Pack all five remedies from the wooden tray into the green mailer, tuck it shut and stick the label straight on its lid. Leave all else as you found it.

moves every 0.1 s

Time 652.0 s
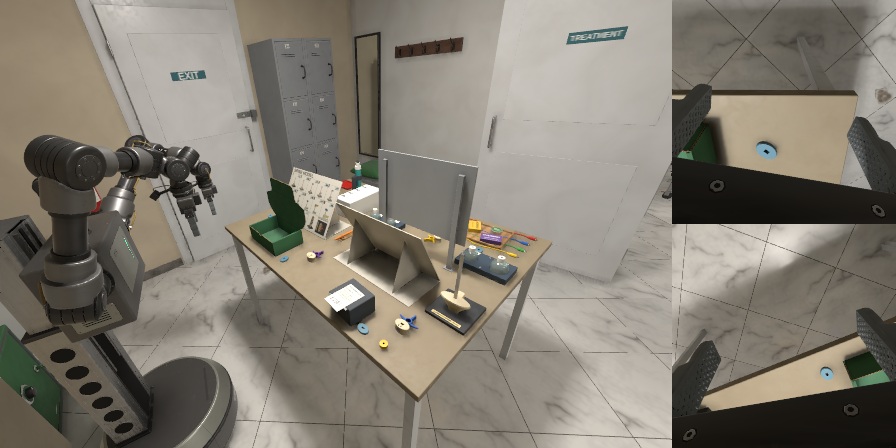C529 R369612468500600500453500588110e355530399 L332644575500600500453500588110e271561577

hold
R500498500 L500498500
R500495500e500495500 L500495500e500495500
R500490500e500489500 L500489500e500489500
R500484500e501483500 L500484500e500484500
R500480499e500480500 L500480499e500480500
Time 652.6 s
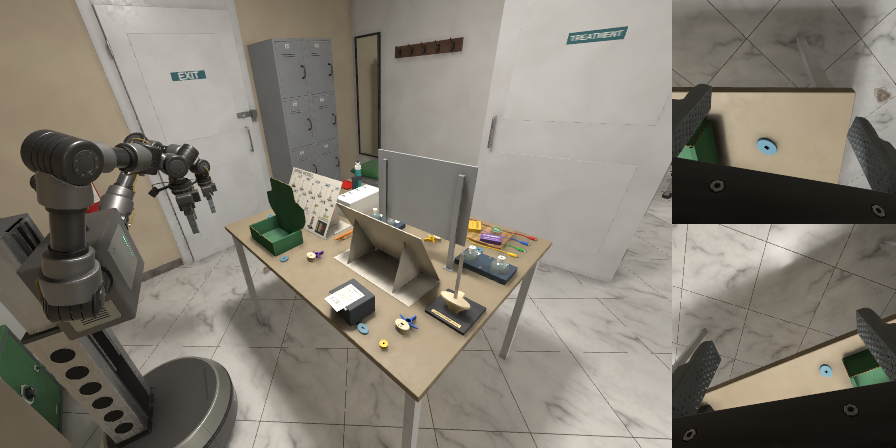C529 R369608468500600500453500588110e355527399 L332640575500600500453500588110e271557577

R500475499e499477499 L500475499e500477499
R500470500e497475499 L500470500e499474498
R500472500e498476500 L500472500e499474499
R499476500e500477500 L500476500e500476499
R500479500e501478500 L500479500e500478500
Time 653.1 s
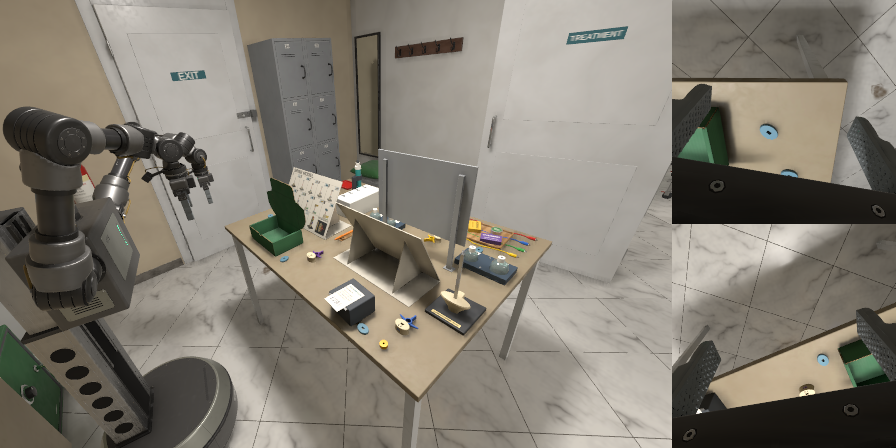C529 R368595468500600500453500588110e354515399 L332627575500600500453500588110e271545576

R500477500e500477500 L500477500e500477500
R500476500e499476500 L500476500e500477500
R499477499e500477500 L500477499e500477500
R500478499e500478500 L500477499e500478500
R500479500e500478500 L500478500e500478500
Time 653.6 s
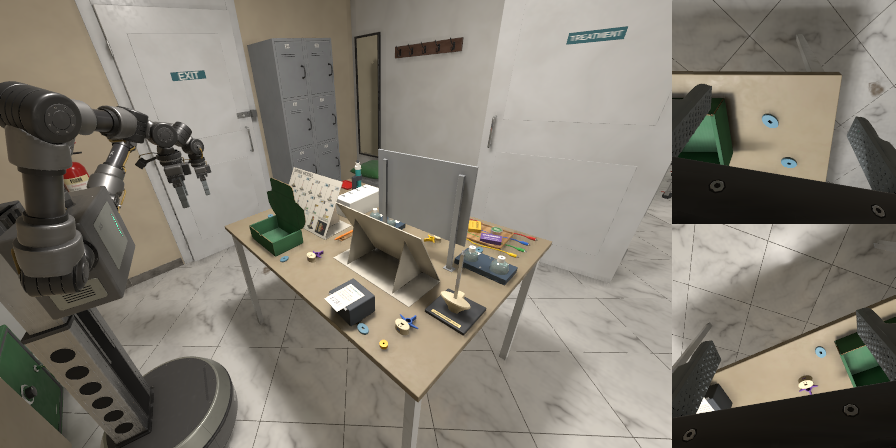C529 R368584468500600500453500588110e354504399 L332616575500600500453500588110e271534576

R501479500e500478500 L500479500e500478501
R500477500e500477500 L500478500e500477500
R500478500e501478500 L499478500e500478501
R500477500e500477500 L500477500e500477500
R500477500e500477500 L500477500e500477500
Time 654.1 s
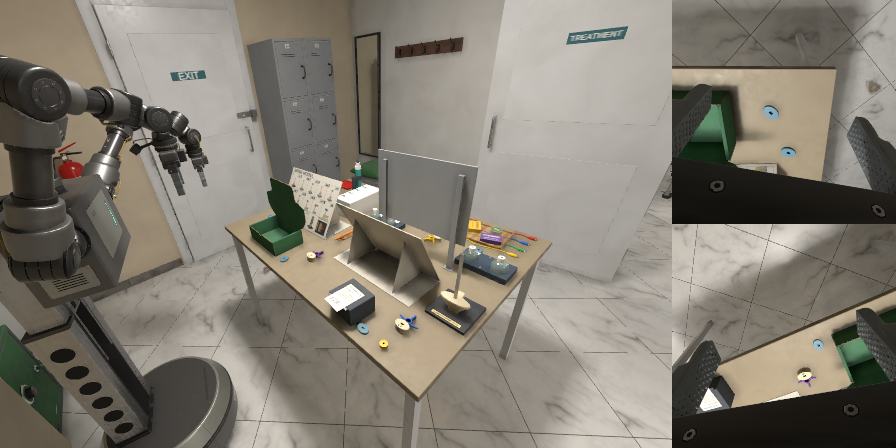C529 R369573468500600500453500588110e354493399 L332605575500600500453500588110e270523576

R500477500e500477500 L500478500e500477500
R500477500e500477500 L500477500e500477500
R500477500e500477500 L500476500e500477500
R500478499e500478500 L500477499e500478500
R500478499e501478500 L500478499e500478500
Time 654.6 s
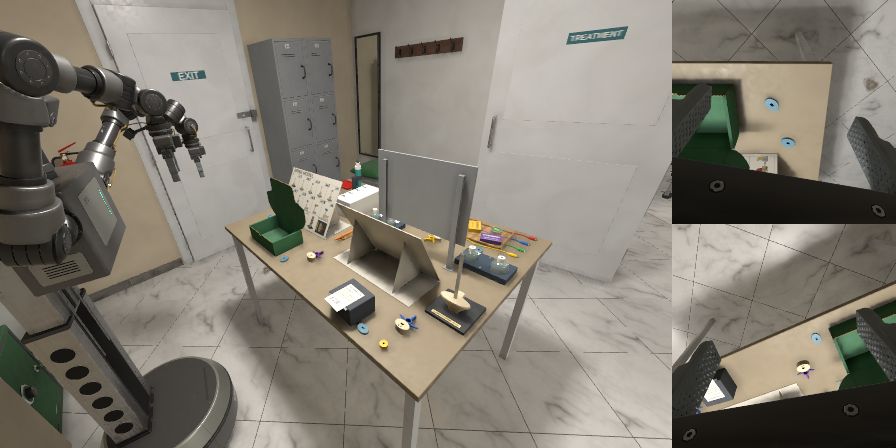C529 R369562468500600500453500588110e354482399 L332594575500600500453500588110e271512576

R500477499e501477500 L500478500e500477500
R500479500e502477500 L500479500e500478501
R500483500e503478501 L500483500e501480503
R499489500e503484501 L500489500e501486502
R500494500 L500494500
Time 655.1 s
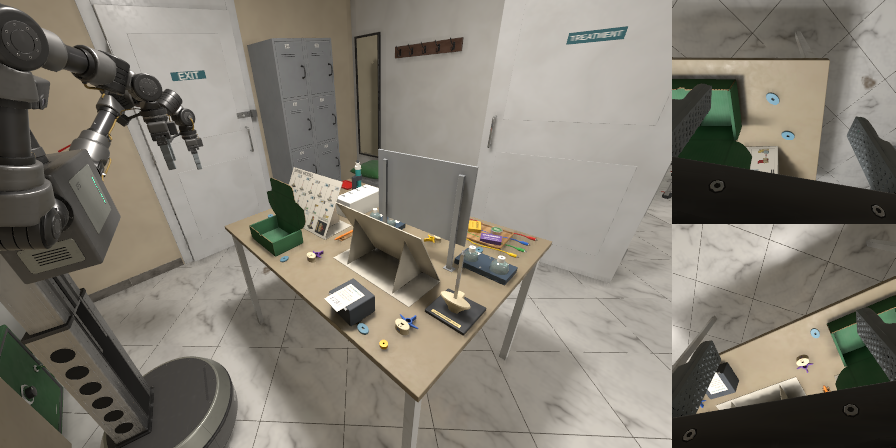C529 R368553468500600500453500588110e355472399 L332585575500600500453500588110e271502577

R500498500
hold
hold
hold
hold
R512503506502500493500e502501506
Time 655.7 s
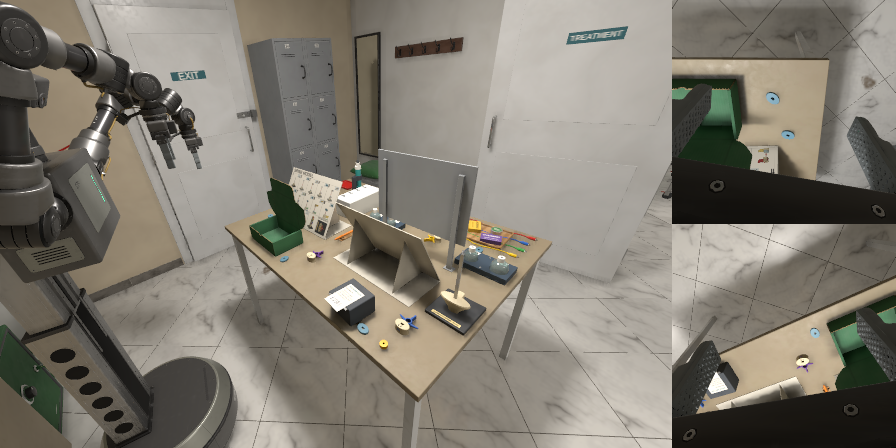C529 R368553468500600500453500588110e355471399 L332584575500600500453500588110e271501577

R525508511503500486500e502502512
R536511516504499480500e504504517
R541512519505499478500e502504520
R544513520506499476500e502505522
R545513520506499475500e506508523
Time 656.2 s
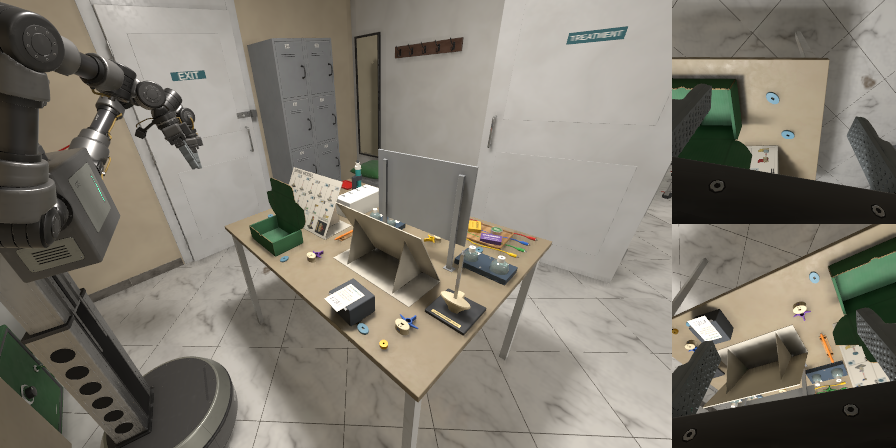C529 R384558476529595508453507588110e356473407 L332584575500600500453500588110e271501577

R545512519506499475500e507509526
R544510520506499475500e503509528
R543510520506499475500
R540510519506499476500e505515532
R532508515505499480500e511516525
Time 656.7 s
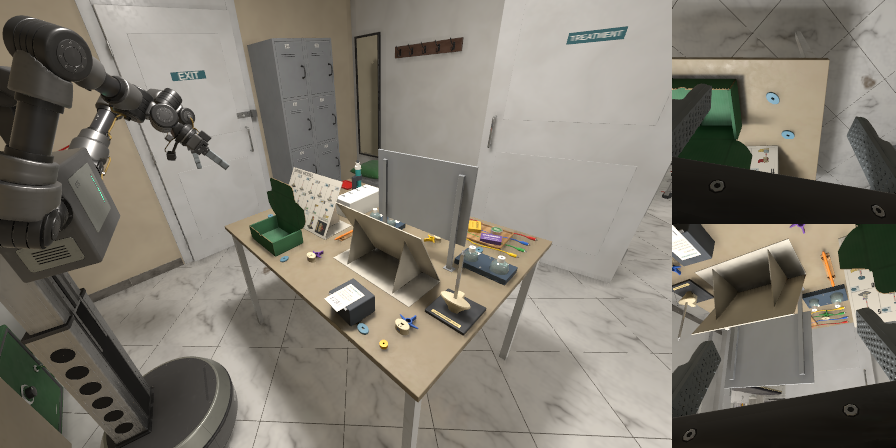C529 R405563486563575518457515589110e358478421 L332584575500600500453500588110e271501577

R523505510503499486500e510514519
R513503505502500492500
hold
hold
hold
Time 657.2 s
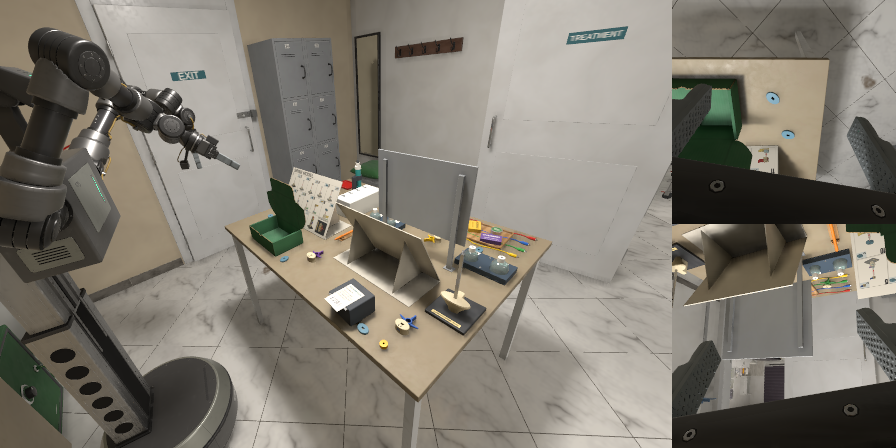C529 R411565489573566521459518589110e361482426 L332584575500600500453500588110e271501577

hold
R494501485498505503500
R487501468496510507500
R480501453494515510500
R476501448493517512500
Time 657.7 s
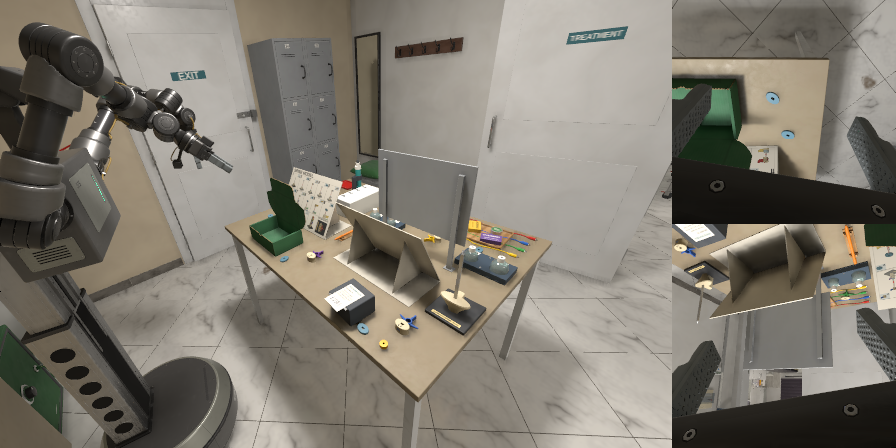C529 R407565479569571510467519592110e359479423 L332585576500600500453500588110e271501577

R474502444492519513500
R474502445492520513500
R474502446491519513500e495491482
R474502445491519513500e496492481
R473501445492519513500
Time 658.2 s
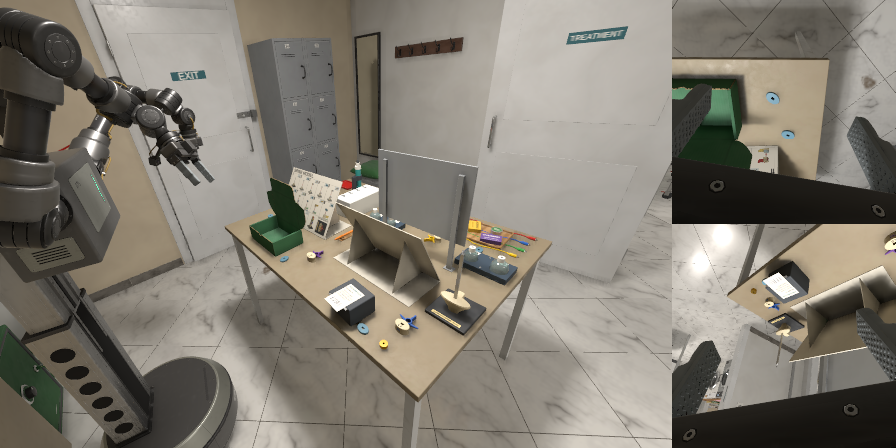C529 R396566453552583480492528596110e357475413 L332584575500600500453500588110e271501577

R474501447492519512500
R478500457493516510500
R484501469495511508500
R491500484497506505500
hold
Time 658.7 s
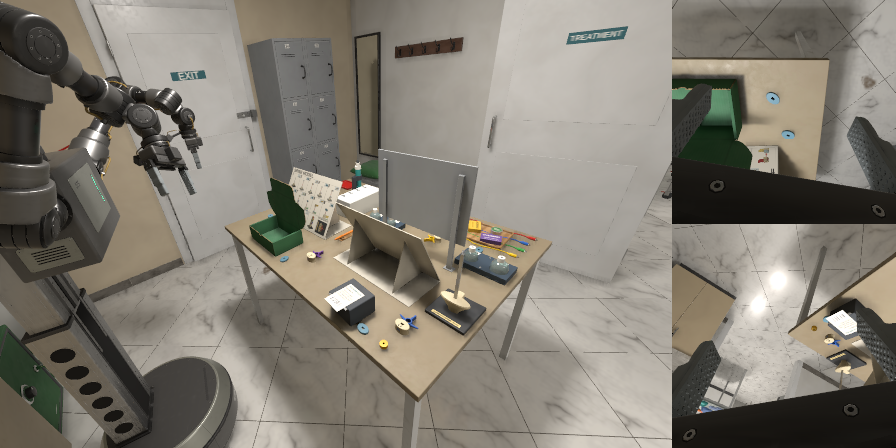C529 R387566434533586463508537593110e359474405 L332584575500600500453500588110e271501577

hold
hold
hold
B504500502
B516500508
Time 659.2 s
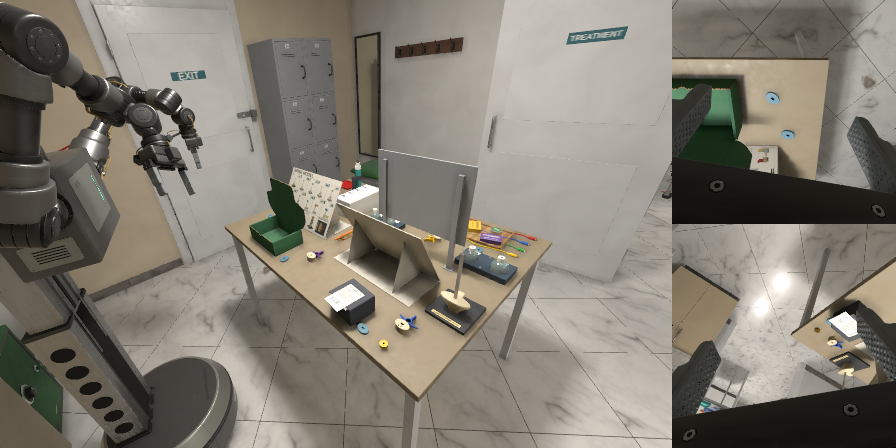C529 R387566434533586462508538592110e360474406 L332584575500600500453500588110e271501577

B532500517
B545501524
L506504505 B551501528
B550501527
R500500501 B541501522
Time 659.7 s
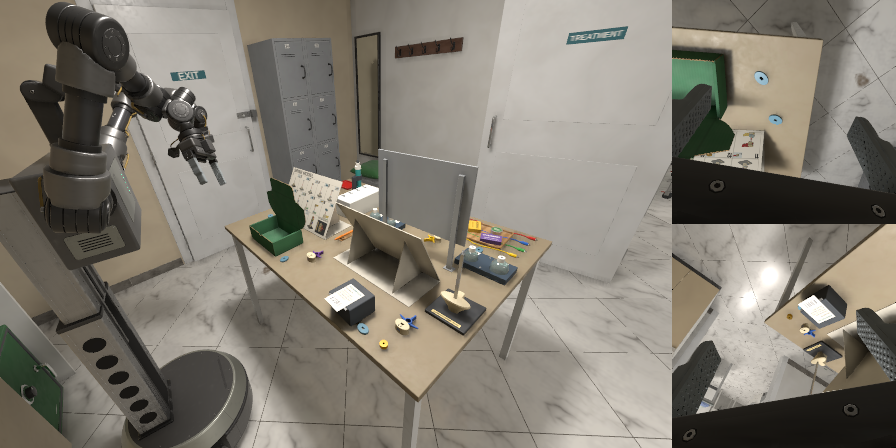C529 R407567455535586464500538592110e381474423 L341585591500600500446500584110e279501587

B528501515
hold
R494498494501500499500 L495496495
hold
hold
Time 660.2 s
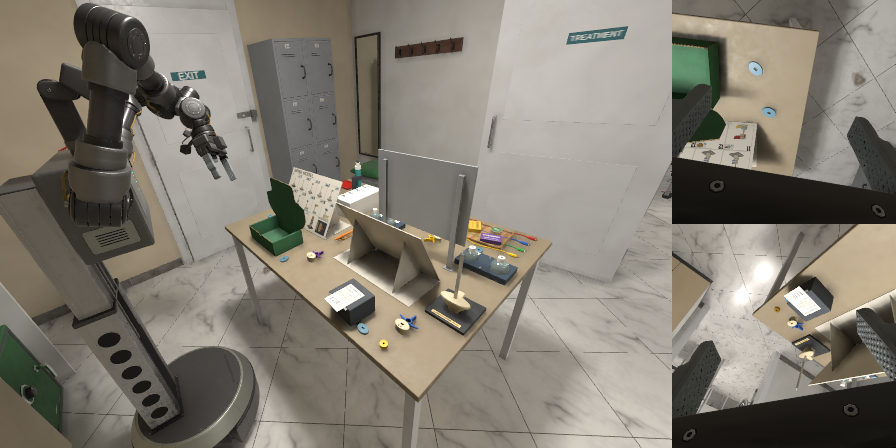C529 R411566460537586466498537593110e387474429 L341584595500600500444500583110e281501590

hold
hold
hold
hold
hold
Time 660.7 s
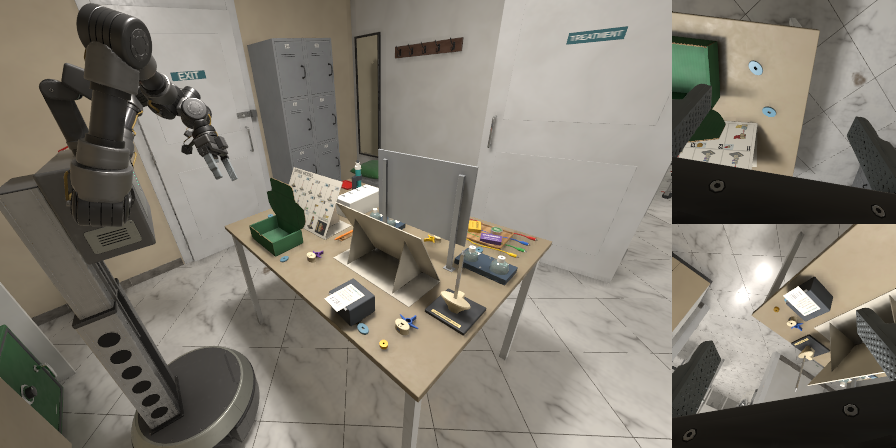C529 R412566461537586466498538593110e387474429 L342585596500600500444500583110e281501590

hold
hold
R503505506504506501494
R504510511509513502486
R506516515513520503500
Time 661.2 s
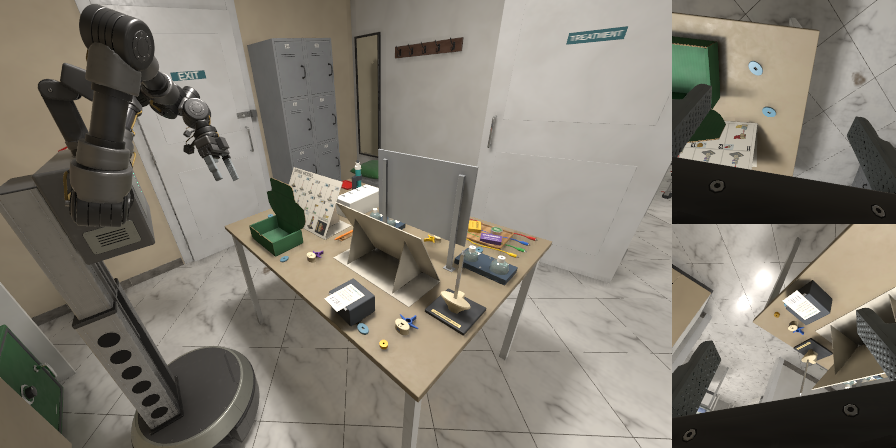C529 R412568463533589468505533594106e390475429 L342584596500600500444500583110e281501590

R508518518515523503480
R509521520516524503500
R509523522516524502491
R508525523516524502500
R508526523517524501489
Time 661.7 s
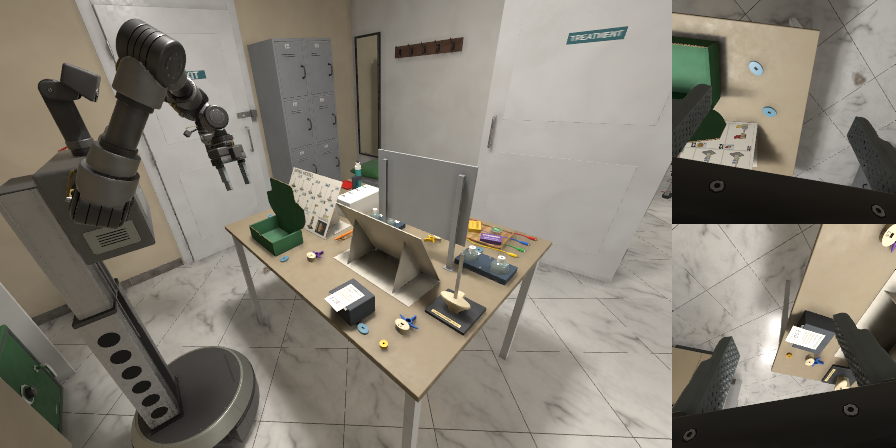C529 R416579473518597481542510590077e406484428 L342584595500600500444500583110e281501590

R509527523517524501500e528521495
R510529524517524501489
R510531525517524500500
R510533526517524500488
R509534526517524499500
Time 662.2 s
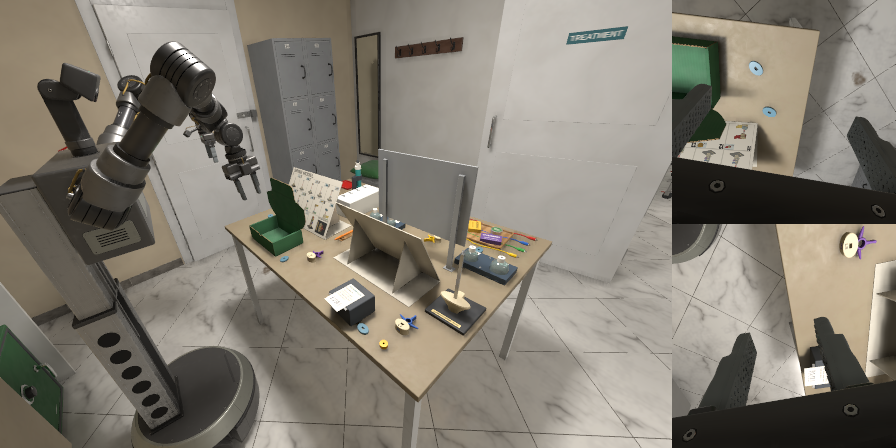C529 R420591483513599500572491569048e420496427 L342584595500600500444500583110e281501590

R509535527517524499489
R508534526518524499500
R507535526518524499500
R506533525518523498500e514527515
R504534526518523498500
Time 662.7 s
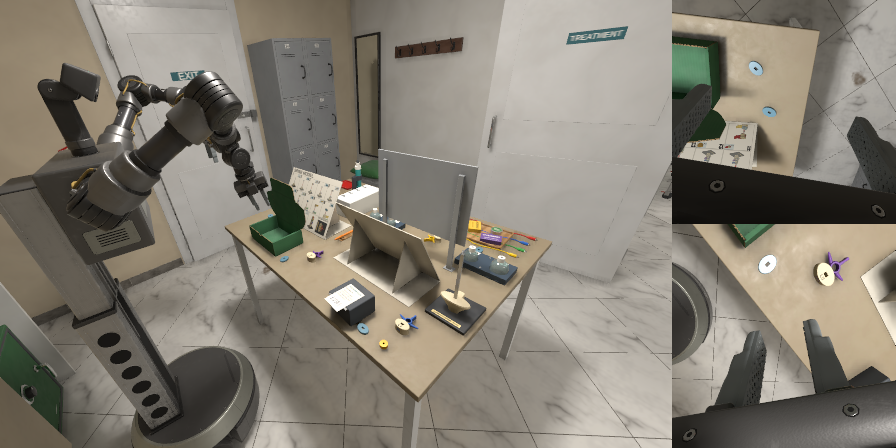C529 R424610498518595525594475525032e430510433 L342584595500600500444500583110e281501590

R503531525518523498500
R501529524519523498500
R498526522519522498500
R496524521519523498500
R493519519518522499500
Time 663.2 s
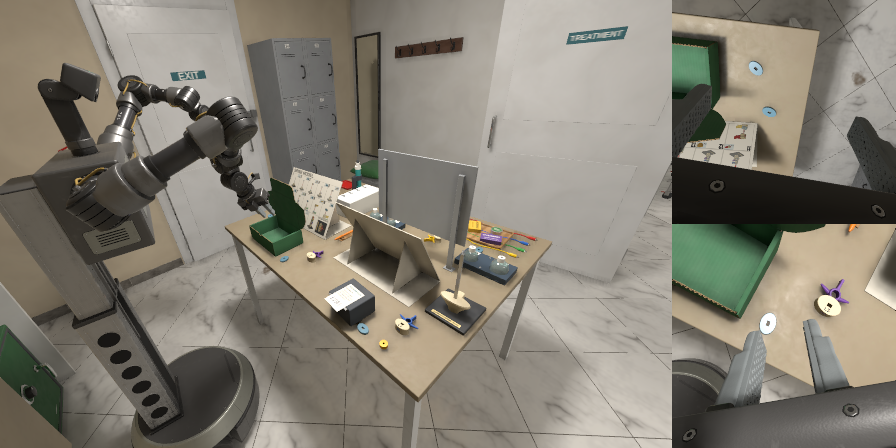C529 R424624509533584542594474479032e432524445 L342584595500600500444500583110e281501590

R490515517519523499500e485517544
R488511515519523500500e476513549
R485506514519523500500
R483502512518522501500
R482497510517521502500
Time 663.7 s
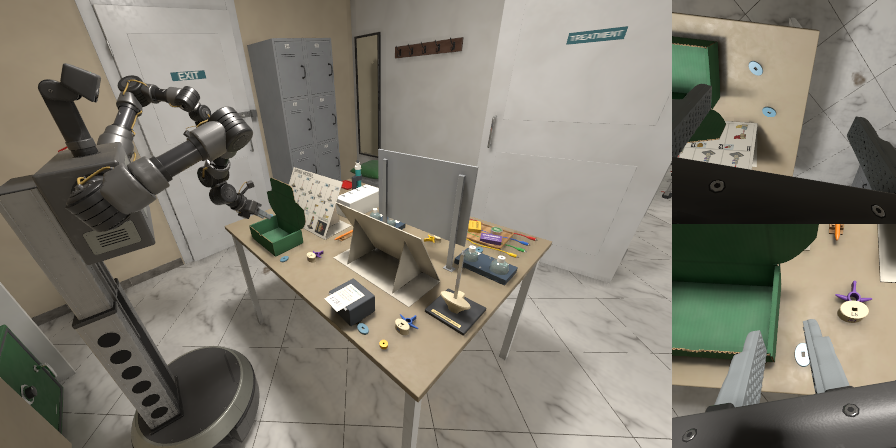C529 R417629516550571550578488439032e420531469 L342584595500600500444500583110e281501590

R485496507514518502500
R490496504510513501500
R495497501505507500500
hold
hold
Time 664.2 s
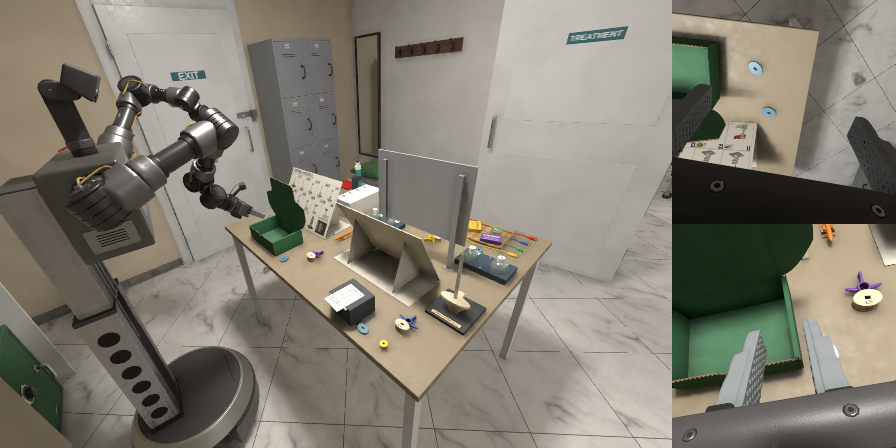C529 R413627518558564550566500425032e406532481 L342584596500600500444500583110e281501590

hold
R500500500
R501507502
R504520505
R508534507
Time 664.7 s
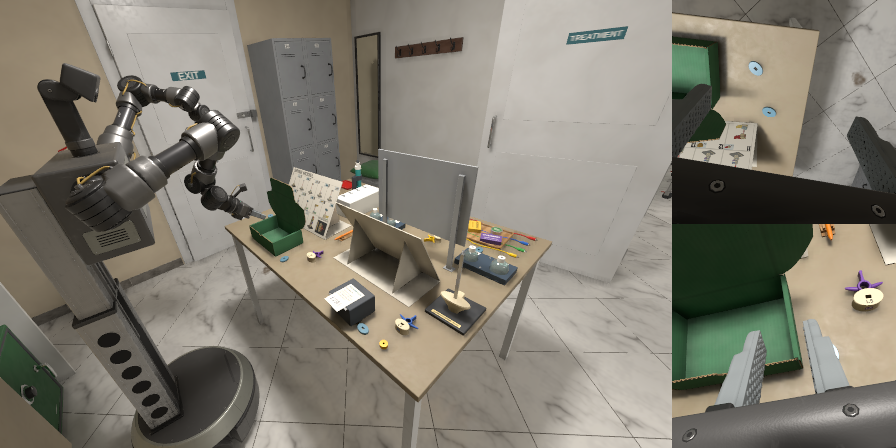C529 R413630519558564550566500425032e407535481 L342584595500600500444500583110e281501590

R510544510e515544500
R512548511e522554493
R512551512e529563483
R512550511e528565475
R511545510e523557474
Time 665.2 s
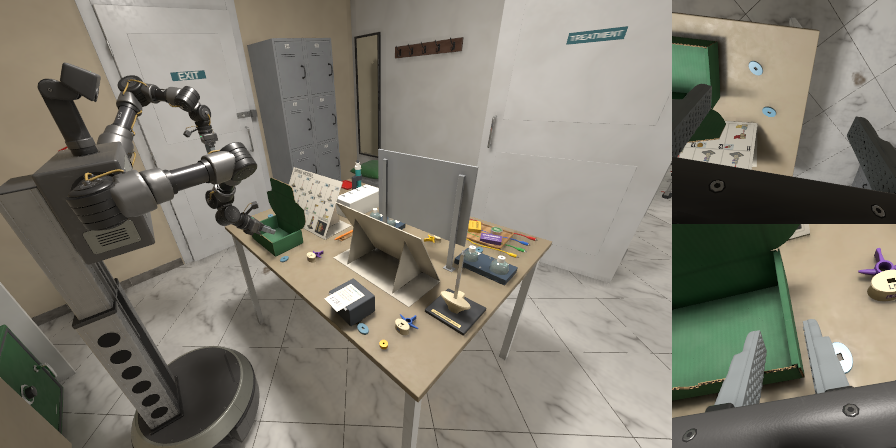C529 R418651524558565550565500424032e417561477 L342584596500600500444500583110e281501590

R510540508501500500500e517547477
R509533507e511535481
R506527506e507526486
R505520505e504517490
R503512503e502510494
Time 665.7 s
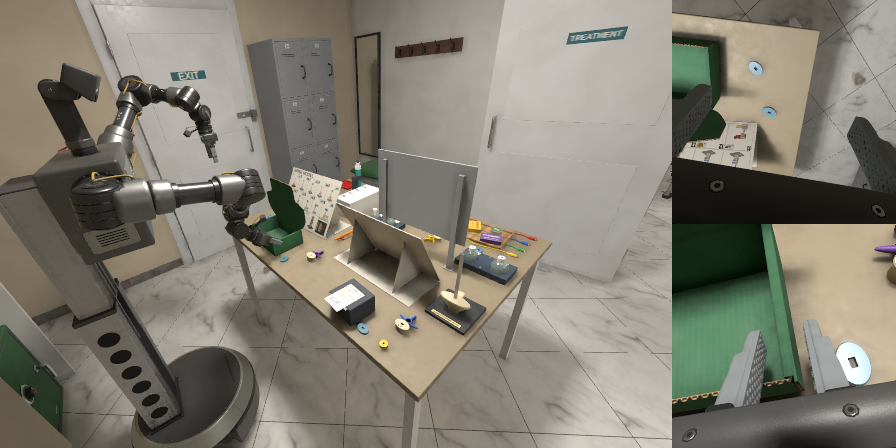C529 R423669528558564550565500424032e423578469 L342584595500600500444500583110e281501590

hold
R499502500500500501500
hold
R499501500500500500468
hold
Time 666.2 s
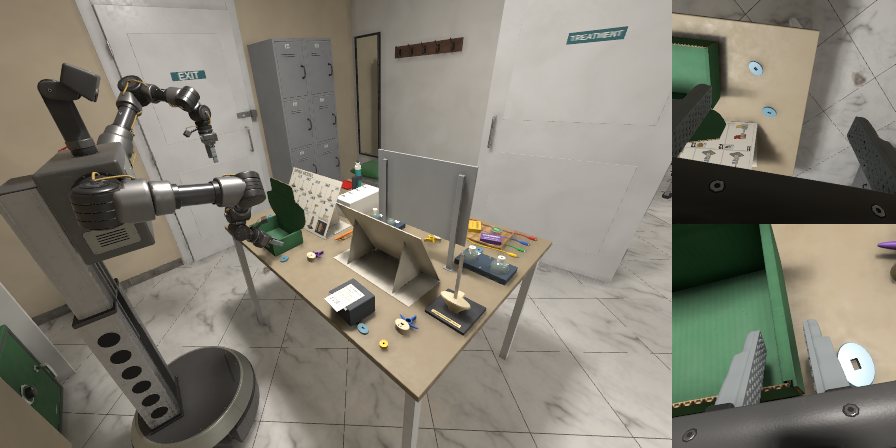C529 R423670529558564550565500424031e423579469 L342584595500600500444500583110e281501590

hold
hold
R500500499
hold
hold
hold
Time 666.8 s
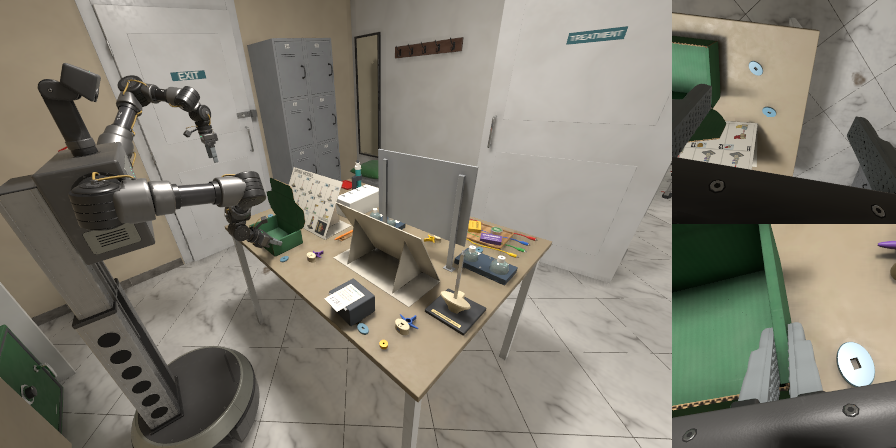C529 R423670528558564550565500424009e423579469 L342584595500600500444500583110e281501590

R500489500
R500477500
R501468498500499500500
R503466494500498500500
R506466488501496500500
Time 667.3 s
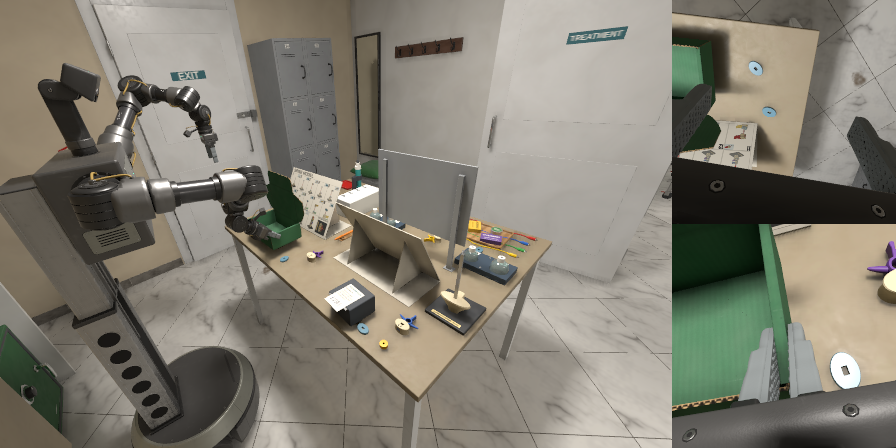C529 R423659527557565551567500425009e426573466 L342584596500600500444500583110e281501590

R509466483501494500500e519466478
R510468480501493500500
R510469479500493500500
R508475482500494500500
R506481487500496500500
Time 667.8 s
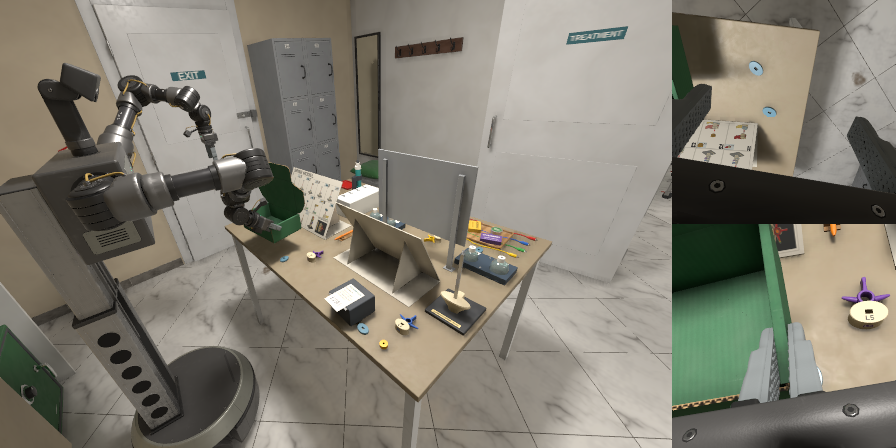C529 R428645519552564556574500433009e436558454 L342584595500600500444500583110e281501590

R503490493
R501496498501499500500
hold
hold
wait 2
L498499501
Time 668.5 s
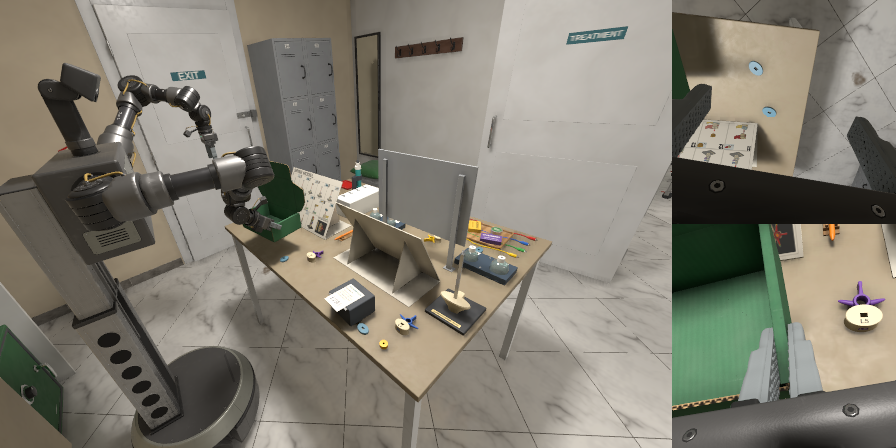C529 R429643517550564558575500434009e437556451 L342584595500600500444500583110e281501590

L496498503500501500500
L494497505500502499500
L491496507501503499500
L488496509501503498500e485498498
L485495510501504498500
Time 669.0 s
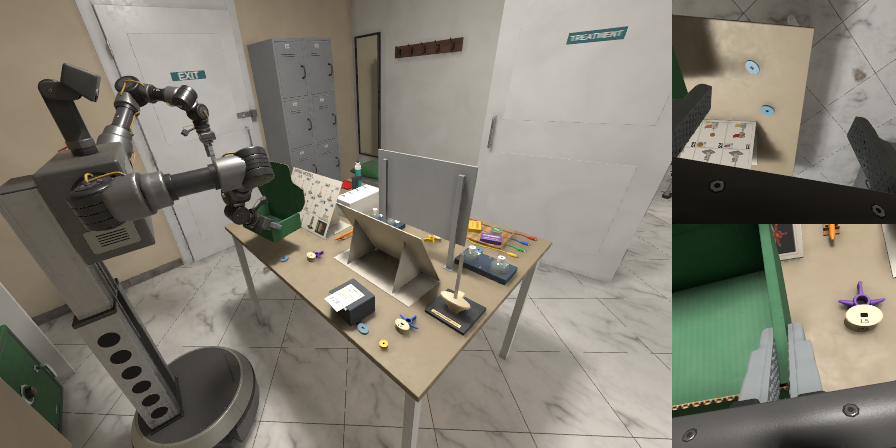C529 R429643517550564558575500434009e437556451 L339583598501600501447500585110e276501590

L483494511501505498500
L480493512501507498500e475500498
L478494513501507497500e472501497
L476495513500508497500e469502497
L473496513500509496500e467505497
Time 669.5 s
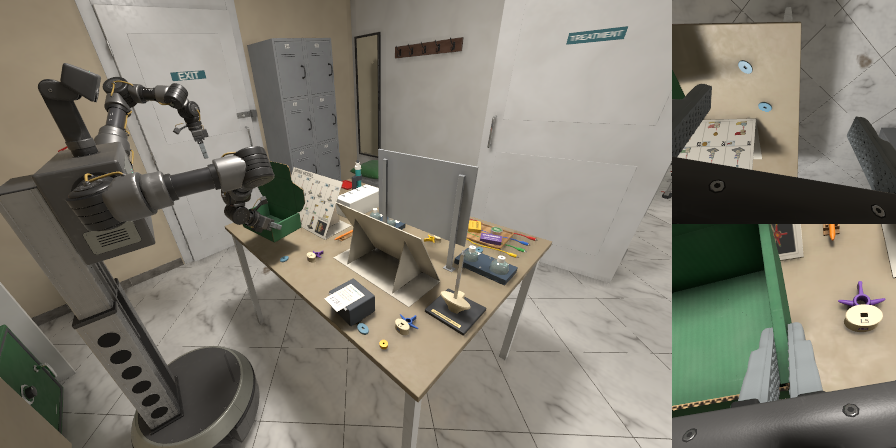C529 R429643517550564558575500434009e437556451 L329580604506600501457502590110e264502589

L472498513500511496500e466507497
L472500511500512496500e465511498
L472502509500513495500e465514498
L473505507500514494500e463517498
L474508505500516494500e464520498
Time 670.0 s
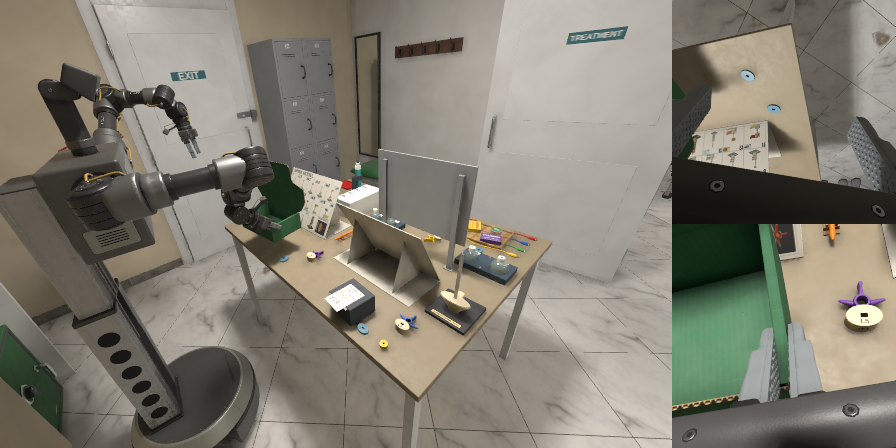C529 R429643517550564558575500434009e437556451 L316580608514599499474504597110e246508587

L475511503499518493500e465524499
L478514500499520492500e467527499
L483517497499521491500e470531500
L488519494500523491500
L493521492501525490500
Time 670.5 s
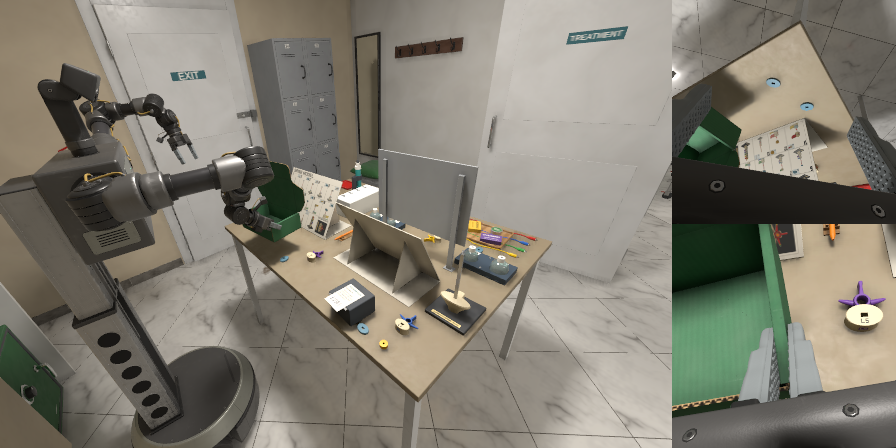C529 R429643517550564558575500434009e437556451 L305588608528596491512506599110e230522587

L498522489501528489500
L504523486501530488500e487540508
L509523483502532487500e493542510
L515521481504533486500e498541511
L519519479505534485500e504538511
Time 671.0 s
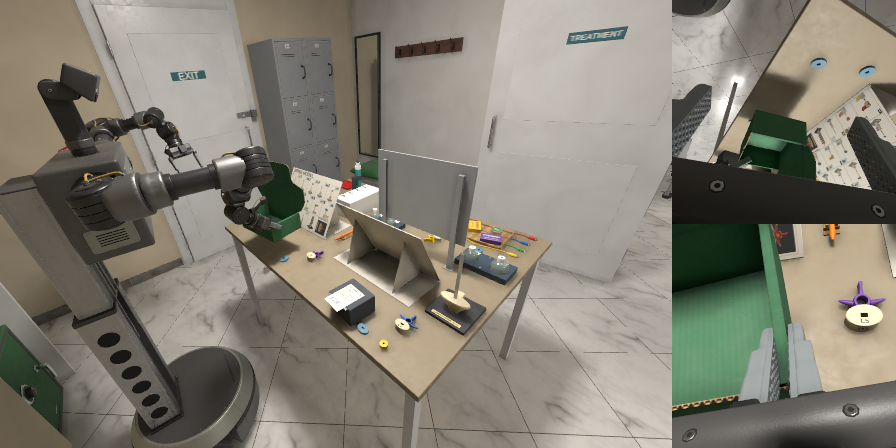C529 R429643517550564558575500434009e437556451 L308599601539589477559495580110e225541590

L524517477506536484500e511539514
L527514475507537484500e518534515
L529511475509538484500e522528517
L530508474510539483500e526524516
Re500501499 L531505473511540482500e530520516
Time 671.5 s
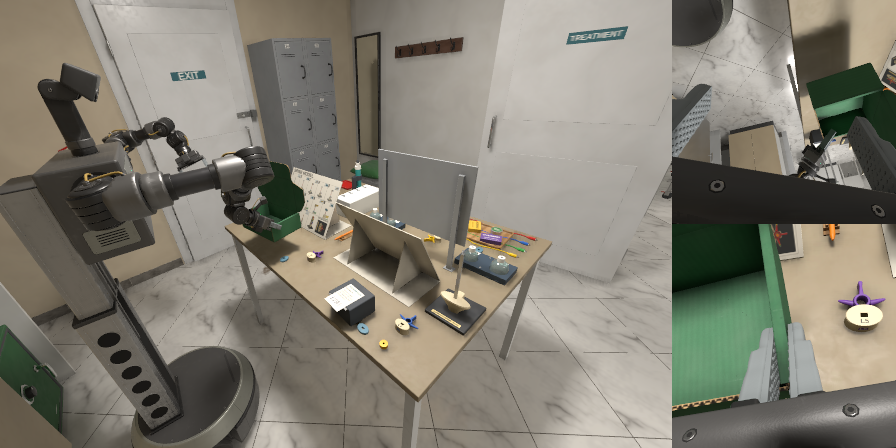C529 R429643517551564558575500434009e437556451 L321605590543582462590466528110e233557598

Re501502499 L530502473512540483500e533513516
Re499497501 L529500474514541483500e535506515
L528497476515542483500e538500514
L526496478515542483500e538496513
L523497482515541484500e537491510
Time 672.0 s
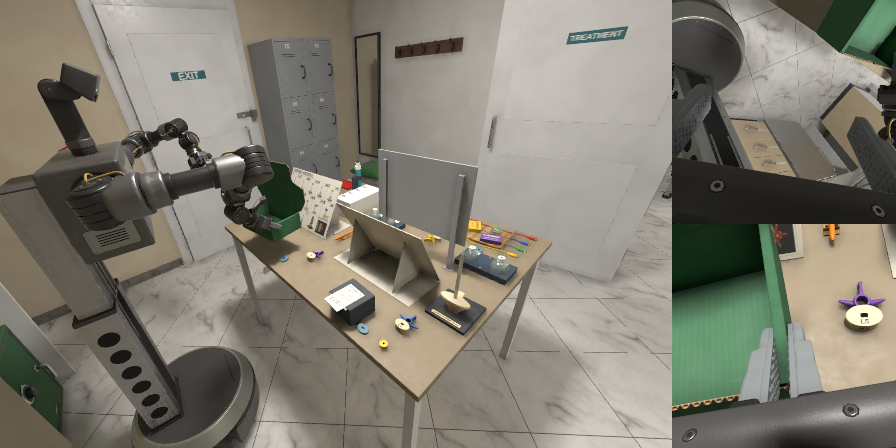C529 R429643517551564558575500434009e437555451 L336605578535581454572445458110e250560605

L521498485515541485500e537485509
L519498489515540486500e535478507
L517498494514538487500e532475504
L514498499514536488500e528475502
L511497502514535489500e526475500
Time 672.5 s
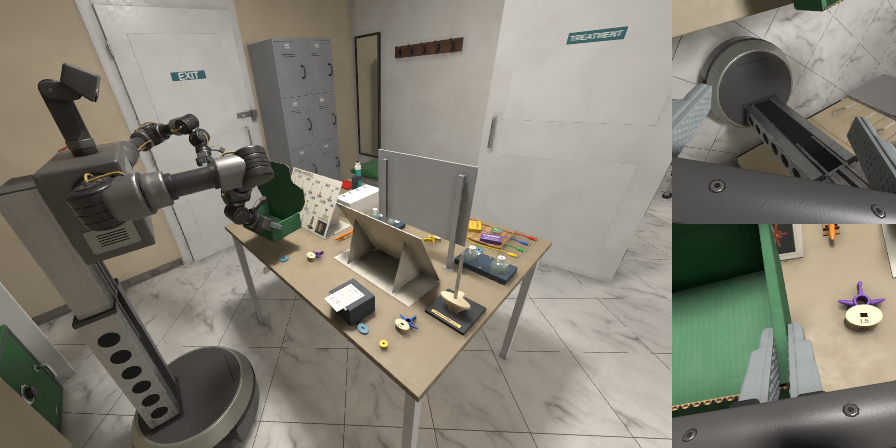C529 R429643517551564558575500434009e437555451 L345605574523586455514451414110e267550609

L509497505514533490500e523473498
L507496507513531492500e519471497
L506496510513529493500e518470495
L504494512512527494500e514472494
L503493513512525495500e512472493
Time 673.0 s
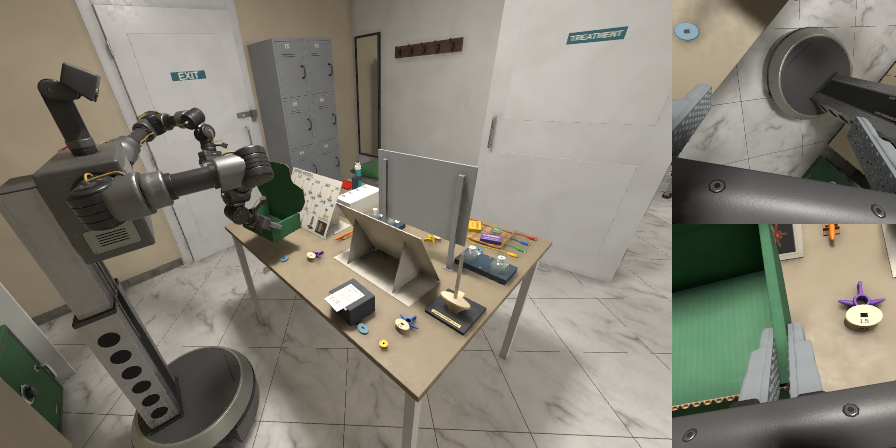C529 R429643517551564558575500434009e437555451 L348603578514593466462473412110e276536607

L501493514511523496500e510473492
L500492514510521497500e509473491
L499492515509519498500e507475491
L498491515509517499500e505477491
L498491514508514499500e504479491
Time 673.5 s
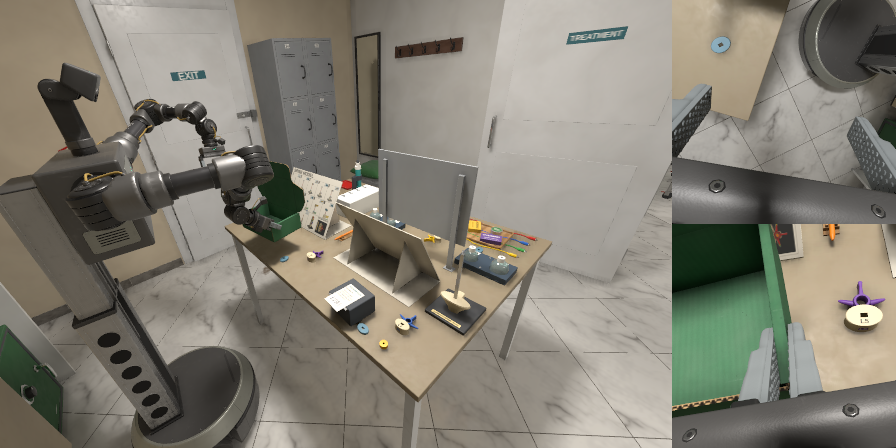C529 R429643517551564558575500434009e437555451 L348599586508597478432489427110e280524603

L497492512507513499500e503482492
L497493511506511500500e502484493
L497494510506509500500e502487494
L498494508504506500500e501490495
L499495505503505500500e500493496
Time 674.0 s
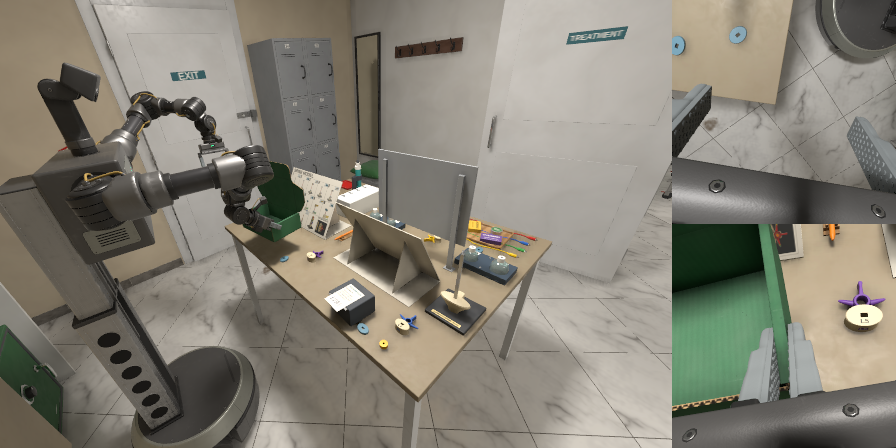C529 R429643517550564558575500434009e437555451 L347596591505599486420496440110e281517600

L499497503502503500500e500495497
hold
hold
hold
R500499500 L500499500
R500494500e500494499 L500494500e500494500
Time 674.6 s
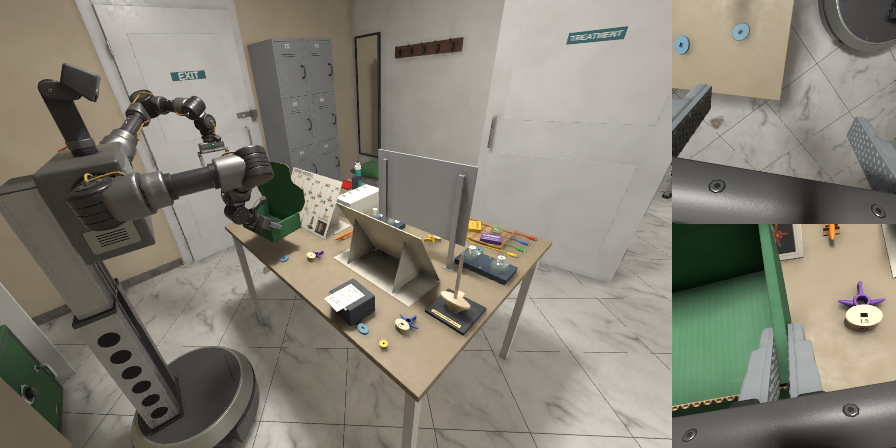C529 R429643517550564558575500434009e437555451 L346595592505599488419497442110e281515599

R500486500e500486499 L500486500e500486500
R499477500e500478499 L500478499e500479500
R499472499e500474500 L500472499e500475499
R499471499e500473499 L499472499e500475499
R499473500e500474499 L500473500e500475499
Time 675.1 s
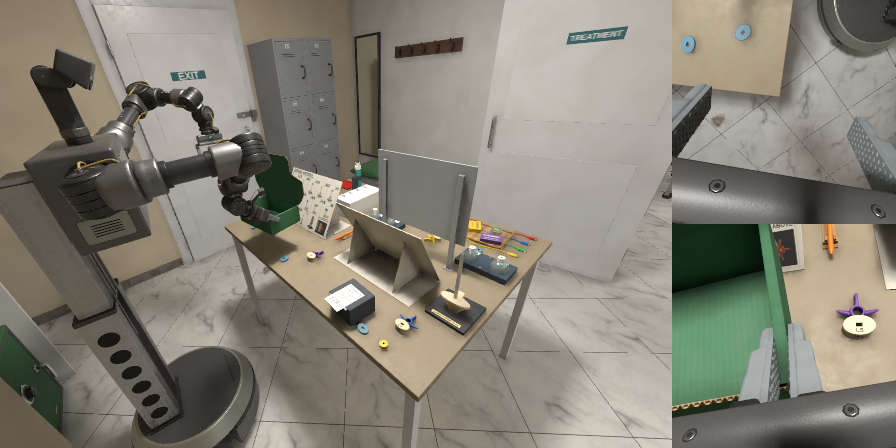C529 R429634517550564558575500434009e437545451 L346586592505599488419497442110e281506599

R500475501e500476499 L500476500e500476500
R500478500e500478499 L500478500e500477500
R500483500e501482499 L499483500e500480501
R499490500e501489499 L500490500e502487501
Re500497499
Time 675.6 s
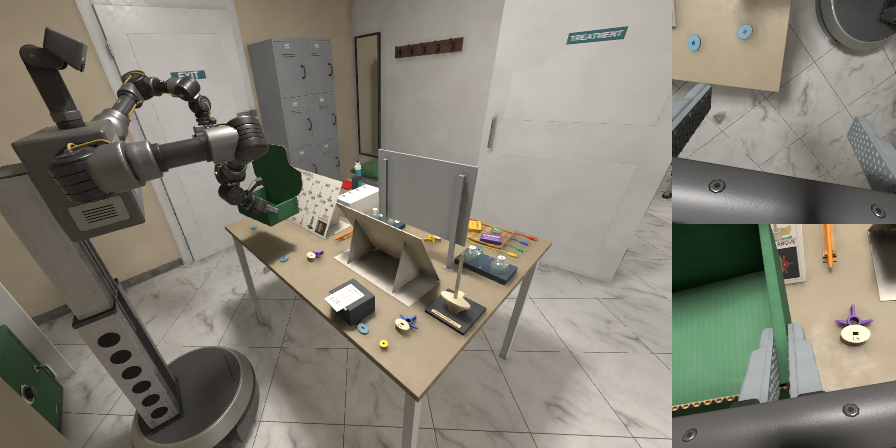C529 R429623517550564558575500434009e437535451 L346575592505599488419497442110e281496599

R500500499
L500500500
hold
hold
R499499500 B500500498
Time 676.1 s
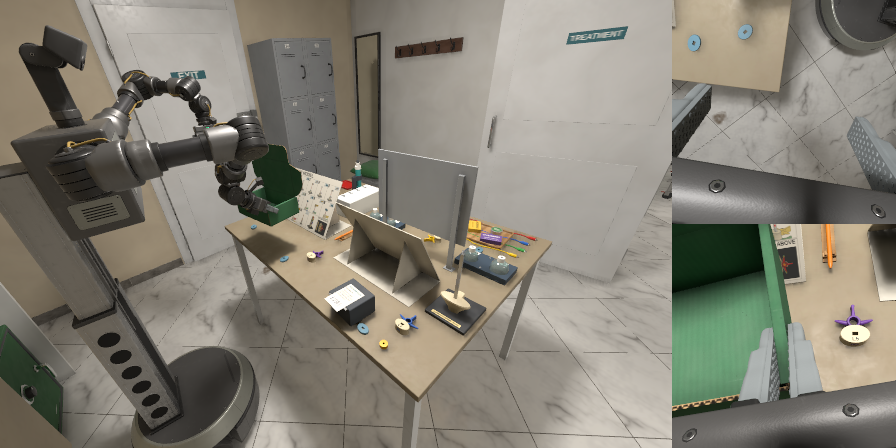C529 R429623517550564558575500434009e437535451 L346575592505599488419497442110e281496599

B501500493
B502500485
B502500476
R501500499 L502500499 B503500467
L502499498 B504500459
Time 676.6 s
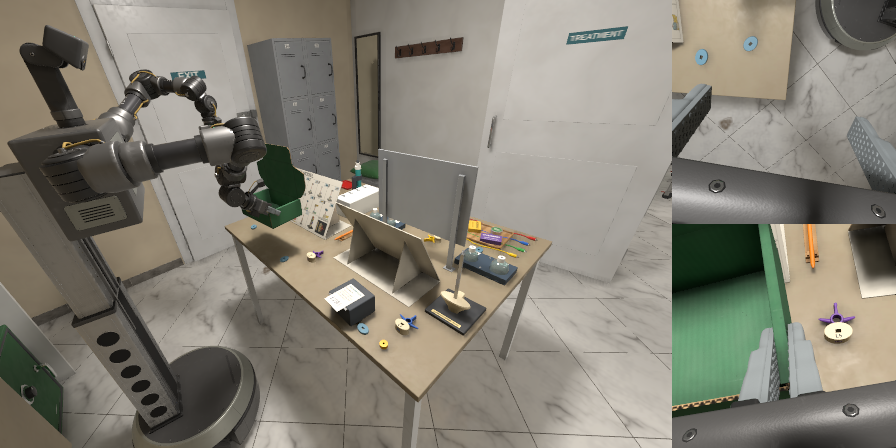C529 R433623510554564554571500430009e438535443 L356575590504599488415497447110e291496601

R501499498 B505500451
R501499498 L501499498500501500500 B506500444
L501500499 B507500438
L501500499 B508500432
R500500499 B508500427
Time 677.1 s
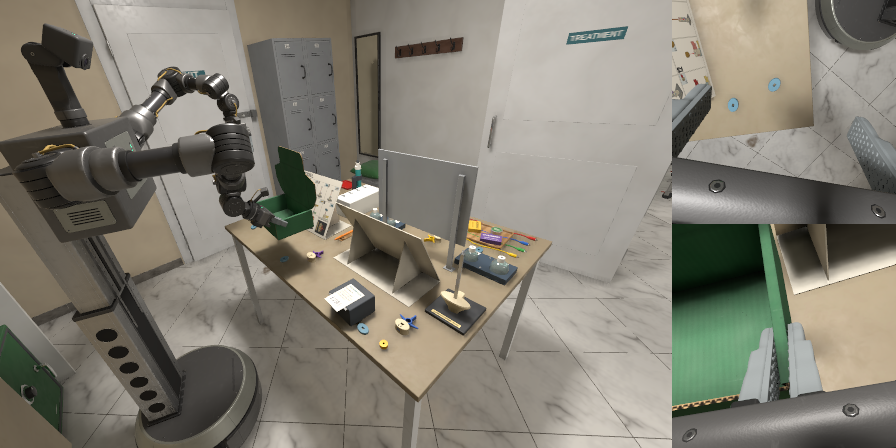C529 R445623483564564542555500417009e436535417 L385575577502599487406497466110e325496601

B509499421
L500499498 B509499418
B509499414
B509499414
B510499411
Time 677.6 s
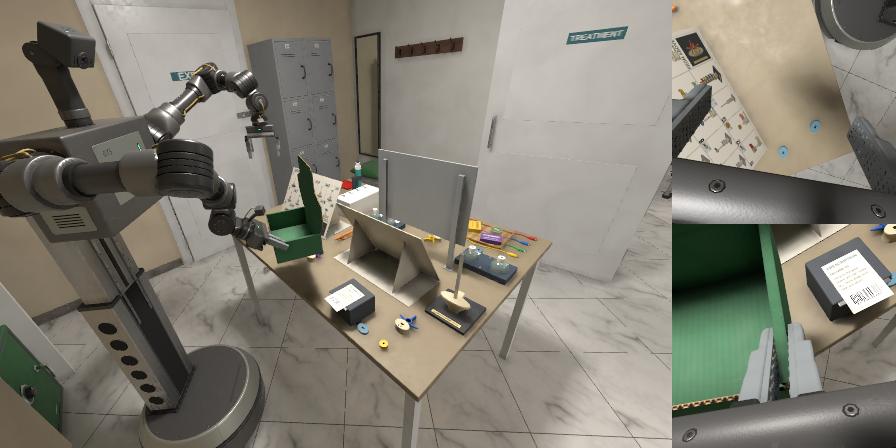C529 R452623442573564522529500404009e424535381 L422575549498599487400497495110e371495590

B510499411
B510499411
R499499499 B510499413
R499499499 B509500417
B509500420
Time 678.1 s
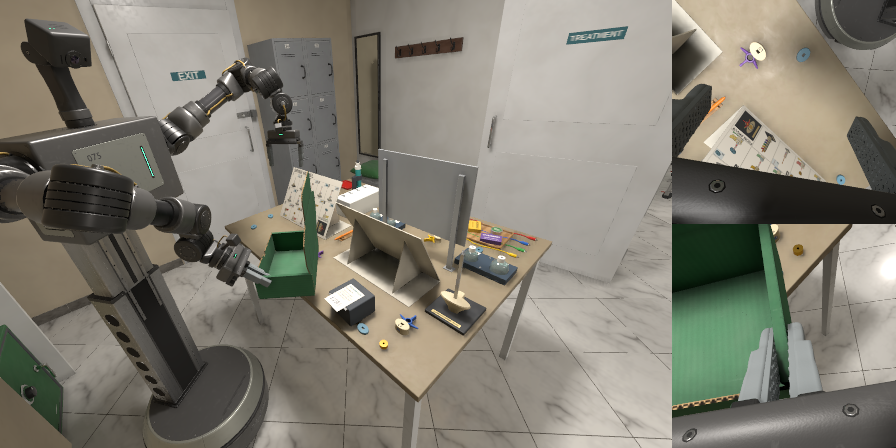C529 R446623398577564499498500400009e401535349 L451575509494599488403497525110e414495564

B508500424
B508500428
B507500434
B507500442
R500500501 B506500448
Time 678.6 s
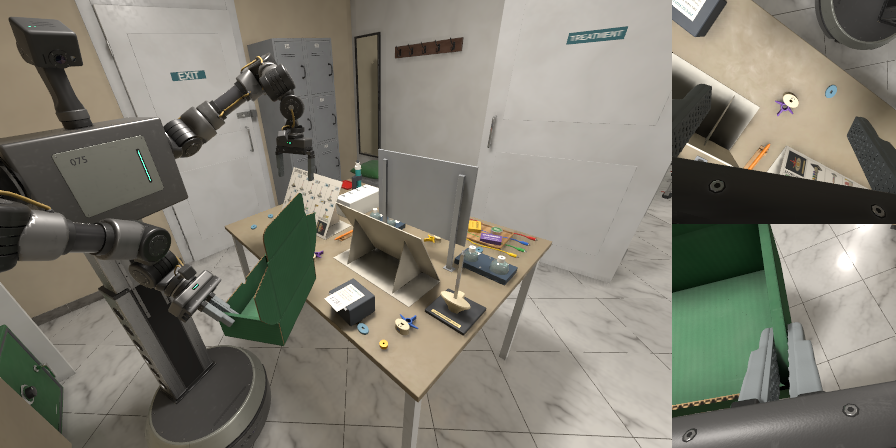C529 R432623366574564480474500404009e376535330 L463575473491599490413497548110e442495535

R500499502 B505500456
L500500502 B504500464
B504500473
L500500503 B503500482
R501499501 B501500490
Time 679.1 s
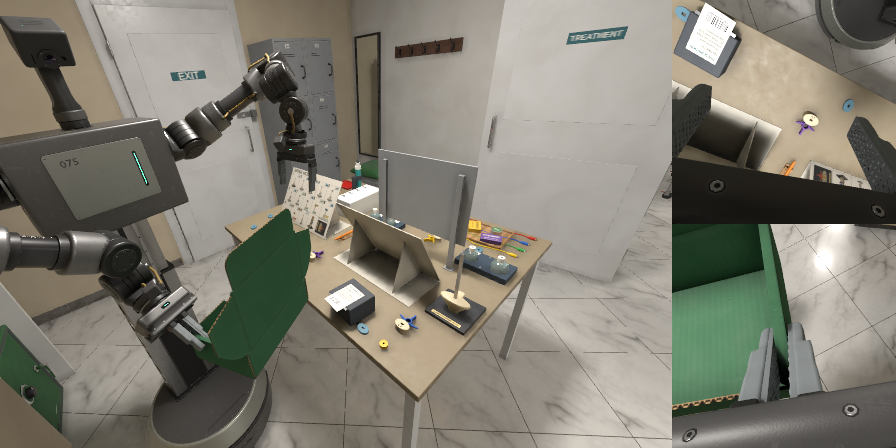C529 R422623352571564471462500407009e362535323 L467575454490599491419497559110e453496518

R501500502 B502500497
R500499502 L499499502 B506500499
B512500497
B519500492
B526500488
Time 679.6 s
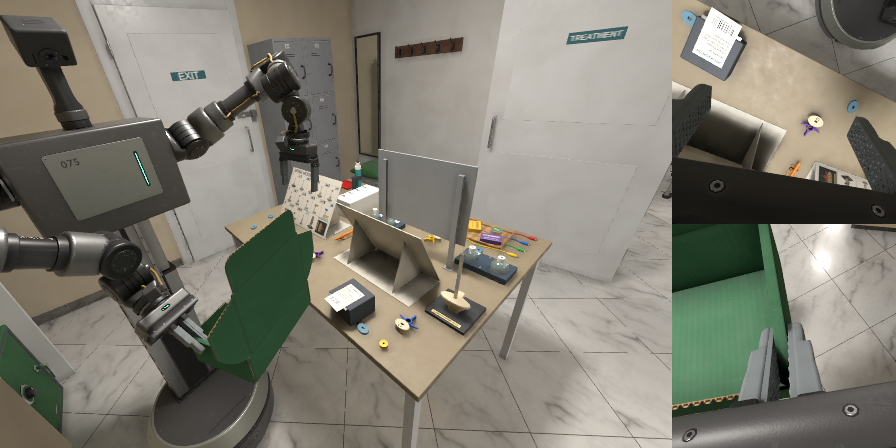C529 R425622350571564470461500408009e365535320 L470575452490599491420497559110e457496515

B531500483
B537499480
B543499478
L499500498 B548499478
B553499477
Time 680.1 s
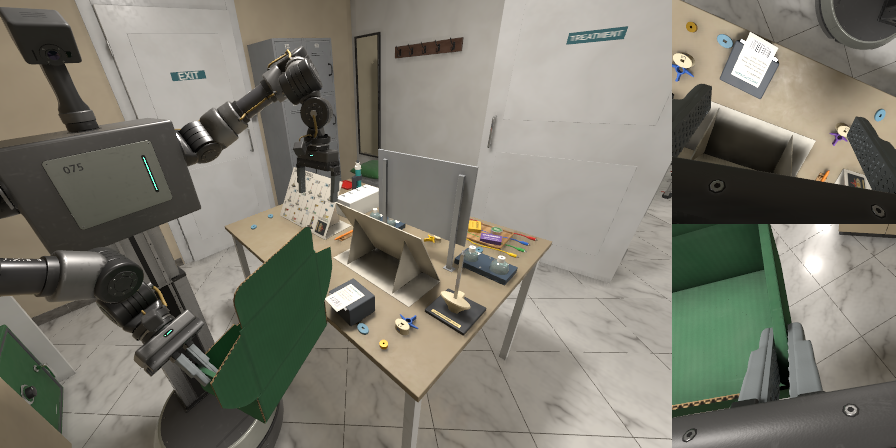C529 R435623331569564466456500410009e374535305 L485575430490599492423497564110e476496495

B558498474
B561498474
B565498473
B567497473
B570497471
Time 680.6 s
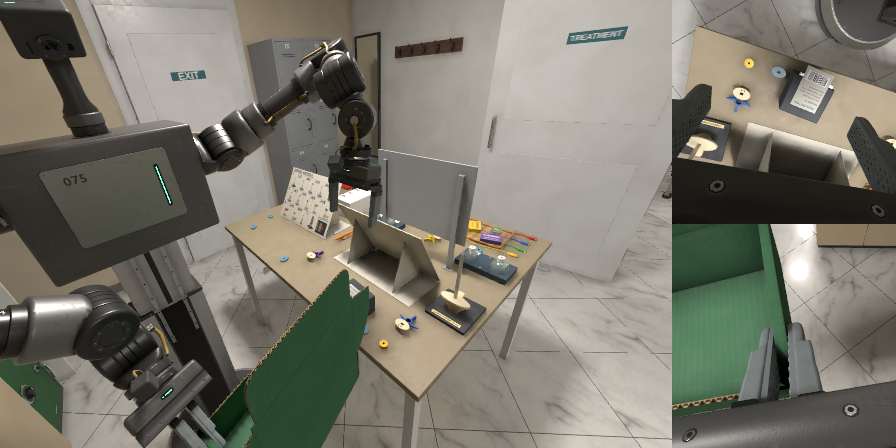C529 R449623300565564460448500415009e385535280 L508575393489599493429497571110e505496459

B572497474
B573497475
B574497473
B573497474
B573498475
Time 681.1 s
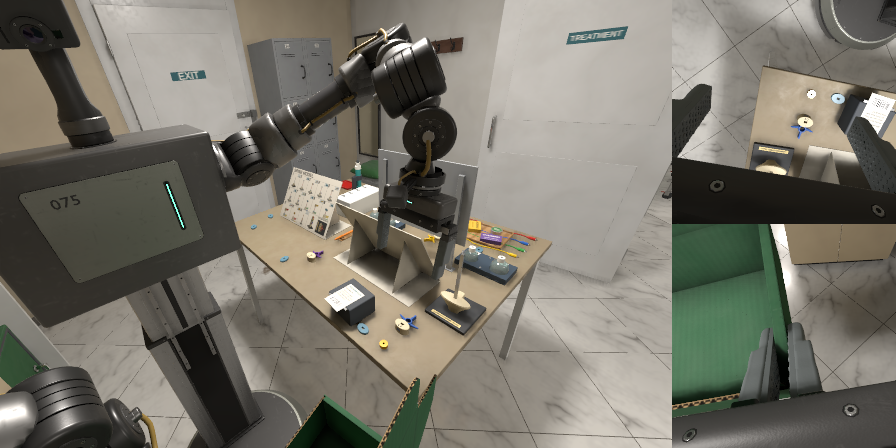C529 R461623266561564454440500420009e396535249 L529575353488599494436497577110e534496414

L499499500 B571498476
B569498475
B567498475
B564498477
B561498478
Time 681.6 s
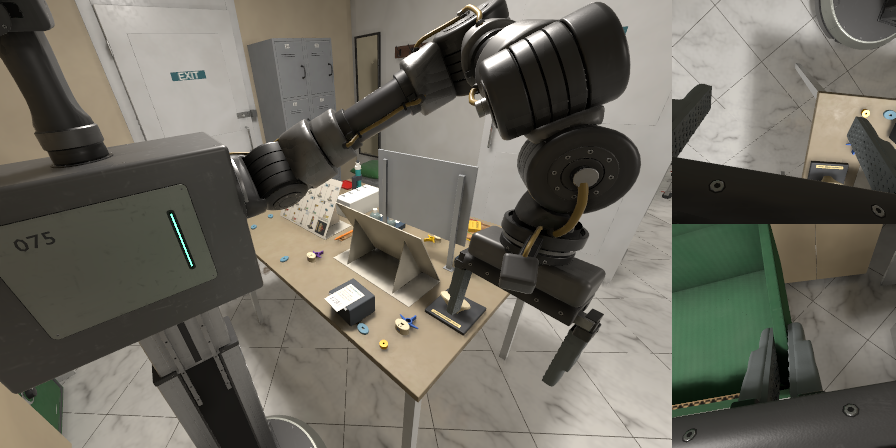C529 R471623226556564448432500426009e405535219 L548575306488599495445497583110e557496371

B557498480
B552499483
L499499503 B547499484
B542499485
B537499486
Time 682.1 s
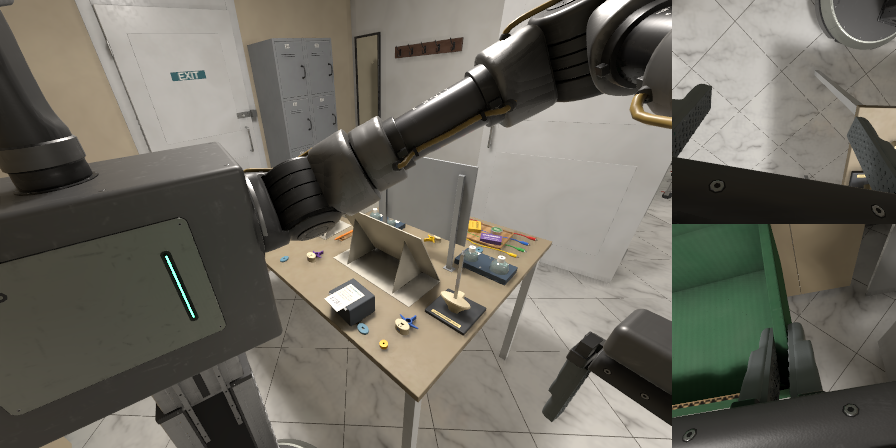C529 R476623199552564444427500431009e409535197 L558575273487599496451497587110e572496338

B531499489
B525499491
B517499495
B511499497
B506499498
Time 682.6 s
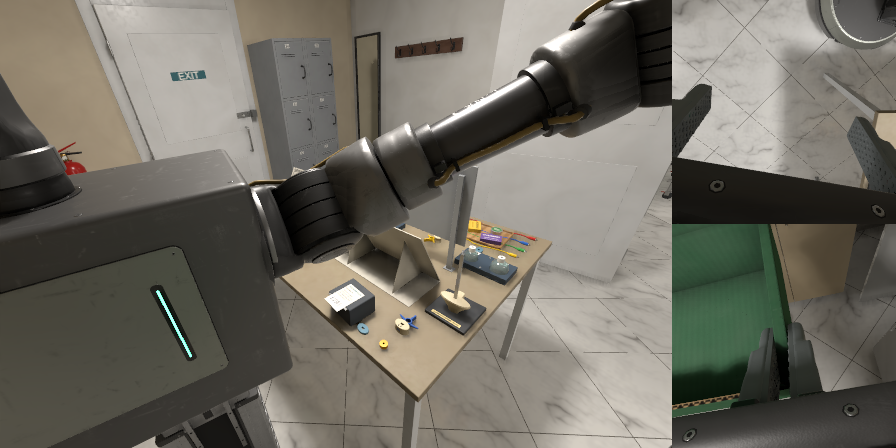C529 R477623186551564443425500433009e410535186 L562575259487599497453497588110e577496323

B504499501
B506499505
B511500512
B517500520
R502501498 B523500527
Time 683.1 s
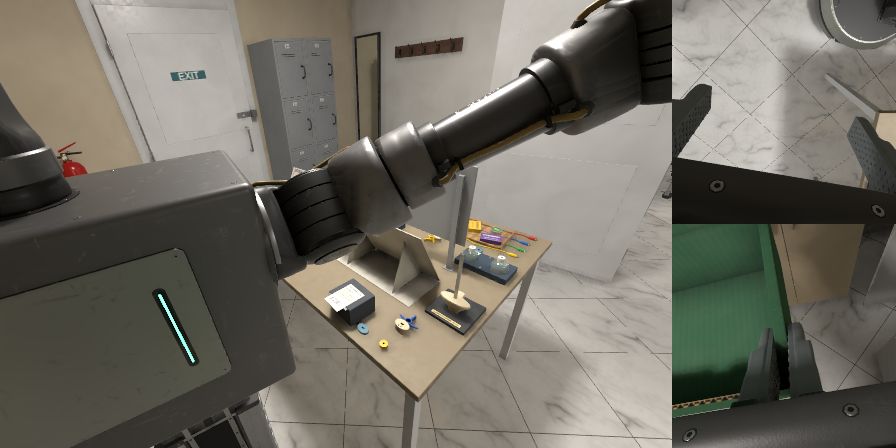C529 R481623185552564444427500432009e417535182 L564575259488599496451497587110e579496323

R503501499 L503501499500499500500 B528500534
B533501542
L501500501 B537501549
B541502552
R501499501 B546503558
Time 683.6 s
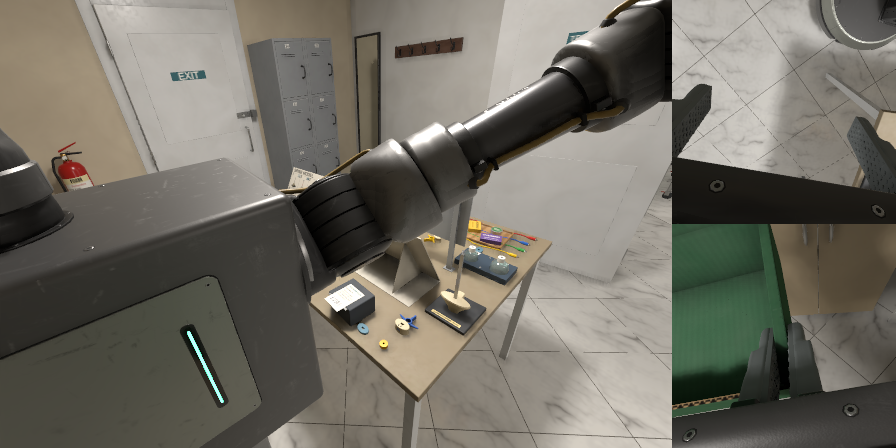C529 R510623177560564452437500422009e444535166 L581575263489599494439497579110e587496328

R502500500 B550503562
B554504565
B558504569
L501501501 B561505571
B564505574
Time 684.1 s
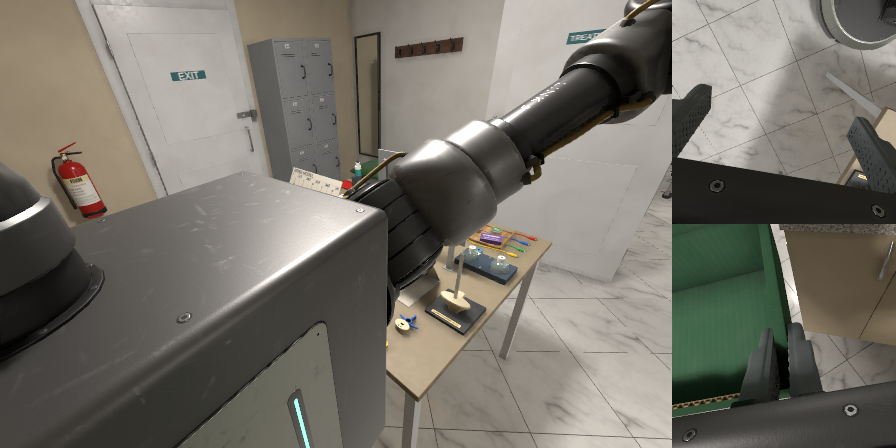C529 R552623176568564465455500411009e496536150 L603575274490599492424497564110e596496341

B566506576
B570506578
B570506577
B572506579
B574507582
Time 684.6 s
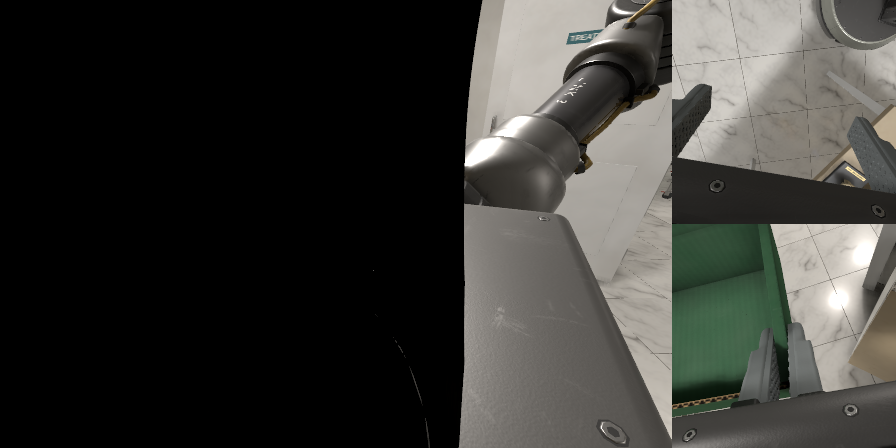C529 R614623189576564489485500401009e563535147 L632575299493599489407497537110e603496359

B574507581
B575507582
B574506580
R500499502 B573506579
B572506580
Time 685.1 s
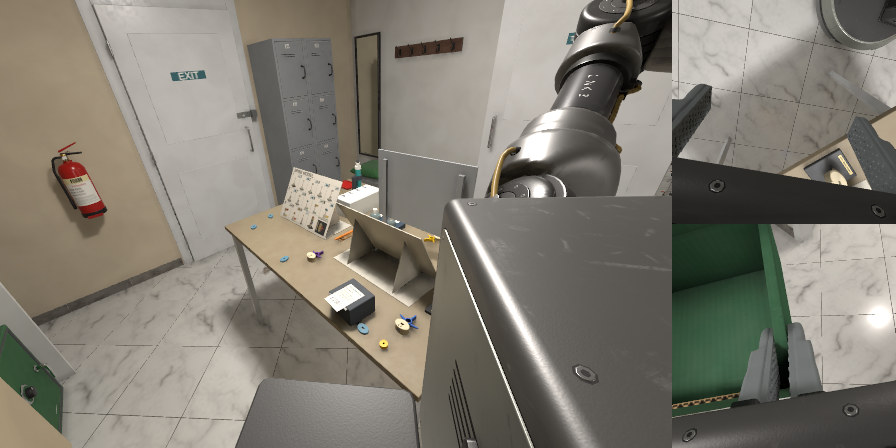C529 R668623220575564512516500401009e632535164 L652575330496599488400497507110e606496378

L498499501 B573506581
B571506578
B569506577
B566506573
B563505568
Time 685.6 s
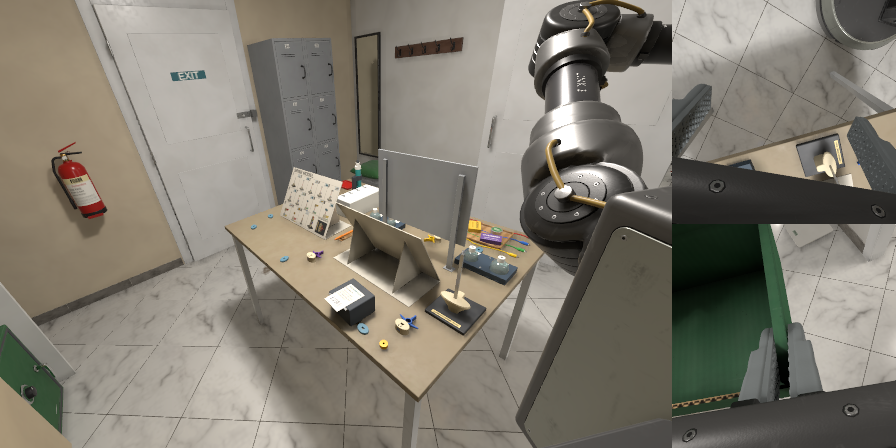C529 R708623264569565533544500410009e689535199 L661575364500599487403497478110e603496397

B562505566
R498499499 B558504562
B553504556
B549503552
L498499499 B546503548
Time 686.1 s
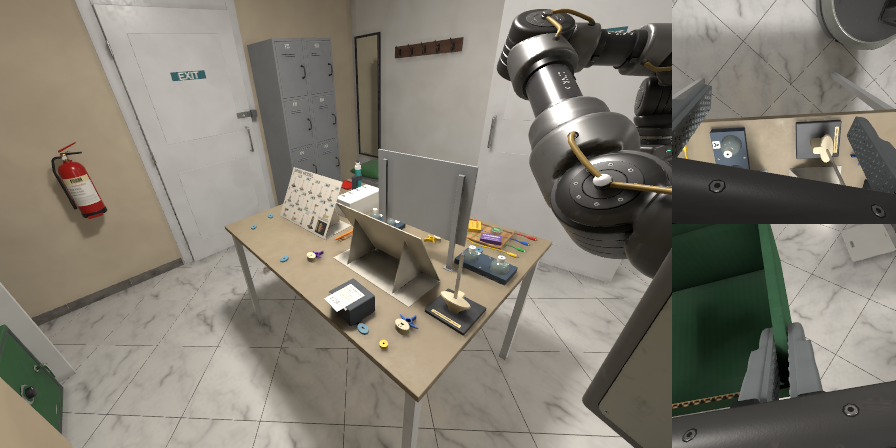C529 R729623306559564549564500423009e727536239 L660575393503599487411497455110e596496411

R498498499 B542502542
L499499499 B537502537
B532502531
L500499498 B527501526
B523501519
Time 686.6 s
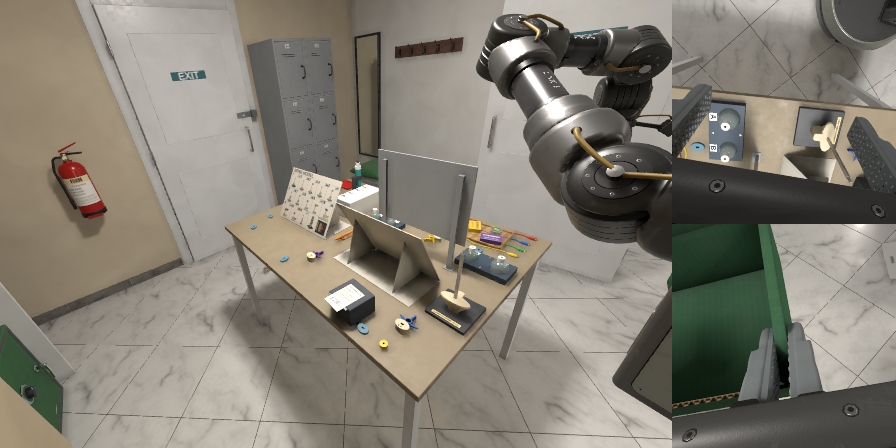C529 R738623336551564557575500434009e746535269 L656575411505599488418497442110e590496418

R499499498 B517501514
R500499497 B512501511
B507501505
hold
hold
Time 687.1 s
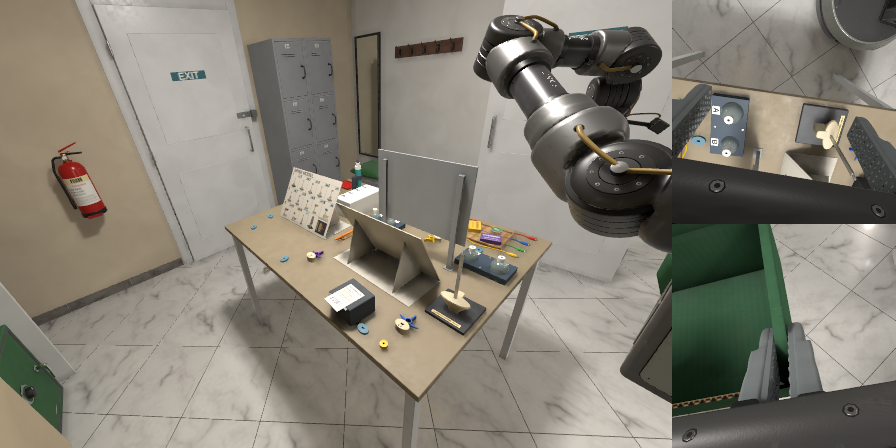C529 R741623342549564559577500436009e751536276 L656575415505599488420497440110e591496421

hold
hold
hold
hold
hold
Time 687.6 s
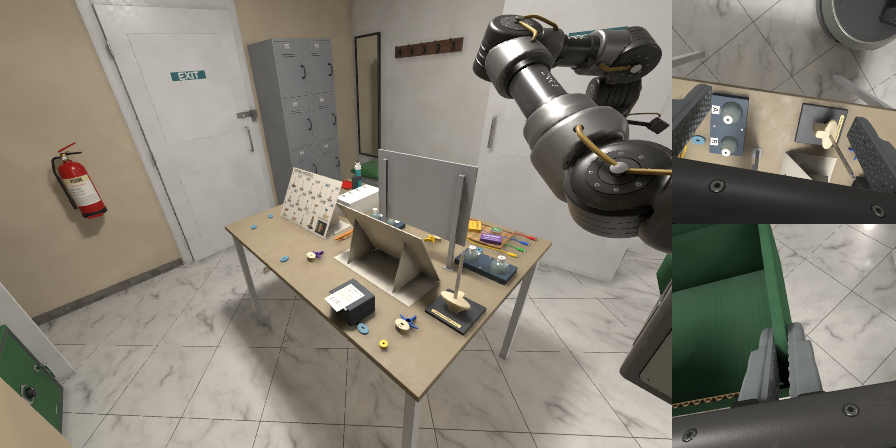C529 R740623343549564559577500436009e751536276 L656575415506599488420497440110e590496421

hold
L500499499
hold
hold
B501500501
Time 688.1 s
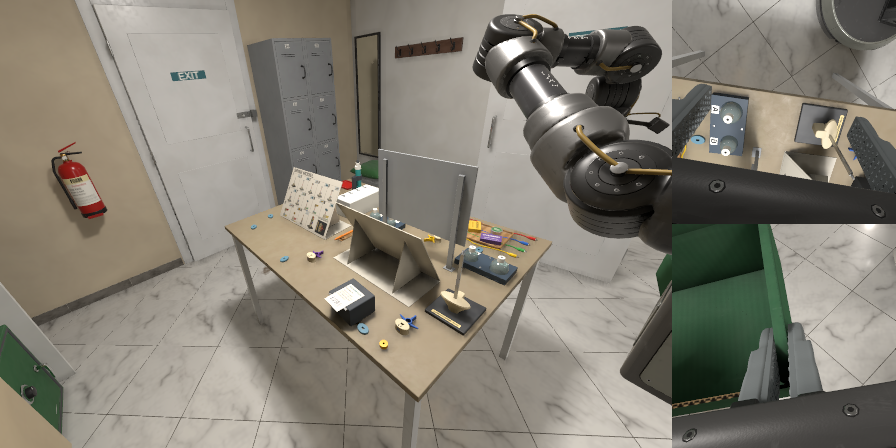C529 R740623343549564559577500436009e751536277 L656575415506599488420497439110e590496421

B506500504
B513500510
B521500514
B529500518
B537500522
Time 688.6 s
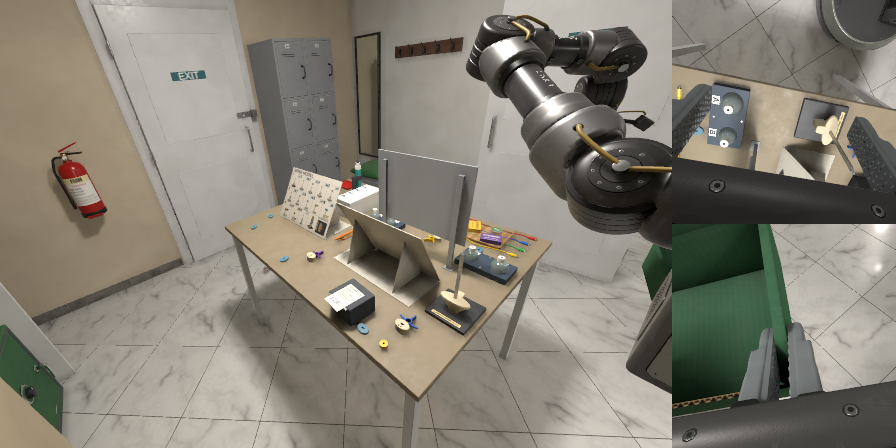C529 R742623354545564562581500441009e757536290 L653575422506599489424498435110e588496424

L502501502 B544500528
L501501501 B550501533
R500500501 B556501540
B561501545
L499501502 B565502549
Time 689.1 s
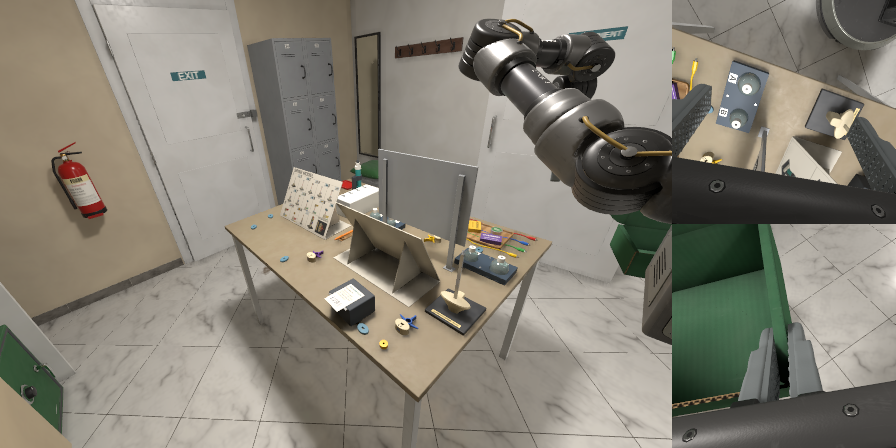C529 R751623389536564568588500453009e774536327 L653575443508599490434498425110e588496436

B567502553
R499500501 L499500501 B570502555
B570503555
B570503558
B570503557
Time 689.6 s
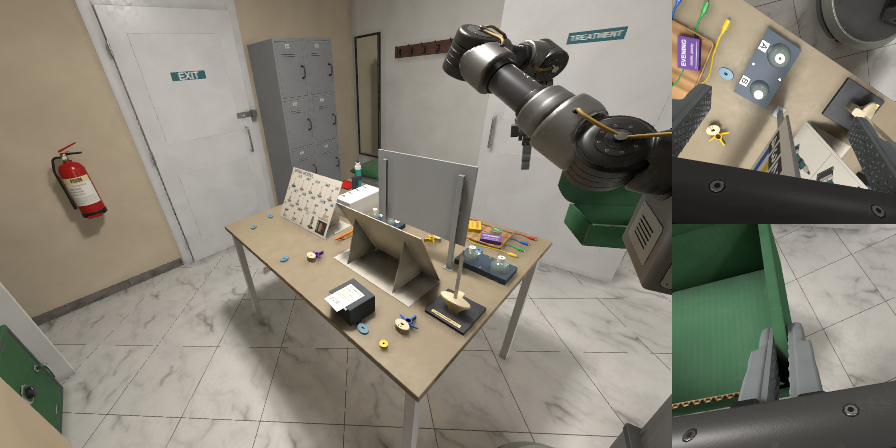C529 R752623439522564573596500472009e787536382 L646575472510599491451497413110e583496452

B569503555
B567503555
B563503551
B559502547
R499498498 B554502543
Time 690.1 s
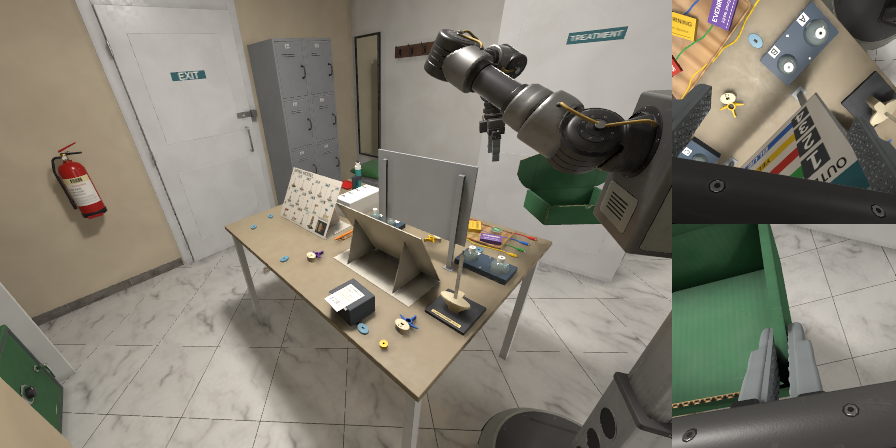C529 R744623485507564576600500491009e790536436 L633575498511599493468497405110e576496465

B548502539
B543502535
B535501527
B528501521
L501499498 B520501516
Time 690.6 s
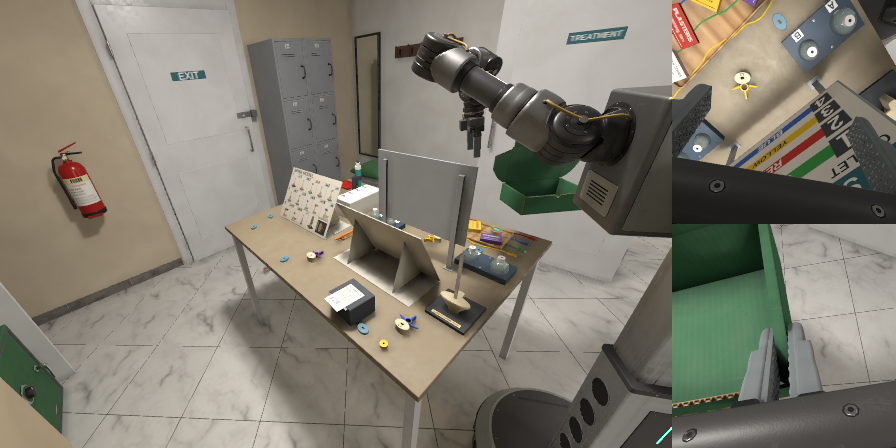C529 R736623510499565576600500501009e786536468 L624575511512599494479497402110e570496472

R501498497 L502498497 B512500510
B505500502
B505500490
B510500475
R502500500 B517500457
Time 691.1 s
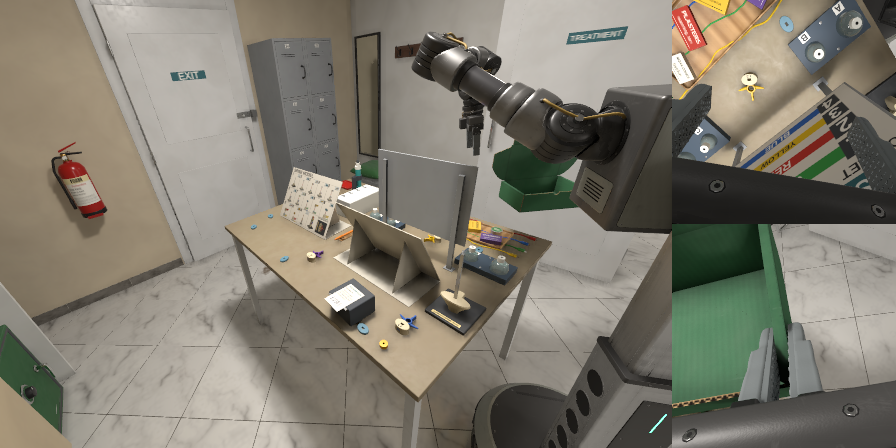C529 R737623515499564577600500502009e789536471 L625575515512599495479498402110e573496480

L504502505 B522499443
B526499433
R503501500 L505500502 B528498429
B528498428
R500498497 B526498434
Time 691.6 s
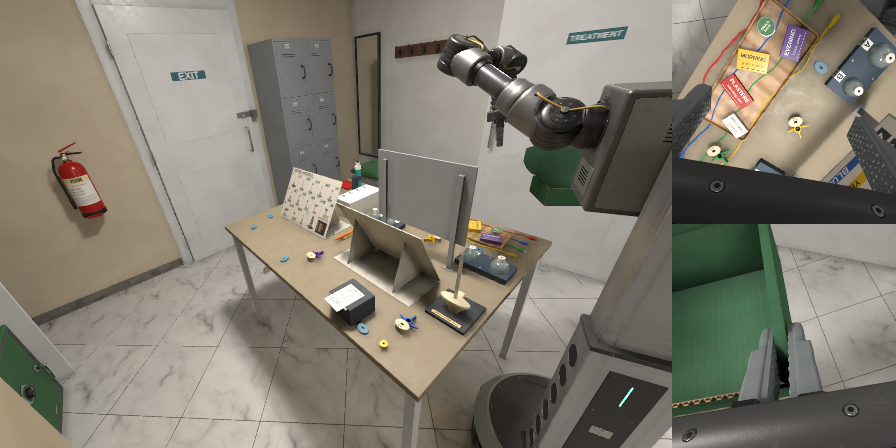C529 R769623514515565575598500480009e812536458 L661575538510599492458497409110e604496515

B522499444
L498500499 B516499459
R497499500 B510500476
L496500499
R495498500 L495499498
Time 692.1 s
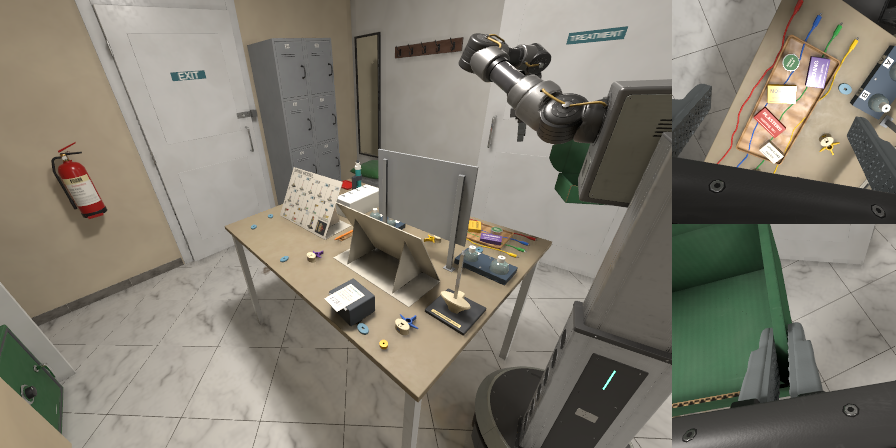C529 R792624507526564572594500465009e823536448 L688575549509599491445497417110e624496532

L495499498
hold
hold
R502500500
hold
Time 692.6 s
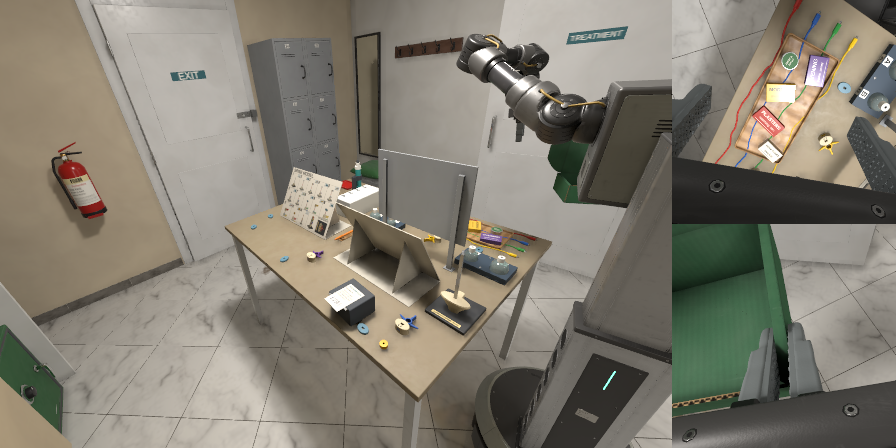C529 R790623508527564572594500465009e822536449 L687575548509599491445497417110e623496532

hold
hold
hold
hold
R496514499500503500500 L492500488
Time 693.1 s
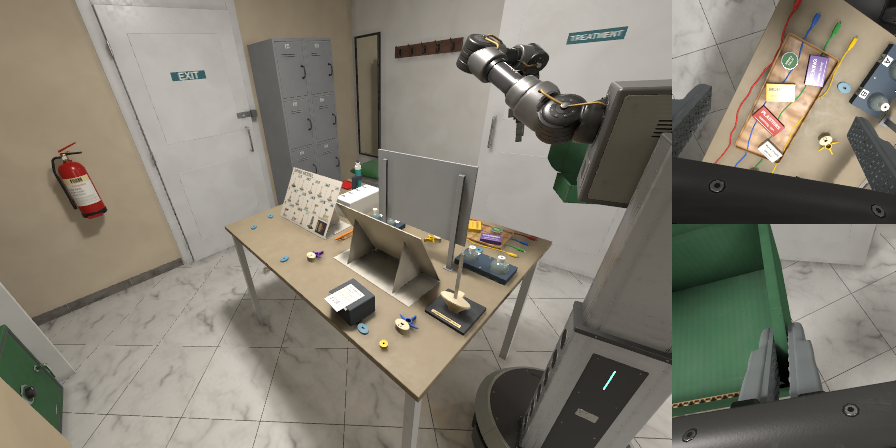C529 R790623508527564572594500466009e822536449 L686575548509599491445497417110e623496532

R490529497500506500500 L482502476501499501497
R484540495501508500500 L474511467
R482542495501508500500 L472523467502499502493
R482545496501509500500 L479539474e485519503
R484546496500509500500 L489549484501499502495
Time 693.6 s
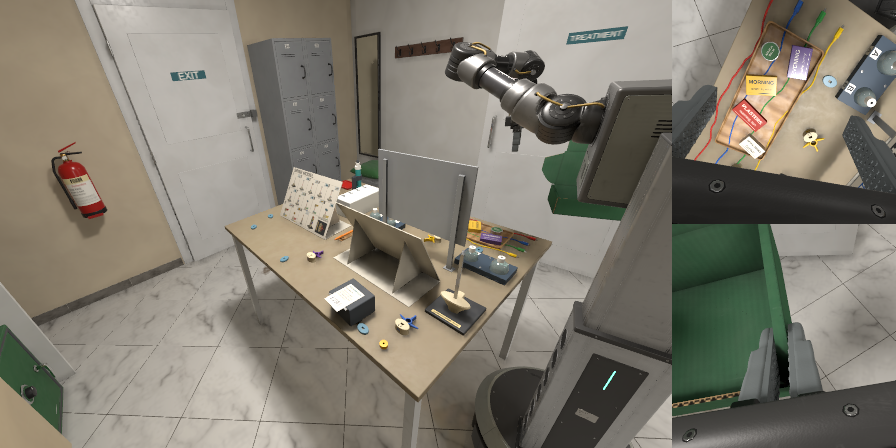C529 R784640506535564568589500454009e811555456 L677583535507600493446498416102e612502530

R484547496500509500500e467549509 L494556491501499502500
R485544496500508500500 L495556493501499502495e504536516
R485537497501507500500 L493557492501499501500e503544516
R488527497501505500500 L492556492502499501494e503543515
R493514498 L492556491502499501500e506542512
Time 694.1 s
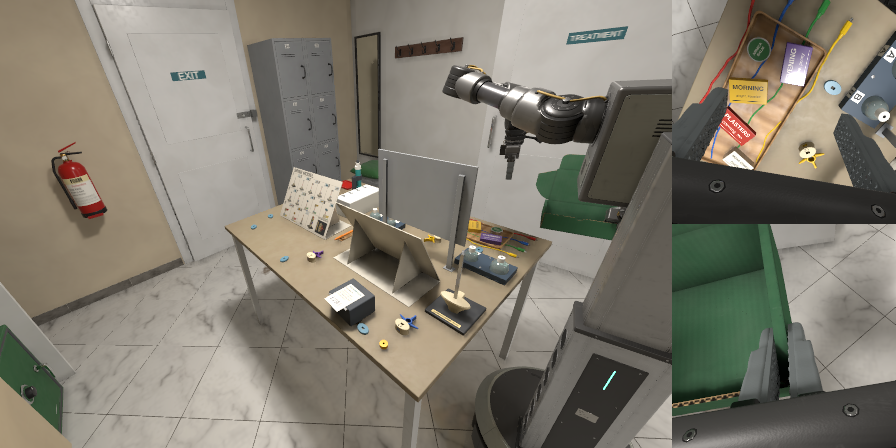C529 R778659504543564563582500443009e796575458 L674608531505600495447498415086e614519538

R498505498 L494556491502499501495e507542510
R501500499500500501500 L495556492502499501500e506542508
L494556492502499501495e506543506
L493557492502499501500
L493557492501499501495
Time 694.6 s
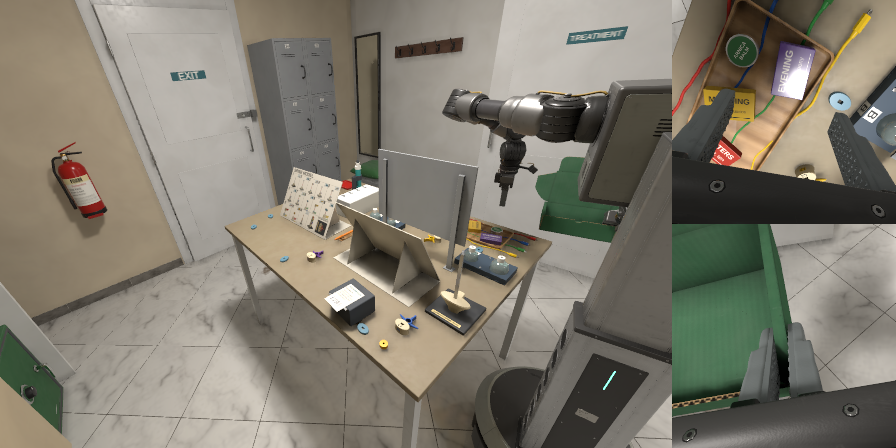C529 R777662504544565562582500443009e796576458 L671639526502600498449499414076e618540542

L493554493501499501500
L494551493502499501500e505539498
L496540494e501532497
L497528496
L498514498501500500500
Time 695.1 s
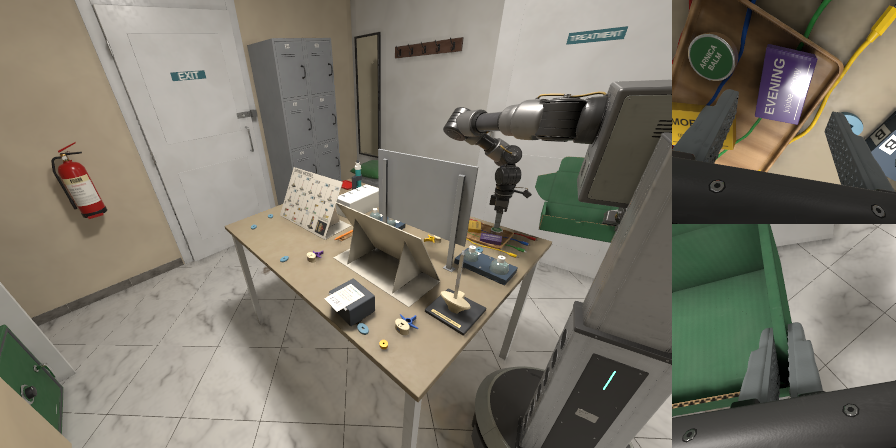C529 R777662504544565562582500443009e796576458 L668660524500600500450500413071e621555541

L499505499500500500497
L500500499500500500500
hold
hold
hold
hold
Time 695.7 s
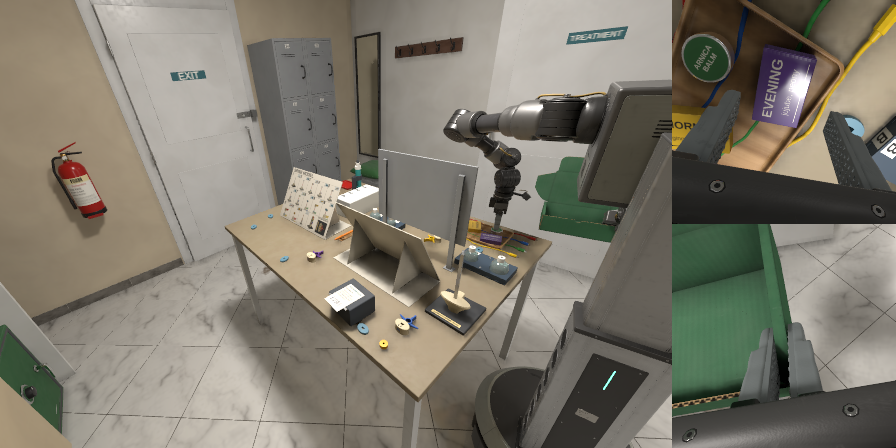C529 R777661504544565563582500443009e796576458 L668663523500600500450500413068e621556541

L497512502
L494525504500499500500
L493536504
L495537503
L497531501
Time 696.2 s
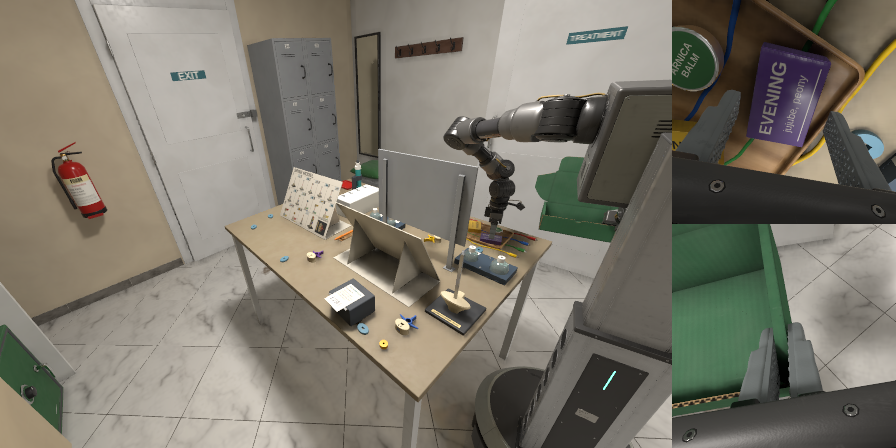C529 R777661504544565563582500443009e796576458 L666675524500600500451500413068e622563540

L499522500
L501511499
hold
L500500500
L500500500500500500480
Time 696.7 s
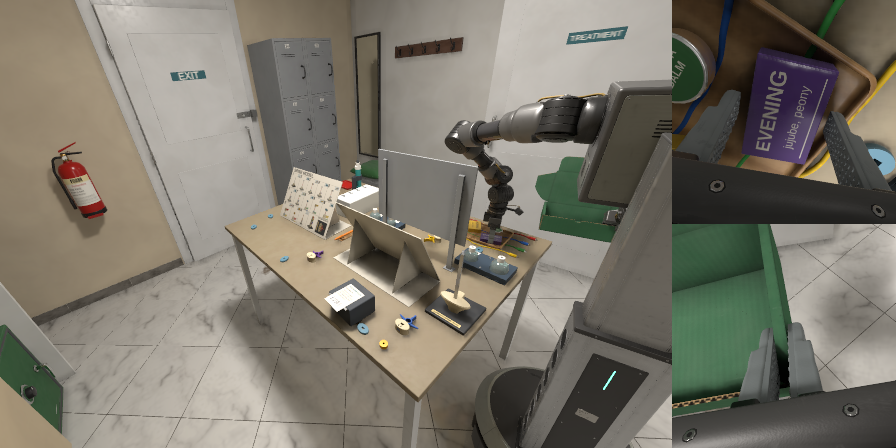C529 R777661504544565563582500443009e796576458 L666681525500600500451500413068e623567539

hold
hold
hold
L500498500
L500490500500500500494
L500480500
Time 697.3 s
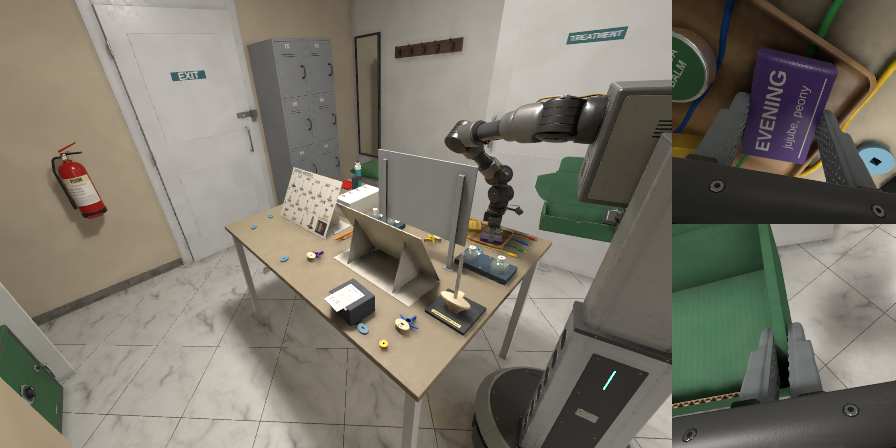C529 R777662504544565563582500443009e796576458 L666680525500600500451500413053e623566539

L500473500
L500470499
L500475499e496482503
L500482499e498487502
L500491500
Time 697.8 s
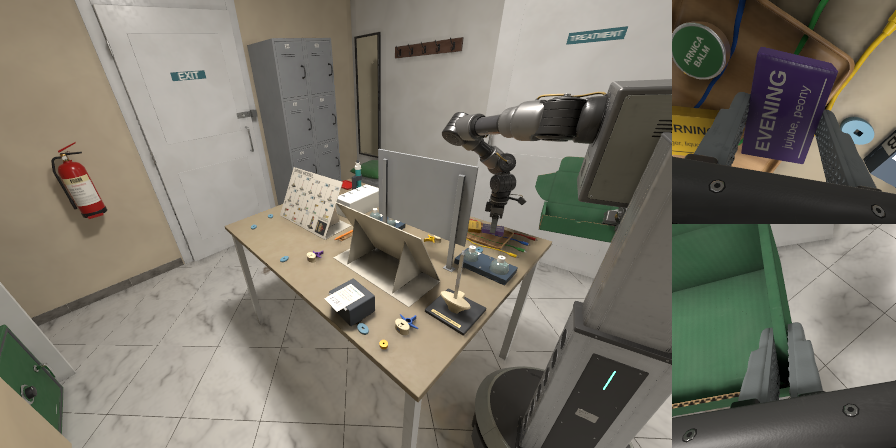C529 R777661504544564563582500443009e796576458 L666668524500600500451500413053e620558540

R500500500
hold
hold
L515494499
L532489497
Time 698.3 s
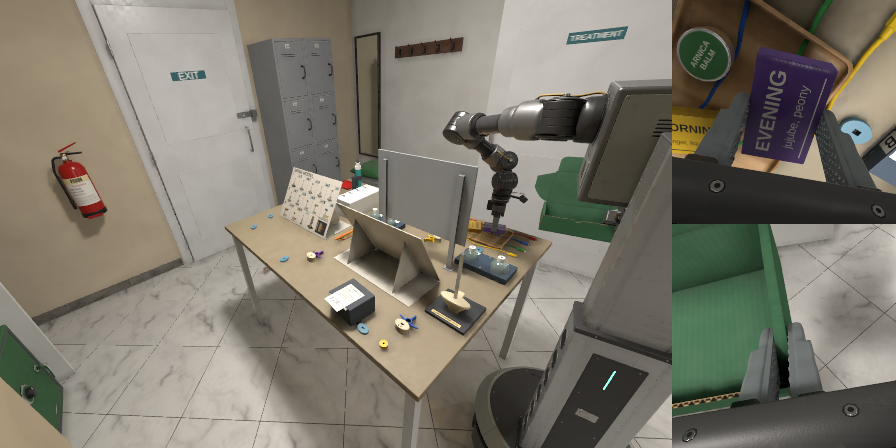C529 R776661504544564563582500443009e796576458 L669666524500600500451500413053e621558541

L548483496500501500500
L555481496500502500500
L557479496
L557479496500502500500e560489507
L557479495500502500500
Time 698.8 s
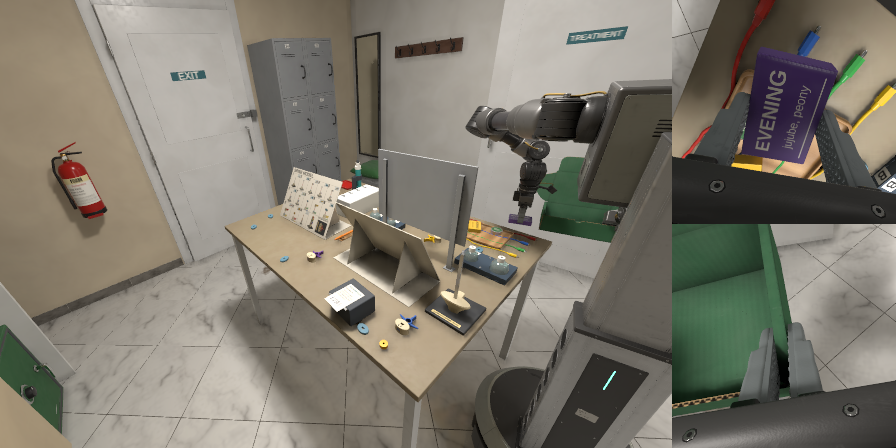C529 R777662504544565562582500443009e796576458 L695656523500600500449500414053e645555546

L558481496500502500500
L559483496500502500500
L560486496
L559490495501502500500
L560493495
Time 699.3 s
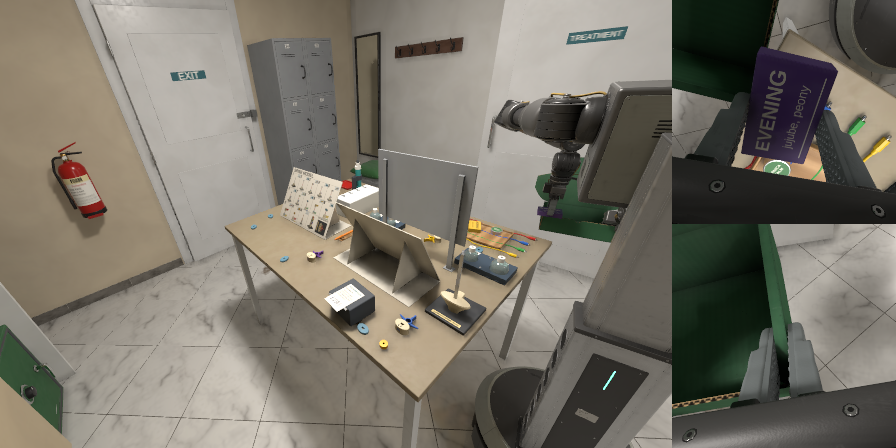C529 R777662504544565562582500443009e796576458 L724650522500600500446500416053e673551545

L560496495500502500500
L561498496500502500500
L561499496
L560500496501502499500
L559502495
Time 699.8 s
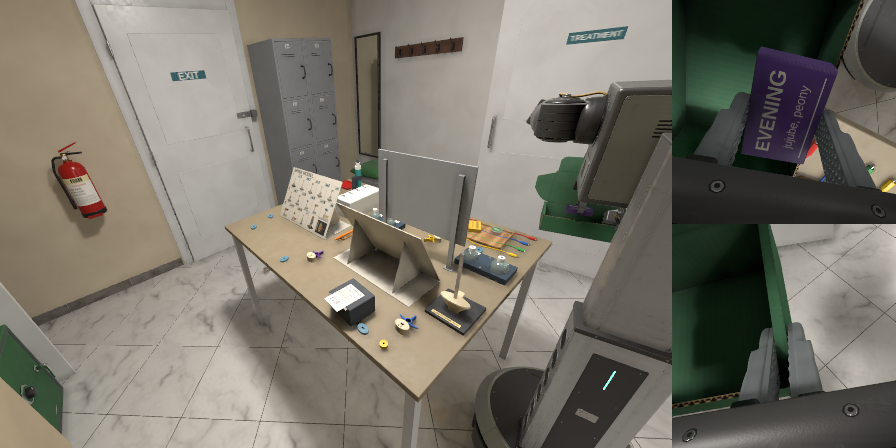C529 R777662504544565562582500443009e796576458 L754649521500600500444500417053e699552535

L555507496500502499500
L538521497
L519536499
L505546500
L500545502
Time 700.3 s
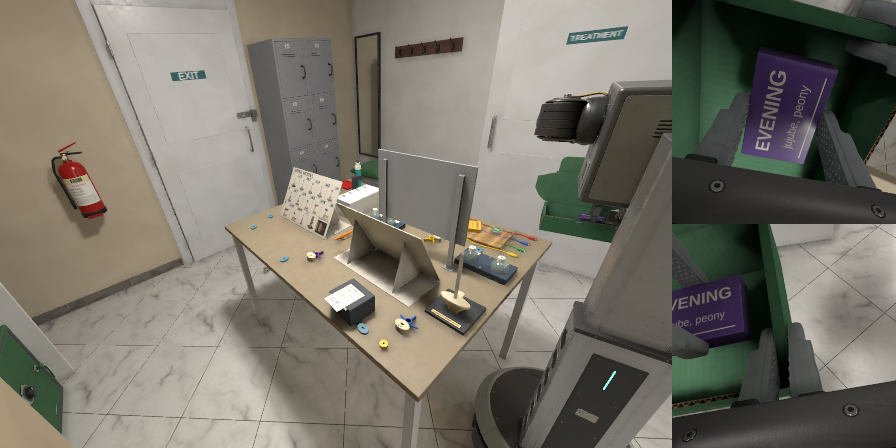C529 R777662504544565563582500443009e796576458 L767663520500600499443499418053e714561522

L498537501
L498526500501500500515
L499514500
hold
hold
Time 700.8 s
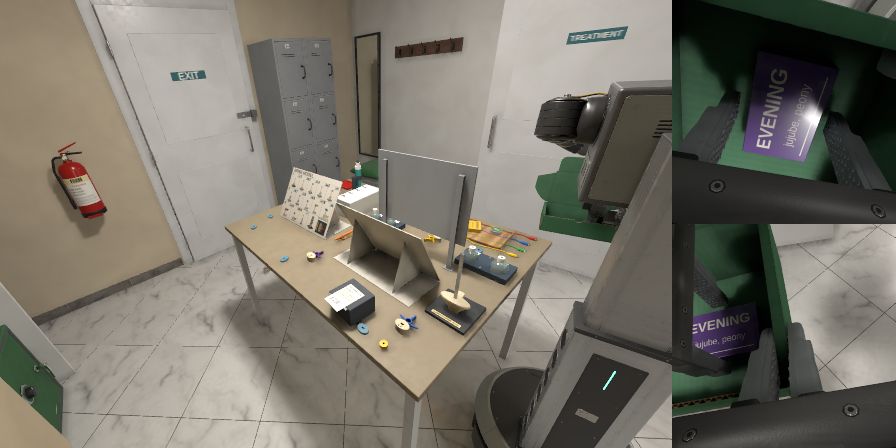C529 R777662504544565562582500443009e796576458 L767672520500600500443500418068e716569517

hold
hold
hold
L500483499
L500466500
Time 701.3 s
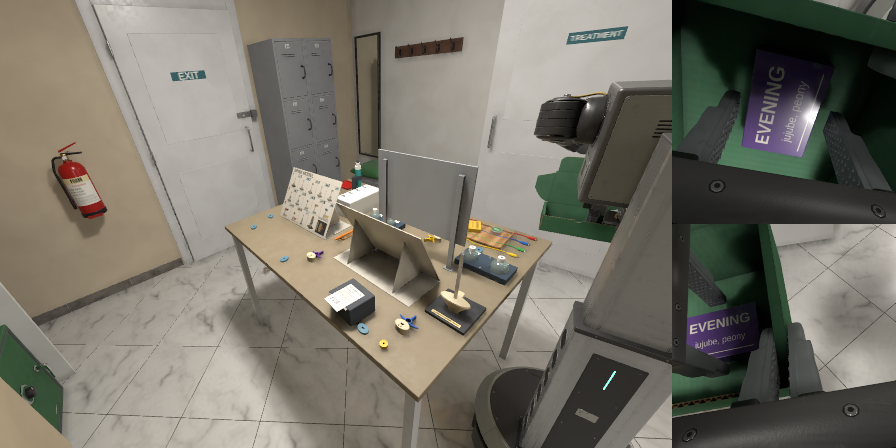C529 R777662504544565562582500443009e796576458 L767669520500600500443500418068e716568518

L497450502500498500500
L490448503500495500500
L472462510500487500500
L455483517500479500500
L443497522499473500500e447498536
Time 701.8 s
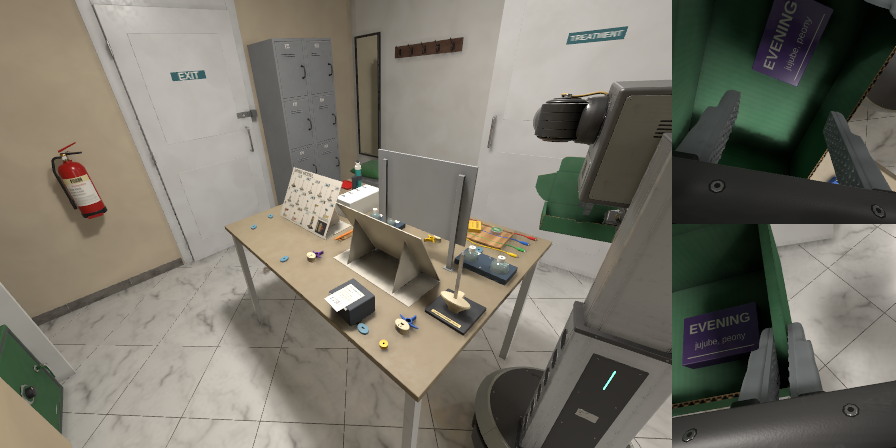C529 R777662504544565563582500443009e796576458 L758652524500600501456501410068e704555532

L441500522499473500500
L442500522499473501500
L443500520499473501500
L444500520500472500500
L442501520500472500500
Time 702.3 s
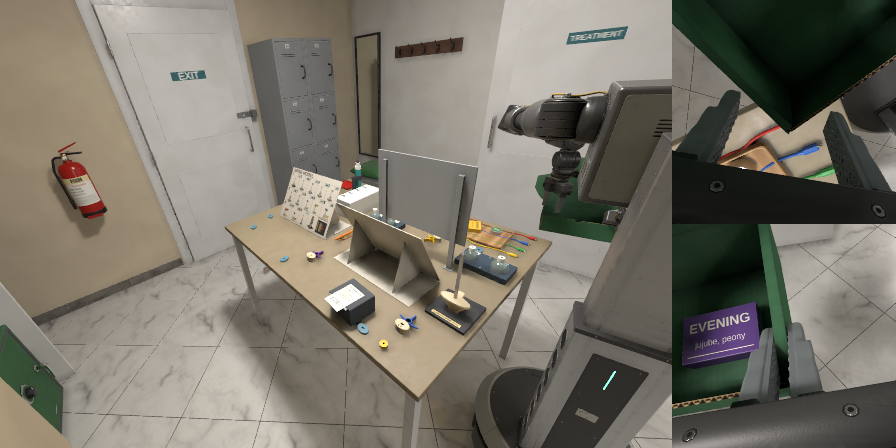C529 R777662504544565562582500443009e796576458 L730652533500600500501500400068e676556544

L442503521500472500500
L443505522500473500500
L443508521500473501500
L443510520500473501500
L445511520499473500500
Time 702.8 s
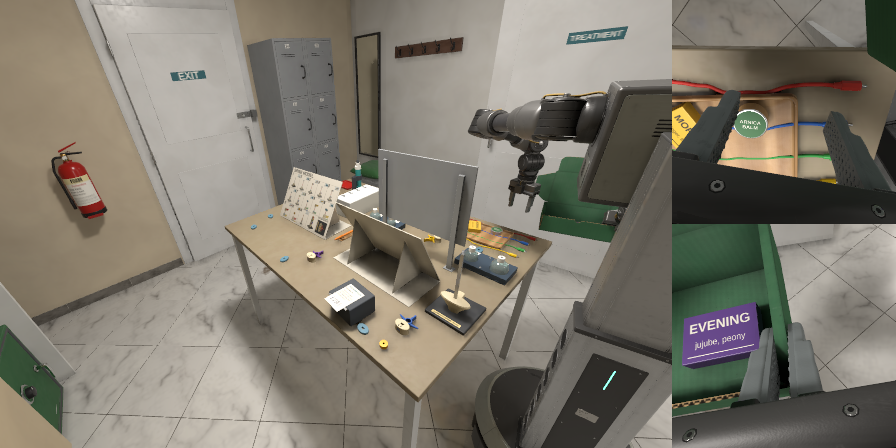C529 R777662504544565562582500443009e796576458 L698655544500600500550500414068e647557546

L445512520500473500500e449501495
L443513521500472500500e451500493
L444513520500473500500
L445513520500474500500
L448511520500475500500
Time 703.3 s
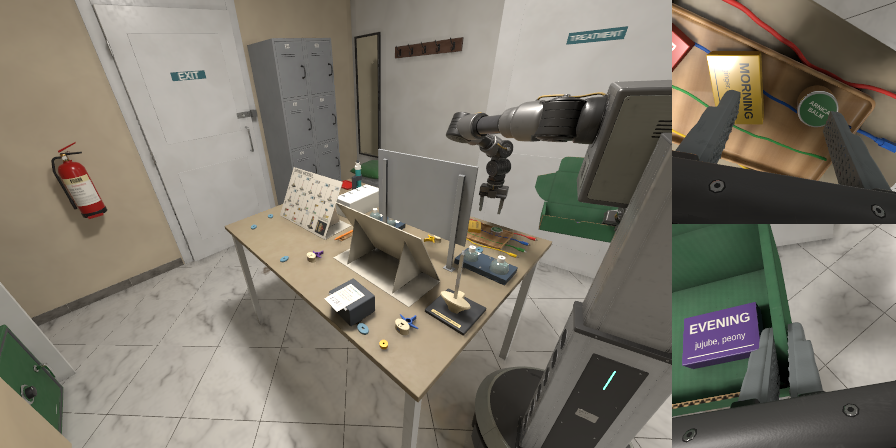C529 R777662504544565562582500443009e796576458 L671662553500600500584500445068e623558542

L459509515500480500500
L471506511500485500500
L486503505
L496500502501497500500
hold
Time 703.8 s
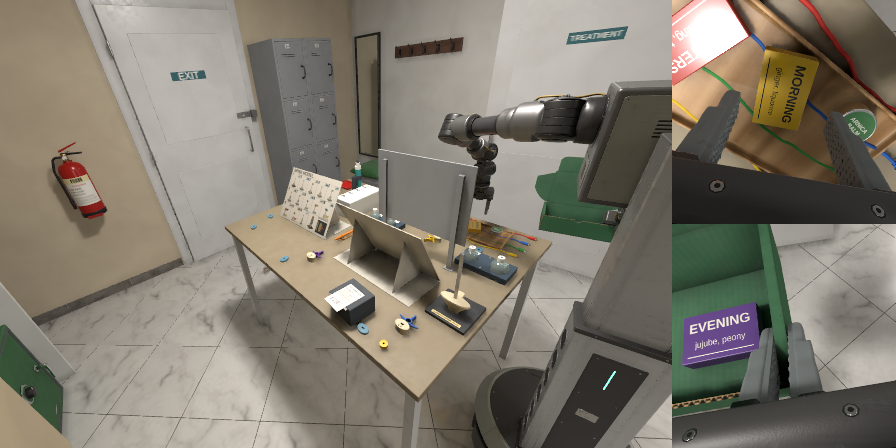C529 R777662504544565562582500443009e796576458 L661664557500600500592500461068e614558538

R500500500501500500500
L499500500
L499507498
L498519495
L498530492
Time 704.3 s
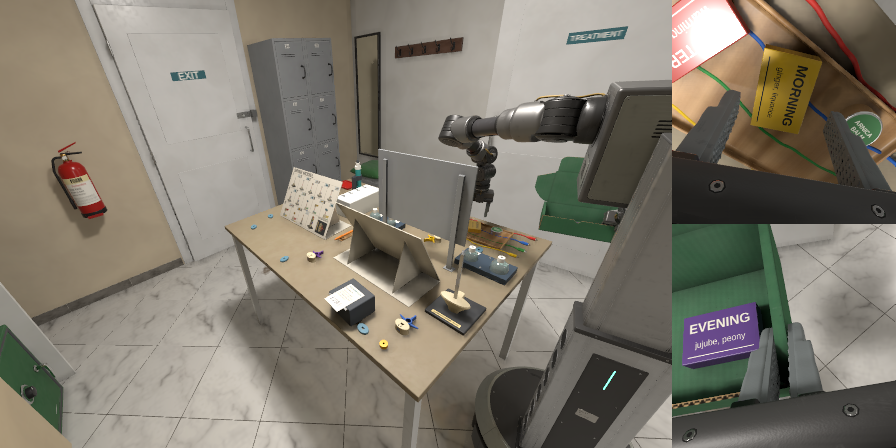C529 R777662504544564563582500443009e796576458 L660668556500600500592500461068e615560538

L499536494
L500533496500501500500
L500527498
L500516499
R500499499
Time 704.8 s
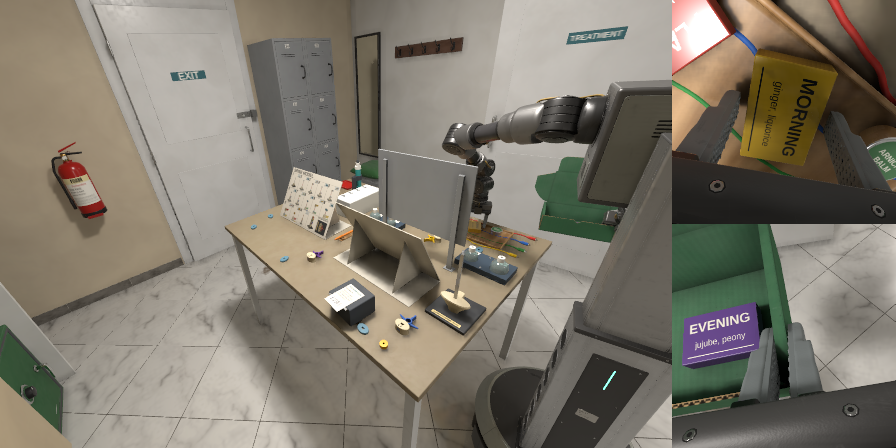C529 R777662504544564563582500443009e796576458 L660681554500600500592500460068e619568537

L500501500
hold
L500500500500500500480
hold
hold
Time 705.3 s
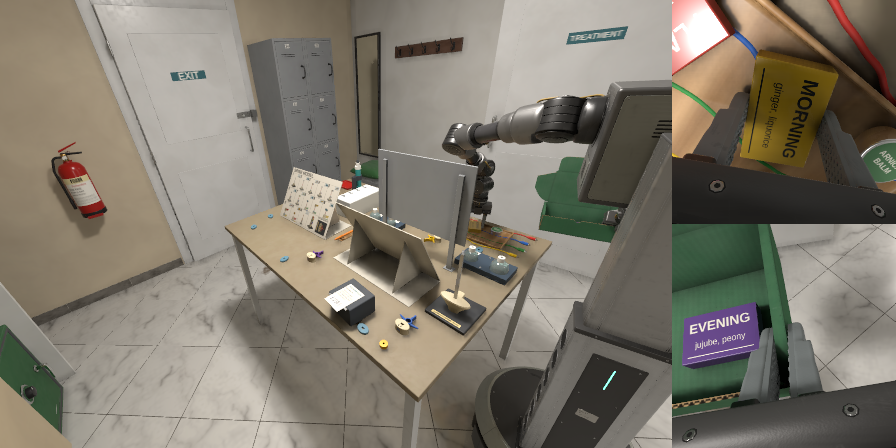C529 R777662504544564563582500443009e796577458 L660681554500600500592500460054e619569537

hold
L500495499
L500485499500500500494e496489502
L500476500e493484502
L500470500e491481502
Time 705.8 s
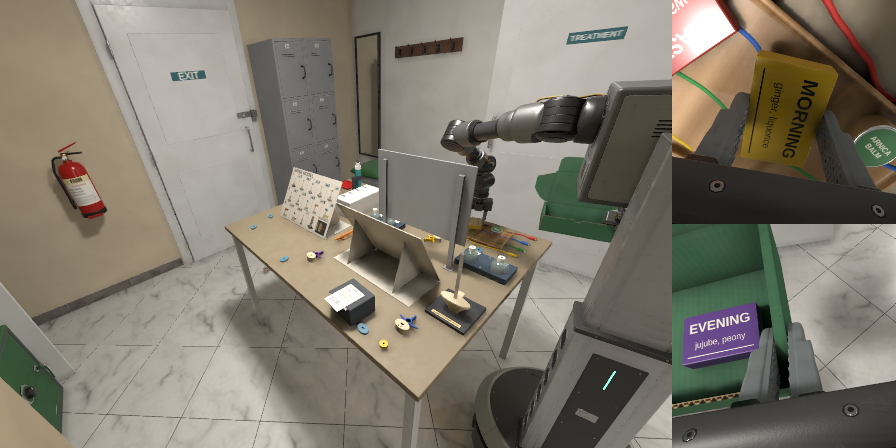C529 R777662504544564563582500443009e796576458 L660675554500600500592500460053e618565538

L500472500
L500478499
L500487499
hold
hold
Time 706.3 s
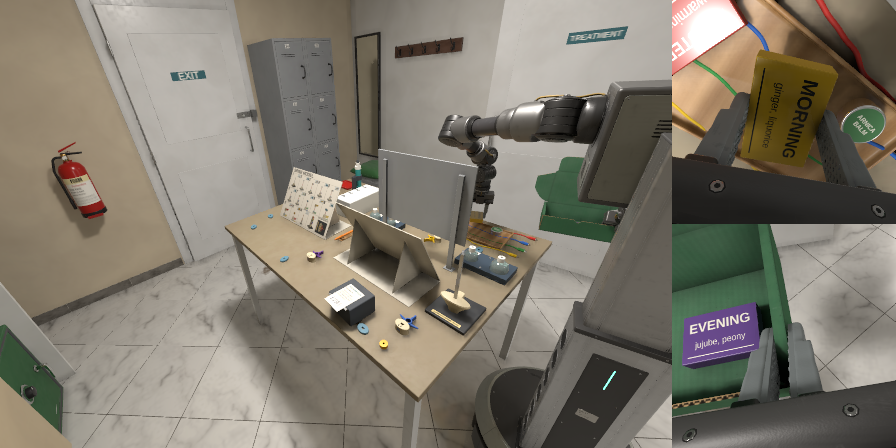C529 R777662504544564563582500443009e796576458 L660668554500600500592500460053e614560538

hold
L511495497500507500500
L523490494500514500500
L535485492500521500500
L540484490500524500500
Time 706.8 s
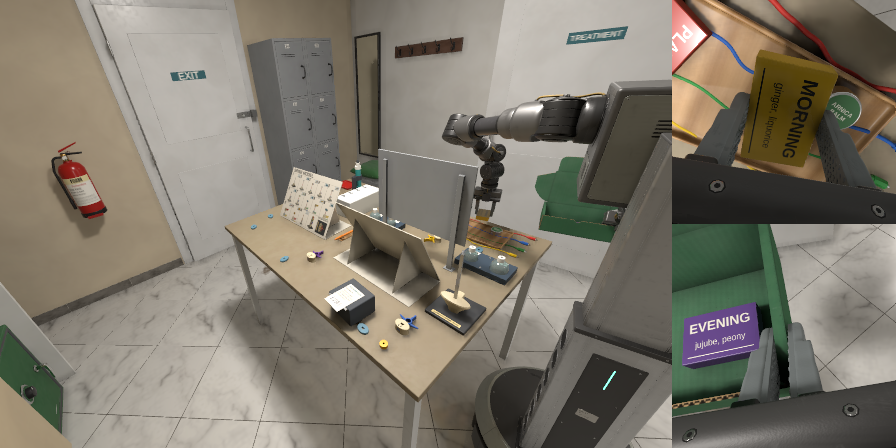C529 R777662504544564563582500443009e796576458 L669664552500600500582500443053e619559540

L543482489500526500500
L543482488500527500500
L543482489500527500500
L543482489500527500500
L543483489500527500500e540491507
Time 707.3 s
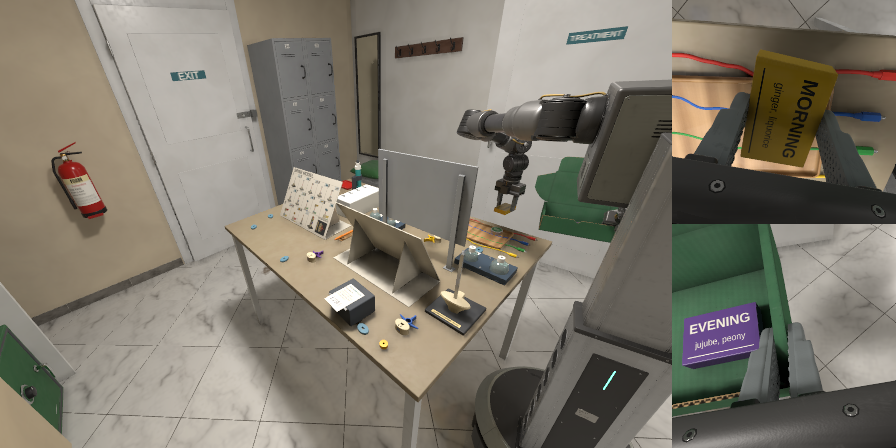C529 R777662504544564563582500443009e796576458 L691655548500600500548500412053e635557545

L543484489500526500500e542488506
L544487489500526500500e544490504
L544491489500526500500e544496501
L545494488500527500500e545497499
L545497488500527500500
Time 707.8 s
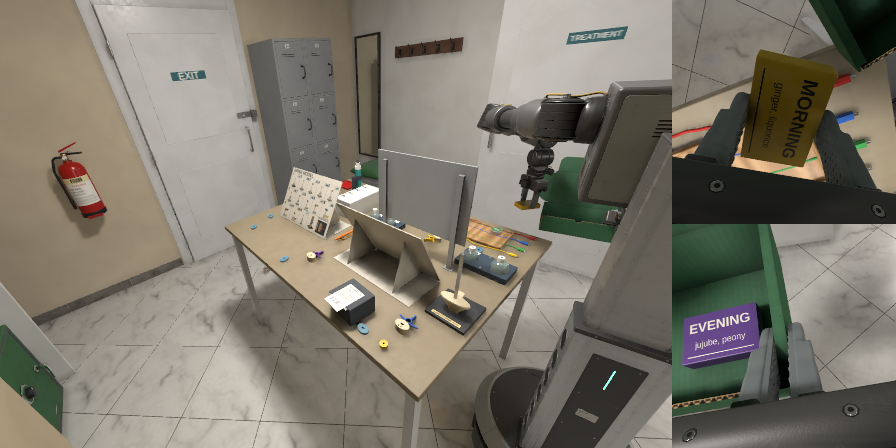C529 R777662504544564563582500443009e796576458 L712650543500600500505500400053e656553547

L546498488500527500500
L546499489500526500500
L546499488500526500500
L546500488500527499500
L546502488501526499500
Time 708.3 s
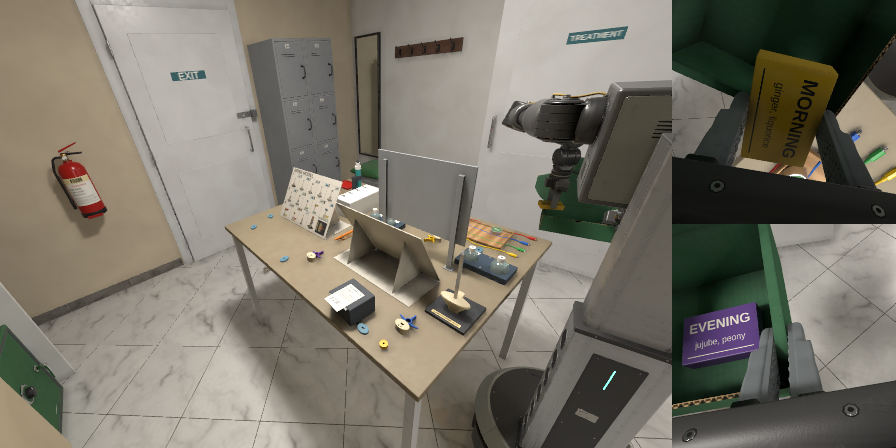C529 R777662504544564563582500443009e796577458 L735650538500600499461499408053e679553543

L542507490501524499500
L531521492500517500500
L515535496500509500500
L504545498
L500544501
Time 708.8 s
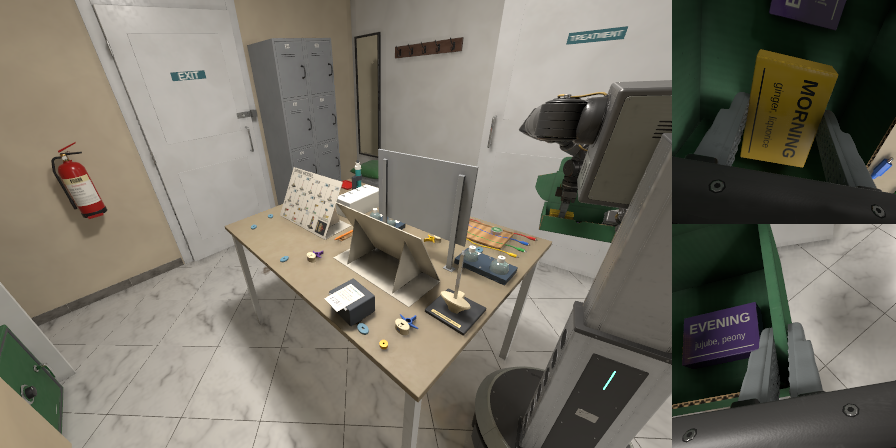C529 R777662504544564563582500443009e796577458 L746664536500600500443500418053e694560536

L499536500
L499525500501500500515
L500513499
L500505499500500500500
hold
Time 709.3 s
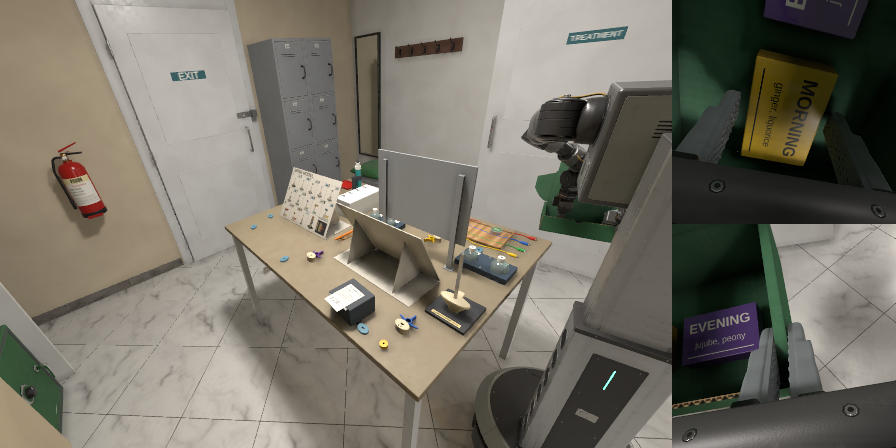C529 R777662504544564563582500443009e796577458 L746673535500600500442500418068e696568533

hold
hold
hold
hold
L500484500
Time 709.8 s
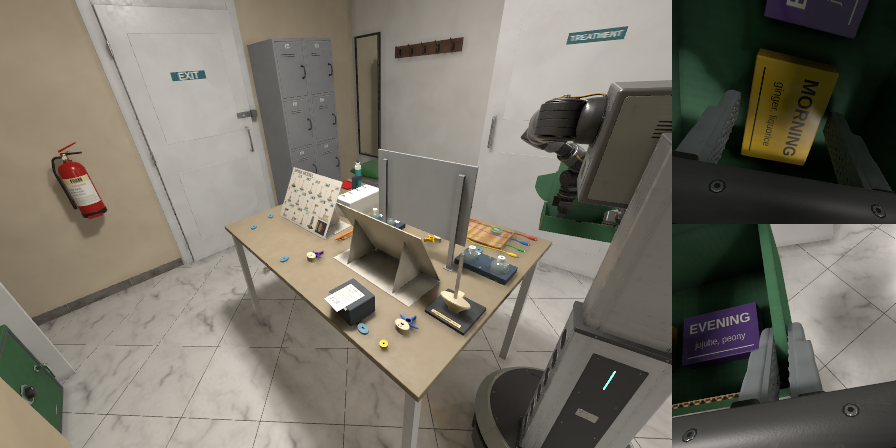C529 R777662504544564563582500443009e796577458 L746673536500600500443500418068e696568533

L500467500
L499451501
L494449502500499500500
L478460509500494500500
L461477518500489500500
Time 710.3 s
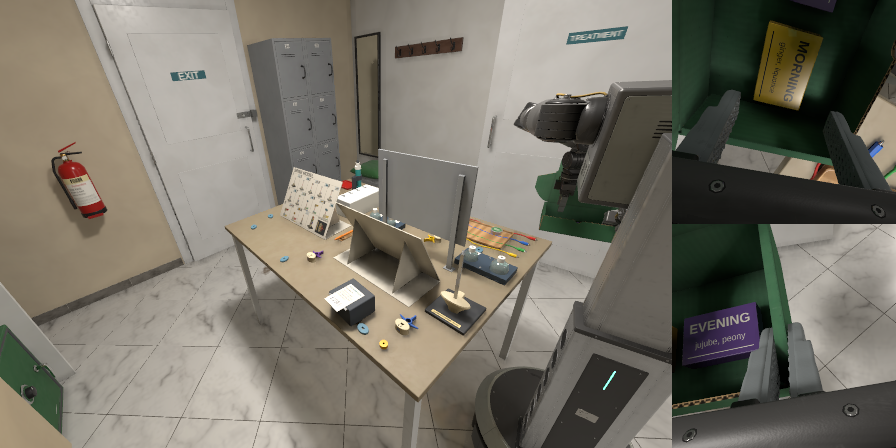C529 R777662504544564563582500443009e796577458 L743654537500600500445501417068e689554539

L448493524499486500500
L445500525499485500500
L443503524499484501500
L445504522500485501500
L445506521500485500500
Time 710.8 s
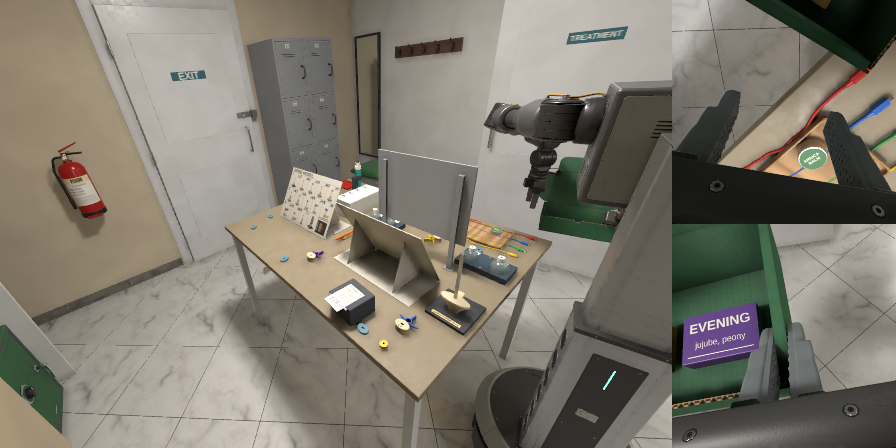C529 R777662504544564563582500443009e796577458 L714653549500600500469500405068e663553546

L445508520500485500500e449499504
L444509521500485500500
L443509521500485500497
L444509520500485500500
L445509519500485500500
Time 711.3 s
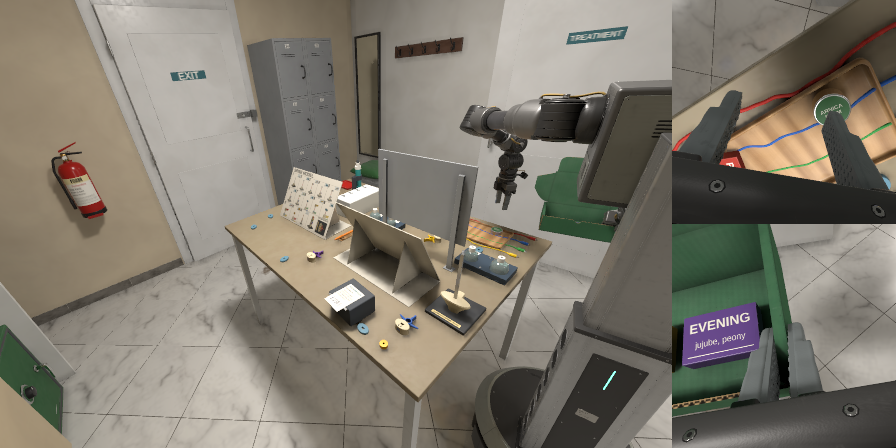C529 R777662504544564562582500443009e796577458 L686657558500600500495500400065e639553546

L446509520500485500500
L444509520500484501500
L444509521501484500500
L445509520500485500500
L446508519500486500500
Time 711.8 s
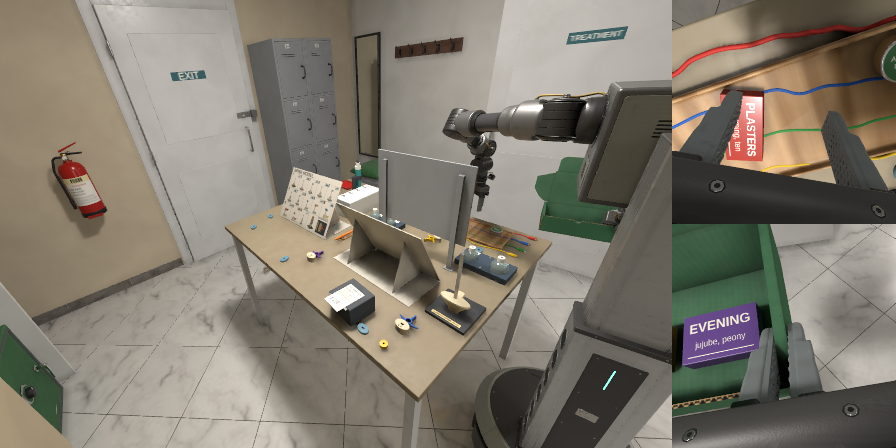C529 R777662504544564563582500443009e796577458 L659662567500600500521499402065e620555541

L448508518500486500500
L460506514501489500500
L471505510501492500500
L486502505
L494501502500498501500
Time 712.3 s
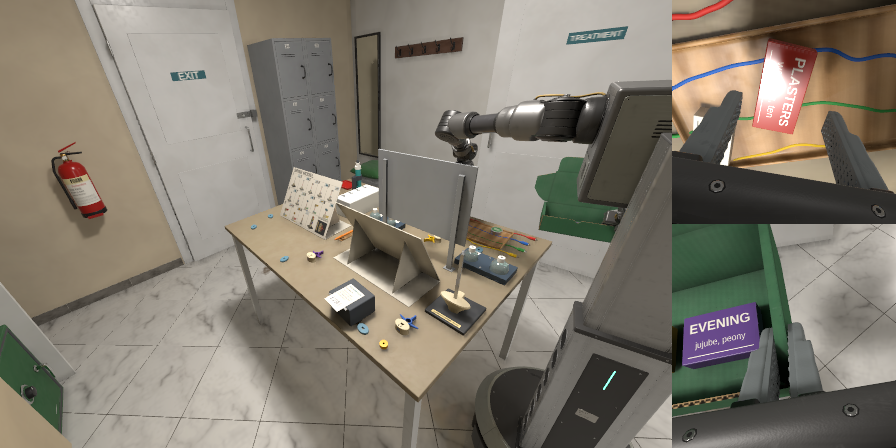C529 R777662504544564563582500443009e796577458 L643665572500600500534500406065e611555537

L500500500
hold
hold
L497512498e503503500
L494525497e506511500
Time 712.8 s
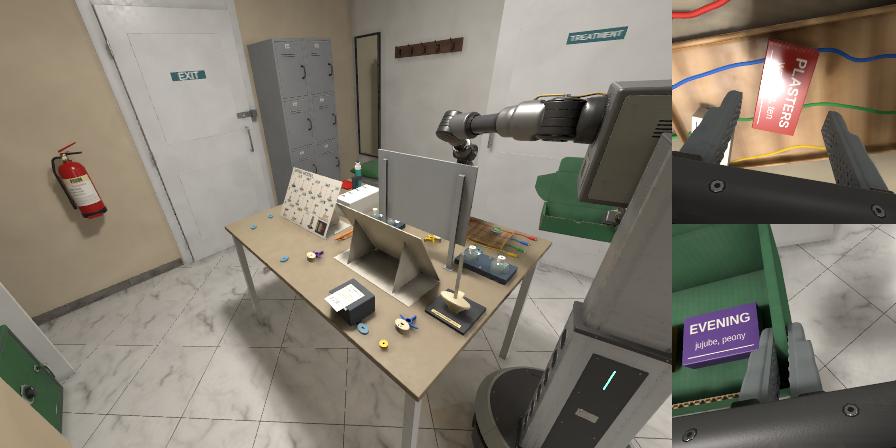C529 R777662504544564563582500443009e796576458 L643667572500600500535500406065e612556537

L493536496e510518500
L495537498
L498531499
L499522499
L500511500
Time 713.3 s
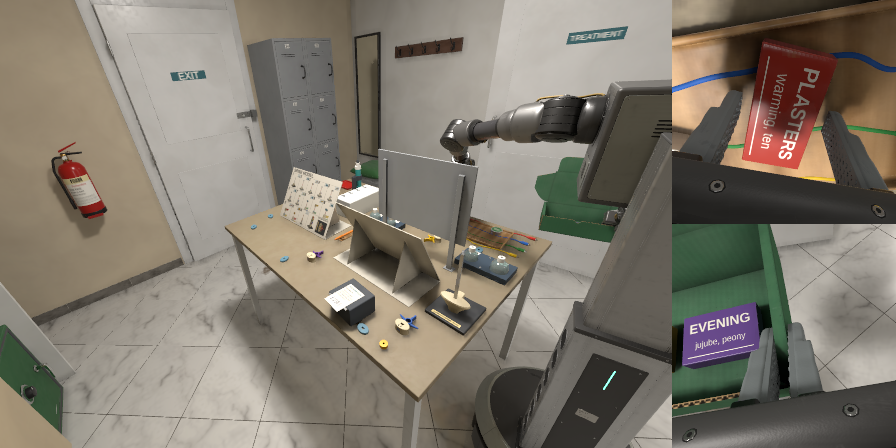C529 R777662504544564562582500443009e796576458 L641682571500600499535500406065e617565538

hold
hold
L500500499500501499478
hold
L500500499500500500500
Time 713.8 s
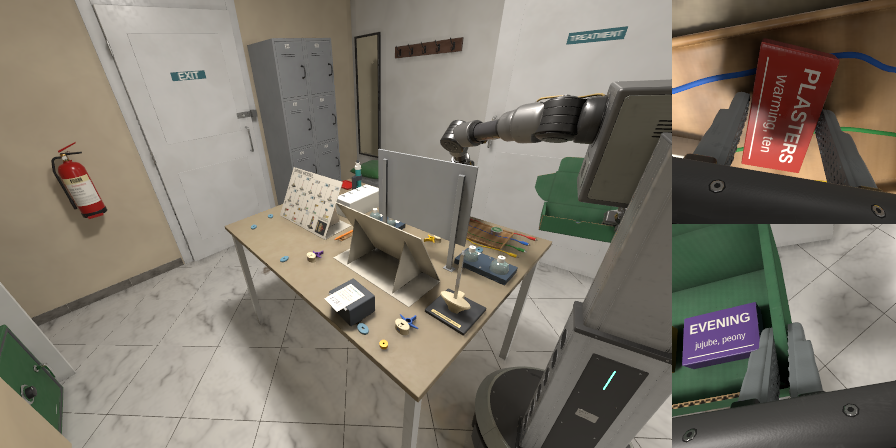C529 R777662504544564563582500443009e796576458 L641683571500600500534500406050e618566538

hold
hold
hold
L500498500500500500494
L500490500
L500481500
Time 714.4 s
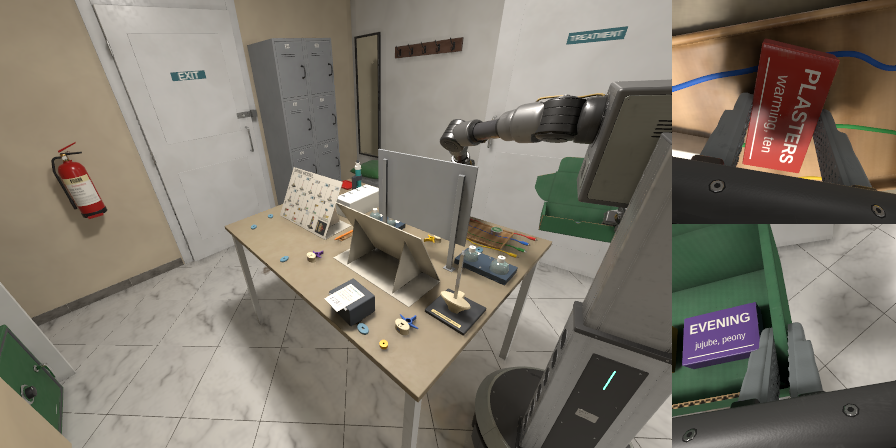C529 R777662504544564562582500443009e796576458 L641680571500600500535500406048e617565538

L500473500
L500470499
L500474500
L500482500
L501491500
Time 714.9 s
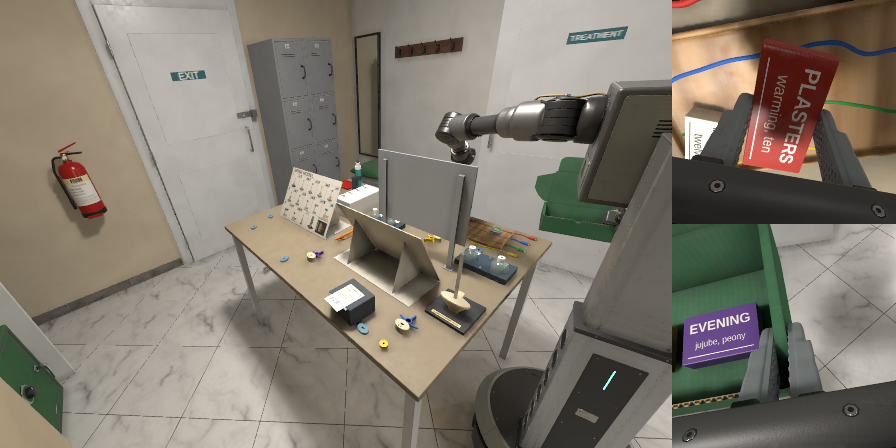C529 R777662504544564563582500443009e796576458 L641669571500600500535500406048e612557537

hold
hold
hold
hold
L514496493500503500500
L530492486500507500500
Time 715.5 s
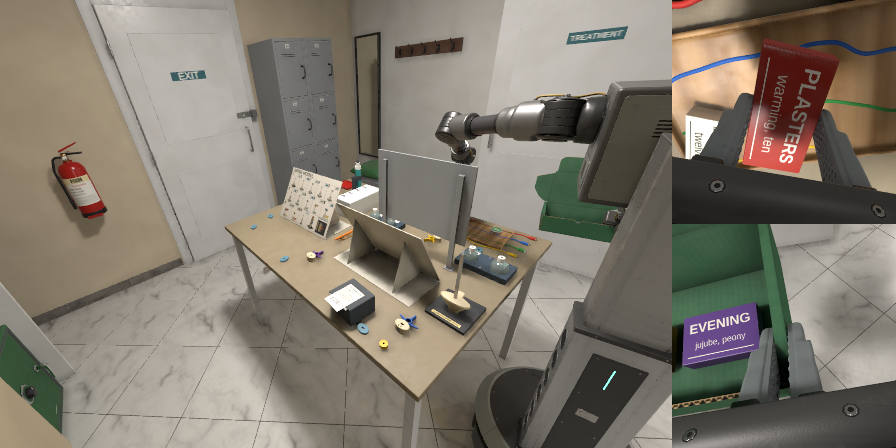C529 R777662504544564563582500443009e796576458 L642669571500600500534500406048e612557537

L545488480500510500500
L551487477500512500500
L555486475500513500500e528496511
L556486475500513500500e533495512
L555486475500512500500
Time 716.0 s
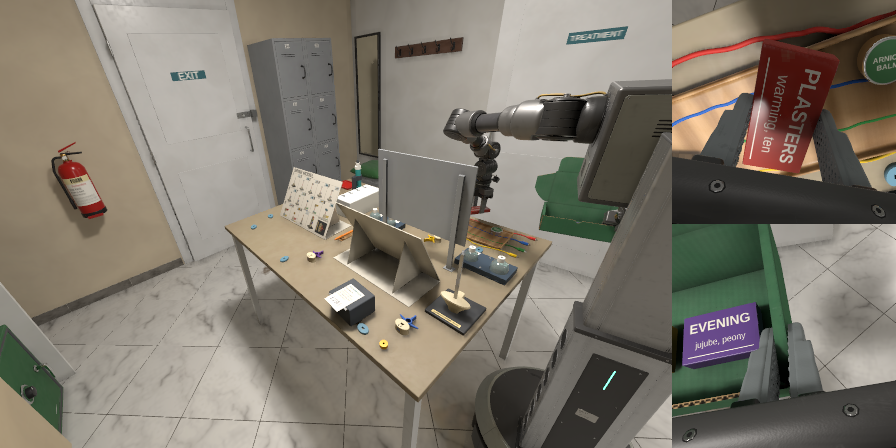C529 R777662504544564563582500443009e796576458 L667662561500600500514500401048e622555542

L554487475500512500500
L555486476500512500500
L556486475499513500500
L555486475499513500500
L555486475500513500500
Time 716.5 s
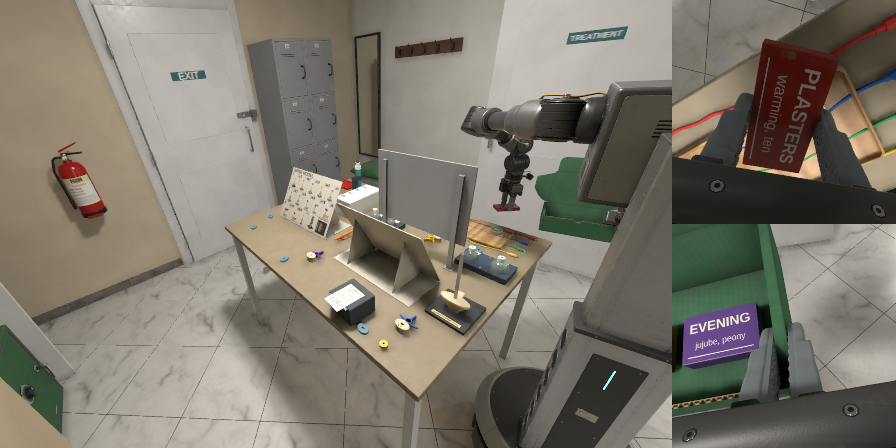C529 R777662504544564563582500443009e796577458 L691657551500600500496500400048e642554546

L555487475500512500500
L555489475500512500500e556496498
L555492476500512500500
L556494476500513500500
L558496476500513500500
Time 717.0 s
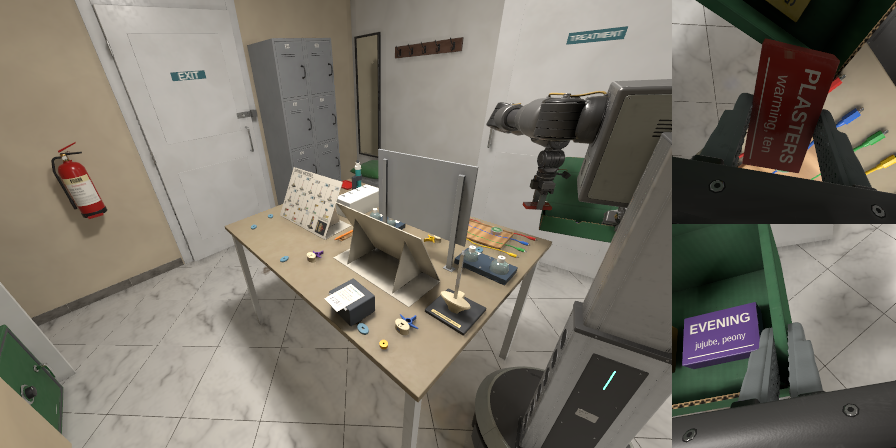C529 R777662504544564563582500443009e796576458 L721651538500600500473500404048e668553546

L557498476500513500500
L556499476500512500500
L557500476500512499500
L556500476501512499500
L555501477501512499500
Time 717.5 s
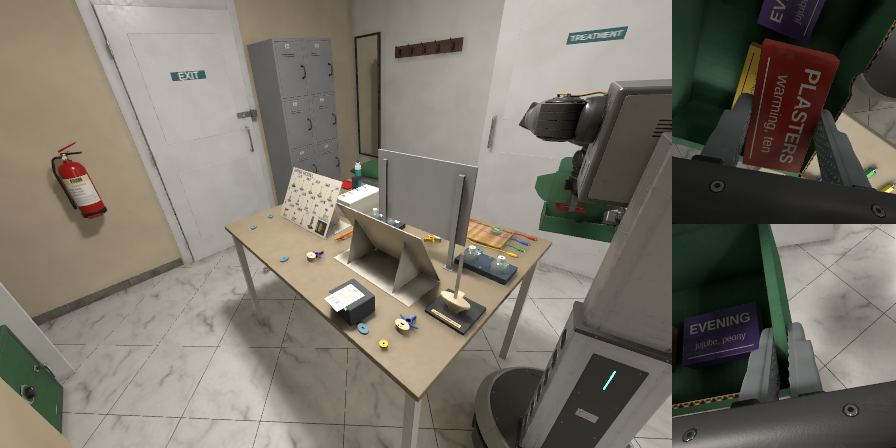C529 R777662504544564562582500443009e796576458 L750651528500600500453500412048e696554536

L548510479500511500500
L539521483500509500500
L522533491
L508539497501502499500
L499536501
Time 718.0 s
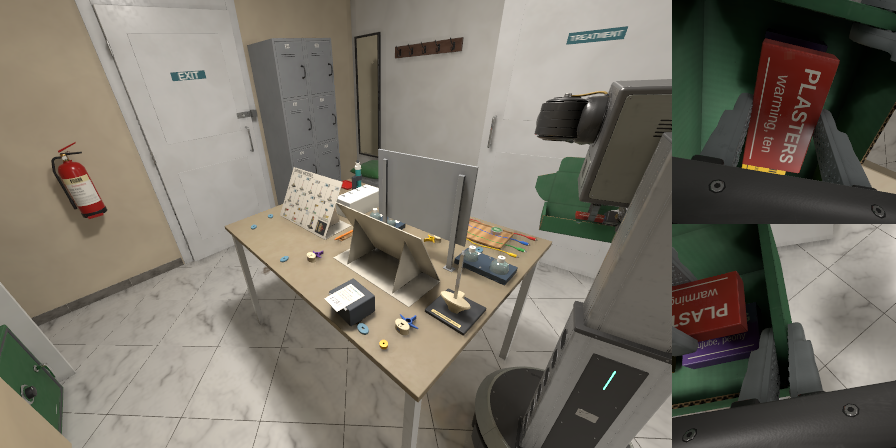C529 R777662504544564563582500443009e796576458 L766662521499600500443499418048e713562522

L498527501500500499515
L499514501
hold
hold
hold
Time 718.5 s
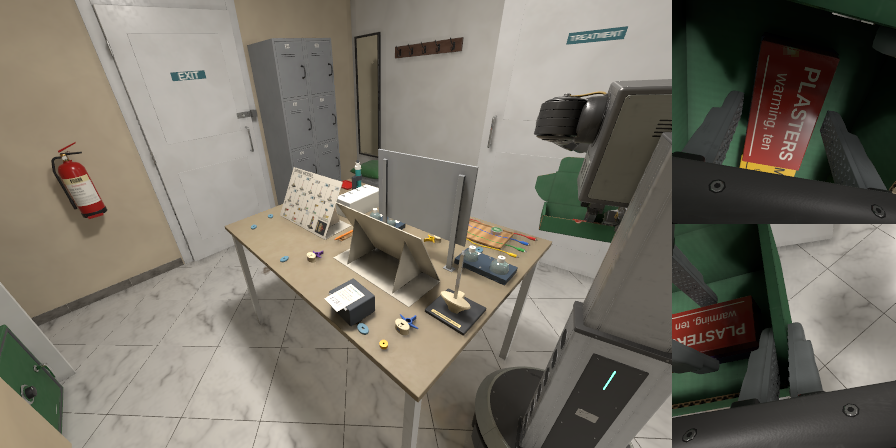C529 R777662504544564562582500443009e796576458 L766669522500600500442500418063e714567520

hold
L500484500
L499468500
L493455503500499500500
L484456505500497500500
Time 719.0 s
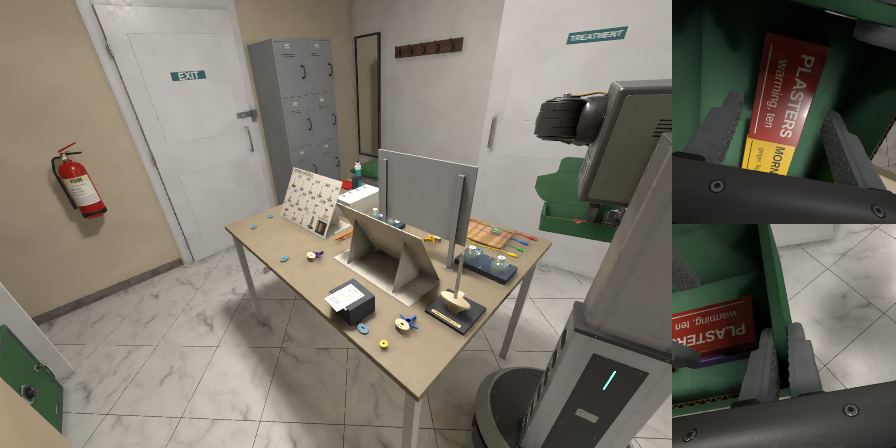C529 R777662504544564562582500443009e796576458 L765659522501600500443500418063e711560525

L468470513500494501500
L454487519500491501500
L444498523499490501500
L443500523499490500500
L443500523500490500500
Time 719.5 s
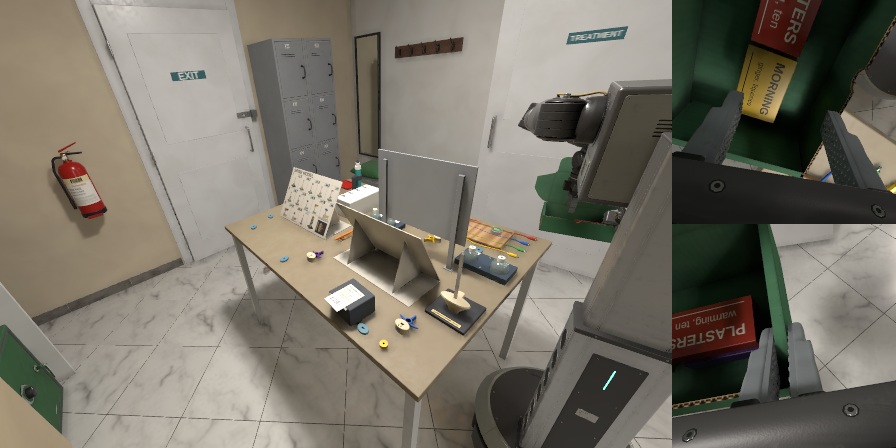C529 R777662504544564562582500443009e796576458 L743652530500600500455500411063e690554539

L445500522500490500500
L445500522500490500500e449496517
L445501522500489501500e447495514
L445502523500489501500e446495511
L445503524499489500500
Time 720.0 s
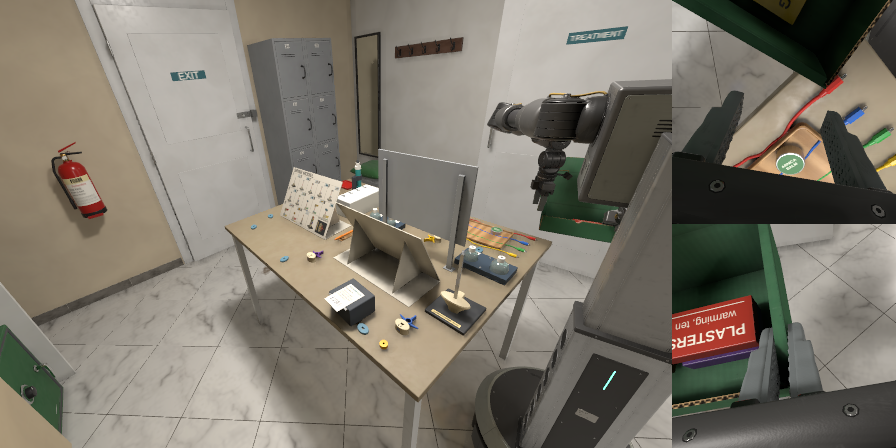C529 R777662504544564562582500443009e796576458 L719652539500600500469500405063e663553546

L445504524499490500500
L445505523500490500500
L445506523500490500500
L445506524500490500497
L446506524500490501497
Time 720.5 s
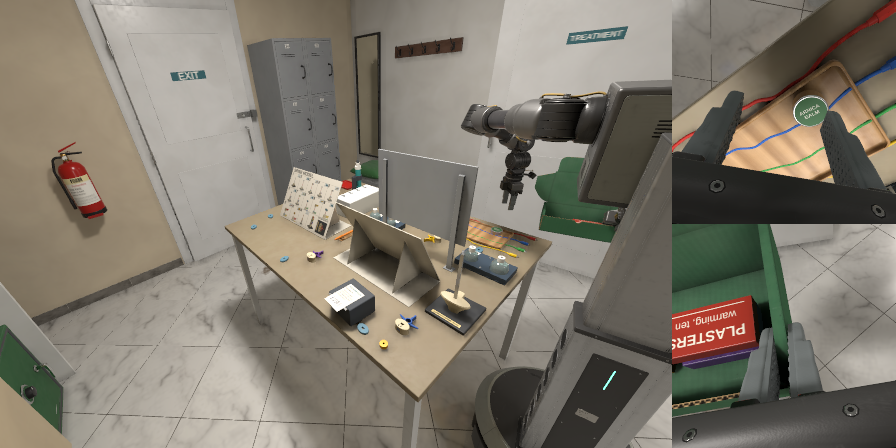C529 R777662504544564562582500443009e796577458 L689654551500600500488500401063e637553546

L446506523500490501497
L446506523500490500500
L445506524500489500500e460496489
L446505524501489500500e465495489
L447505524501490500500
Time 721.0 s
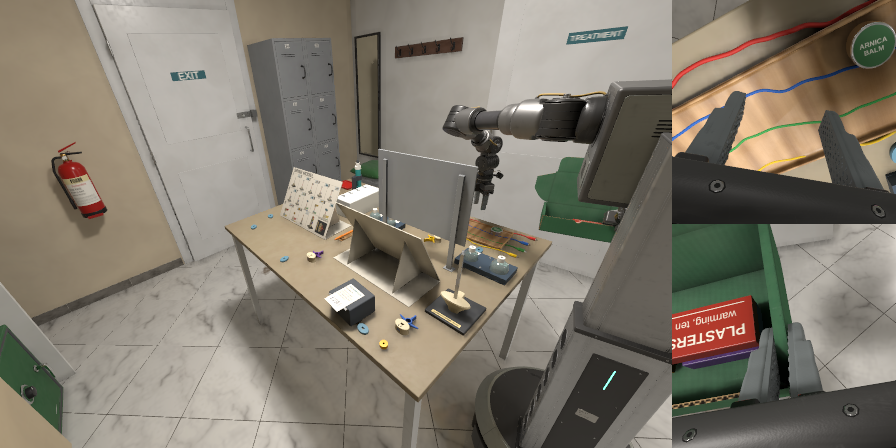C529 R777662504544564562582500443009e796576458 L662658562500600500506500400060e618552541

L446506524500490500500
L446506524500490500500
L445506524500490500500
L446506524501490500500
L448505523500490500500
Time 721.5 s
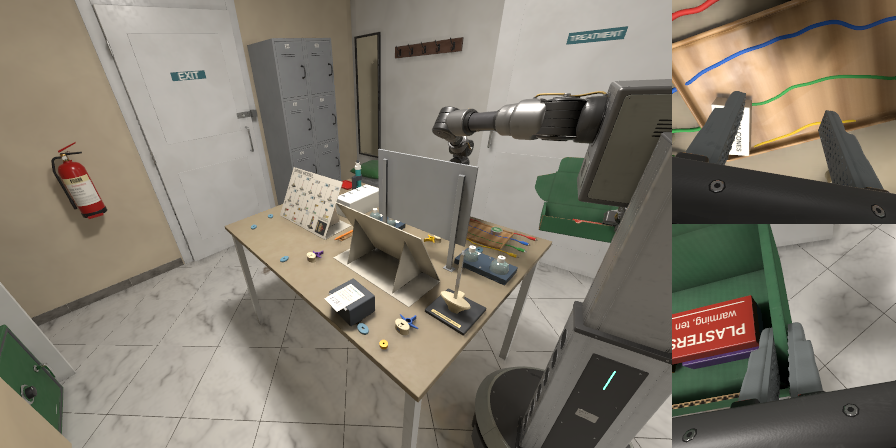C529 R777662504544564562582500443009e796576458 L635661574500600500523500403060e607552535

L451505522500490500500
L460504518500492500500
L471503512501495501500
L486501506
hold
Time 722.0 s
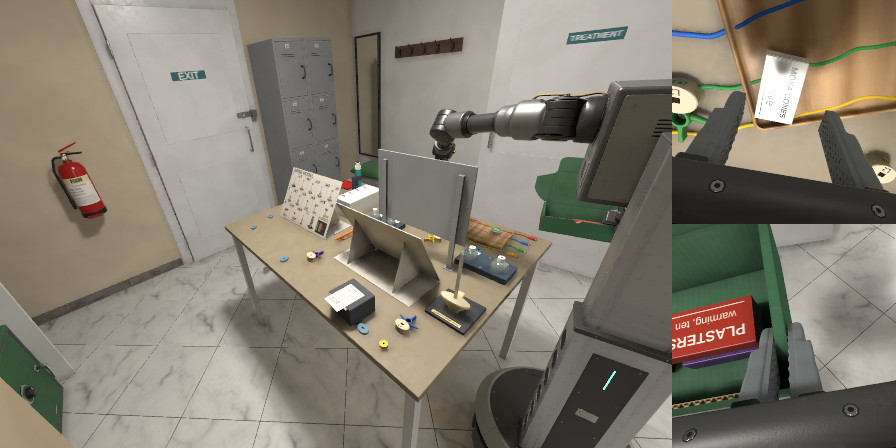C529 R777662504544564562582500443009e796576458 L618663581500600500533500406060e605554534

L500499500500499500500
hold
hold
hold
L497513498
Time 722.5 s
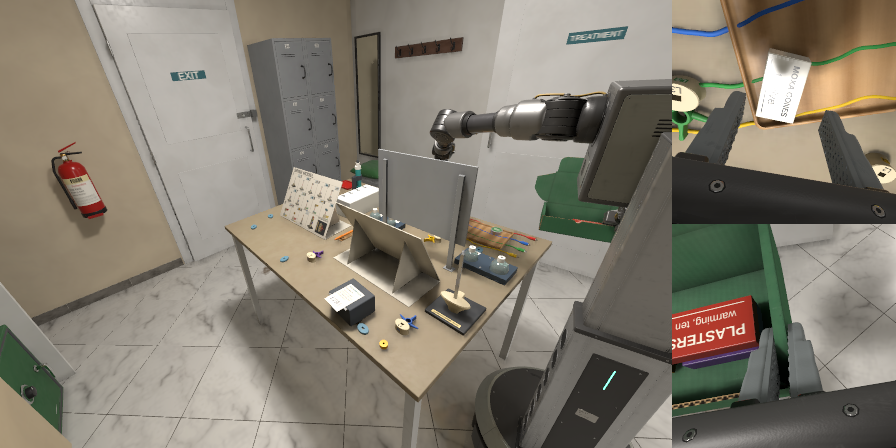C529 R777662504544564562582500443009e796576458 L618663581500600500534500406060e605554534

L494526498500501500500
L493536497
L496536499
L498531499
L499522500
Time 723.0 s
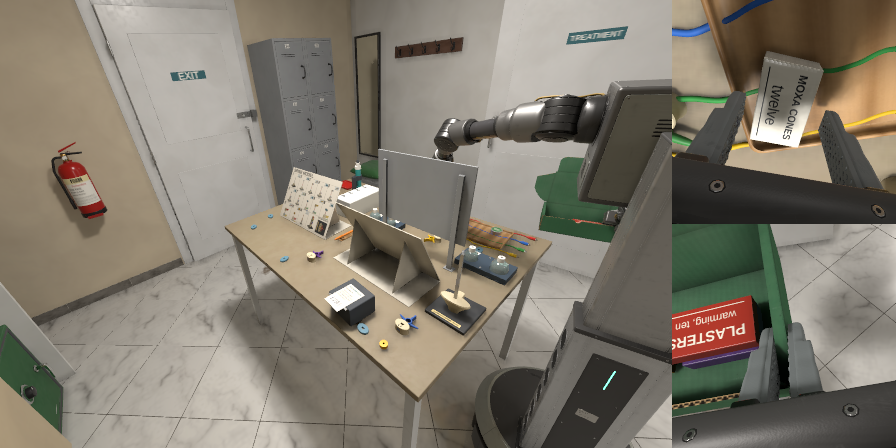C529 R777662504544564562582500443009e796576458 L616678580500600499533499406060e611564535

L500511500
hold
hold
L500499500500500500478
hold
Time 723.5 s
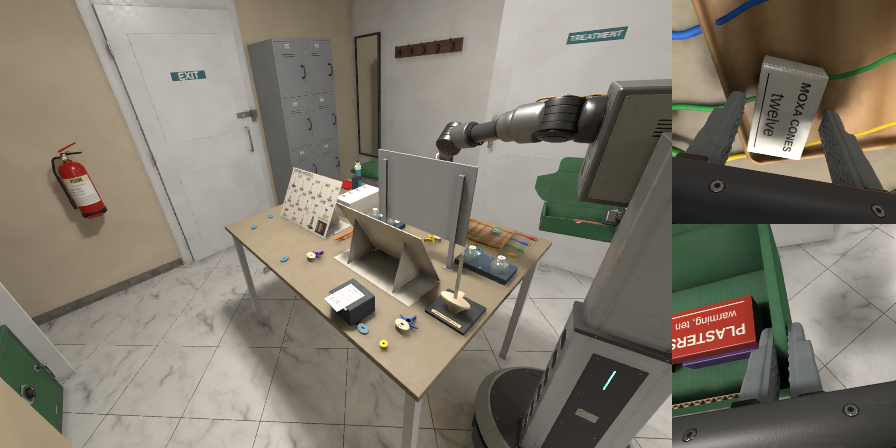C529 R777662504544564562582500443009e796576458 L616681580500600500533500406060e613567535

hold
hold
hold
hold
L500498499501500500494
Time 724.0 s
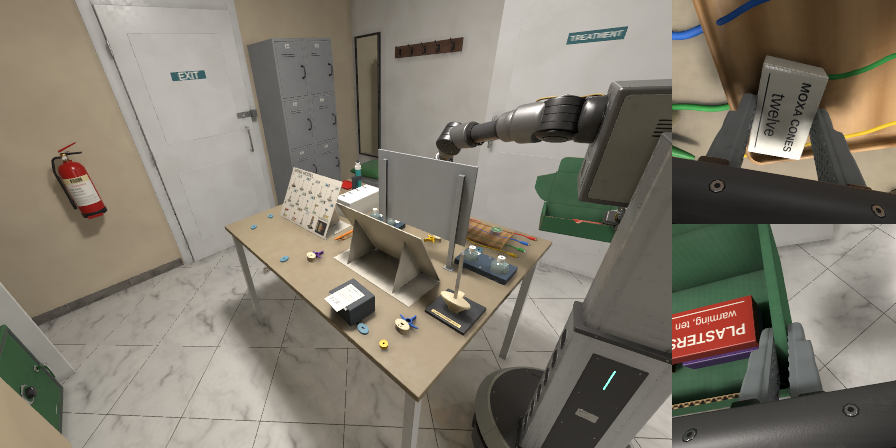C529 R777662504544564562582500443009e796576458 L616680580500600500533500406043e613567535

L500490499
L500481499500500500500
L500473500
L500470499
L499475499
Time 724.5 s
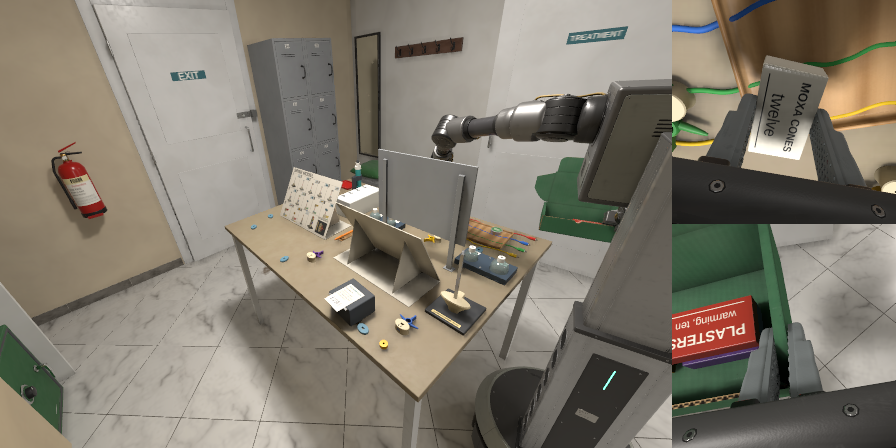C529 R777662504544564562582500443009e796576458 L616671580500600500533500406043e607559534

L500482499
L500491500
hold
hold
hold
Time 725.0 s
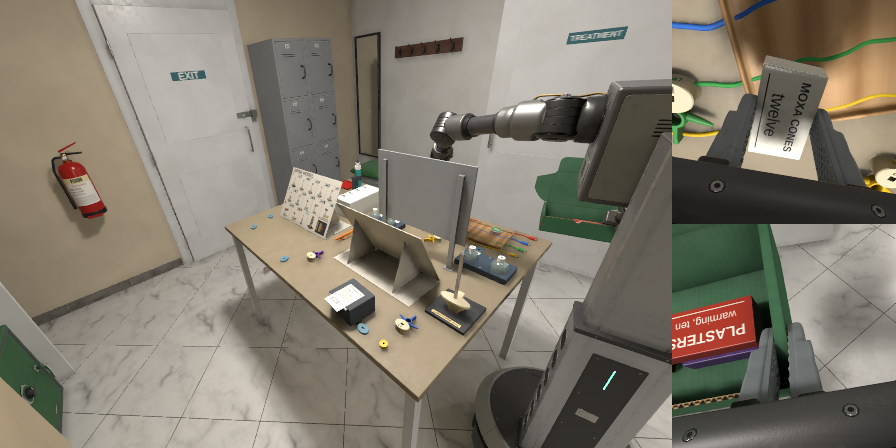C529 R777662504544564562582500443009e796576458 L616667580500600500533500406043e605556534

L515497494500503500500e501493501
L532494488500507500500
L548491483500510500500
L555490480500511500500
L558489479500512500500
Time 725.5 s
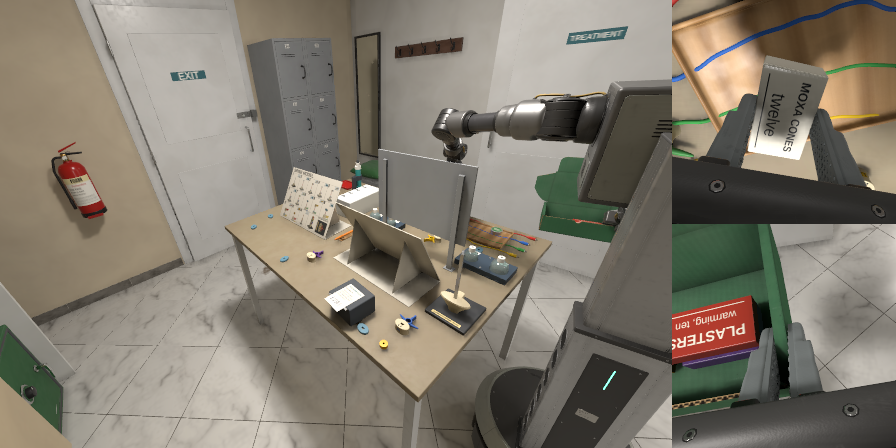C529 R777662504544564562582500442009e796576458 L634664574500600500521500402043e607553535

L559489479500513500500
L559489479500513500500
L558490479499512500500
L558490479499512500500e533497513
L559489479499512500500
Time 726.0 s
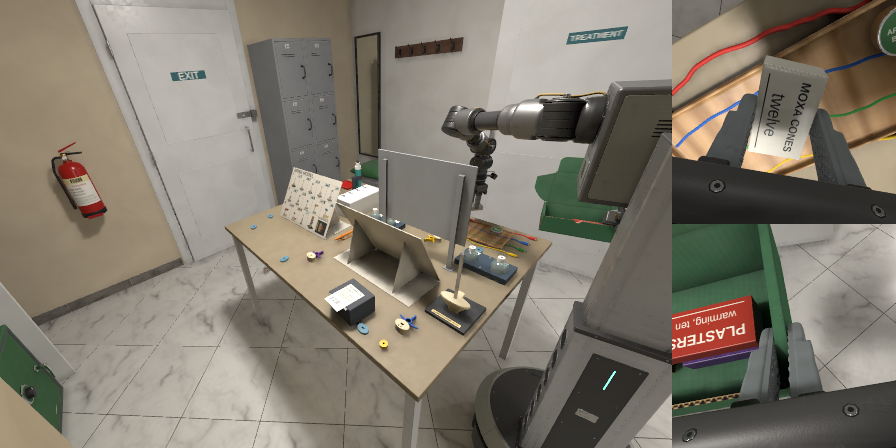C529 R777662504544564562582500443009e796576458 L663659565500600500500500400043e618552541

L558489479500512500500
L559489479500512500500
L558490479500513500500
L558490479500513500500
R500499500 L558490480500512500500
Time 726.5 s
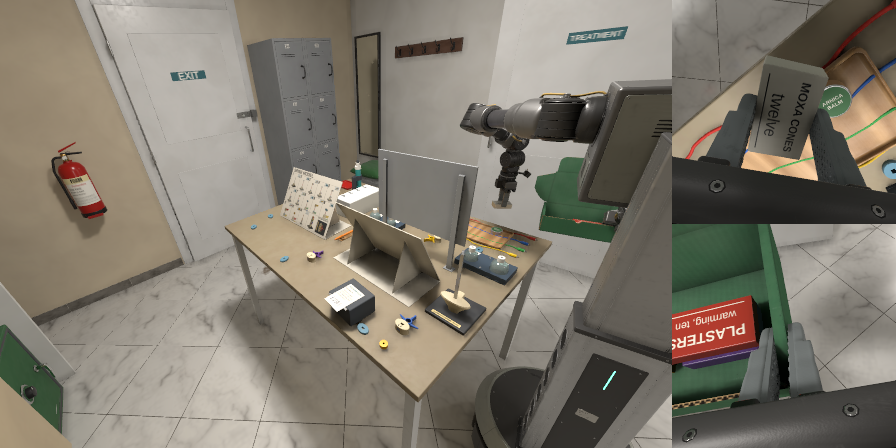C529 R777662504544564562582500443009e796576458 L692654556500600500478500402043e639552546

L558489479500512499500e550496503
L558490479500512500500e552496500
L558491478500513500500e554497497
L559493477500513500500e556498494
L558494476500513500500
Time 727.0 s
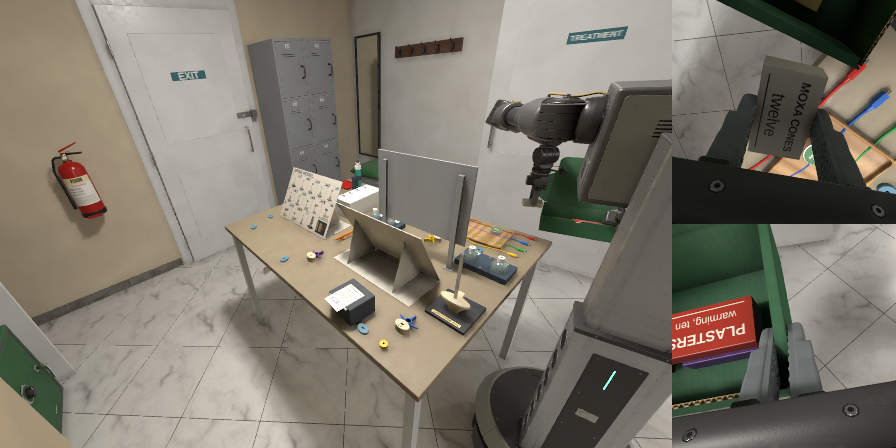C529 R777662504544564562582500443009e796576458 L720650546500600500458500409043e665551547

L557497475500512500500
L555499475500512500500
L549509477500510499500
L539519481500508499500
L523533488500505499500
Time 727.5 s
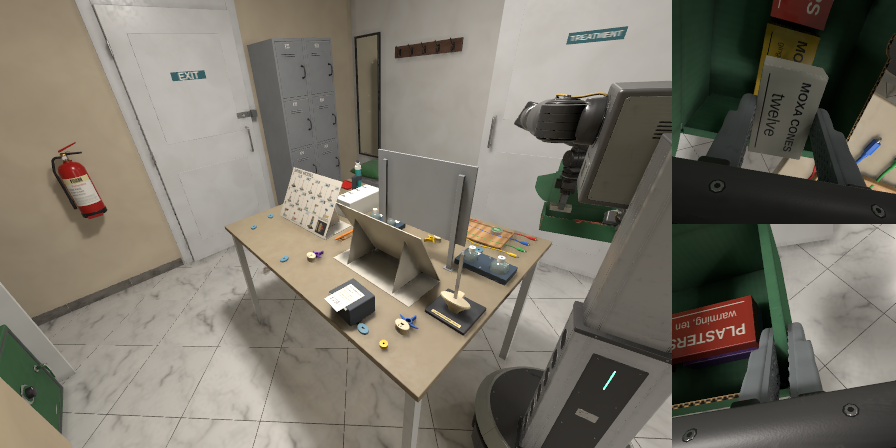C529 R777662504544564562582500443009e796577458 L744654536500600500443500418043e690554539

L509540496
L501537500
L499527501500500500515
L499514499
hold
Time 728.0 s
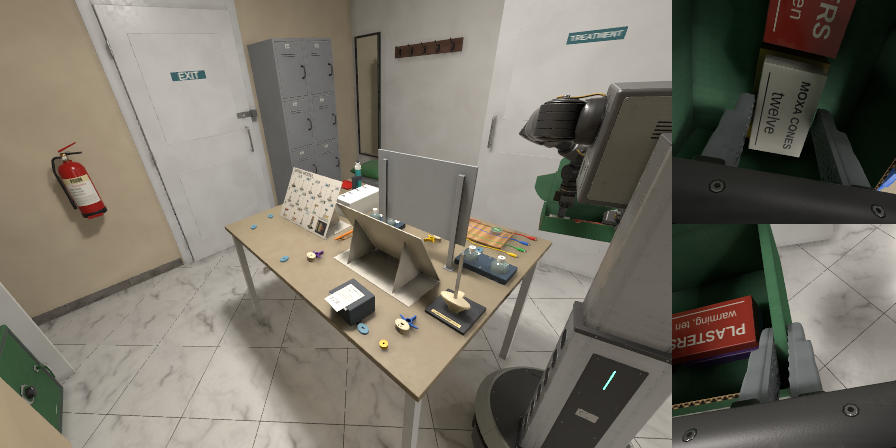C529 R777662504544564562582500443009e796577458 L746667536500600499442499418055e695564535

hold
hold
hold
L500485501
L498470500
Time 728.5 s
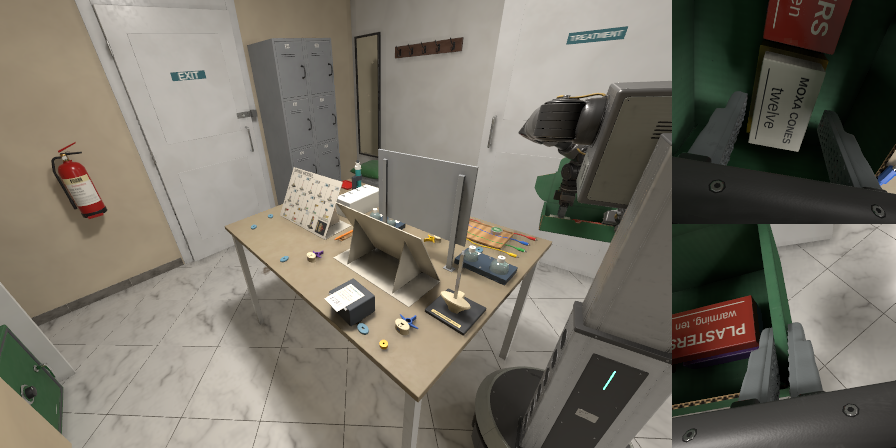C529 R777662504544564562582499443009e796577458 L745664536500600500442500418058e694563535

L491460500
L478462500
L463475503
L450490504
L443501504
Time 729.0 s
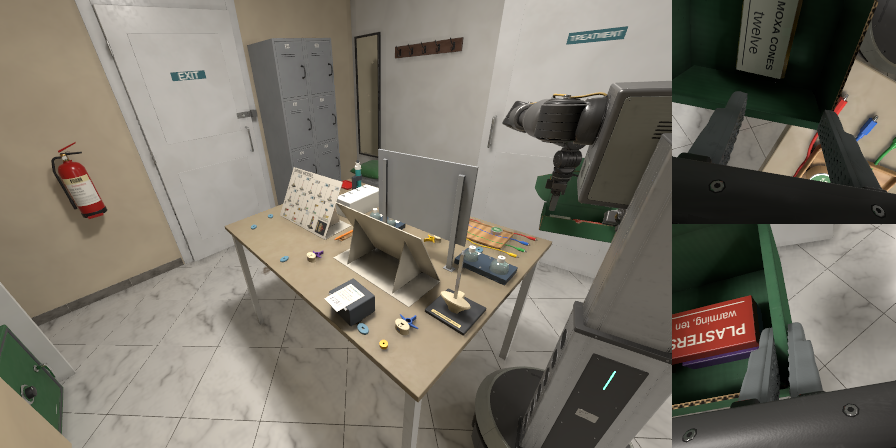C529 R777662504544564562582500443009e796577458 L730652536500600500442500418058e680553543

L442503505
L443506504
L444509503500500500503e449499507
L445512503
L444515504500500501505
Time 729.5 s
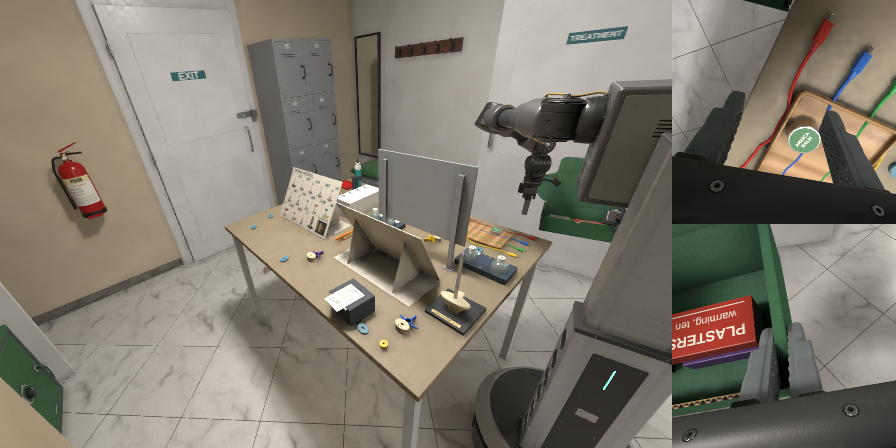C529 R777662504544564562582499442009e796576458 L705655538500600500442500418061e654553547

L446517503
L451516503500500500500
L460513502
L472509502
L486504500
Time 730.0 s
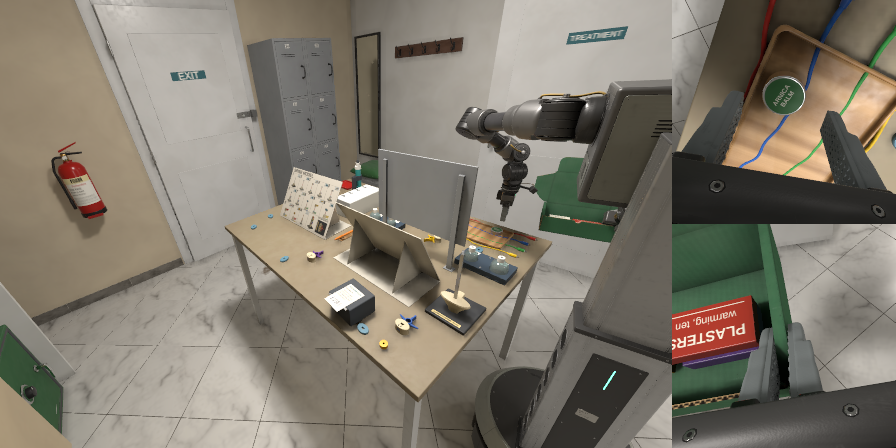C529 R777662504544564562582499443009e796576458 L683662538500600500442500418063e635555545

L495502500
hold
hold
hold
L496512502
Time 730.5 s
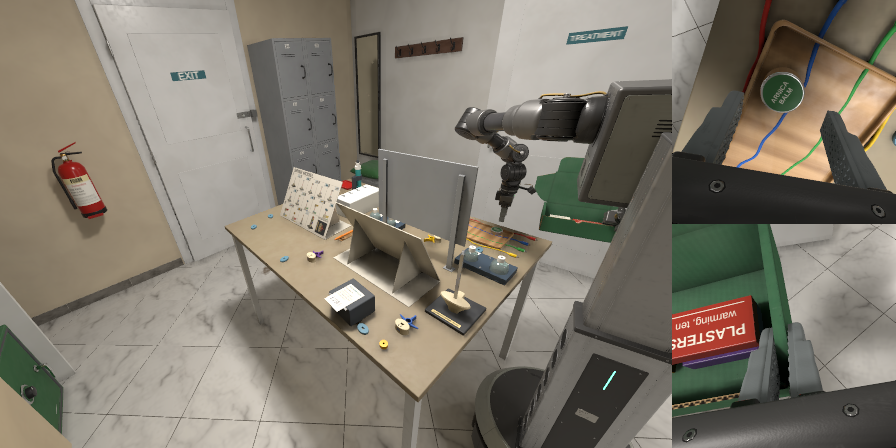C529 R777662504544564562582500443009e796576458 L682663539500600500442500418063e634556545

L493526504
L492537504
L495538504
L497532502
L499522500
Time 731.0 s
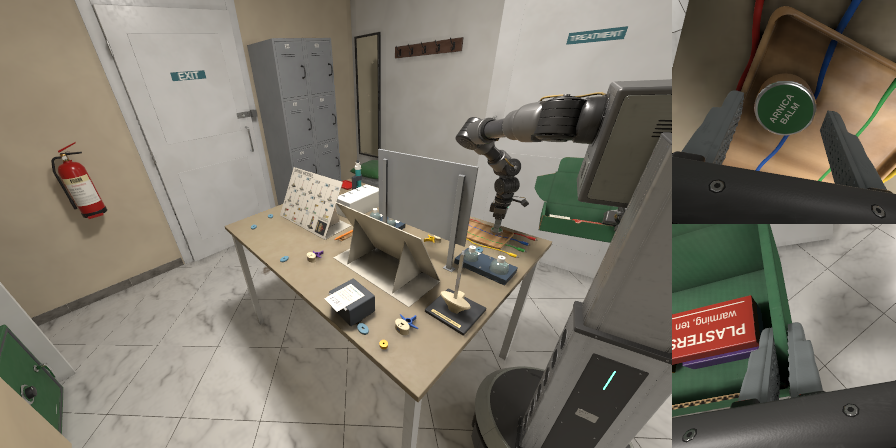C529 R777662504544564562582499443009e796576458 L679679540500600500442499418063e635565543

L500511499
hold
L500501500
L500501500500500500480
hold
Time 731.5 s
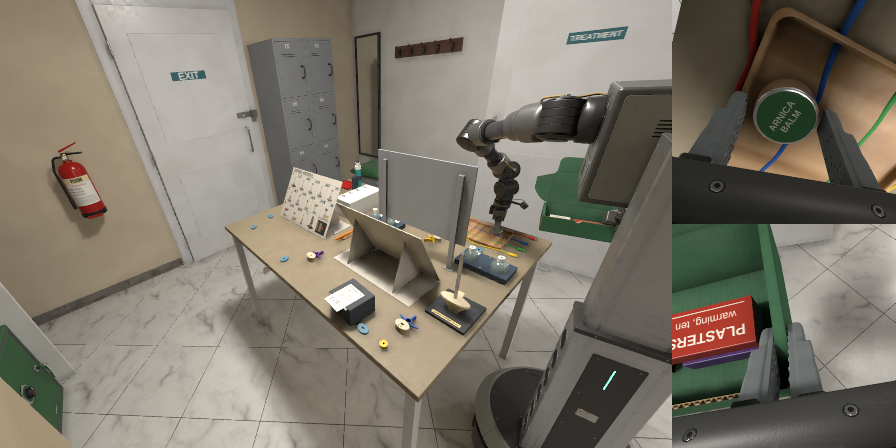C529 R777662504544564562582500443009e796576458 L680681540500600500442500418051e636567543

hold
hold
L499499500
L499491500500500500494
L499481500
L500472500
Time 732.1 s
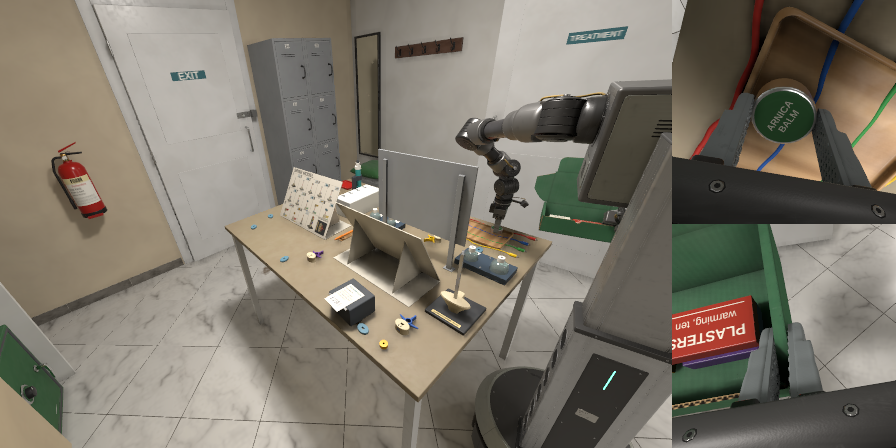C529 R777662504544564562582499443009e796576458 L679679540500600500442500418048e635565543

L500470499e495480504
L501475499
L500482500
L500491500
hold
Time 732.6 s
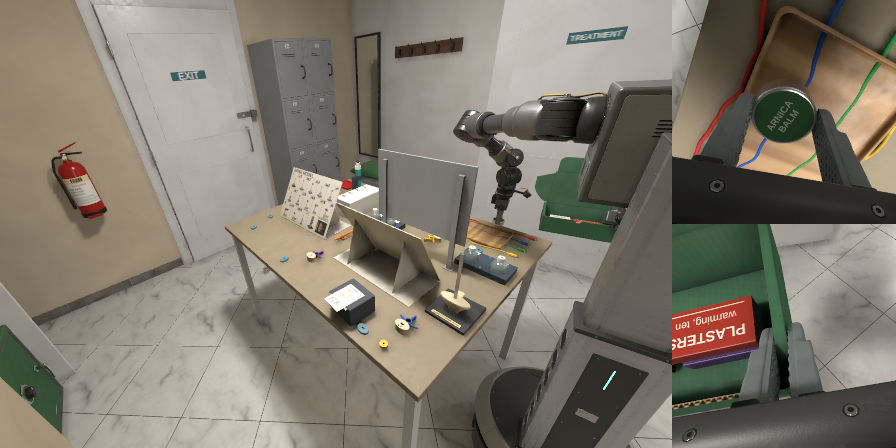C529 R777662504544564562582500443009e796576458 L679667540500600500442500418048e632558544

hold
L513493500
L528485499
L542477499
L548475499
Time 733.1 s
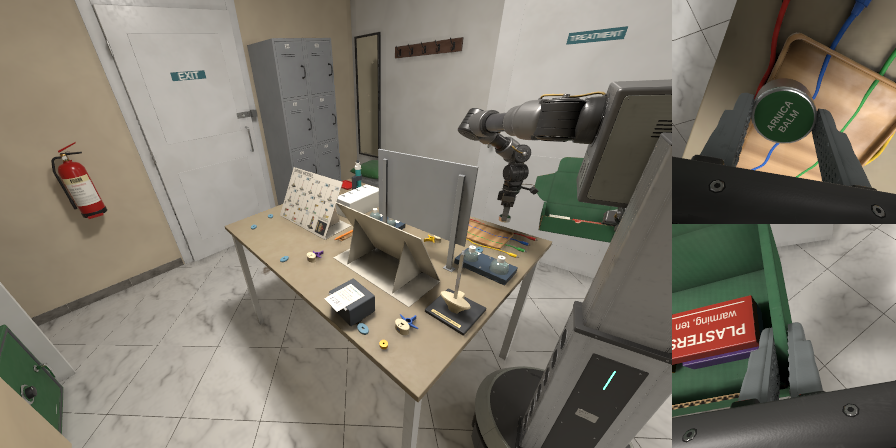C529 R777662504544564562582499443009e796576458 L686664540500600500442500418048e639556546

L551474500
L551474498
L552477495
L553481492
L554486487e554494493
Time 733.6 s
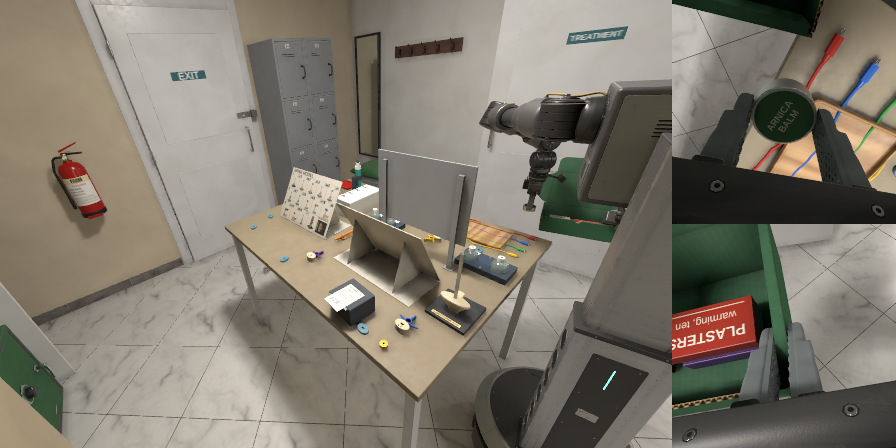C529 R777662504544564562582499443009e796576458 L713651540500600500442500418048e661551547

L555490483e553495490
L554495480
L553499477
L552500477
L552500477
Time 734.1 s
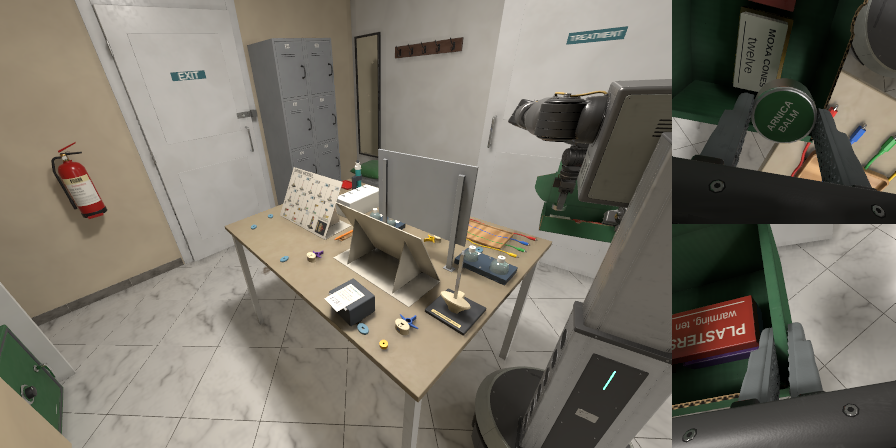C529 R777662504544564562582499443009e796576458 L740649531500600500442500418048e687551541

L553499477
L552500477
L549505478
L543512481
L528525487
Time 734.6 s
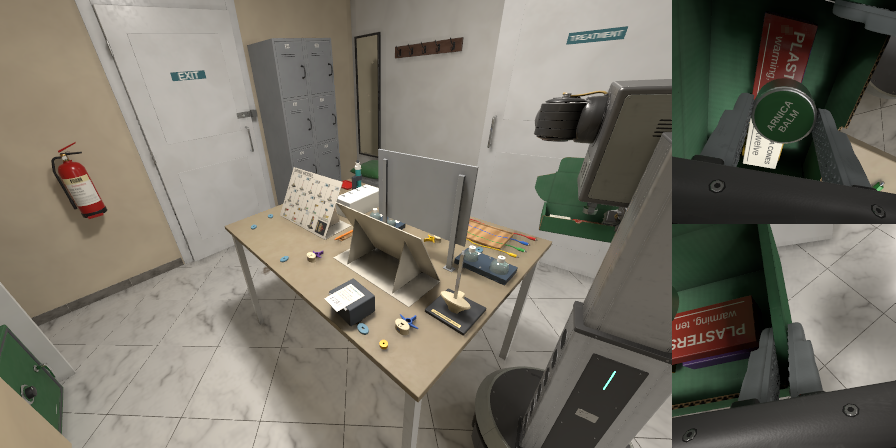C529 R777662504544564562582500443009e796576458 L765651521500600500442500418048e710555527

L513533495
L502533499
L499523501500500499515
L499513501
hold
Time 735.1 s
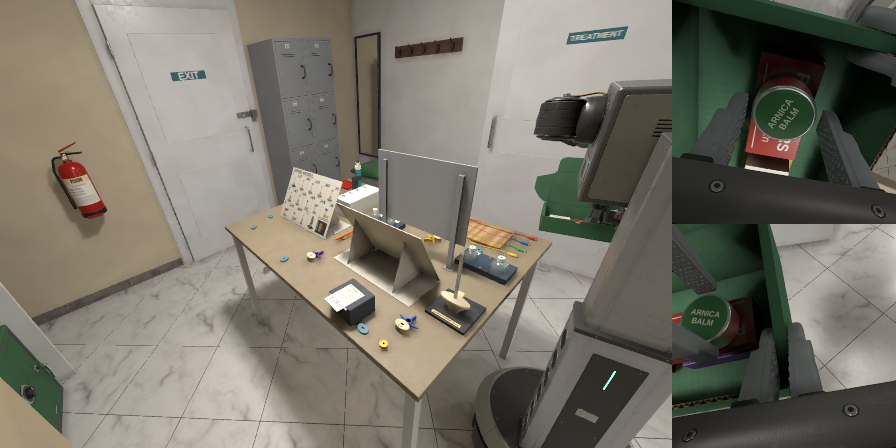C529 R777662504544565562582499443009e796576458 L768663520500600500442500418057e715563520

L500500499
hold
hold
hold
L499483500
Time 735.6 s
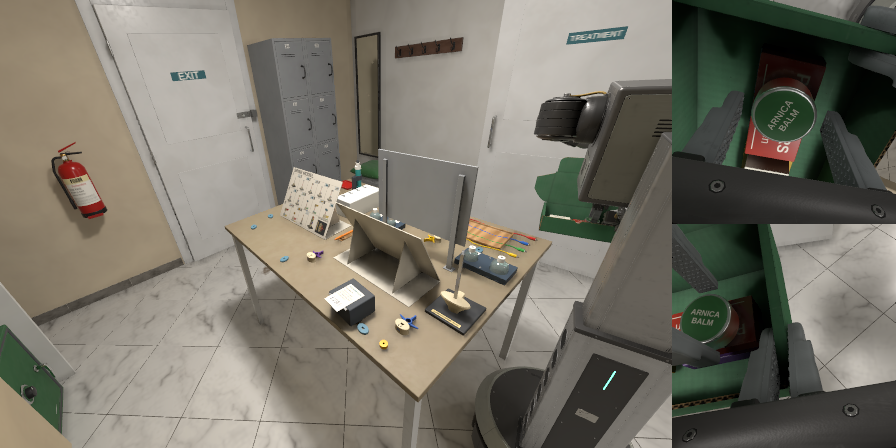C529 R777662504544565562582499443009e796576458 L768664520500600500442500418063e715563520

L498466501
L489453507
L478452513
L468452520
L463454523e465456530
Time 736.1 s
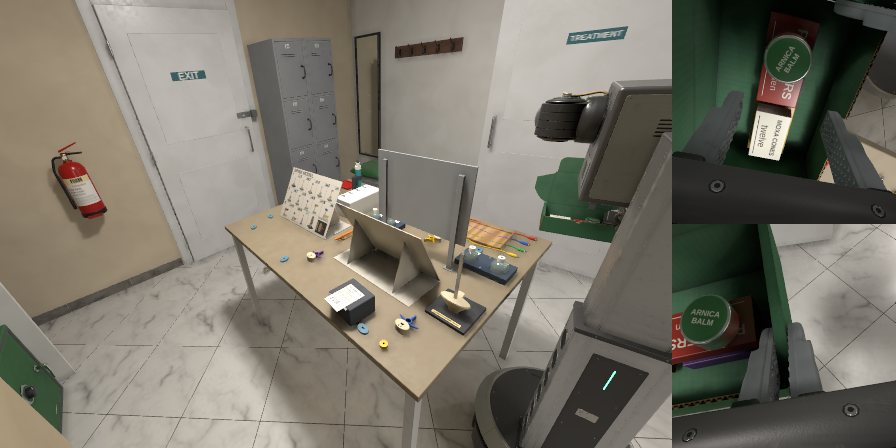C529 R777662504544564562582499443009e796576458 L761644524501600500442501418063e705550531

L461456524
R501496500 L461456524
R505484500502497501500 L461456523e461459518
R510470502502495501500 L461456524e460455514
R515459503501493500500 L461456524e459459511
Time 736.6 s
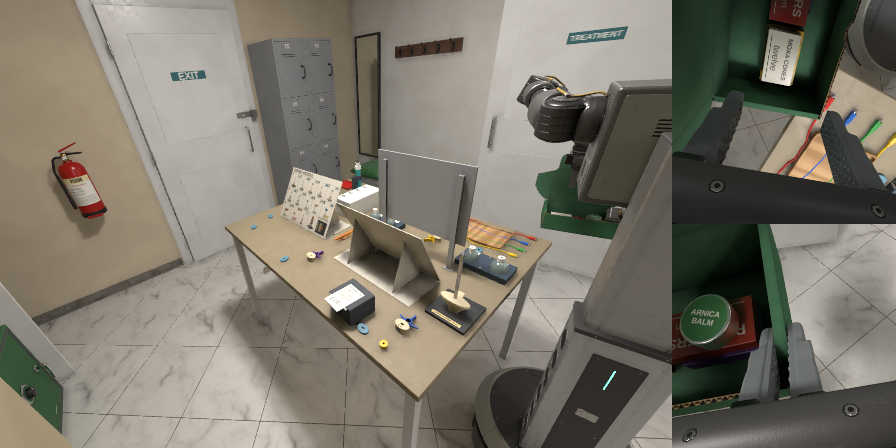C529 R778656504541564564584500446009e800571458 L742623535501600500442501418063e686529541

R517455503501492500500 L463456522500499501492
R517453503501492500500 L471457516500494501500e469464502
R516453503501492501500 L481459508499487501477e479464497
R516453503501492501500 L494461497499480501500e491468493
R517454503501491500500 L504462489500474500491e500470490
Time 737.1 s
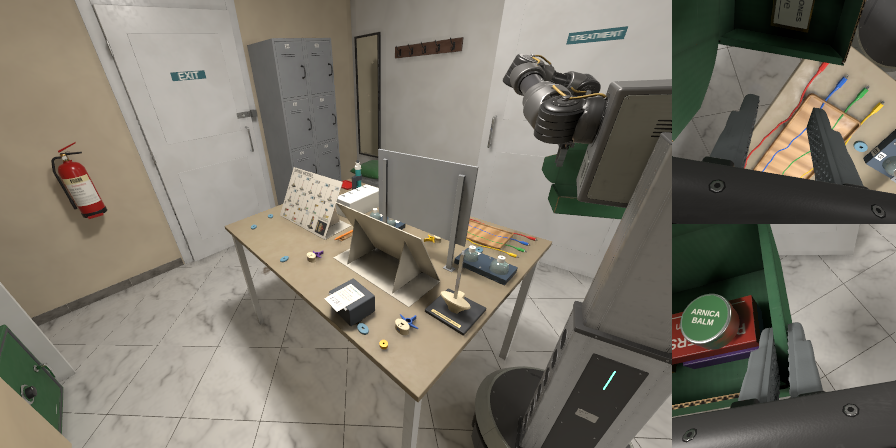C529 R786634506532565569591500458009e814548455 L730602541500600500455500411040e672512542

R514461503502493500500 L510463485500472500500e506469487
R510471502502495501500 L510464484500471501500e507467485
R505484501 L509465484500471501500e507472485
R501492501501499501500 L508467486500472500500e506473485
L507473489500478500500e504476486
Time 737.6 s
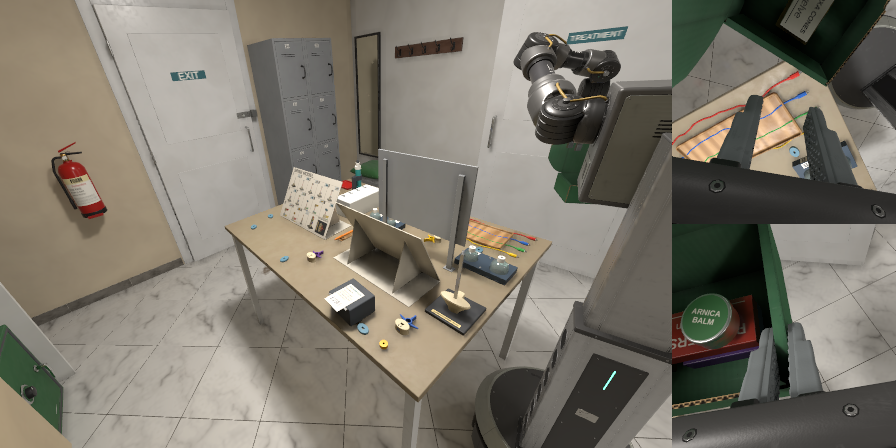C529 R791622507527564572594500465009e822535449 L735585534500600500502500400034e675498535

L505480492499484500500e503482489
L503489495499491500500
hold
hold
hold
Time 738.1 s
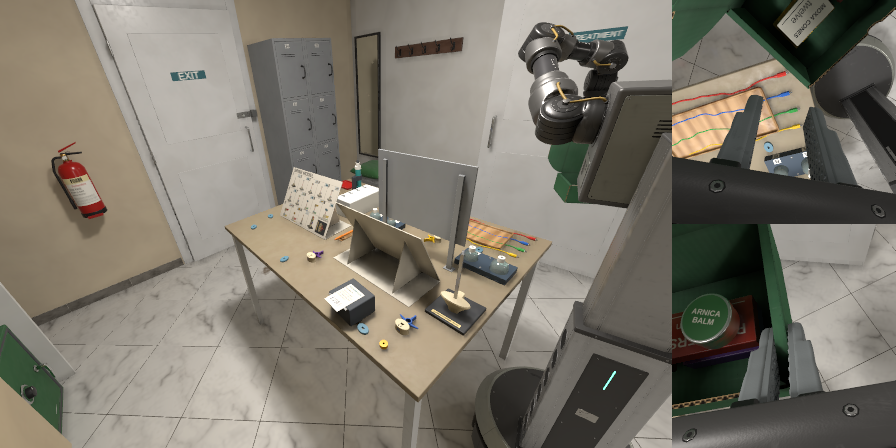C529 R791622507527564572594500465009e822535449 L736580532500600500517500401034e676493532

hold
B499500500
B496500500
B491500500
B485500501
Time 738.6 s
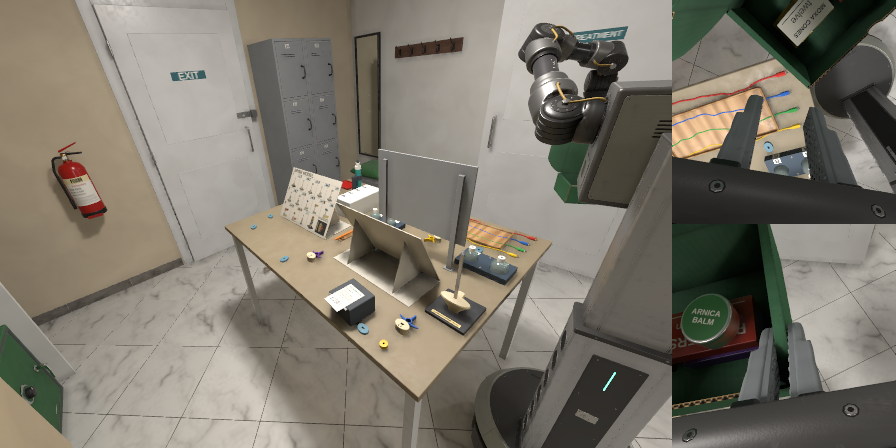C529 R790623506527564572594500465009e821535447 L736580531500600499517499401034e675493531

B480500503
B475500504
B470500504
B465500504
R499499499 B460499504
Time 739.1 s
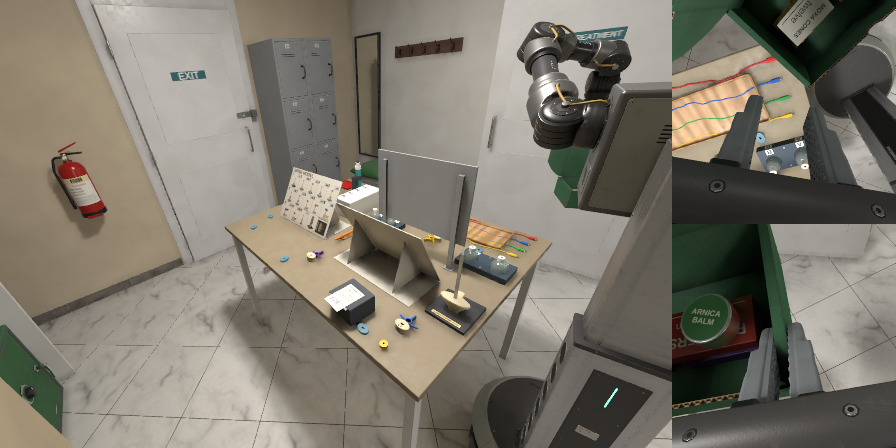C529 R782623494527564572594500465009e813535435 L728580520500600499516499401034e667493519

B456499504
B452499503
B448499501
B445499501
B441499500
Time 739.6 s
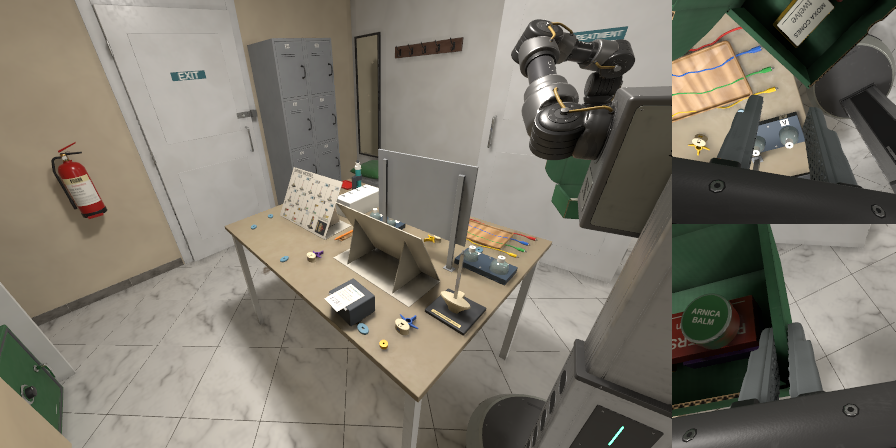C529 R766623474526564572594500466009e798535415 L712580499500600499517499401034e651493498

B438499500
B435500499
B432500499
B430500500
B427499501
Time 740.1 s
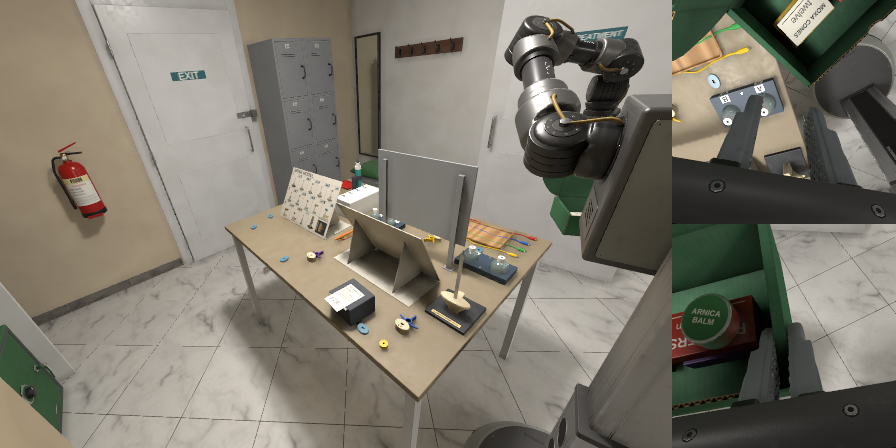C529 R746623445526564572594500466009e778535387 L692580470500600499517499402034e631493469

B427500500
B426500499
B424500500
B423500501
B423500501
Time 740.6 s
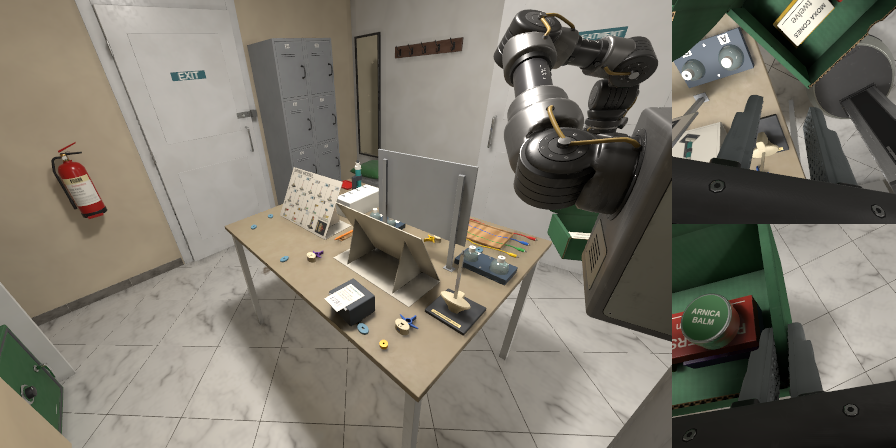C529 R726623416526564572594500466009e755535354 L671580441500600499518499402034e608493437

B424500501
B422500501
B423500500
R499498499 B426500500
B426500501
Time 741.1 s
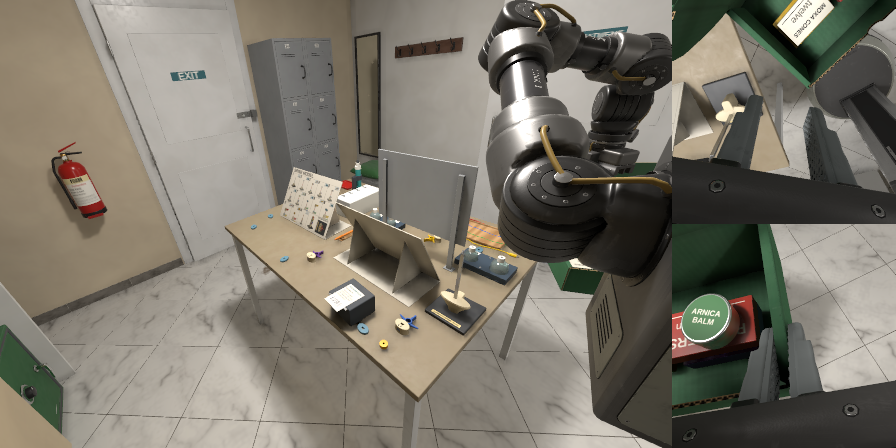C529 R700622380526564572594500466009e732535321 L645579404500600500518500402034e585493404

B428500501
B431500501
B432500500
B435500500
B439500500
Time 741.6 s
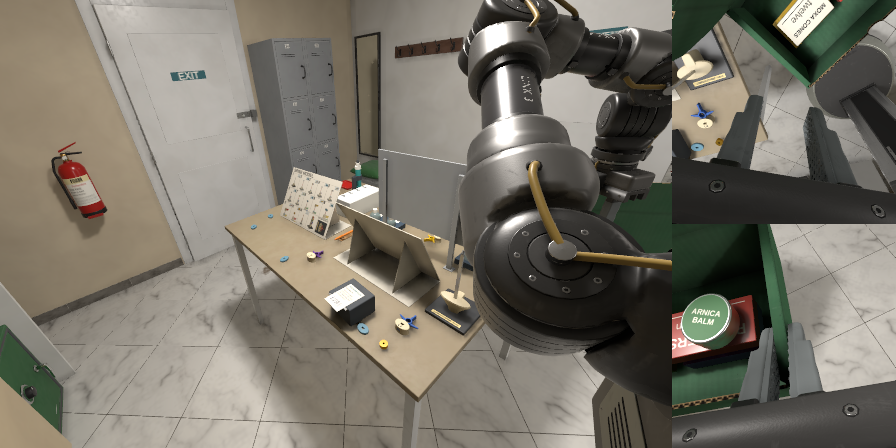C529 R679622350526564572594500466009e711535291 L624580374500600500518500402034e564493373

B442500501
B446500501
B449500501
B453500500
B457500500
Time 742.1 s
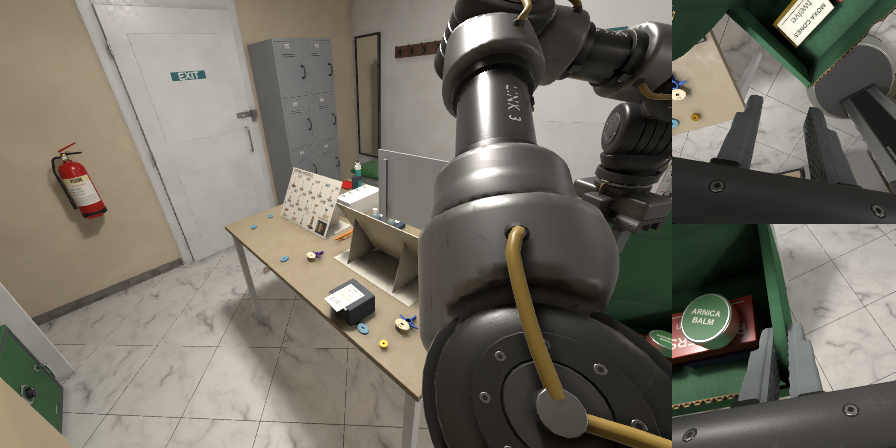C529 R663622327526564572594500467009e695535268 L608580351500600500518500402034e548493350

L500500500 B462500500
B466500500
B471500500
B476500500
B481500500
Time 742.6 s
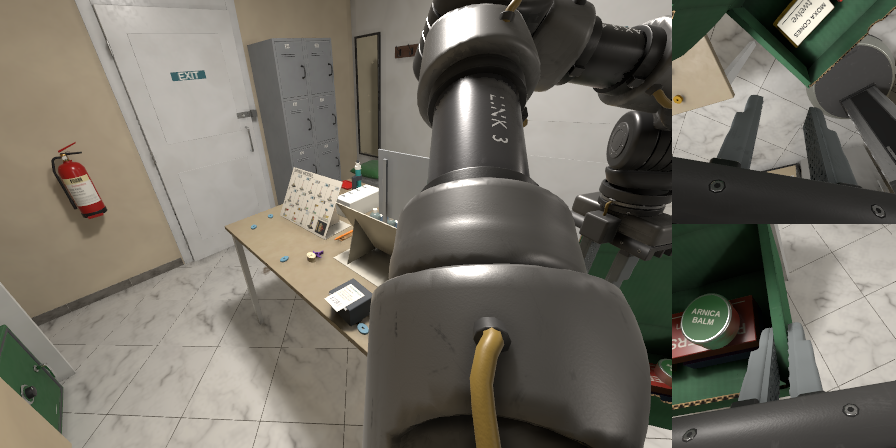C529 R653622312526564572594500467009e685535254 L598579337500600500518500402034e538493336

B487500500
B492500500
hold
B499500503
B500500509
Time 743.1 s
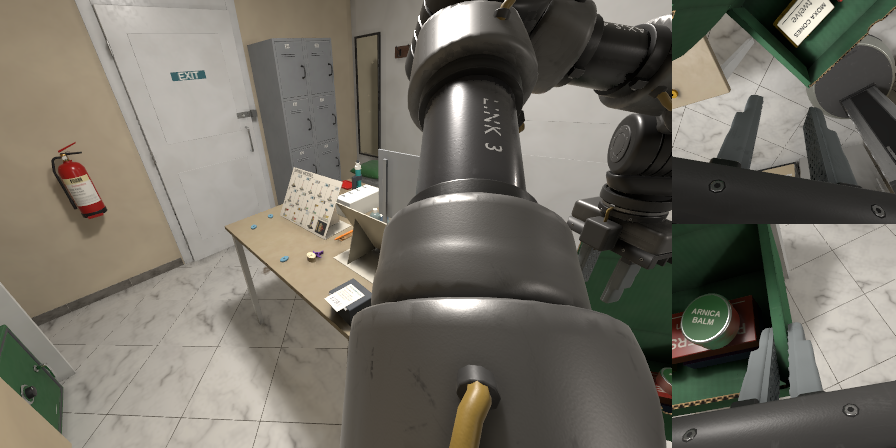C529 R651622310525564572594500467009e683535252 L596580334500600500518500402034e535493333

B500500516
B501500524
R497498500 B501500531
L498500500 B501500537
B501500542
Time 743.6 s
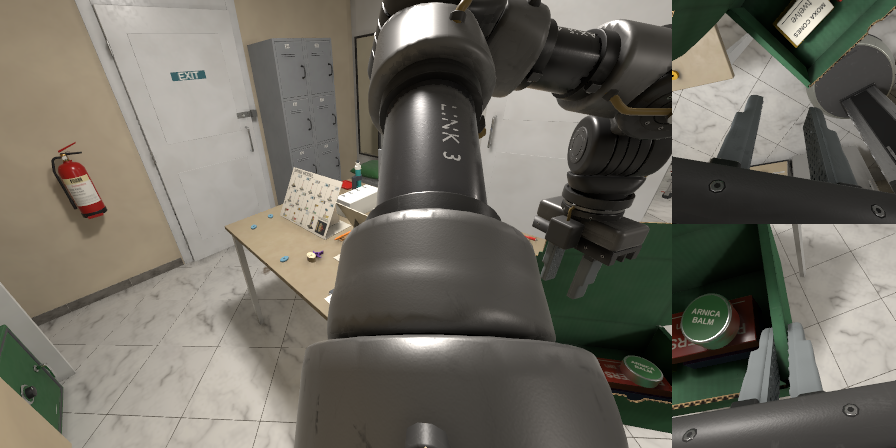C529 R640622318519564574597500476009e678535263 L583580337500600500527500404034e523493330

L499500500 B501500549
B501500554
R498498499 B501500560
B501500564
L498499500 B501500568
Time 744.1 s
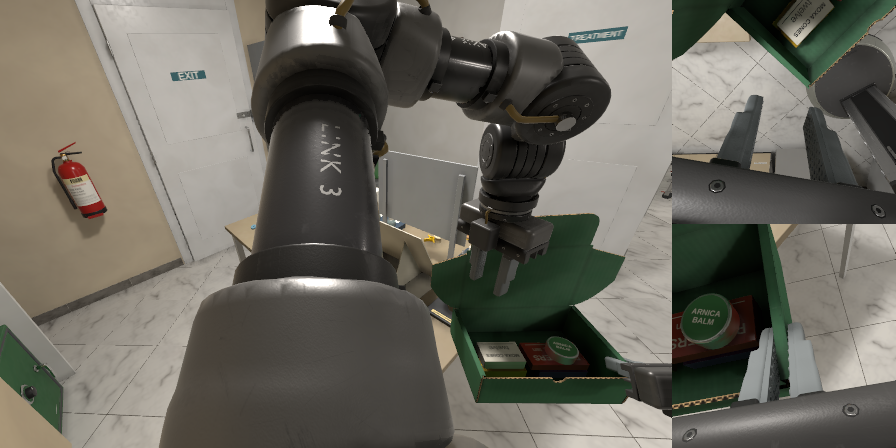C529 R615622333503564577600500496009e663535287 L555580340500600500546500411034e498493321

R498499500 B501500573
B502500577
B502500580
L499500499500499500500 B502500583
B501500585
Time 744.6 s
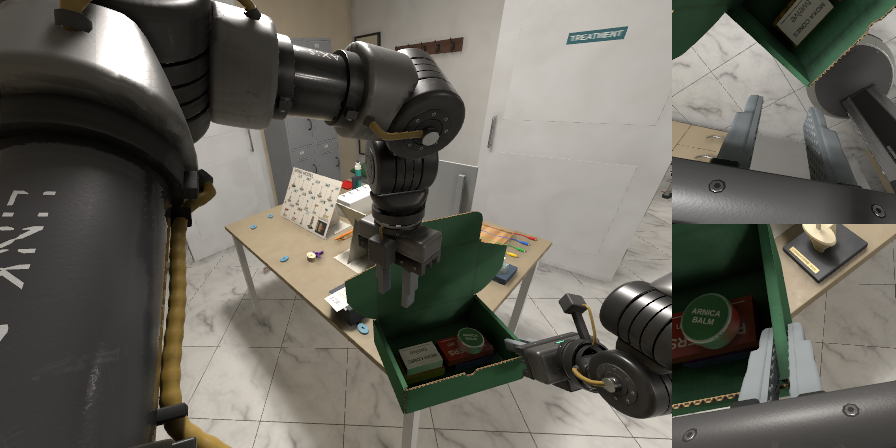C529 R576623345482564574597500524009e635535314 L517580335500600500570499428034e467493301

B501500587
B502500587
B502500587
B502500588
B502500587
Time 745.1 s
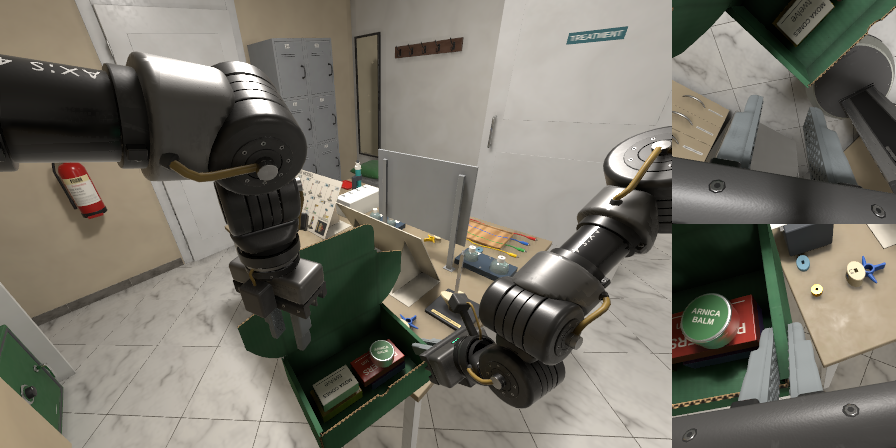C529 R535623345461564566586500551009e596535334 L481580318500600500587499451034e441493268

B502500586
B501500584
B501500581
B502500579
B502500574
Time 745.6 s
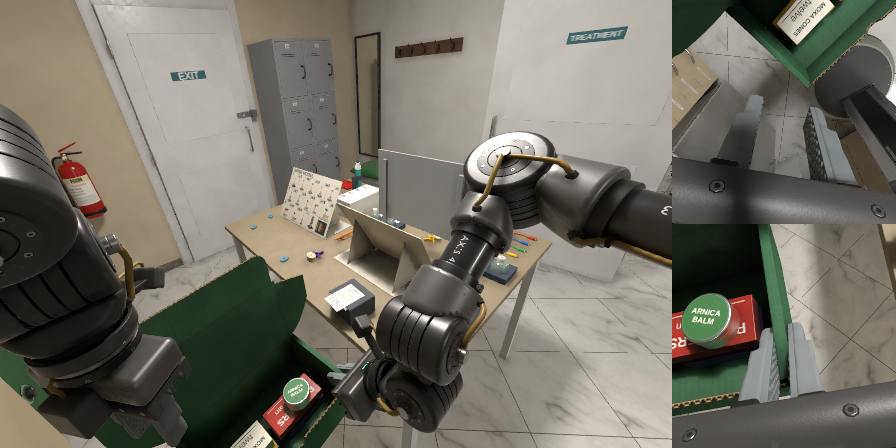C529 R489622330442564549565500576009e555535340 L447580287501600500599499483034e427493231

B501500571
B501500567
L502499500 B501500562
R502498499 B501500557
B501500550
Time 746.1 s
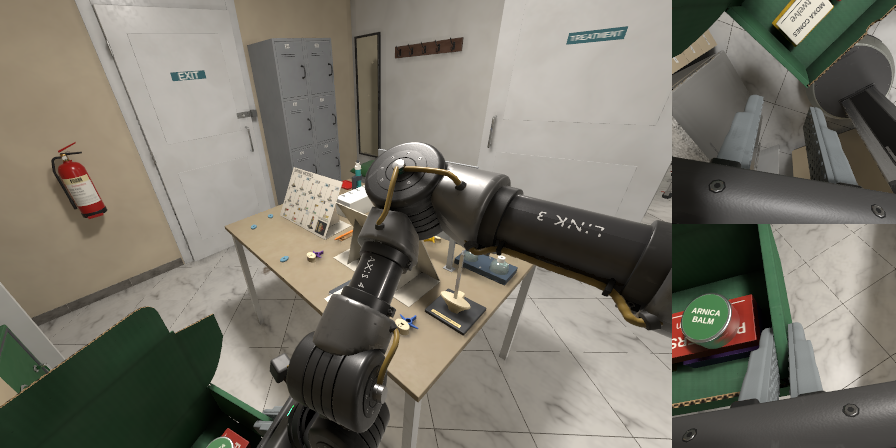C529 R463623313432564536546500589009e523535336 L432580262501600500600499505034e424493200

B501500545
B501500538
R501499500 L501500501 B501500532
B501500527
R501499500 B501500520
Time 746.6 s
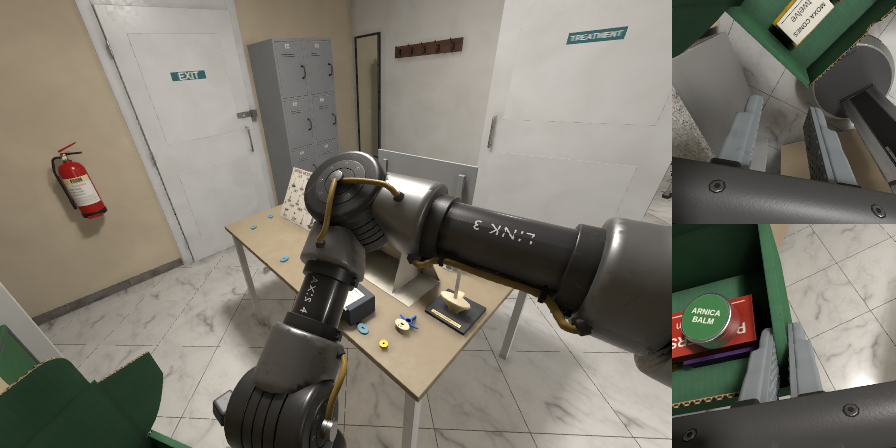C529 R448622298427564525532500595009e505535331 L424580243501600500598499521034e426493182

B500500512
R502499501 L501499502500501501500
B501500501
L502499501 B504500499
B507500498
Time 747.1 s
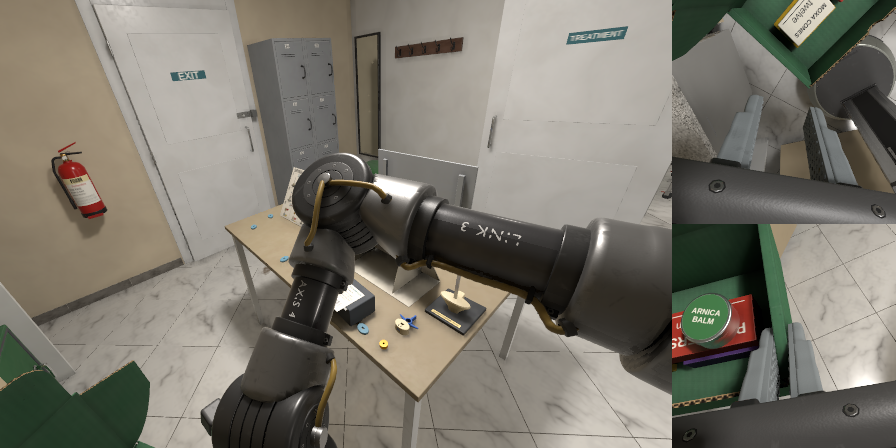C529 R446622296427564523530500595009e502535331 L424579240500600500598500522034e426493180

B511500497
B514500497
B517500497
L500500501 B520500496
B523500496
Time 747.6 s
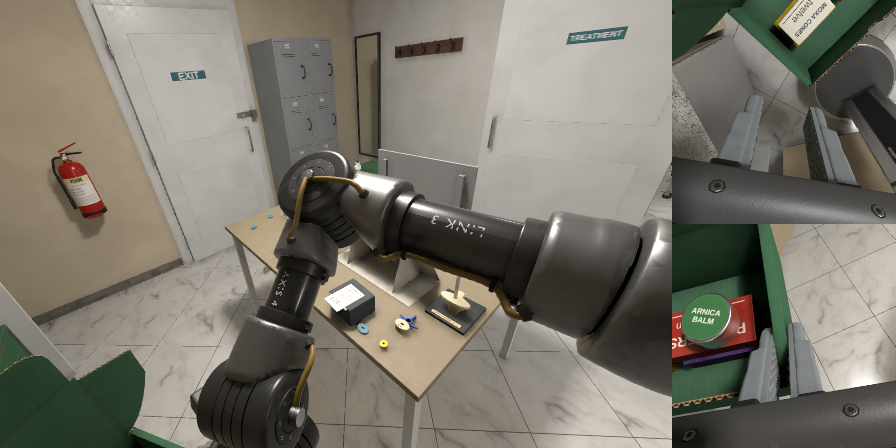C529 R440622301427564524531500595009e497535336 L417579246500600500598500521034e419493186

B526500495
R499499499 B529500495
B533500494
B535500493
B538499492
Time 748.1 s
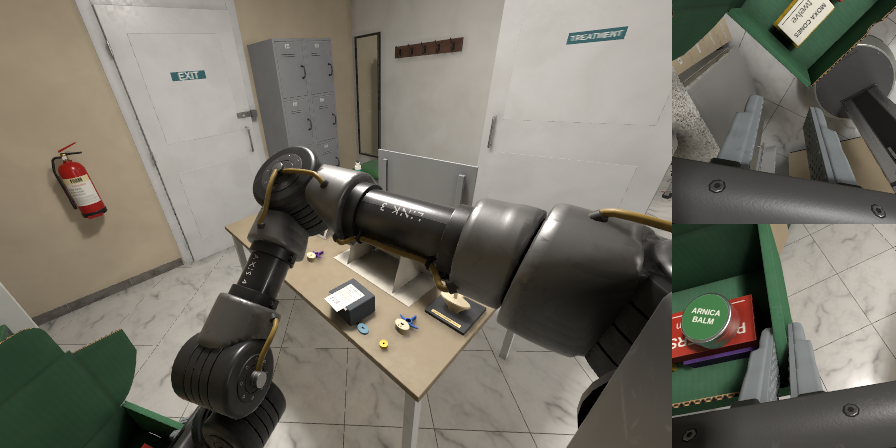C529 R428622312428564525533500595009e486535345 L405580257500600500598500519034e406493197

B541499492
B544500494
B546500494
B548499491
R500499499 B551499489
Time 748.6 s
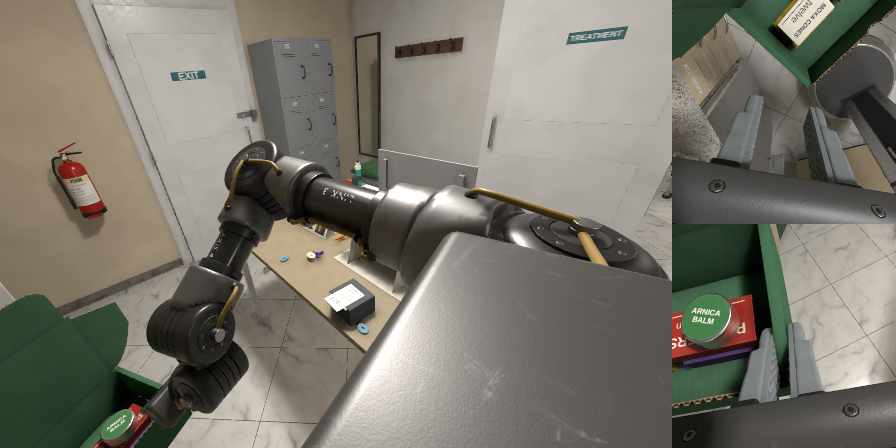C529 R412622329428564528536500593009e471535360 L387579275500600500599500516034e386493215

B553499492
B556500492
B557499490
B559499488
B561499489
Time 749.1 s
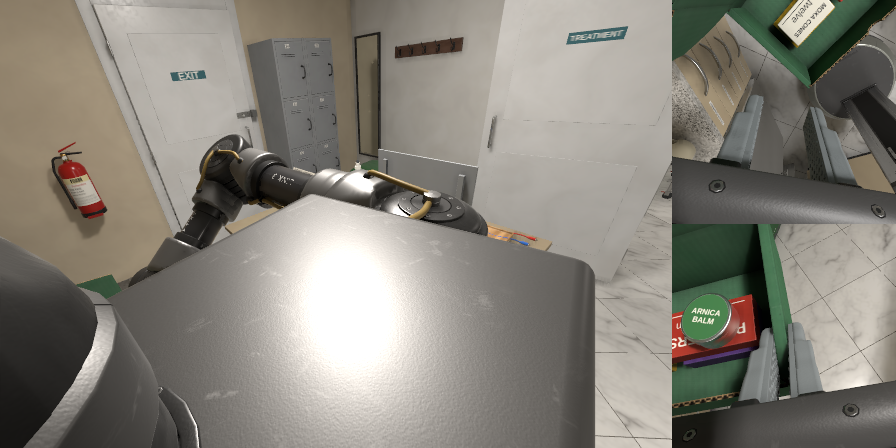C529 R392622351430564530539500592009e453535379 L365580297500600500599500512034e362493238

B564499490
B564499489
B567499489
B568499489
B568499488
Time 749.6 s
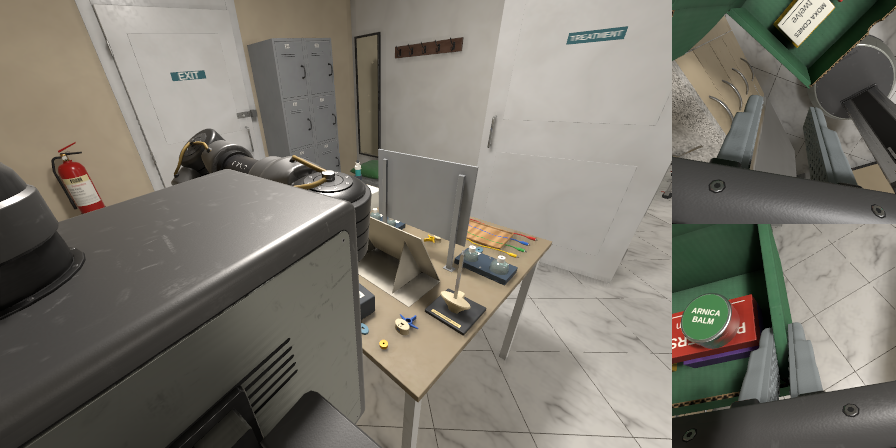C529 R370623377431564533543500590009e431535403 L340580325500600500600500508034e335493265

B571499487
B571499487
B572499487
B574499487
B575499487
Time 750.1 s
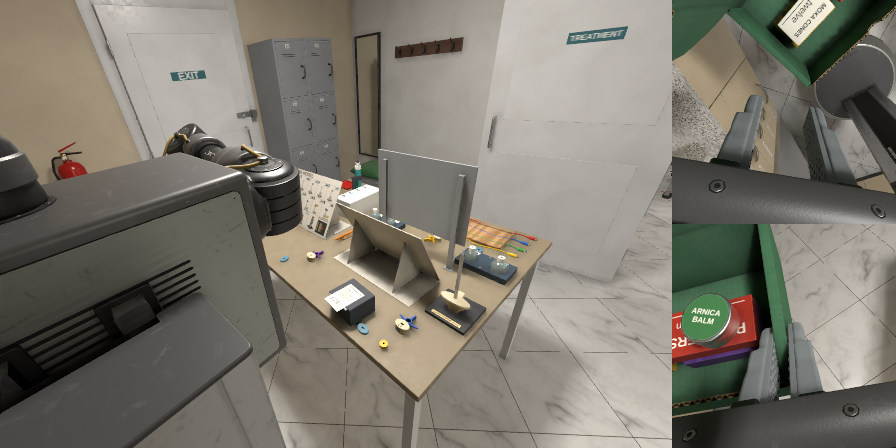C529 R347622407433564537548500588009e409535430 L315579356500600500600500503034e306493297

B575499487
B575499487
B575499486
B576499486
B576499486
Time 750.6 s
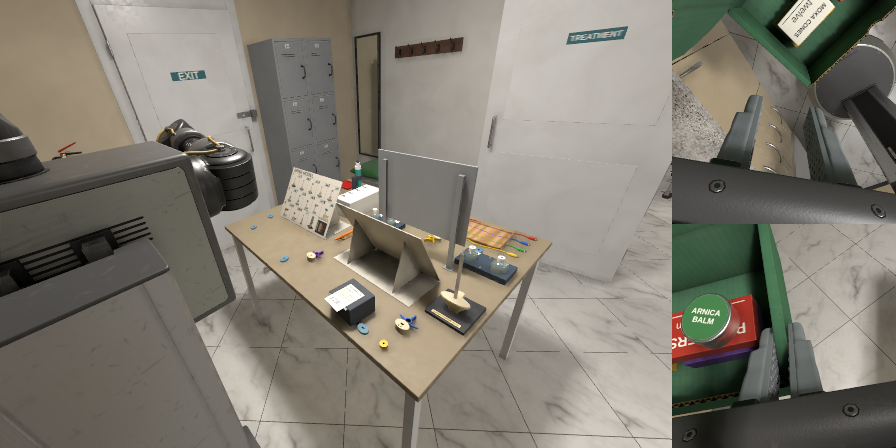C529 R324622439435564540552500585009e388535459 L289580390500600500600500498034e278493331

B576499487
B575499487
B573499487
B573499486
B573499487
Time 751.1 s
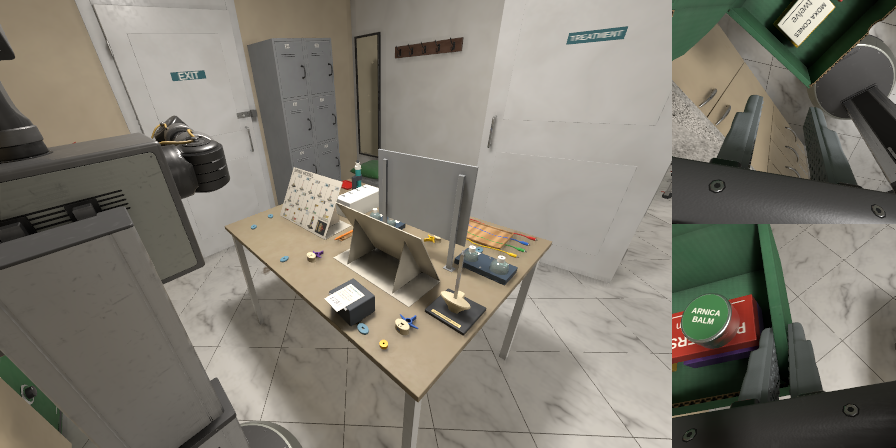C529 R303623472437564543556500583009e368535489 L266580425500600500600500493034e252493367

B573499487
B571499487
B569499487
B569499488
B566499489
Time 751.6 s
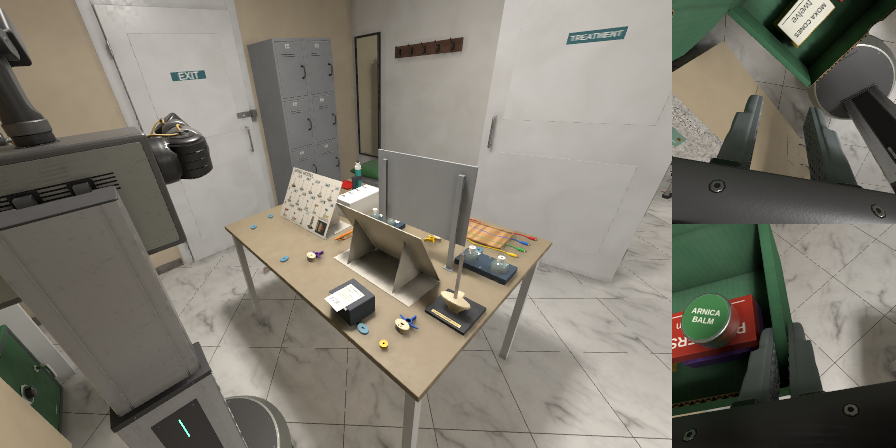C529 R285623505439564546560500580009e351535518 L246580460500600500599500488034e229493402

B565499489
B564499489
B563499489
B561499489
B558499490
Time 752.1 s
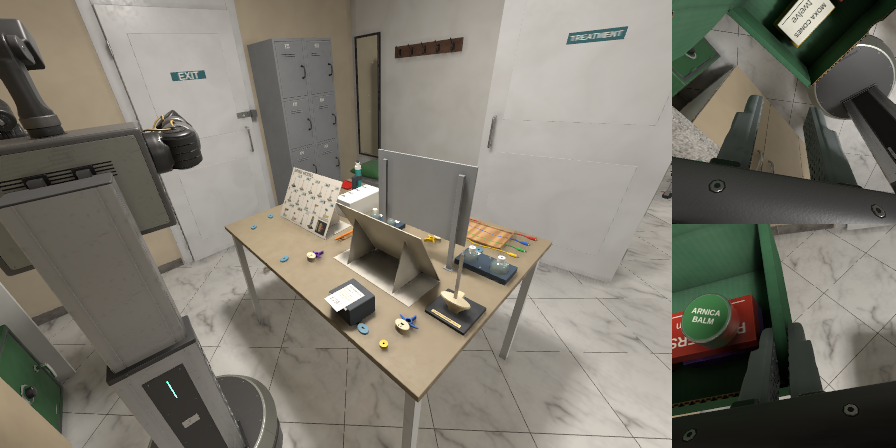C529 R270623535441564549564500577009e336535546 L229580492500600500599500484034e209493435

B556500491
B553500491
B552500490
B549499490
B548500491
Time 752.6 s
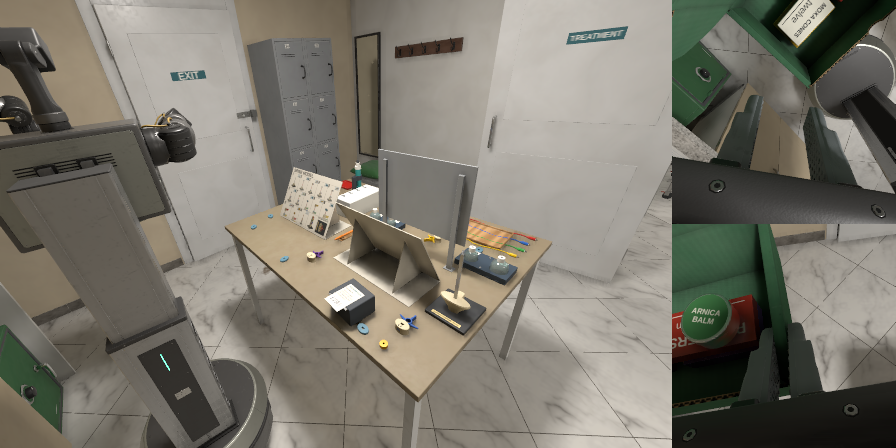C529 R259622560443564551566500575009e325535569 L216580519500600500598500480034e194493463

B545500493
B542500493
B539500492
B536500493
B533500493
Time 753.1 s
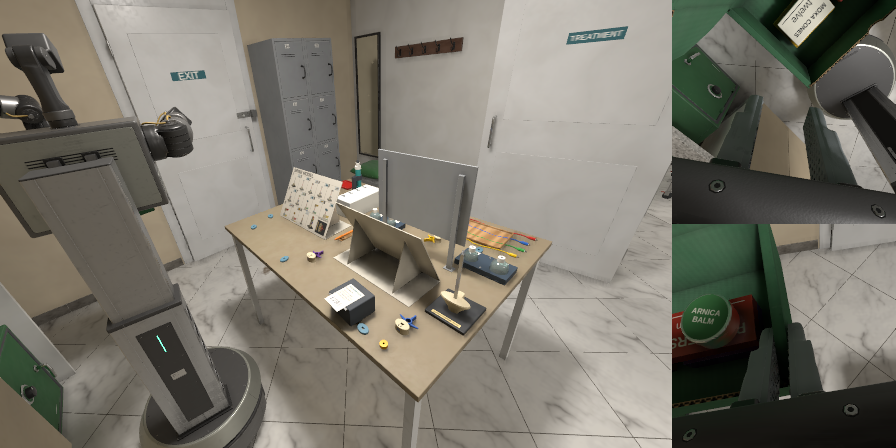C529 R250623581444564552568500573009e317535587 L206580540500600500597500478034e183493484

B531500493
B528500494
B524500495
B521500496
B518500496
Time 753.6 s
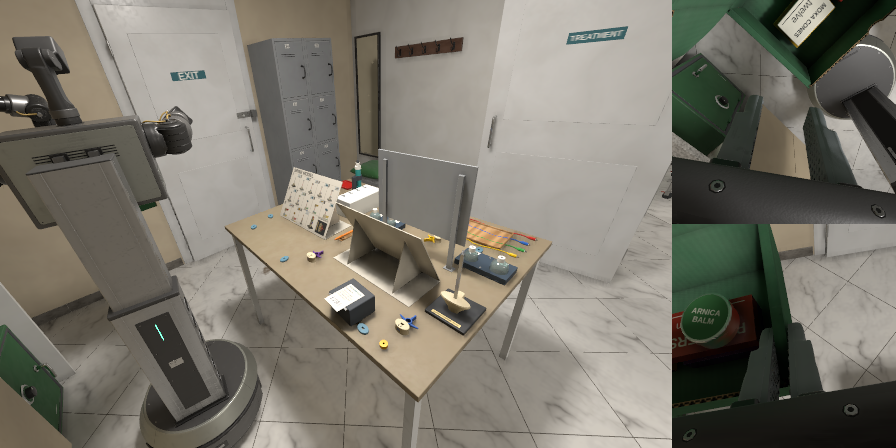C529 R245623594445564553569500572009e312535599 L200580554500600500597500476034e176493499

B515500497
B512500497
B509500498
B506500498
hold
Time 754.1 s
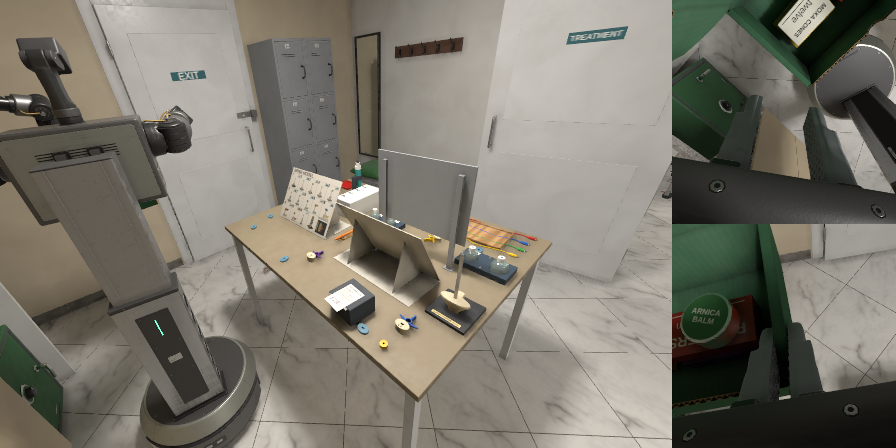C529 R243623599445564554570500571009e310535604 L198580560500600500597500475034e174493505

hold
hold
R501499499 B500500499
B500500494
B500500486
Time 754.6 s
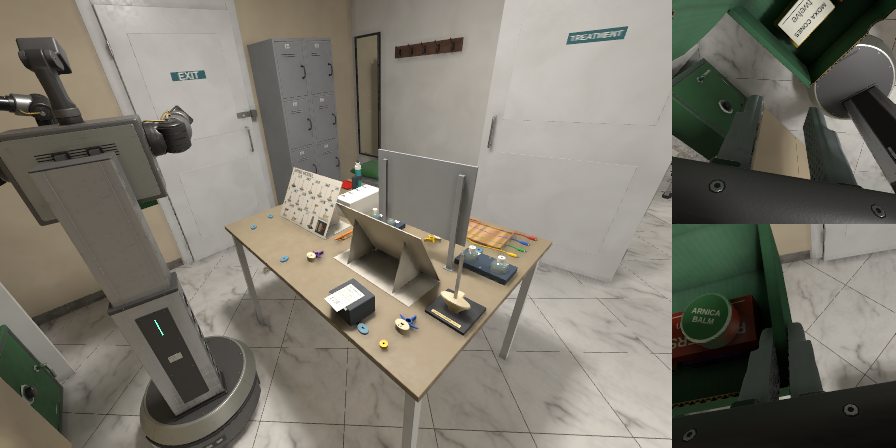C529 R244623600446564554570500571009e311535604 L199580560500600500597500474034e174493506

B500500478
B500500470
R502498499 L503499500 B500500463
B500500456
B500500449
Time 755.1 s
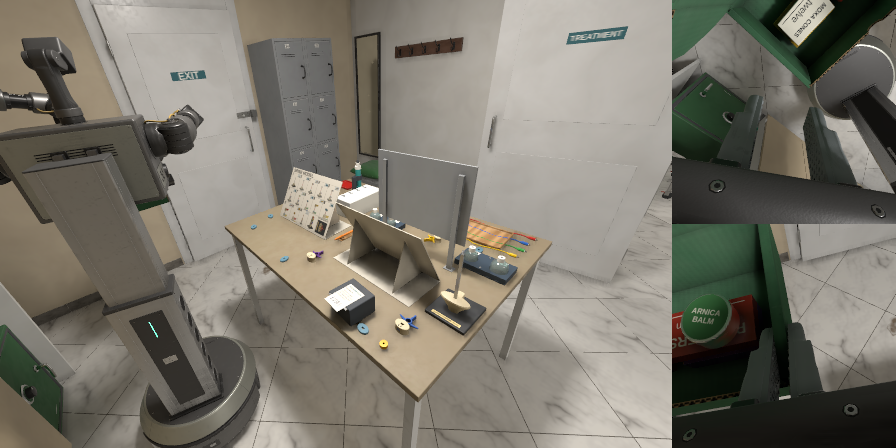C529 R260623605452564560578500562009e326535602 L210580572500600500593500463034e179493520

R501499500 B500500443
L501500501 B500500438
B500500433
B500500428
B500500424
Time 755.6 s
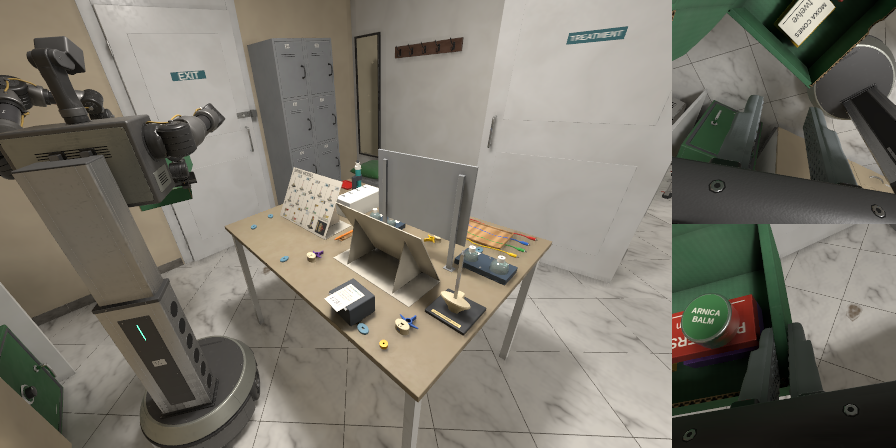C529 R289623611466564568589500545009e357535593 L233580589500600500584500445034e194493547

B500500419
L501499499 B500500419
B500500415
B500500414
B500500413
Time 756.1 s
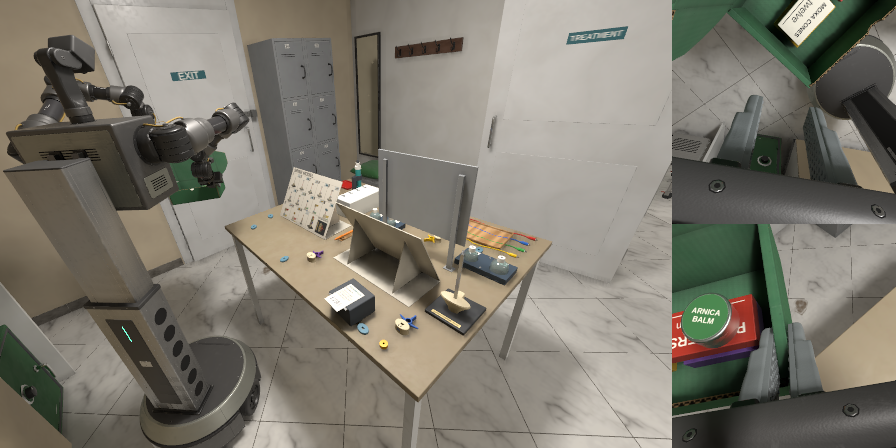C529 R336623608490564576599500513009e391535570 L276580604500600500561500421034e223493576

R500498498 B500500414
B500500416
B500500415
B500500419
B500500421
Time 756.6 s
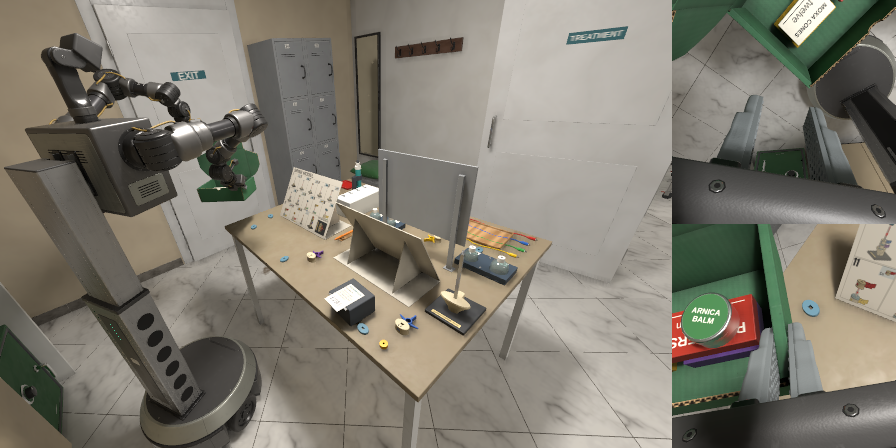C529 R376623590513564575598500483009e418535538 L318580605500600500534500406034e259493594

B500500425
B499500430
B499500435
B500500439
B501500447
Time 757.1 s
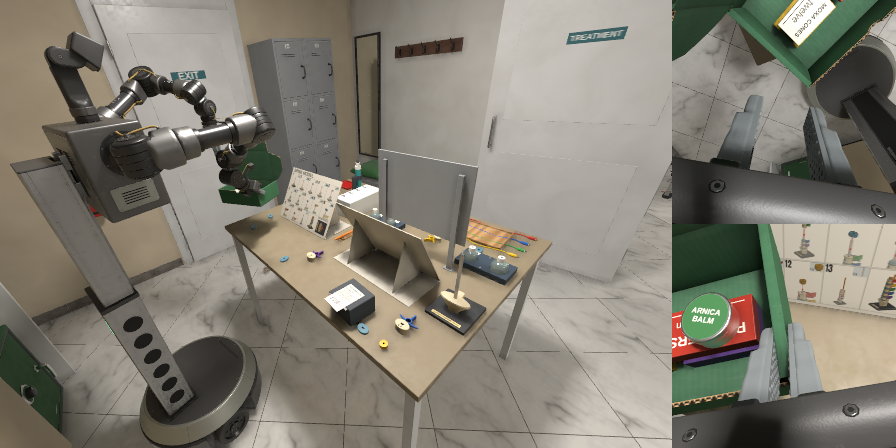C529 R404622567532564570591500458009e431535506 L352579596500600500509500400034e292493601

R499499501 L499500500 B500500453
B500500459
R498499501 B500500467
L498499500 B500500474
B500500481
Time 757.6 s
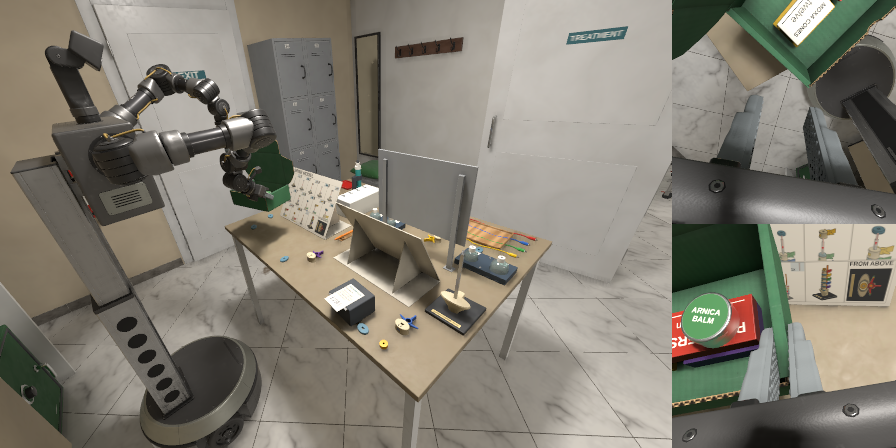C529 R417623552542564564584500446009e435535487 L369580588500600500495500400034e310493601

L498500501 B500500490
R498499501
hold
hold
hold
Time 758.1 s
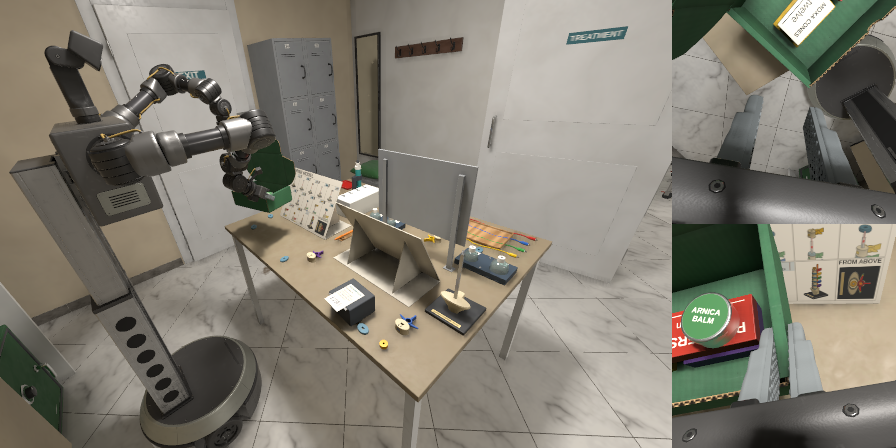C529 R418623550543564564583500444009e435535485 L371580587500600500493500400034e312493601

hold
R505512493501501501500e506514491
R509525488501502501500e513530479 Le500500500
R513537483501503501500e516540470
R513537483502504500500e512540471 Le502495502
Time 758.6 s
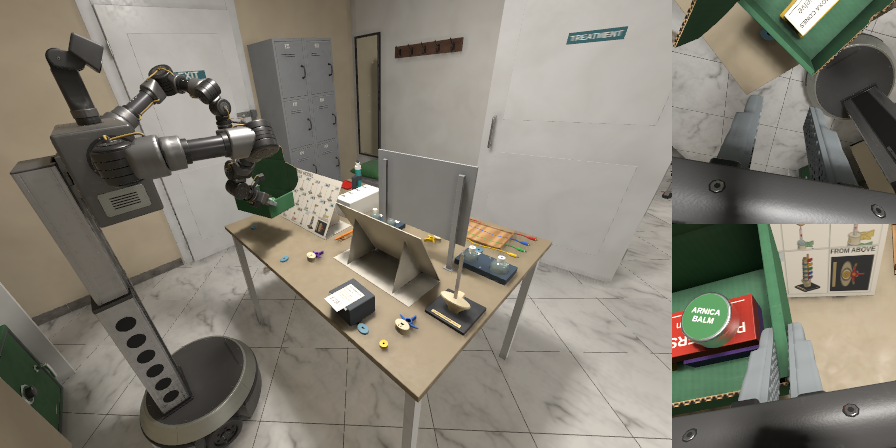C529 R421630547544565562582500442009e439544480 L371579587500600500493500400034e312493601

R508544482502506500500e504541480
R504542484502508500500e497535492
R499544486501509501500e491536501
R497543488501509501500e488536504
R496542489501509501500e485534507
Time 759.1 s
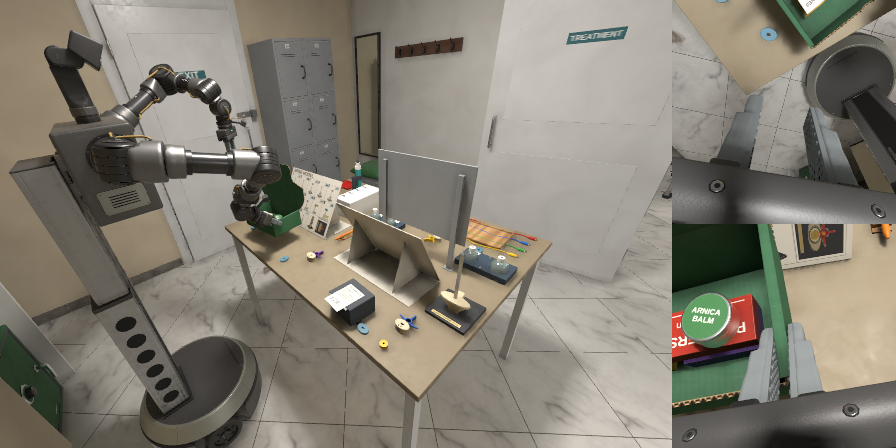C529 R424653539552564556573500432009e438564475 L371580587500600500493500400034e312493601

R496540490501508500500e485530509
R498532494e485518513
R498526497e488509514
R499517501e491503513
R498512501500500500519e493503510
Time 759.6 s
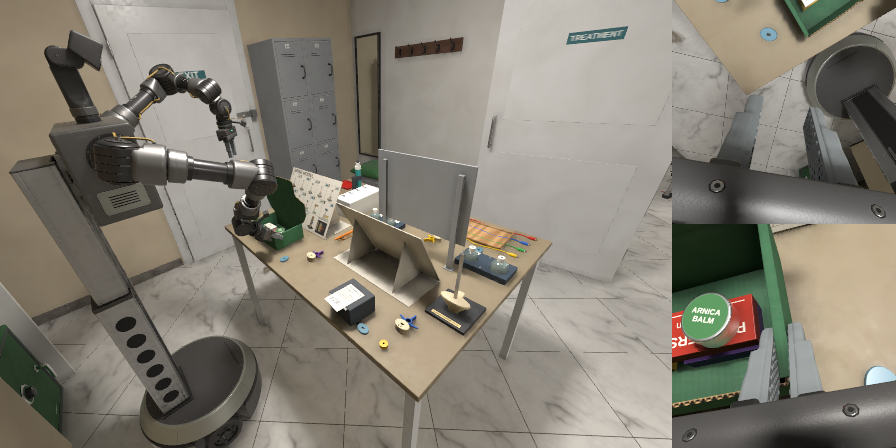C529 R423668537556564552568500427009e432573480 L371580587500600500493500400034e312493601

R499506500e496501506
Re499499503
hold
hold
hold
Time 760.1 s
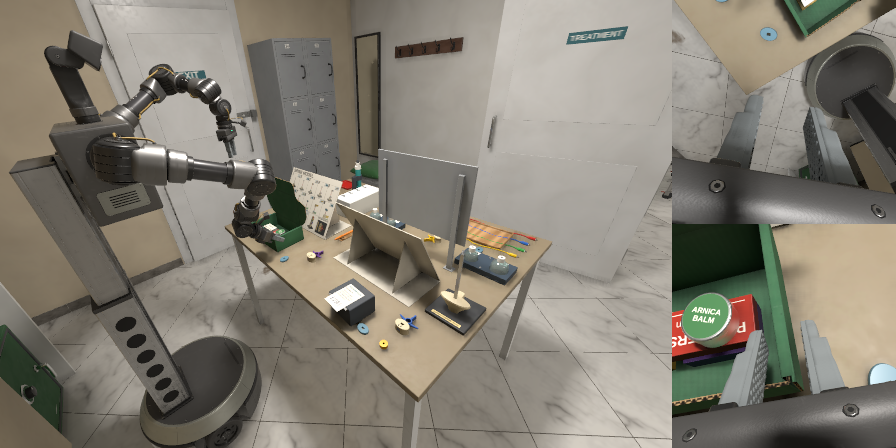C529 R423670537556564552568500427028e431574481 L371580587500600500493500400034e312493601

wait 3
R500500499
hold
hold
R496486496 L504510505499505498500
R493471492499499501500 L509521512498511495500
R496460489495493502500 L513532518496517493500
R503460488489487502503 L516537521495520492500
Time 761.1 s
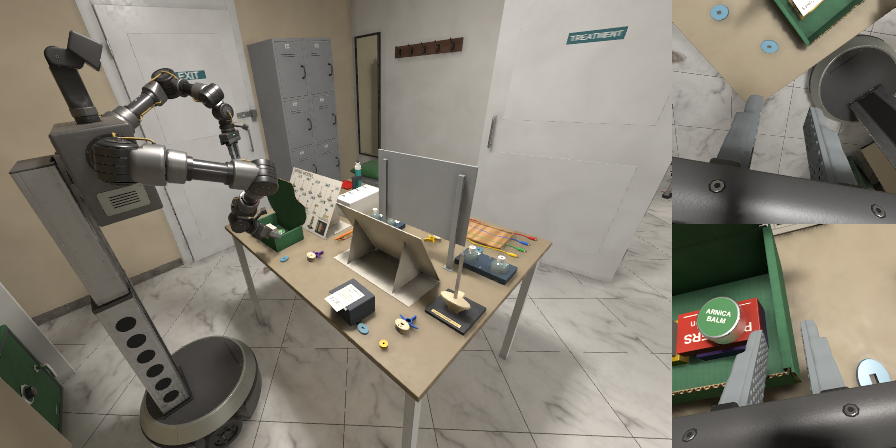C529 R421663534555565552569500427028e436571475 L373585590504600498484499401034e312498605

R510463489486481502500e526460469 L517540522495521491500
R515467490484479503500e525457467 L517541523496521490500
R517468493485477504500e521458464 L518540522496521490500
R518467495485476503500e517460467 L517540521496521490500
R520467498486475502500e512457475 L517540521495521490500
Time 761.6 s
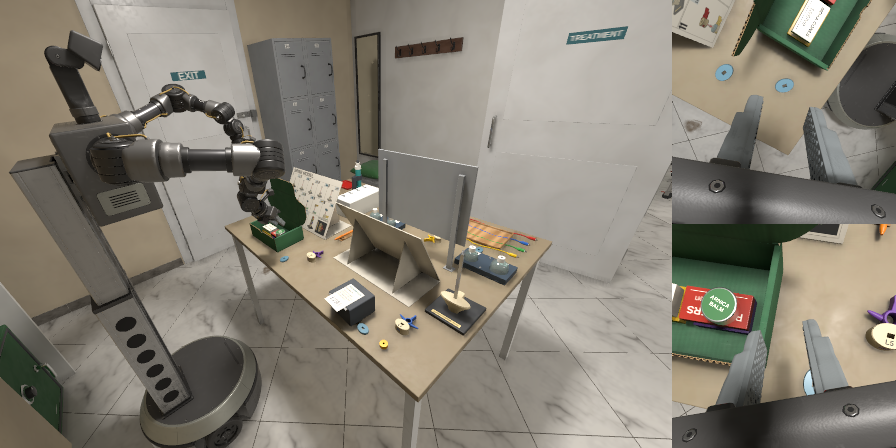C529 R428644530533580549590488459031e447552459 L382606602517598486447497415034e311514612

R521467502487475502503e507456483 L517541522495521491500
R522469506488475502500e505460491 L519543523496517492500
R522471510488475501500e500465497 L520543521498512494500e518542497
R523474512488475500500 L517537516499507496500
R522476515488474500500 L513527511
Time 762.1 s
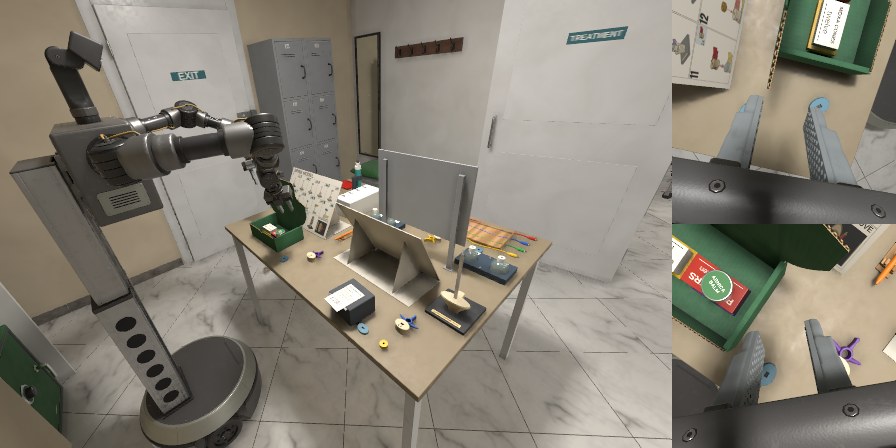C529 R439630533513590541599484503034e449533456 L390626612523594475427499432034e318532612

R521481516488474499500 L507514507
R519486518487475499500
R518492519486476499500
R516496521485477499500 L499500500
R514502520484478499500e475505556
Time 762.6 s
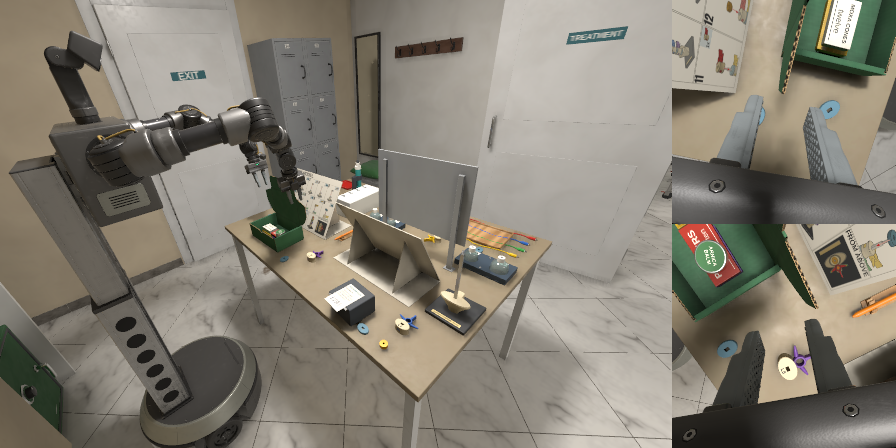C529 R448624542501597523588489547034e442526472 L392630614523594475427500432034e321536611

R512505519484479500500e472514556
R508507514487484501500e473519549
R505506510490489500500e475518540
R502504504494494500500
hold
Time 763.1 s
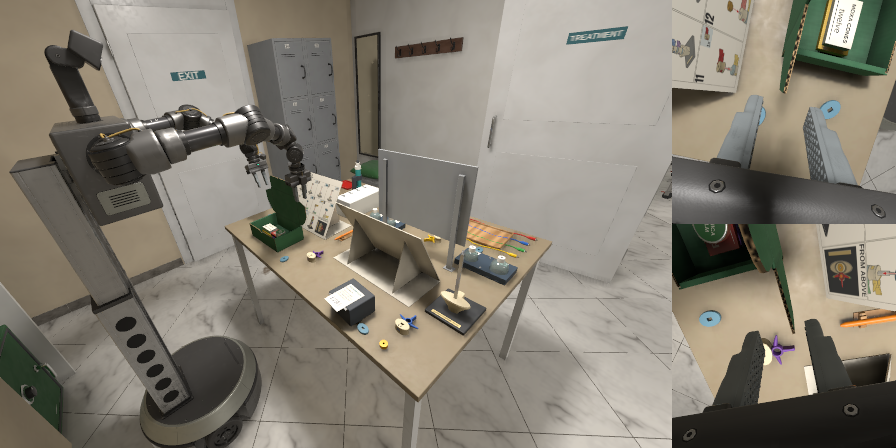C529 R451627549497600503573500568034e429533493 L392630614523594475427500432034e321535611

hold
hold
hold
hold
R501509502 L503509498
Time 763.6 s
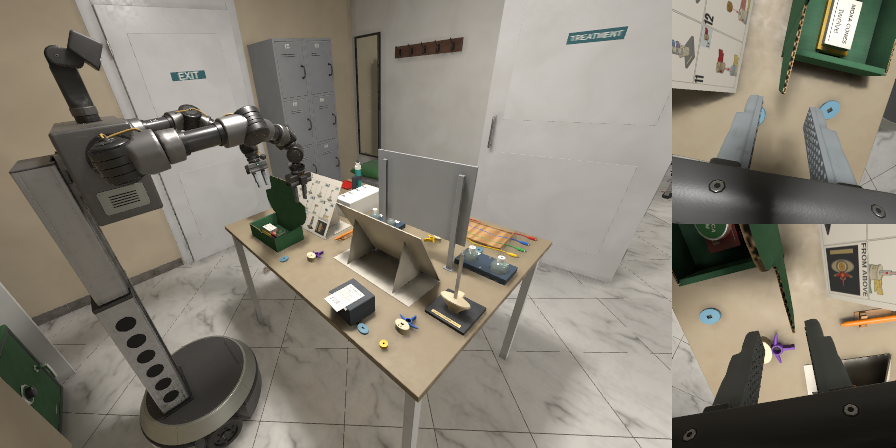C529 R452627549497600502573501568034e429533494 L392630614523594475427500432034e321535611

R502518502501499500497 L505518495500499500497
R502526502500499500500 L507525493
R502526501 L507523493
R500521501500500500491e496520504 L505518495500500500493
R499513500e499515501 L502512497
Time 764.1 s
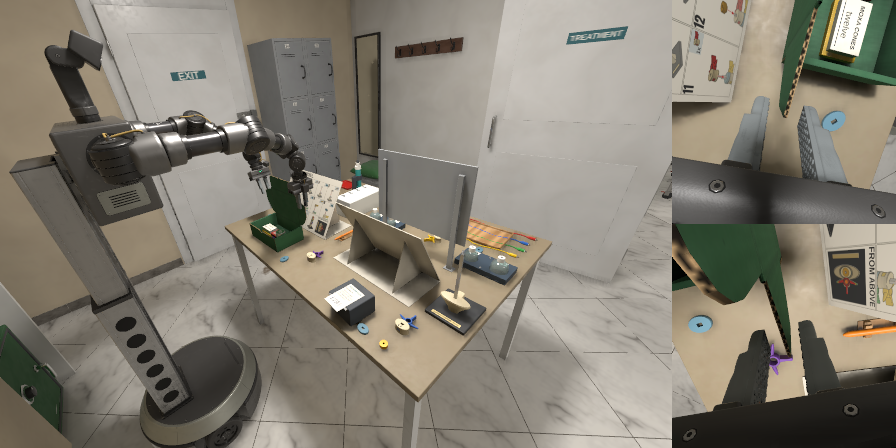C529 R452636549497600502573501569024e427542496 L395639611523594475427500431025e325543608

L501505498
hold
R500500499
R500500500500500500476 L500500500500500500476
hold
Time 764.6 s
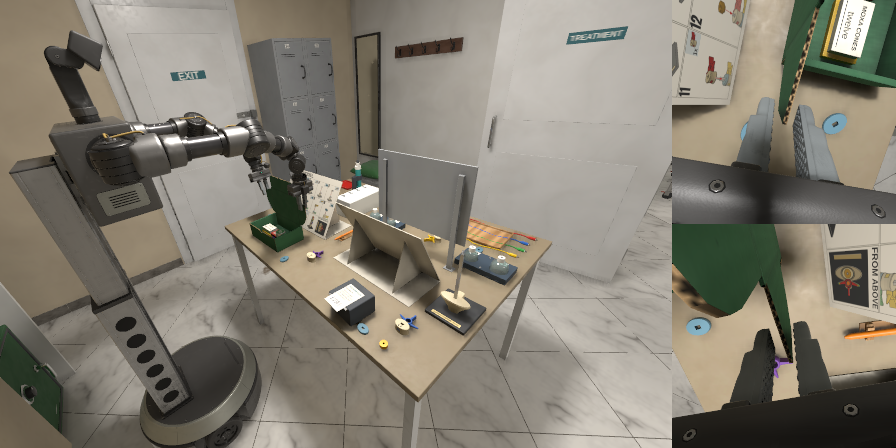C529 R452638549497600503573500569010e427544496 L395641611523594475427500431010e325544608

R500500500
hold
R499500499500501500500
R498500498500504500500 L498500498500496500500
R497500498500508500500 L496500496500492500500
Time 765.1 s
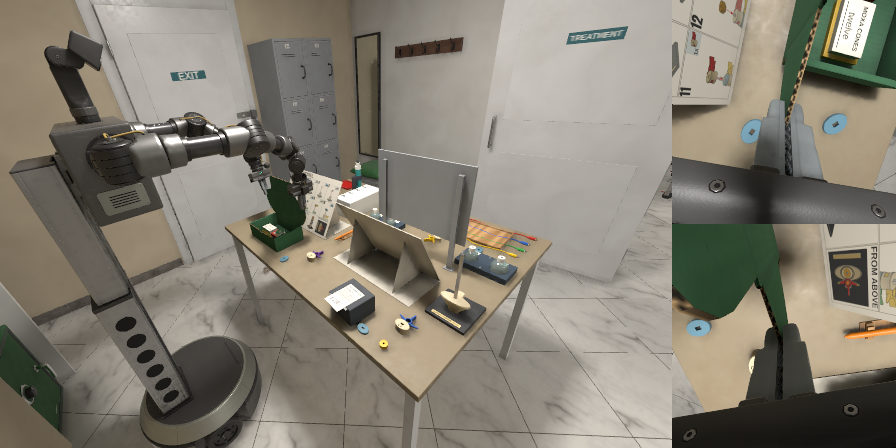C529 R452638549497600503573500568002e427544496 L395641611523594475427500431002e325544608

R495500496500513500500 L494500494500487500500
R493500495500517499500 L493500492500484499500
R491500494501519499500 L493500490501481498500
R491501494502520499500 L493501489501480498500
R490501495502521499500 L493501488500479497500
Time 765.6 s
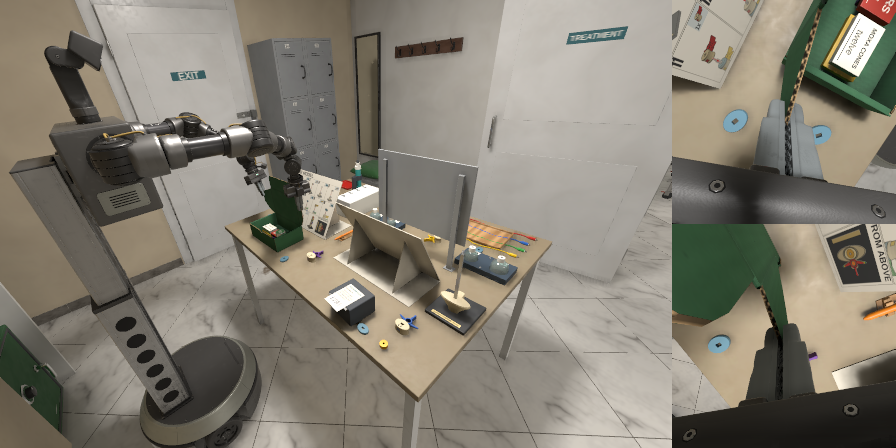C529 R449638547500600505589497545002e432543490 L392641607531594485450503413002e316544613

R490501496502521499500 L494501488500480497500
R489501496502521499500 L494501488500480497500
R489502496503521499500 L495502487501480496500
R488502496503521499500 L495502486501479496500
R488502496503521499500 L496502486501480496500
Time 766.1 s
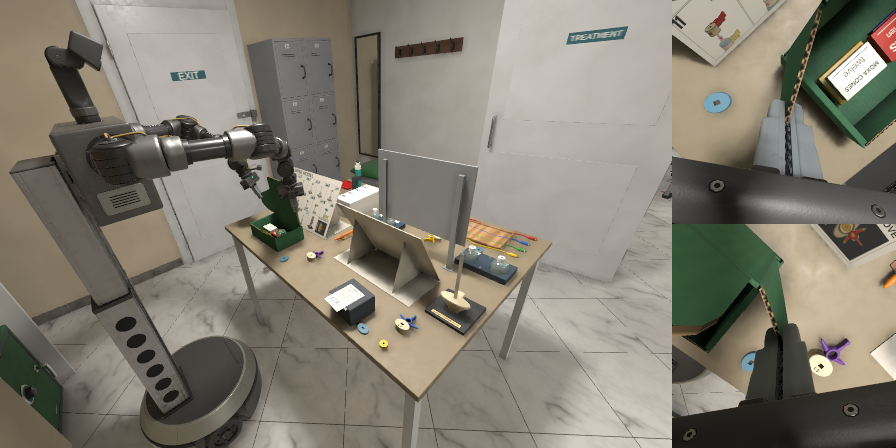C529 R444639545505599509599494511002e437545483 L389642601539592500484507402002e310547616

R488502497504520499500 L497503487500480496500
R489503498504520499500 L498503487501480495500
R489503499504520499500 L498503486501480495500
R489502499504520500500 L499503486500480496500
R489503499504521500500 L500503486500480495500
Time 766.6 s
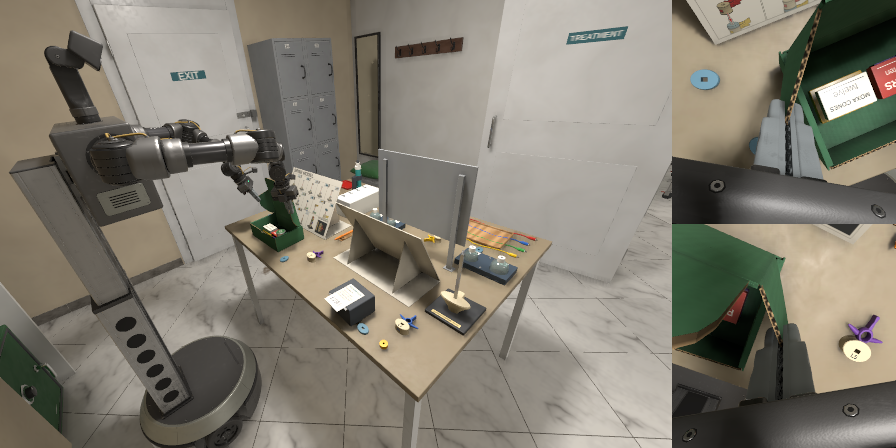C529 R438640544511598513597492476002e439548480 L388643594543589515518508402002e312552615

R489503500505521500500 L500504487500480495500
R490503501505521500500 L501504487500480495500e518508489
R490503502505520500500 L502504488500480495500
R490503502505519500500 L502504488500481495500
R490503502506519499500 L502505489500481494500
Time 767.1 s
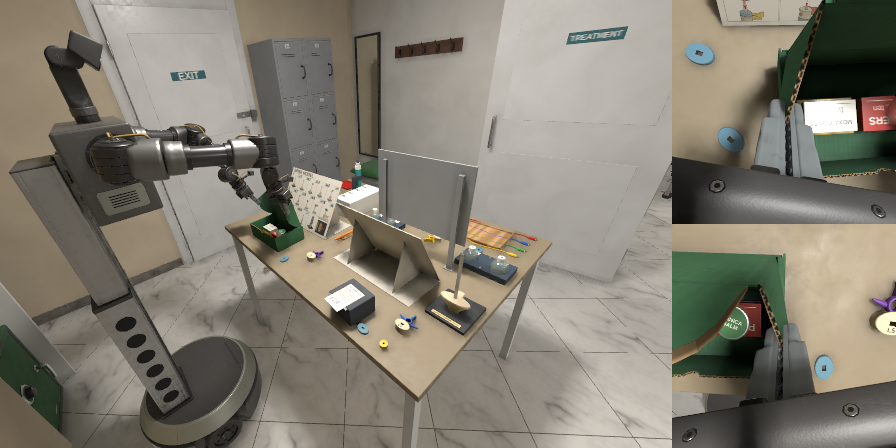C529 R433641545517597517583495444002e438552479 L389645588544585530550505414002e320557609

R490504501507518499500 L502505489500482493500
R490505501508517498500 L501507490501483492500
R490506499509514496500 L499508490503486491500
R491507498510511495500 L498509491505489490500
R491509496510506492500 L496511492507493489500
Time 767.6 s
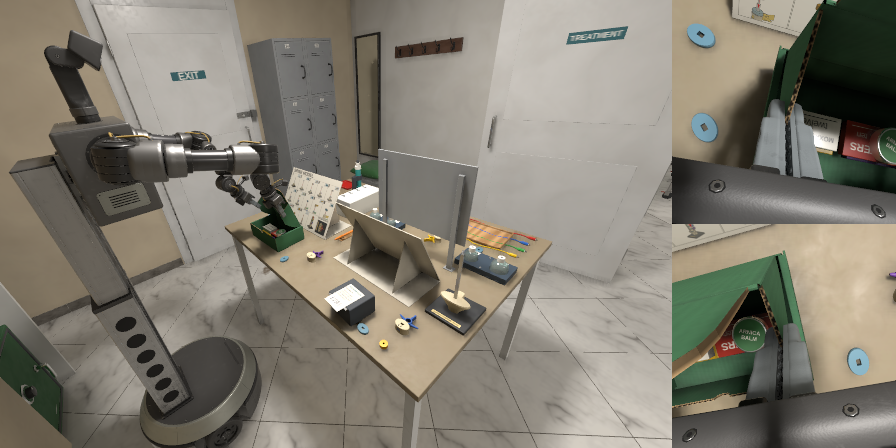C529 R429644545527593525566501425002e438558478 L389647583546577545571499429002e328565601

R492511494510503491500 L495513494508496489500
R492513493511501489500 L494515495510498489500
R492513493511501489500 L493516495511499488500
R492514493511500488500 L493517496511500489500
R494513493509498488500 L494516497511501490500
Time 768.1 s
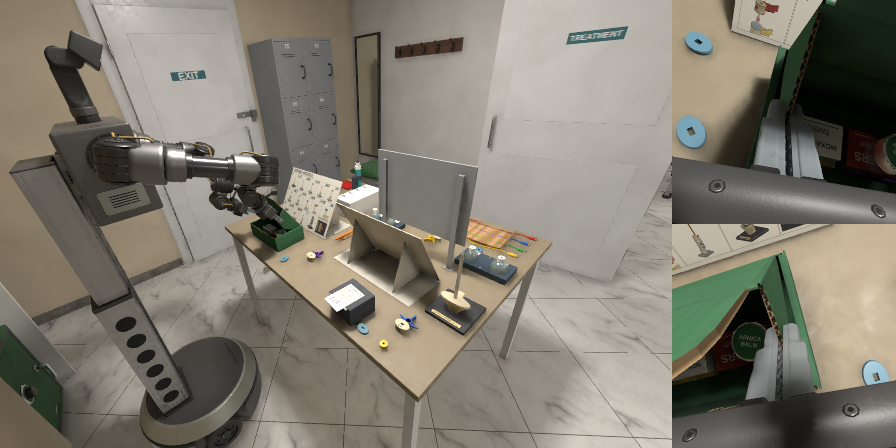C529 R425650542544580541564504424002e438567474 L387654580558558557572496431002e330578594

R496512494507497489500 L495514499510502492500
R498509495505497491500 L496511501509503494500
L497507501
R499501499 L498503501
R499500500500500500500 L498501501500499500500
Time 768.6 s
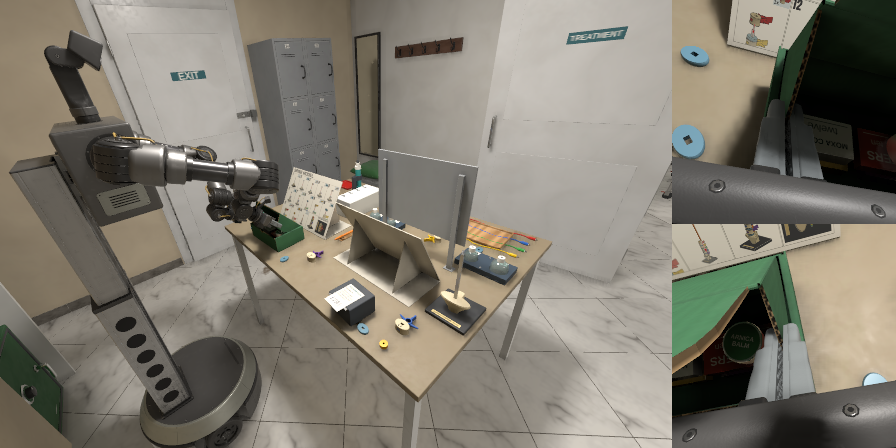C529 R424654540552571549568501426002e437571473 L386658580565545561569499427002e333581589

hold
L499501501
R500499500
R500499500500500501511
hold
hold
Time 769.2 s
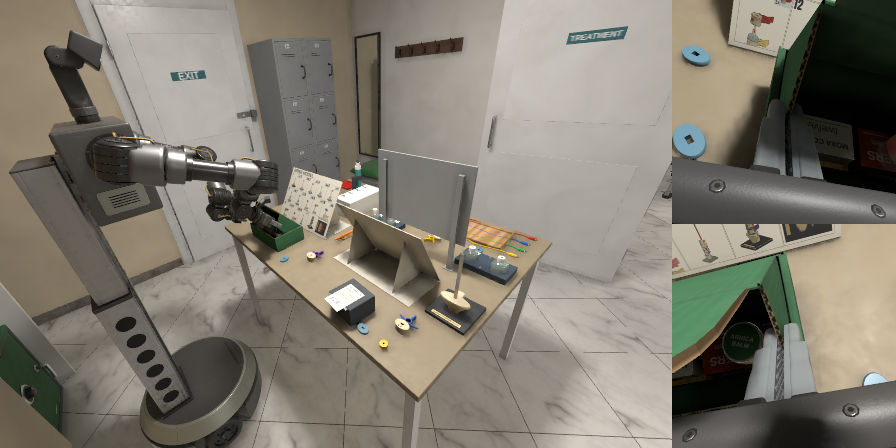C529 R424654540552571549568501426010e437571473 L385658580565545561569499428002e333581589

R500500500
R496496497497500503500
R490489492493499507500
R487481487490498512500
R489476483490497515500
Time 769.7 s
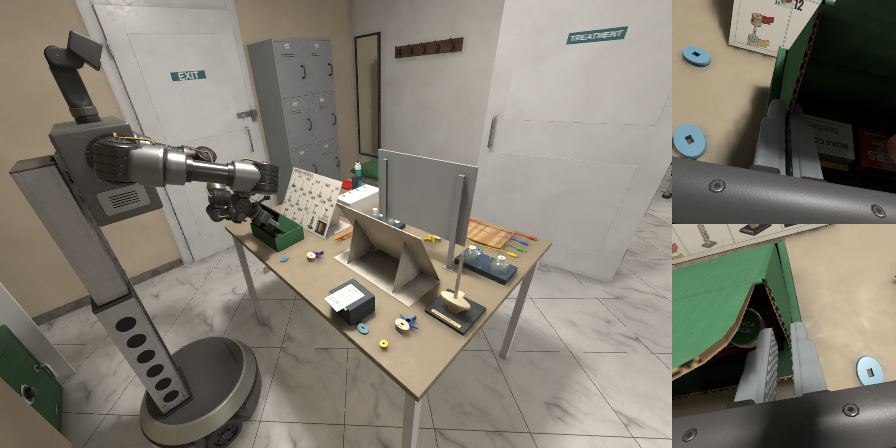C529 R421650537544578544569502427013e438571471 L385658580565545561569499428002e333581589

R498477483496495516500
R508482485506491516500
R517475491512493516503
R518459499511500518500
R512446508507507520500
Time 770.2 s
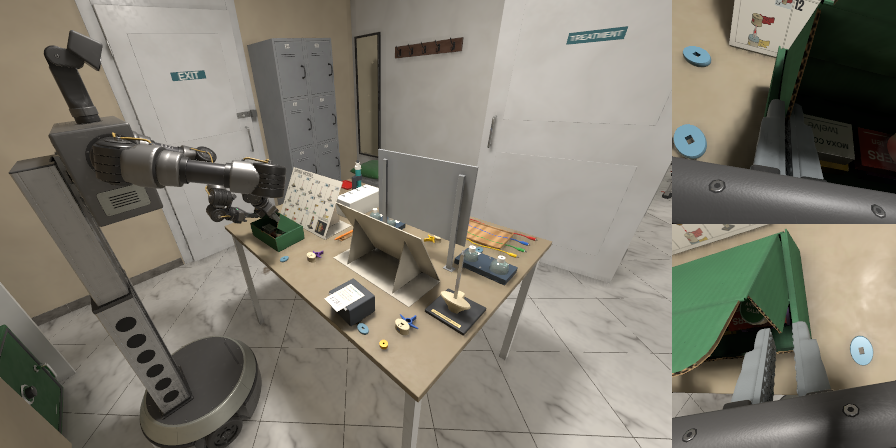C529 R425637531518584551571525434016e448564446 L386658580564545562569499428002e333581589

R506445514503512521500
R502458516500516520509
R499476516497519518500
R496492516495521516507
R494500517494522515500e496492531
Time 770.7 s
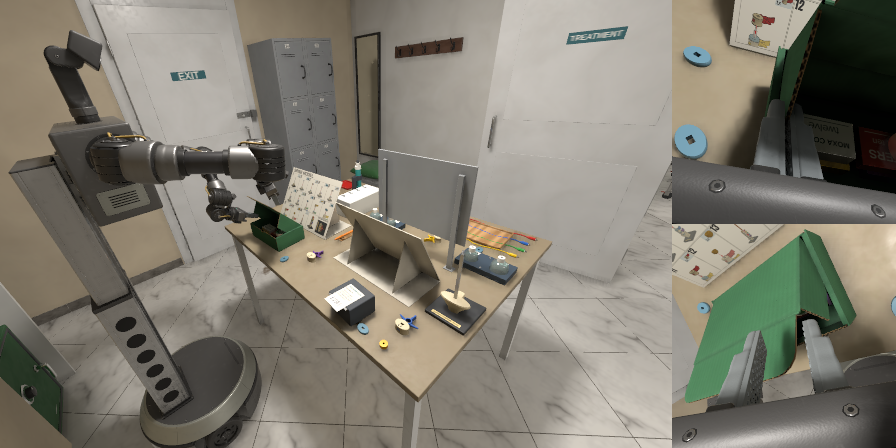C529 R425620537505587549543542420031e449552451 L385658580565545562569499428002e333582589

R493502518494522514507
R493502518494522514500
R492502518494522514507
R492502517494522514500
R492502517493522514508
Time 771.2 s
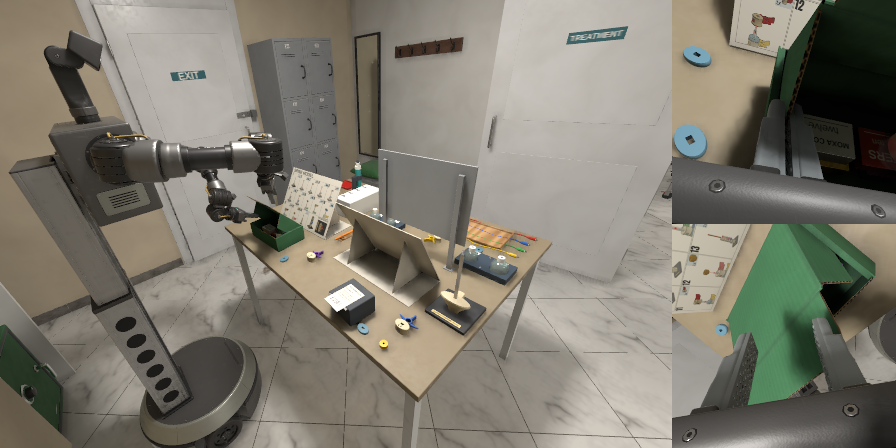C529 R421621547498593537496537407046e445551465 L385658580565545562569499428002e333582589

R492502517493522514500
R492502518494522514507e490498525
R492502518494522514500e491492521
R492501518494522514507e490494522
R492501518494521514500e489500521
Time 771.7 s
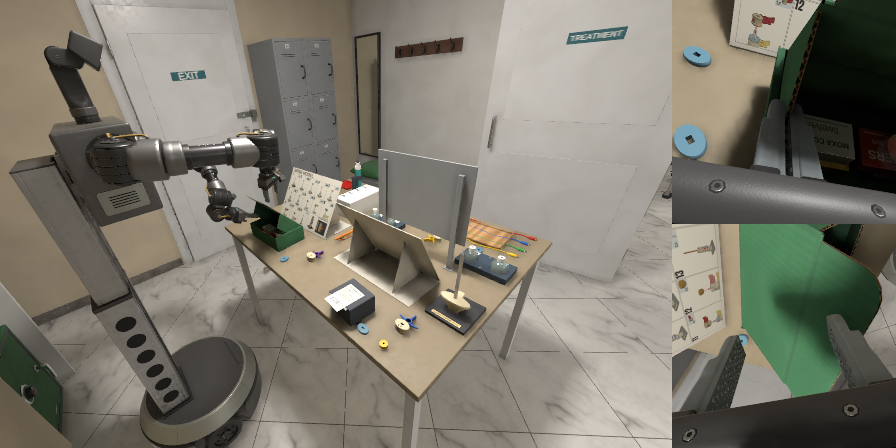C529 R417622555488595528455520413068e440549477 L385658580565545562569499428002e333582589

R491501518494522515507e489502519
R491502518494522514500e489498519
R488508511495518511500e492504511
R483517498497510507500e498514499
R481526488499504503500e502522490
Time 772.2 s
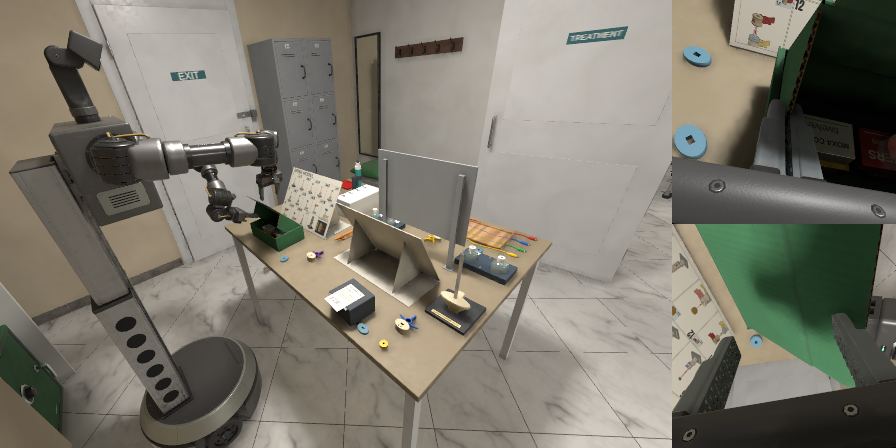C529 R411626561477594525428500431075e435552484 L385658580565545561569499428002e333581589

R484530485e503522488
R488533489
R492537492
R498535498
R503531502
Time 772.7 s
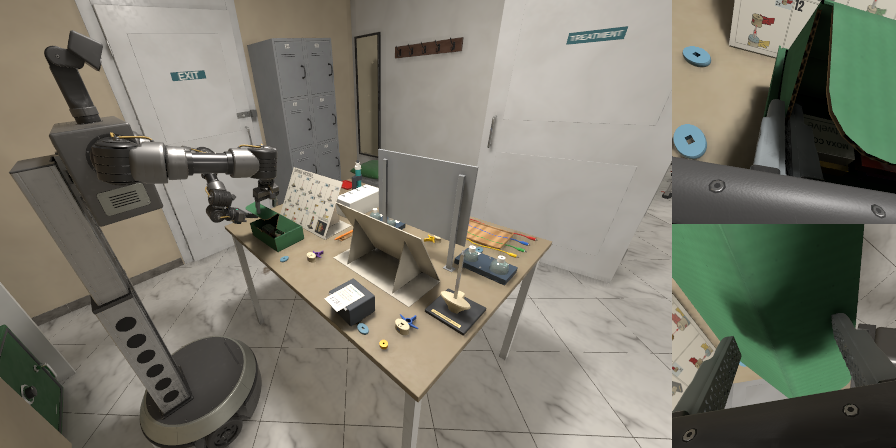C529 R407640556476594525427500432074e435562481 L385658580565544562569499428002e333582588

R506522504
R504513502
R502505500499500501506 L501500500500500501511
R500502498497500503500
R499501498495500505508 L495497495
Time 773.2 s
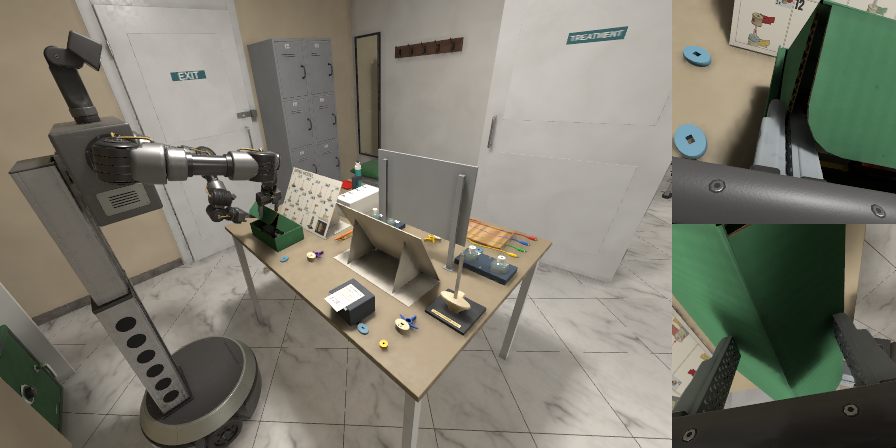C529 R408645557475594524427498432076e433564483 L385658580565545561569499428002e333581589

R499500499495499506500 L486491488
R500499499496500504500 L475487488498499503500e450532522
R499499500 L467484497495497505500e438529527
L473483513490496508504
L488483527484497511500
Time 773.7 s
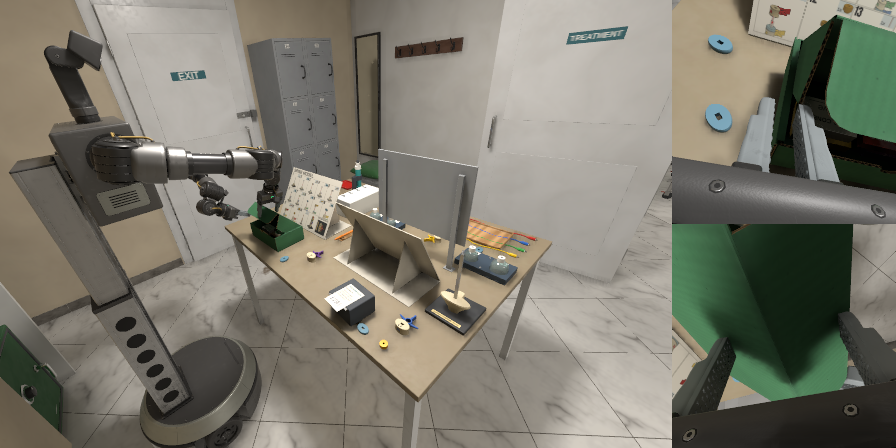C529 R407645557469593518427489432083e431563486 L375652578559554560572499430017e310593598

R500503499501499499500 L509482536480501513505e471468537
R500507498503499497500 L525483537477504513500e487451537
R499509497505500495500 L539484534477507512514
R498510497506500494500 L547489526478507512500
R497509497505500494500 L553497516482506511525
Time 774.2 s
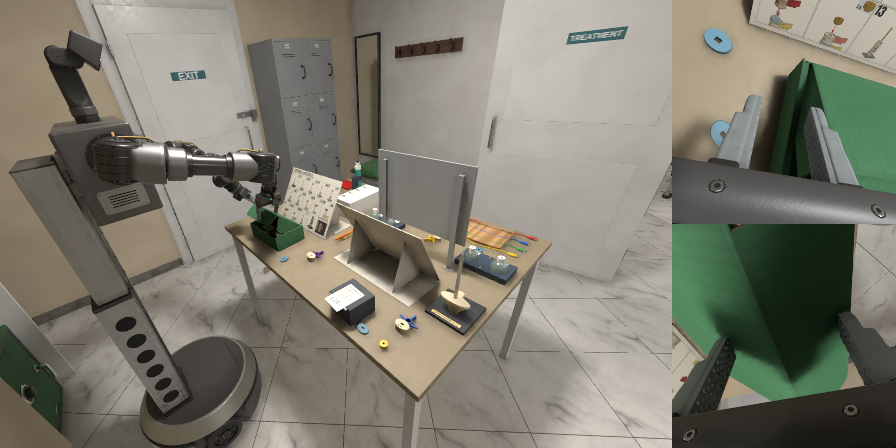C529 R406647556474594523427496431083e433566482 L386645594548581533569488429036e304575611

R497509497505500494500 L556508503487505510500
R497509497505500494500 L557517494492504509536
R497509497506500494500 L557521489496503509500
R497508497505500495500 L553523488498503508530
R497506497504500496500 L547527489499502507500
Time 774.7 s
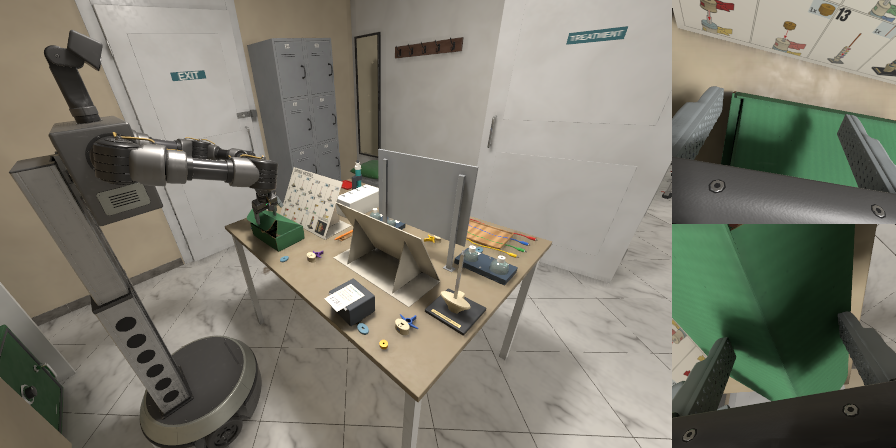C529 R405651555482594530427508432083e435570477 L411651594537591518566487426093e330573596

R498504498503500496500 L536530492499502505506
L520535495
R499502500501500499500 L506536497
L495527495
L492514494
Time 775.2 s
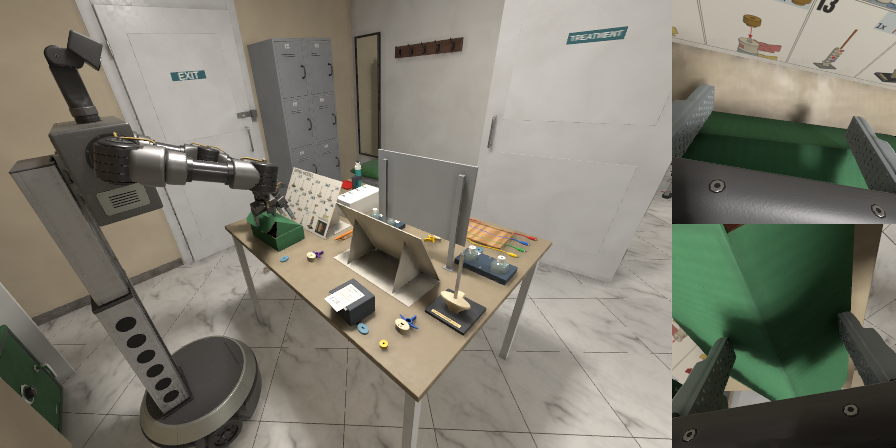C529 R404652554485593534428513432083e435571475 L422668591532594515565490425106e343578578

R500500501
R501501501502500498494
R503502503505500495500
R505504504508500491485
R505505504511500488500
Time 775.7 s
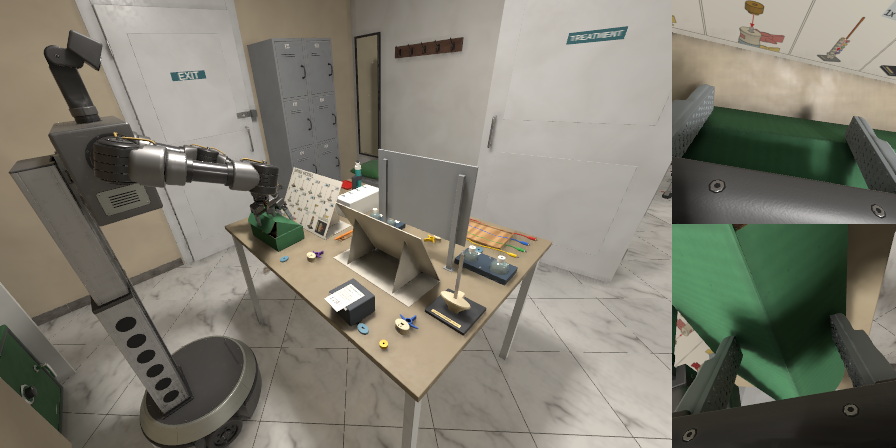C529 R405653555491592539429521433069e436573473 L421668590533593516566490425106e342579580

R505507504512500486490e502511486
R505507504513500485491e501513486
R504507504513500485497e500514486
R502509502512500487500e498517485
R500511500509500490495
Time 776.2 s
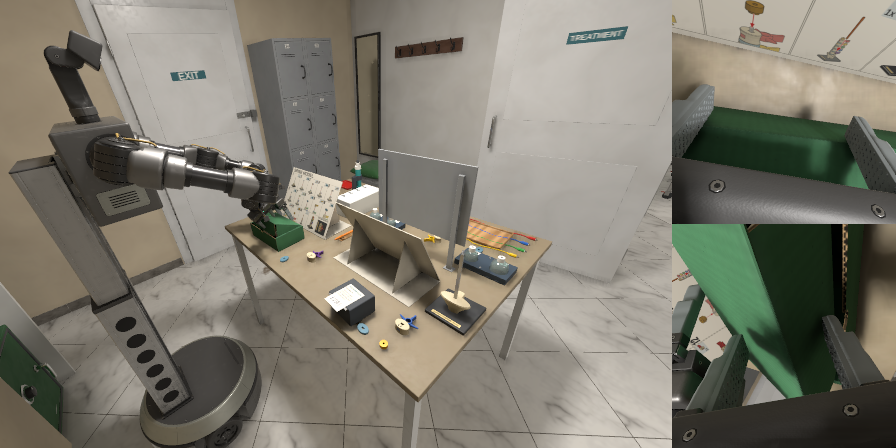C529 R406656556510582557437549440057e436579467 L421668590533593516566490425106e342579580

R499514498506500493500
R498514498
hold
hold
hold
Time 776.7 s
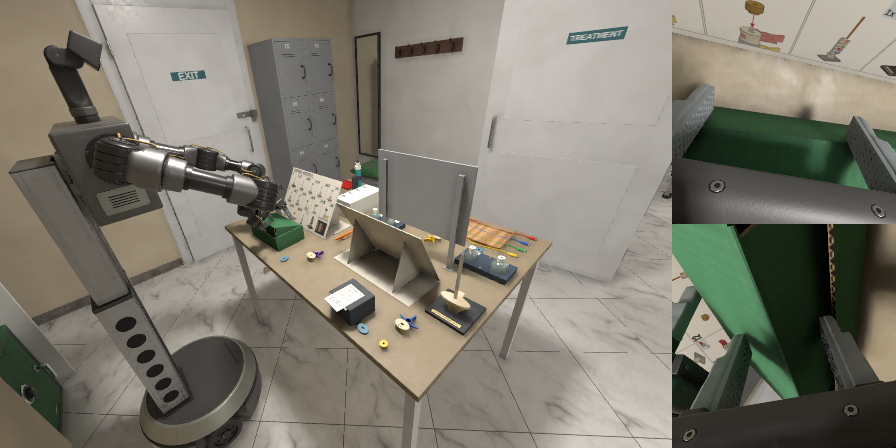C529 R406660555515577561440557443056e435583464 L421668590533593516566490425106e342579580

R499502499496500504507
R497501498492500509517
R496500496488500513500
R494500495486500516522
R494500494486500516500
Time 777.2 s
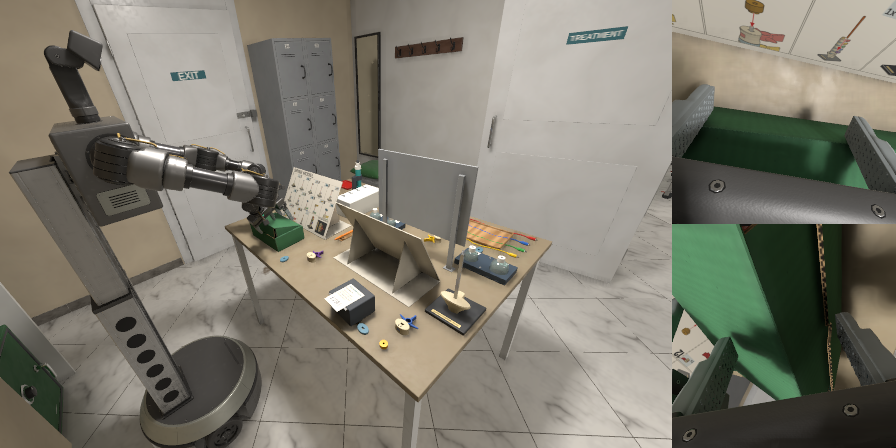C529 R404660554503586550433539437083e435581468 L421669590533593516566490425106e341579580

R493502494487500515500
R493510494490500511500
R494518495493500507500
R496520496496500504500
R498517498
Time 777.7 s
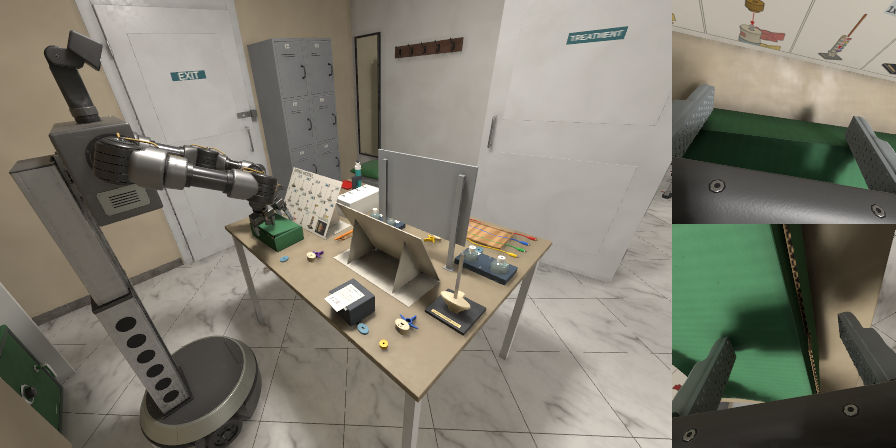C529 R402664552489592537428519433083e433581472 L421669590532593516565490425106e342579580

R499511499
R499505499
hold
hold
R504487499e506489501 L503485502500499500500
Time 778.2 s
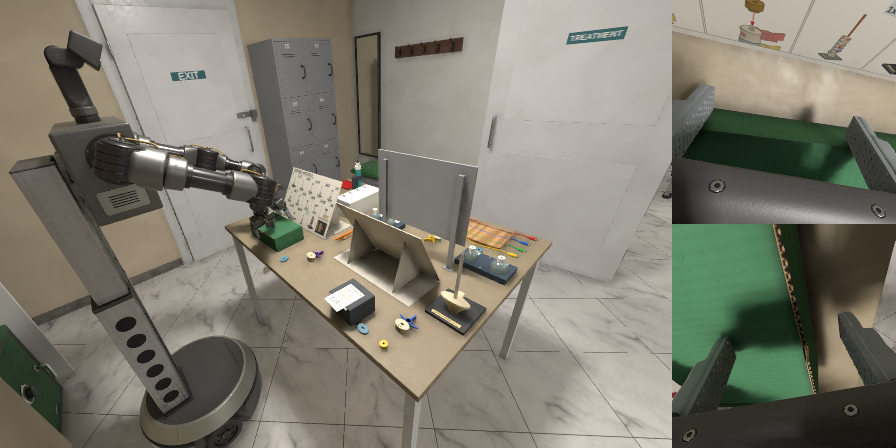C529 R402667551489592537428518433083e432582472 L421669590532593516565490425106e342579580

R509475495500500499494e512481495 L507471503499498499496
R518474480503500497500 L514463501496493496500
R523487460505501495488 L516468496492488493491
R528495446506501494500 L518471493490485491500
R529497444506501493494 L517474491489485492496
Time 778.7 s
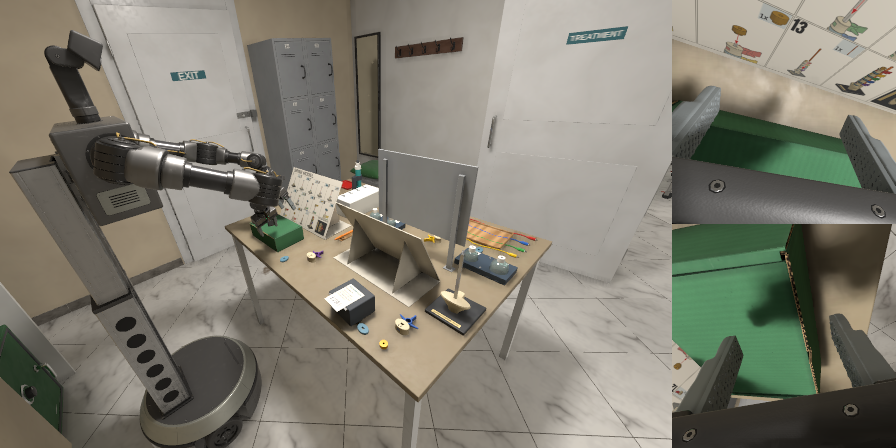C529 R411659539494591542429526435071e441577456 L427654589538592513574478436097e341573584

R528499445506501493500e512497432 L513477491488484493500
R527499447506501493495e508495429 L509478491487484494495
R527499446507501493500e502494427 L504479491487484496500
R527498446507501493494e497492428 L501481490487485498496
R528499444507501493500 L497483490487484500500
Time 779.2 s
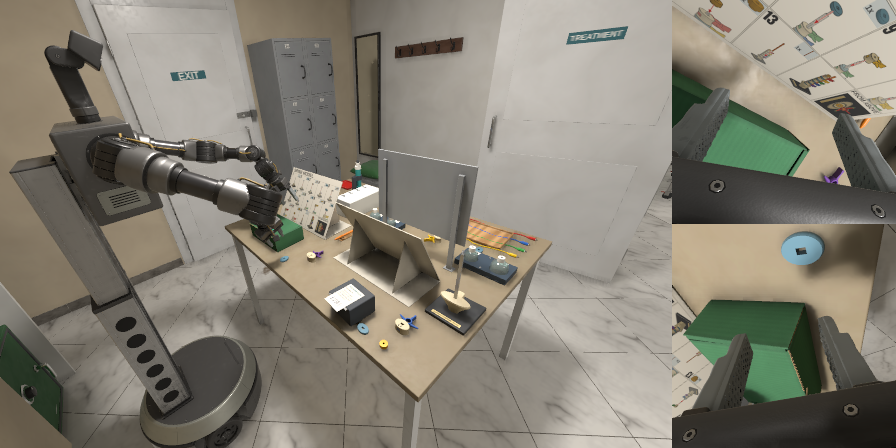C529 R425658513506586551432541439054e445575423 L431644585544590505585461464084e340572587

R529498444507501493494 L493485491487483502496
R528498445507501493500 L489487493488483504500
R528498445507501493496 L486489496488483505496
R527498446506501493500 L483491497490483506500
R528498446506501493500 L480492498490483507496
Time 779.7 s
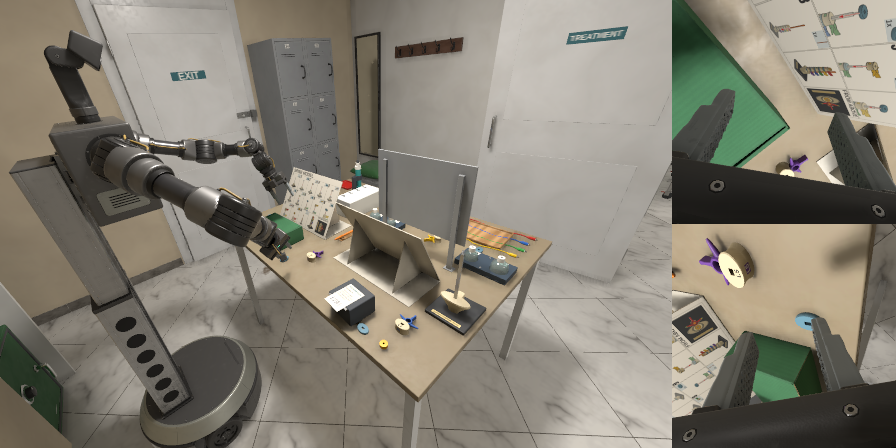C529 R440658486516578560436555446044e438568391 L426638582538592499592462498076e339572588

R528498446507501493500 L478493499492483508500
R527498445507501493500 L476494502493483509500e499492506
R527498445507501493500 L475495503494483510500e500486507
R527498445506501492500 L473495506495482511500e500483508
R528498445506501492500 L471495506496482511500e499481510
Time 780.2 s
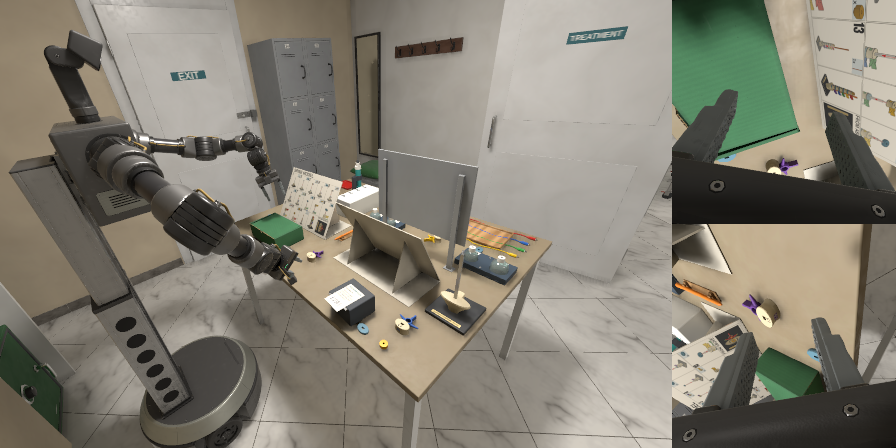C529 R453657462524569568442566453044e429559374 L416635582527596497593475527072e337568591

R527498446507501493500 L471495507497482511497e498476512
R528497445507501493500 L470495509498482511497e498471513
R527497444507501493500 L469495510499482511500e497469513
R527498445506502493500 L469494510500482511500e499470510
R528498445507502493500 L470494510500483511500e498472508
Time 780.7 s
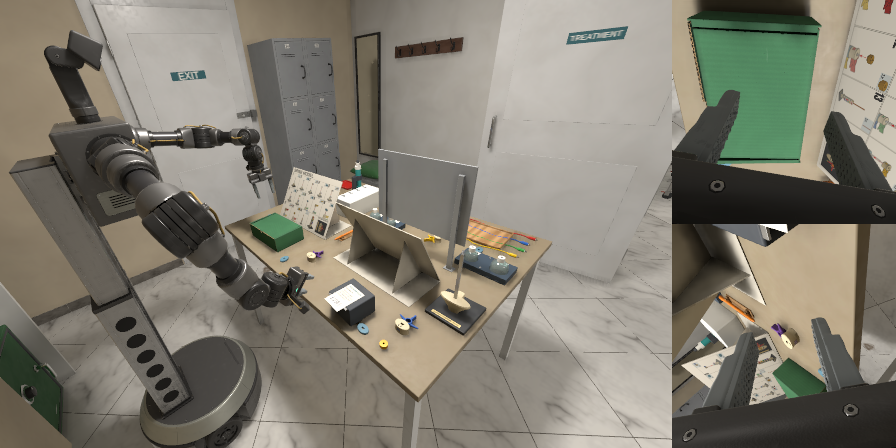C529 R468655433534557575451578463044e425557368 L400632586509600499582493557069e336556597

R528498446507502493500 L477495508501487509500e498479504
R525498448506501493500 L484497507501491506500e498487503
R520498459505501494500 L492498503500495503500e501494501
R515499471503501496500 L496499502e501496501
R507500486502501498500 Le501499500
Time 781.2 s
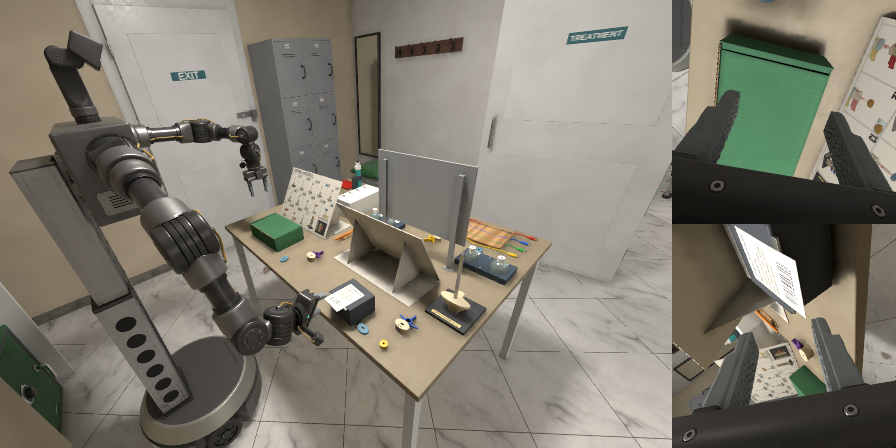C529 R480654411539546579458586471044e422568369 L393631588500600500573500569069e335549599

hold
R500500500
hold
hold
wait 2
L501500499
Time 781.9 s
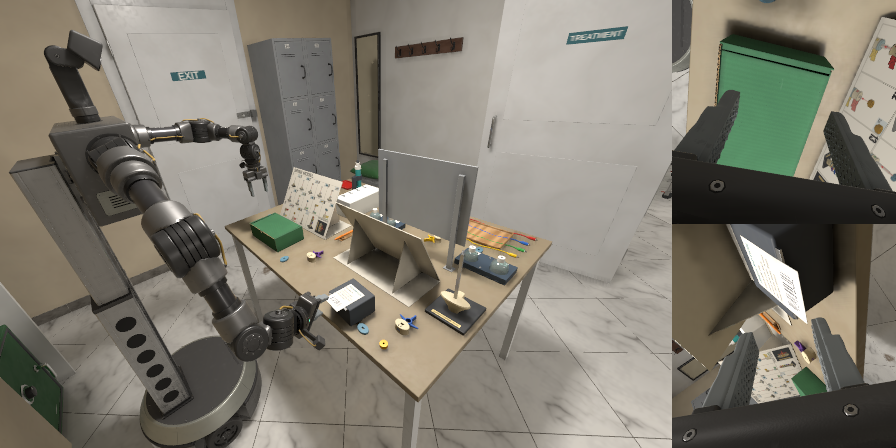C529 R481654410540545579458586472044e422570370 L392631588500600500573500569069e335549599

hold
hold
hold
R506506507
R511513514500499499500
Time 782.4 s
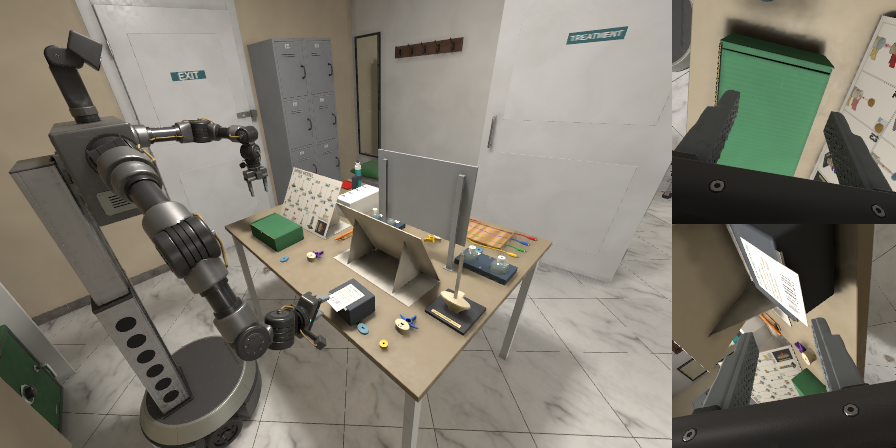C529 R482655411540545580459587472044e422570370 L393631588500600500573500568069e335549599

R515517520
R515517519
R513514518500499500500
R509511515
R508508513
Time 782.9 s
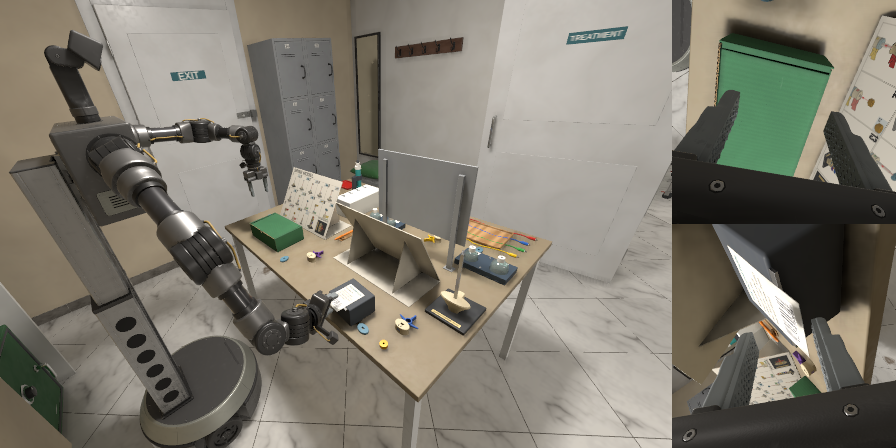C529 R488662420539545580460587471044e423581378 L393631588500600500573500568069e335550599

R506506511
R504501507
R501495503
R500491500
R499491500500500500485
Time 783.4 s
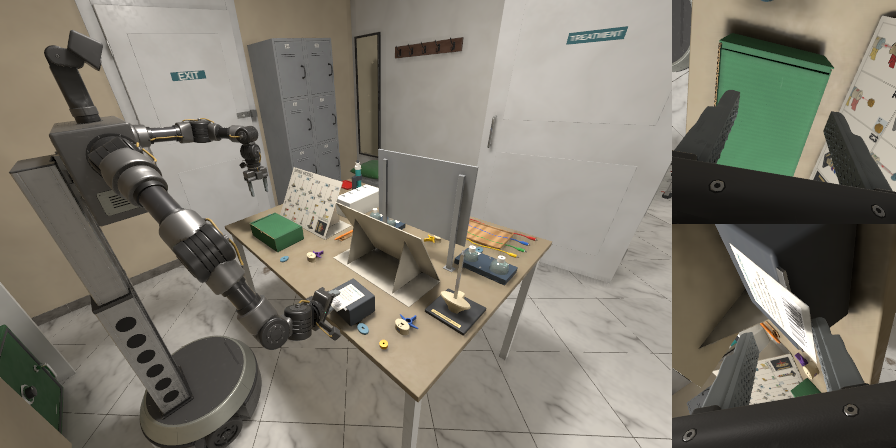C529 R489662423539545580460587471044e424580379 L393631588500600500573500568069e335550599

R499495499
R498499499500500500475
R498502499
R498502499500500500485
R498503499
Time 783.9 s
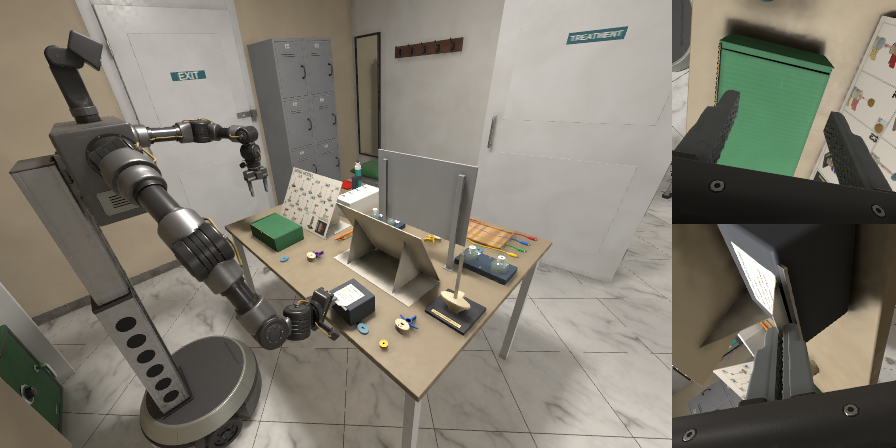C529 R488662422539545580459587471000e424579378 L393631588500600500573500568069e335550599

R497503499
hold
R499500500
R500496500
R500491501e505490499
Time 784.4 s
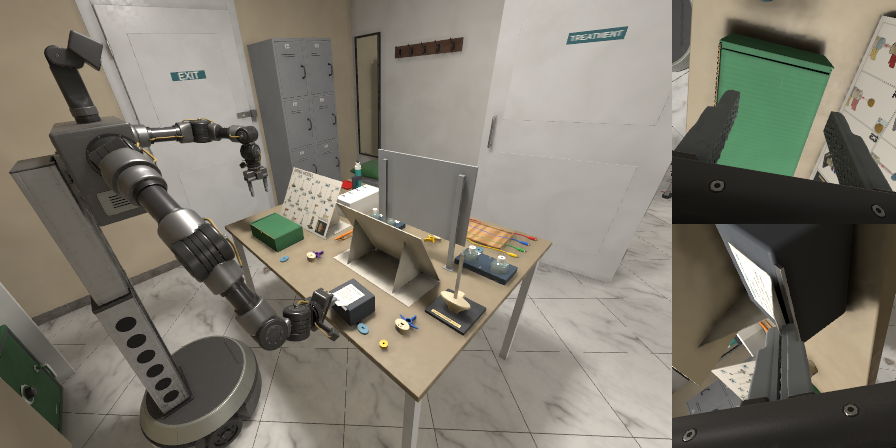C529 R488661422539545580460587471000e424579378 L393631588500600500573500568069e335550599

R502488502
R502487502
R503487502
R503487502
R503485502
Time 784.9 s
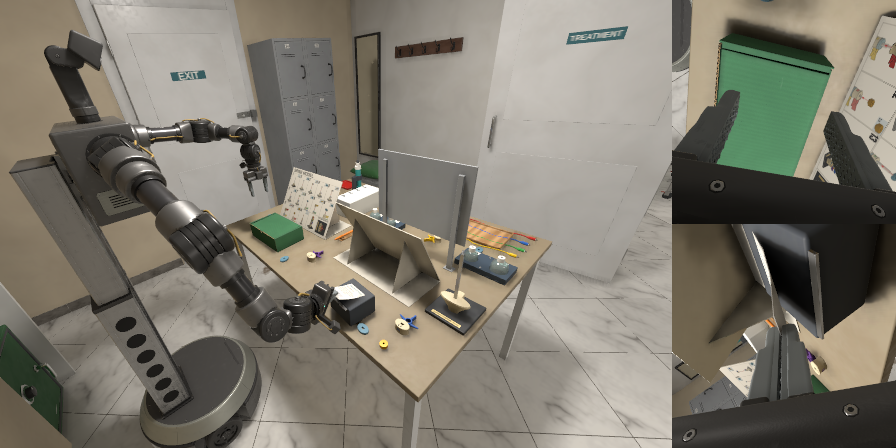C529 R490655423539545580460587471000e426573376 L393631588500600500573500568069e335550599

R502484502
R501482501
R501480501
R500477500
R498474499
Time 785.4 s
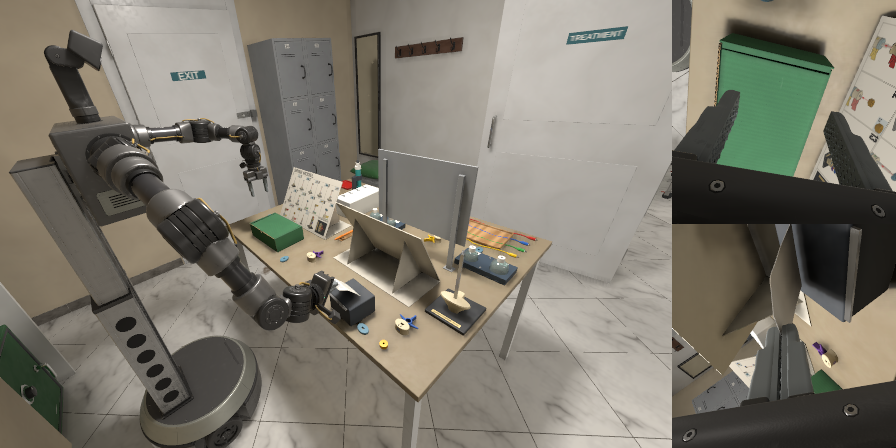C529 R490646423539545580459587471000e427563372 L393631588500600500573500568069e335550599

R496468498
R494464497
R494467496
R495475497
R497486499
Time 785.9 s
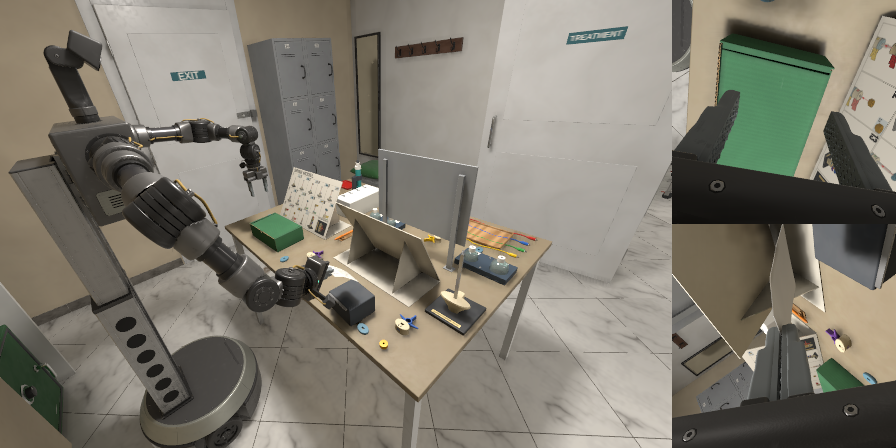C529 R488631422540545580460587471000e423548364 L393631588500600500573500568069e335550599

hold
hold
R500500500
hold
R495500507
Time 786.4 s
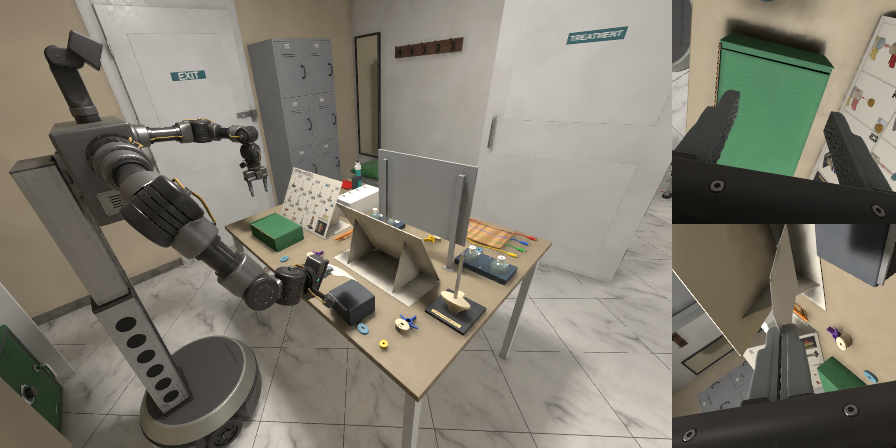C529 R488631422539545580460587471000e422547364 L393631588500600500573500568069e335549599

R489501520
R482501535500499500500
R476501546
R473502551500498500500
R471502553
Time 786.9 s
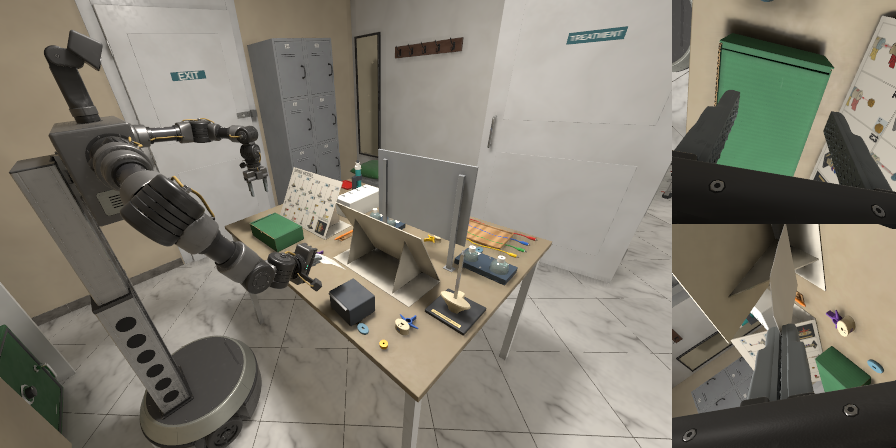C529 R478632438538545581460587471000e422547364 L393631588500600500573500568069e335549599

R472502552500498500500
R472502552
R471502553500498500500
R471502552
R472502552e515517519
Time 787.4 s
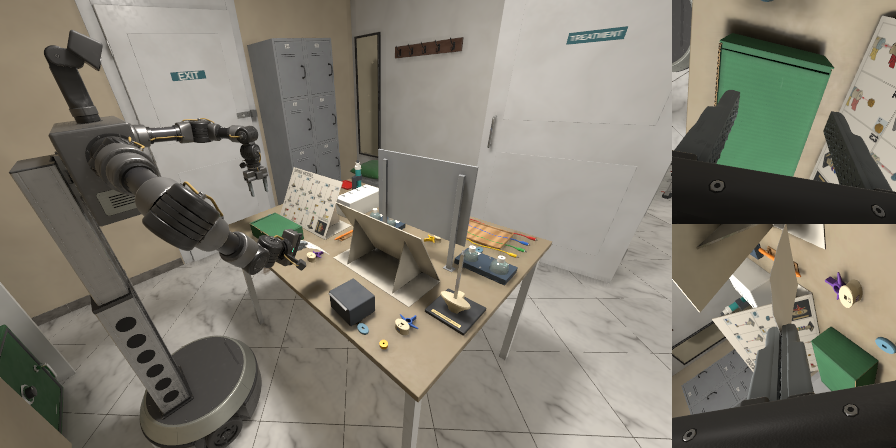C529 R463633466536545582461587470000e426553369 L393631588500600500573500568069e335549599

R471503553500498500500e517519523
R473502552e516522525
R472503552
R471502552500499500500
R471501553500498500500
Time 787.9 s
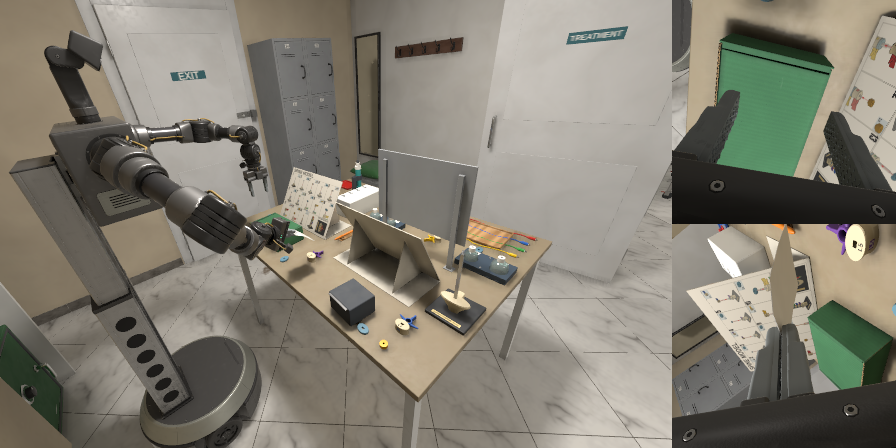C529 R448634491535545582462587469000e433565382 L393631588500600500573500568069e335550599

R472502552
R472502553500498500500
R472503552e510529545
R471502553500499500500
R471502552500499500500
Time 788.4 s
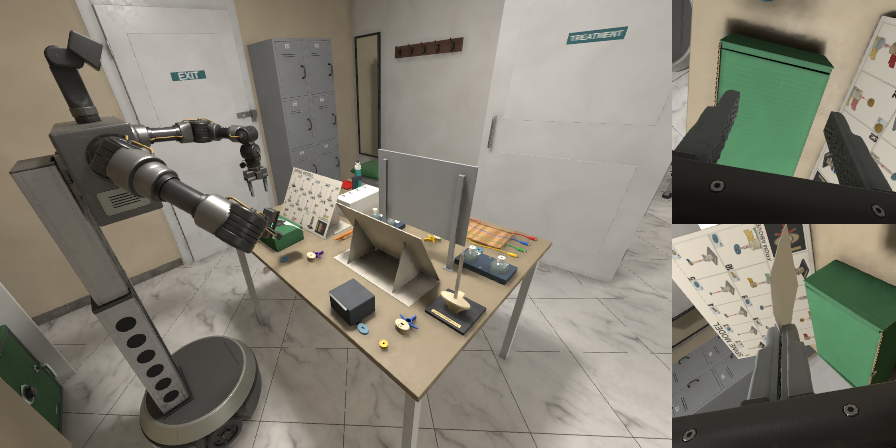C529 R434635516532545583462587468000e438579402 L393631588500600500573500568069e335549599

R471502552500498500500
R472502553e500526552
R472502552500499500500e498523554
R471502553500499500500e495521555
R472502552
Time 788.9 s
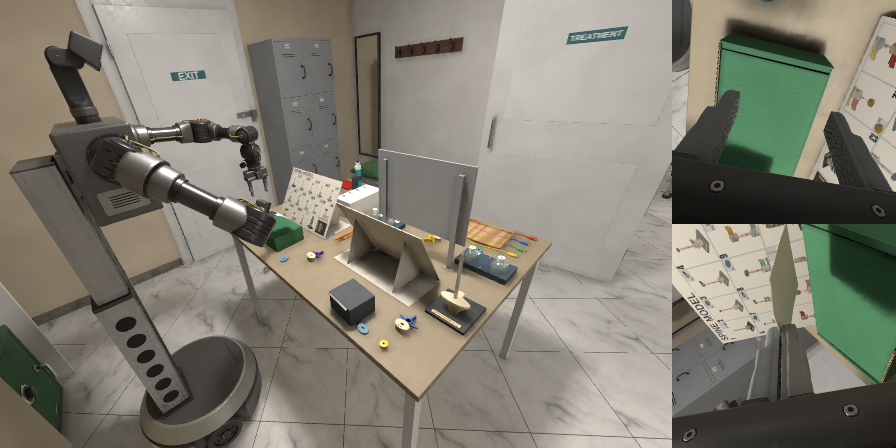C529 R421637539531545584463587467000e436592427 L393631588500600500573500568069e335550599

R472502552500499500500
R473502549500498500500
R476501544e488509545
R482501533
R488501520
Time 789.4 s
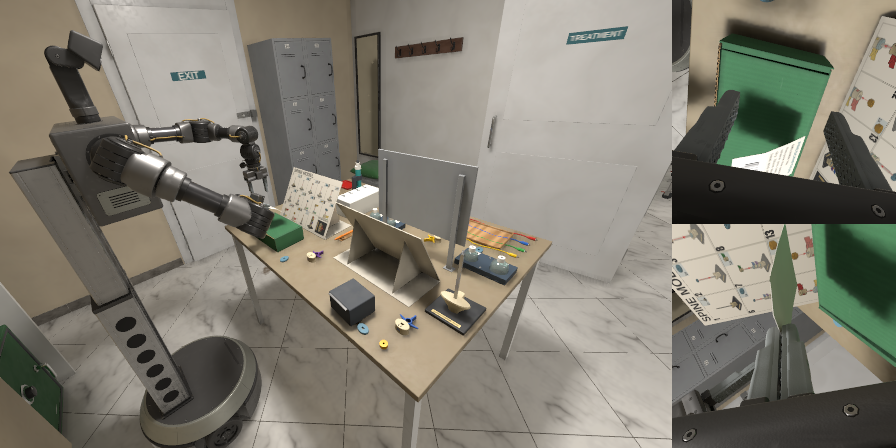C529 R407638562529545585464587466000e430598450 L393631588500600500573500568069e335550599

R495500508
L500499499
hold
hold
R500512500 L507507493498500499492e505500495
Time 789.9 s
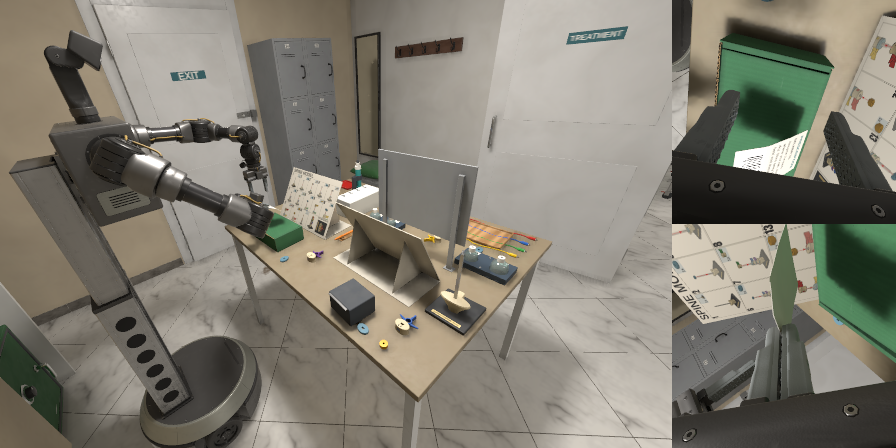C529 R407638563529545585464587466000e429599452 L393631588500600500573500568069e335550599

R499524500 L515515486497500497477e508502491
R499529499 L523522478495500495500e513502487
R500524499 L527525473494500494474e515503484
R498519497 L529526472494500494500e517508480
R494516495 L527525474494500495495
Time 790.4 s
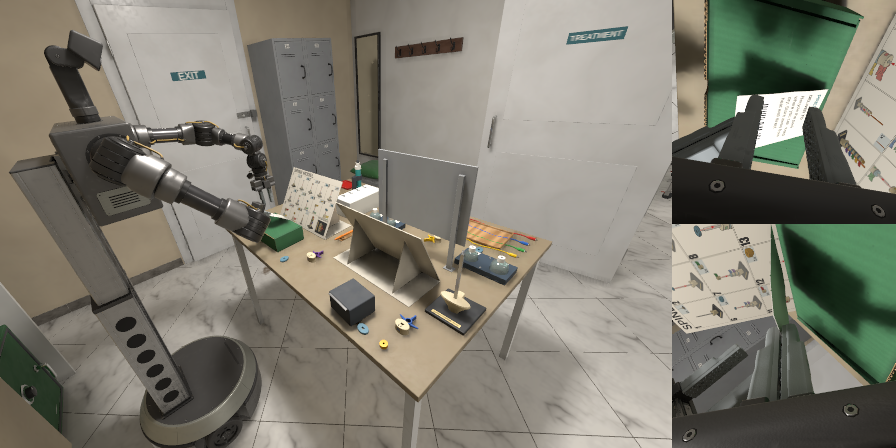C529 R406650563529545585464587466000e425603452 L405642577508599491573500568028e342551592

R493514494 L520519480495500496500
R493513494 L513514487497500497500
R494514495 L508516492
R495515495 L505521495
R496516496 L504525495500500499500
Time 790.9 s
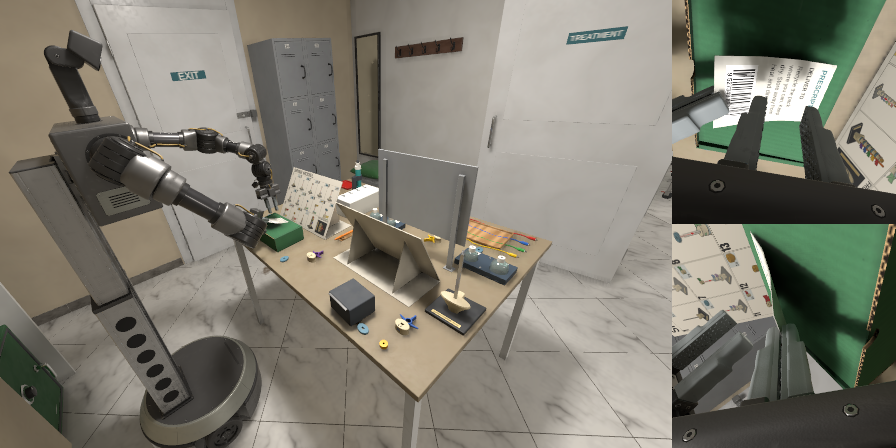C529 R404656560529545585464587466000e421607451 L410650572511599488573500568028e346558585

R496515497 L504526496
R498514498 L503527496
R498512499 L503525496
R499508499 L502520497
R499503500 L502516498
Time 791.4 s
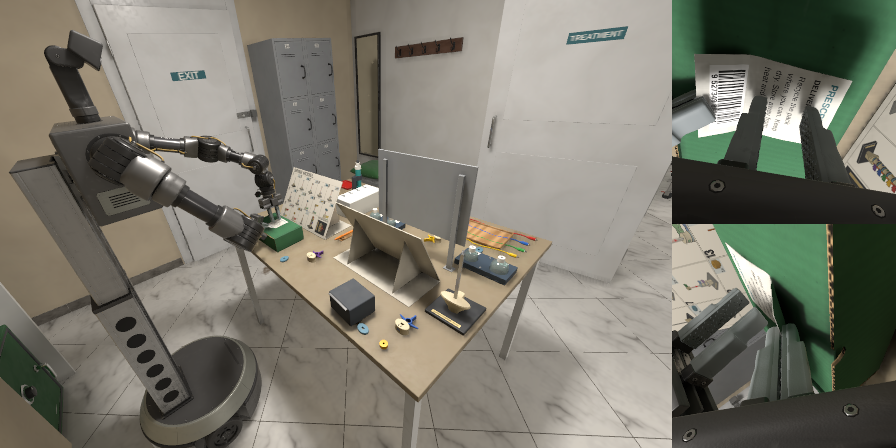C529 R403662559529545585464587466000e418610450 L412663570512599488573500568028e349567577

L502512499
L501510499
L500506500
hold
hold
R500498501499500500510
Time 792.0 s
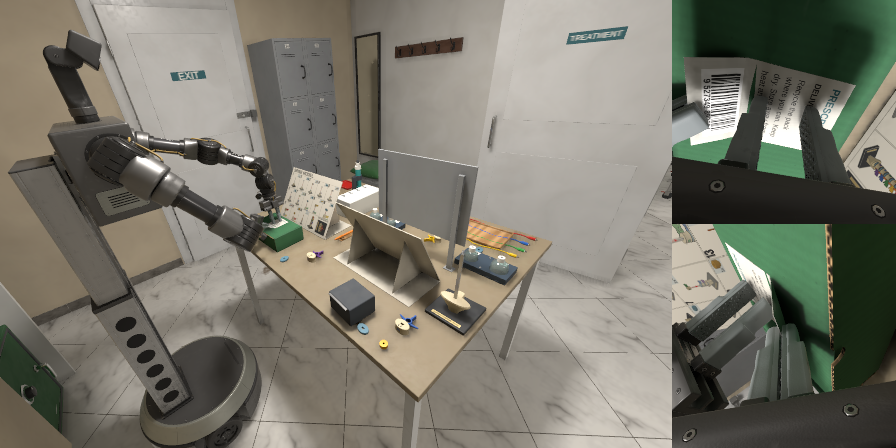C529 R403662559529545585464587467000e418610450 L413665570512599488573499568028e350569575

R501497501499500500516 L500504500
R502495502
R501495501e505496501
R499493495e506496497
R496491487500500500505e506497491
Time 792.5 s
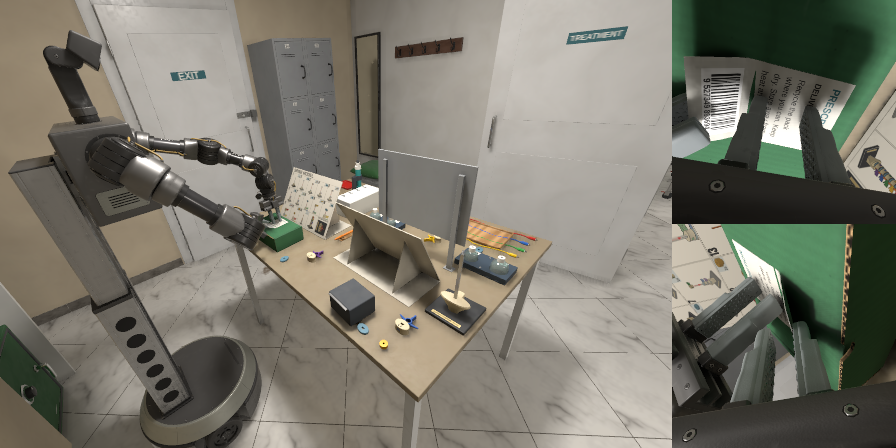C529 R403660559529545584464587466016e420609451 L413665570512599488573499568028e350569575

R493484480
R491475475500500500508
R490466472
R489459469500500500508 L499503500
R488457469 L497496499
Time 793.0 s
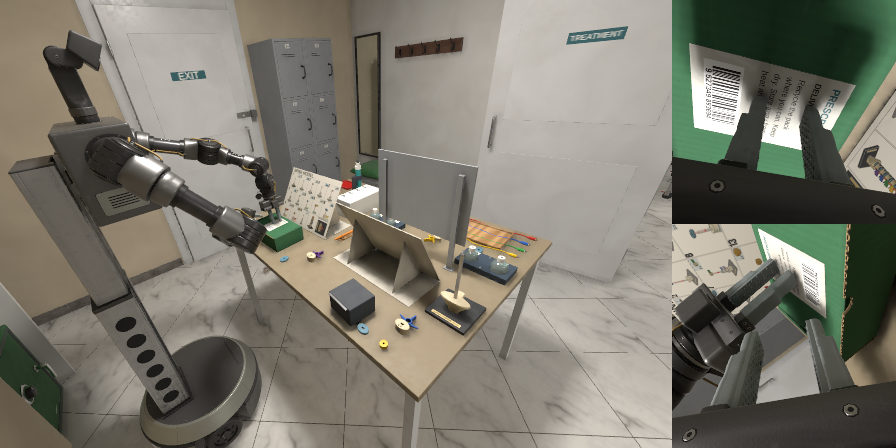C529 R399649548529545584464587466036e424607441 L413665570512599488573499568028e350569575

R489459471501500500503e500501483 L493489497
R491468478 L487488492
R493477484 L482494486
R496488492 L483502486
L489507489
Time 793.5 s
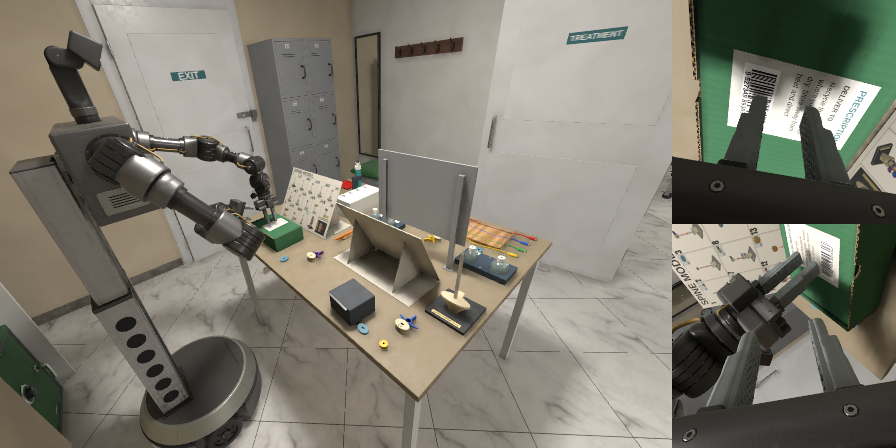C529 R394632536528545585464587466040e423608435 L407662565512599488573499568028e344567584

L495511493
R501501500500500500500 L499513496
R500500500 L500509498
hold
hold
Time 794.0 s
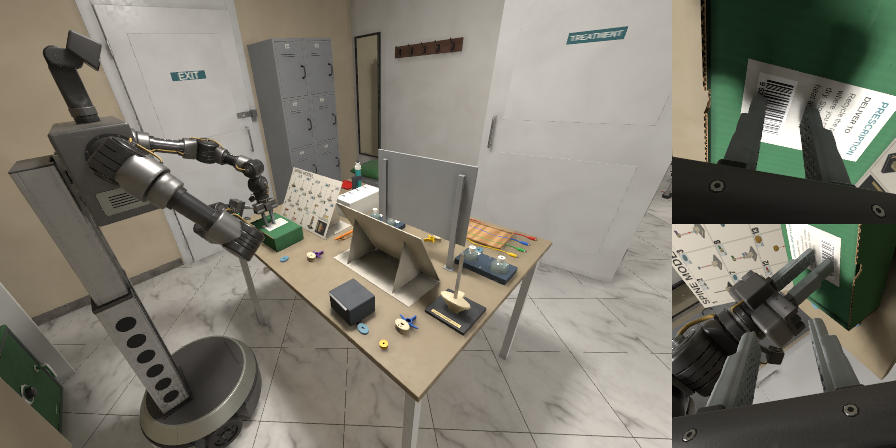C529 R394632536529545585464587466040e422608435 L406665563512599488573499569028e344570583

hold
hold
hold
hold
R501500501
hold
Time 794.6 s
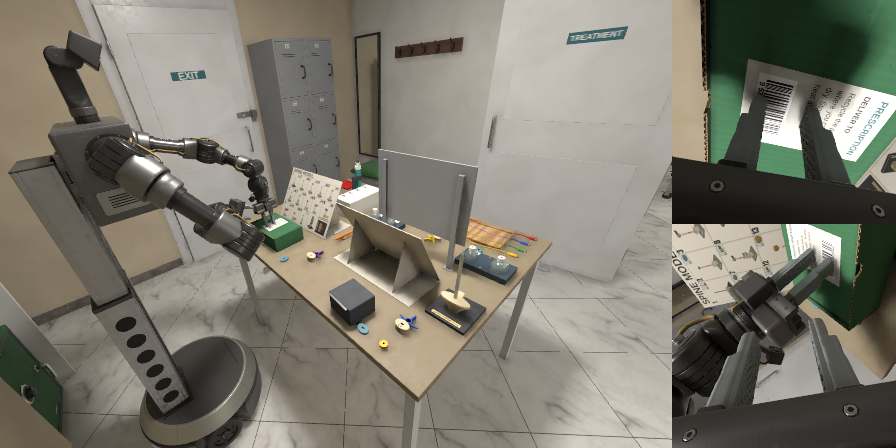C529 R394632536529545585464587466040e422608435 L406665563512599489573499569028e344570583

hold
hold
L497489502
L494472506499500501513e494480518
L489455516499500500500e487469531
L482450523499500500525e482464536
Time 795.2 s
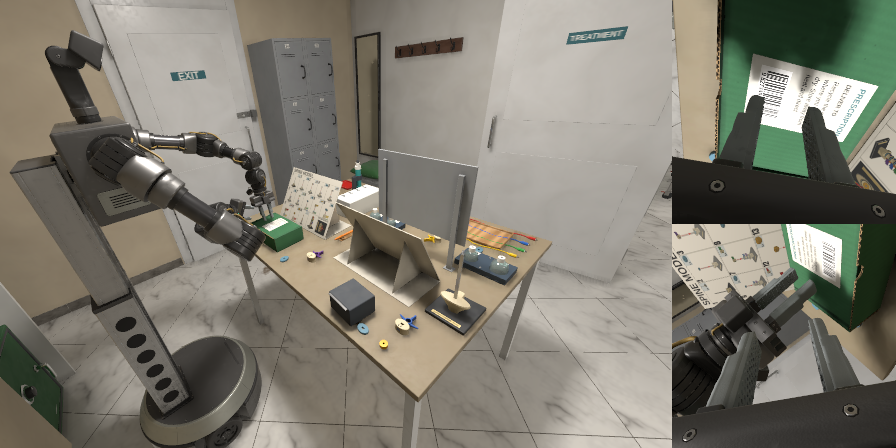C529 R395632536529545585464587466040e423608435 L404657566512599488573499568032e341563589

L478449529e477465537
L477449530499500500518e476468534
L478451530e473469531
L480453528500500501505
L483462522
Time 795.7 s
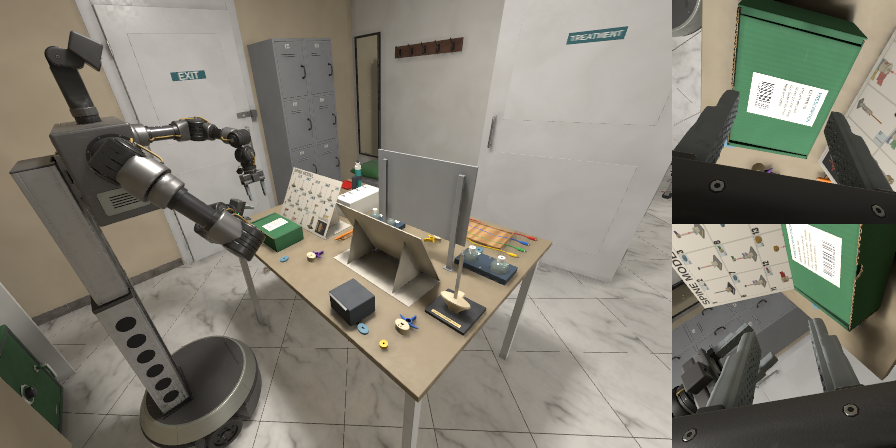C529 R395632536529545585464587466040e423609435 L392631581512599488573499569070e328548605

L488472516e488479512
L493486508e494487506
Le498491501
hold
hold
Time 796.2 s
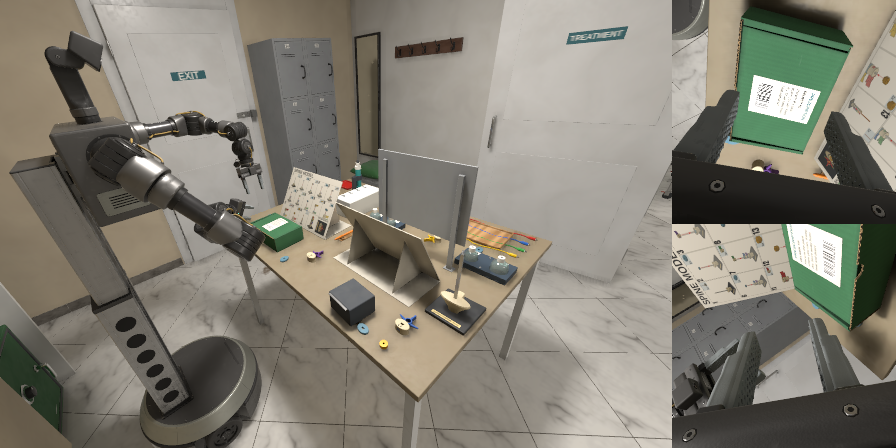C529 R395632536529545585464587466040e422609435 L390625584512599488573500569070e325541608

hold
hold
hold
L499500501
hold
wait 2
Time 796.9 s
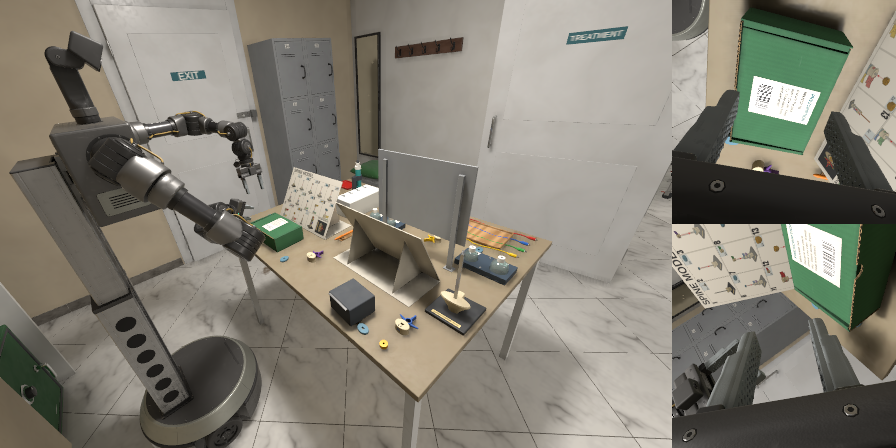C529 R395632536529545585464587466040e422609435 L389625584512599488573500569070e325541608

hold
hold
hold
hold
hold
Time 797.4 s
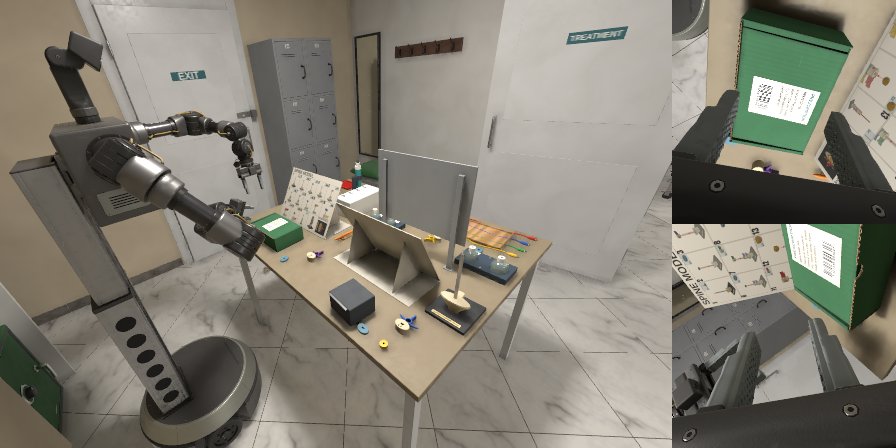C529 R395632536529545585464587466040e422609435 L389625584512599488573500569070e325541608

done
